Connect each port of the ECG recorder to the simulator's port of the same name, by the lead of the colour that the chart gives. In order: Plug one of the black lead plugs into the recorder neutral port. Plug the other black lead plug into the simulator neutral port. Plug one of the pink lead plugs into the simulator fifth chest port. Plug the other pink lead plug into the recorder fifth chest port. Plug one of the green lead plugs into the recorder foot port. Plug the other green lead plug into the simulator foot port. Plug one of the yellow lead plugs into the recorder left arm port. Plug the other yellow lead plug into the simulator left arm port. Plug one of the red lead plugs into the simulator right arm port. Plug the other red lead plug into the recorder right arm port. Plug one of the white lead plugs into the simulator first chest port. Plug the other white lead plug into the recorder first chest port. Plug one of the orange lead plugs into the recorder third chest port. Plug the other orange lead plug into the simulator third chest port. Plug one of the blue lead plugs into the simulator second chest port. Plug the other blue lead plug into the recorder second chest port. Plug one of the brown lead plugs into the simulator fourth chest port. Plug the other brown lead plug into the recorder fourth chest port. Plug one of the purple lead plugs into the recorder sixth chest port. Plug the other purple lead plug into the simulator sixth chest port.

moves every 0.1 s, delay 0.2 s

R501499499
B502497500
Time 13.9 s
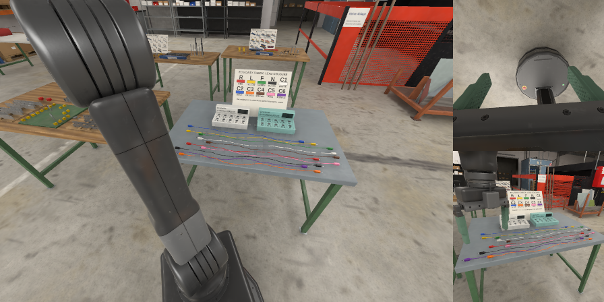C543 R421609379500600500595500531110e462511305

B508491500
R501500501 B516482500
B525473500
B531465500
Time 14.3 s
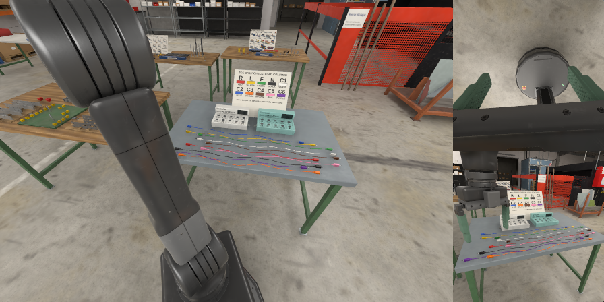C542 R421609379500600500595500531110e462511305

B537459500
B540455500
B543453501
B544452501
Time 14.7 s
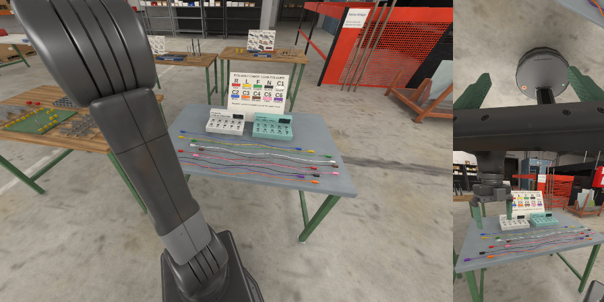C542 R421609379500600500595500531110e460511303

B543452500
B540454500
B536459500
B531466500
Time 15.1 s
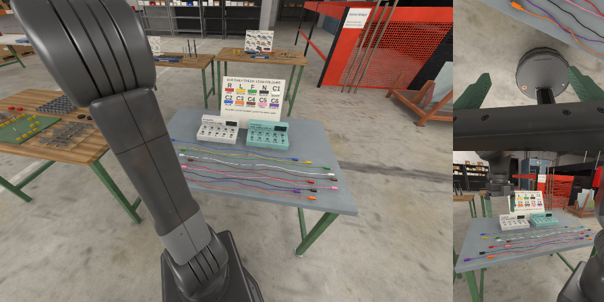C543 R421609379500600500595500531110e460511302

B525473500
B517481500
B509490500
hold
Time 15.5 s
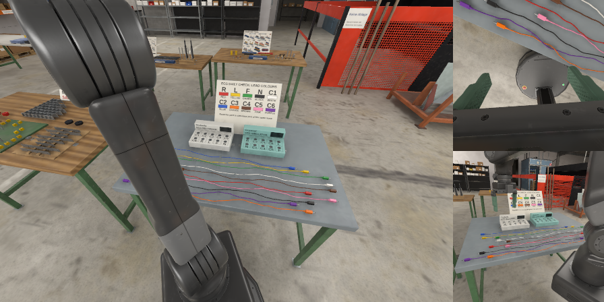C543 R421609378500600500595500531110e461511303

hold
hold
hold
hold
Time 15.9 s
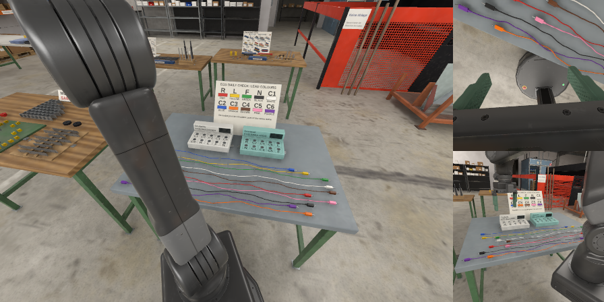C542 R421609379500600500595500531110e462511305

hold
hold
R501501499
R501507499e500507500
R500514500e500515500
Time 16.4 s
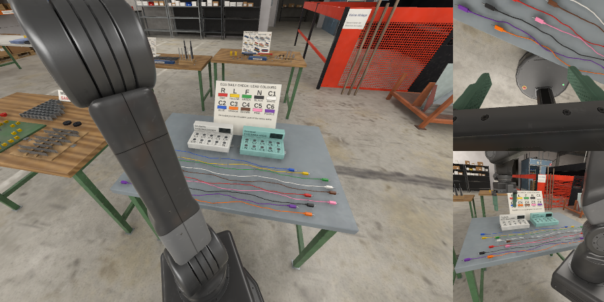C543 R421609379500600500595500531110e462511305

R500520500e500521500
R501524499e499522501
R501526499e499522501
R501523500e499521501
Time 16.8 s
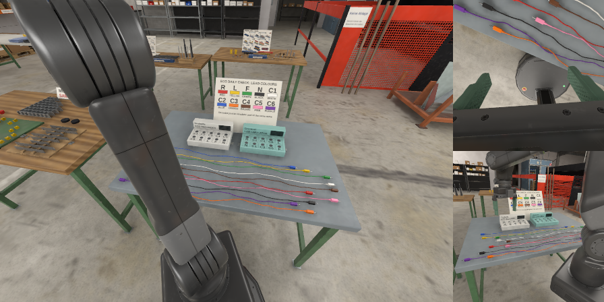C543 R421610379500600500595500531110e461510306

R501520500e500521500
R501519499e500521499
R500521499e500521500
R500520499e500521500
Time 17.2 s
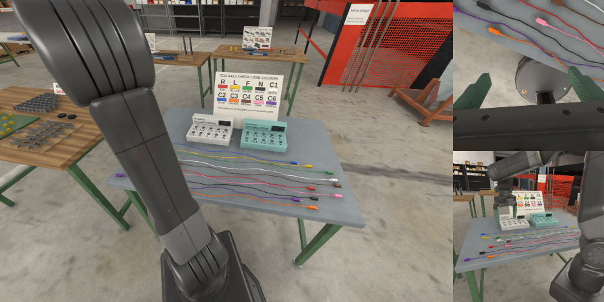C543 R421611379500600500595500531110e461510306

R501520499e500521500
R501519499e501521499
R501520500e500521500
R500519500e500521500
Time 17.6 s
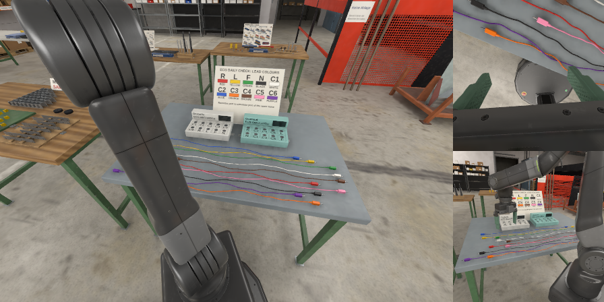C543 R421611379500600500595500531110e461510306

R500514500e502520498
R501506499e502512498
R501501499
hold
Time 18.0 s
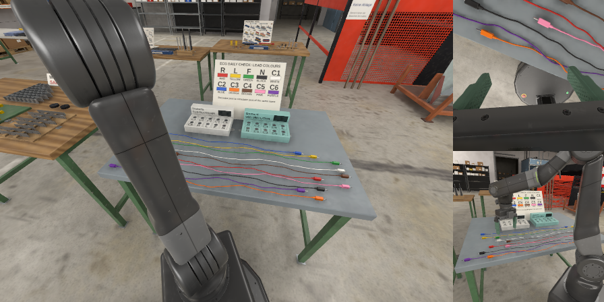C543 R421609379500600500595500531110e461510306

hold
hold
R499502500500503502460
R497504501501508504460
R494507503501514506460
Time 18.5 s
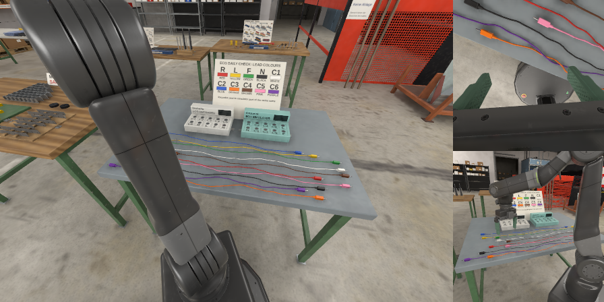C543 R421609379500600500595500531110e462511305

R492509505501519508500
R490511505500522511460
R490511505499524512460
R490511506498524512460
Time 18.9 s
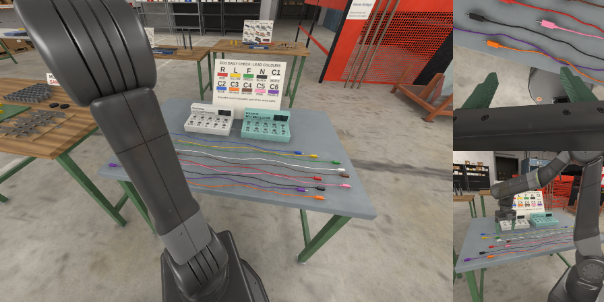C543 R418612380492600502599508513078e462511306

R490511506497524512500
R490511506496524512500
R490511506496523513500
R489511506495522513500
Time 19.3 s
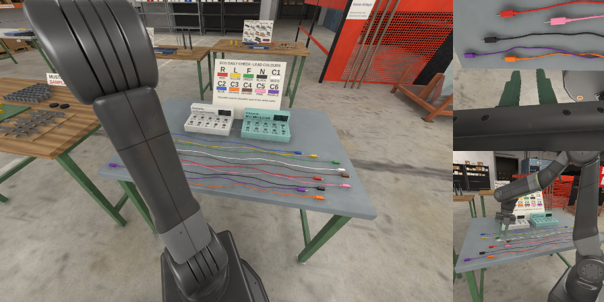C543 R413617383476597505594525477022e462512308

R490511506493522513500
R490511507492522513500
R490510507492522513500
R490510507491522513500
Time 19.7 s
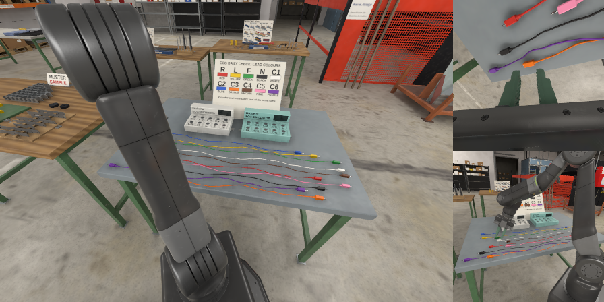C543 R409622386460591508575537445022e461513312

R491511506490521514500
R491511507489520514500
R491510507488519514500
R490510507488519514500
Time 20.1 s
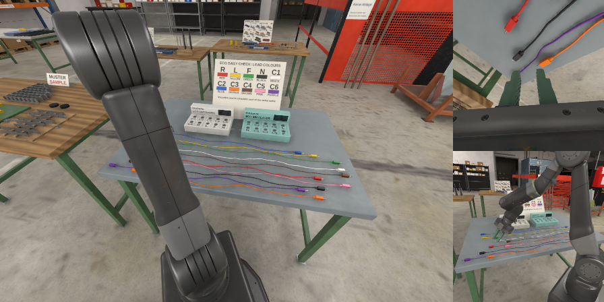C543 R404627389446583512544540420022e460515317

R491510507487518514500
R491510507486517515500
R491511507485517515500
R492510506485516514500
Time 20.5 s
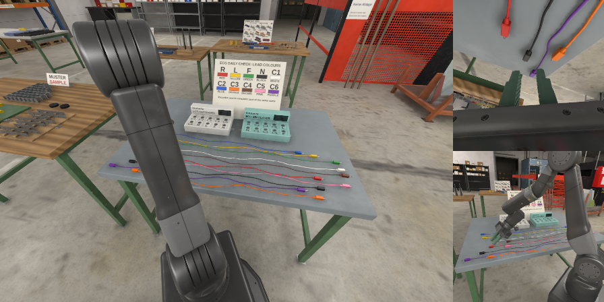C543 R400632392433573514512529405022e459518325

R493509505486513513500
R495507504490509510500
R497504503493506507500
hold
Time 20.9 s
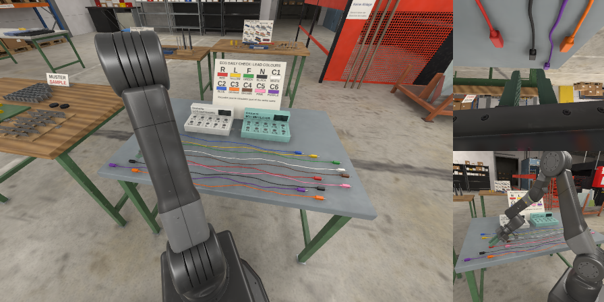C543 R396636395423561517485507401022e458522334

R500500499499501501500
hold
hold
hold
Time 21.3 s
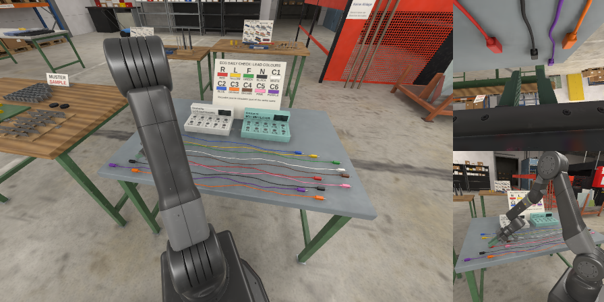C543 R395637396420557517479500402022e458524337

hold
hold
R501499498
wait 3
R497502499
R493504498
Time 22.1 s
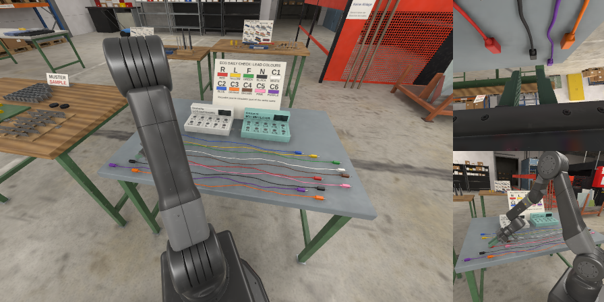C543 R395637396420558517479500402022e458524337

R487508498500499500500
R482511498
R479515498500499500500
R480515499
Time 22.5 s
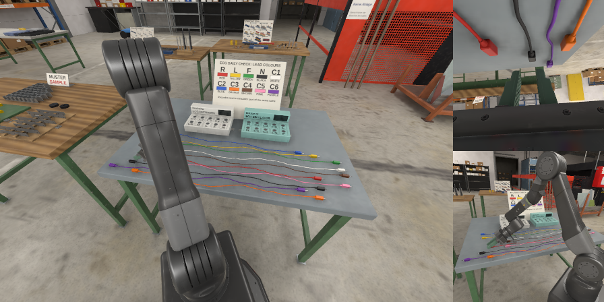C543 R392640396420558517479500402022e456525339

R486511500
R493506500
R497503500
R498501500
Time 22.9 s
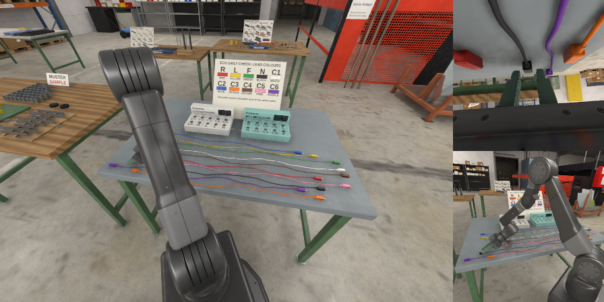C543 R384646396420558516480500402022e451530342

hold
hold
R501499499501500500478
hold
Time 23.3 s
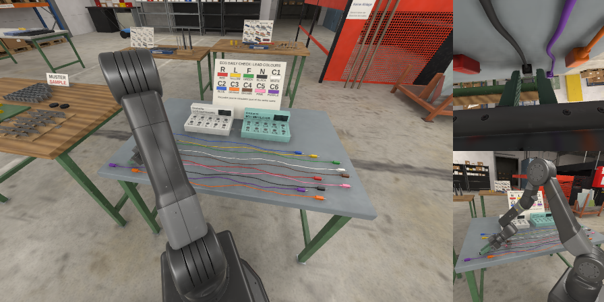C543 R383647396420558516480500402022e450531343

hold
hold
hold
hold
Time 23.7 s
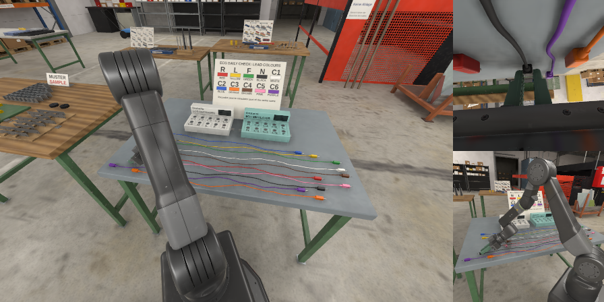C543 R383647396420558516480501402012e450531343

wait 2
R500496500
R500491500
R500483499502499499500
R501474499504498497500
R504461500510496493500
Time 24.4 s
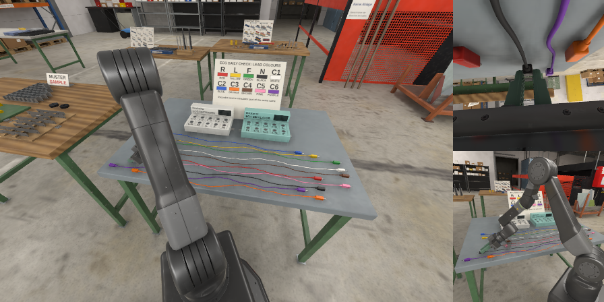C543 R383644396420558516480501402012e450530342

R508451503516495489500
R520449510519493485500
R532454517520492483500
R544468524520491483500
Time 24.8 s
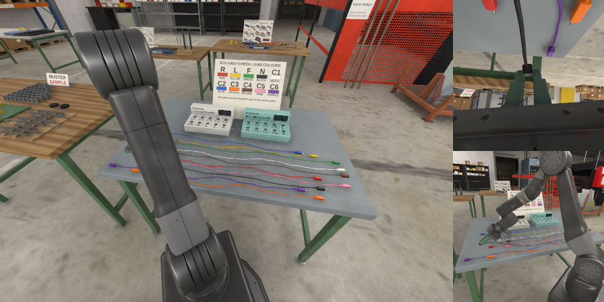C543 R386627397426564522488520403012e454521329

R552482528519491482500
R556493531518490481500
R557498531517489480500
R558500531516489479500
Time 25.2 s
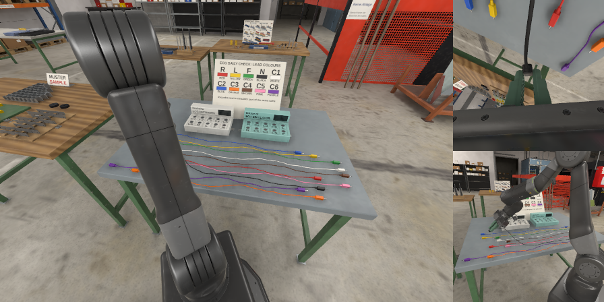C543 R405615408441574532510547412012e462514318

R558501532515489479500
R558501532514488479500
R558501531513488478500
R558501531512488477500
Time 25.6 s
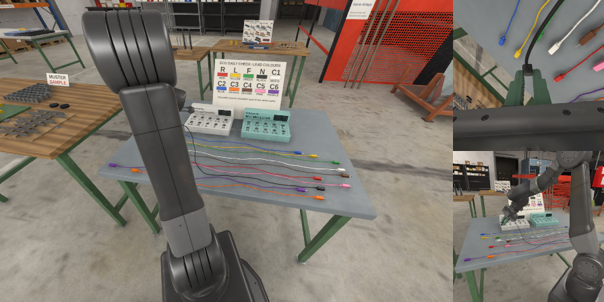C543 R429615421457581541540558429012e466514320

R558501531511487477500
R559501531509487476500
R559501532508487476500
R559501532507487476500
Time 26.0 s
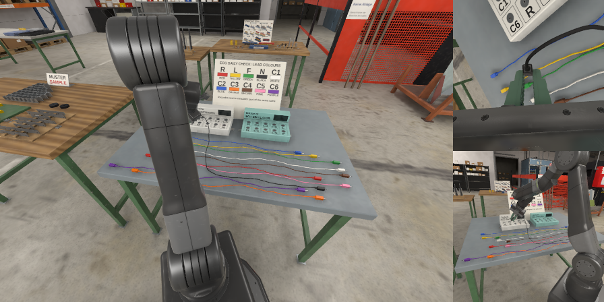C543 R454615434476584548570550449012e470516325

R559502531506487476500
R558505530505488475500
R555510529504488476500
R545518523502490480500
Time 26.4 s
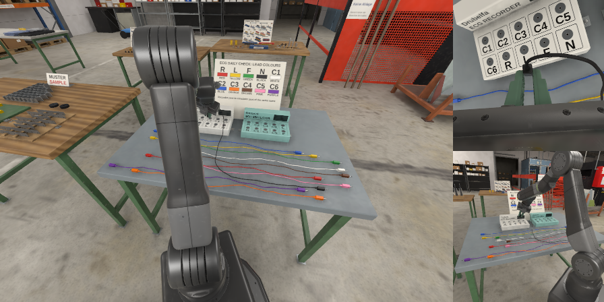C543 R479615448496584554592525468012e473520334

R532524516501493486500
R517524508501497492500
R506520502
R501514499
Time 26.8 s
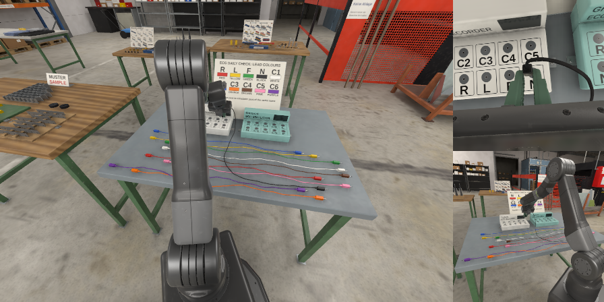C543 R495623457510582556598501481012e477526345

R500508499
R500503499
hold
R500500498
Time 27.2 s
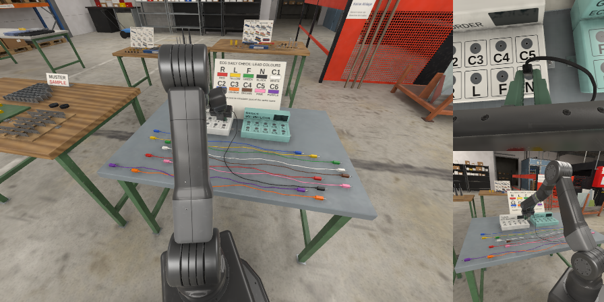C543 R496628457511582556598500481012e477529348

hold
R500499499
hold
R500500499
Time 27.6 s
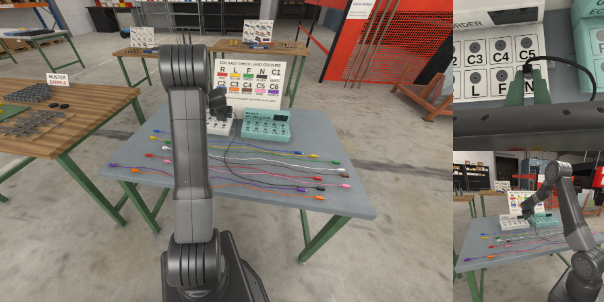C543 R496628457511582556598500481012e477529348

R500503500
R500506501
R500507501
R500506500
R499504500
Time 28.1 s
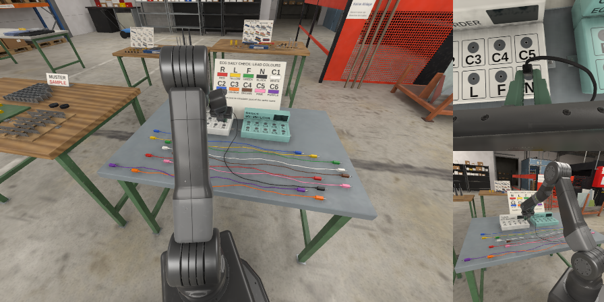C543 R496630458511582556598500481012e477530349

R499502500
R499503499
R500504499
R500505499
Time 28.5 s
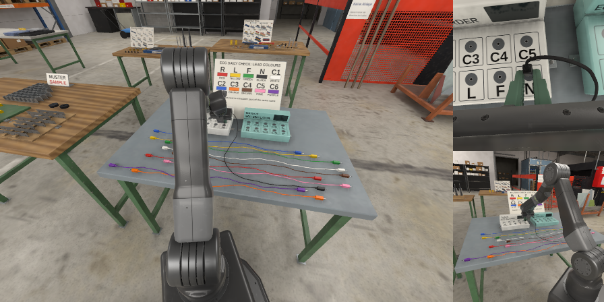C543 R496632458511582556598500481012e477531351

R500507499
hold
hold
hold
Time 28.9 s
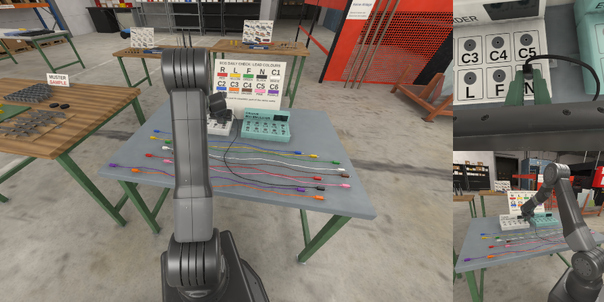C542 R496634458511581557598500481012e477531352

hold
R500505500
R500508500
R500511500
R500512500
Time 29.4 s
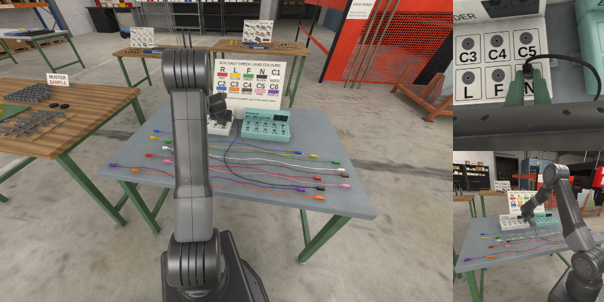C543 R496635458511582557598500481012e477532352

R500512500
R500507500
R500503500
R500498500
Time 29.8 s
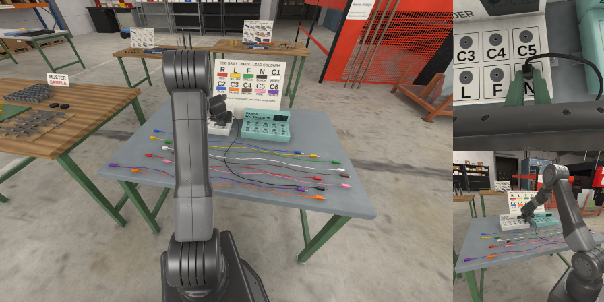C542 R496636458511581558598500481012e477532353

R500497500
hold
hold
R500497500501499500510
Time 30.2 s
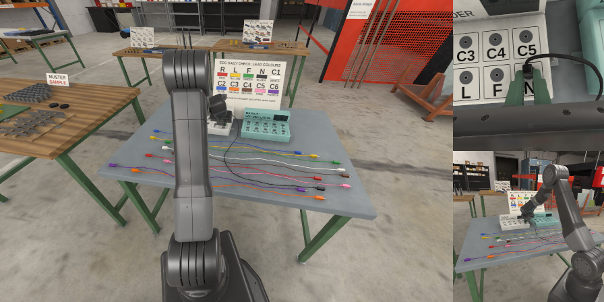C543 R496636458511582556598500481012e477532352

hold
hold
hold
hold
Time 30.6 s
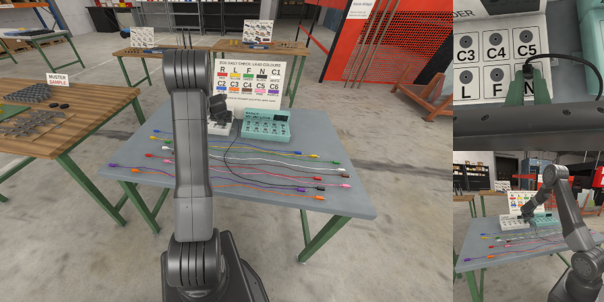C543 R496636458510582556598500482012e477532352

hold
R500498498
R499495496
R499490492
R498484489
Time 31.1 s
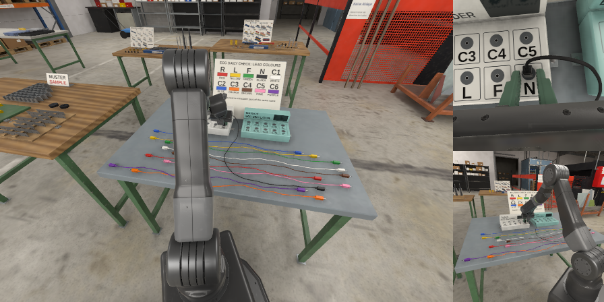C543 R496635458511582557598500482022e477532352

R498474487499499498500
R497464486497497495500
R501456484495495490500
R509451479493492485500
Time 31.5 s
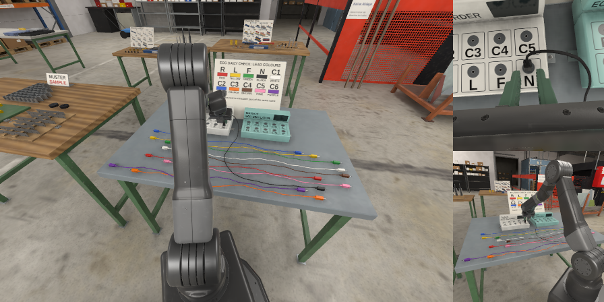C543 R496629454511582556598499482022e477528346

R520459470491489482500
R532474460489488481500
R540490454488488481500
R544498452487489481500
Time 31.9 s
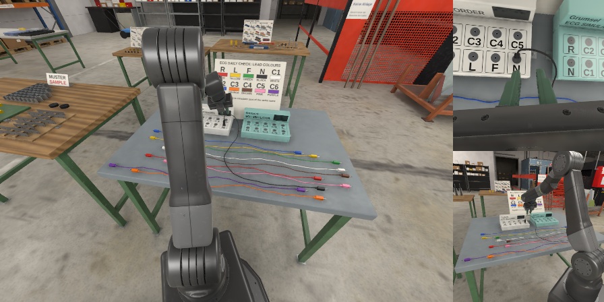C543 R500610445521584550597478495022e477520334

R544502452486489482500
R544504452485488483500
R544504452484488483500
R544504452484489483500
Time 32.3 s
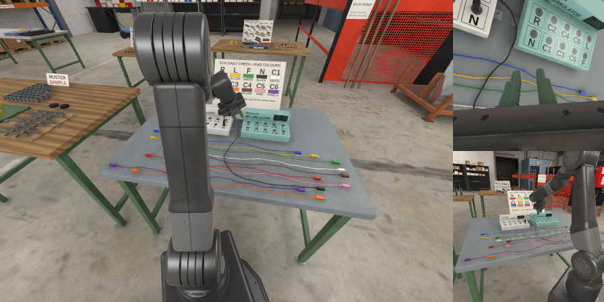C543 R517608425536585539587454518022e480515323

R544504452483489484500
R545504451482489485500
R544505451481489486500
R544505452481489487500
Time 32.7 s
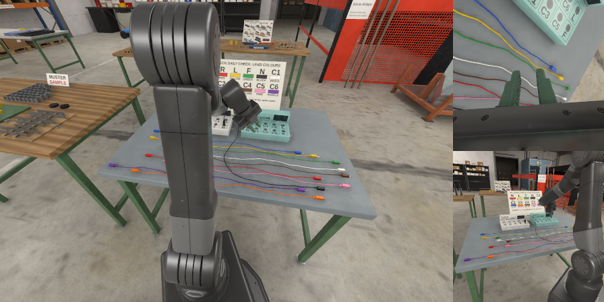C543 R536609405551582527569443544022e484512316

R544504452480490487500
R544504452479490488500
R543506453478490489500
R543510454478491489500
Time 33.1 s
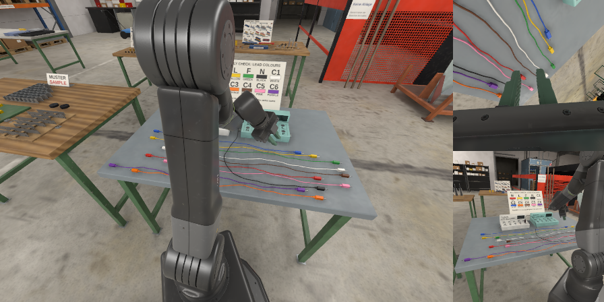C543 R555611385563577513549448570022e488511311

R542519458478491490500
R540529463477492491500
R535538472478493492500
R527545483479494494500
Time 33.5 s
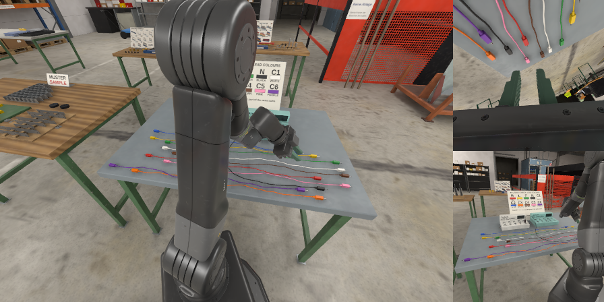C542 R573615366573569499531468590022e495512312

R518541491483495495500
R510530496488496497500
R504516498493498498500
R501506499
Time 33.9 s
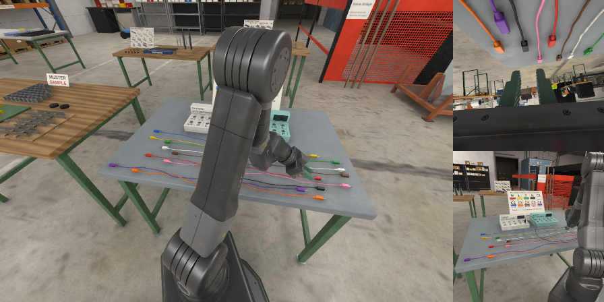C543 R585633357579560487520495598022e510521326

hold
hold
hold
hold
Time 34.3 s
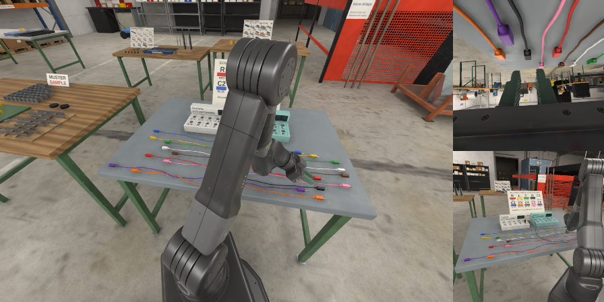C543 R586637357580557485519501598022e514524330

R499499500
R498499500
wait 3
R503502499
R507504498
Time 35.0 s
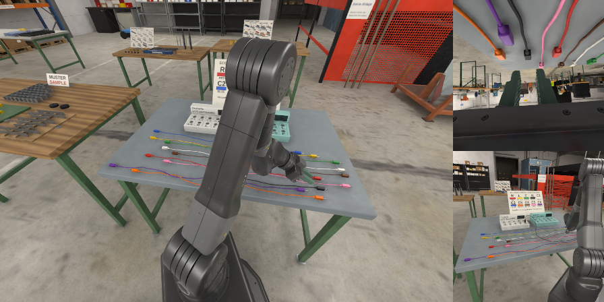C543 R586637357580557485519500598022e514524330

R514509496
R519513496
R521516495
R520516495
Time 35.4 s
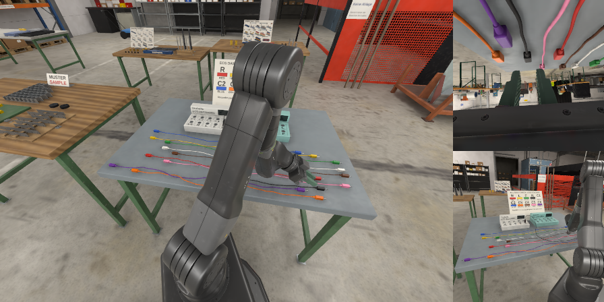C543 R591640356580557484519500598022e517526331

R515512496
R509508498
R504503499
hold
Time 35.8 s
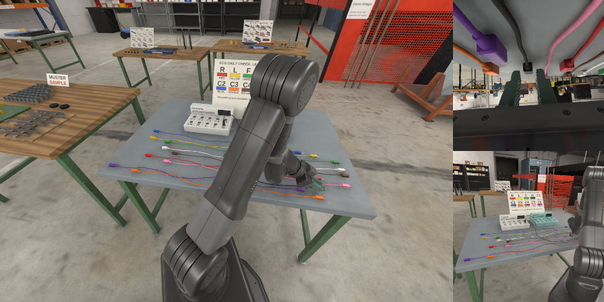C543 R598646354580557484519501598022e526531332

R500500499
R500500500500500500478
hold
R499499500
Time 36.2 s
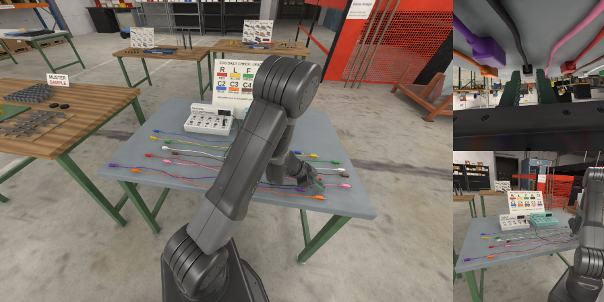C543 R599647354580557484519500598022e528532332

hold
hold
hold
hold
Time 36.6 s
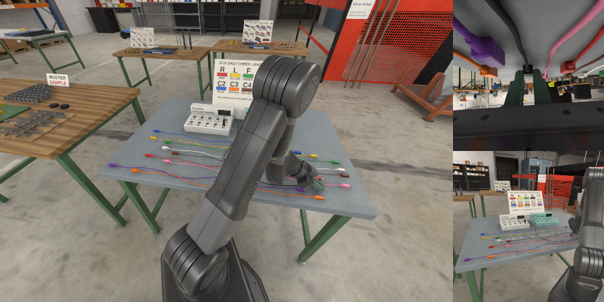C543 R599647354580557484519500598012e528532332

hold
R499496499
R499492499501500500500
R499483499503501500500
R499474500505502501500
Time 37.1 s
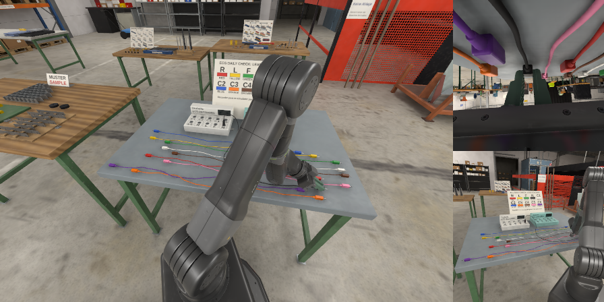C543 R599646354580558485519500598012e527531332

R498462502512504503500
R495452505519506505500
R488450514523507507500
R480455526524508508500
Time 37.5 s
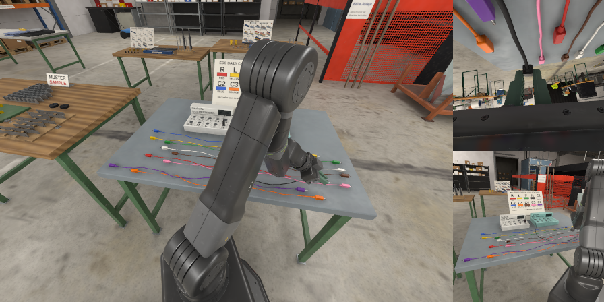C543 R599633355578562489523488597012e520524325

R472467538524509509500
R467480544524510510500
R465491548523511511500
R464497549522511512500
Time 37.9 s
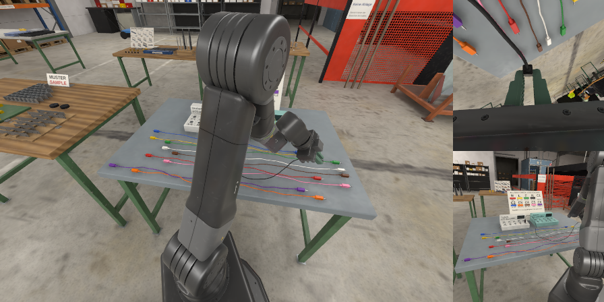C542 R590616368569572504538459583012e504515315

R464499549522511513500
R464500548521511514500
R464500548520511515500
R464500549519512516500
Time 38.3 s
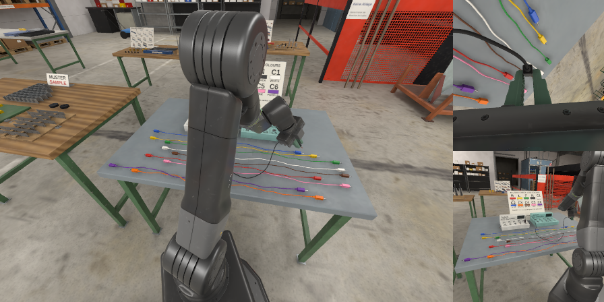C543 R575615389558579519559443558012e498514318

R464499549519512517500
R463499549518512517500
R463499549517513518500
R463499549516513519500
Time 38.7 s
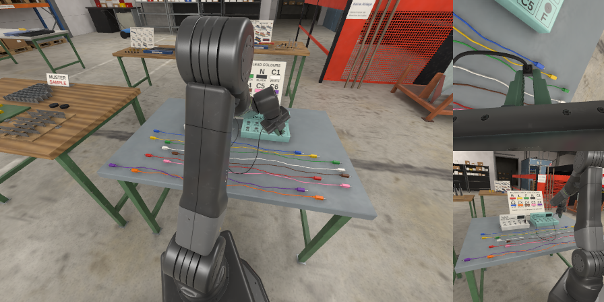C543 R560615410543584533580447529012e495516324

R463500549515512519500
R464501549514512520500
R465506548513513521500
R466513545512512521500
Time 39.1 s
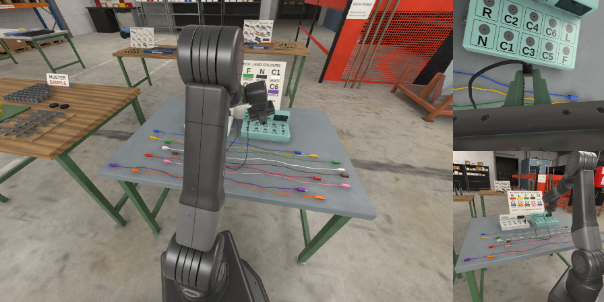C543 R544616432527585546595468502012e493520332

R474522534509509517500
R484527521506507512500
R493525509503504506500
R498519502501501502500
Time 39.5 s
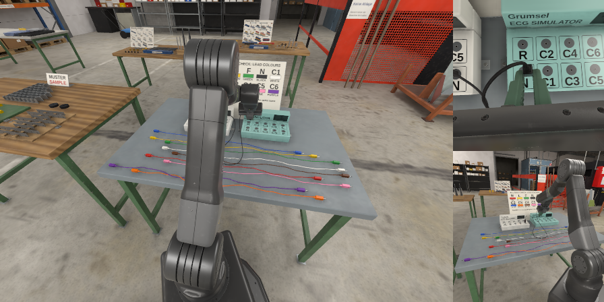C543 R531623450513583555599496483012e492526343

R500512499
R500507498
R500503498
hold
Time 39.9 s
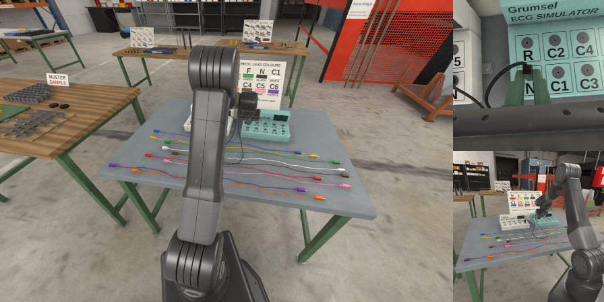C543 R530630451511582556598500481012e493530348

hold
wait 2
R500501499
R499503498
R499505498
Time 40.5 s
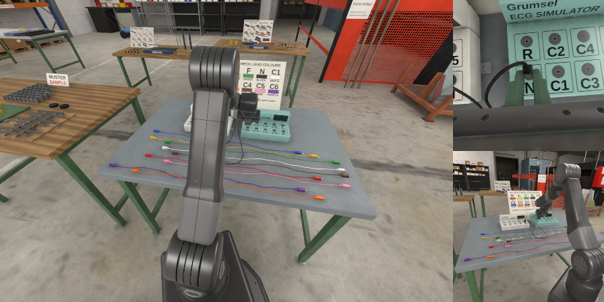C543 R530631451511582556598500481012e493530348

R499504499
R500505499
R500506499
R499505498
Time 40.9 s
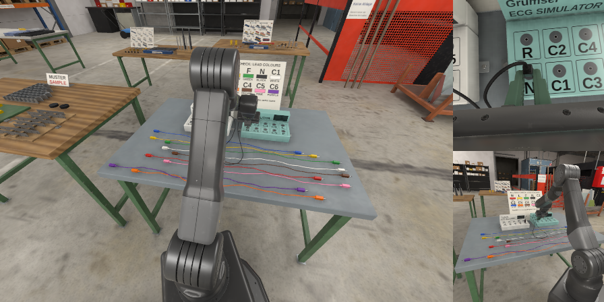C543 R530633451511582556598500481012e493531349

hold
hold
hold
R500504498
R500508499
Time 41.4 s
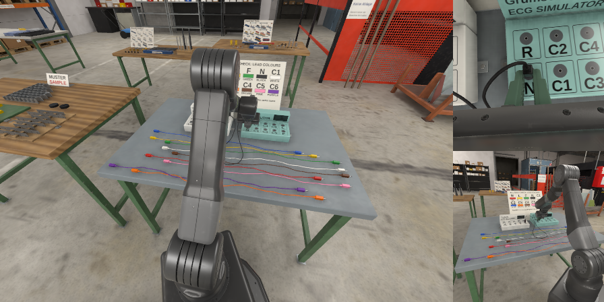C543 R530635451511582557598500481012e493531350

R500511499
R500512499
R500512499
R500507499
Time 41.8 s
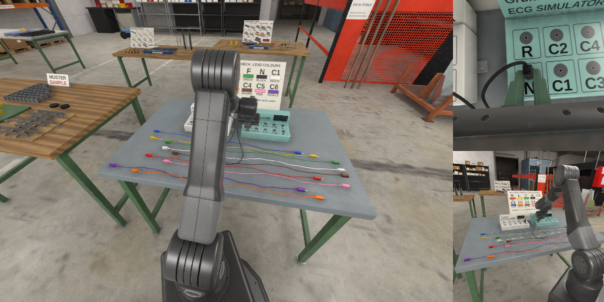C542 R531636452511581557598500481012e494532351

R500502499
R499498499
R499497499
hold
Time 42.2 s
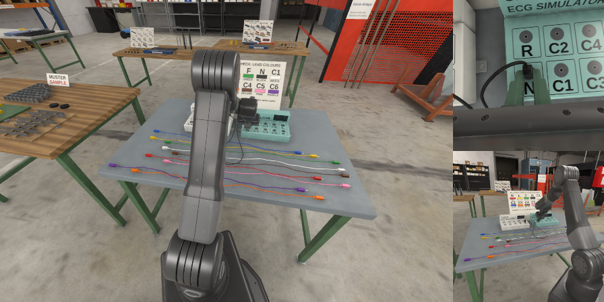C543 R531636451511582557598500481012e494532351

R500497498
hold
R500497498501500500510
hold
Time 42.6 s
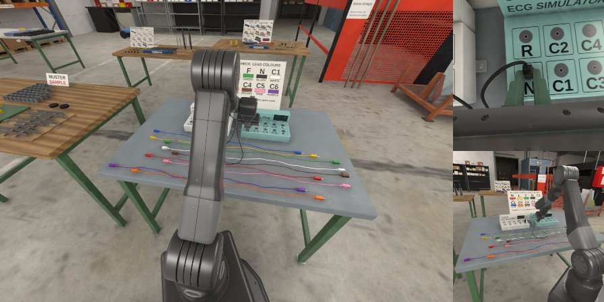C543 R530636451511582556598500481012e493532351

hold
hold
hold
hold
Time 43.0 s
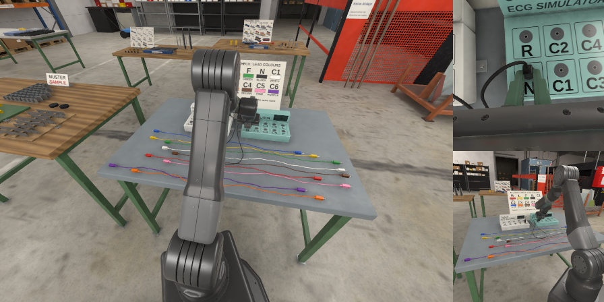C543 R530636451511582557598500481019e494532350

R499500499
R499497497
R498492494
R498485491
R497477488499499499500
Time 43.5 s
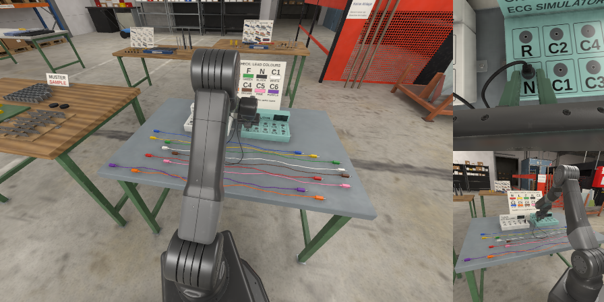C543 R530635451511582557598500481022e493531350

R498466486498497495500
R499456485496495490500
R507452479493492485500
R517455472490489481500
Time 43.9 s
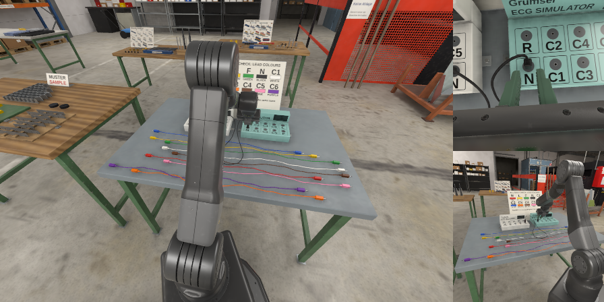C543 R530626446512582556599497483022e492526343

R530470463488487480500
R539486456487487480500
R544497453486488480500
R544501452485488481500
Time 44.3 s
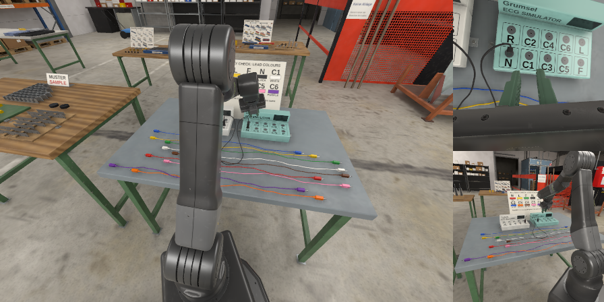C543 R537609435525584547596471501022e490519331

R544504452483487482500
R545504452483487482500
R545504453482488483500
R544504453481488484500
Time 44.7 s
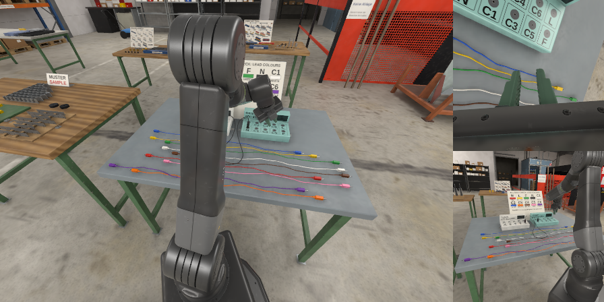C543 R555608415541584535582449527022e493516323

R544504453480488485500
R544504453480489485500
R544505453479489486500
R543506454478489487500
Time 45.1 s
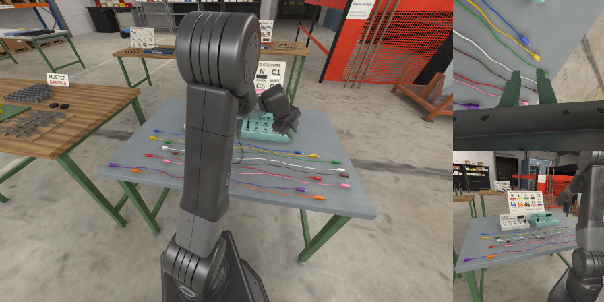C543 R574610395555581521561444556022e497515319

R543508455478490488500
R543512456477490489500
R542522460476491490500
R539531467476491491500
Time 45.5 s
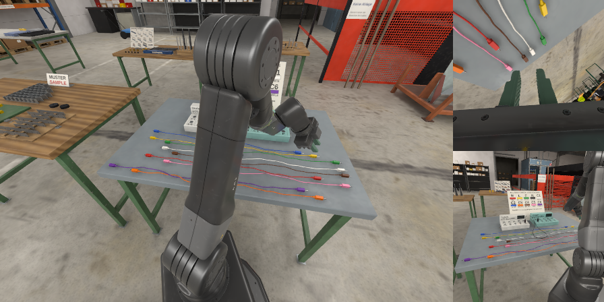C543 R593613376568573506540456580022e504516318

R531541477477492492500
R523545487479493493500
R514537494484495495500
R508524497490497497500
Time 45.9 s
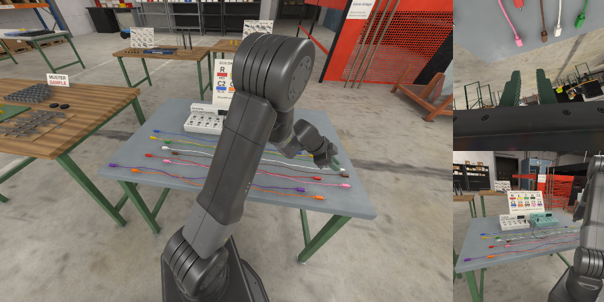C542 R610625361577564491524484596022e519523323

R503510499495499498500
R500503500
hold
hold
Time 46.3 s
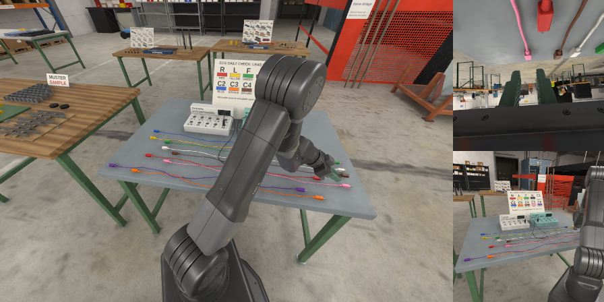C543 R614637359580558484519500598022e528531330

R503502499
R507504498
R513509496
R518513495
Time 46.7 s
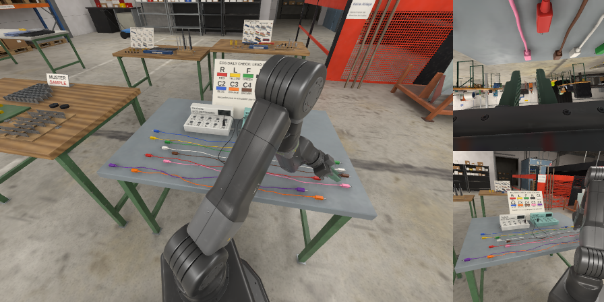C543 R615637360580557484519500598022e529531330

R521515495
R521516496
R515512496
R508507498
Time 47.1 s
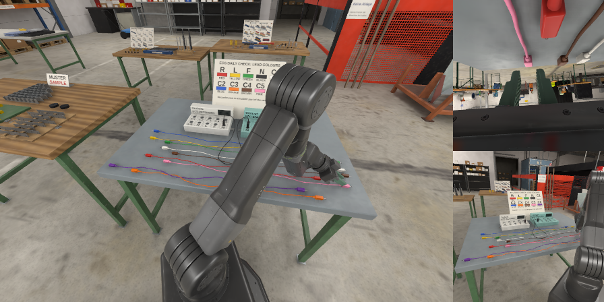C543 R622643358580558484519500598022e535536331

R503503499
R502501499
hold
R499499500
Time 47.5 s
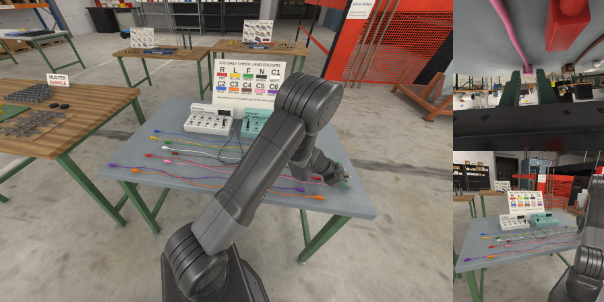C543 R627647357580558484519500598022e540539331

R499500500500499500478
hold
R499499499500500500500
R499499500
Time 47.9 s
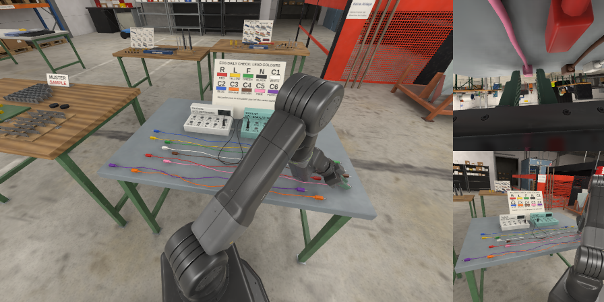C543 R627647357580558485519500598022e540540331

hold
hold
hold
hold
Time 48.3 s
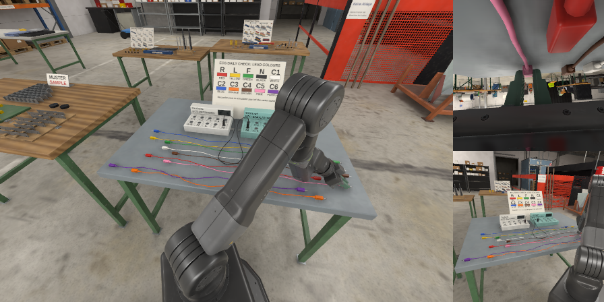C543 R627647357580558485519500598012e540540331

R499496500
R499491500
R499483499502501500500
R499475499506502501500
R498463501513504504500
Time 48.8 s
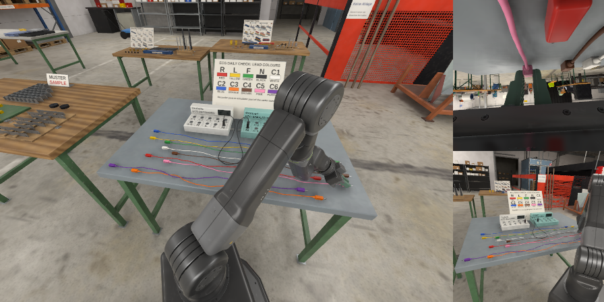C543 R627645357580558485519500598012e539539331

R495454505520506506500
R489452513523507507500
R484457522524508508500
R478467531524509509500
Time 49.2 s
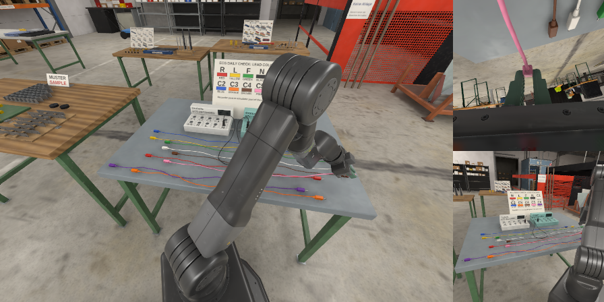C542 R626628359576565493526479594012e531529324

R473478538523510510500
R469488542522511511500
R468495544522511512500
R468499544522511513500
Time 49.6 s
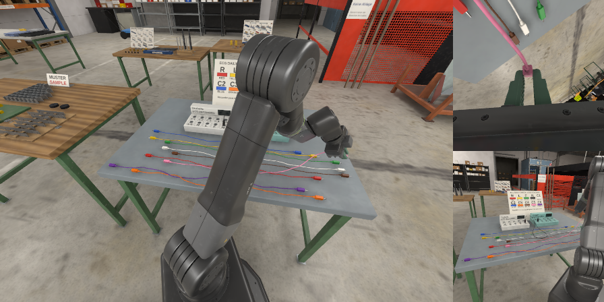C543 R616616373567574508543453577012e518522321

R469500544521511514500
R468499544520512515500
R468499544519512516500
R468499544518512516500
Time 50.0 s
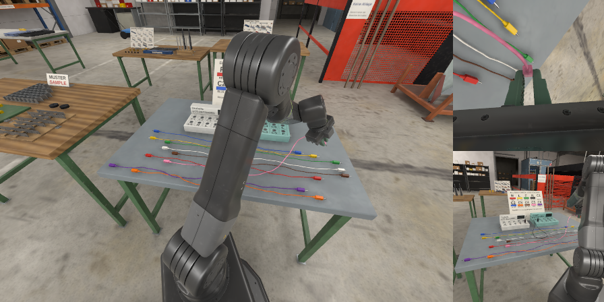C543 R603615392554581523564443551012e513521325

R468500544517512517500
R467499545517512518500
R468499544516513519500
R468500544515513519500
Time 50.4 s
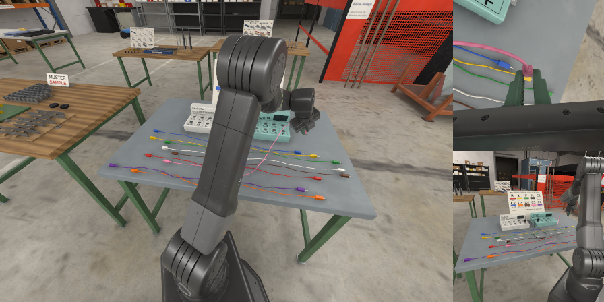C543 R589616412540584536584451522012e510523331

R468502544514512520500
R468506544513512521500
R470513541511512521500
R477521531509510517500
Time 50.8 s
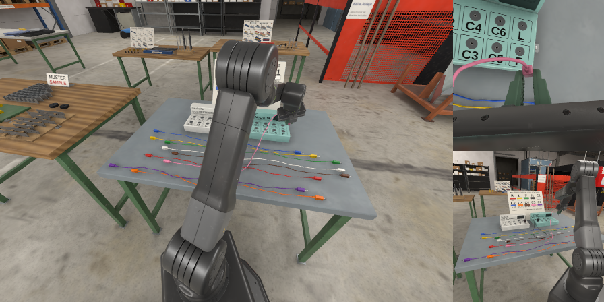C543 R576616432523584549597475496012e509526337

R485526520507507512500
R493524509504503507500
R498519502
R500512498
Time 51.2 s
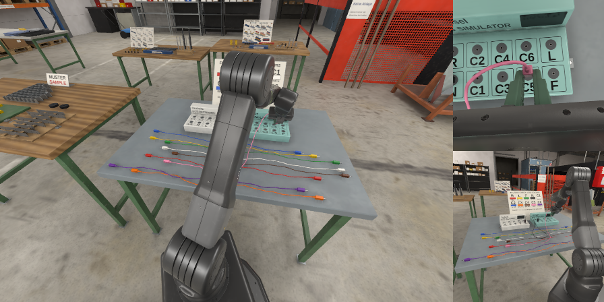C543 R567626444511582556598499481012e510532345

R500507498
R500502498
hold
hold
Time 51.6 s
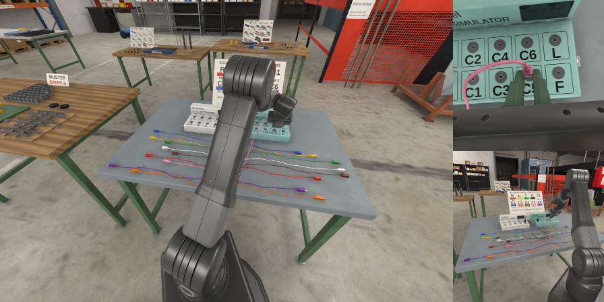C543 R567631444510582557598500482012e512535348

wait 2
R499501499
R499503499
R499505499
R500505499
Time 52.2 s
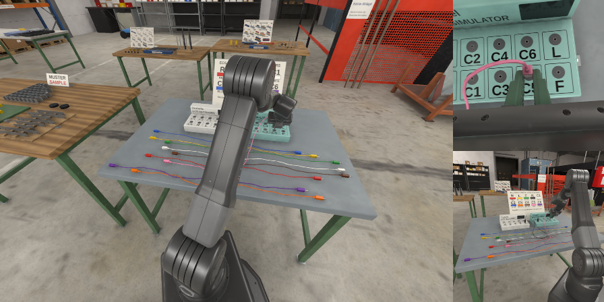C543 R567632444511582557598500482012e512535348

R500505499
R500505498
R499504498
hold
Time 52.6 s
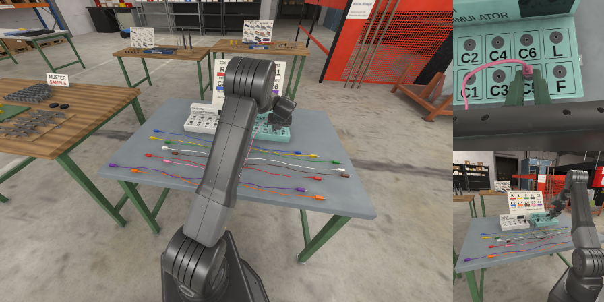C543 R567634444511581557598500482012e512536349

hold
R499507499
R500511499
R500511499
R500512499
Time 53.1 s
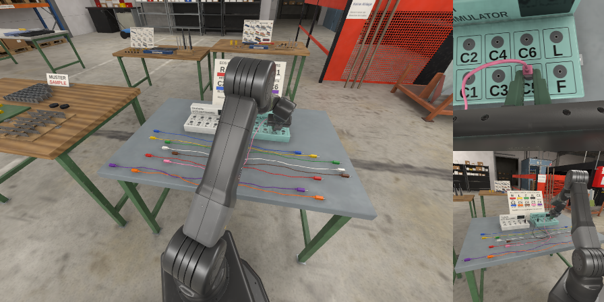C543 R567635445511581557598500482012e513536349

hold
hold
R499502499
R499498499
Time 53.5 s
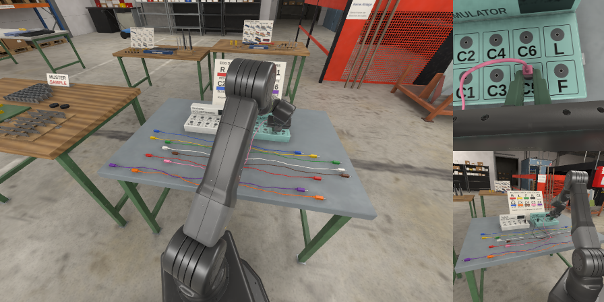C542 R567636445511581558598500482012e513537350

R499497499
hold
hold
R500497499500500500510
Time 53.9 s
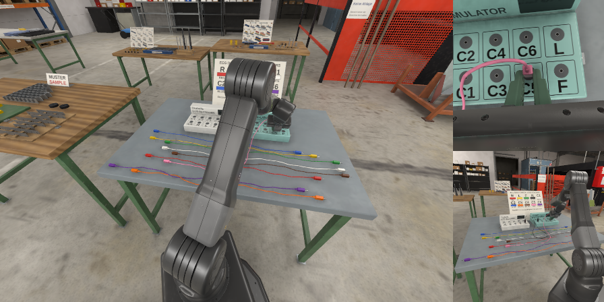C543 R567636444510582557598500482012e513537349

hold
hold
hold
R499498498
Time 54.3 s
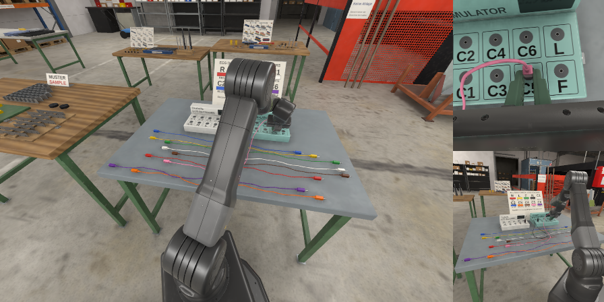C543 R567636444510582556598500482012e513537350

hold
R499498498
R499495496
R498489492
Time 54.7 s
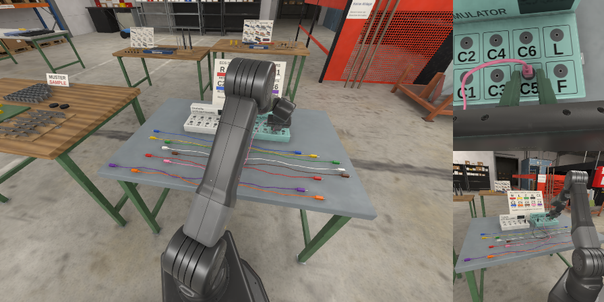C543 R567636444510582557598500482022e513536349

R497483489
R497473487500502502500
R497462486500504506500
R491454485499506512500
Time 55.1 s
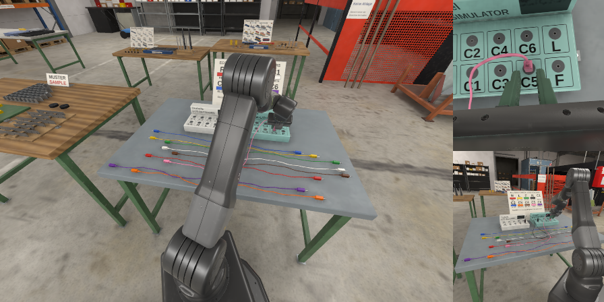C543 R566630441510582557598500481022e511534346

R481451484498508517500
R467460481497510520500
R452476477497511522500
R442490476496512522500
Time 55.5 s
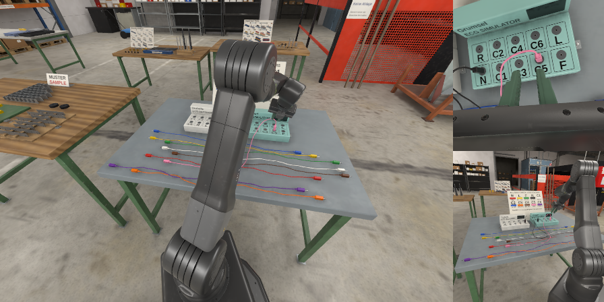C543 R561611435500584555594519471022e508526337

R438498476494512522500
R437502476493512522500
R438504476492511522500
R438504475491511521500
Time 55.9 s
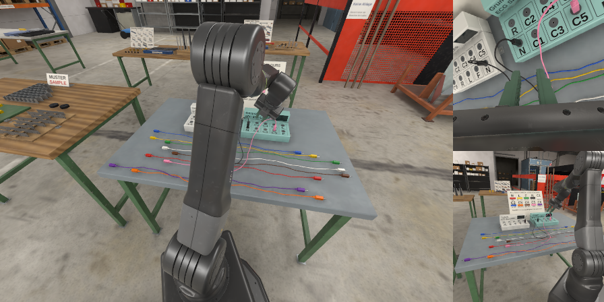C543 R536608425483584551577544453022e500518327

R438504475490511521500
R437503476489511520500
R437503476488511520500
R437504476487511520500
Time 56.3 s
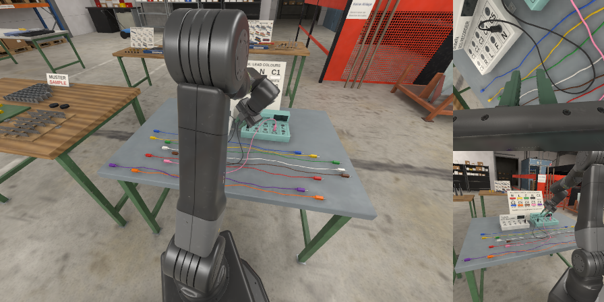C543 R511609415465582545551557435022e493514319

R438504476486511520500
R438504476485510519500
R438504475485510518500
R438506476484509518500
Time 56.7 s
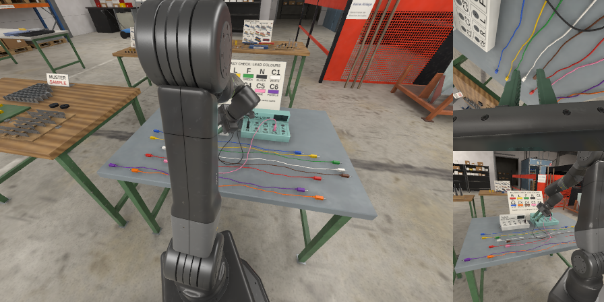C543 R484611406449578536523553419022e487512313

R439509477483509518500
R442518480482509517500
R446528484482508516500
R455537489482507515500
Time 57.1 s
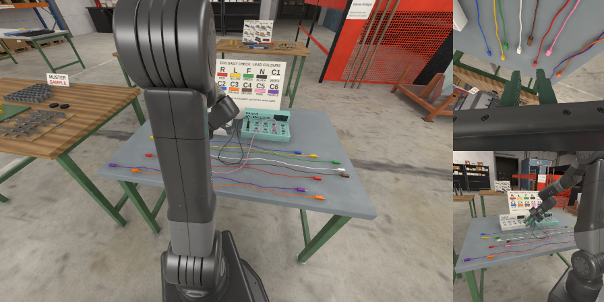C542 R458614397434570527499535406022e482511311

R466544495483506514500
R478542499485505511500
R488532500489504507500
R494518500494502504500
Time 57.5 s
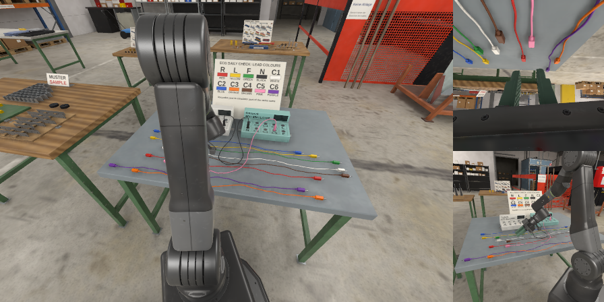C543 R441630393422560518484509402022e480516326

hold
hold
R500500499
hold
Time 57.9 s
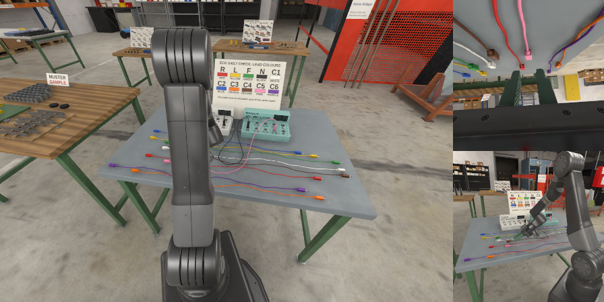C543 R438637393420558515481500402022e480521337

R498501499
R495502500
R489506501
R483511502
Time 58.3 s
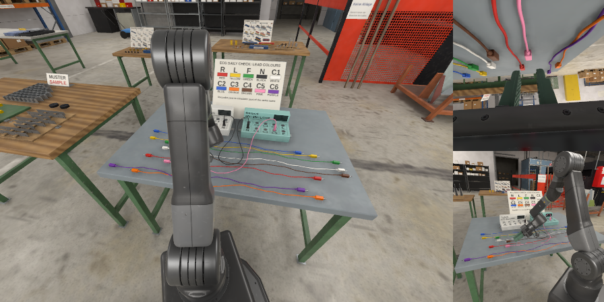C543 R438637393420558515481500402022e480522337

R479515502500501500500
R477517503
R481515502
R488510501
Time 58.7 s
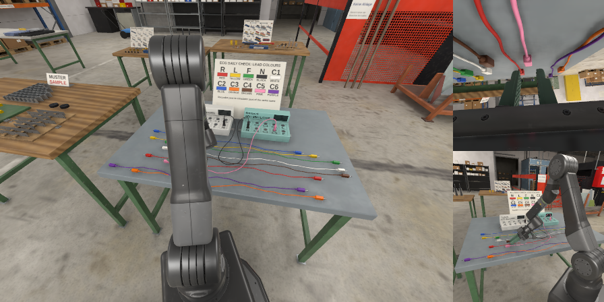C543 R430643395420558516481500402022e476524341

R494505500
R497502500
R499501499
R500500499
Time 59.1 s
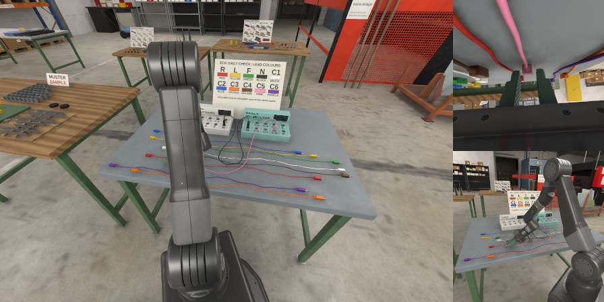C543 R425647396420558516481500402022e473527346

hold
R500499499500500500478
hold
hold
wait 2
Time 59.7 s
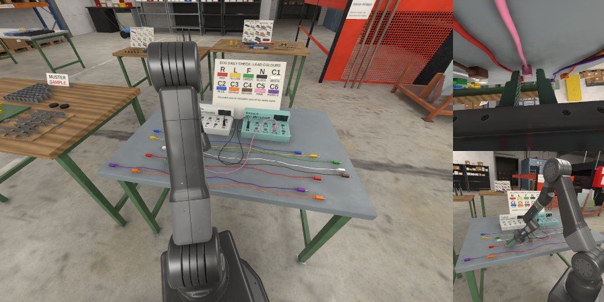C543 R425647396420558516481500402022e473528346

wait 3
R500497499
R500492499
R500484499502499499500
R500476499504499498500
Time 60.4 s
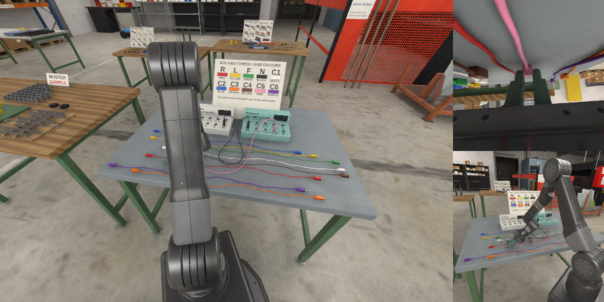C543 R425647395420558516481500402012e473527346

R499464499509497494500
R500453499514495490500
R502445501518493486500
R506443506519492484500
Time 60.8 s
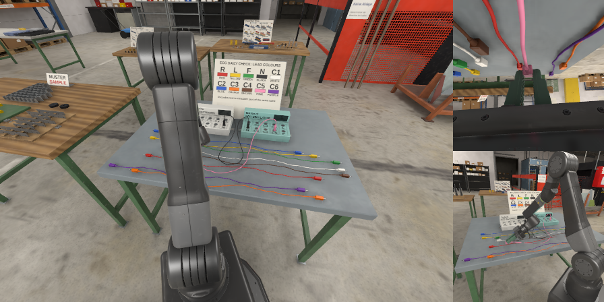C543 R425637395422560518483507402012e473521335

R515447516519492484500
R524455526519491483500
R533470535518490482500
R538482541517490482500
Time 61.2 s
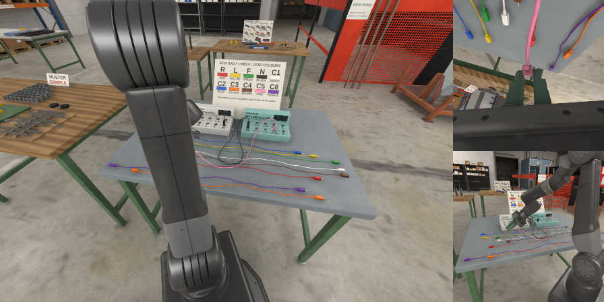C542 R429613399434570527499535407012e474511312

R541493544516490481500
R542498545515489480500
R542501545514489480500
R542501545513489480500
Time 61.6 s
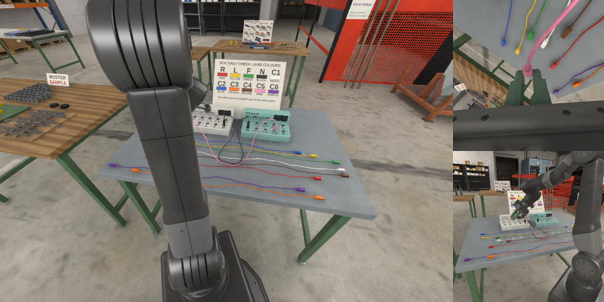C543 R444604415449578537525554420012e475511312

R543501545512488479500
R543501545511488478500
R543502545510488478500
R543501545509488478500
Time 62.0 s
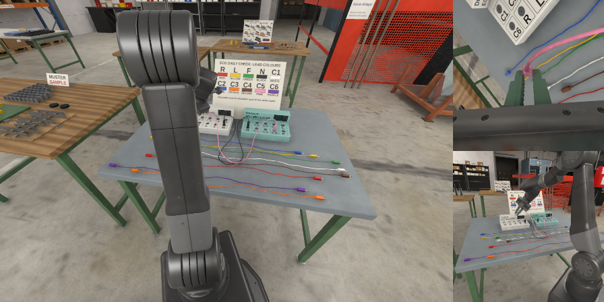C543 R462604435466583545555556438012e476515324

R544501545508488477500
R543502544507487477500
R543506544506487477500
R541514541505488476500
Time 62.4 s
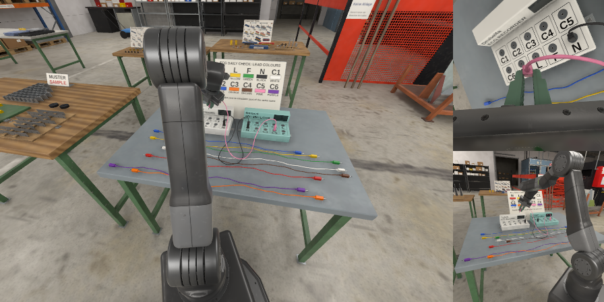C543 R481604454485585551581540457012e477522337

R530532530503488476500
R517546517502489479500
R507548506502493487500
R502541500501498495500
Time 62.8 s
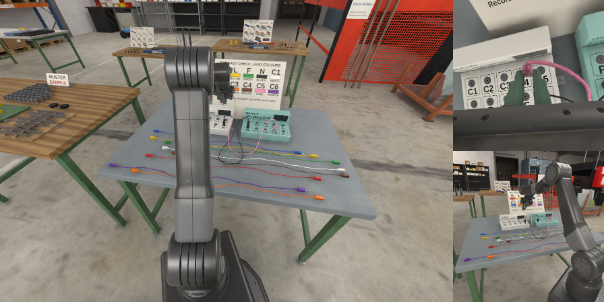C543 R497610470504583555596511475012e479532352

R500530498
R500521498
R500513498
R500508499
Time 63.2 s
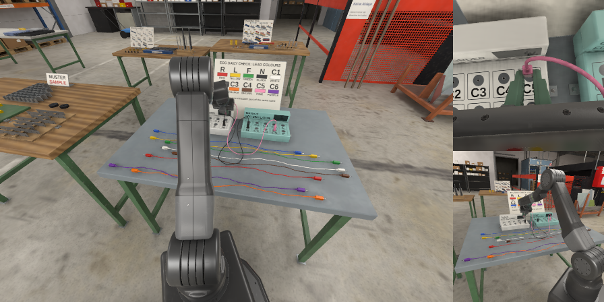C543 R499627472511582557598500481012e478537358

hold
hold
hold
R499501498
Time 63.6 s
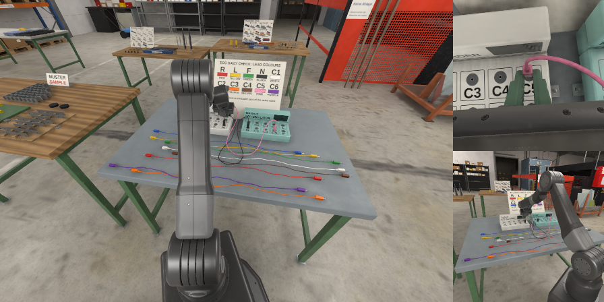C543 R499631472511582557598500481012e478539359

R499503498
R499504498
R500504499
R500505499
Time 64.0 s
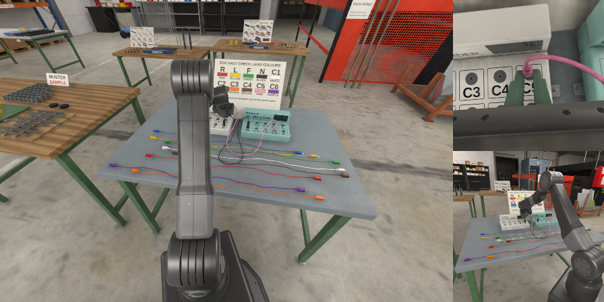C543 R499633472511582557598500481012e478539360

R500506498
R500505498
hold
hold
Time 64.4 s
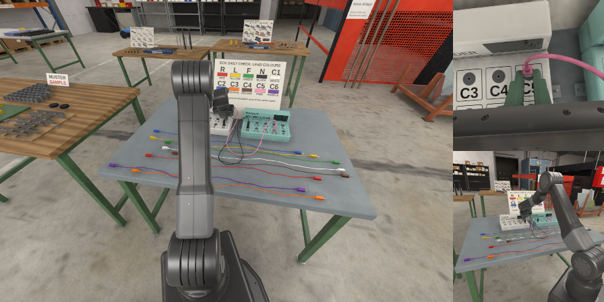C543 R499634472511581557598501481012e478540360

hold
R500504498
R499508499
R499511499
R500512499
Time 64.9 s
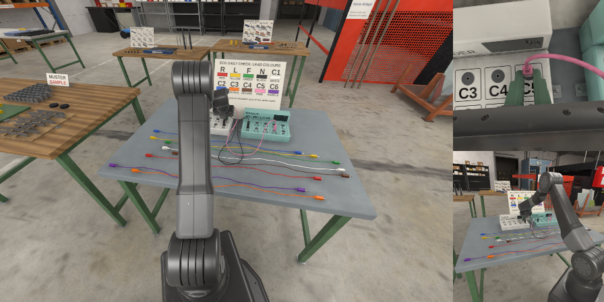C543 R499635473511581557598501481012e478540361

R500512499
R500508499
R500502499
R500498499
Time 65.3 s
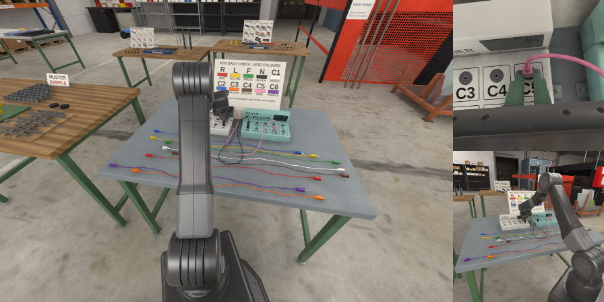C542 R499636473511581558598500481012e478541362

R500497498499500500500
hold
hold
R499497498500500500510
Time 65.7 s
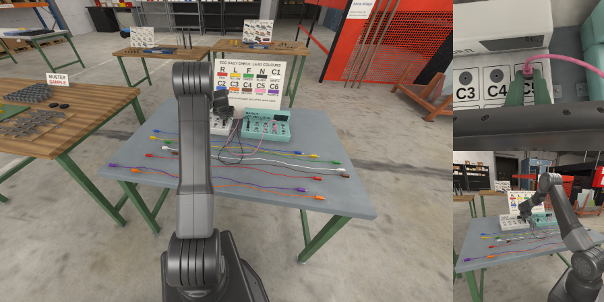C543 R499636472511582557598500481012e478541361

hold
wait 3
R500499499
R500498498
R499495496
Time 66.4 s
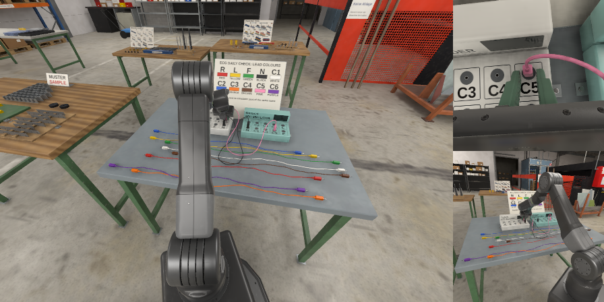C543 R499636472511582557598500481022e478540361

R498489493
R498482489
R497473487500501503500
R497464487500504508500
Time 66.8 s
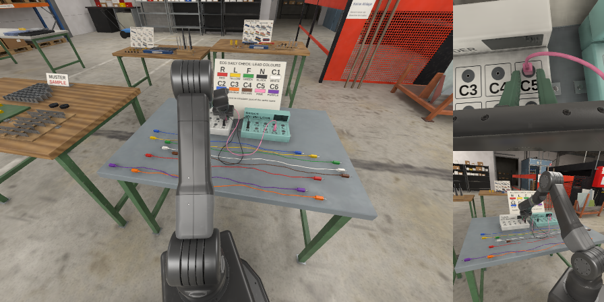C543 R499634471511582556598500481022e478539359

R495459487499508515500
R492458487498511520500
R484464485496512523500
R473475480495512524500
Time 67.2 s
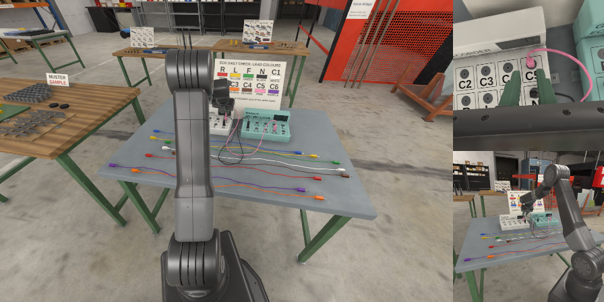C543 R497620466504583556596512475022e479531351

R465485477494512523500
R462493475493513523500
R461499475492513523500
R461502476491513522500
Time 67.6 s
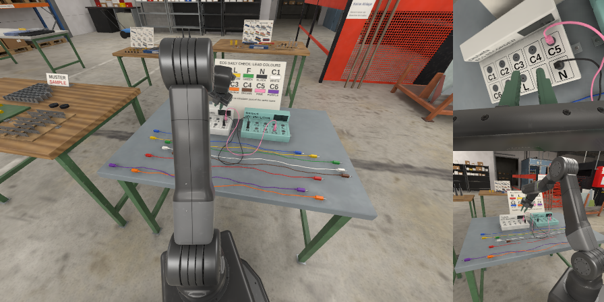C543 R487609458486584552581540457022e480525343

R461504476490512522500
R461505476489512522500
R462505476487512521500
R462505476486511521500
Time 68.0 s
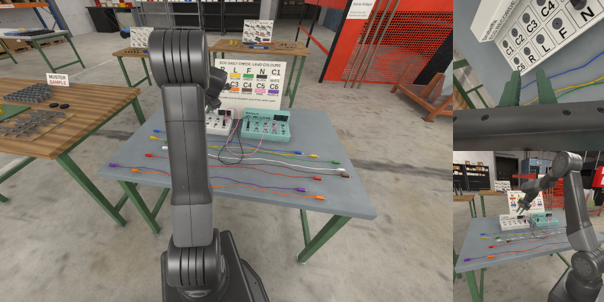C543 R471609448467583546554556437022e478522337

R463506476486511520500
R463509477485511520500
R463513479484510519500
R465519482483510519500
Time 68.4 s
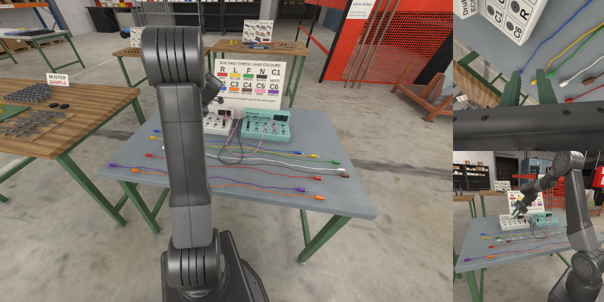C543 R454612439450578538524554419022e476520335

R468524485482509518500
R472529489481509517500
R477534493481508516500
R483536497481507515500
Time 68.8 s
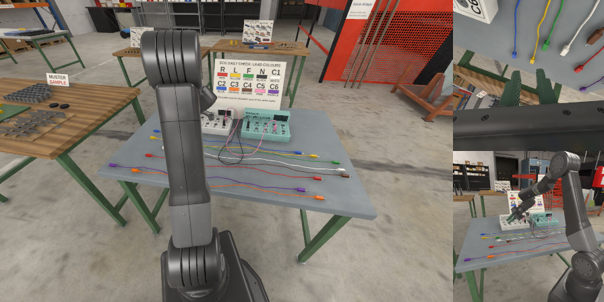C543 R439619431434570528497535406022e475523339

R489531500484506513500
R493522501489504509500
R497512500494502505500
hold
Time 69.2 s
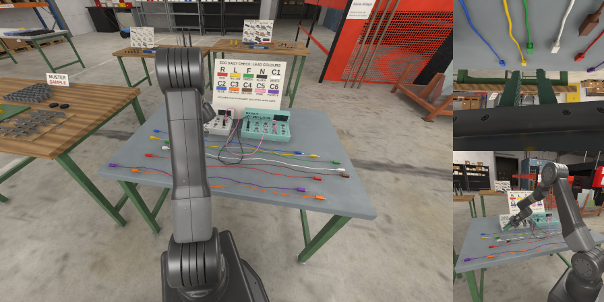C543 R431634430422560518482507402022e474532352

R500500499
R499499499500500500500
hold
R500499499
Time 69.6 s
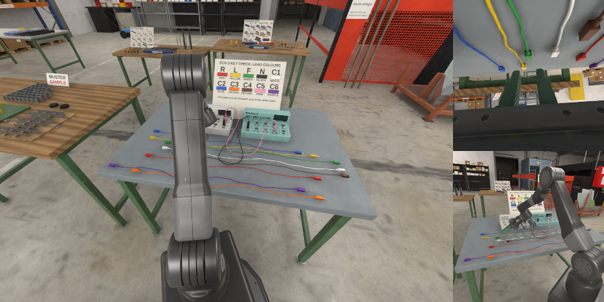C543 R430637430420557517480500402022e475535355

R499500500
R495502500
R489506501500499500500
R483510502
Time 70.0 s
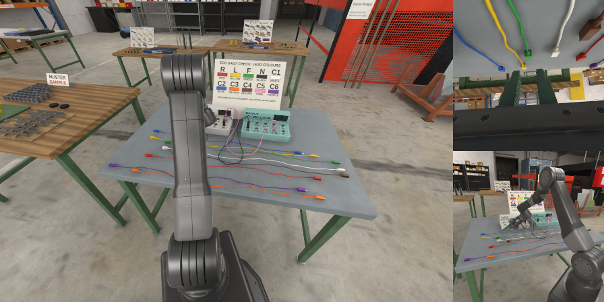C543 R430638431420557517480500402022e475535355

R479515503
R477517503
R481514502500499500500
R487509501
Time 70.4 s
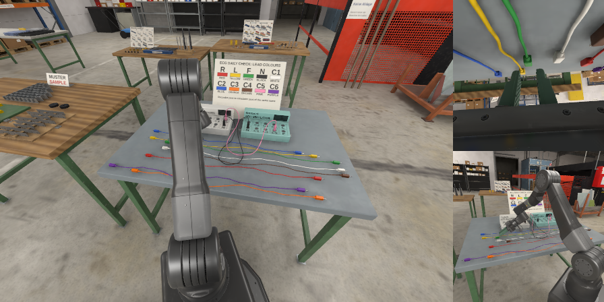C543 R422643432420557516481500402022e471538358

R494505500
R497503499
hold
hold
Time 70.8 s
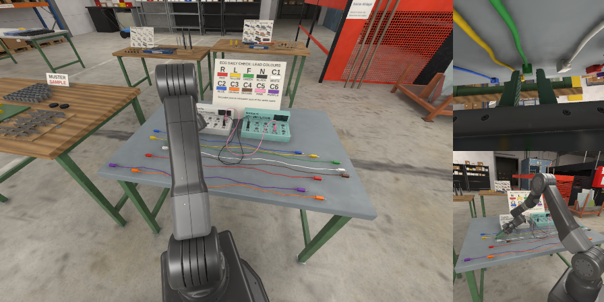C543 R417647433419557515482500402022e468542361

R500499500500500500478
hold
hold
hold
hold
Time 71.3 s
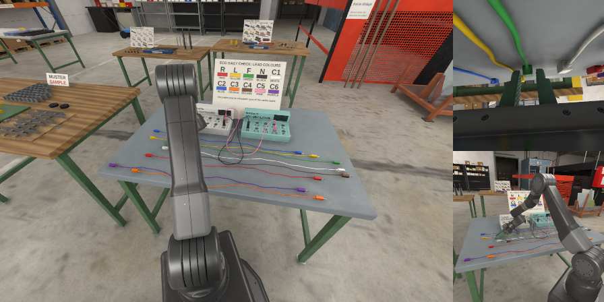C543 R417647433420557515482500402012e468542362

hold
R500496499
R500491499501500499500
R500482498503500498500
R499474498506498496500
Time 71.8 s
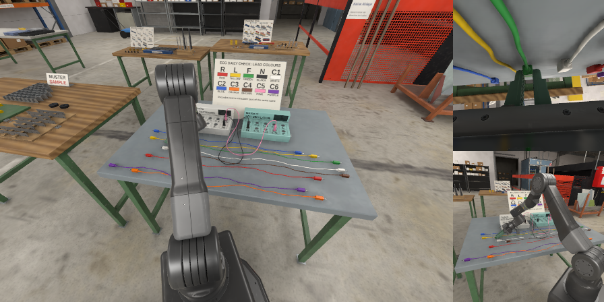C543 R417646433420558515482500402012e468542361

R499463498512496491500
R500455499518494487500
R502451499521492484500
R506452501520491483500
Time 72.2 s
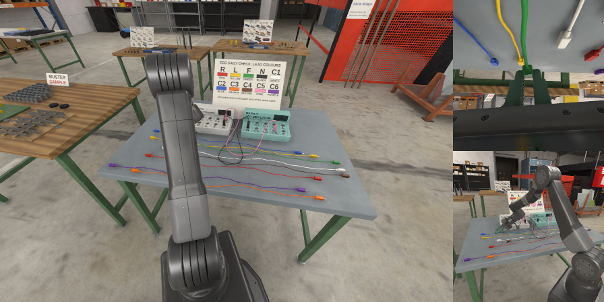C543 R417634432425563520486514402012e467534353

R513455504519490482500
R521459508519490481500
R530467512518489481500
R537476516516489480500
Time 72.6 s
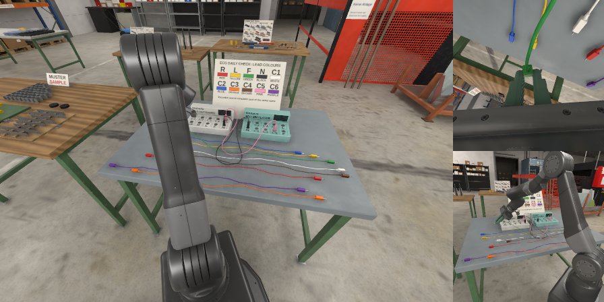C543 R421614434439573530508543410012e466523338

R542486518515489480500
R544492518515488479500
R546496519514488479500
R546499519512488478500
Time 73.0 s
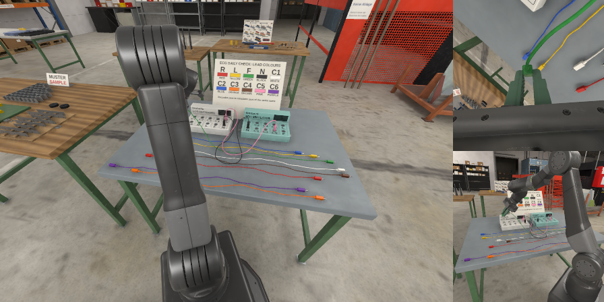C543 R437605441456580540537557426012e468520332

R546500519511488477500
R547500519510487477500
R547500519509487477500
R547501520508487476500
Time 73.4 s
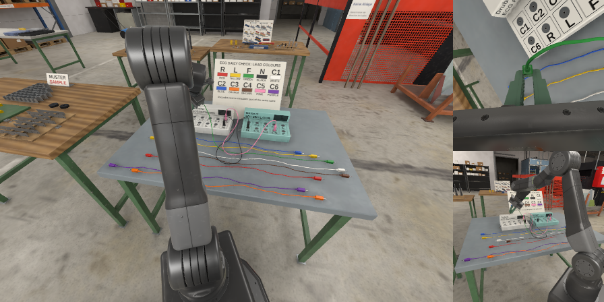C543 R457604449475584548567551446012e471520334

R545505519507487476500
R542514517505487475500
R531528512504487475500
R520540507503489477500
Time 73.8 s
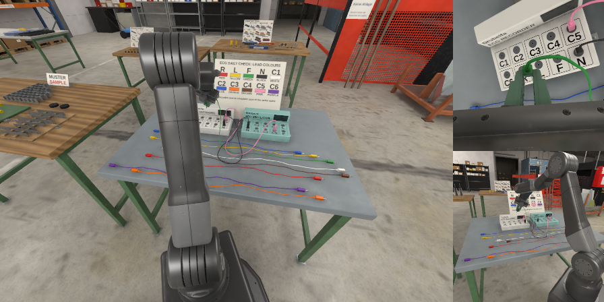C543 R477605458494584553590527466012e473523339

R509544503502492484500
R502541500501496492500
R500532498
R500522498500500499500
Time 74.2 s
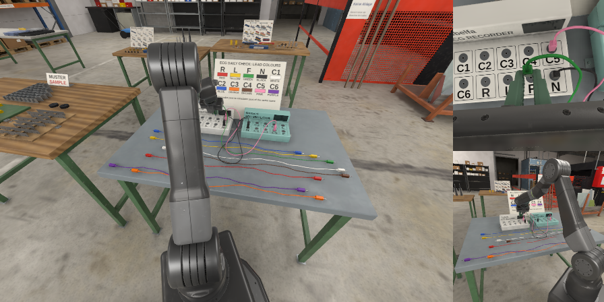C543 R484622461510582556598501481012e473528346

R500514498
R499508499
hold
R500500499
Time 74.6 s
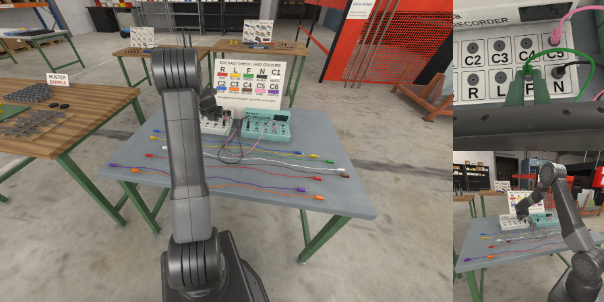C543 R484631460511582556598500481012e472531351

hold
hold
R500501499
R499504499
R499505499
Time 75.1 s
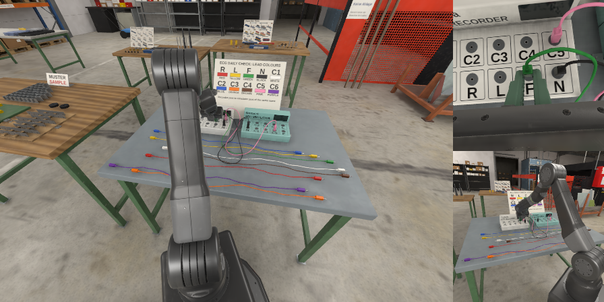C543 R484631460511582556598500481012e472532351

R500505499
R500505499
R500505499
R500504499
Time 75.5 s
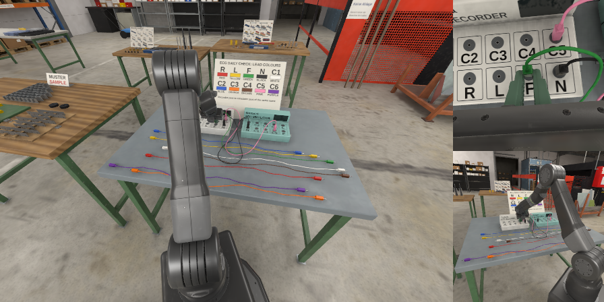C543 R484634460511582556598500481012e472533352

hold
R500502499
hold
hold
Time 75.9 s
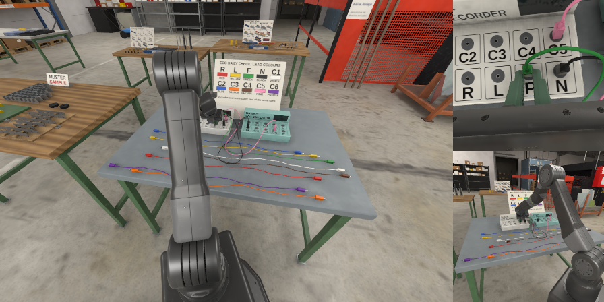C543 R484635460511582556598500481012e472533353

R500505499
R500508499
R500511500
R500512500
R500511500
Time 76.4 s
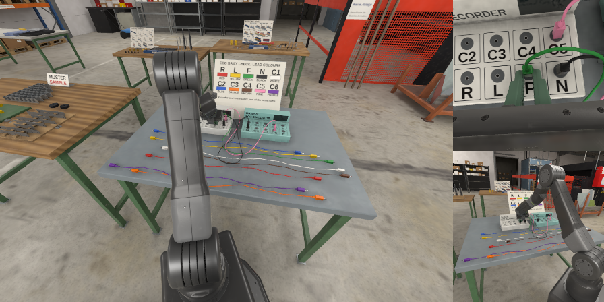C542 R484635461511581557598500481012e471533354

hold
R500502499
R500498499
R500497499
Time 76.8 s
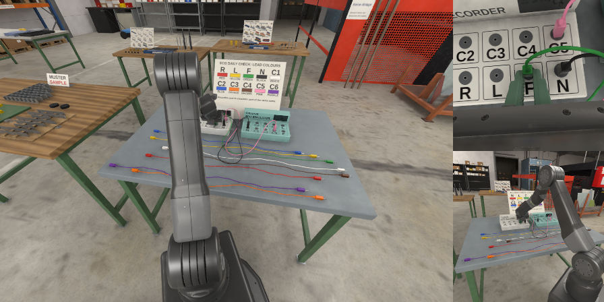C542 R484636461511581557598500481012e471534354

hold
hold
R500497499501500500510
hold
hold
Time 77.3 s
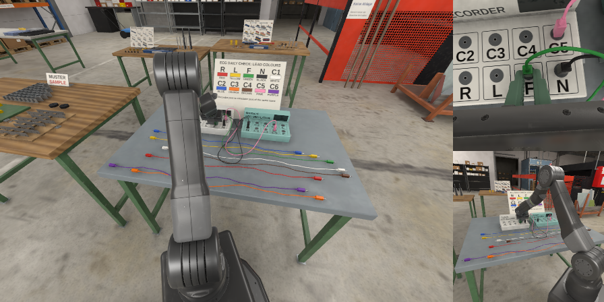C543 R484636460511582556598500481012e471534353

hold
hold
hold
R500498498
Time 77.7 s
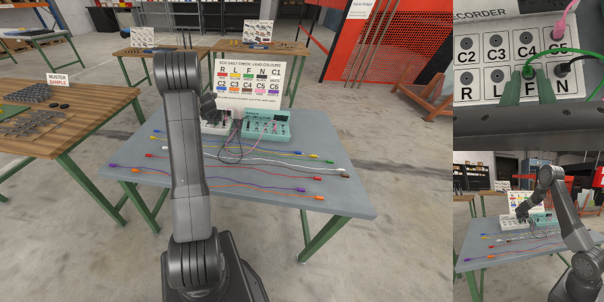C543 R484636460511582557598500481022e472533353

R499495496
R499490493
R498484490
R498474488499499498500
R497464486498497495500
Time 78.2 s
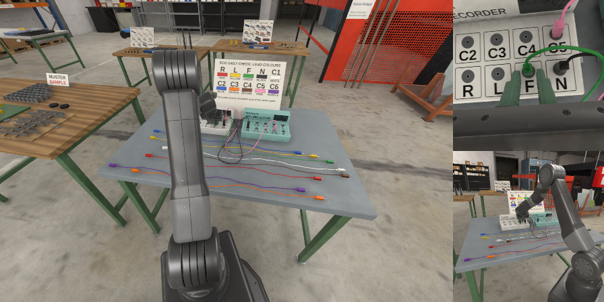C543 R484634459511582557598500481022e472532351

R502456485496495491500
R512452484493492486500
R527458481491490483500
R543474476490490482500
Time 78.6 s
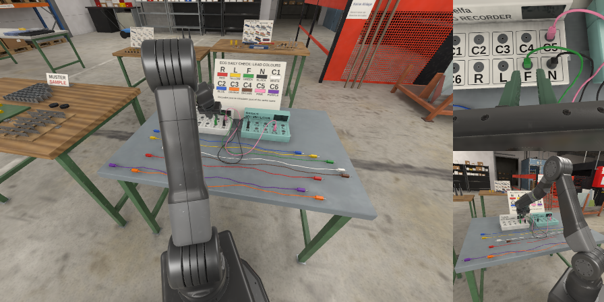C543 R484620454515583555599492485022e471525342

R554488474489490483500
R558497473488489483500
R559501473487489483500
R558503474487490484500
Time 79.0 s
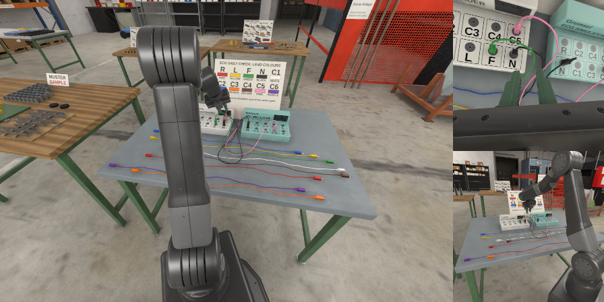C543 R500607444528585546594467503022e476520334

R558503474486490485500
R558503473486489485500
R559503473485489485500
R559503474484490485500
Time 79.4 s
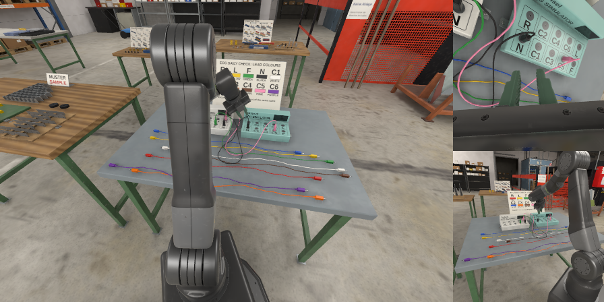C543 R525609433541585534582449526022e482519332

R558503474484490486500
R557503474483490487500
R557502474483491488500
R558503474482491489500
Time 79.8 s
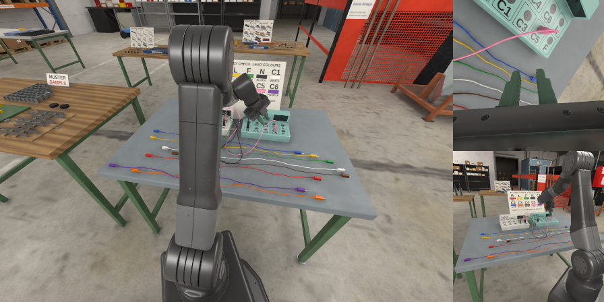C543 R550610422554581523565443551022e490520333

R558503474482491489500
R557503474481491489500
R556505475481491490500
R556509475480492491500
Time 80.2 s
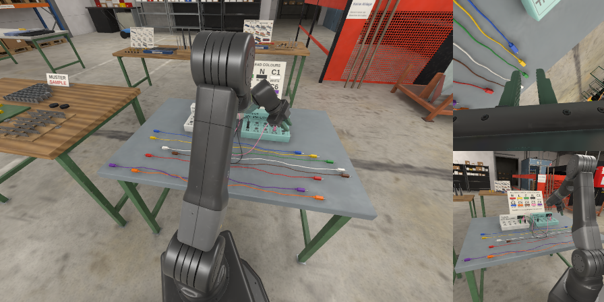C543 R575612411564576510547451574022e499522335

R553517477480493491500
R549527480480493492500
R540536485480493493500
R530543490481494494500
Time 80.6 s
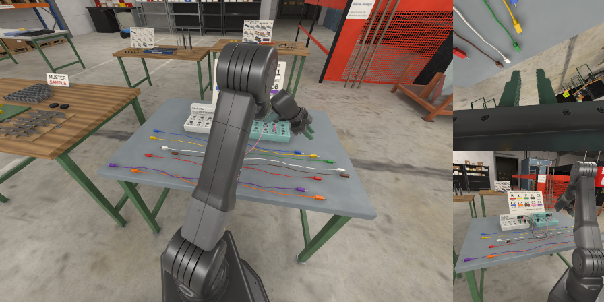C543 R599616400573568496532471590022e511528339

R519539495485496495500
R510529497490497497500
R504515498494498498500
R501506499
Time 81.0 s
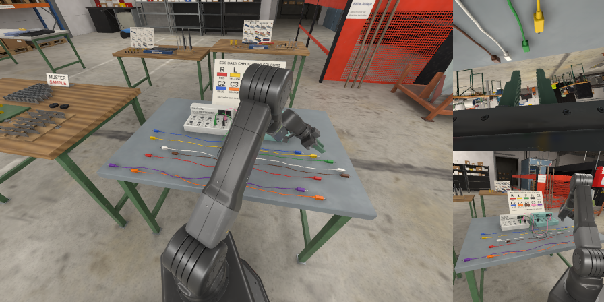C543 R612633396579560485522495597022e523541348

hold
hold
hold
R503501498
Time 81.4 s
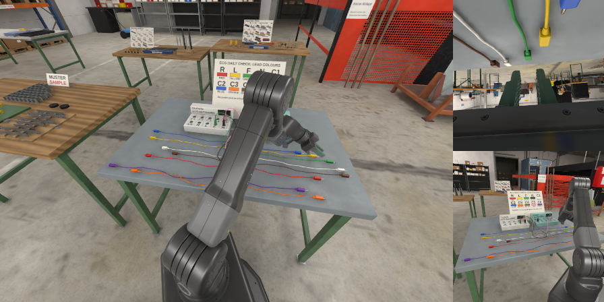C543 R614637395580557483520500598022e525544351

R507503497
R513508496
R518512496
R522516495
R521516495
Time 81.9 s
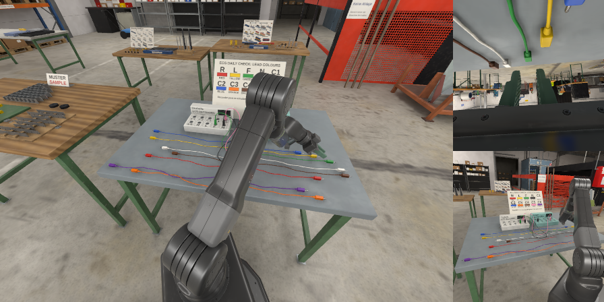C543 R617639395580557483520500598022e527546351

R515511496
R508506497
R503503498
R501501499
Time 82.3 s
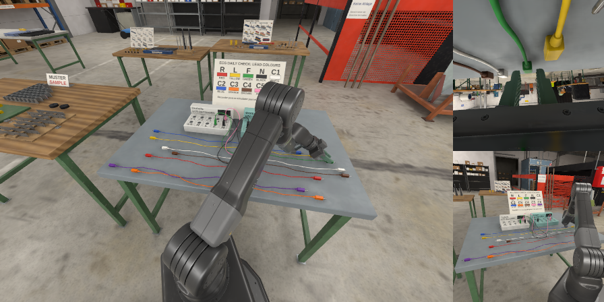C543 R625646393580558483520500598022e533552352

R500500499
R500499499500500500478
hold
hold
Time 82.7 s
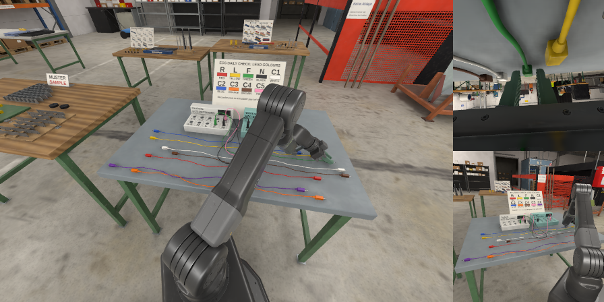C543 R626647393580558483520500598022e534553352

hold
hold
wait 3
R499496499
R499491499
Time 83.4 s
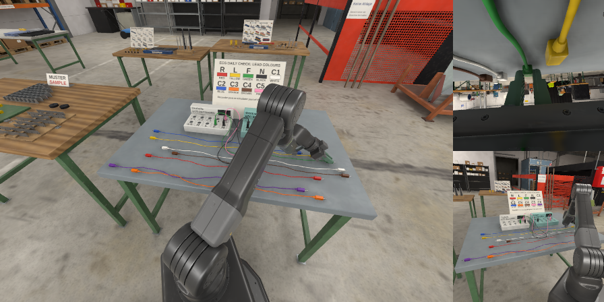C543 R627647393580558483520500598012e534553352

R499482499503501501500
R500474499507502502500
R500463498515504504500
R500456498522506506500
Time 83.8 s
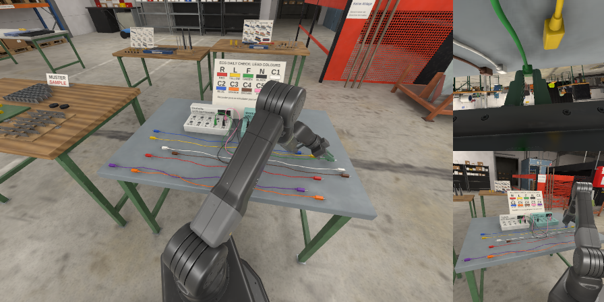C543 R626642393579559484521497598012e533550351

R498452499525508507500
R495453503525509508500
R490455508524510509500
R485459513524510511500
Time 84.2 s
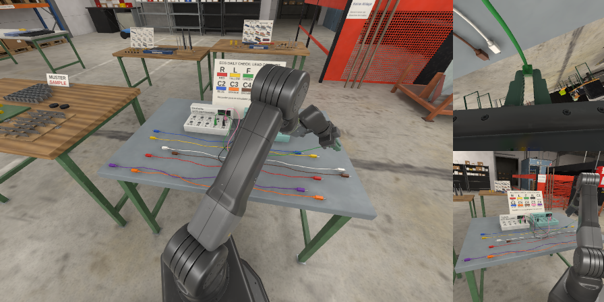C543 R626623393573568497532469590012e528538341

R478467520523510512500
R473474526522511512500
R470483530521512513500
R468490532521512514500
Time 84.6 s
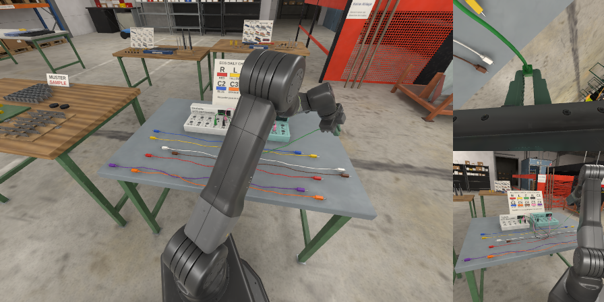C543 R619608400562577513551447568012e521529335

R467495533520512515500
R466498534519512516500
R466499534518512517500
R466499534518512518500
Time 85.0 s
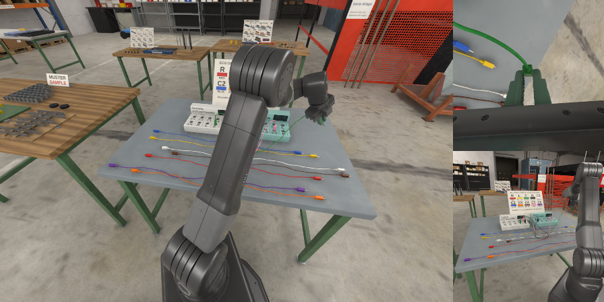C543 R606604414549583527573444539012e516528335

R466498533517513519500
R466499533516513520500
R467505532514512520500
R469513530514512520500
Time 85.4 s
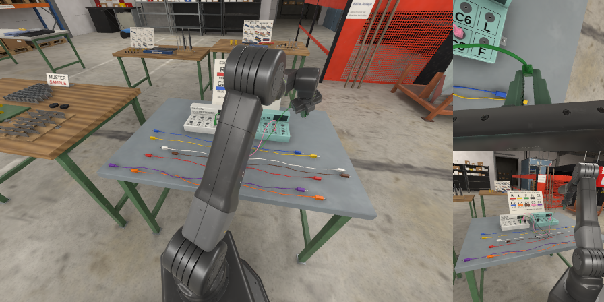C543 R591604429533585541591459510012e513528338

R477527522513513521500
R486538512511512521500
R495542504507508515500
R499539500504503507500
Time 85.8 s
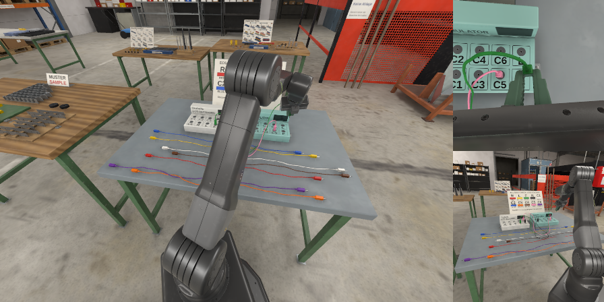C543 R580612441517583553598489487012e513531342

R499530498502501502500
R499521498
R500513498
R500508498
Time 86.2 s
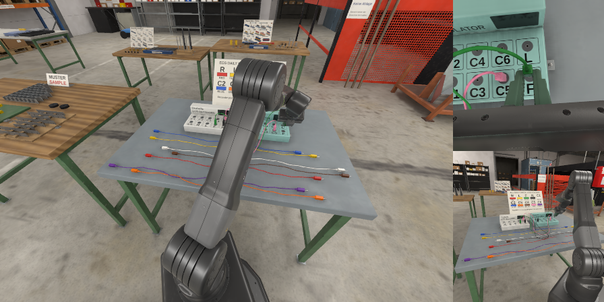C543 R579628442511581557598500481012e517536346

hold
R499500499
hold
hold
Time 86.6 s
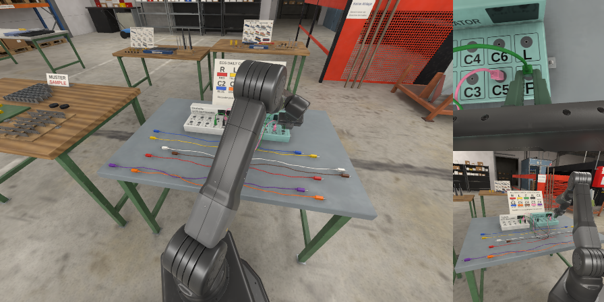C543 R579631442511581557598500481012e518537347

R500500499
R500502499
R499504499
R499505499
R499505499
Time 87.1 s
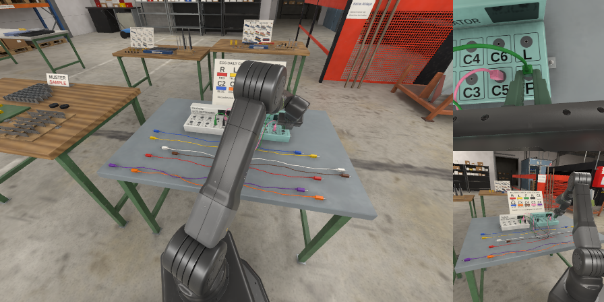C543 R579632442511581557598500481012e518538348

R500505499
R500504499
R500503499
R500503499499500500500
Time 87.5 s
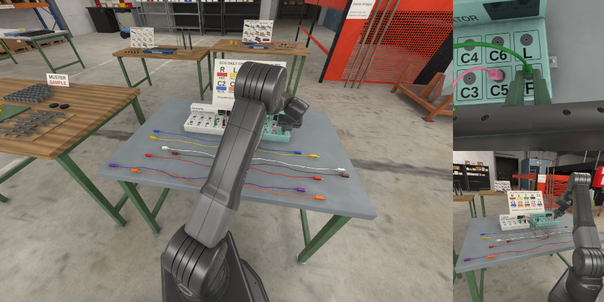C543 R579634442511581557598500481012e519538349

hold
hold
R500504499
R500508499
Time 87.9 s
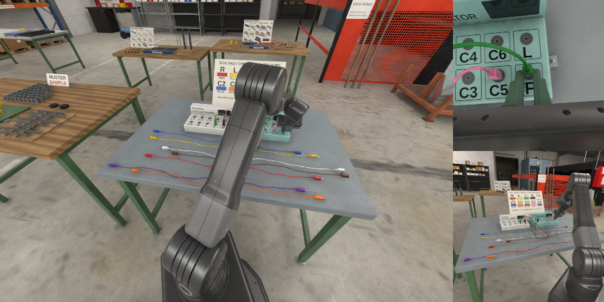C543 R579635442511581557598500481012e519539349

R500510499
R500511499
R500511499
R500506499
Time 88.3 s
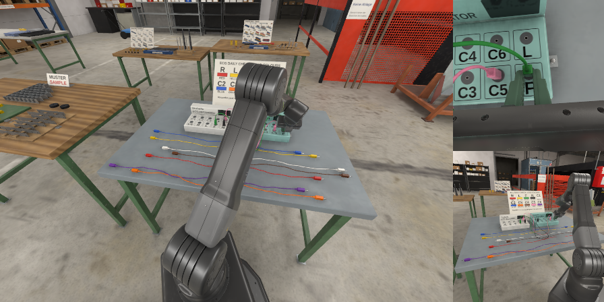C542 R580635442511581558598500481012e519539349

R500502499
R500497499
R500496499
hold
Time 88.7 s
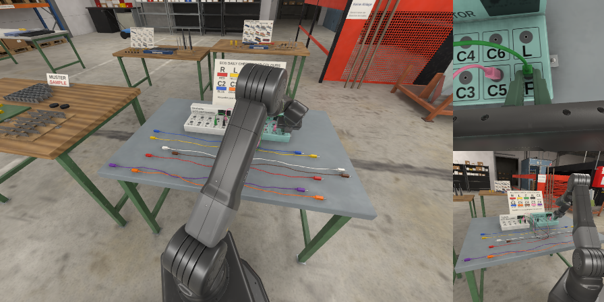C543 R580636442511581558598500481012e520539349

hold
R500496499501500500510
hold
hold
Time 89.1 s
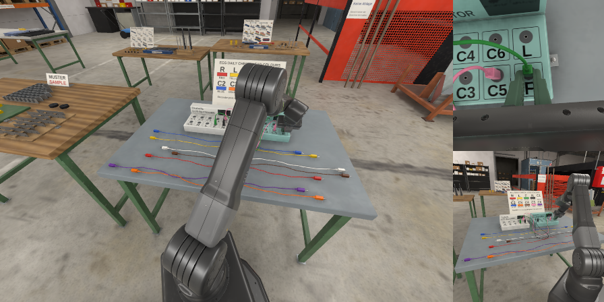C543 R579636442511582556598500481012e519539349

hold
hold
R499499497
R498495495
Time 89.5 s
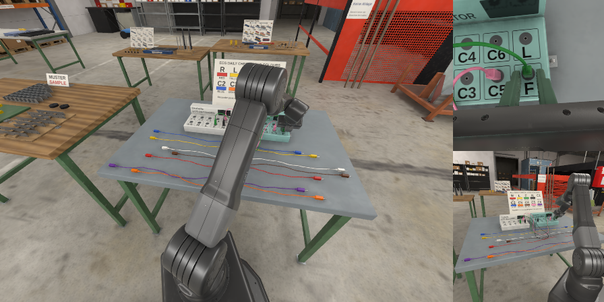C543 R580635442511581557598500481022e519539349

R498489493
R497483490
R497473487500501502500
R497462485499502505500
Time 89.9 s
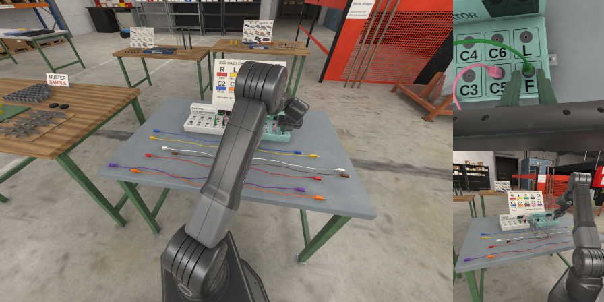C543 R579633440511581557598500481022e518538347

R491455487499505509500
R481451490499507514500
R465460494498508517500
R449475497497509517500
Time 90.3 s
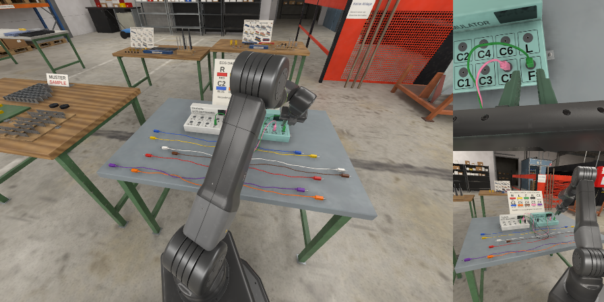C543 R577619435507582556597507477022e515531340

R438490499496509517500
R436497500496509518500
R436501500496509518500
R436502500495509517500
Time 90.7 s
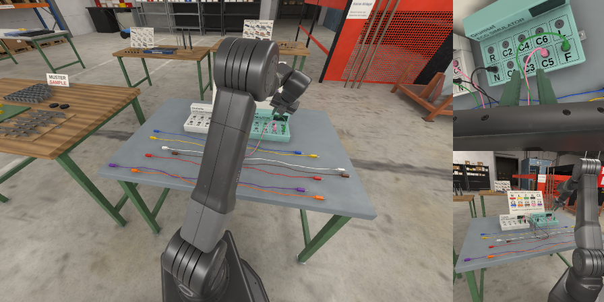C543 R558607434494585553589529464022e507524334

R436502500495509517500
R436502501494509517500
R436502500493509517500
R435503500492509516500
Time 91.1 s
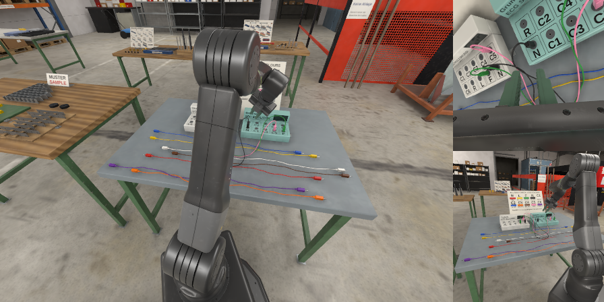C543 R530608435479584549573547450022e498521332

R436502500492509516500
R436502500492508516500
R437501500491508516500
R437501501490508516500
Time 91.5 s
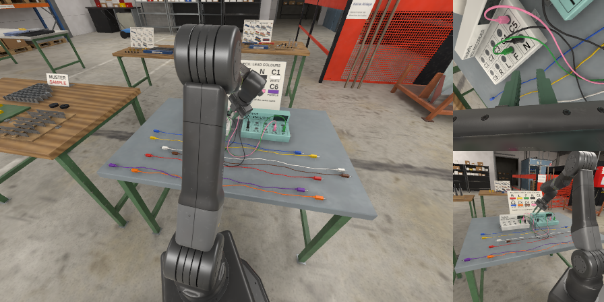C543 R503609436465583544552556435022e491519332

R437502501490508515500
R437502500490508515500
R437502500489508515500
R437502500488508514500
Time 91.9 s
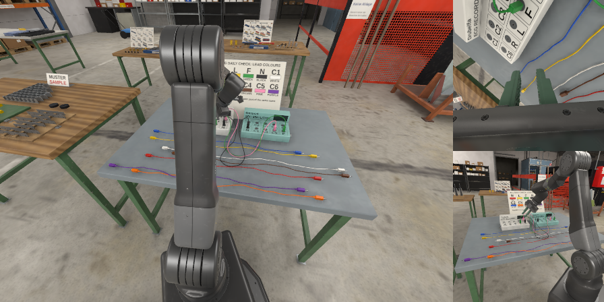C543 R476610436452579537530555422022e484520334

R437502501488508514500
R437501501488507514500
R438504501487507513500
R439509501486507513500
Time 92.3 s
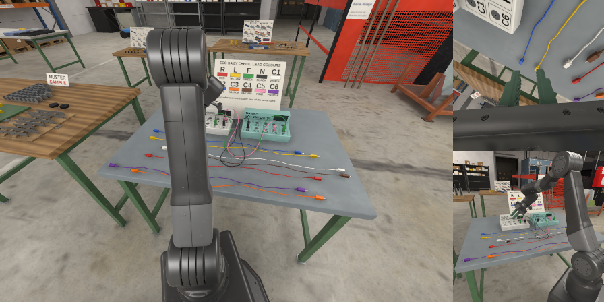C543 R448612437440574531509544411022e477522337

R443518501486506513500
R448527502486506512500
R458537503486505511500
R469543503487505511500
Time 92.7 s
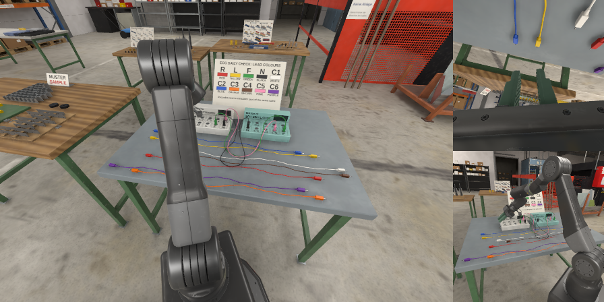C543 R422616438429567523492525403022e469527345

R481539502489504509500
R490527502493502506500
R497514501496501503500
R500506500
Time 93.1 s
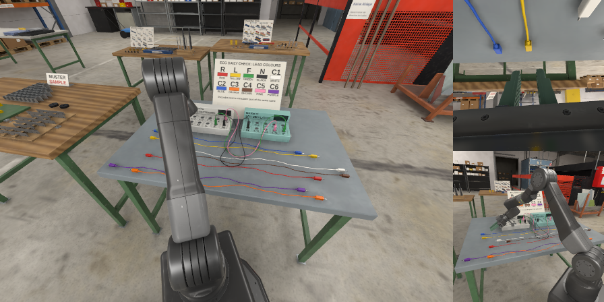C543 R408633439421559516483504402022e463538357

hold
hold
hold
hold
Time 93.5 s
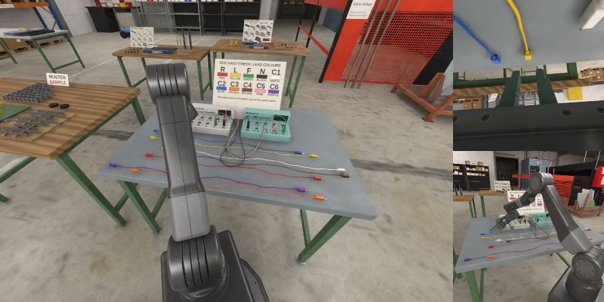C543 R407637440420558514482500402022e463541360

hold
R501499499
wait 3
R497501500
R492504500
R485509501
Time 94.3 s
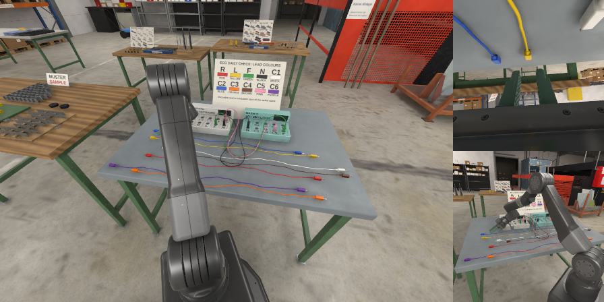C543 R407637440420558514482500402022e463541360

R480513502
R478516503
R479516503
R485512502
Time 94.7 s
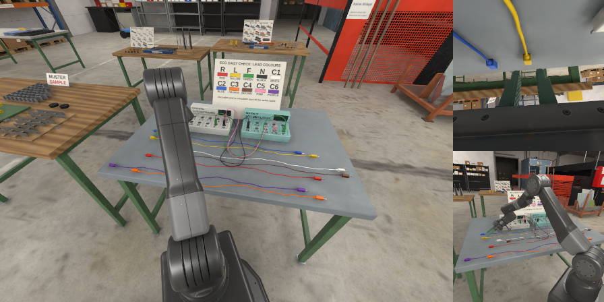C543 R400642441420558514482500402022e459544362

R491507500
R496503500501501500500
R498501500
hold
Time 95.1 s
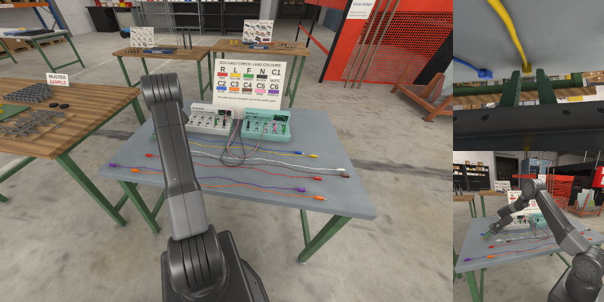C543 R394647442420558515482500402022e455549365

hold
R501500499500500500478
hold
hold
hold
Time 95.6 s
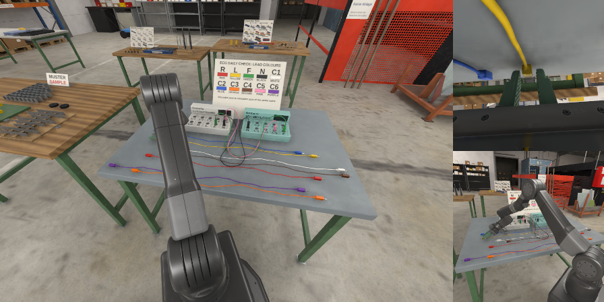C543 R394647442420558515481500402022e455549365

hold
hold
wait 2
R500495500
R500490500
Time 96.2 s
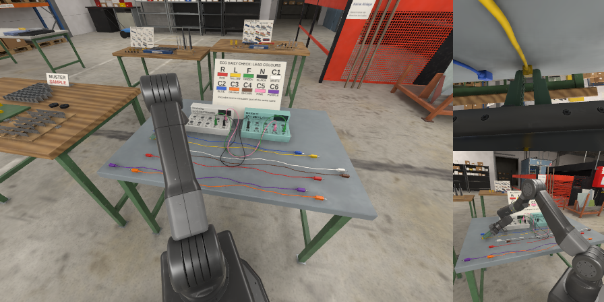C543 R394647442420558515481500402012e455549365

R500482499502499499500
R500474498506498496500
R499461498512496491500
R500452498518494487500
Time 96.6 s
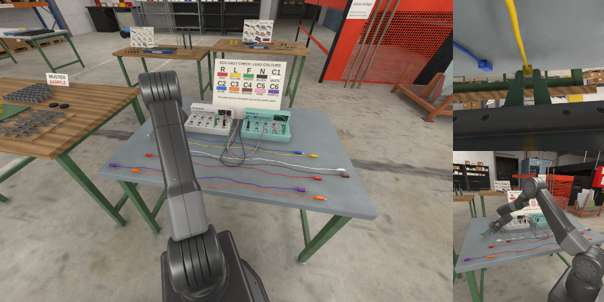C543 R394642442420558516482503402012e455547363

R503448499520492484500
R508449501520491483500
R517453504520491482500
R527458506519490482500
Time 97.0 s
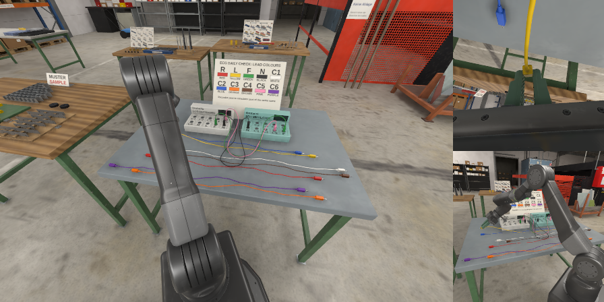C543 R395622442431568525496530405012e454535351

R538468509518489481500
R546478512517489480500
R549489513516489480500
R551495514514488479500
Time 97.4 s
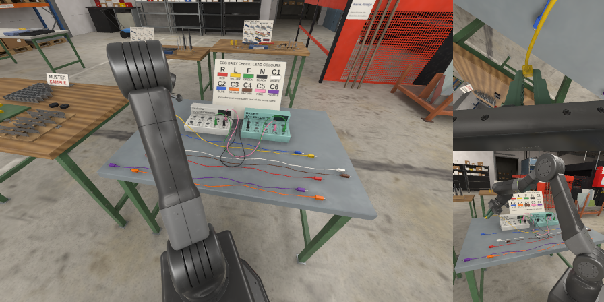C543 R408606445447577535522553418012e457526340

R552499514513488478500
R552499513513488478500
R552500513512488478500
R552500514510487477500
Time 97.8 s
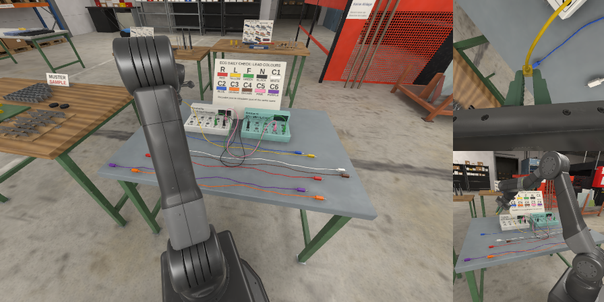C543 R430604451465583544552556436012e462524338

R553500514508487476500
R553501514507487476500
R552505513507487476500
R549511512506487475500
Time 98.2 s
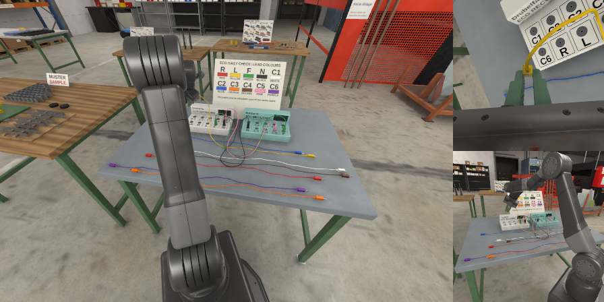C543 R452603457484585551580541456012e466524339

R537526509504488475500
R524541506503489476500
R511547502502492483500
R503543499501496492500
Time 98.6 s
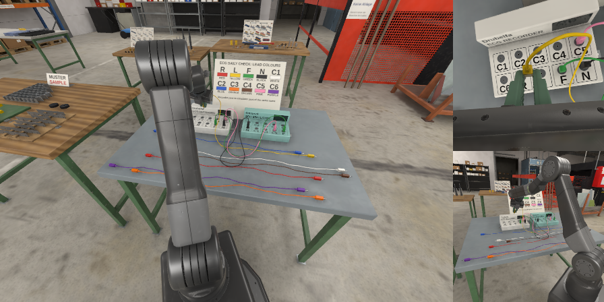C543 R470611462504583555596511475012e468526344

R500533498
R500523499
R500513499500500500500
R500508499
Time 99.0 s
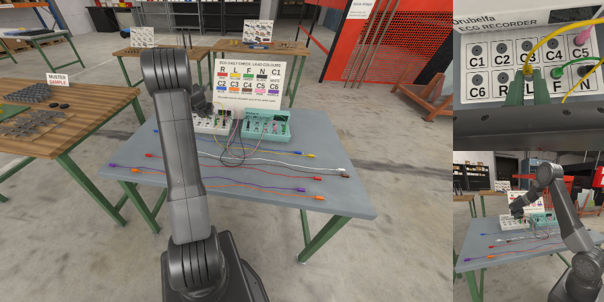C543 R472628463511582557598500481012e466532350

hold
hold
R500499499
hold
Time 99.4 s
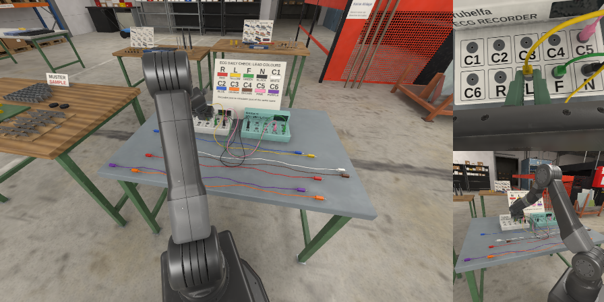C543 R472631463511582557598500481012e466533352

R500500499
R500502499
R499503499
R499504499
R500505499
R500506499
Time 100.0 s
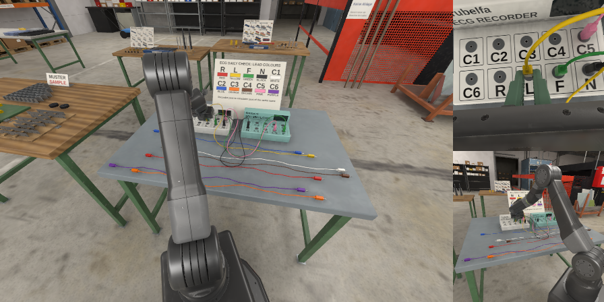C543 R472632463511582557598500481012e466534352

R500506499
hold
hold
hold
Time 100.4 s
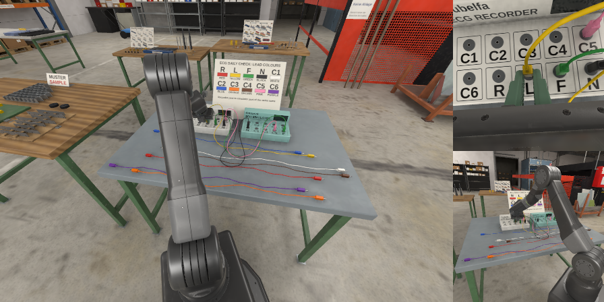C543 R472634463511581557598500481012e466534354

hold
R500504499
R500508499
R500511499
R500512499
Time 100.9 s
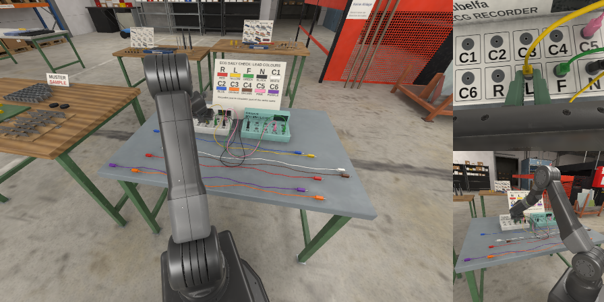C543 R472635463511581557598500481012e466535354

hold
hold
R500502499
R500498499
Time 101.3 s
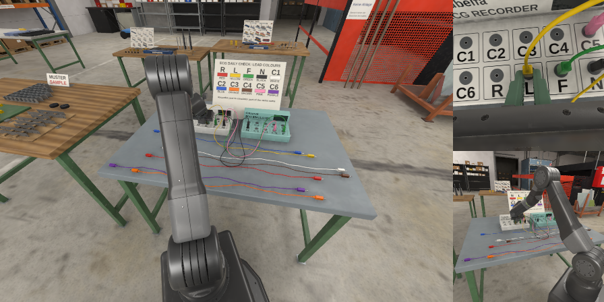C542 R472636463511581558598500481012e466535355

R500497499
hold
hold
R500497499500500500510
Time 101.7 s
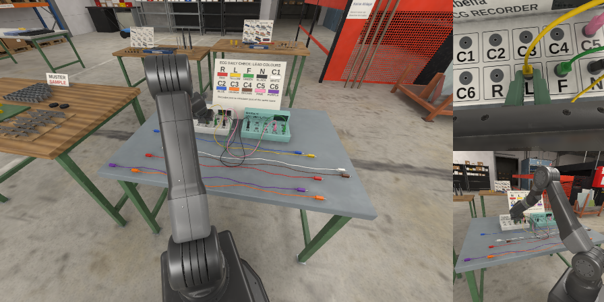C543 R472636463511582556598500481012e466535354

hold
hold
hold
hold
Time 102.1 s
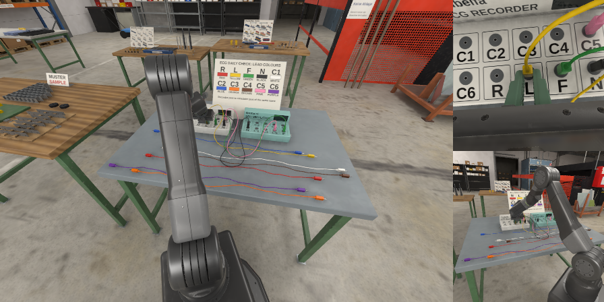C543 R472636463511582556598500481012e466535354

hold
R500498498
R500495496
R499489493
R498484489
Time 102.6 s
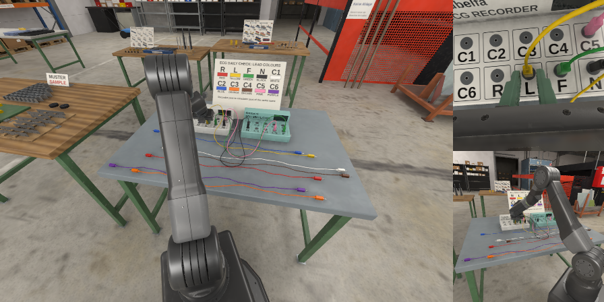C543 R472635462511582556598500481022e466535354

R498474487499499498500
R498463486498497494500
R504455485495494490500
R514452483492491485500
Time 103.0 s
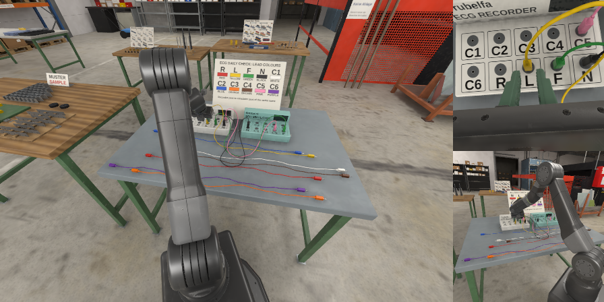C543 R471628459512582556598499482022e466530349

R530459481490489482500
R546475477489489481500
R557491475488489481500
R561499475487489481500
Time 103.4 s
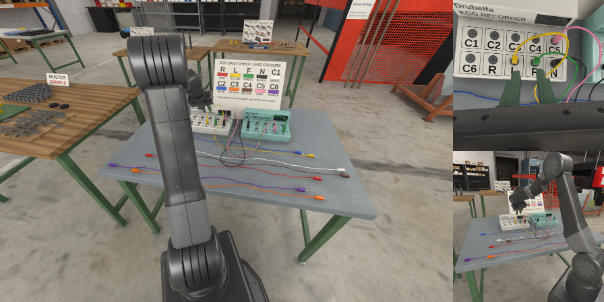C543 R477610452522584550597478495022e468523339

R561502475486489482500
R561503475485488483500
R561504475484488484500
R561504476484489484500
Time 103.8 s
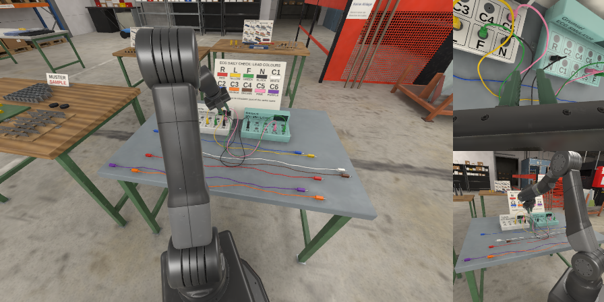C543 R502608441537585538587454518022e475521335

R560504475483490484500
R560504475482489485500
R560504475481489486500
R560503475481490487500
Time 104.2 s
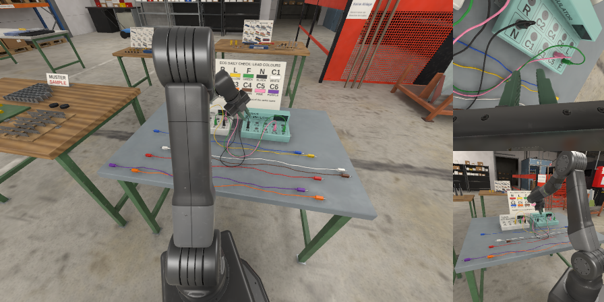C543 R528609431551582525570443544022e482521336

R560503476481490488500
R560503476480490489500
R560506476479491489500
R559509477479491489500
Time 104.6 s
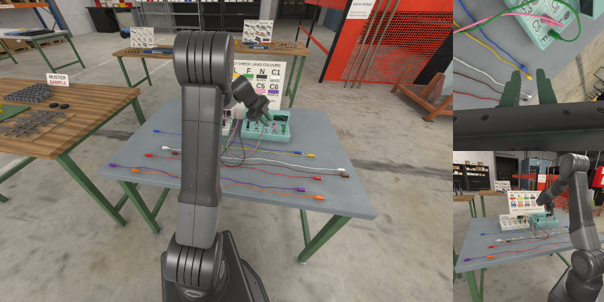C543 R554611420562577512550449570022e491523338

R555517479478492490500
R551527481478492492500
R542537485479493493500
R531543490480493493500
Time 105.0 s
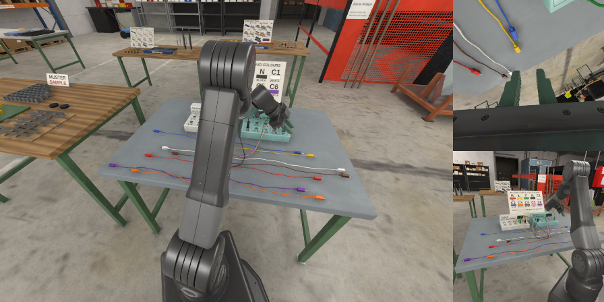C543 R579616411572569497533469589022e501528343

R520539495483495495500
R511529497488497497500
R505516497494498498500
R501506498
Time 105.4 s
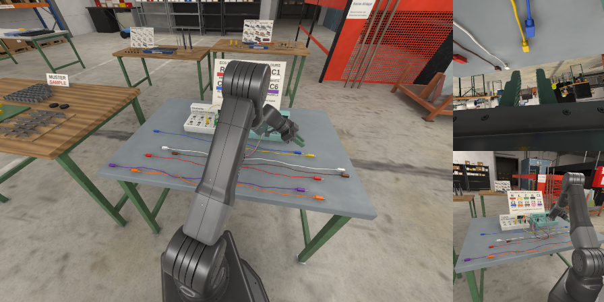C543 R593633406579560485523495597022e512540354

hold
R499499500500500500500
hold
hold
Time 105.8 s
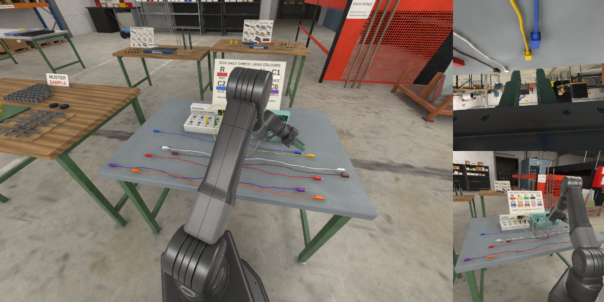C543 R595637406580558483521500598022e514543356

hold
hold
R499499498
hold
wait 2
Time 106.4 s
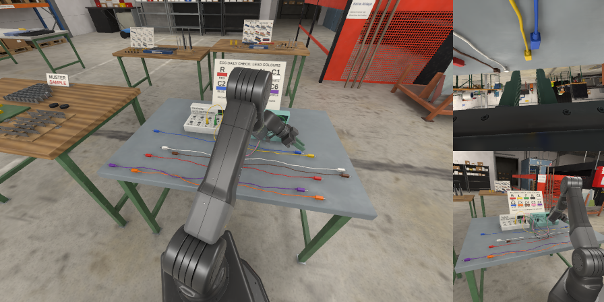C543 R594637406580558483521500598022e514543357

R503501499
R507504498
R513509496
R518512495
R522515494500501499500
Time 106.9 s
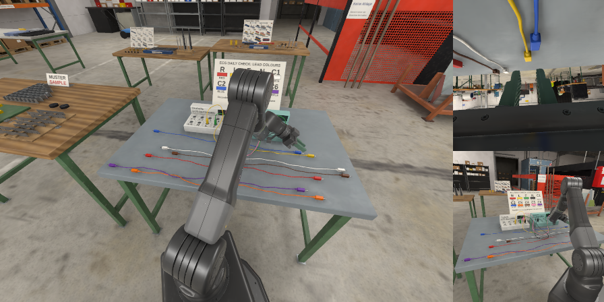C543 R597639405580558483521500598022e515544357

R521516495
R515512496
R508506497
R504502498
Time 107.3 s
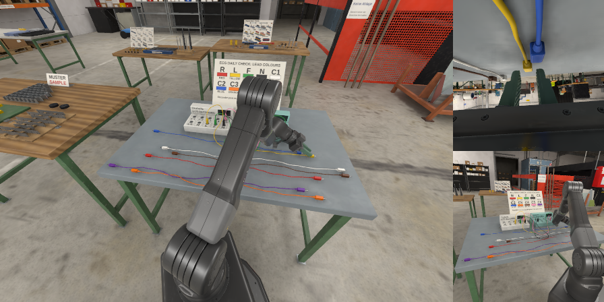C543 R605646403580557482522500598022e521550358

R502501499
hold
hold
R499499499500500500478
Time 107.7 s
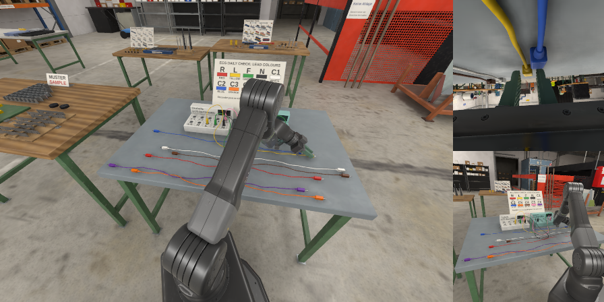C543 R607647403580557482522500598022e523551359

hold
hold
hold
hold
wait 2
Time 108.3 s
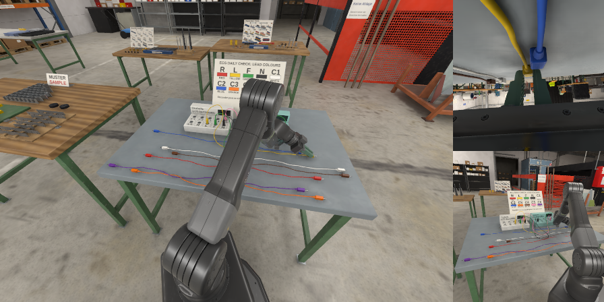C543 R607647403580557482522500598012e523551359

hold
R500496499
R500491499501500500500
R499483498504501501500
R499474498507502502500
R500464498515504504500
R500459498522506506500
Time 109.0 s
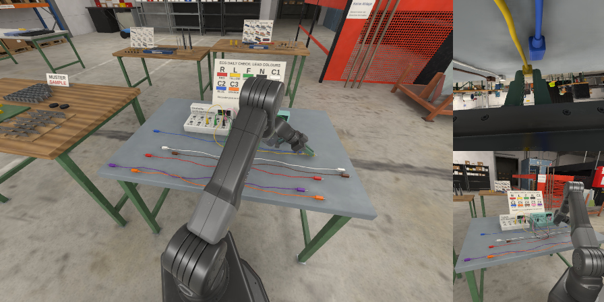C543 R607644403580558483522498598012e522549357

R499456499525508507500
R498456501525509508500
R496458506524510510500
R493460512523510511500
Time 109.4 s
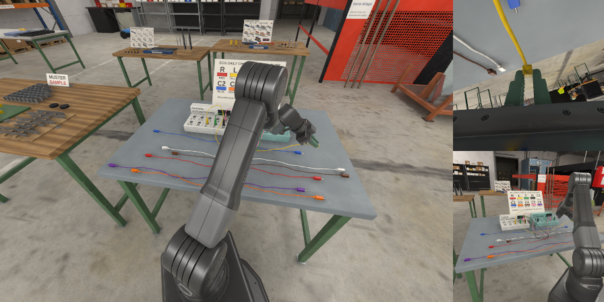C543 R607627403574567495531473591012e518537347

R489465520523510511500
R486471527522511512500
R484479532521512513500
R482486535521512514500
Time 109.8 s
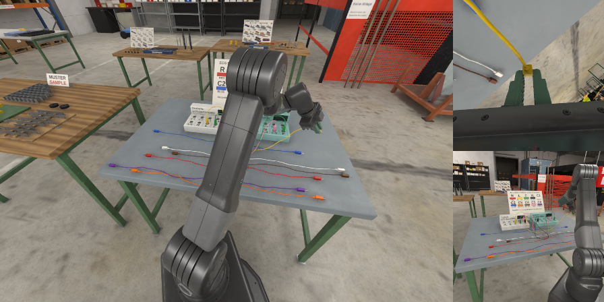C543 R605611409563577510549450571012e513529339

R481492537520512515500
R481496538519512515500
R481498538518512516500
R480498539518512517500
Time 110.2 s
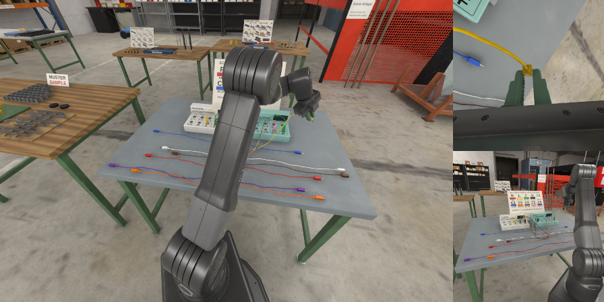C543 R598604424550583525571444543012e512530341

R480498539517513519500
R481500538516513519500
R482507536515513520500
R483515532514513520500
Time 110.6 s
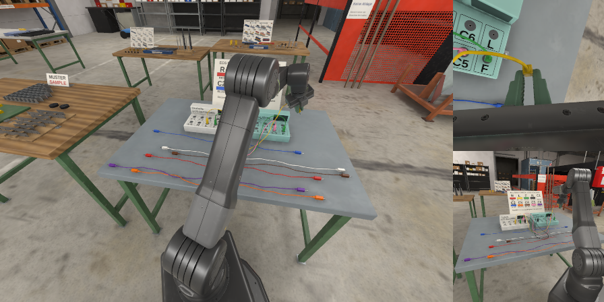C543 R589604441535585539589457514012e513535347

R488527522513512521500
R493536512511511521500
R497540503507508514500
R499538500503504507500
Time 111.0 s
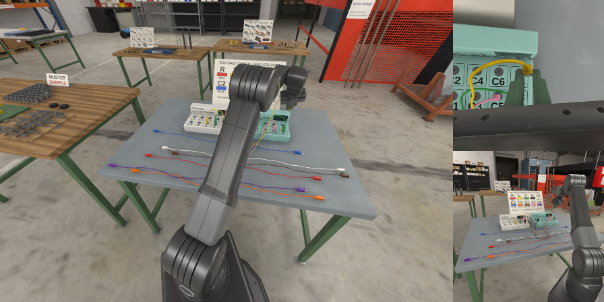C543 R583611455518584551598485489012e516541353

R499530498
R500520498501500500500
R499512498
R499507498
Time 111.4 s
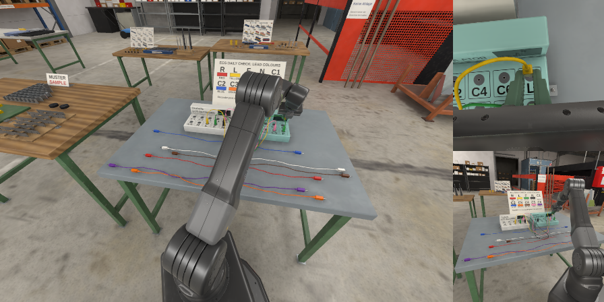C543 R582627456510582556598500481012e520546356

R500503499
R500500499
hold
hold
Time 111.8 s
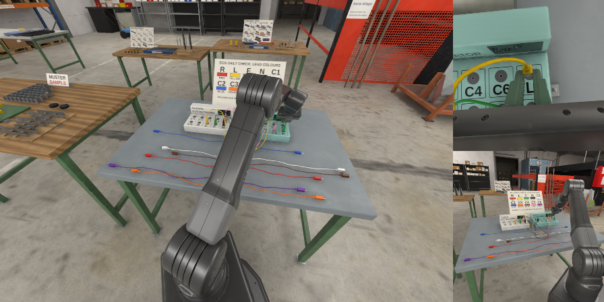C543 R582631456511582556598500481012e520547357

hold
R499500499
R499502499
R500504499
R500505499
R500506499
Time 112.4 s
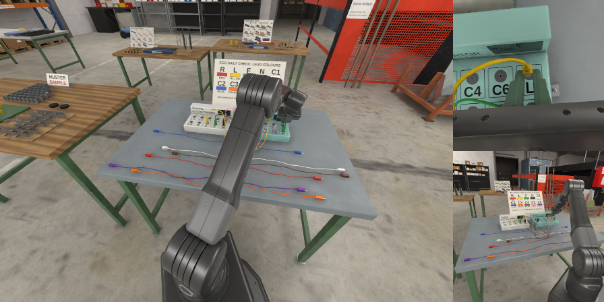C543 R582632456511582556598500481012e520547357

R499505498
R500504498
hold
hold
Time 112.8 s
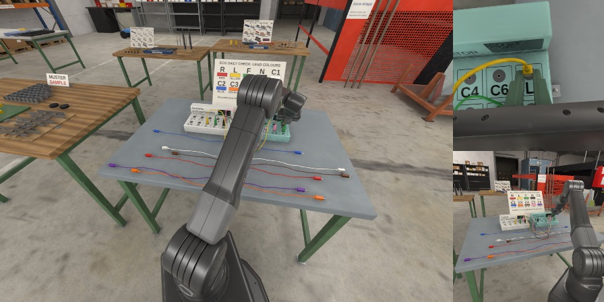C543 R582634456511582557598500481012e521548357

R499507499
R499510499
R500511499
R500512499
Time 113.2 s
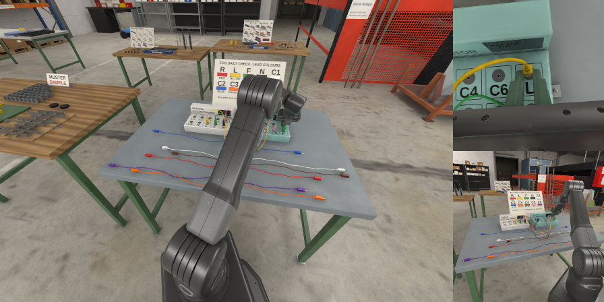C543 R582635456511582557598500481012e521548358

R500512499
R499510499
R499502499
R499497499
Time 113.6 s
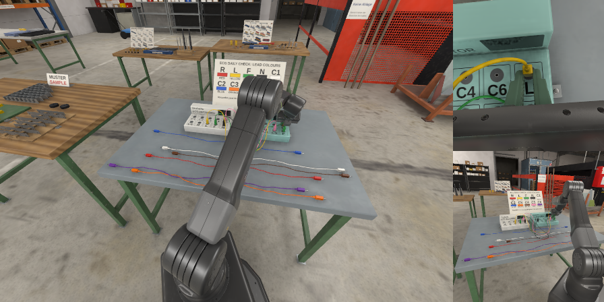C542 R582636457511581557598500481012e522549358

hold
hold
hold
R500496499500500500510
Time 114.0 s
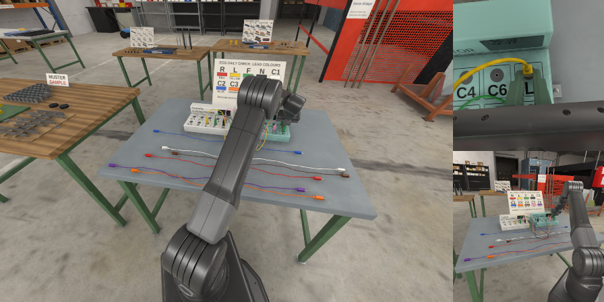C543 R582636456511582556598500481012e521549358

hold
hold
hold
hold
R499500498
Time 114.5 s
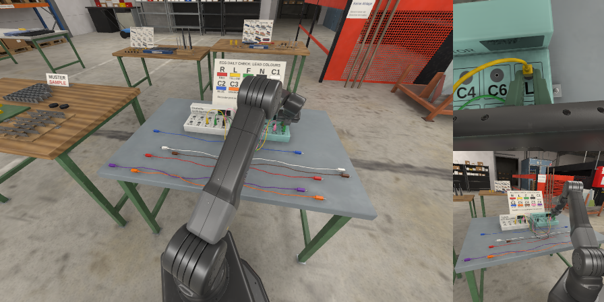C543 R582636456511583555598500481012e521549358

R499499497
R498495496
R498489493
R498483489
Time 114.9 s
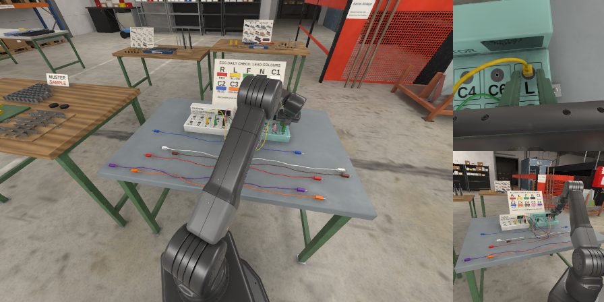C543 R582635456511582556598500481022e521549358

R498473486499498497500
R497463486497495492500
R497457485494492487500
R499456483491490482500
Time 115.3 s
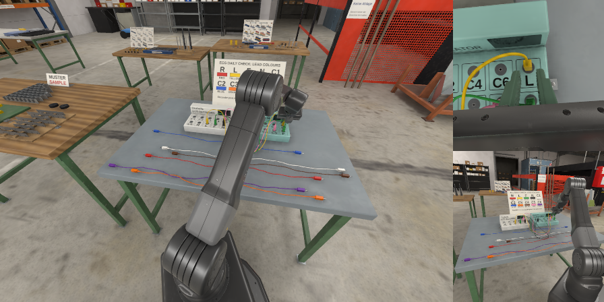C543 R581628452512582556598498482022e519543354

R500464474489488480500
R500475463487488480500
R500486455486488480500
R500494453486487481500
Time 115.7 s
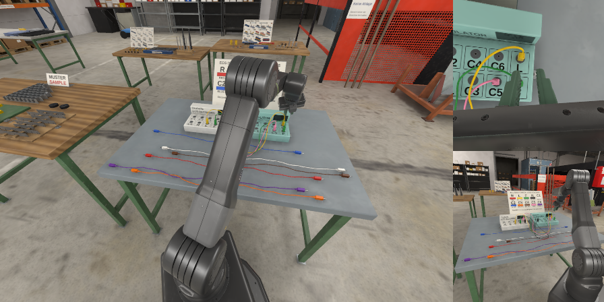C543 R581611444524584548596474498022e512534346

R500500452485487482500
R501503451483487482500
R500504452482488483500
R500505452482488484500
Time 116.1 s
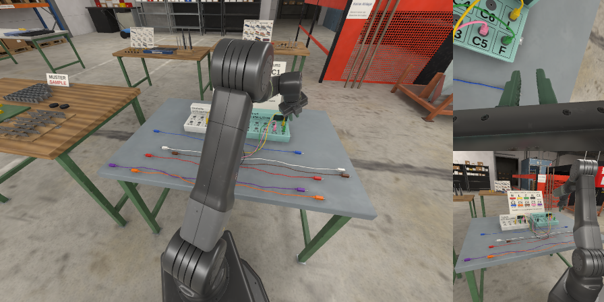C543 R581608425540584536583450524022e506524336

R500505452482488485500
R500504452481489486500
R500505453480489486500
R500507453479489487500
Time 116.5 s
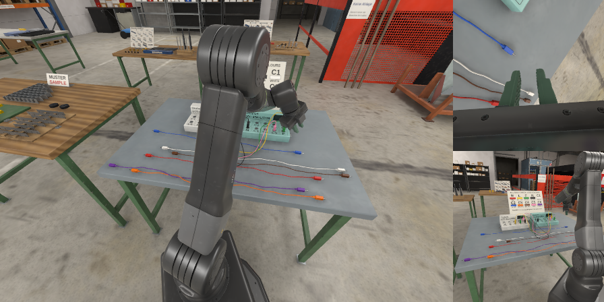C543 R581610405554581523563443553022e502519327

R502511455478490488500
R504515457477490489500
R505523462477491490500
R507530468476491491500
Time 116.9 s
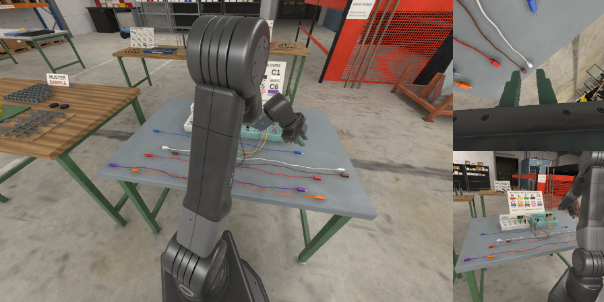C542 R582613385567574508542454578022e500516321

R510536478476492492500
R511538488477493493500
R510534494481494494500
R506524497487496496500
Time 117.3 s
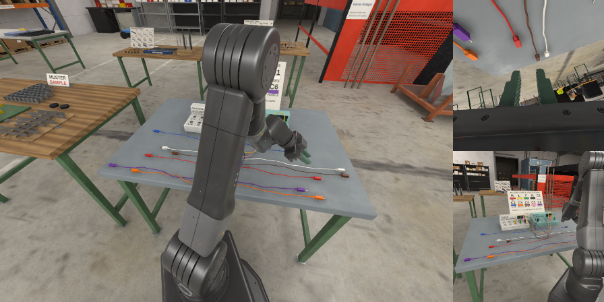C542 R585626372576565493525480595022e506520327

R503513499493498498500
hold
hold
hold
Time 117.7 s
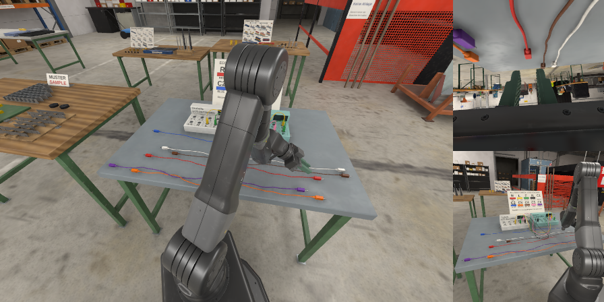C543 R588637370580558485519500598022e513528337

R503501498
R507504498
R513509497
R518513496
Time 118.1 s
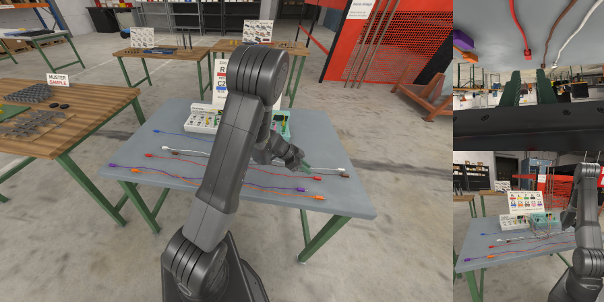C543 R589638370580558485519500598022e514528337

R521516495500501500500
R521516495
R515512496
R508507498
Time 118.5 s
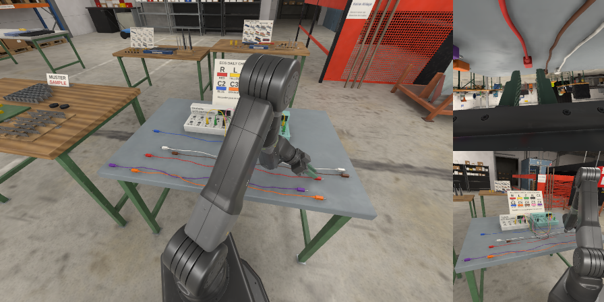C543 R597644368580558484519500598022e521532339

R503503499
R502501499
hold
hold
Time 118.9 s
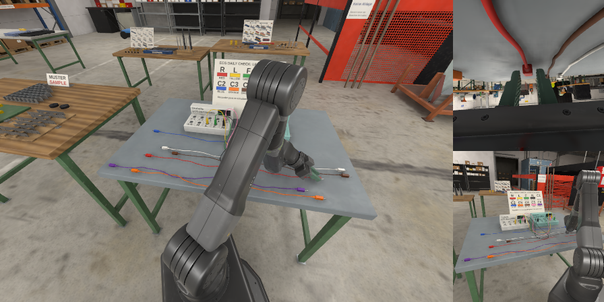C543 R601647368580558484520500598022e525535340

R499499499500500499478
hold
R499500500500500500500
hold
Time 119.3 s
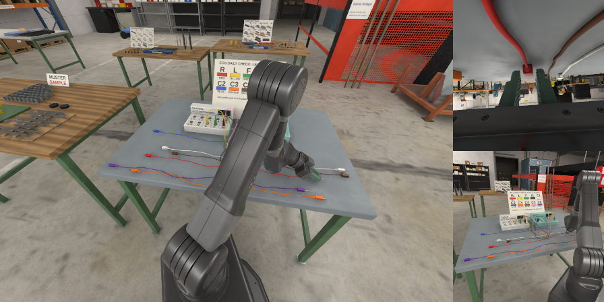C543 R601647367580557484519500598022e526535340

hold
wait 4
R499496499
R499491499
R499483499502500500500
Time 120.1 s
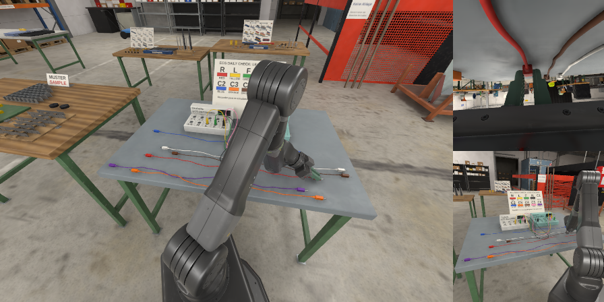C543 R601647368580557484519500598012e526536340

R500474499505501501500
R500461498511503503500
R499450499517505505500
R496442503521507506500
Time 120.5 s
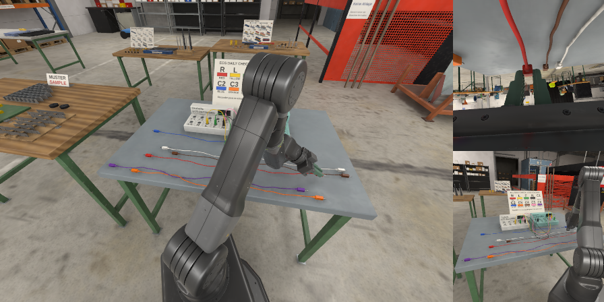C543 R601638367579559486520495598012e522531336

R492441510522508507500
R483447523522508508500
R475456535522509509500
R467472545522510510500
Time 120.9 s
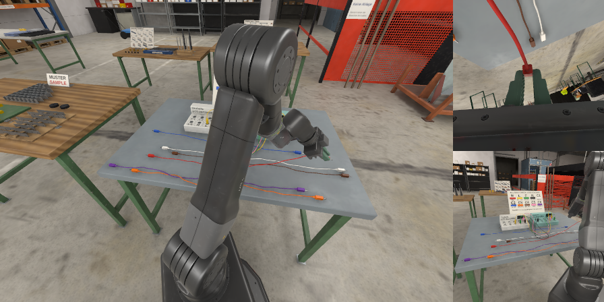C542 R599614371573569499532468589012e510518321

R463486551522511511500
R461495554522511512500
R461498555521511513500
R461499554520511514500
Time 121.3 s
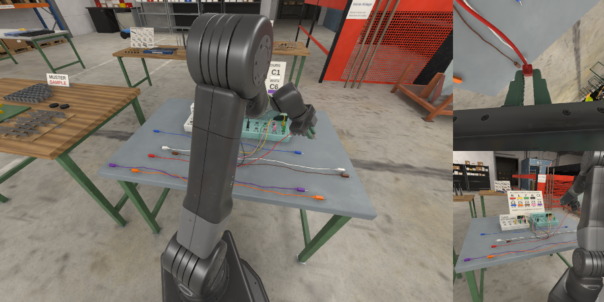C543 R585604391563577512551448568012e500515319

R460500554519511515500
R460499554519512515500
R461500554518512516500
R461500554517512517500
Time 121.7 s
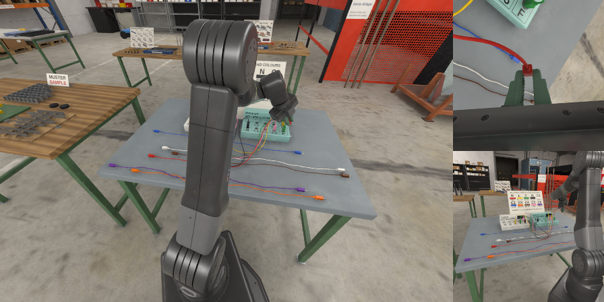C543 R569604414549583526572444541012e497517326

R461499554516512517500
R461499554515512518500
R461499554515512519500
R462502554514512519500
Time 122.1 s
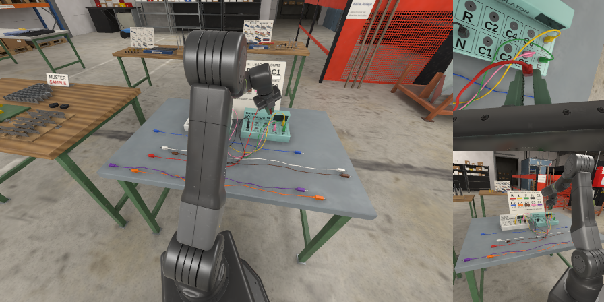C543 R552604438535585539589457514012e494522336

R464508550512512519500
R472527538511512520500
R483543523510511519500
R493547510507507512500
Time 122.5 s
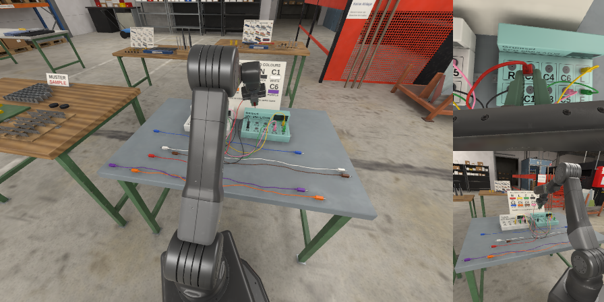C543 R536607461519584551598483491012e493529347

R499541501503503505500
R501531498
R501521498
R500513498500500500500
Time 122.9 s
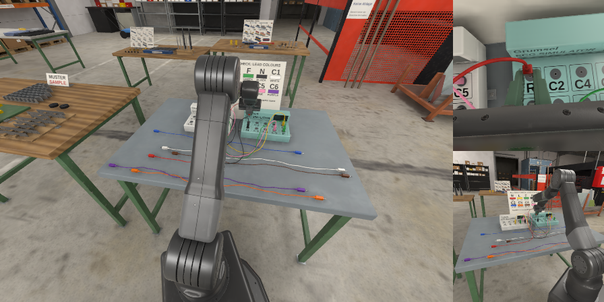C543 R533626465511582556598500481012e494536355

R500507498
hold
R500500499
hold
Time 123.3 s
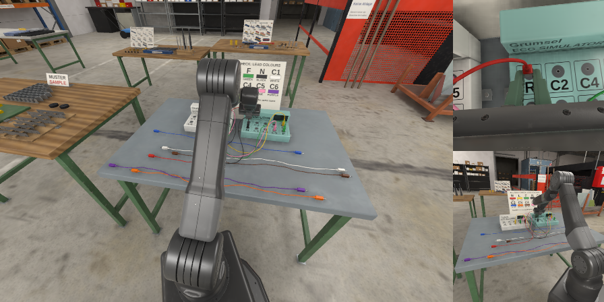C543 R533631465511582556598500481012e495538357

hold
R499501499
R499504499
R499505499
R500505499
R500505499
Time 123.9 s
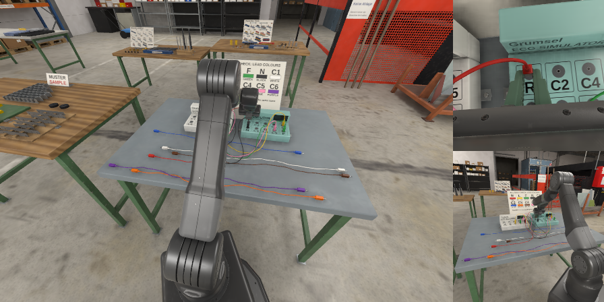C543 R533632465511582556598500481012e495539358

R500505499
R499504498
hold
hold
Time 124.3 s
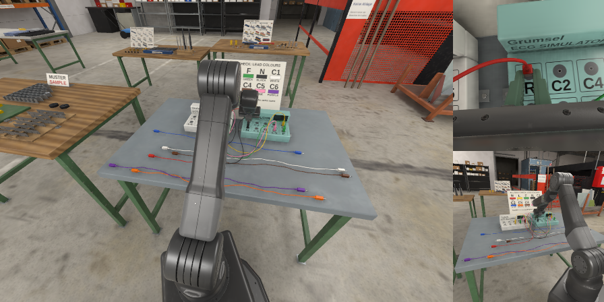C543 R533634466511582556598500481012e495539359

hold
R500504499
R500508499
R500511499
R499512499
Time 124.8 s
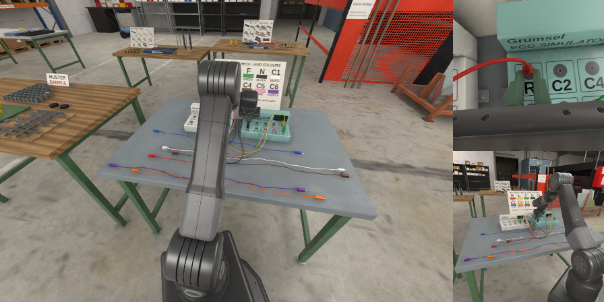C543 R533635466511582556598500481012e495540359

R499511499
hold
R500503499
R500498499
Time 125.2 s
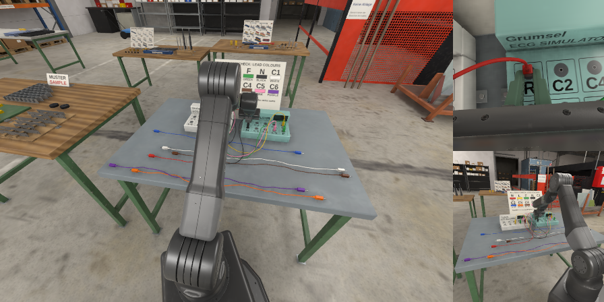C542 R533636466511581557598500481012e495540360

R500497499
hold
hold
R499497498501500500510
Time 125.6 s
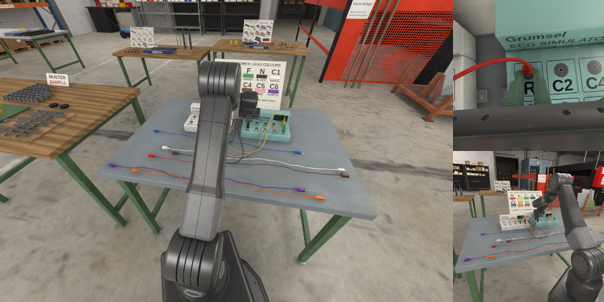C543 R533636466511582556598500481012e495540359

hold
hold
hold
hold
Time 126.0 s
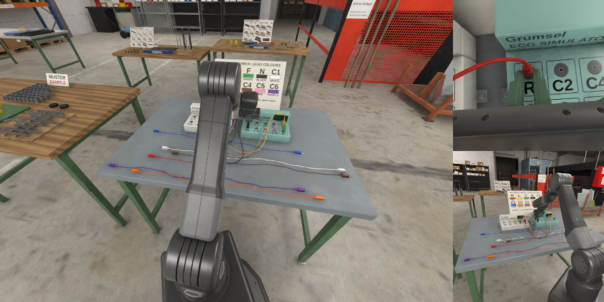C543 R533636465511582556598500481017e495540359

R500497498
R499494496
R498487492
R497481488
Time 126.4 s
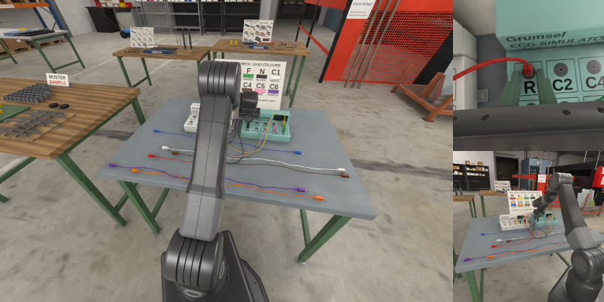C543 R533635465511582556598500481022e495540359

R497470486500502503500
R497457486499505509500
R489451483499508515500
R476452479498510520500
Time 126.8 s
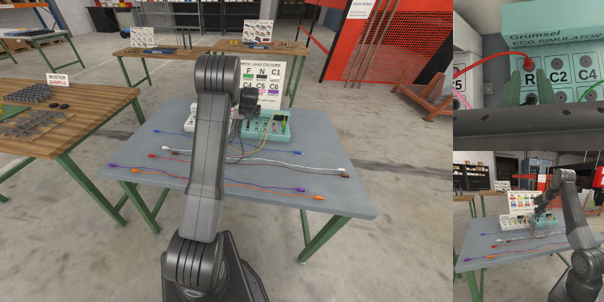C543 R532627461510582556598502480022e494534353

R460465474497512522500
R447481470496513523500
R440494468494513524500
R439500467493513524500
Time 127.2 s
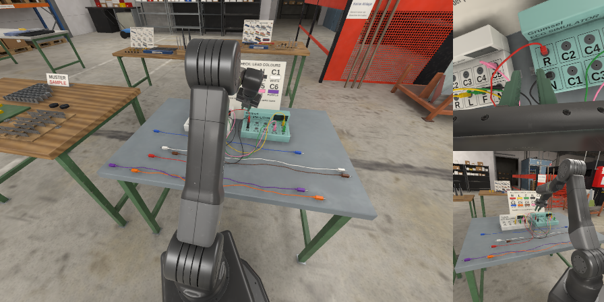C543 R523609453496584554590527466022e492525341

R439504467492513523500
R439504467491512523500
R439504467490512523500
R439504466489513522500
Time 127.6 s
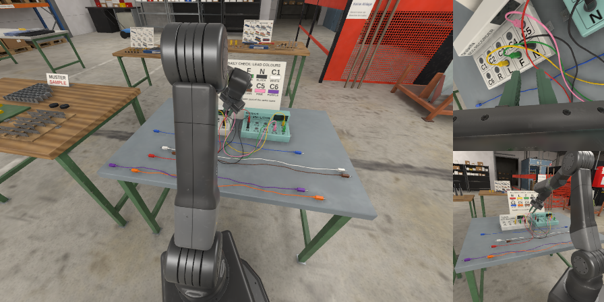C543 R497608440477584549568550446022e486518330

R439504466487512522500
R439504467486512522500
R439504467485512521500
R439504467485511521500
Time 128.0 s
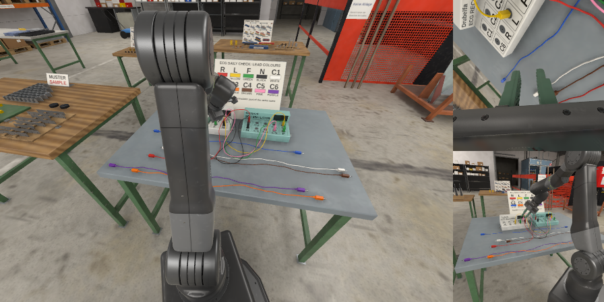C543 R471610426459581542538558428022e481514322

R440506467484510520500
R440509468482510519500
R442516471481510519500
R445527476481509518500
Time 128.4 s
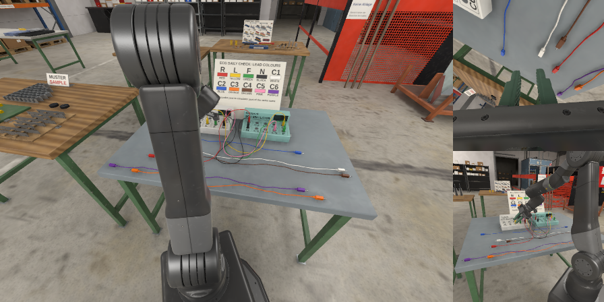C543 R446612413442574534508547412022e476513317

R454538484481508517500
R466547492481507516500
R479543498484506513500
R488532501489504508500
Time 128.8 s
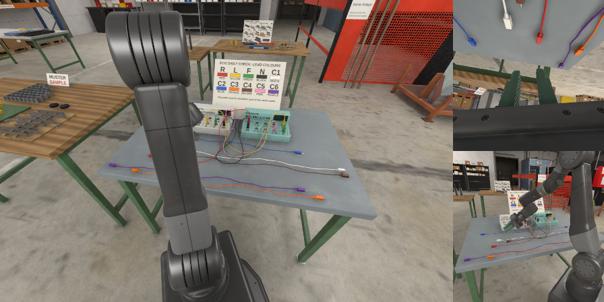C542 R423623403427564524486520403022e471516325

R495518500494502504500
R499507500
hold
R500500499
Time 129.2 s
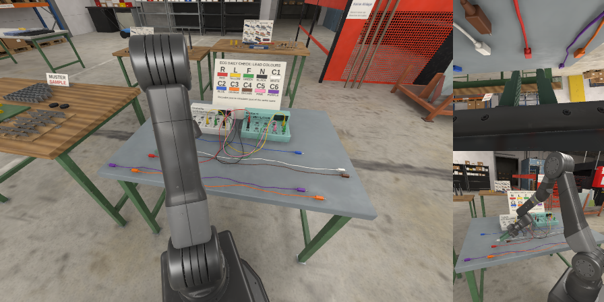C543 R416637403421558518478500402022e469524340

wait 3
R501500499
hold
hold
R499500500
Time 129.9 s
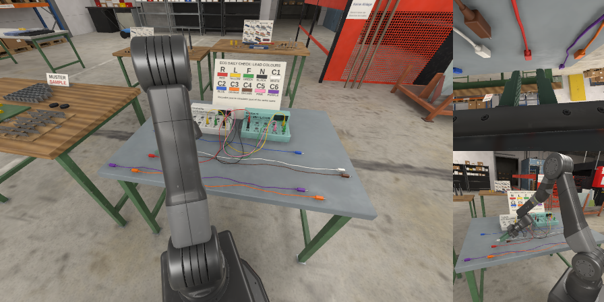C543 R416637403420558518478500402022e469524340

R496502500
R493504501
R487508502
R481512503
R477515503500500501500
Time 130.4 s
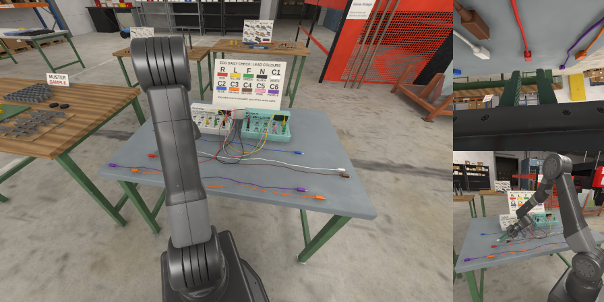C543 R415638403420558518478500402022e468525342

R479516503
R485513502
R492507501
R496503500
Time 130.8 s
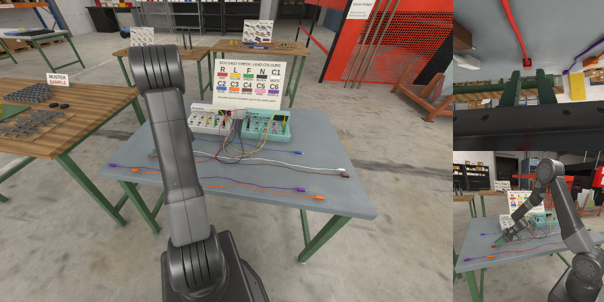C543 R406645405420557518478500402022e462530347

R498501500
R499500500
hold
R500500499500500500478
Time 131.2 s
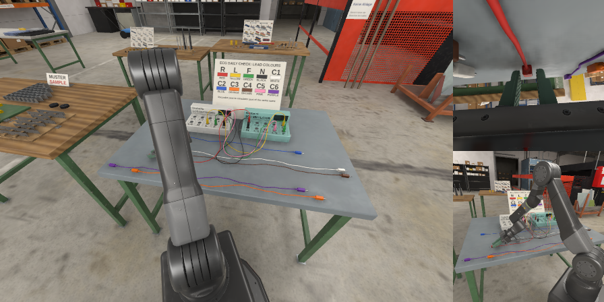C543 R403647406420557518478500402022e461531349

hold
hold
hold
hold
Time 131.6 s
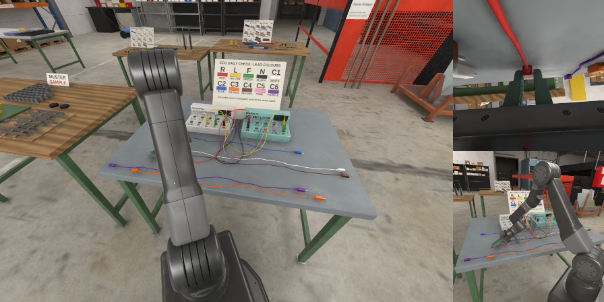C543 R403647406420557518478500402012e461532349

hold
R501496499
R501492499
R500484499502499499500
R499476499504498497500
R500465499510497492500
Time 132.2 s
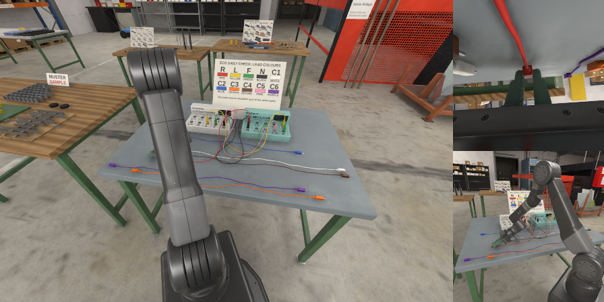C543 R404646406420557518478500402012e461531348

R500457499516495488500
R501452499519493485500
R503451503519492484500
R509453509518491483500
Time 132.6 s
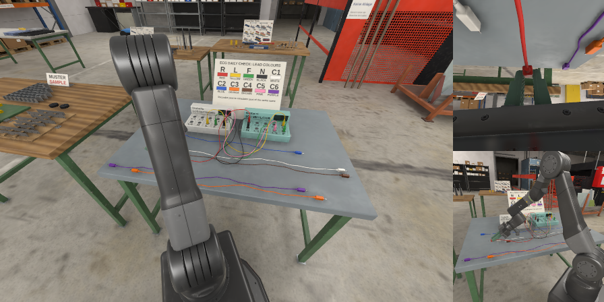C543 R403632406425563522484516403012e462522334

R515457516518490483500
R522465524517490482500
R527474529516490482500
R531485533515490481500
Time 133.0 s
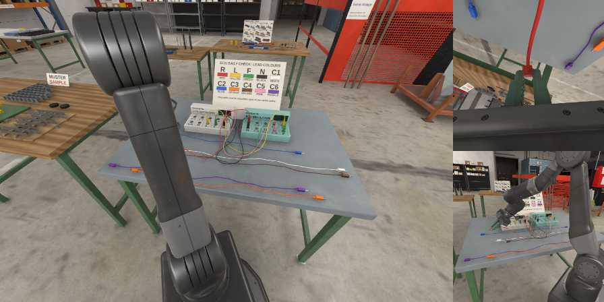C543 R407612410439572532505543410012e464514318

R533493536514489481500
R534497537513489480500
R535499537513489479500
R535500536512488479500
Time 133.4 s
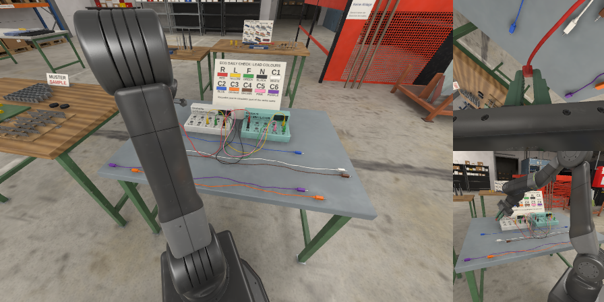C543 R420605423454579540532557424012e465514319

R535500536510488479500
R535500537509488479500
R535500536509487478500
R536500536508487477500
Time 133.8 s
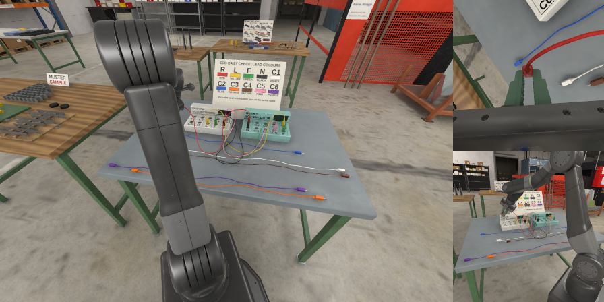C543 R435604439472584547562553442012e464518327

R535501536506488477500
R534508535505488477500
R531517532504488477500
R521531522503488477500
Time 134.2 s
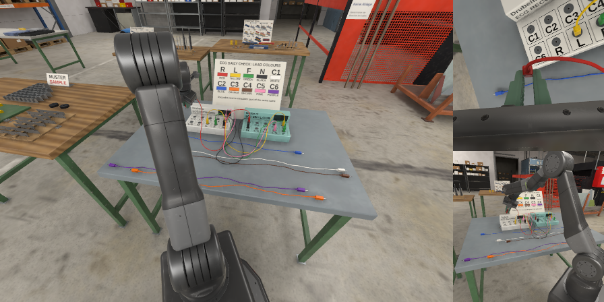C543 R450604455490585552586533461012e464523338

R512542511503488479500
R504544503502493487500
R501538499501498495500
R500528498
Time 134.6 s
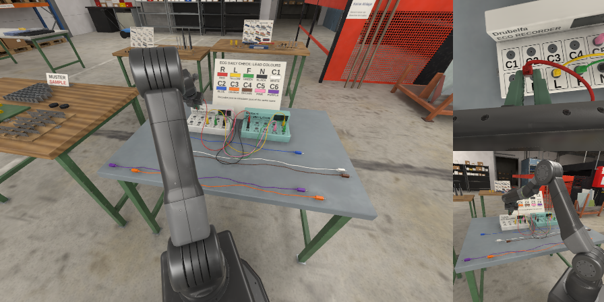C543 R459616465508583555598504479012e462531348

R500519498
R500511499
R500507499
hold
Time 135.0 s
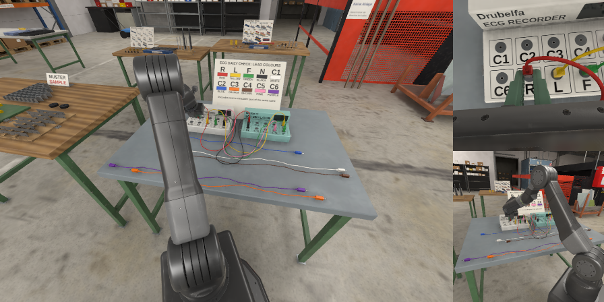C543 R460629465511582556598500481012e460535353

hold
hold
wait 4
R501501499
R500503499
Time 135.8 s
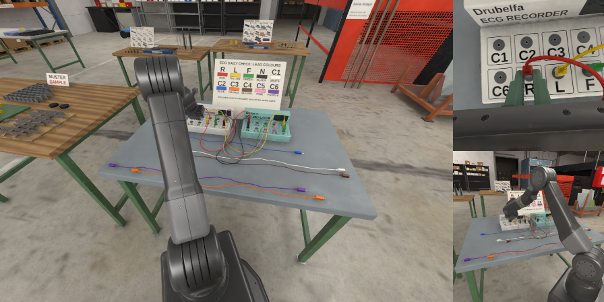C543 R460631465511582556598500481012e460536354

R500504499
R500505499
R500505499
R500505499
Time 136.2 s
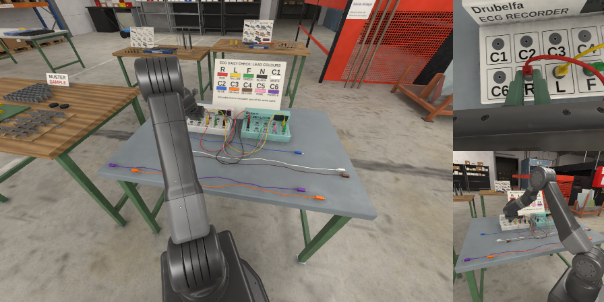C543 R460633465511582556598500481012e460536354

hold
hold
hold
R501507500
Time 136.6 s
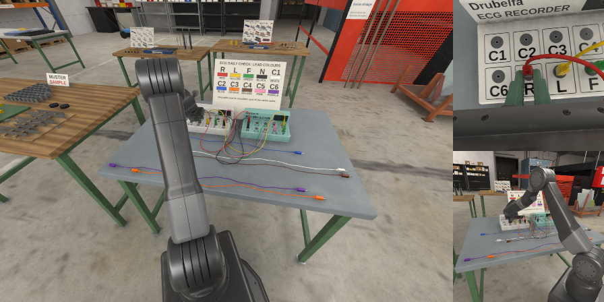C543 R460634465511582557598500481012e460537355

R501510500
R501510500
R500512500
hold
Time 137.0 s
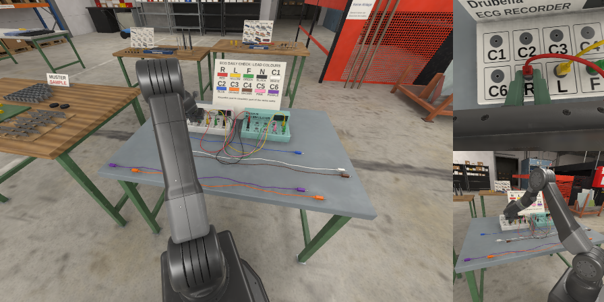C542 R460635466511581557598500481012e460538356

hold
R501502500
R501498499
R501497499
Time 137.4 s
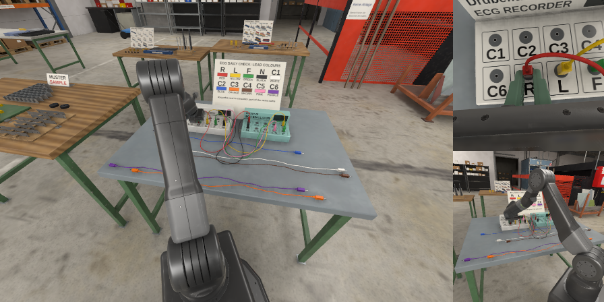C542 R460636466511581557598500481012e460538357

hold
R500497499500500500500
hold
hold
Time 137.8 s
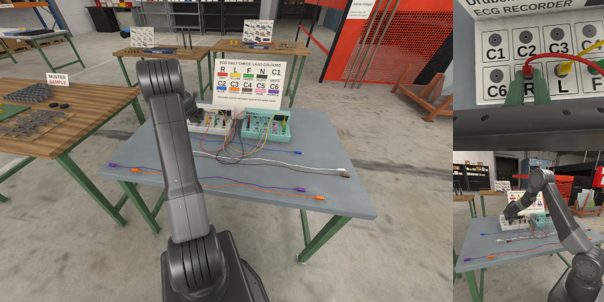C543 R460636465511582556598500481012e460538356

R500497499500500500510
hold
hold
hold
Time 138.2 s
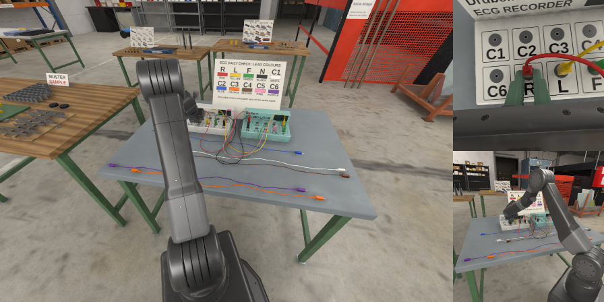C543 R460636465511583555598500481012e460538356

R500499499
R500497497
R500492495
R499485491
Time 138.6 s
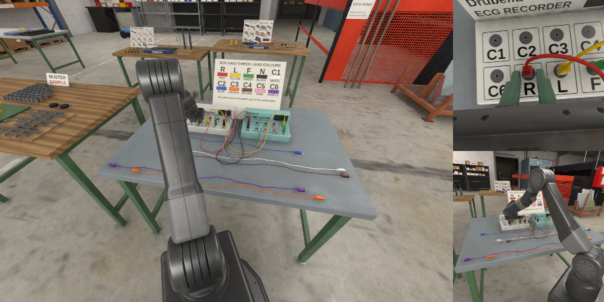C543 R460636465511582556598500481022e460538356

R498478488
R498467486499498497500
R500457485497496493500
R510452483495494489500
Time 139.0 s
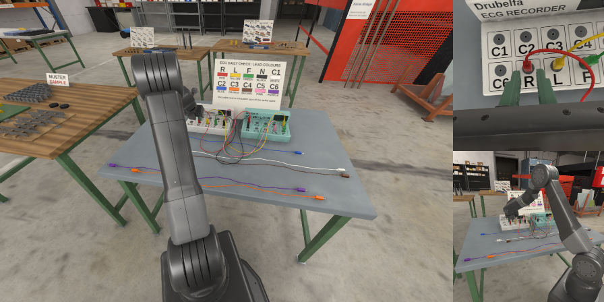C543 R459628461511582556598499481022e460534351

R524454480493492486500
R541468476492491485500
R553484472491491485500
R559496471490491485500
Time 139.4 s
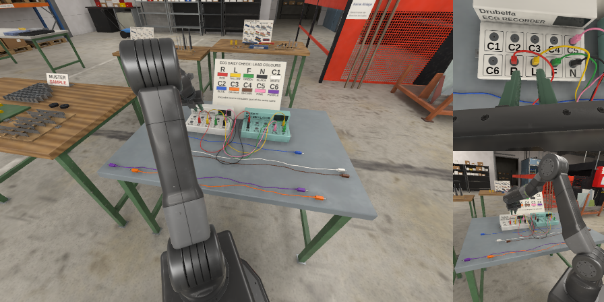C543 R466609454520584551598481492022e463526341

R560500471490491485500
R560503471489491485500
R560503471489491485500
R560503472489491486500
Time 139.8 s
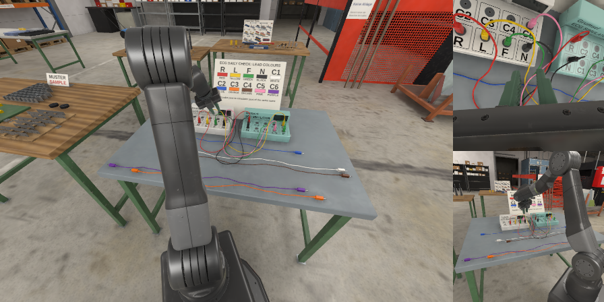C543 R490607441532585542592461510022e471520334

R560502471488491487500
R560503471487491487500
R560502471487491487500
R560502471487492488500
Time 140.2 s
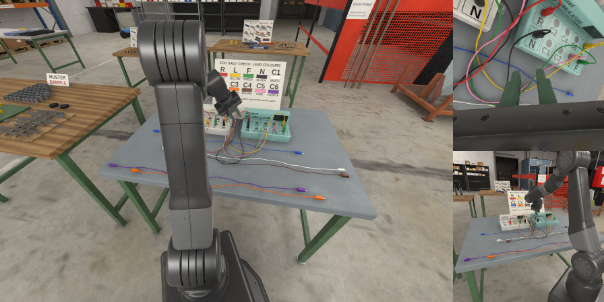C543 R516609429543584532580448530022e478518330

R560502471487492488500
R559503472486491489500
R559503472485491489500
R559502472485492489500
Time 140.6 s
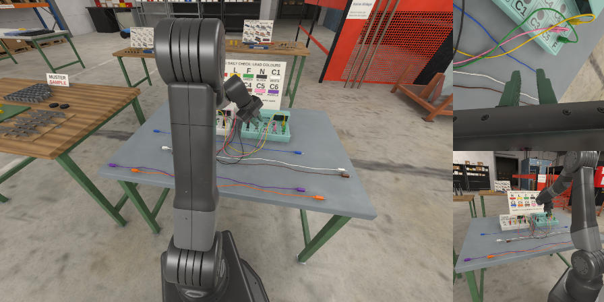C543 R541610417554581522565443551022e485517328

R559502472485492490500
R559502472484492491500
R559502471484493491500
R559503472484493491500
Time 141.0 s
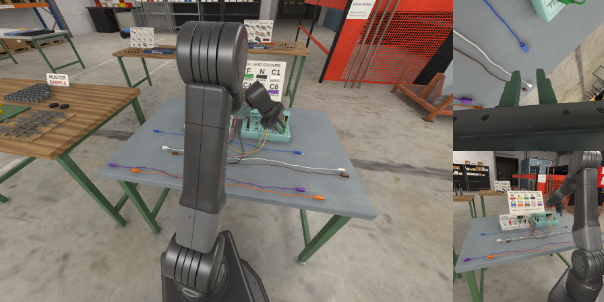C543 R567611405563577512549449571022e494518329

R559503472483493491500
R559506473483493492500
R557510474483493493500
R554520476483494493500
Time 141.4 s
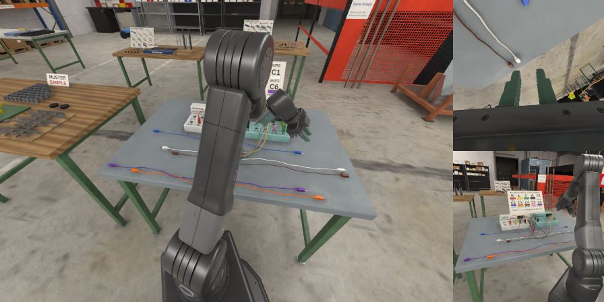C543 R592612393571571500535464586022e504521331

R549530480482494493500
R538541486483494494500
R527545491485495495500
R516537496489497497500
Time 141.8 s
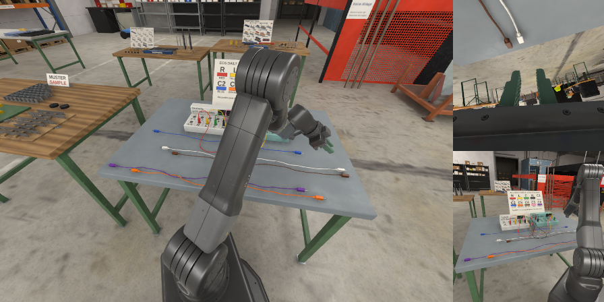C543 R614623384577563489525486596022e519529335

R509525498493498498500
R503511499496499498500
hold
R499499500
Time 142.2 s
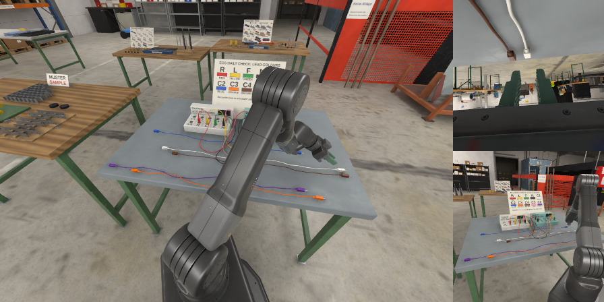C543 R621637382580558484520500598022e529540343

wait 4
R499500499
hold
hold
R499499500
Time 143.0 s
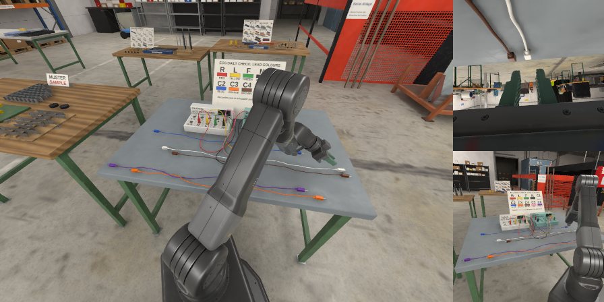C543 R621637382580557483520500598022e530541343

hold
R501500499
R504502498
R510506497
R516511496500499500500
R520514495
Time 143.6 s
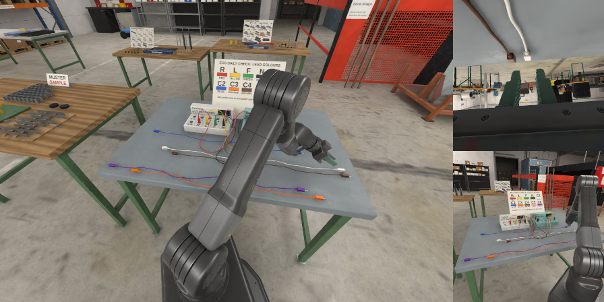C543 R622638382580557483520500598022e530541343

R521516495
R518514495
R511509497
R505504498
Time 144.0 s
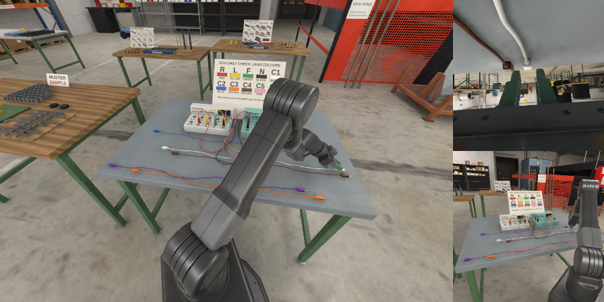C543 R631645380580557484519500598022e537546344

R502502499
R501501499
hold
hold
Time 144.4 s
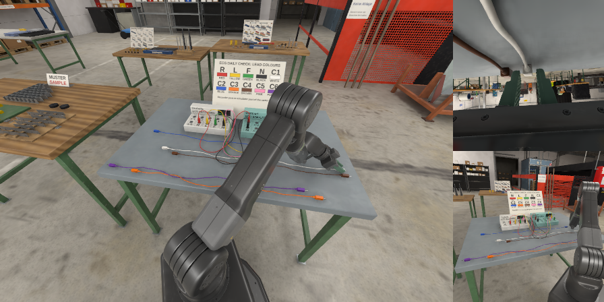C543 R633647379580557484519500598022e540549344

R499499500500499500478
hold
hold
hold
hold
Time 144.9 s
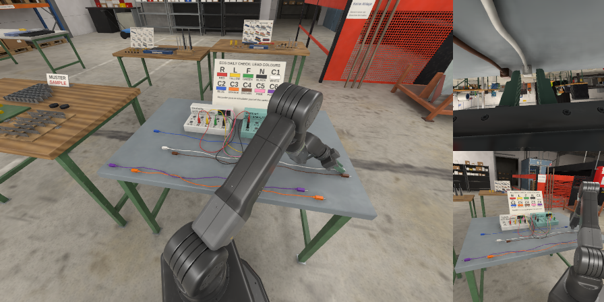C543 R633647379581557485518500598012e540549344

hold
R499496499
R499491499501500500500
R500483499502501501500
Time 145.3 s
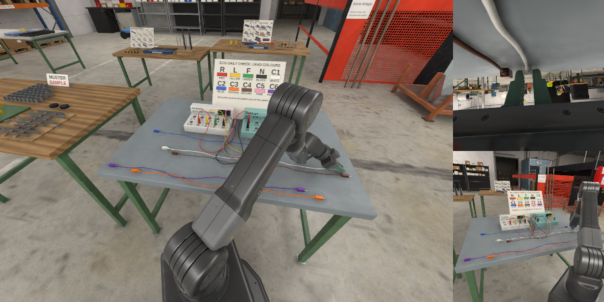C543 R633647379581557485518500598012e540549344

R500475499504502501500
R499463499511503502500
R498453499517505504500
R496444501521506506500
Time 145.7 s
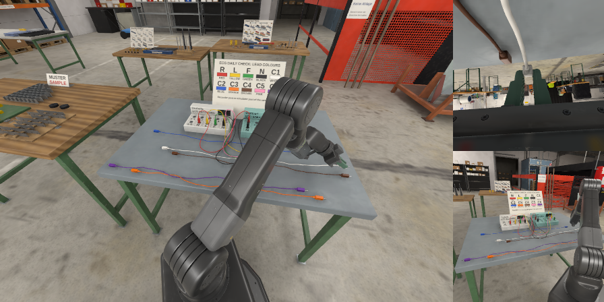C543 R633639379580559486520496598012e537545342

R491442506522507508500
R479446514522509509500
R468454523522510509500
R458469530522510510500
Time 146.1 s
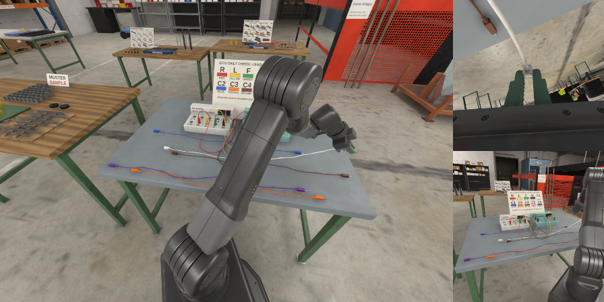C543 R631615381573569499531468590012e528532333

R451483535522510511500
R448493539522511512500
R447498539521511513500
R447500539520511515500
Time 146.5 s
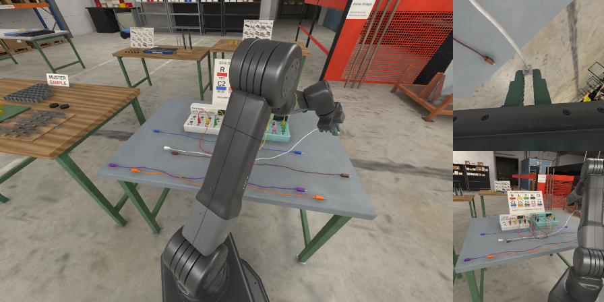C543 R612604395563577513550447569012e516524329

R447499539519512515500
R447499539519512516500
R447500539518512517500
R447500539517512517500
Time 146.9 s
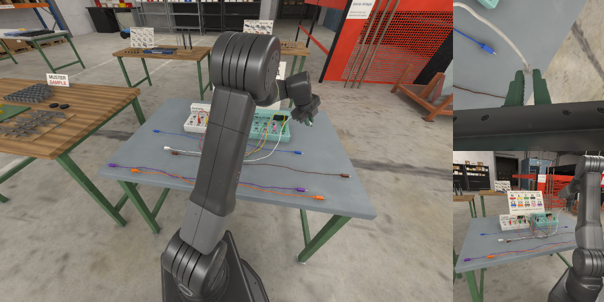C543 R590604413550582527571443542012e507522330

R447500539516512518500
R447499539515513519500
R448500539514513519500
R448504539513512520500
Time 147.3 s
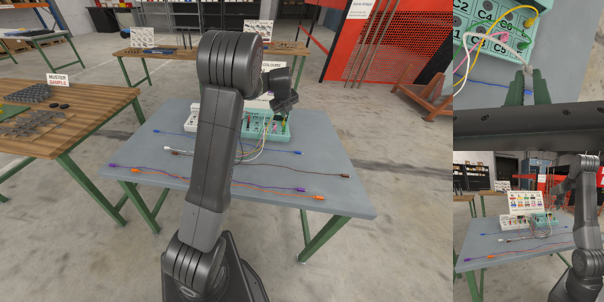C543 R567604430535585540589457514012e501522333

R451511536513512520500
R464528526511512520500
R479544515509510519500
R492547506506506512500
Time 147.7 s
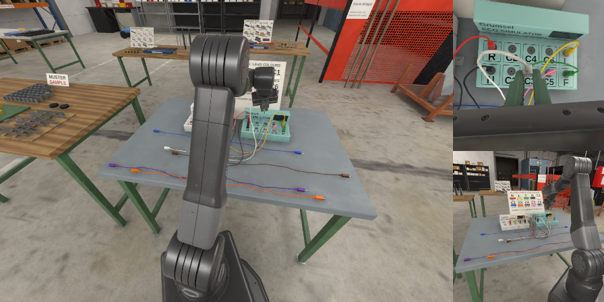C543 R546607446519584551598484490012e496524338

R498540500503503505500
R500529497
R500519498
R500512498
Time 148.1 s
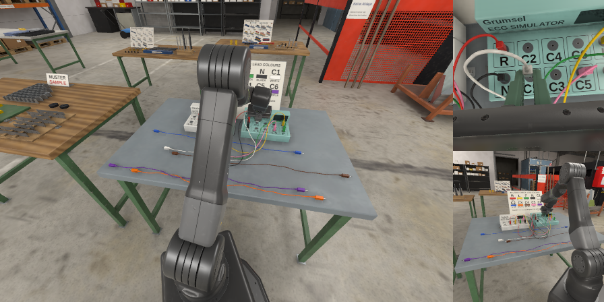C543 R542626449511582556598500481012e498529345

R500507499
hold
R500500499
hold
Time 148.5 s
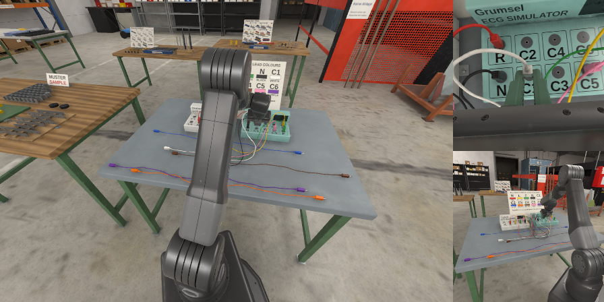C543 R543631449511582556598500481012e499531348

hold
R499501498
R499503498
R499505499
R499505499
R499505499
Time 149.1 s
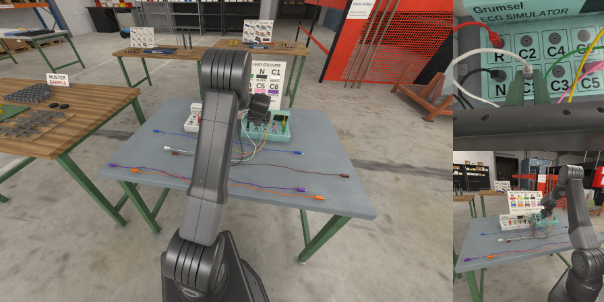C543 R543632449511582556598500481012e499531348

R499505499
R499505498
hold
hold
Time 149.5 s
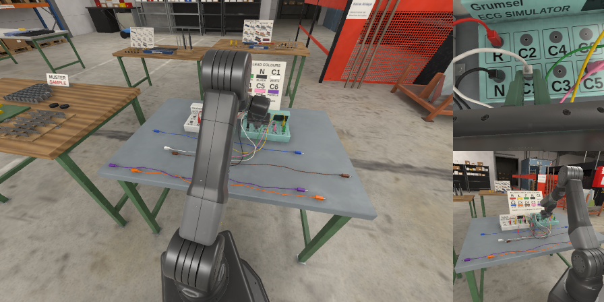C543 R543634449511582557598500481012e499532349

hold
R500504499
R500508499
R500510499
R499512499
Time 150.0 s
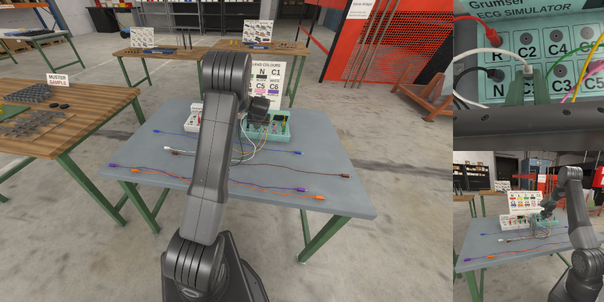C543 R543635449511582557598500481012e500532350

hold
hold
R499502499
R500498499
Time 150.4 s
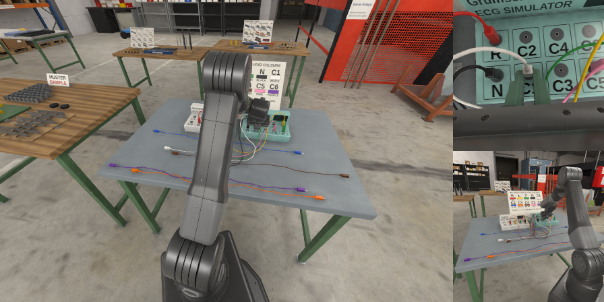C542 R543636449511581558598500481012e500533351

R500497499
hold
hold
R499497499500500500510
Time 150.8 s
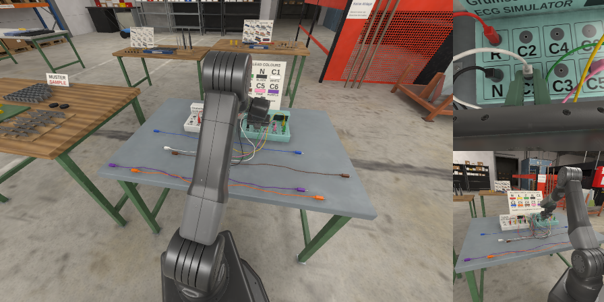C543 R543636449511582556598500481012e500533350

hold
hold
hold
hold
hold
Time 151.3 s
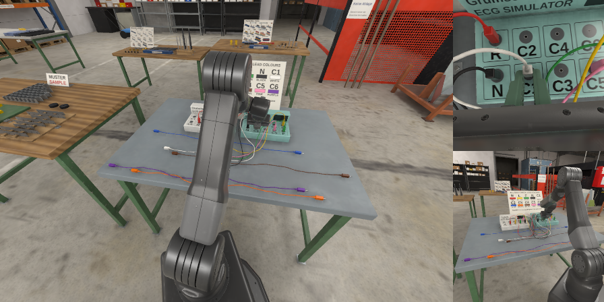C543 R543636449510582556598500481012e500533350

hold
R500497497
R499494495
R498487491
R497480488
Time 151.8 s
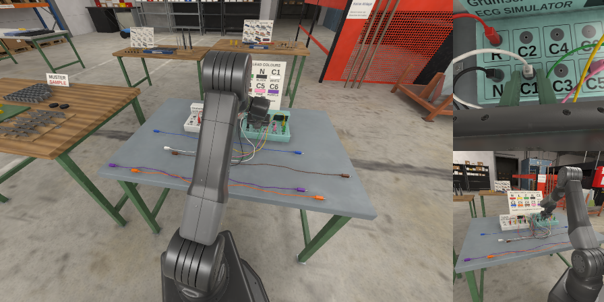C543 R543635449511582556598500481022e500533350

R497469486500502503500
R497459486500505509500
R489453486499508516500
R477453486498511521500
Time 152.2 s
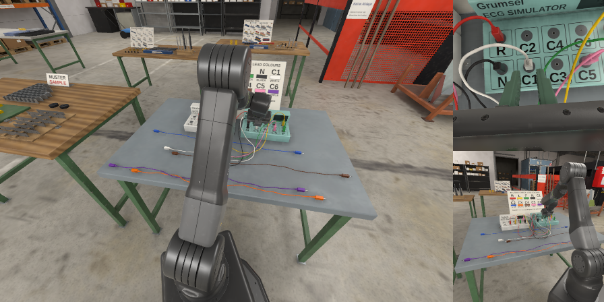C543 R542627445510582556598502480022e498528344

R462465485497513523500
R449480484496513524500
R442493483494513524500
R441500483493513523500
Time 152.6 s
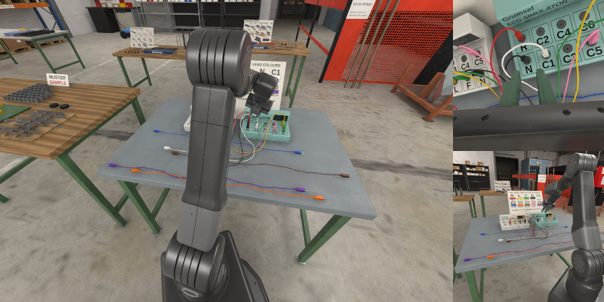C543 R533609439495584554589528465022e495520333

R440504484492513523500
R440504484491513523500
R441504484490513523500
R441504483489512522500
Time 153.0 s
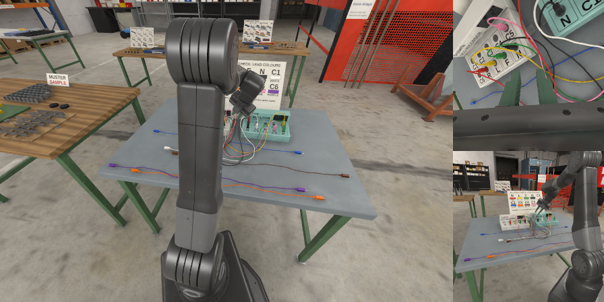C543 R508608432476584549567551445022e489517327

R441504483488512522500
R441504484487512521500
R441504484486511521500
R441505484485511521500
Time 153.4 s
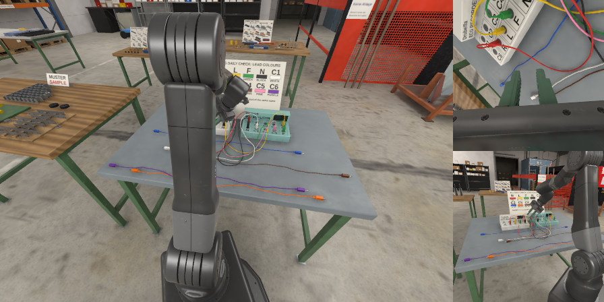C543 R483610426458580542536558427022e485515323

R443508485484511520500
R444513486483510519500
R446521488482510519500
R451529491481509518500
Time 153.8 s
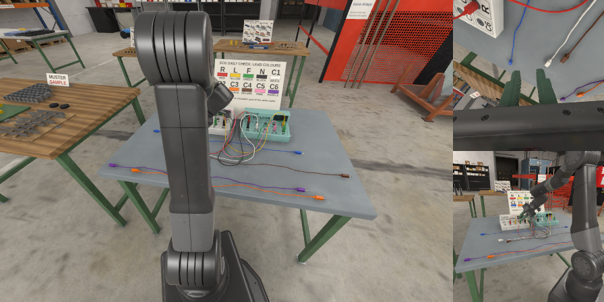C543 R458612420441573534506546412022e480515324

R460538495481508517500
R471544499481508516500
R481540500484506512500
R490529501489503508500
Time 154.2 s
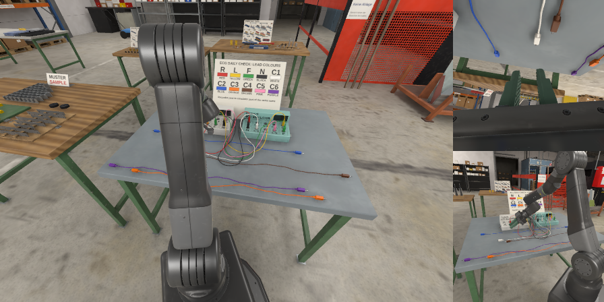C543 R438624417427564525485520403022e477520335

R495515500494502505500
hold
hold
hold
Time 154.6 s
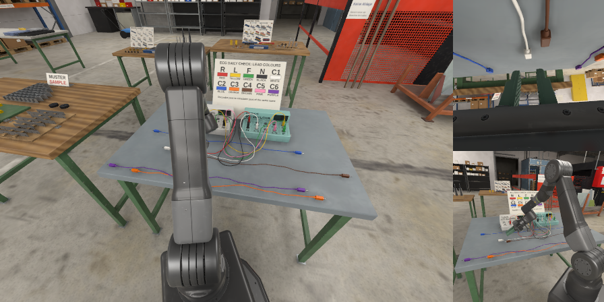C543 R432637417420558519477500403022e476528347

R497502500
R493505501
R486510502
R481513503
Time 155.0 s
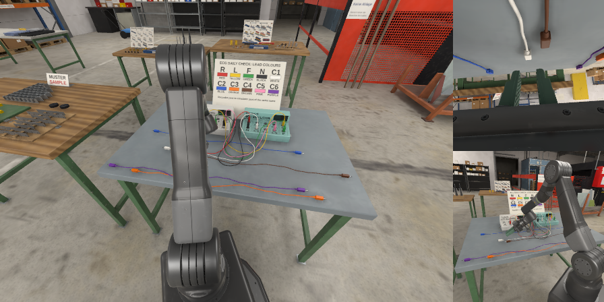C543 R431638417420557519477500403022e476529348

R478516504
R479516504
R485513502
R491507501501501500500
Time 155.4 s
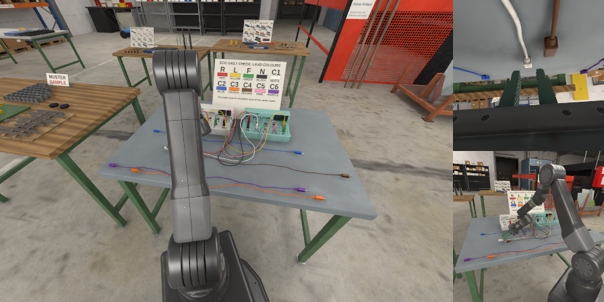C543 R423644419420557519477500403022e472532352

R496503500
R498501500
hold
hold
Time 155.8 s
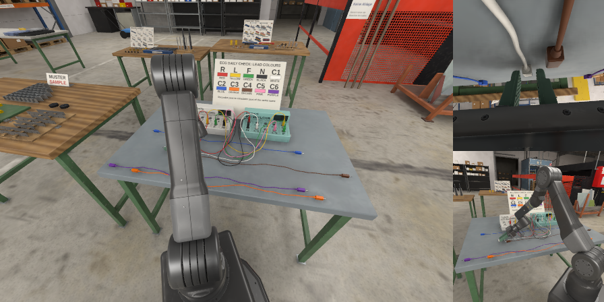C543 R420647420420557520476500403022e469535355

R500499499500500500478
hold
hold
hold
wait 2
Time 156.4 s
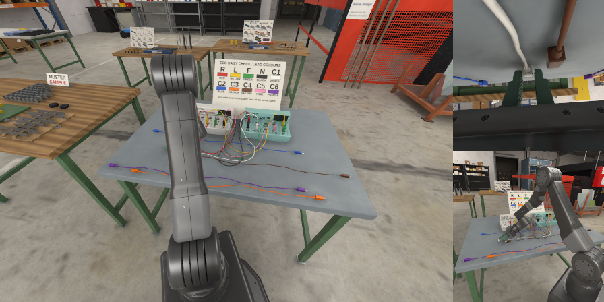C543 R420647420420557520476500403012e469535355

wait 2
R500497499
R500492499
R500484499502499498500
R500477499504498496500
R500468498510496492500
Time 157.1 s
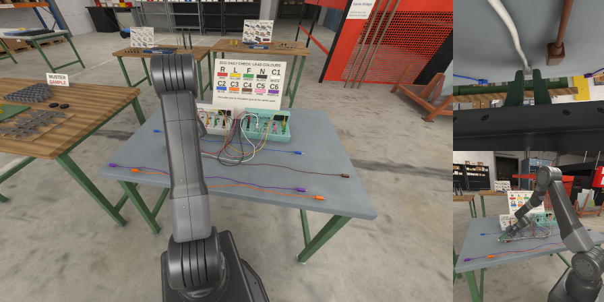C543 R420646420420557520476500403012e469534354

R499460498516494488500
R500455499519493485500
R501455501519492483500
R503457507518491483500
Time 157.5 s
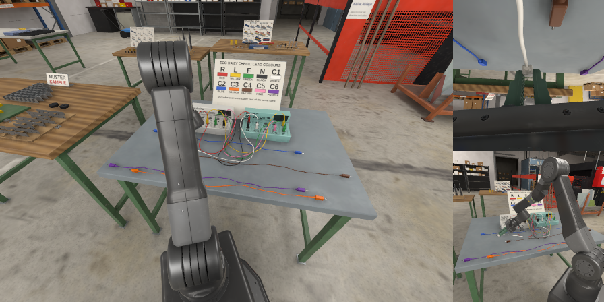C543 R420633420426563524483516403012e468526342

R506460514518490483500
R510465521517490482500
R513470527516490481500
R516479533515489481500
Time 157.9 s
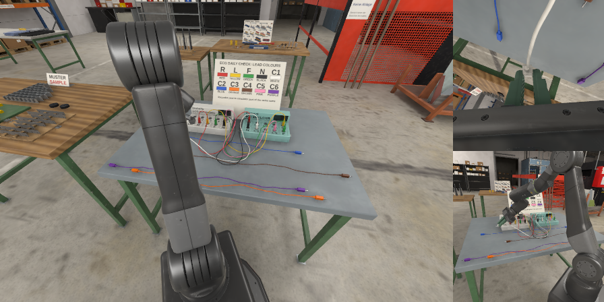C543 R421615423439572533503544410012e467518328

R517487537514489480500
R518494539513489480500
R519497539512489480500
R520499539511488479500
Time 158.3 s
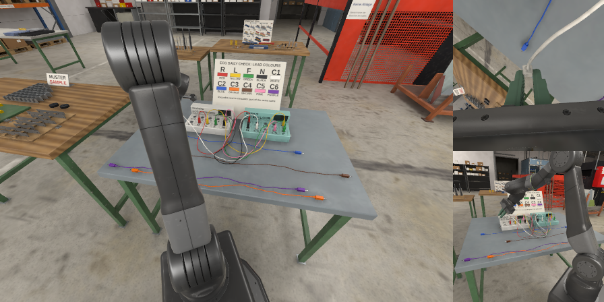C543 R428605437455579541532557424012e465518329

R520499539510488479500
R520499540509488479500
R520500540509487478500
R520500540508487478500
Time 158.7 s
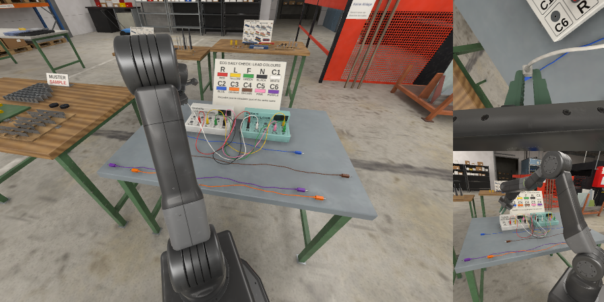C543 R436604454472584547562553442012e463524339

R520501539506488478500
R519509536505488477500
R517519532504487477500
R511531522503487477500
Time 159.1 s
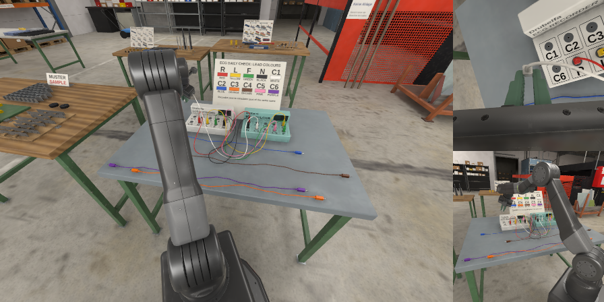C543 R445605471490585552586534461012e460534351

R506539511502489479500
R502540502502493487500
R501536499501497495500
R500527498
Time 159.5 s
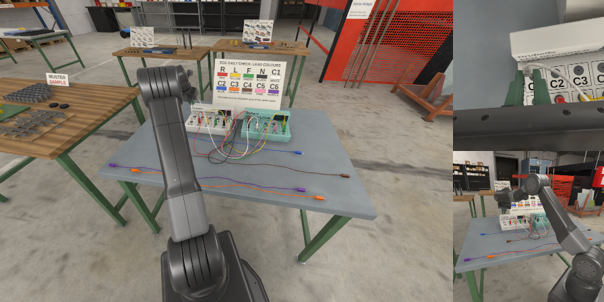C543 R450617482509583555598504479012e456544361

R500519499
R500511499
R500506499
hold
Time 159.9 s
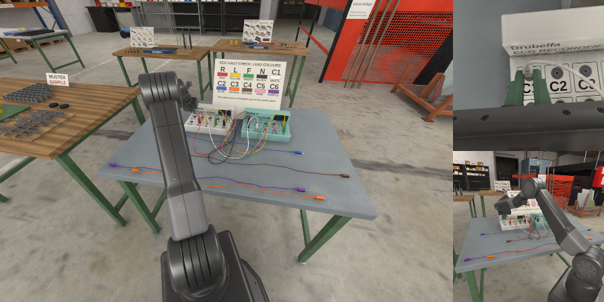C543 R450630482511582556598500482012e455548364

R500500499
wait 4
R501499499
hold
hold
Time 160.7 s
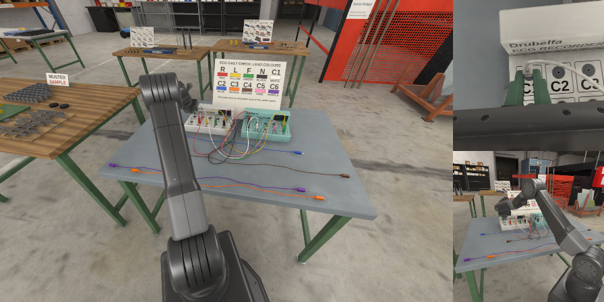C543 R450631482511582556598500482012e455548364

hold
R500501499
R500503499
R500504499
R500504499
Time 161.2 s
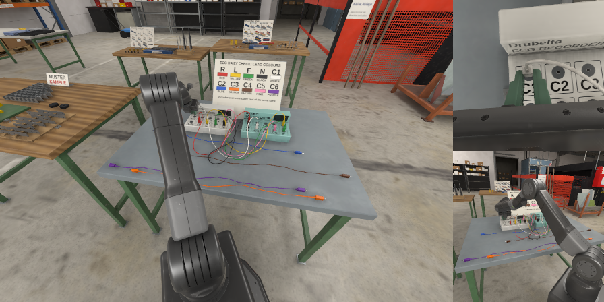C543 R450632482511582556598500482012e455548364

R500505499
R500506499
hold
hold
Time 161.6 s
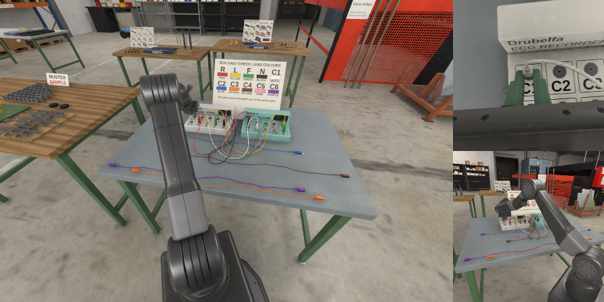C543 R450634482511582557598500482012e455549365

hold
hold
R501504499
R501508499
R501511499
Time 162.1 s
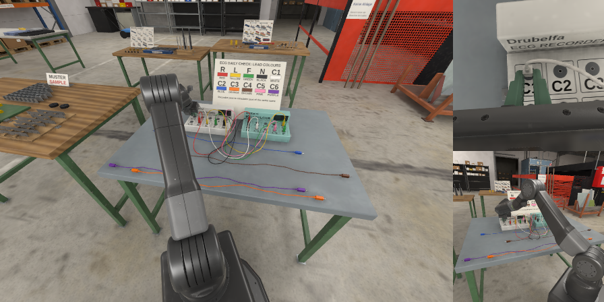C543 R450635482511582557598500482012e454550365

R501512499
R501512499
R501507499
R501502499
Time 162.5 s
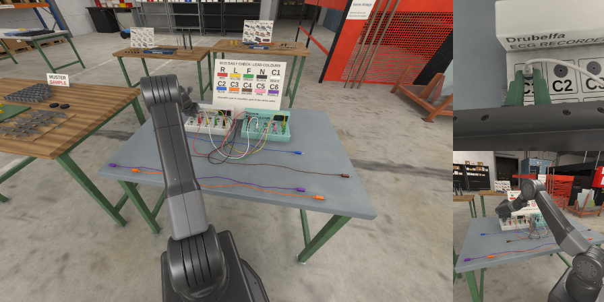C542 R450636482511581557598500482012e454550366

R501498499
R501497499
hold
hold
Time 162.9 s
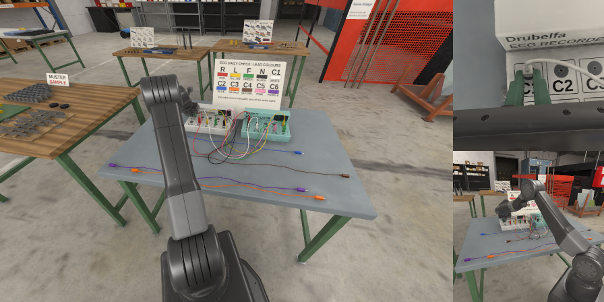C543 R450636482511582557598500482012e454550366

R500497499500500500510
hold
hold
hold
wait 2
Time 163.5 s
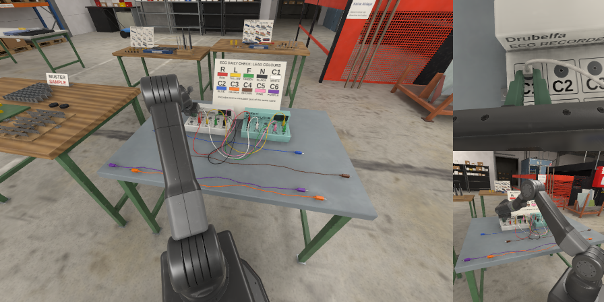C543 R450636482510582556598500482013e454550365

R500498498
R500495496
R499489492
R498482489
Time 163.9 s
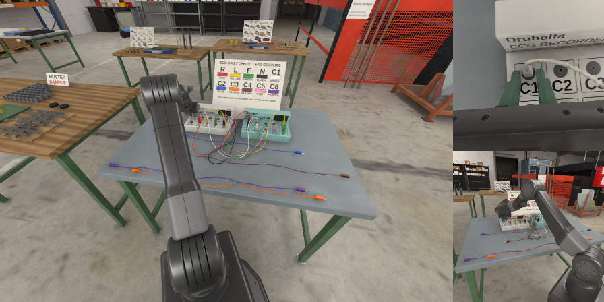C543 R450635481511582556598500482022e454550365

R498472487500502503500
R497461486500505508500
R495455482499508514500
R492454475498510520500
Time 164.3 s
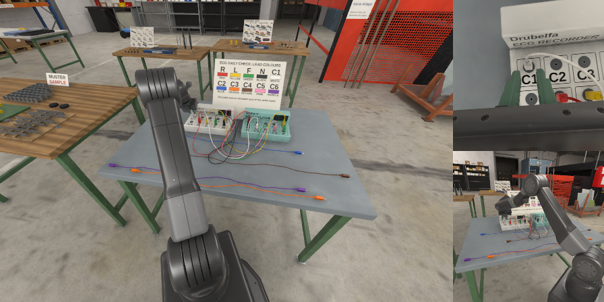C543 R449626477509582556598503480022e455544360

R488462465496512523500
R484477453495513523500
R480490446494513523500
R479498444493513523500
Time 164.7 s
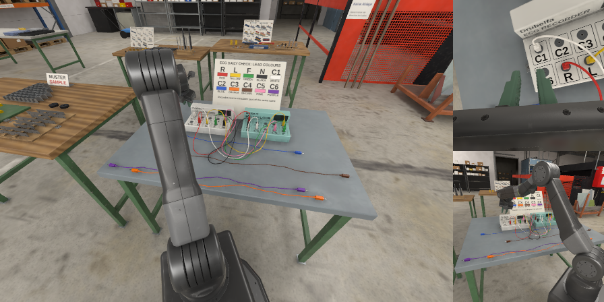C543 R445609465493584553588530464022e459532348

R480502444492513523500
R480504444491512523500
R480504444490512522500
R480505444488512521500
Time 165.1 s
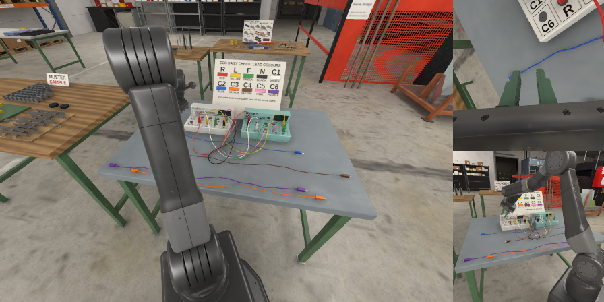C543 R436608441474584548565552445022e463520332

R480505444487512521500
R480504445486512521500
R481504444485511520500
R481504444484511520500
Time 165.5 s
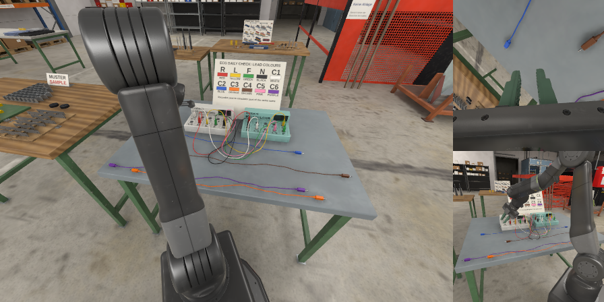C543 R427610418456580541535557426022e467514318

R480506445483510520500
R479510446482510519500
R478519451482509518500
R477529457481509517500
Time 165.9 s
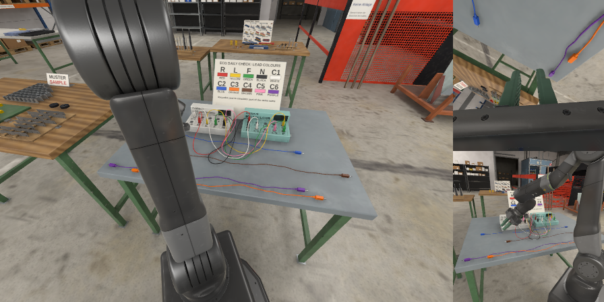C542 R418612395439573532506544411022e471510306

R478538470480508516500
R481545484480507515500
R486542495483505513500
R491531499488503509500
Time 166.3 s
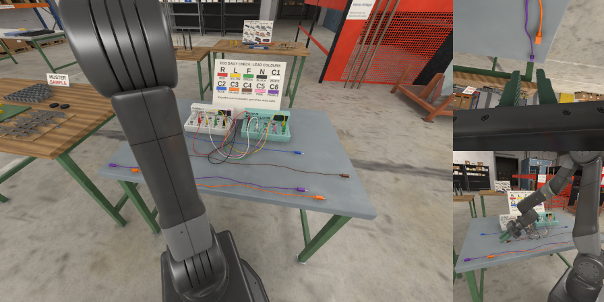C542 R409625379426564522485517403022e469511310

R495518500493502505500
hold
hold
hold
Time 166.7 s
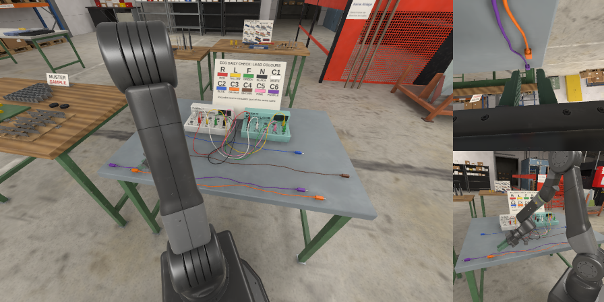C543 R405637379420558517479500402022e464518328

R497502500
R492505501
R486510502
R482514502
R479516503
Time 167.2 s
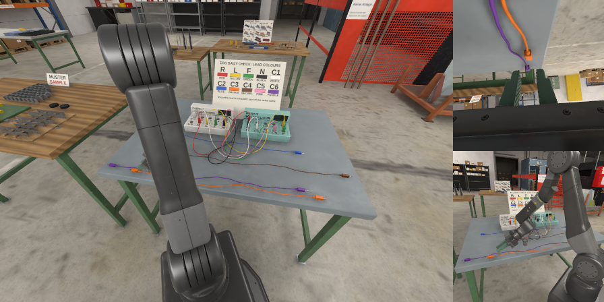C543 R403638379420558517480500402022e463519330

R479516503
R485512502
R492507501
R496503500
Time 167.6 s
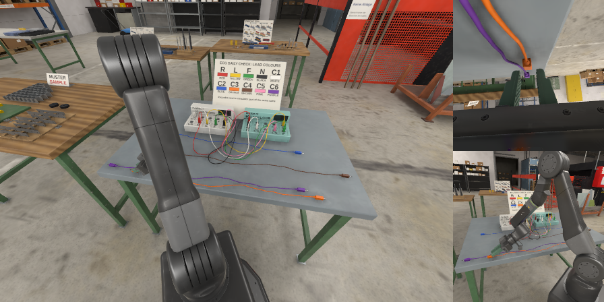C543 R395645381420558516480500402022e457524336

R498502500
hold
hold
R501499499500500501478
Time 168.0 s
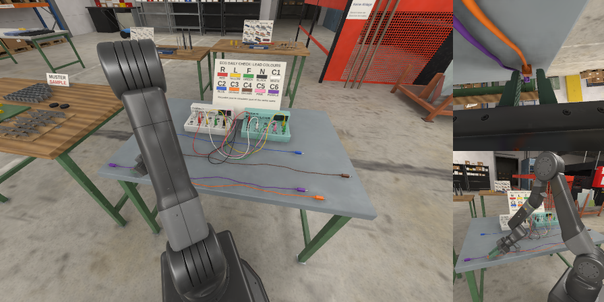C543 R392647381420558517480500402022e454526338

hold
hold
R500499499
hold
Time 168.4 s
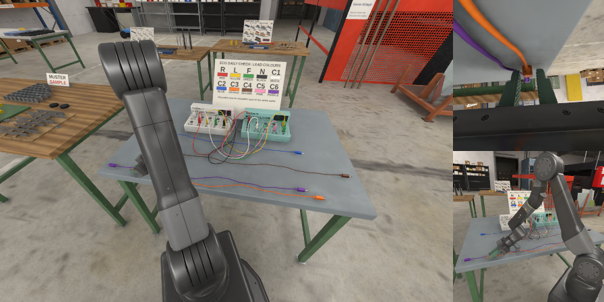C543 R392647381420557517480500402022e455526339

hold
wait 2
R501496499
R501491499
R500483499502500499500
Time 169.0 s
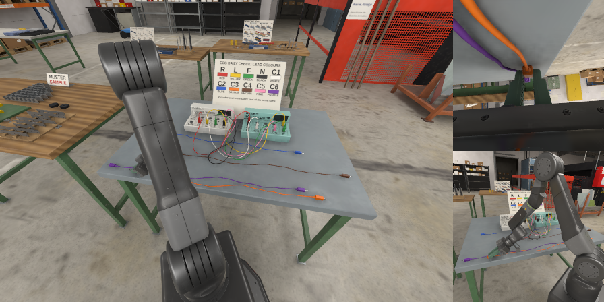C543 R392647381420557517480500402012e455526339

R500474499504499497500
R500462499509497494500
R501451500513495490500
R503443503516494487500
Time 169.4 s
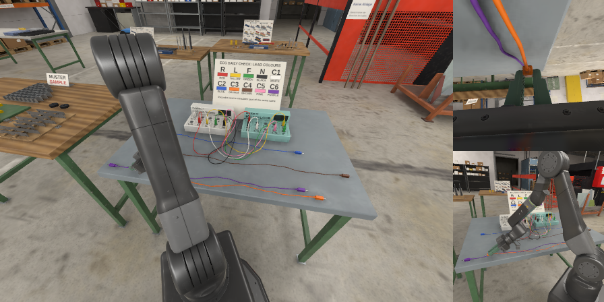C543 R392641381421558518480503402012e456522332

R508441509517494486500
R517447521517493486500
R526456533517492485500
R535472544517491484500
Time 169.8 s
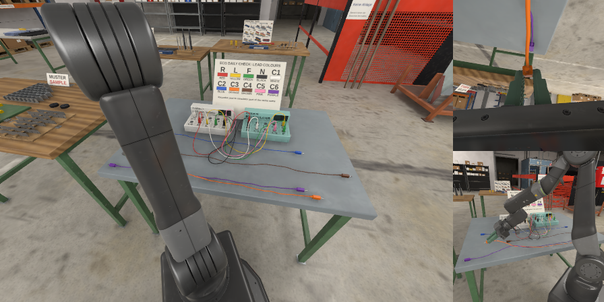C542 R394618383430567524491526404012e464512309

R540485549516491483500
R542495552515491482500
R543499552515490482500
R543501552514490482500
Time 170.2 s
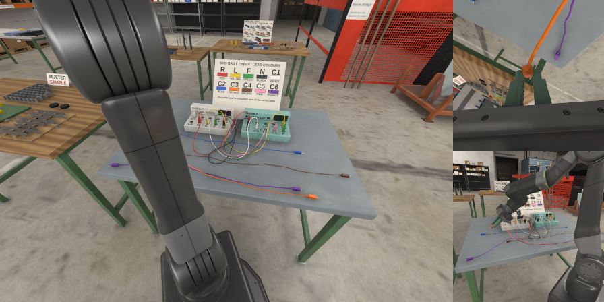C542 R407604400442575533513548413012e468510306

R544501552513490481500
R544501552512489480500
R543501552511489480500
R543501552510489480500
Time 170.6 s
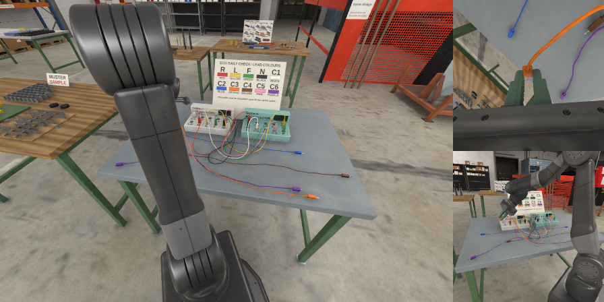C543 R426604422458581541539557428012e467513316

R544501551510489480500
R544501551509488480500
R543501551507488479500
R543501552506489479500
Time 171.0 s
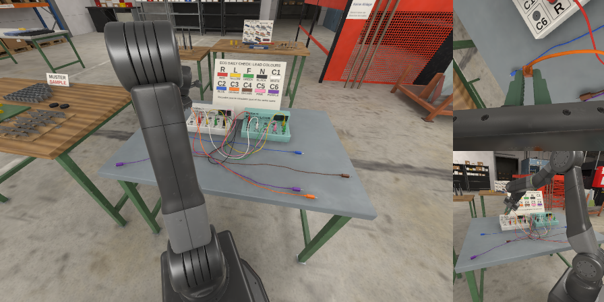C543 R444604444474584548566551445012e467519330

R543501551506489479500
R543504550505488478500
R541512547504488478500
R530531534503489479500
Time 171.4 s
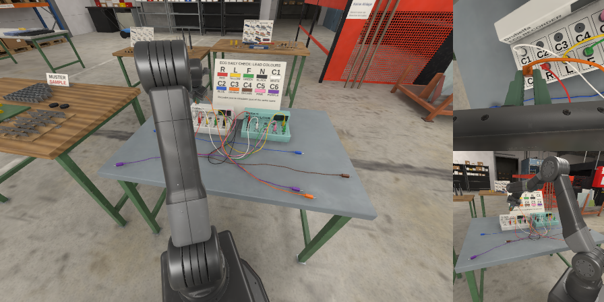C543 R462604466491585552587532462012e468528346

R517547518502490481500
R506549502501493487500
R500543493501497494500
R499530491
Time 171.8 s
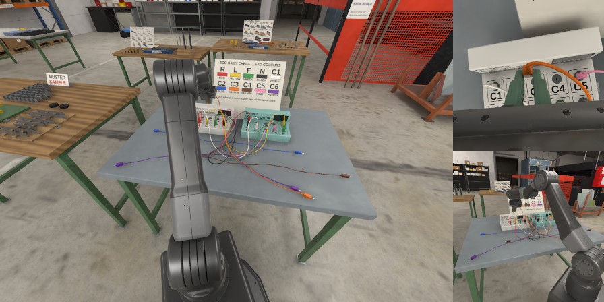C543 R475615480508583555598505478012e468539359

R499521492
R499513494
R499507496
R500503498
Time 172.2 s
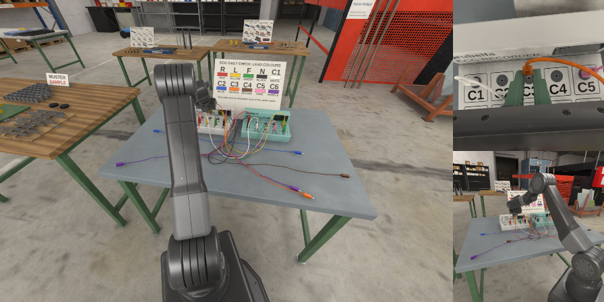C543 R475629478511582556598500481012e467542361

hold
hold
hold
R499501499
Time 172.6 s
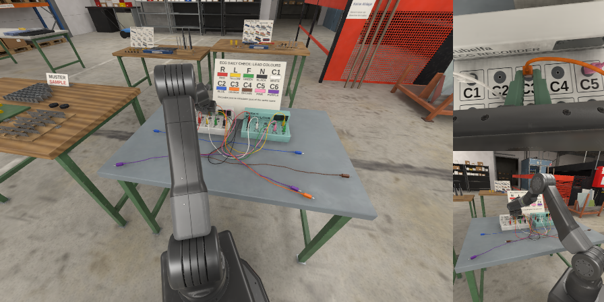C543 R475631477511582556598500481012e467542362

R499503499
R499504499
R500504499
R500505499
R500506499
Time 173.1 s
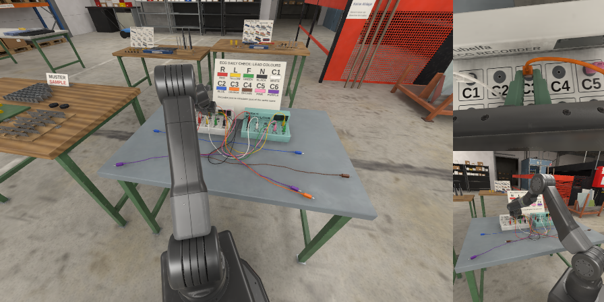C543 R475633477511582556598500481012e467543362

hold
hold
hold
R500507499
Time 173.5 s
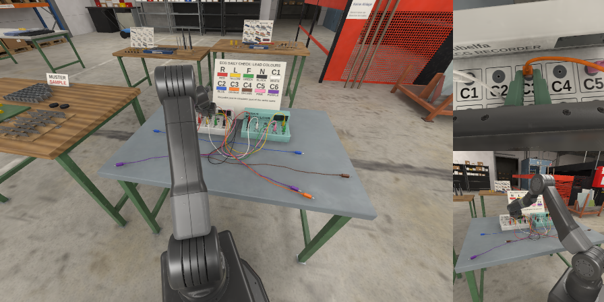C543 R475634477511582557598500481012e467543363

R500511499
R500512499
R500513499
hold
R500508499
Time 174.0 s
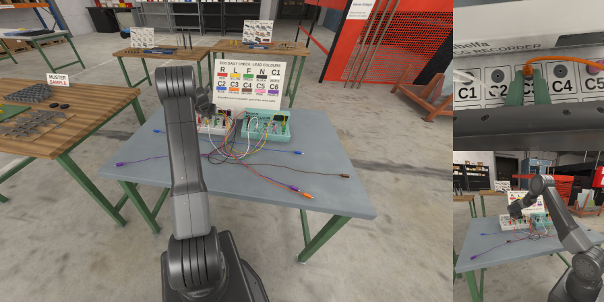C542 R475635478511581557598500481012e466544364

R500503499
R500498499
R500497499
hold
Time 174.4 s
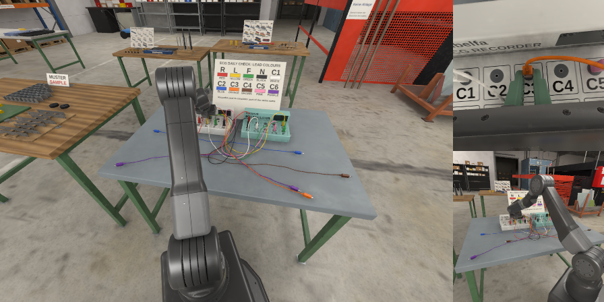C543 R475636478511581557598500481012e466544364

hold
R500497499500500500510
hold
hold
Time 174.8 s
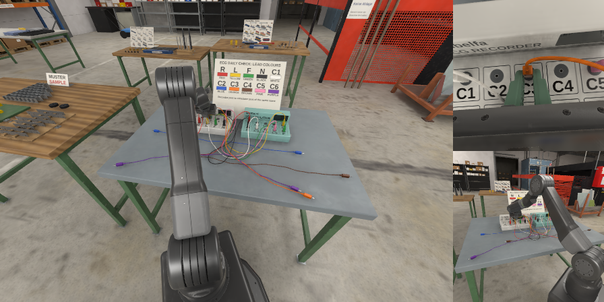C543 R475636477511582556598500481012e466544363

hold
hold
hold
R500498498
R500495496
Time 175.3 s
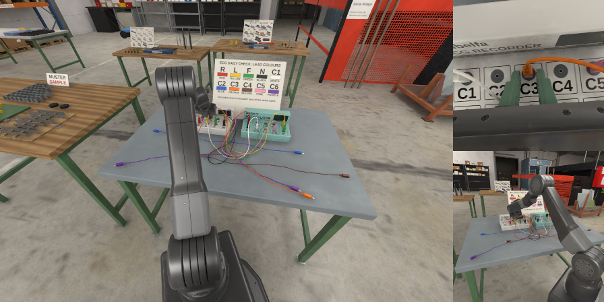C543 R475636477511582556598500481022e467544363

R499489493
R498482489
R497471486499499498500
R498460486497497495500
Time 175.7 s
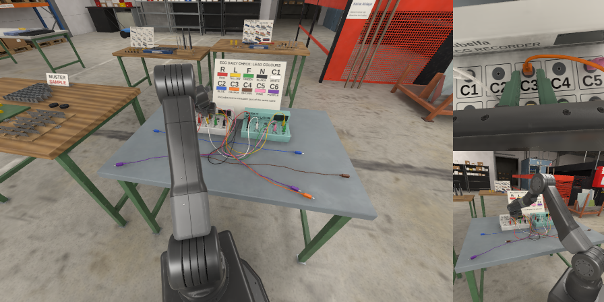C543 R474633475511582556598500481022e467542361

R503454482494496491500
R510452475491494487500
R521461465489492485500
R532477455488492485500
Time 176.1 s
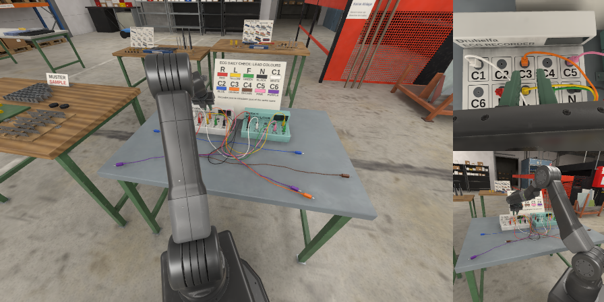C543 R475616468516584551598490486022e467534353

R540491449487492485500
R542498447486492486500
R543502447485492486500
R542504447485491486500
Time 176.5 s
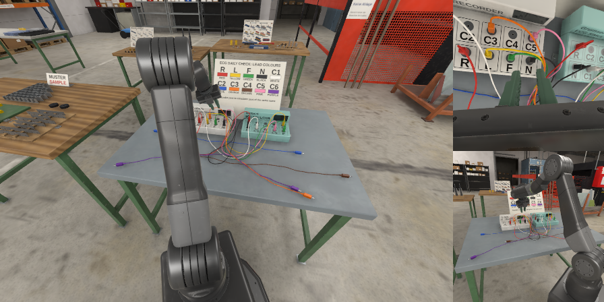C543 R489607449529587539594467502022e470525342

R542504447484491487500
R542504446484492488500
R543504446483492489500
R543503447483492489500
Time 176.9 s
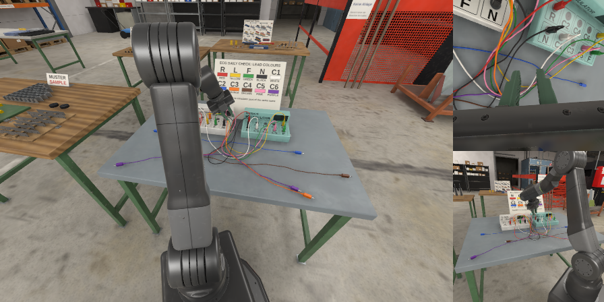C543 R506608427542588524585453524022e475519331

R542503447482492490500
R542504446482492490500
R542504446481492491500
R542504447481493492500
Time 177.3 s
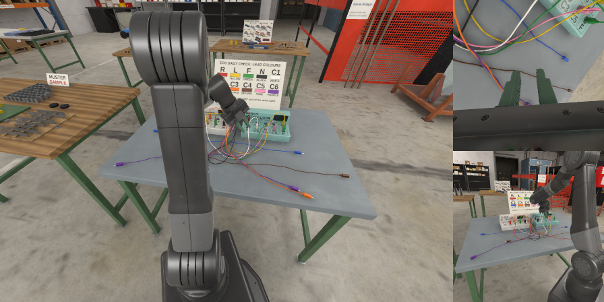C543 R524610405553585508573450546022e479515323

R542504447481493493500
R542503447480493493500
R542505448480493494500
R542509449480494494500
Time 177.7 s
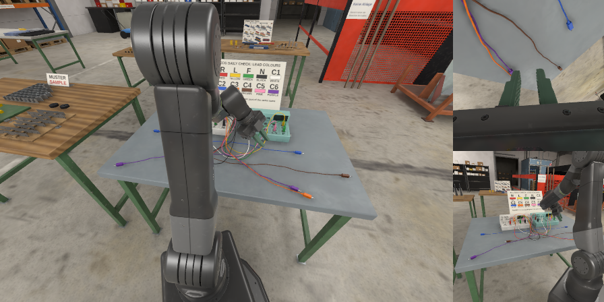C543 R542611382561578492562458567022e484513317

R541517451479494495500
R538527456479495496500
R533537465480495497500
R526545476481496497500
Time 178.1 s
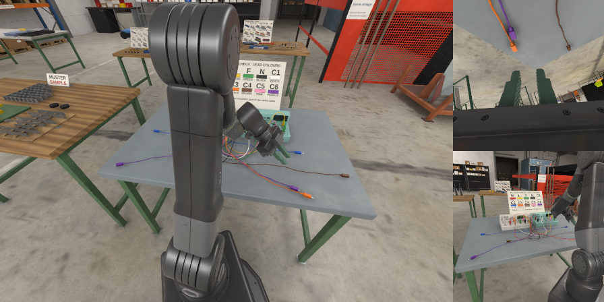C542 R559617361568569476552477582022e489513316

R518543486484497498500
R510532493489498499500
R504518496494499499500
hold
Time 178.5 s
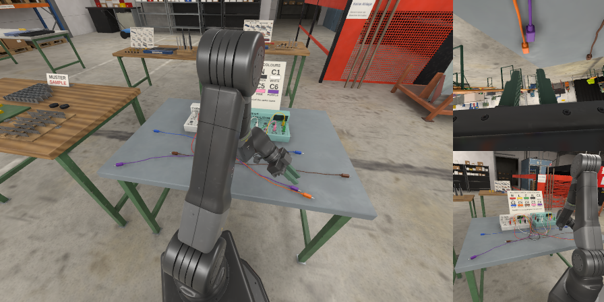C543 R569634352572559463548497588022e501521332

hold
R500499499
hold
R501501498500500500497
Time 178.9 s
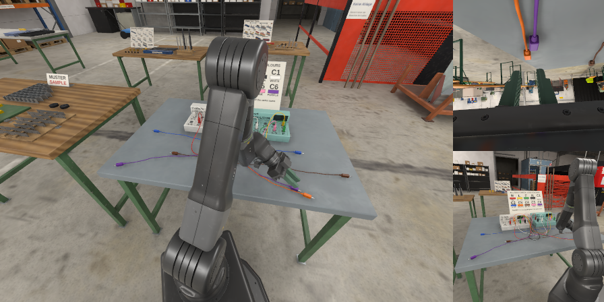C543 R570637352572557461547500588022e504525337

R503503496
R508506494
R514510491
R518515488500501500500
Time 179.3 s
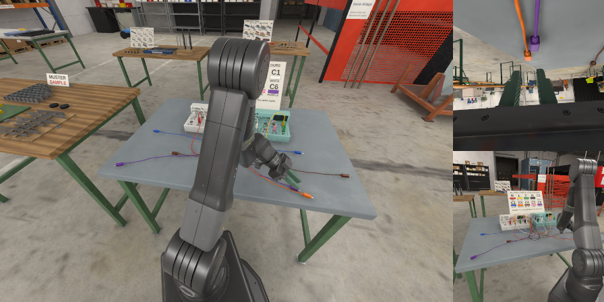C543 R572638351572557461547500588022e505525337

R519517487
R516515490
R510510493501500500500
R505505496
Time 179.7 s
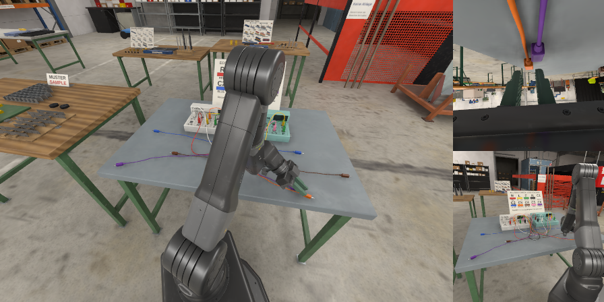C543 R579645346572557460548501588019e513529339

R502502498
R501501499
hold
hold
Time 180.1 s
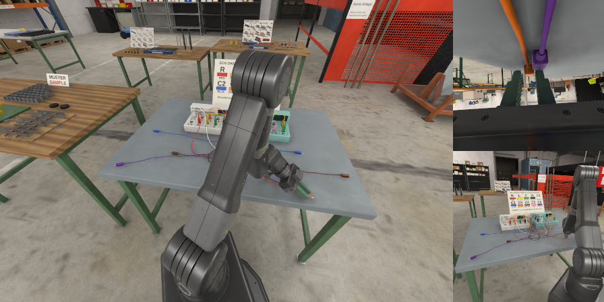C543 R582647345572558461548500588019e517530339

R499499500500500500481
hold
hold
hold
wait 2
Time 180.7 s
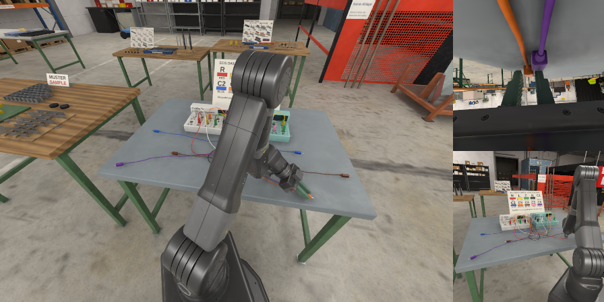C543 R582647345572558461548500588012e517531339

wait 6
R499496499
R499491499
R499483499502500500500
R499475499505501500500
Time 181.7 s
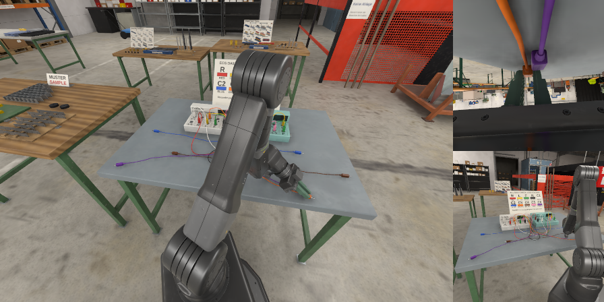C543 R582647345572558461548500588012e517530339

R499462499511503501500
R499451500517504502500
R498443504522505502500
R496442511524506503500
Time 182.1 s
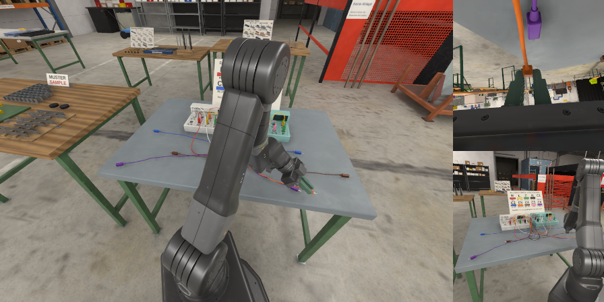C543 R581636345571561464550493586012e510523329

R492447526524507504500
R489456541524508505500
R485472554525509507500
R483486562525509508500
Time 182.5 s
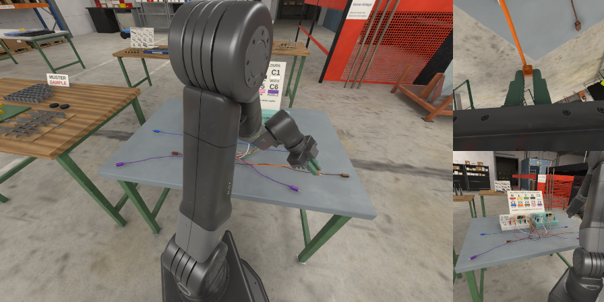C542 R580612351565574482558467575012e496511309

R482495565524509509500
R482498565523509510500
R482499565523510512500
R482500566522510513500
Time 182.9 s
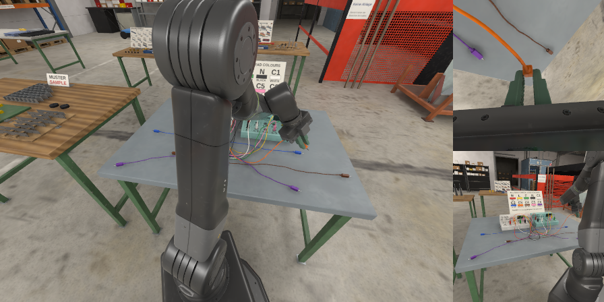C543 R573604376556583502571451551012e493511310

R482500566521511514500
R482500565521511515500
R482500565520511515500
R483500564519511516500
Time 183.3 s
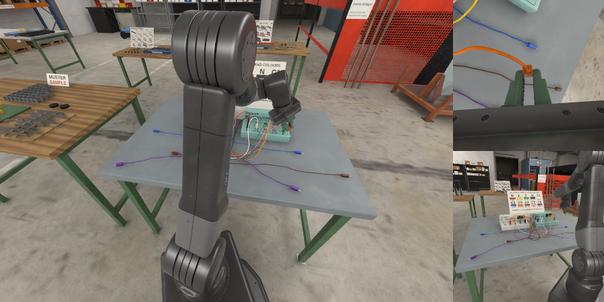C543 R566604404542588522586454522012e495515321

R482503564518510518500
R483510560517510519500
R487528545516510519500
R492544528514509517500
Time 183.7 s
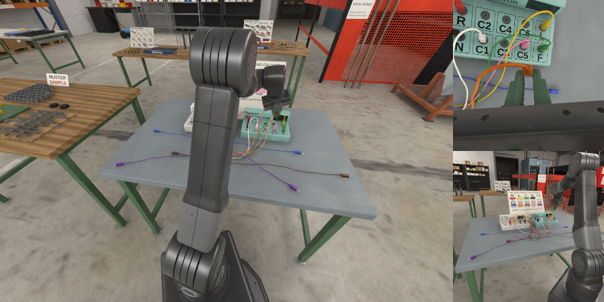C543 R559604432526587542596473497012e498521334

R497547511509506511500
R500542501504503505500
R501532498
R500523498
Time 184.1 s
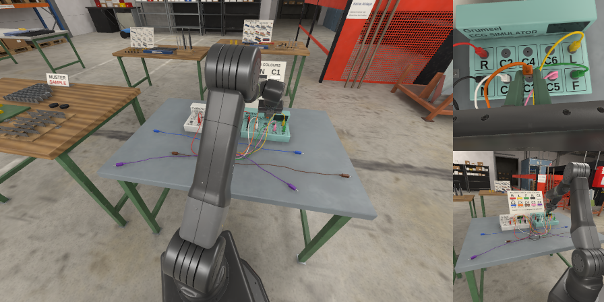C543 R555620447512582556598498482012e503529344

R500513498
R499507498
R499503498
hold
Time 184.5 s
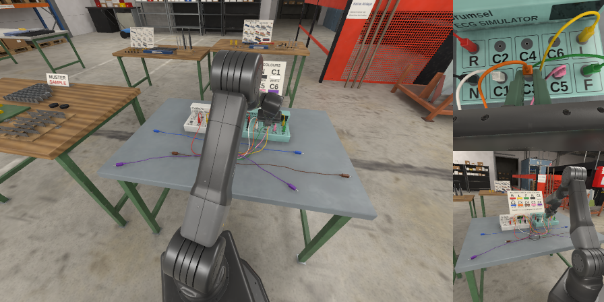C543 R555630447511582557598499481012e505532348

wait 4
R500498498
hold
hold
hold
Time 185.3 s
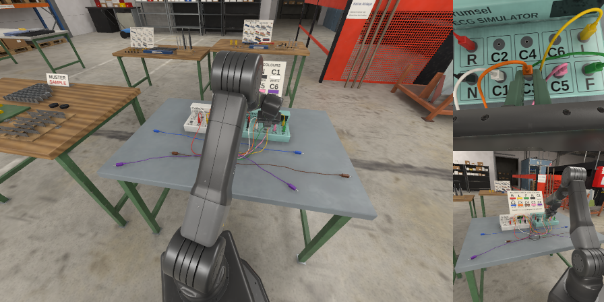C543 R555631447511582556598499481012e505533348

R501499496
R503499493
R504499491
R504500491
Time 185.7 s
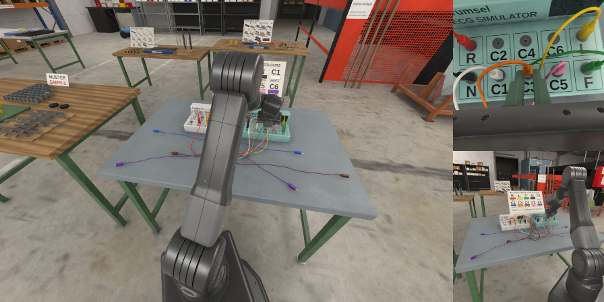C543 R555631446511582556598499481012e505532348

R502501493
hold
R498500502
R496500507
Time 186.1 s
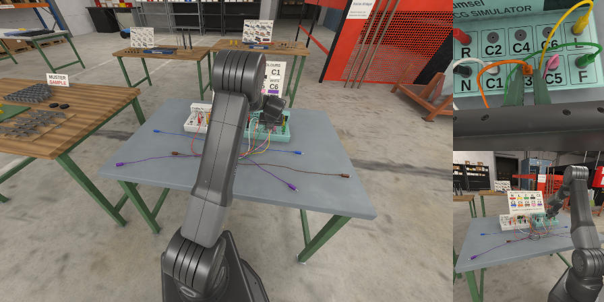C543 R557632443511582557598499481012e506531346

R495500509
R496499507
R497498504
hold
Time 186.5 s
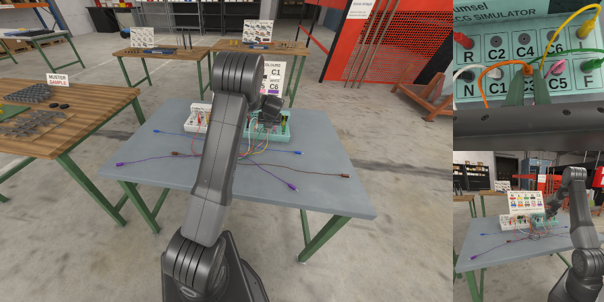C543 R555632446511582556598499481012e506533348

hold
hold
R500497496
R501496493
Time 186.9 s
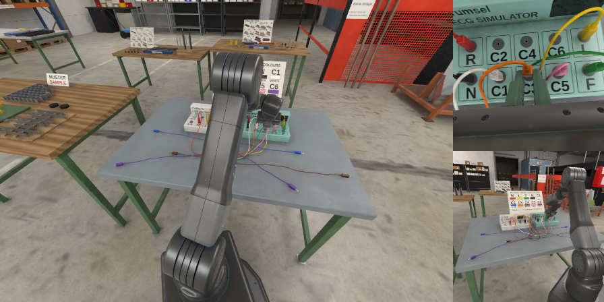C543 R555632447512582556598499481012e505533348

R501497492
R501499493
R501501495
R500503497
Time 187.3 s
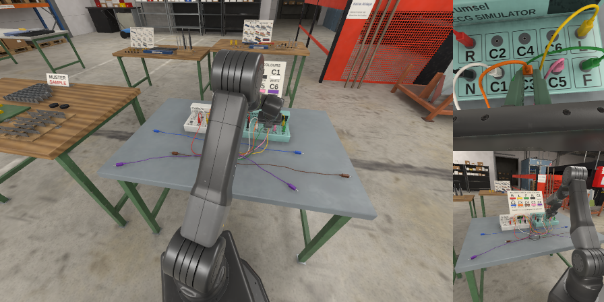C543 R555631445511582557598499481012e505532347

hold
hold
hold
R499499502
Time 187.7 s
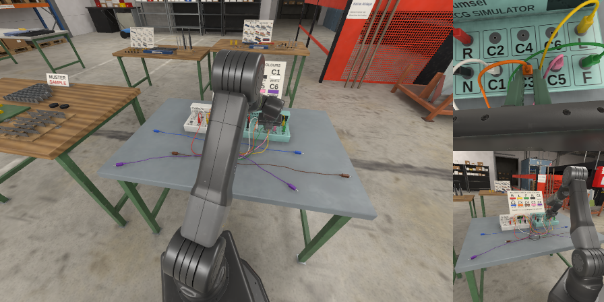C543 R556632444511582556598499481012e506532347

R498499505
R498499506
R498498505
hold
hold
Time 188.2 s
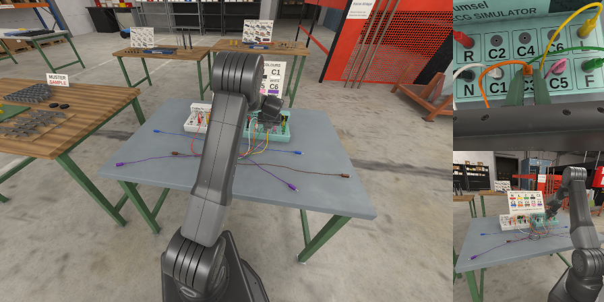C543 R555633446511582556598499481012e505533348

R499499499
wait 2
R500501499
R500503499
R499504499
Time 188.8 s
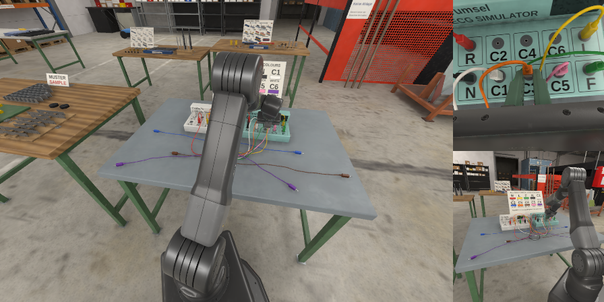C543 R555632447512582556598499481012e505533348

R499506499
hold
hold
hold
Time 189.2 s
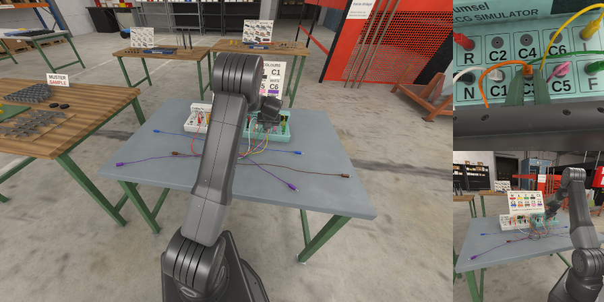C543 R555634447512581557598499481012e506534349

hold
R500505499
R500508499
R500510499
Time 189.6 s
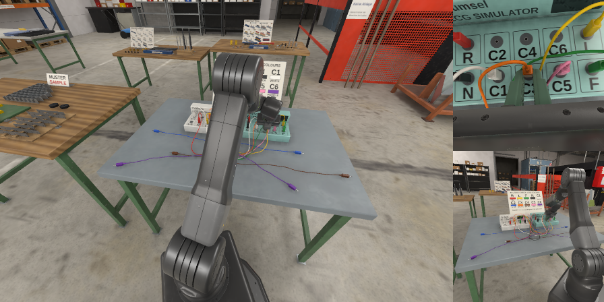C543 R555635447512581557598499481012e506534349

R500512499
hold
hold
R500502499
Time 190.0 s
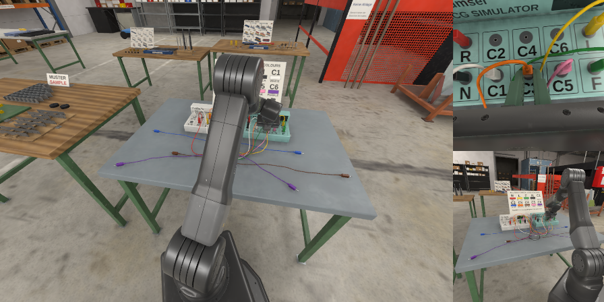C542 R555636447512581558598499481012e506535351

R500498499
R500497499
hold
R500497499500500500500
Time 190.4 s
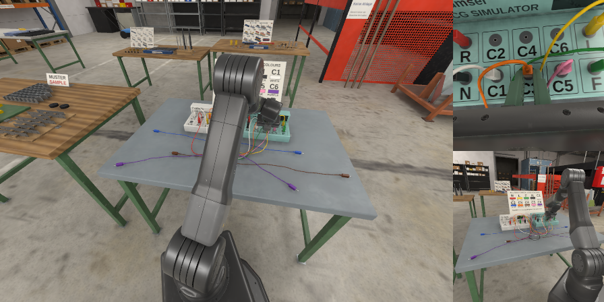C543 R555636447511582557598500481012e506534350

hold
hold
R500497499501500500510
hold
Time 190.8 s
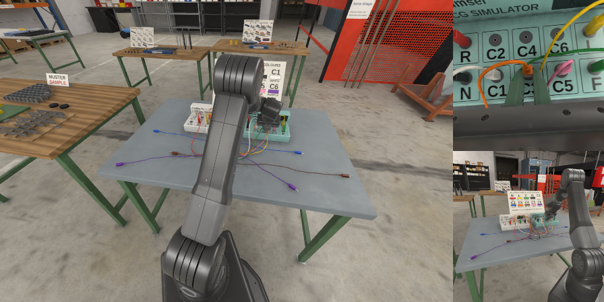C543 R555636447511582556598500481012e506535350

hold
hold
R499499498
R498497496
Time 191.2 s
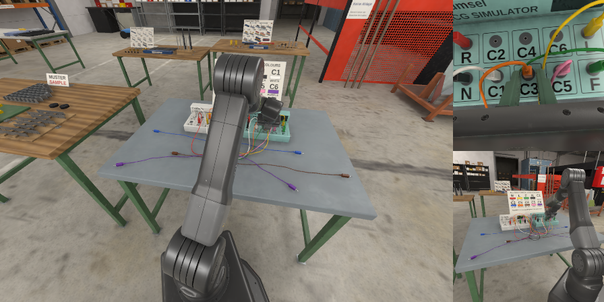C543 R555635447511582557598500481022e506534350

R498493494
R498486491
R498479489499499499500
R498472487497497494500
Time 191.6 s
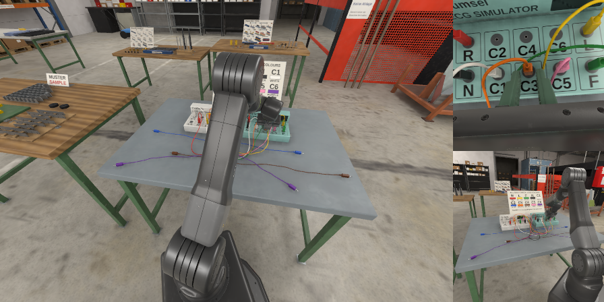C543 R555634445511582557598500481022e506533349

R498469488495495490500
R498468491492492485500
R500469492490489481500
R503471491488488480500
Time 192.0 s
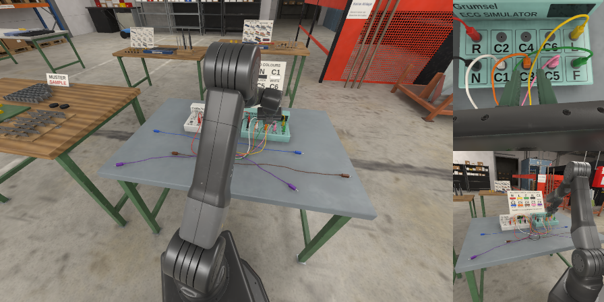C543 R554622441516583553599489487022e502527342

R506474487487488480500
R511481482486488481500
R514488478484488482500
R517496476483488482500
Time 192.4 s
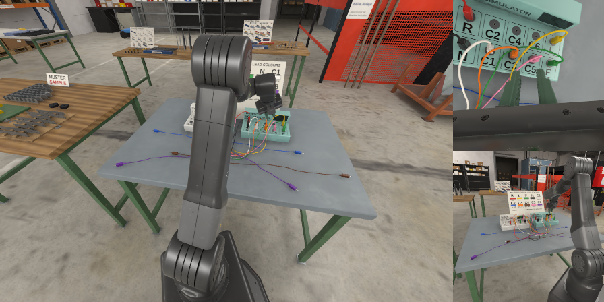C543 R556610436532585542591461510022e497524338

R517501476483488483500
R517505476483488484500
R517507478482489485500
R517511479481489486500
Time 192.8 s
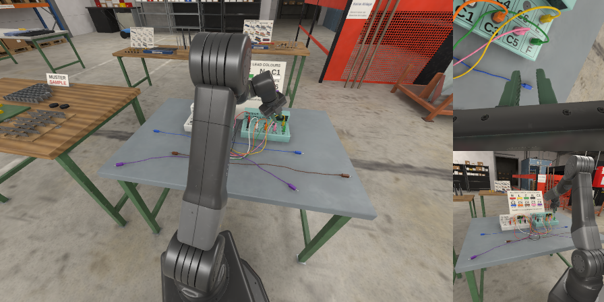C543 R563610427547584527575445537022e497523336

R516514481480489487500
R515516483479489487500
R514518485478490488500
R514521488478491489500
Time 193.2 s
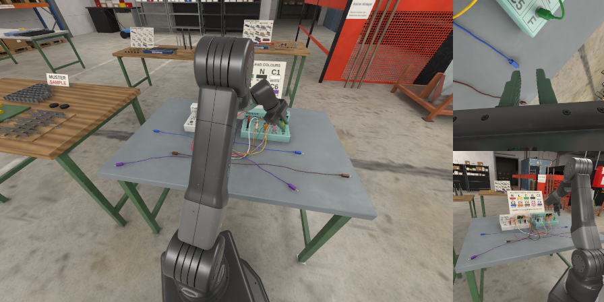C543 R571615418560579513555447565022e498524339

R513523490477491490500
R511524492477491491500
R509524495477492492500
R508525497477493493500
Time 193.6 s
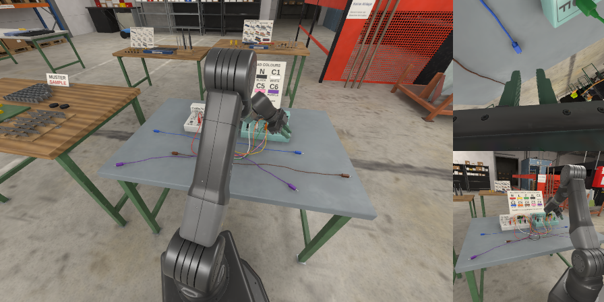C543 R576625414571570496537466587022e501531347

R507523498479494494500
R505517498484495496500
R503510498489497498500
R501504499
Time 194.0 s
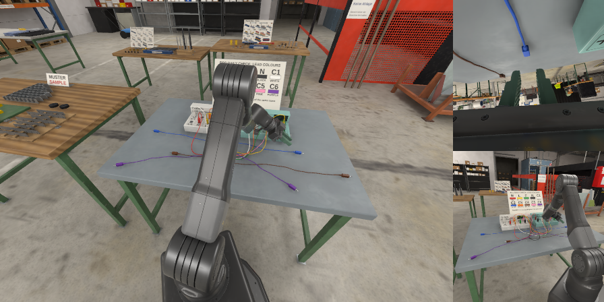C543 R580635412578560483526494596022e505541358

hold
hold
hold
R503501498
R507504497
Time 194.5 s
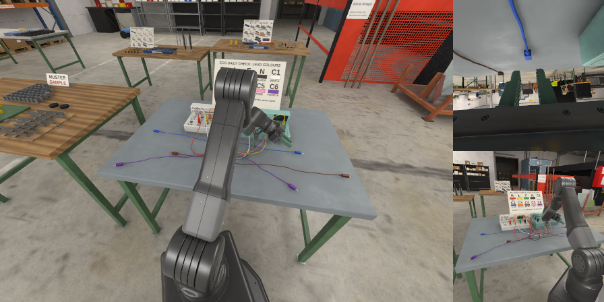C543 R581637413579558480524500597022e505545361

R514509495
R519513494
R521515494
R520515494
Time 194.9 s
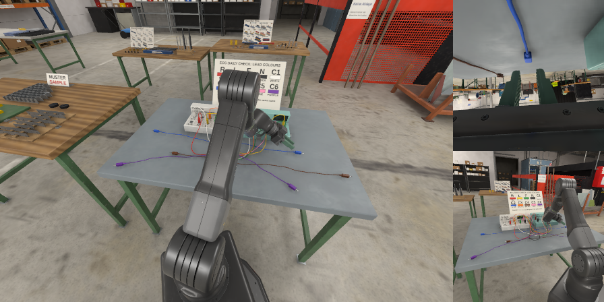C543 R585640411579558480524500597022e508546361

R514512496
R508507497
R503503498
R502501498
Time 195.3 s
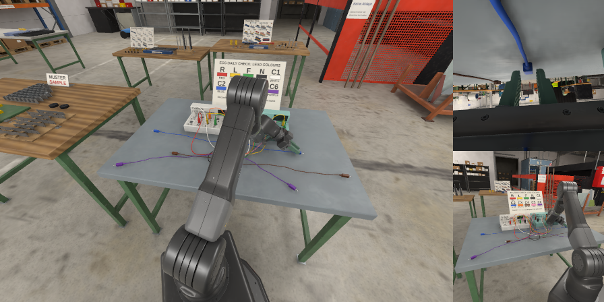C543 R592646409579558480524500597022e514550363

hold
hold
R499499499500500500478
hold
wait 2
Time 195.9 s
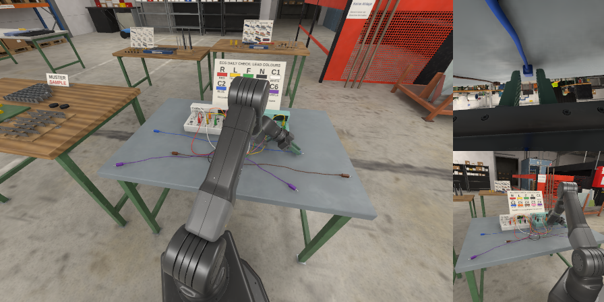C543 R593647409579558480524500597022e515551363

hold
hold
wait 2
R500496499
R500491499
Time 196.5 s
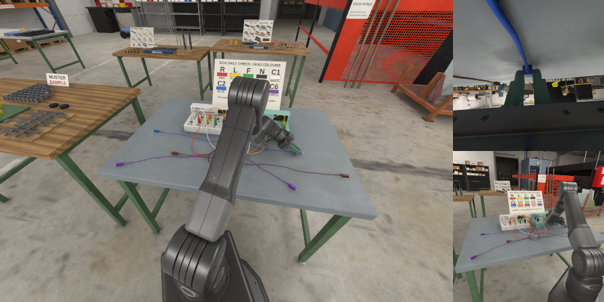C543 R593647409579558480524500597012e515551363

R499482499503501500500
R499473499507502501500
R499463498514504503500
R500455498521506505500
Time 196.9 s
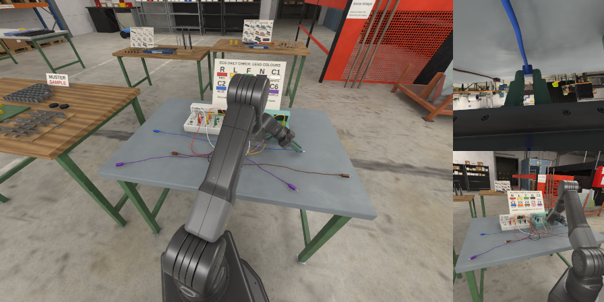C543 R593642409579558481525497597012e514549361

R498451499525508507500
R495451502525509508500
R490454510525509509500
R484458516524509510500
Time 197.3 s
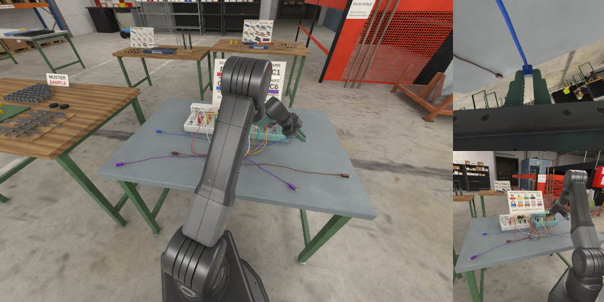C543 R593623409573569494536470589012e510536350

R478466523523510510500
R473475529522511511500
R469485533522511513500
R467491535522511514500
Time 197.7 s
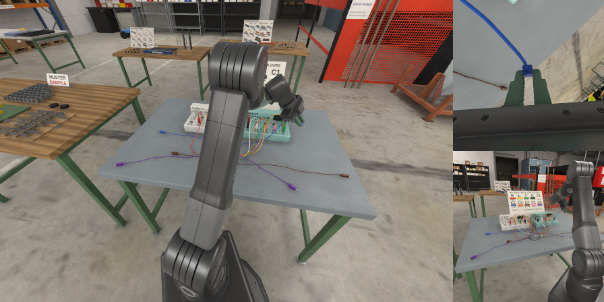C543 R585607418562577510553448567012e505527340

R467495536521512515500
R467498537519512515500
R467499536518512516500
R466499536518512517500
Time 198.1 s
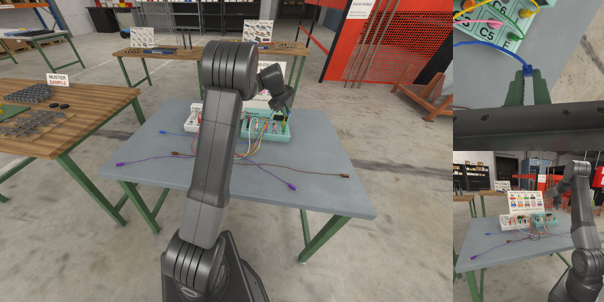C543 R572604433549583526574445538012e501527341

R466498536518512518500
R466499536516512519500
R467505535515512520500
R469513532514512521500
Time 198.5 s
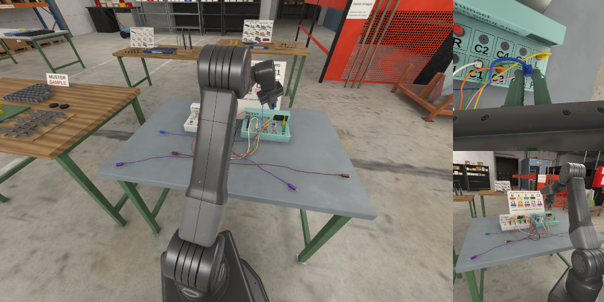C543 R558604450534585540591459510012e498529346

R477526523513512521500
R486538513512512521500
R495543505508508514500
R499540500504503507500
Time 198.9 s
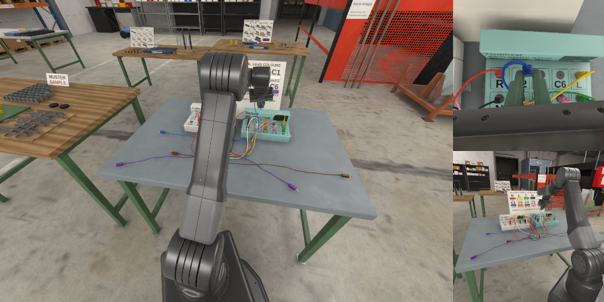C543 R546613462516583553599489487012e498534351

R499531498
R500521498
R500512498
R500507498
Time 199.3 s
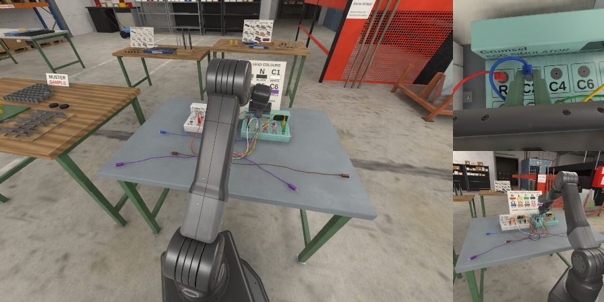C543 R545628463510582557598500482012e501538356

hold
R499500499
hold
hold
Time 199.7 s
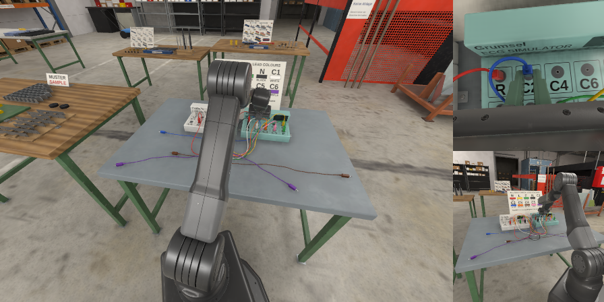C543 R546631463511582557598500482012e501539357

hold
R499500499
R499502499
R499504499
R499505499
R500505499
R500505499
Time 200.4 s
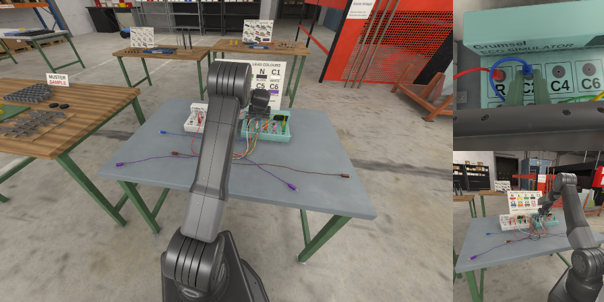C543 R545632463511582557598500482012e501540358

R500504498
hold
hold
R500507499
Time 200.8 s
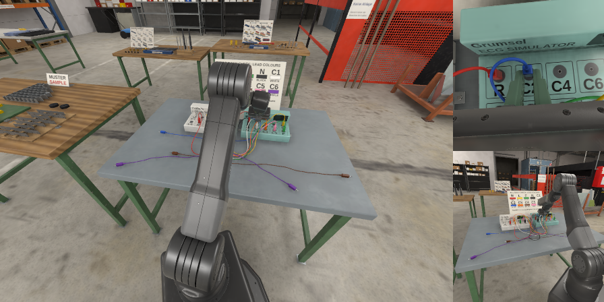C543 R546634463511581557598500482012e502540358

R500510499
R500510499
R500512499
hold
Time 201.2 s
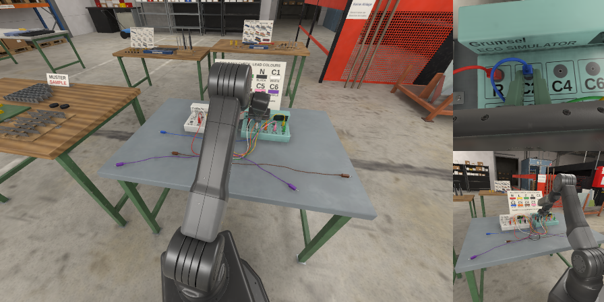C542 R546635464511581558598500482012e502541359

hold
R500502499
R500497499
hold
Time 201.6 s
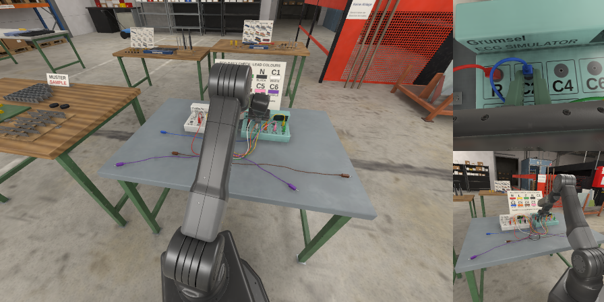C543 R546636464511581558598500482012e502541359

R500496498
hold
hold
R500496498500501500510
hold
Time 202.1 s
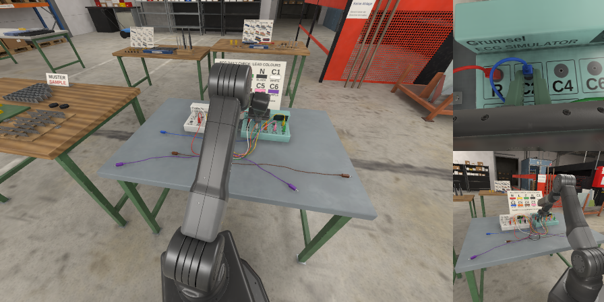C543 R545636463510582556598500482012e502541359

hold
R499497498501500499500
R499498498
hold
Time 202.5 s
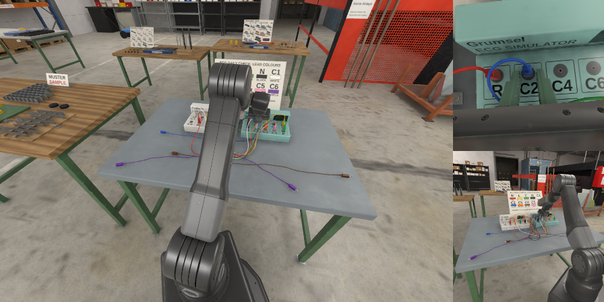C543 R546635463511582557598500481022e502541359

R499498499
R499495496
R498488492
R498481488
R497470486500501503500
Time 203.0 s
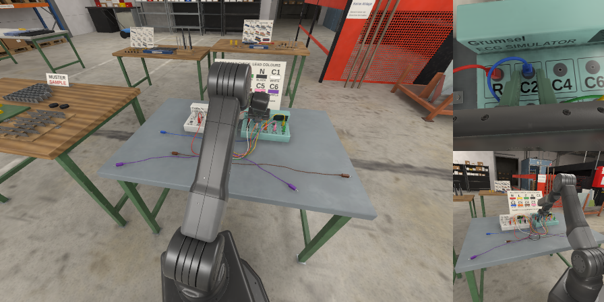C543 R545635463511582557598500481022e501540358

R497459486500504508500
R488451487499508514500
R474452489498511520500
R457463491497512523500
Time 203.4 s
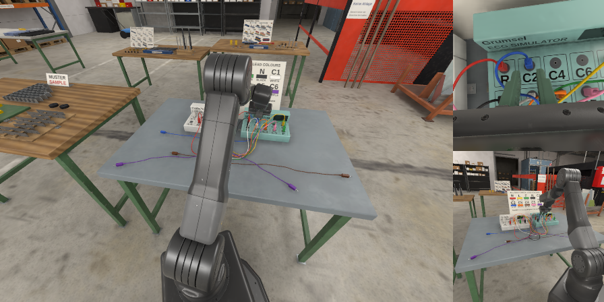C543 R544623458508582557598505479022e500533351

R443479493496513524500
R434493495495513524500
R432501496494513524500
R432503496493514524500
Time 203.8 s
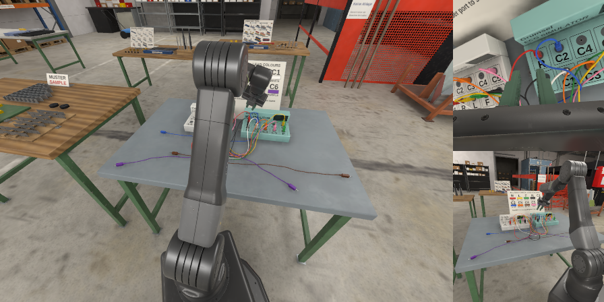C543 R528608454492584554586533461022e495527343

R432504496491514524500
R432504495490513523500
R433504495490512522500
R433503496489512522500
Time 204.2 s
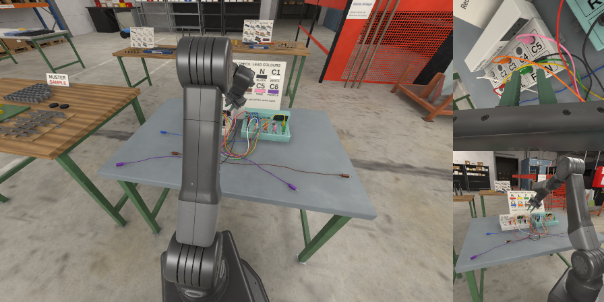C543 R499609453473583549560554441022e488525342

R432503496487512522500
R432504496486512521500
R433504496485511521500
R434506497484511521500
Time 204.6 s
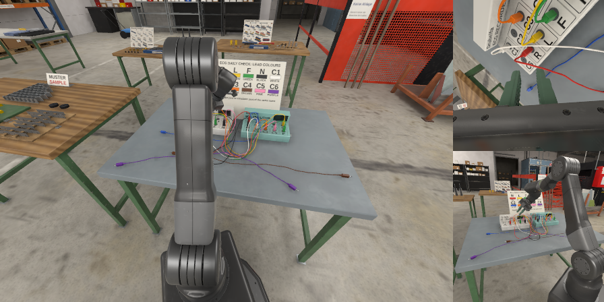C543 R470610452455579542529557423022e481525343

R435508497484511520500
R437516498483510519500
R442526499482509518500
R451537501481509517500
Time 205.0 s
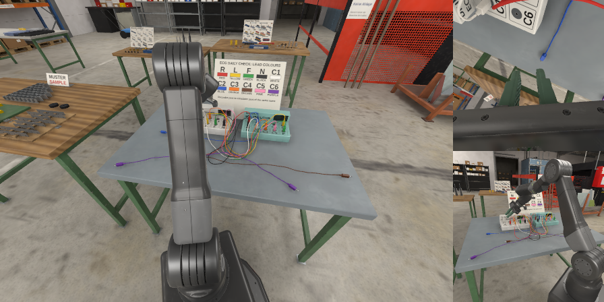C543 R442613451439571534499542409022e474528347

R463545502481508516500
R477543503484506514500
R488533503489504510500
R495518501494503505500
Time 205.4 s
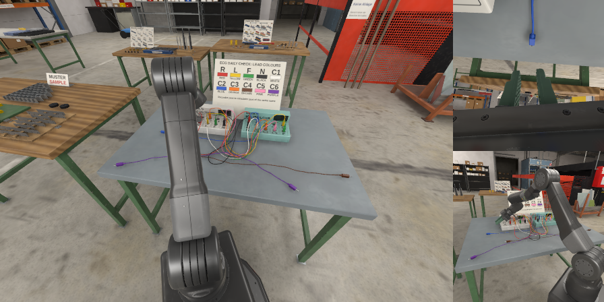C543 R421627452426562524479513403022e468539359

R498507499
hold
hold
hold
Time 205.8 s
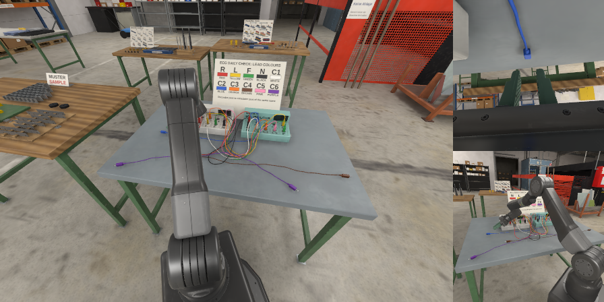C543 R418637453421558521474500403022e467546365

hold
hold
R500500500
hold
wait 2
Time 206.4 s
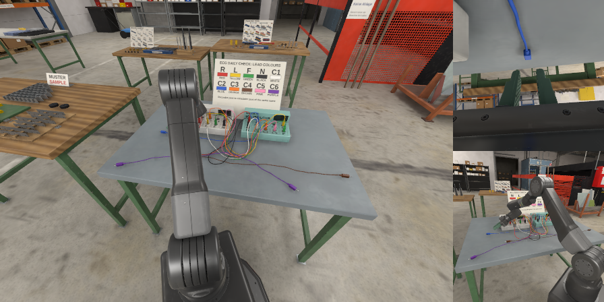C543 R418637453421558521474500403022e467546365

R497502500
R493505501
R486509502
R481512504
R479515505
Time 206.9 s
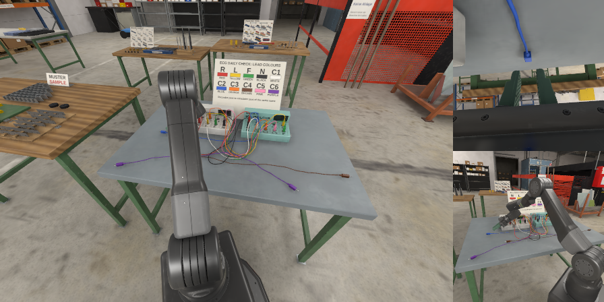C543 R415639453421558521474500403022e467547366

R480516504
R485511503
R491507502
R495503500
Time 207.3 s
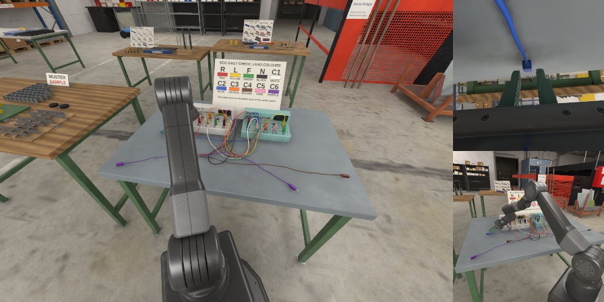C543 R407646456421558521474500403022e462552369

hold
R499500500
R500500500500500501478
hold
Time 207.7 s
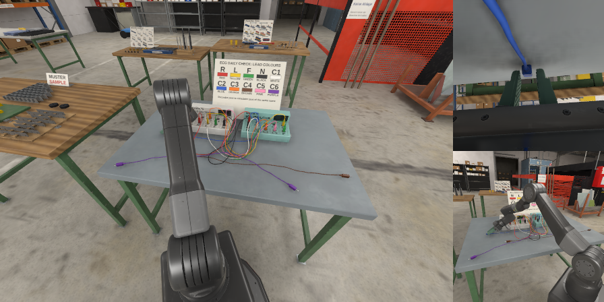C543 R405647456421558521474500403022e460554370

hold
hold
hold
hold
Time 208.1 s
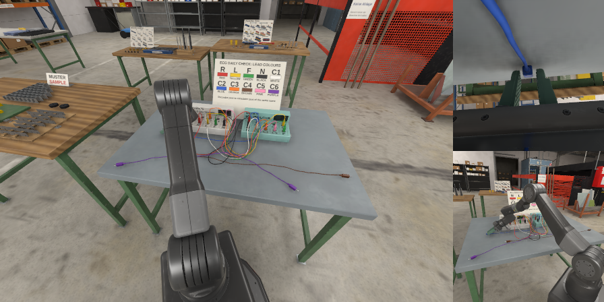C543 R405647456421557521474500403014e460555370

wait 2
R500496499
R500492499
R500484499502499498500
R500476499505498496500
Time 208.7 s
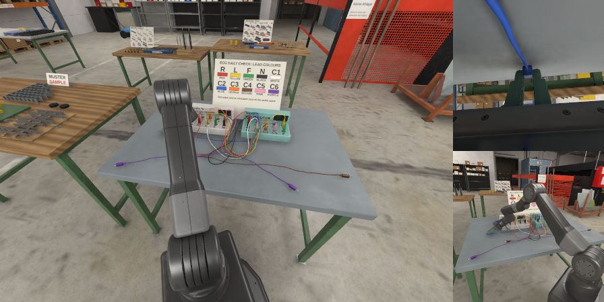C543 R405646456421557521474500403012e460554370

R499466498511496492500
R500461498516494487500
R501457499519492484500
R502457500519491483500
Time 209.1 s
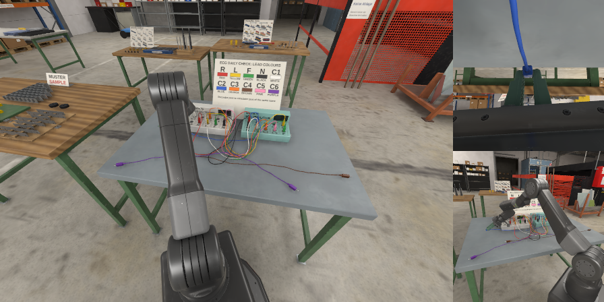C543 R405635456425561524479513403012e460548365

R507458502518491483500
R512460505517491482500
R520465509516490482500
R525471511515490481500
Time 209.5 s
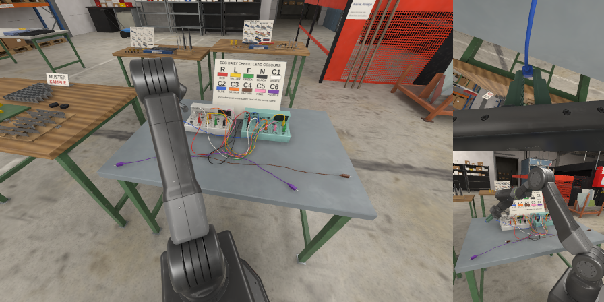C543 R407617457438571533499542409012e458537354

R532478514514489481500
R535484516514489480500
R538491518513488480500
R538496518512488479500
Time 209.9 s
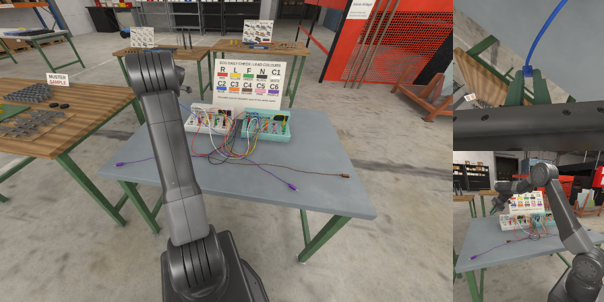C543 R419606462453579541527557422012e459533350

R540499518511488479500
R539499518510488479500
R539499518508488478500
R540499518507488478500
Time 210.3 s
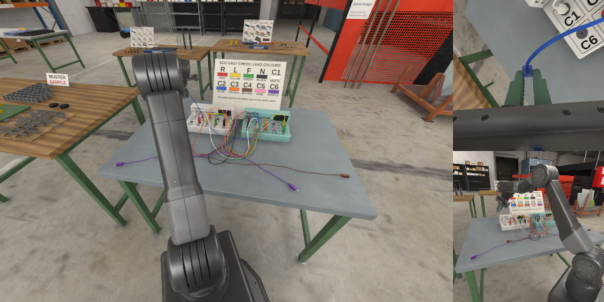C543 R435604470470583548558555440012e461534351

R540499518507487478500
R539502517506487478500
R535511516505487477500
R529521514504488477500
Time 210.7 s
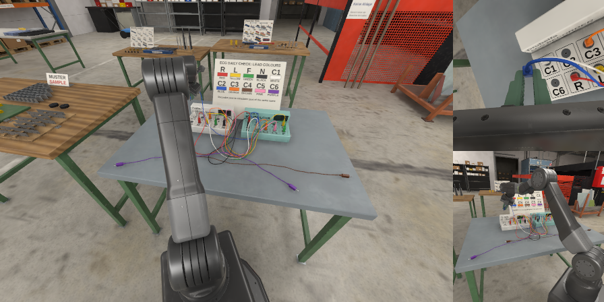C543 R453605478488585552583537459012e463537356

R518532508503488477500
R508538501502488478500
R500538495501493486500
R498535491
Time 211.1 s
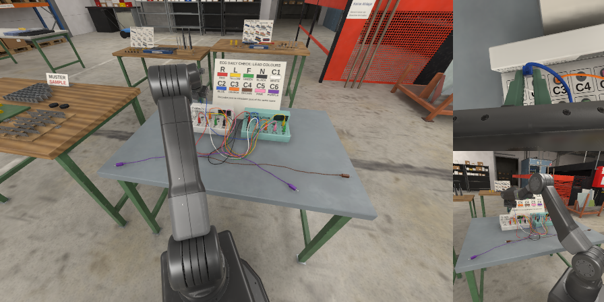C543 R463615483507583555597508477012e463542361

R499526491
R499517493
R499510495
R499506496
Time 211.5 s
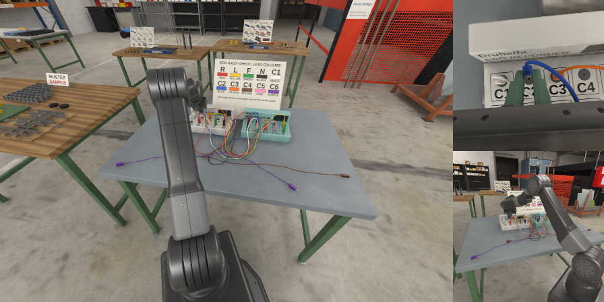C543 R463629481511582556598500481012e461545363

R500503497
hold
hold
hold
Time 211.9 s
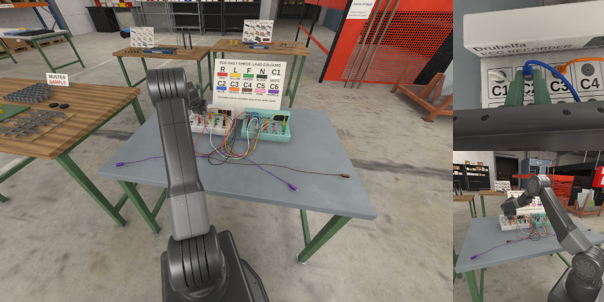C543 R463631479511582556598500481012e461545363

R500500500
R499502500
R499504499
R500505499
R500506499
R500506499
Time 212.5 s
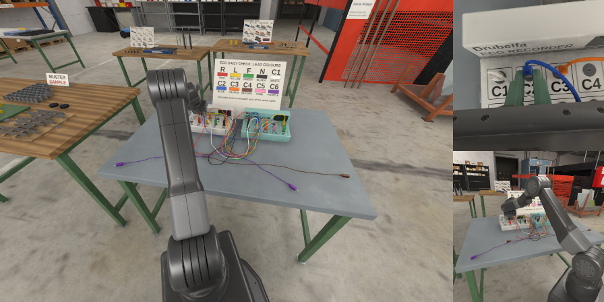C543 R462632480511582556598500481012e461545363

hold
hold
hold
hold
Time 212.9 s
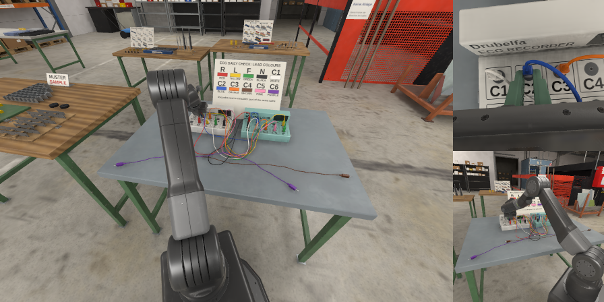C543 R462634480511582556598500481012e460546364

R500507499
R500511500
R500511500
R500512500
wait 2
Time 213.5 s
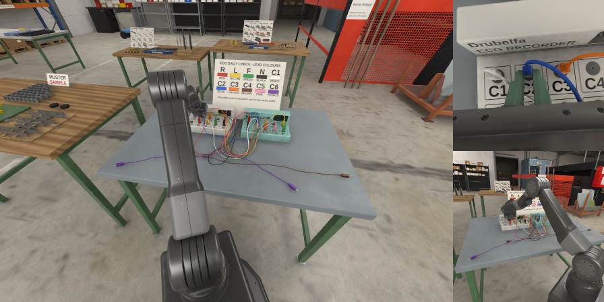C542 R462635480511582557598500481012e460547365

R501502499
R501498499
R500497499
hold
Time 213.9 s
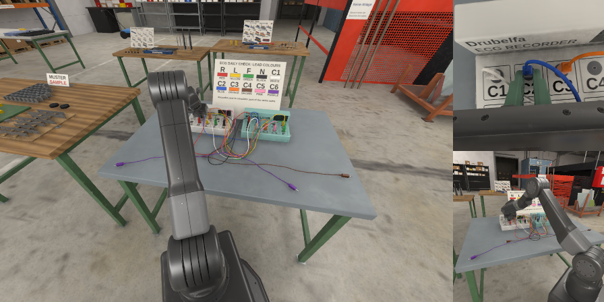C543 R462636480511582557598500481012e460547365

R500497499
hold
R500497499500499500510
hold
hold
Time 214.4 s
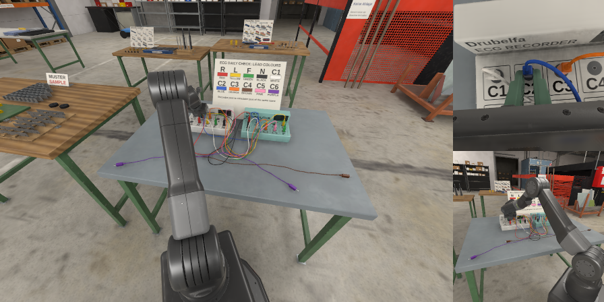C543 R462636479511582556598500481012e460547364

hold
hold
hold
R500500499
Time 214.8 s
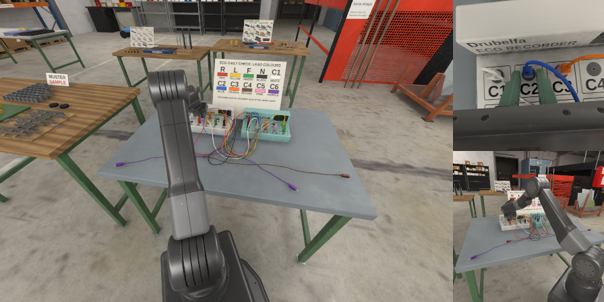C543 R462635480511582556598500482022e461547364

R500497497
R500492495
R499486491
R498479488
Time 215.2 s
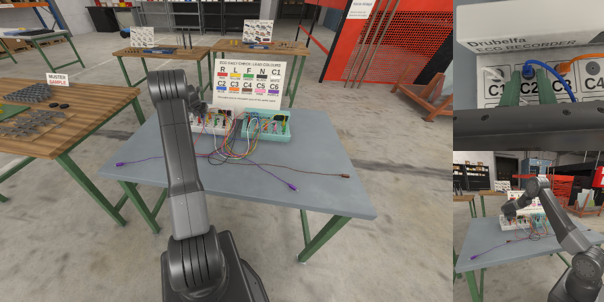C543 R462635479511582556598500482022e461546364

R497467486499499497500
R499458485498497494500
R508453483496494490500
R519454479493493487500
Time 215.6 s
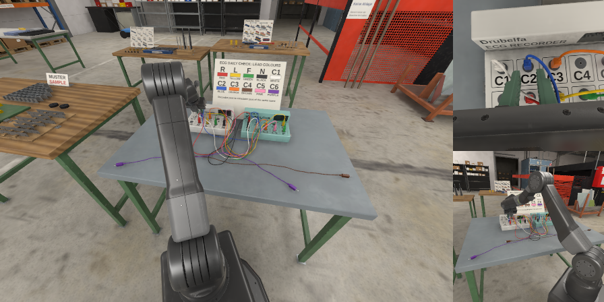C543 R462624474512582555598497483022e461540358

R535467473492492486500
R547482467492491486500
R554494465492491486500
R555499465491492486500
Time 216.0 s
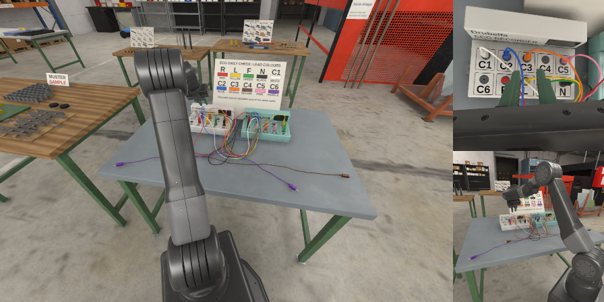C543 R472608464522584549597477495022e464531349

R555502465490492486500
R555502465490492486500
R555502465490491487500
R555502465489491487500
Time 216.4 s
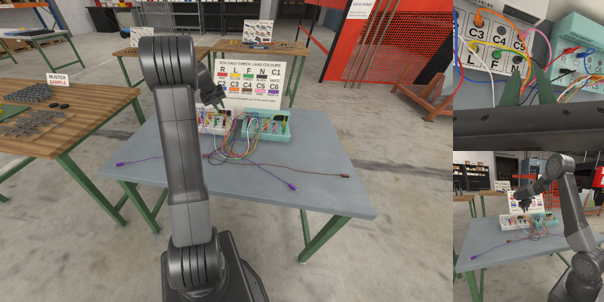C543 R495607449533585541590459512022e472524341

R554502465488492487500
R554502465488492488500
R554503466488492489500
R555502465488492489500
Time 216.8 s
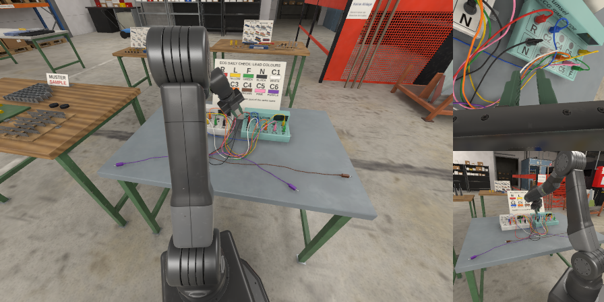C543 R519609435544584532578447532022e479520335

R554502465487492489500
R554502465487492489500
R554502466487492489500
R554501466486492490500
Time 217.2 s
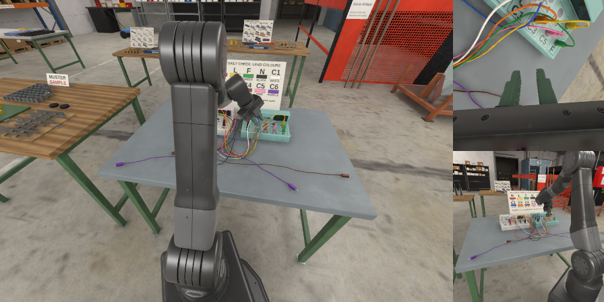C543 R542610420553581523565443551022e486518330

R554501465485493491500
R554501465485493491500
R553502466485493491500
R553502466485493491500
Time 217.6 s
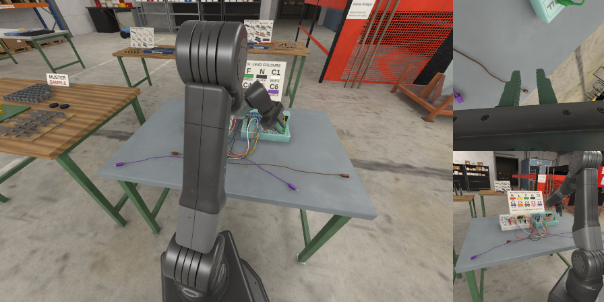C543 R566611405562577513550449570022e494518328

R554502466485493492500
R554503466485493492500
R553506467484494493500
R552510468483494493500
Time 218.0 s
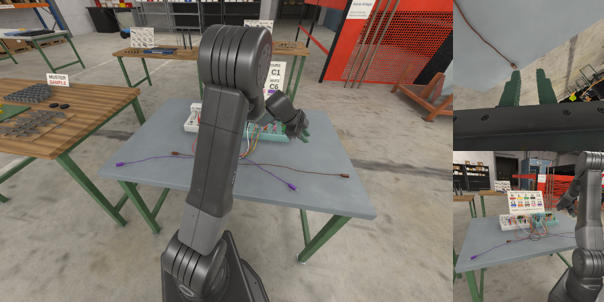C543 R589612391570572503536461585022e503519327

R549520472484494494500
R544531476484495494500
R535540483484495494500
R525543491486496495500
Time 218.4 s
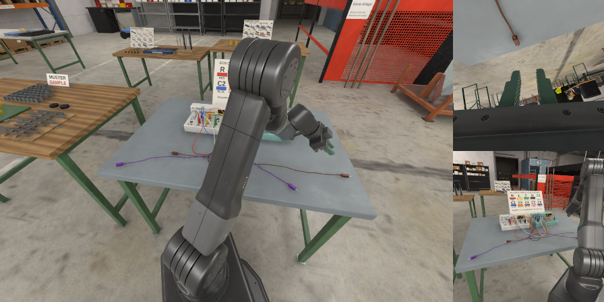C543 R611619377576565493525481595022e515524329

R515535496490497497500
R508523498493498498500
R502510499
hold
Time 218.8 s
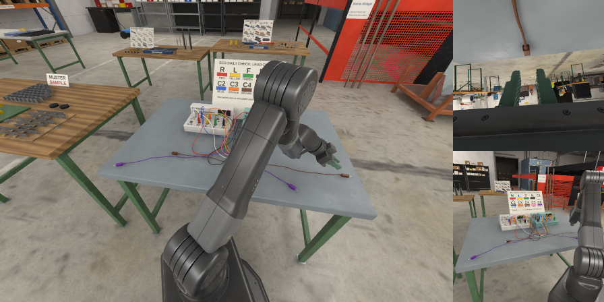C543 R621635373580558485519498598022e529535336

R499499499
hold
R500500499
R503502499
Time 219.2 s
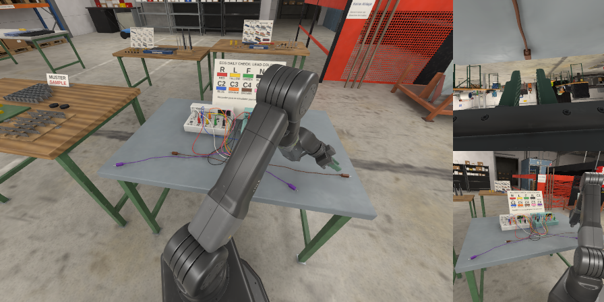C543 R621637373580558485519500598022e531537338

R507504498
R513509497
R518513496
R521516495
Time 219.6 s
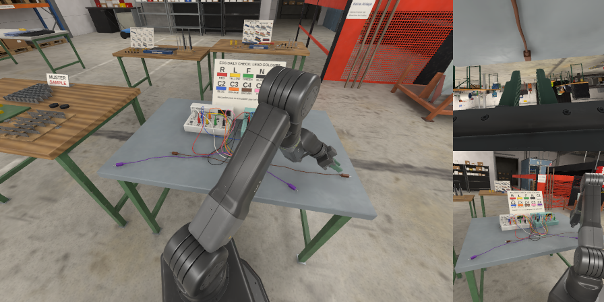C543 R624638373580558485519500598022e532538338

R520516495
R514512497
R507507498
R504502499
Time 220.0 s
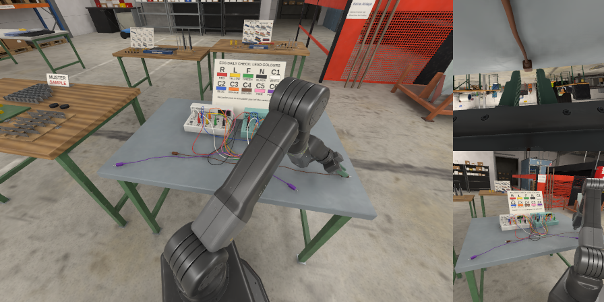C543 R632646371580558485519500598022e539544339

R502501499
hold
hold
R499499499500500500478
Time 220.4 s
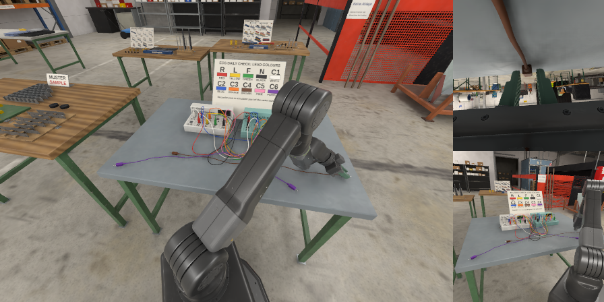C543 R634647371580558485519500598022e541546339

hold
hold
hold
hold
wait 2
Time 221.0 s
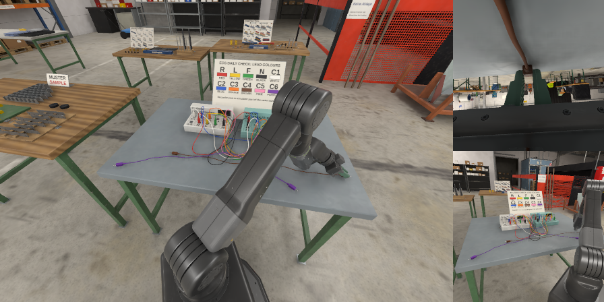C543 R634647371580558485519500598012e541546339

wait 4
R499499500
hold
hold
hold
R499496499
R499492499
R499485499501500500500
R499477499503501500500
R499465499509503502500
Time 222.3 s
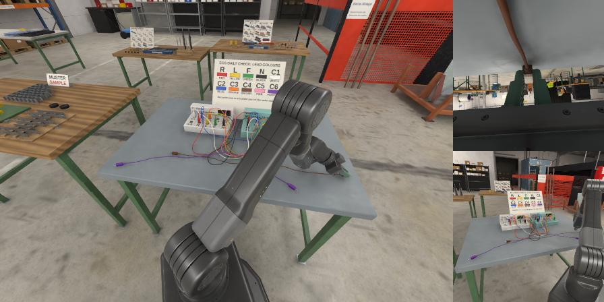C543 R634646371580558485519500598012e541545339

R499455499515505504500
R498446501519506505500
R494443506521507506500
R486445516522507507500
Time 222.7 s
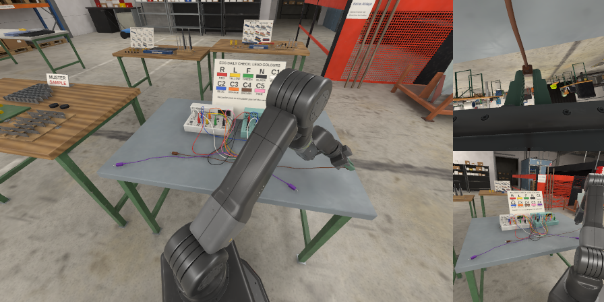C543 R634632371578562489523488597012e535537333

R477453526521508508500
R468467537521509510500
R463480544521509511500
R460491547520510511500
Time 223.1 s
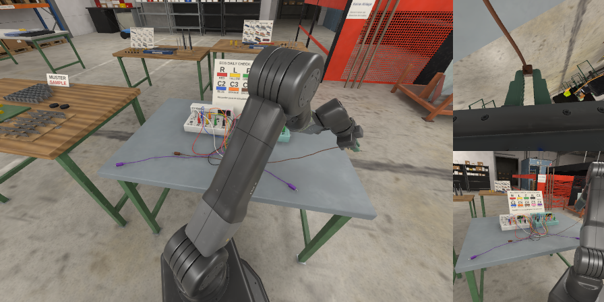C542 R628609378571570503535461585012e523526327

R459497548520510511500
R459500549519510512500
R459499549519511513500
R458499549518511514500
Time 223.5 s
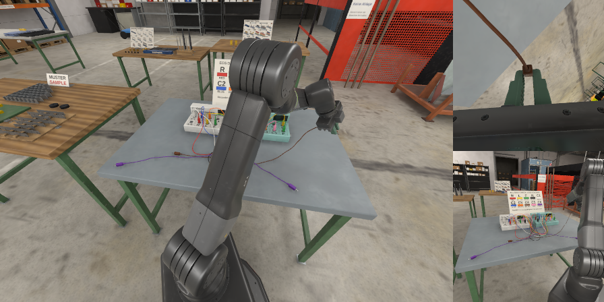C543 R612604398561578516554445564012e515524330

R458499549518511515500
R459499549517511515500
R459499549516511516500
R459499548515511516500
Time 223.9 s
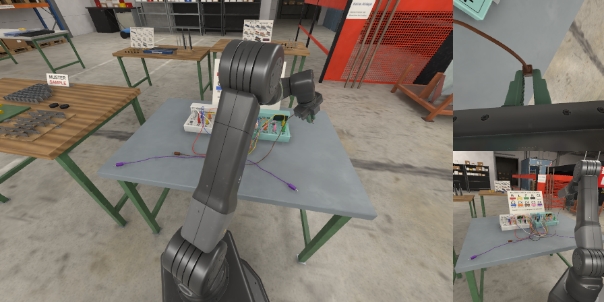C543 R595604419548583529574444538012e510526336

R460499548514511517500
R460499548514511518500
R459500548513511518500
R460505547512511518500
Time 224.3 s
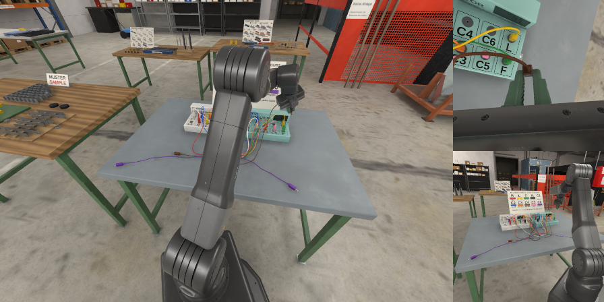C543 R578604441534585540590458512012e507530344

R464515542511511518500
R476532527510510518500
R489545511509509517500
R497544497506506511500
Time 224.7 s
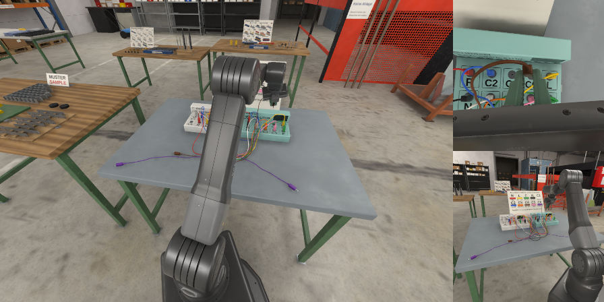C543 R561607461520584551598483490012e504537353

R499536491
R499525490
R499518492
R499510494
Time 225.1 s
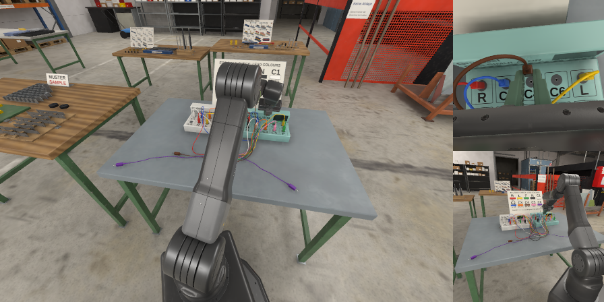C543 R558625463511582557598501481012e507541356

R500506496
hold
hold
hold
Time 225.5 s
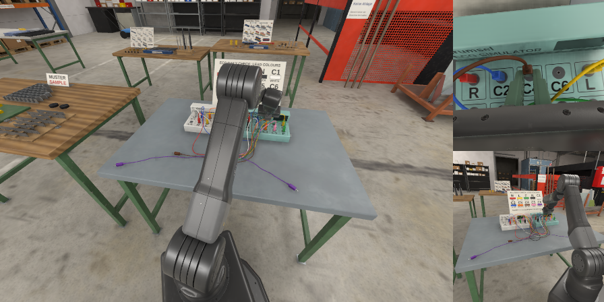C543 R558631461511582557598500481012e507541357

hold
hold
R499498498
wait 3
R500501499
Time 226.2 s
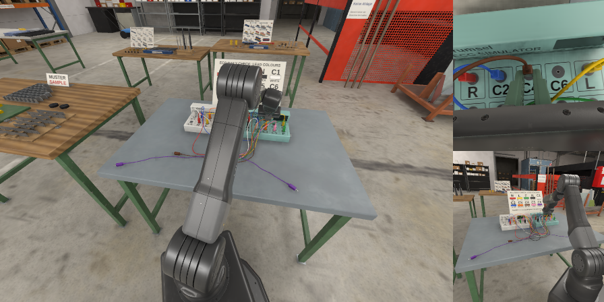C543 R558631461511582557598500481012e507541357

R500503499
R500504499
R499505499
R499505499
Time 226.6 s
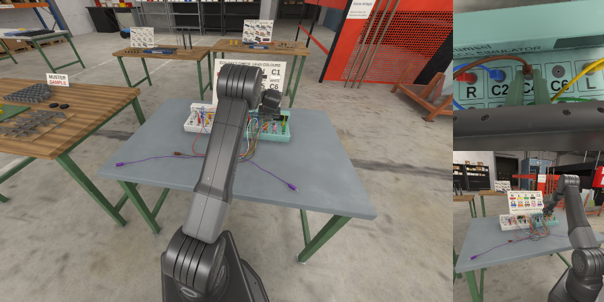C543 R558632461511582557598500481012e507541357

R499505499
R500504498
hold
hold
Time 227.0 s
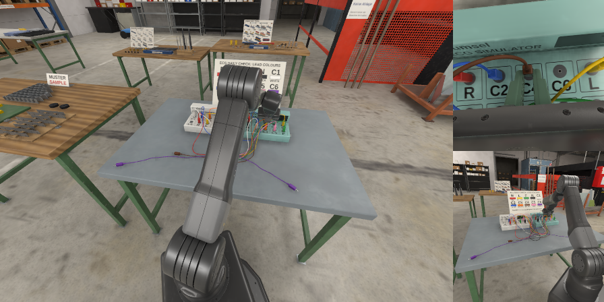C543 R558634461511581557598500481012e508542358

hold
R500504499
R499508499
R499510499
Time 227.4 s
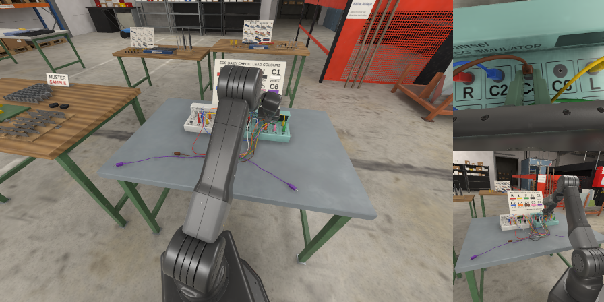C543 R558635461511581557598500481012e508542358

R500512499
hold
hold
R500502499
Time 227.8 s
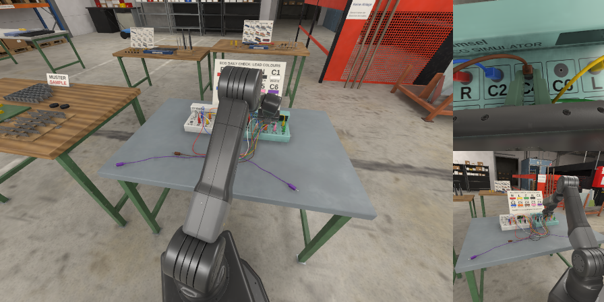C542 R558636461511581558598500481012e508543359

R499498499
R499497499
hold
hold
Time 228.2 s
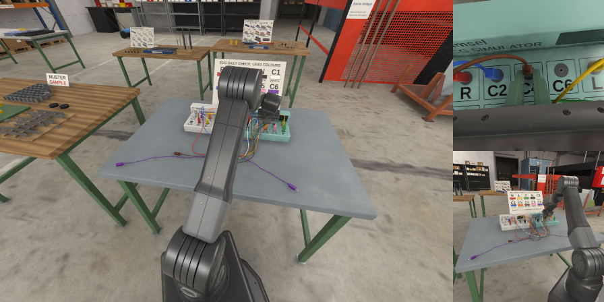C543 R558636461511582557598500481012e508543358

hold
R500497498500500500510
hold
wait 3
R499499499
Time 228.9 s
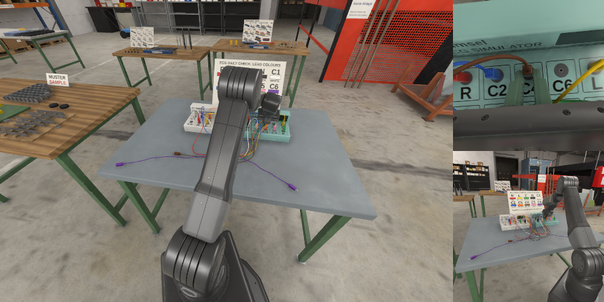C543 R558636461511582556598500481021e508543358

R499499499
R499496497
R499492494
R498485491
R497477488
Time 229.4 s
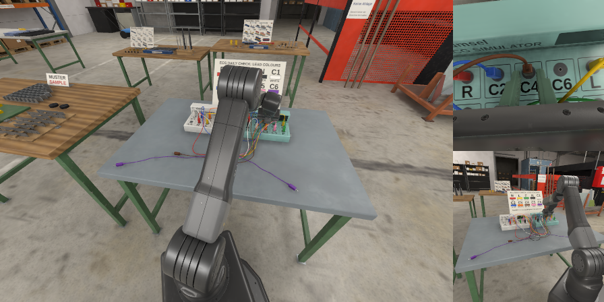C543 R558635460511582556598500481022e508542358

R497466486500502505500
R495456485500506511500
R485452483499509517500
R472455480497511522500
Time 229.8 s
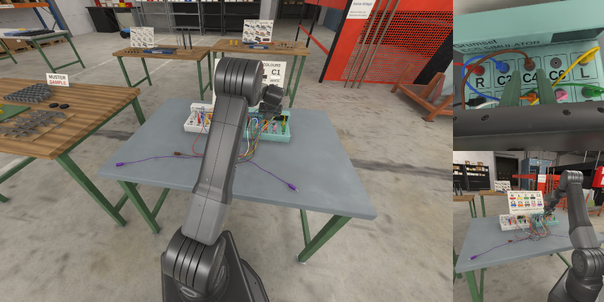C543 R557623455508582556598505479022e506537352

R459469475496513524500
R448485472495513524500
R442496471494512524500
R442501471493512523500
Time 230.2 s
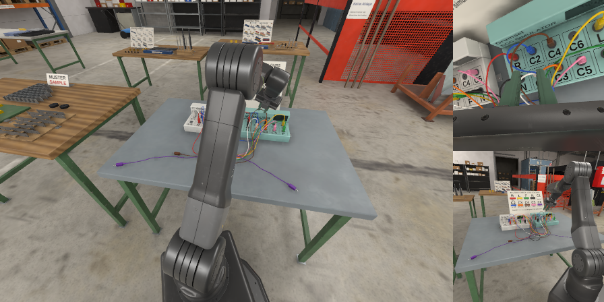C543 R543608447491584553586533461022e503527342

R442504471491513523500
R441504471490513523500
R442504471489512523500
R442504471488512522500
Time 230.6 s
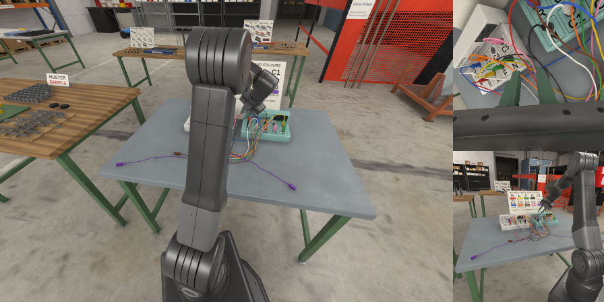C543 R519609435473583548562553442022e496520332

R442504472487512521500
R442504471486512521500
R443504471485511521500
R443505472484511520500
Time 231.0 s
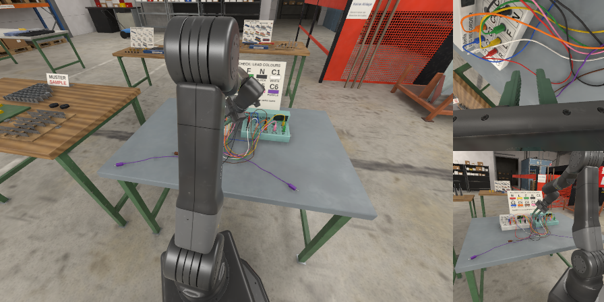C543 R494610423455579540531557424022e490516326

R443508473483510519500
R444513474483510519500
R448522478482509519500
R452531482481509518500
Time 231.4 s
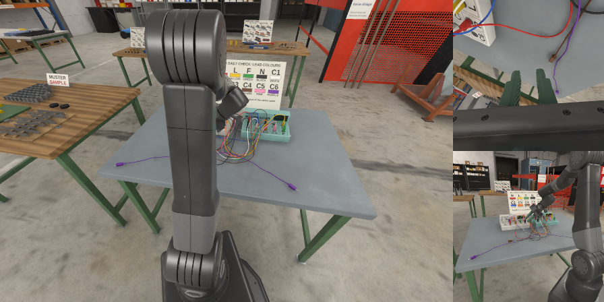C543 R470613412438572531503542409022e486514321

R462541490480508516500
R472545496481506514500
R483539499486505511500
R491526500491503507500
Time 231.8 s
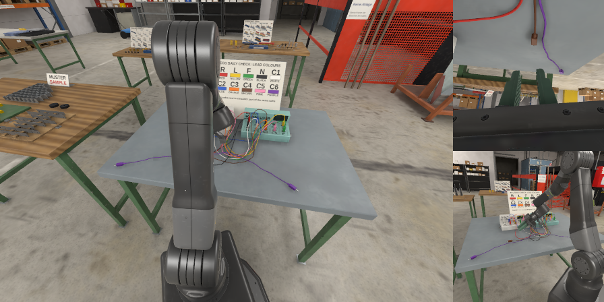C543 R452627407425562522483513402022e483518331

R496512499496501504500
hold
R500500499500500500500
hold
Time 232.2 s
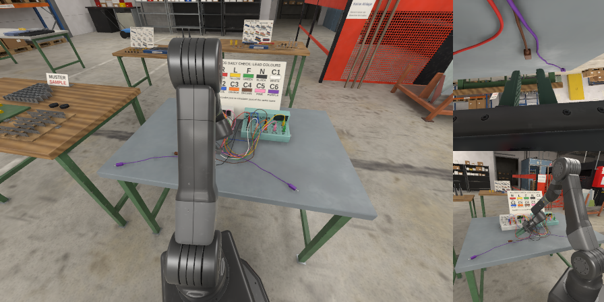C543 R448637407420557517479500402022e484526343

hold
R496501500
R492504501
R486509502
R481513503500499500500
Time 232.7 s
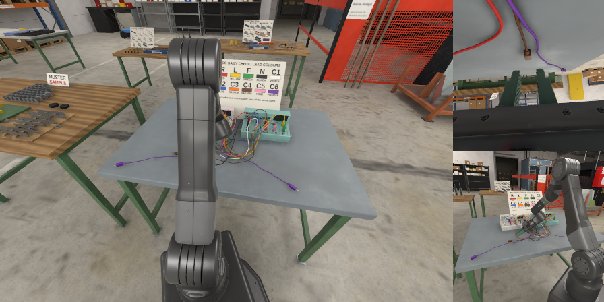C543 R447638407420557517479500402022e484526344

R478516503
R479516503
R485512502
R491507501
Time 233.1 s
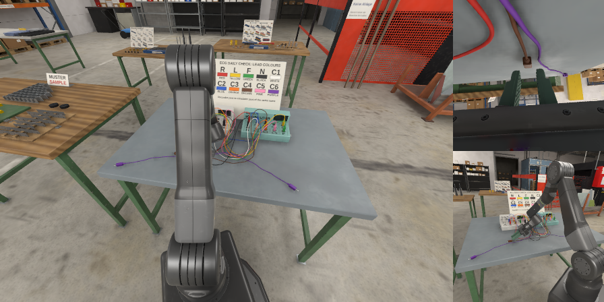C543 R439644409420557516480500402022e481529349

R496503500
R498502499
hold
hold
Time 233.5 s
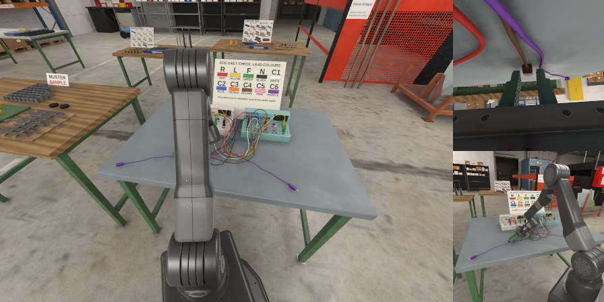C543 R435647409420557517480500402022e478532352

R500499499500500500478
hold
hold
hold
hold
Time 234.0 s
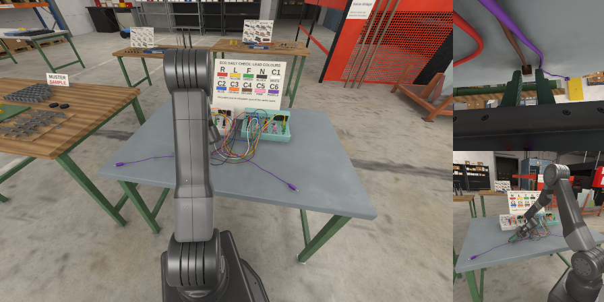C543 R435647409420557517480500402012e478532352

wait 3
R500496499
R500492499
R499485499502499499500
R499477499504498497500
R499465499510497493500
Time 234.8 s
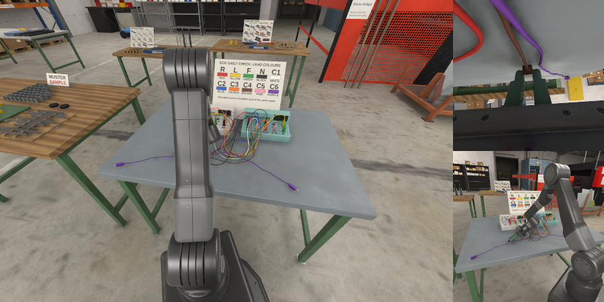C543 R435646409420557517480500402012e478531351

R500455499515495488500
R501449500518493485500
R503449504519492484500
R508451511519491484500
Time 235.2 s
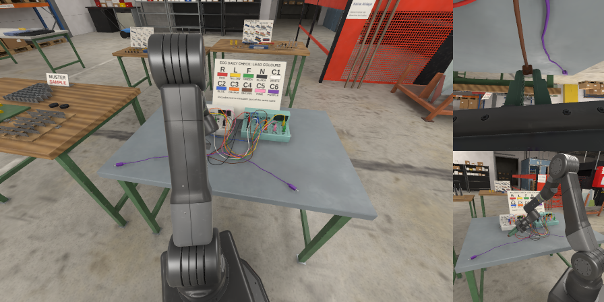C543 R435632409425563521485515402012e476522337

R514456520518490483500
R521466528517490482500
R526476535516490482500
R529486540516490482500
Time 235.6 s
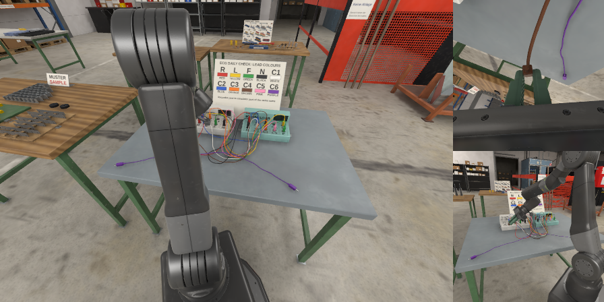C542 R439611414438573530506542410012e475514320

R531494542515489481500
R532498542514489480500
R532500542513489480500
R531500542512488479500
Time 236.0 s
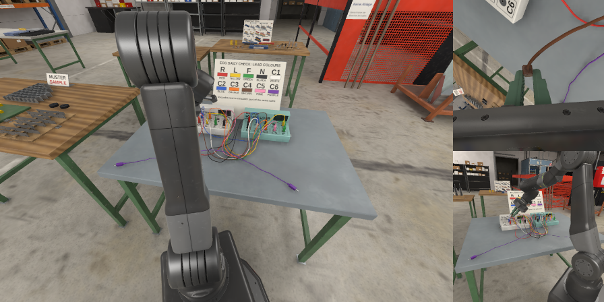C543 R451604431454580539533556424012e475515324

R532500543511488479500
R532500543510488478500
R532500542509488478500
R532500542508488478500
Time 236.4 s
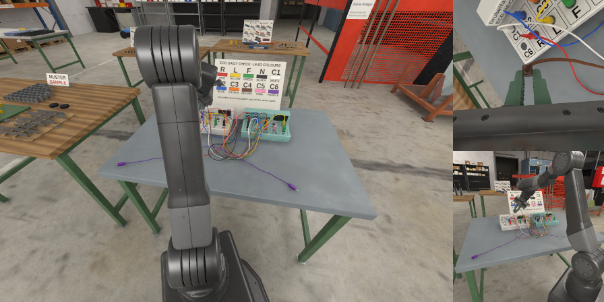C543 R465604449471584546562553442012e475521335

R532501542507488477500
R531508540505488477500
R528518536504488477500
R519533524504487477500
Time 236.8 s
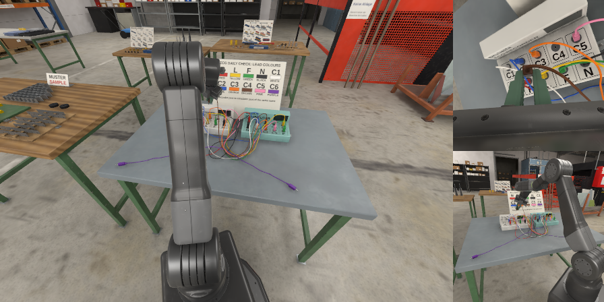C543 R479604467490585552586534461012e475529348

R509545509503488478500
R501545497501493486500
R499538492
R498528491
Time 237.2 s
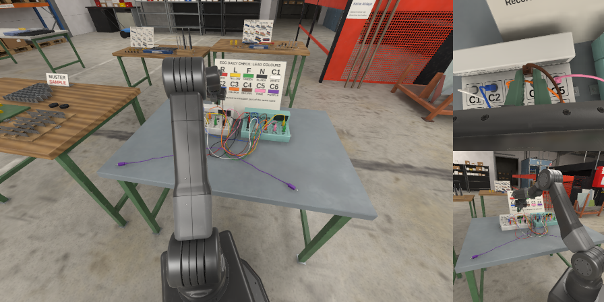C543 R487616478508583556598504479012e474538358

R498519492
R499511494
R499506496
R499503497
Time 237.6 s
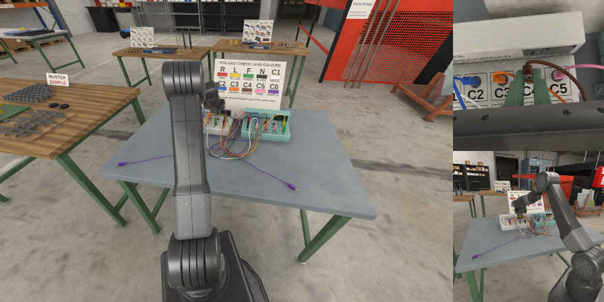C543 R487629476511582556598500481012e473540360

hold
R500499499
hold
hold
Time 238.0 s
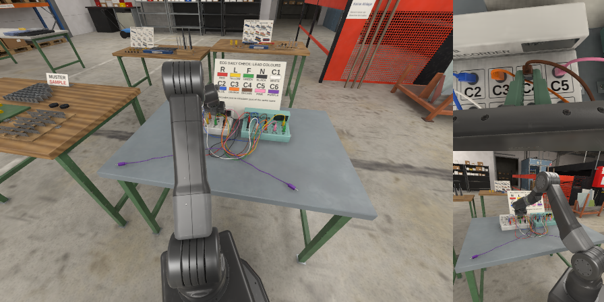C543 R487631475511582556598500481012e472540360

R500501499
R500503499
R500505499
R500505499
R500506499
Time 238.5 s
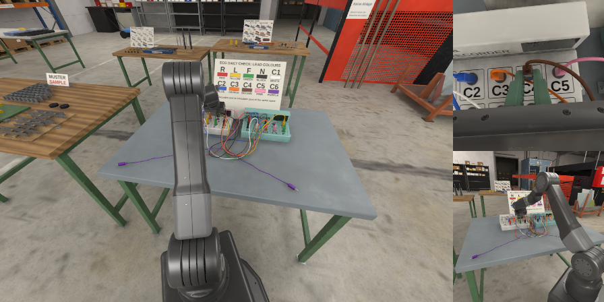C543 R487632475511582556598500481012e473540361

R500506499
hold
R500503499500500500500
R500503499
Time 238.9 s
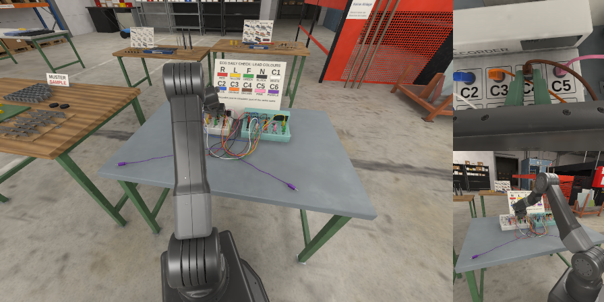C543 R487634475511582556598500481012e472541362

hold
R500504499
R500507499
R500510500
R500510500
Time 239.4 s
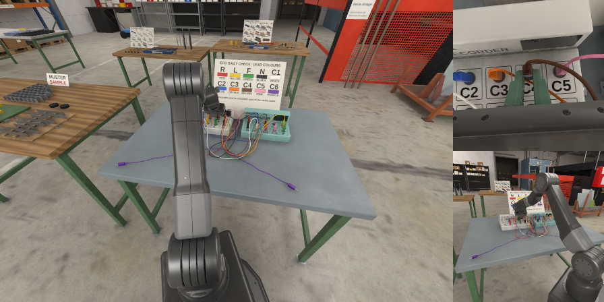C543 R487634475511582557598500481012e472541362

R500512500
R500512500
R500509500
R500502500
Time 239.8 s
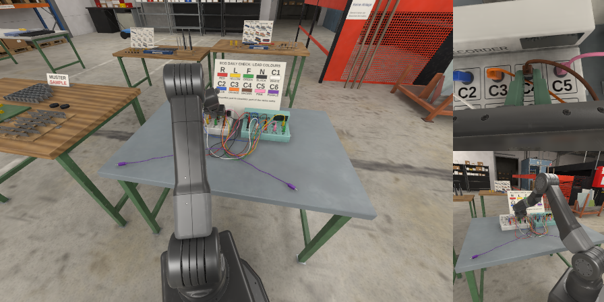C542 R487636475511581557598500481012e472542363

R500498500
R500497499
hold
R500497499
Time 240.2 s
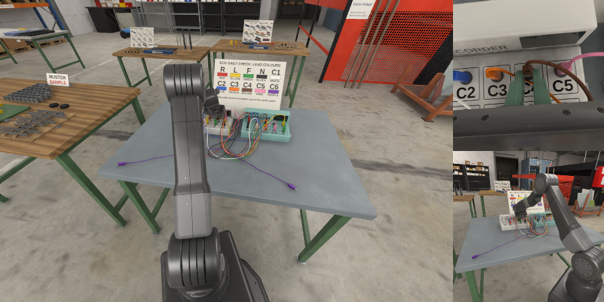C543 R487636475511582556598500481012e472542362

hold
R500497499501500500510
hold
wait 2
R500499499
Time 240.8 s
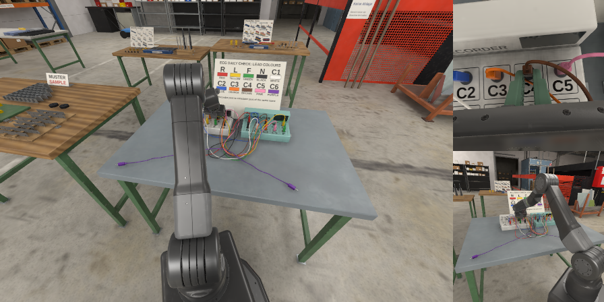C543 R487636475511582556598500481013e473542362

R499497497
R499493494
R498486491
R498478488
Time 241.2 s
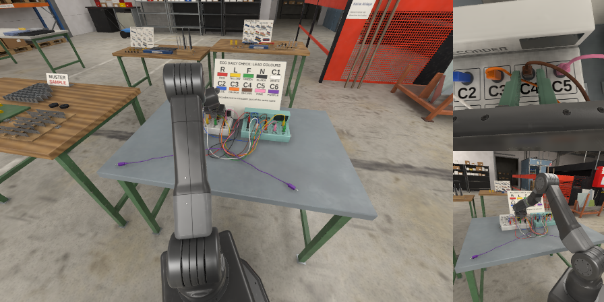C543 R487635474511582556598500481022e473541361

R497466486498502504500
R495457485497504509500
R488452481495506515500
R478454476493507519500
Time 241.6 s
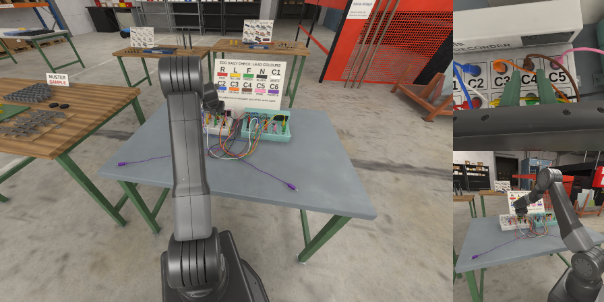C543 R486626470510583556598502480022e473535355

R464468468491508520500
R452485461490509521500
R447497458489509521500
R447501458488509520500
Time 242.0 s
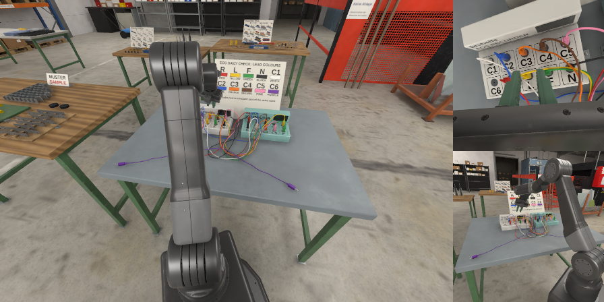C543 R477608460493588548592524469022e473527345

R446504458487509519500
R446504457486510519500
R447504457485510519500
R447504457484509518500
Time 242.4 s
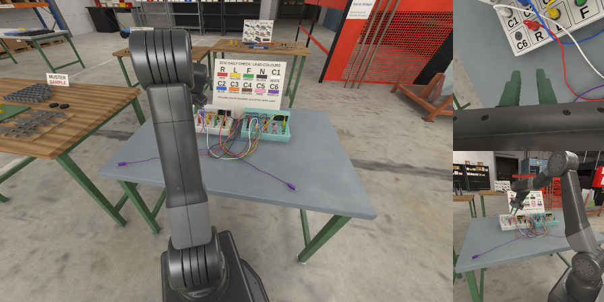C543 R454608443473589536576542452022e470521335

R446504458483509517500
R446505458482509517500
R447505458482508516500
R448505458481508515500
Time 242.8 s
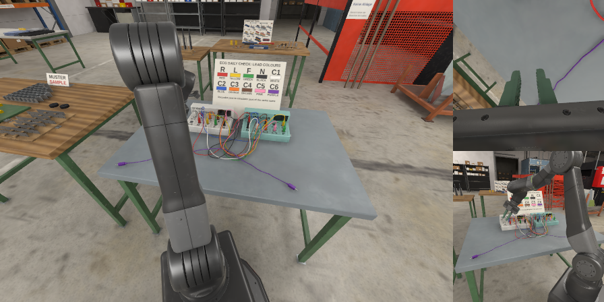C543 R431610425454586521556547432022e467518329

R448508459480507514500
R448513460479507513500
R451522465479507512500
R456532470479506512500
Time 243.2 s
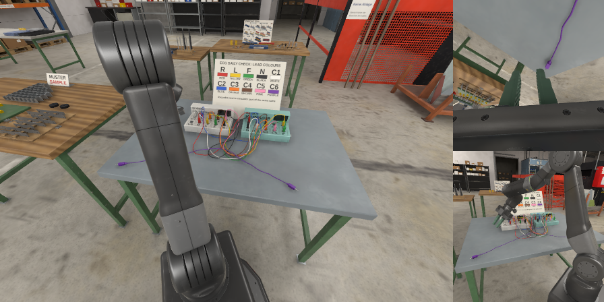C543 R408613408437578505537536414022e463518327

R465542479480505511500
R475546487481504509500
R485538494485503506500
R492525497491501504500
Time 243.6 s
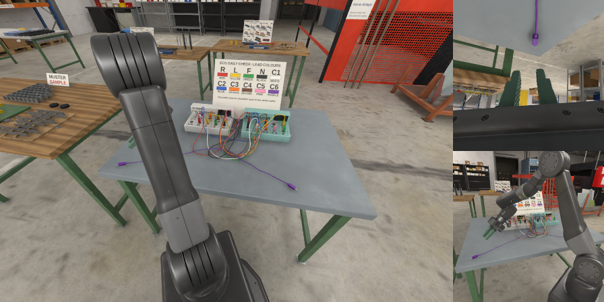C543 R389625396425565490525514404022e455524335

R497511498496501502500
hold
hold
hold
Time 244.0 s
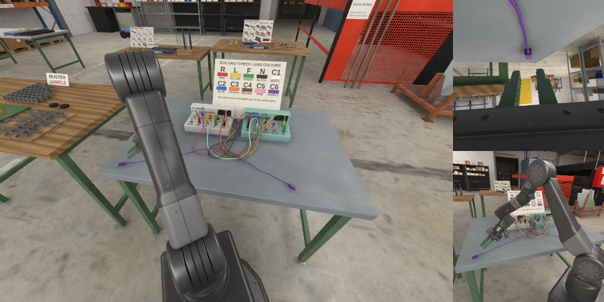C543 R385637394420558483521500402022e451532345

R501500500
hold
R501500500
R502501500
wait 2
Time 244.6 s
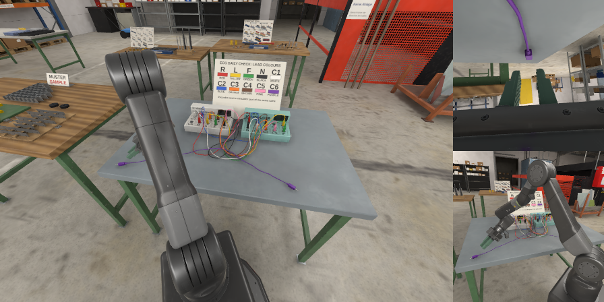C543 R385637394420558483521500402022e451532345

hold
R497501498
R493504497
R486508496
R481512495
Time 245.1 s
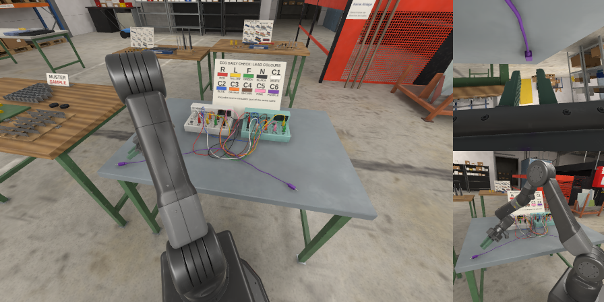C543 R384638394420558483521500402022e451532346

R479515494
R479516494
R485512495
R492507497
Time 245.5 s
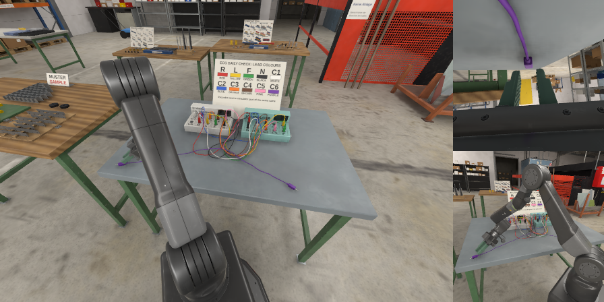C543 R376644392420558483521500402022e446535347

R497503499
R498501499
hold
hold
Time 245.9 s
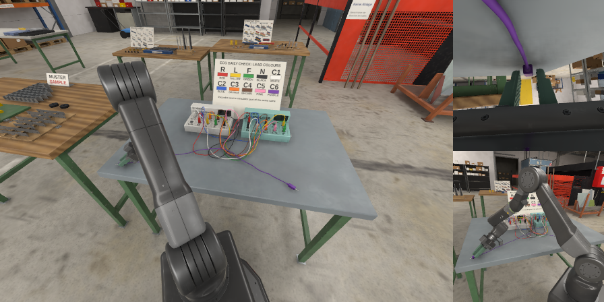C543 R372647391420558483521500402022e443538349

R501500499500500500478
hold
hold
hold
hold
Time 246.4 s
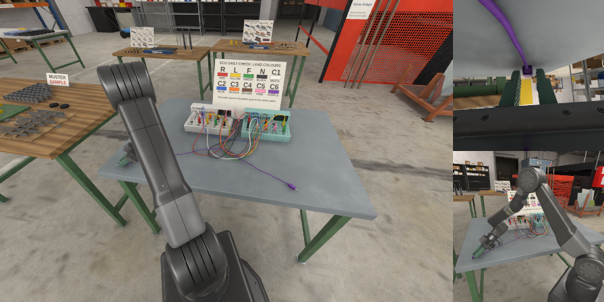C543 R372647391420558483521500402022e442538349

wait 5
R501498499
hold
hold
hold
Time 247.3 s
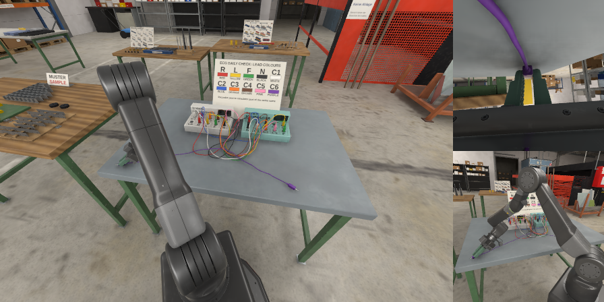C543 R372647391420558483521500402012e442538349

R500496500
R500491500
R500482499502500500500
R501473499505499499500
R501461498510498496500
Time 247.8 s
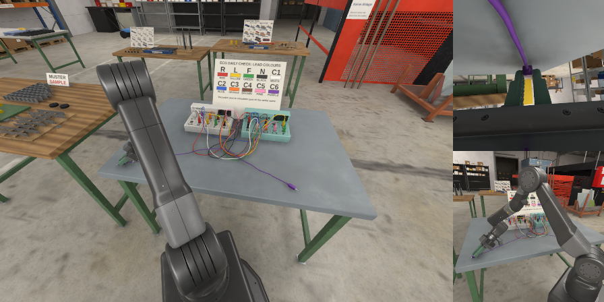C543 R372646391420558483521500402012e443537348

R501451499516497493500
R504443502520496491500
R509441508521495489500
R520447520521494488500
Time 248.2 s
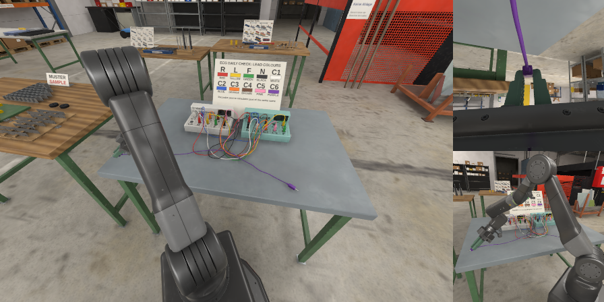C543 R372630391424564489524513404012e447527335

R530457531521493487500
R540472541521492486500
R546485546521492485500
R548495549520491484500
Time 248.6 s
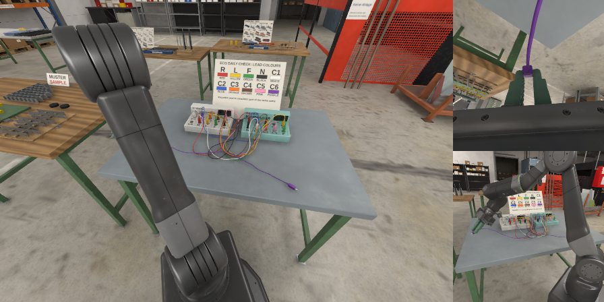C542 R380608399437577505537536414012e453518322

R549500550519491483500
R549501550518491482500
R549500550517490481500
R549501549516490480500
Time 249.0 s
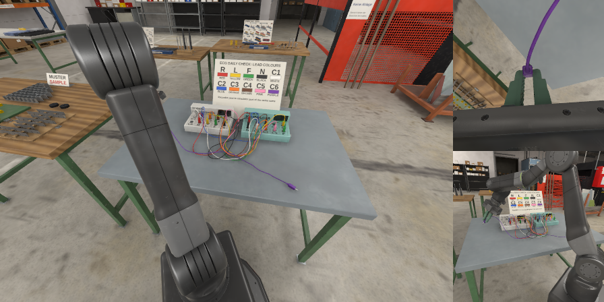C543 R400604419454586522557548433012e456518325

R550501550516490480500
R550501550514490479500
R549502549513490478500
R548504549512490478500
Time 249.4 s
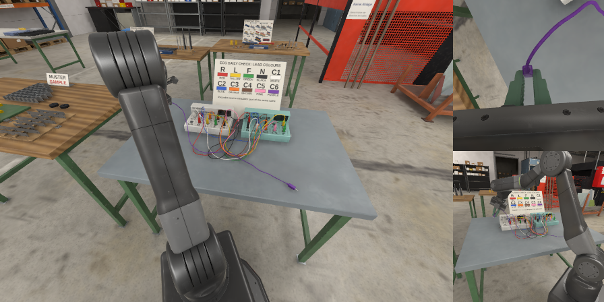C543 R421603441475589538579542455012e457522333

R547510546511491477500
R537528535509492477500
R523545522507492479500
R510550510505494486500
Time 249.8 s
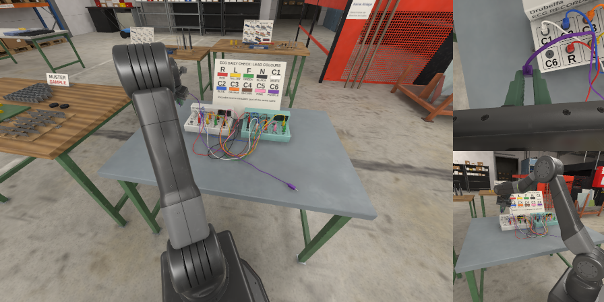C543 R441605461497586550594519473012e458529344

R503544502503497493500
R501533499
R501523499
R501515499
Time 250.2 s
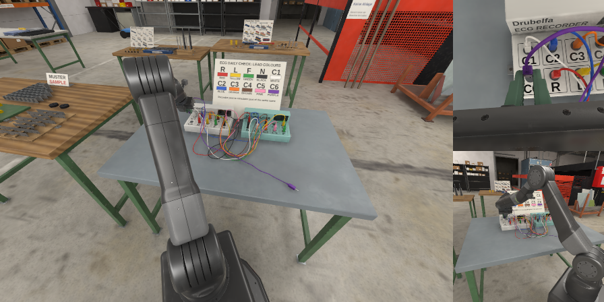C543 R447623467511581557598500481012e455536352

R500508498
R500504498
hold
hold
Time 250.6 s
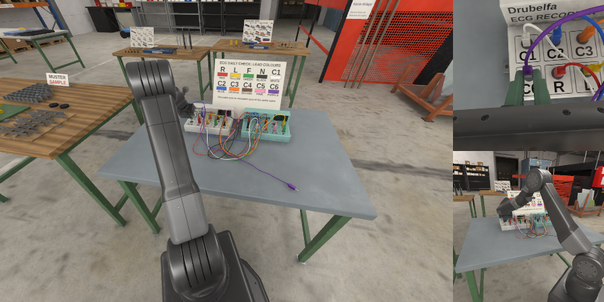C543 R447631467511581557598500482012e454538354

hold
R501501500
R500503500
R500505500
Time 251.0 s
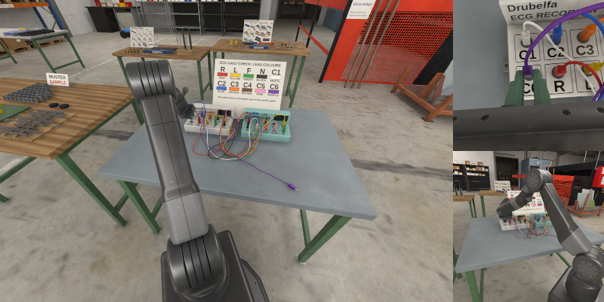C543 R447631467511581557598500482012e454538355

R500505499
R501505499
R501505499
hold
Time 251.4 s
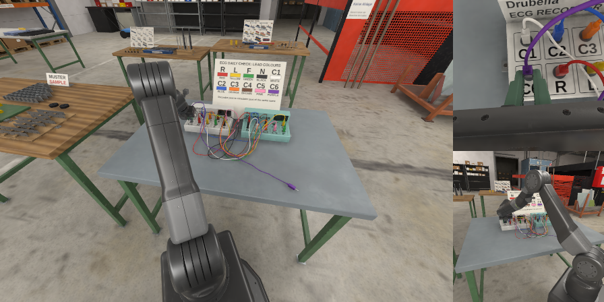C543 R447633467511581557598500481012e454539356

hold
hold
R500506500
R500510500
R501511500
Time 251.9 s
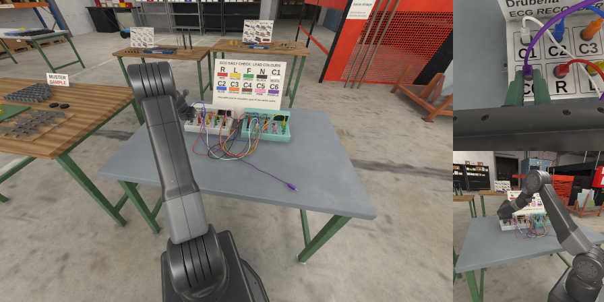C543 R447634468511581558598500482012e454540356

R501512500
hold
hold
R501502499
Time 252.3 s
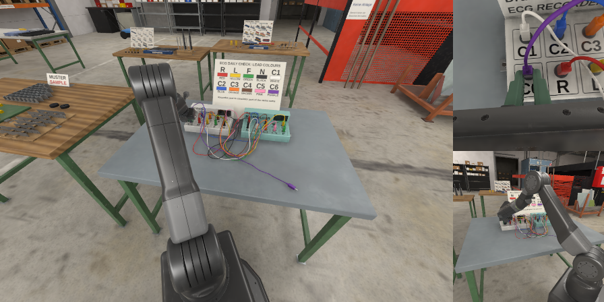C542 R447636468511581558598500482012e454541358

R501497499
R501496499
hold
hold
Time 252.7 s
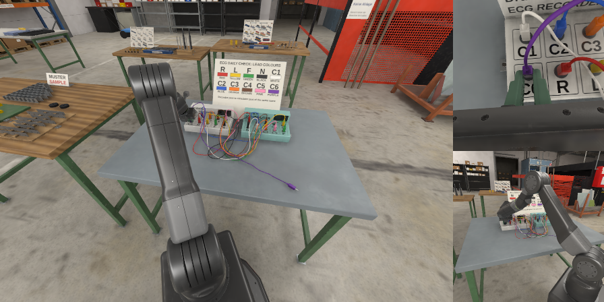C543 R447636467511581557598500482012e454541357

R500496499500501500510
hold
hold
hold
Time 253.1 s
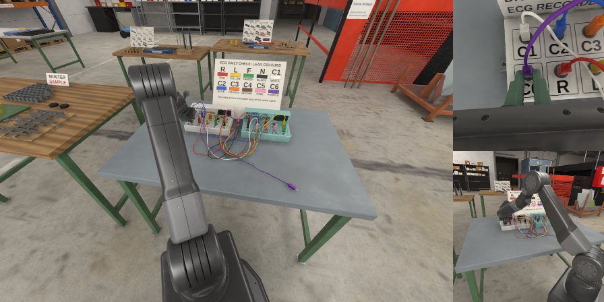C543 R448636467511582556598500481012e454541357

hold
hold
R500500499
R500496496
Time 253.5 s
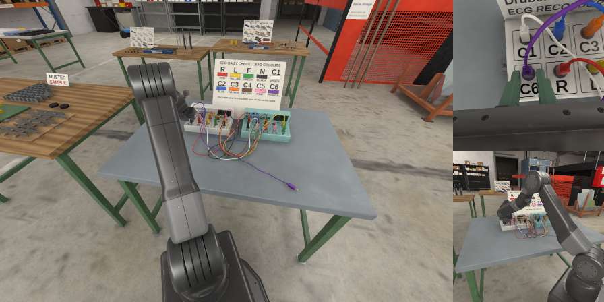C543 R447635468511582557598500481022e454540357

R499490493
R499483489
R498474487499499499500
R498463486497498496500
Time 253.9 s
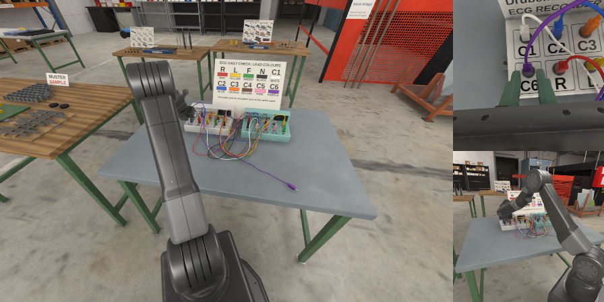C543 R447633466511582557598500481022e454539355

R503455484493497493500
R512451480489496490500
R524459473487495488500
R538475464486494488500
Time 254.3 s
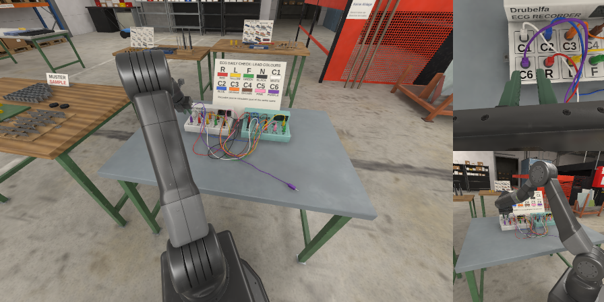C543 R448616459515584551598491485022e455532347

R548490459485494488500
R552498458484494488500
R552502458483494489500
R552503458483494490500
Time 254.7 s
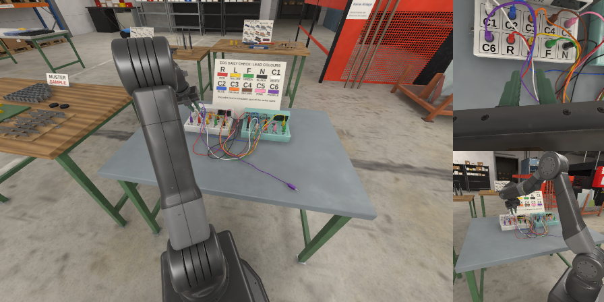C543 R464607444527590535596472497022e461525339

R552503457483493490500
R552504457483493490500
R552504458482494491500
R553504458482494492500
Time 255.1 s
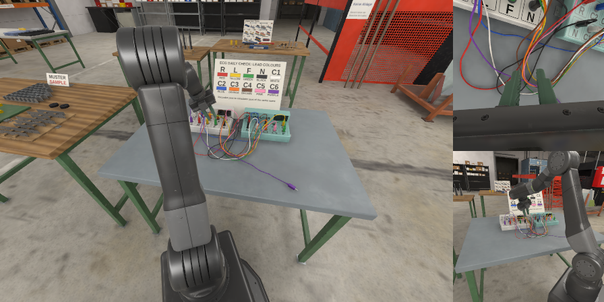C543 R485608427537591516590460516022e468520333

R553504458481494493500
R552503458481494494500
R552503458481494494500
R552503458481494494500
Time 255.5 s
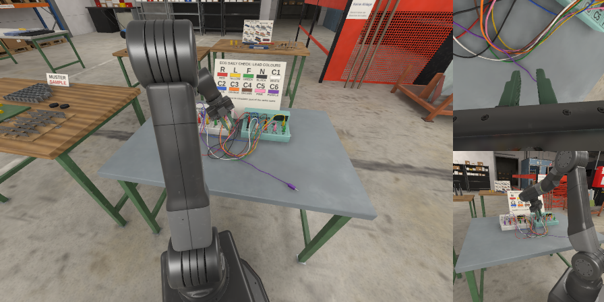C543 R507610409546589496584458535022e474518329

R551504458481495495500
R551504458481495496500
R551506459480495497500
R550510459480495497500
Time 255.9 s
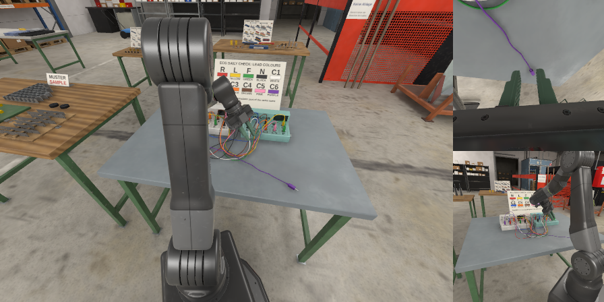C543 R529611391553582476578465553022e481517328

R548518461480496498500
R543527464480496499500
R536537470481496499500
R526544478482497499500
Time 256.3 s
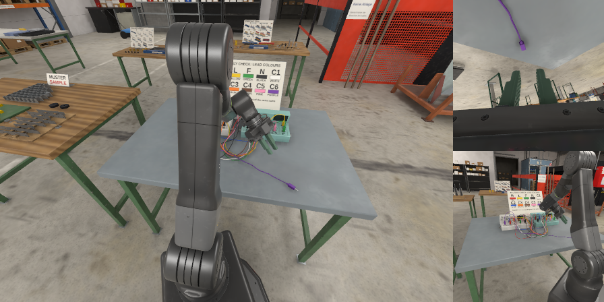C543 R550617375557571458573481566022e489519331

R517541485485498500500
R509530491490499500500
R503517494495499500500
hold
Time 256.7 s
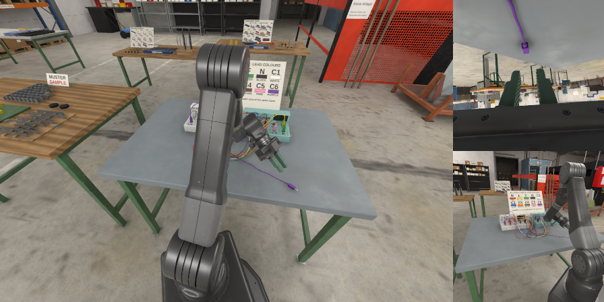C543 R560634366558559444570498571022e498529345

R500501498
hold
hold
hold
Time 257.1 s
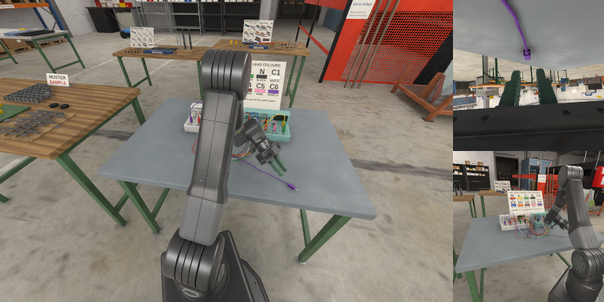C543 R560637365559557443570500572022e499532349

hold
R498499499
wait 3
R502501497
R505504494
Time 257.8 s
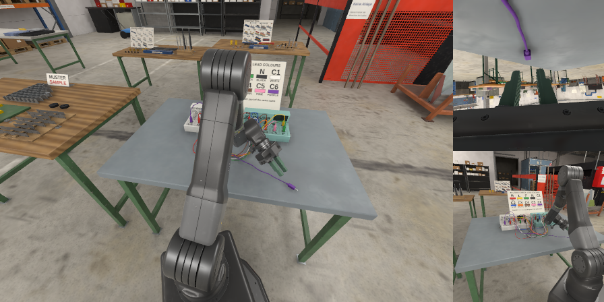C543 R560637365559558443570500572022e499532349

R509509489
R513513485
R515515483
R515516484500500500500
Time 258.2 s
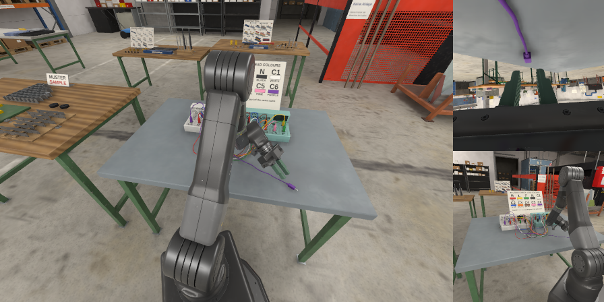C543 R563640362559557443570500572022e501532349

R510512488
R506507493
R503503497
R501502497
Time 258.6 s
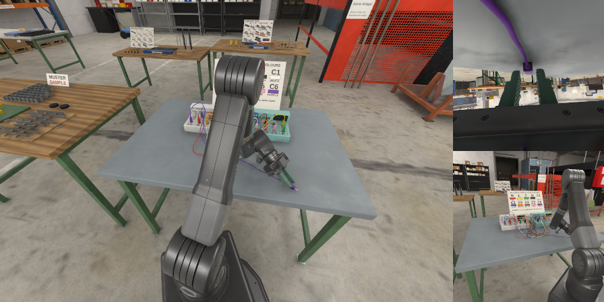C543 R568646357559557443570500572022e507535351

hold
hold
R500499499500500500478
hold
hold
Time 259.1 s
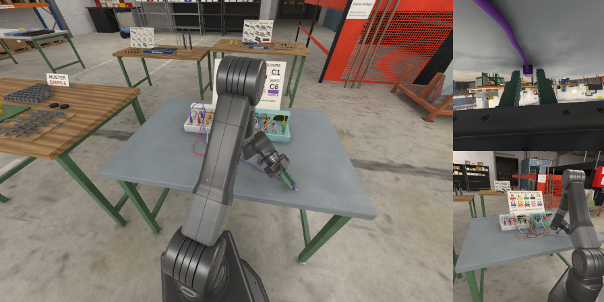C543 R569647356559557443570500572022e508536351

hold
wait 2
R499496500
R499492500
R499485499501500500500
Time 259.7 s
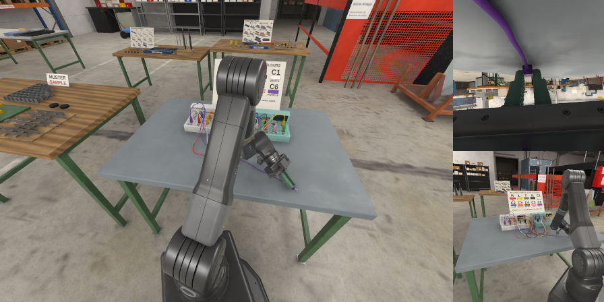C543 R569647356559557443570500572012e508536351

R500477499503501500500
R500466498509502499500
R500456499515502499500
R499448501519503500500
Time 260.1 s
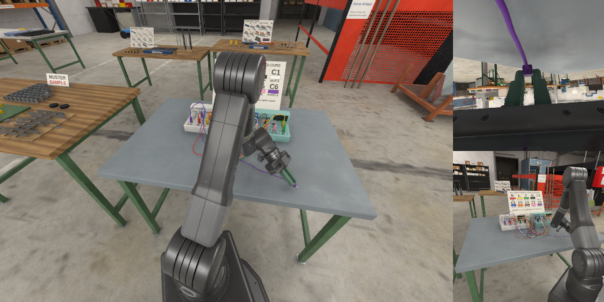C543 R569641356558559444570499571012e506532346

R499445506520504500500
R499447519521504501500
R500452532522505501500
R500465546522506502500
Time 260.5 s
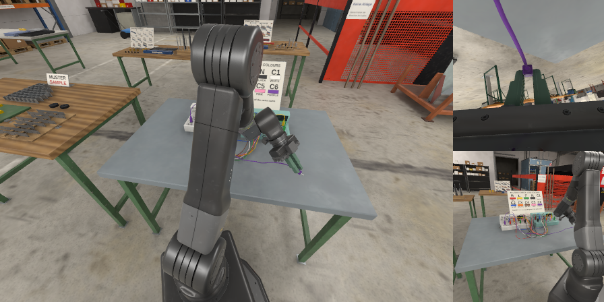C543 R569620358557571458573480565012e498518326

R500479557522506503500
R500490563522506504500
R500496564523507505500
R500499564523507506500
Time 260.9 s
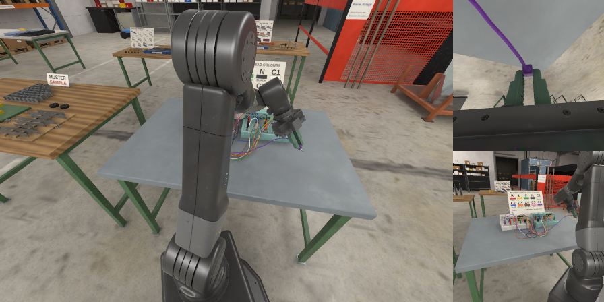C542 R569605376552583479579463550012e495515320

R500500564522507507500
R500500564521508508500
R500500564521508509500
R500500564521508510500
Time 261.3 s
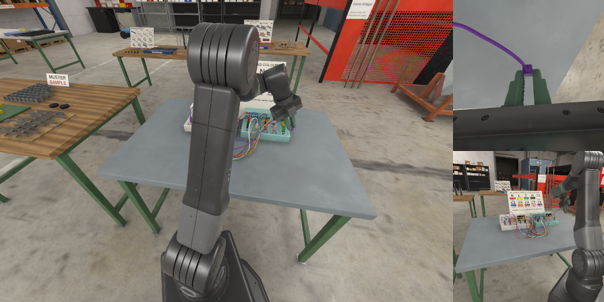C543 R570604404543590502586458527012e499519330

R500499564520508511500
R500499564520508512500
R500501563519507513500
R500508560518507513500
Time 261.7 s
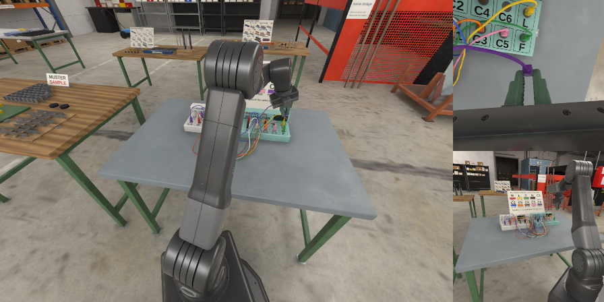C543 R570604432532592525594466504012e503528342

R500518554518507514500
R500533535516507514500
R500545513514506513500
R499545498509503508500
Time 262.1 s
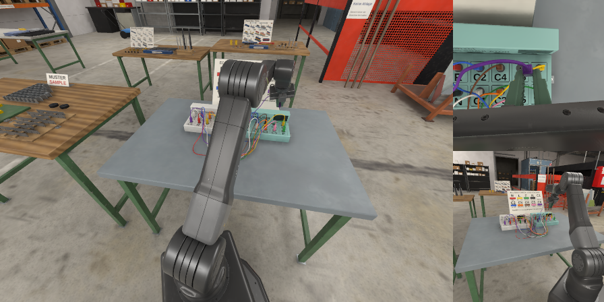C543 R570607458518587546598486487012e510540354

R498537491
R498527490
R499518492
R499511494
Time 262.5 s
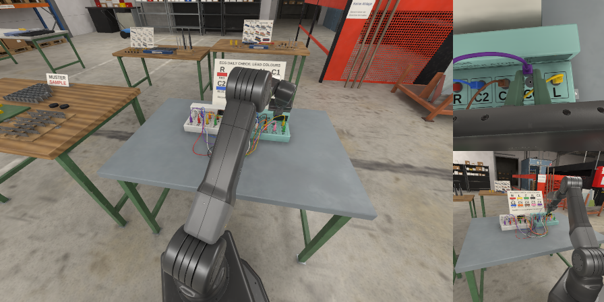C543 R570625461511582557598500481012e513543356

R499507496
R499503497
hold
hold
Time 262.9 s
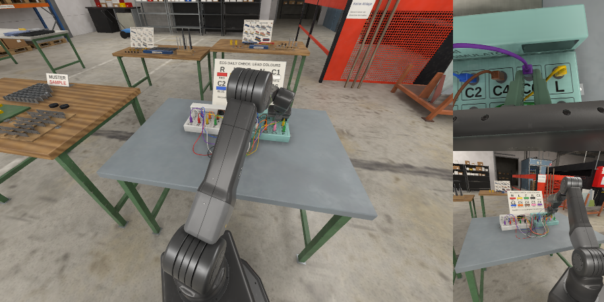C543 R570631459511582556598500481012e514544357

hold
R499500499
R499502499
R499504499
R499505499
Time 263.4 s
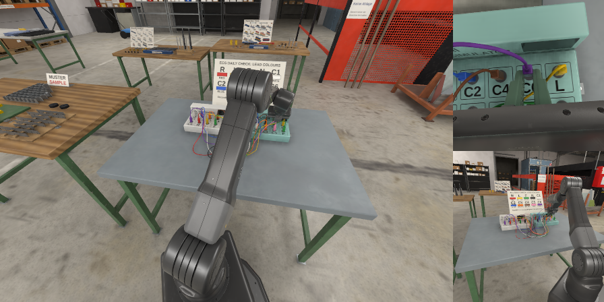C543 R570631458511582556598500481012e514544357

R500505499
R500505499
R499504499
hold
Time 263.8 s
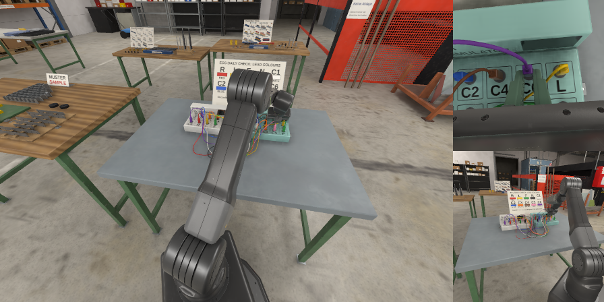C543 R570633459511582556598500481012e514545357

hold
R499507499
R499510499
R499511499
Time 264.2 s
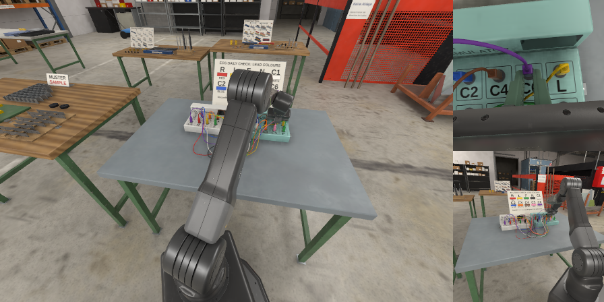C543 R570634459511582557598500481012e514545358

R499512499
hold
hold
R499502499
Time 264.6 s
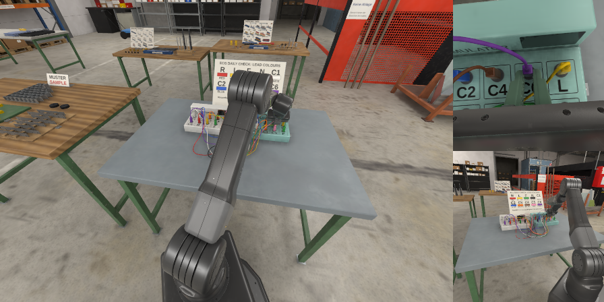C542 R570636459511581557598500481012e515546359

R499497499
hold
R499496499
hold
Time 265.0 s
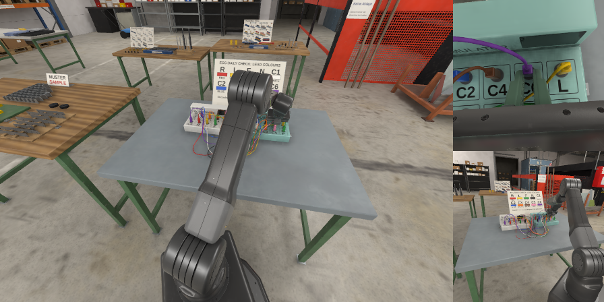C543 R570636459511582556598500481012e514546358

hold
R499496499501500500514
hold
hold
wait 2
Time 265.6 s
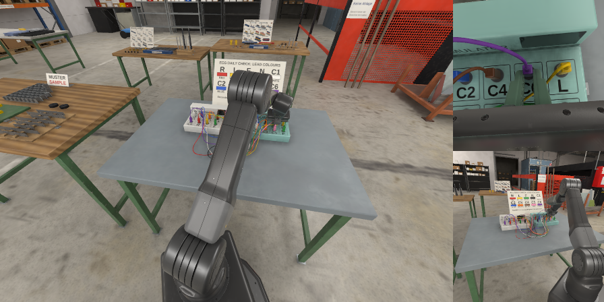C543 R570636459511582556598500481019e514546358

hold
R500499497
R499495495
R498489493
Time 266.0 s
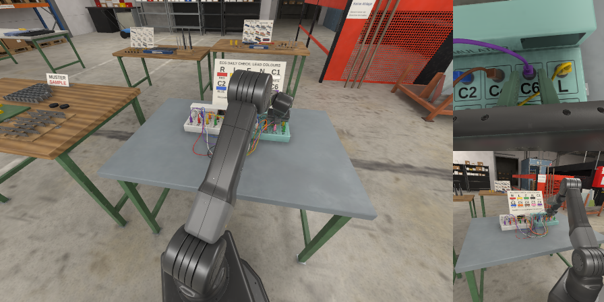C543 R570635459511582556598500481026e514545358

R498482489
R498472487
R497461486
R496453484500500500521
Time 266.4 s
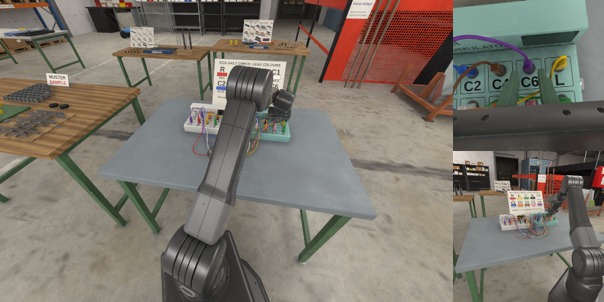C543 R569630455511582556598500481026e513542355

R496449481
R495451475500500500540
R494457465500500500540
R493465458500500500540
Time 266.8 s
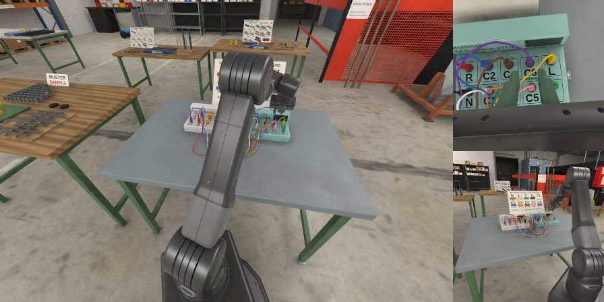C543 R568610448511582557598500481026e510532346

R492471456499500500538
R492478462499500500540
R494485473500500500540
R497492484500500500528
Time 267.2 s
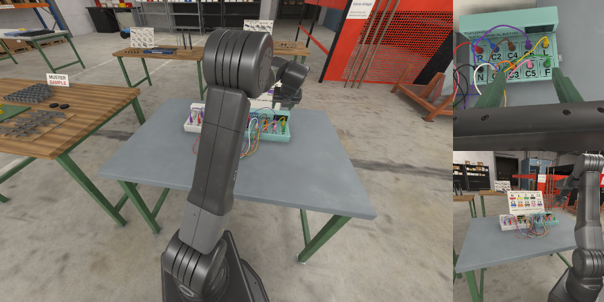C543 R565596431511582556598500481071e504521330

hold
hold
hold
hold
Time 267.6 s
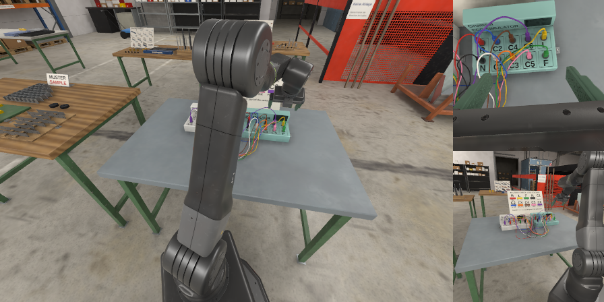C543 R564593426511582556598500481106e501517323

hold
hold
hold
hold
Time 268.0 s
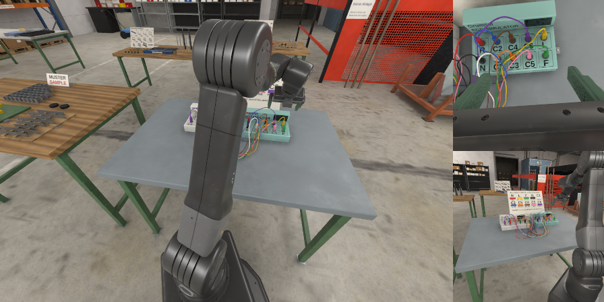C543 R564593426511582556598500481110e501517323

hold
hold
hold
hold
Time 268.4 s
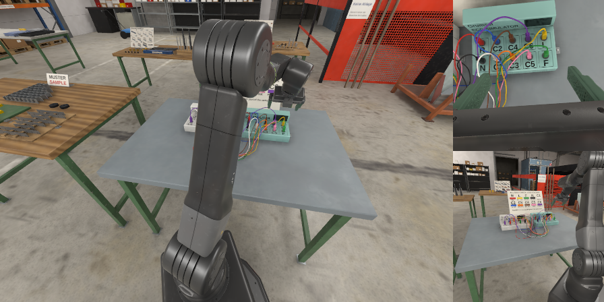C543 R564593426511582556598500481110e501517323

done
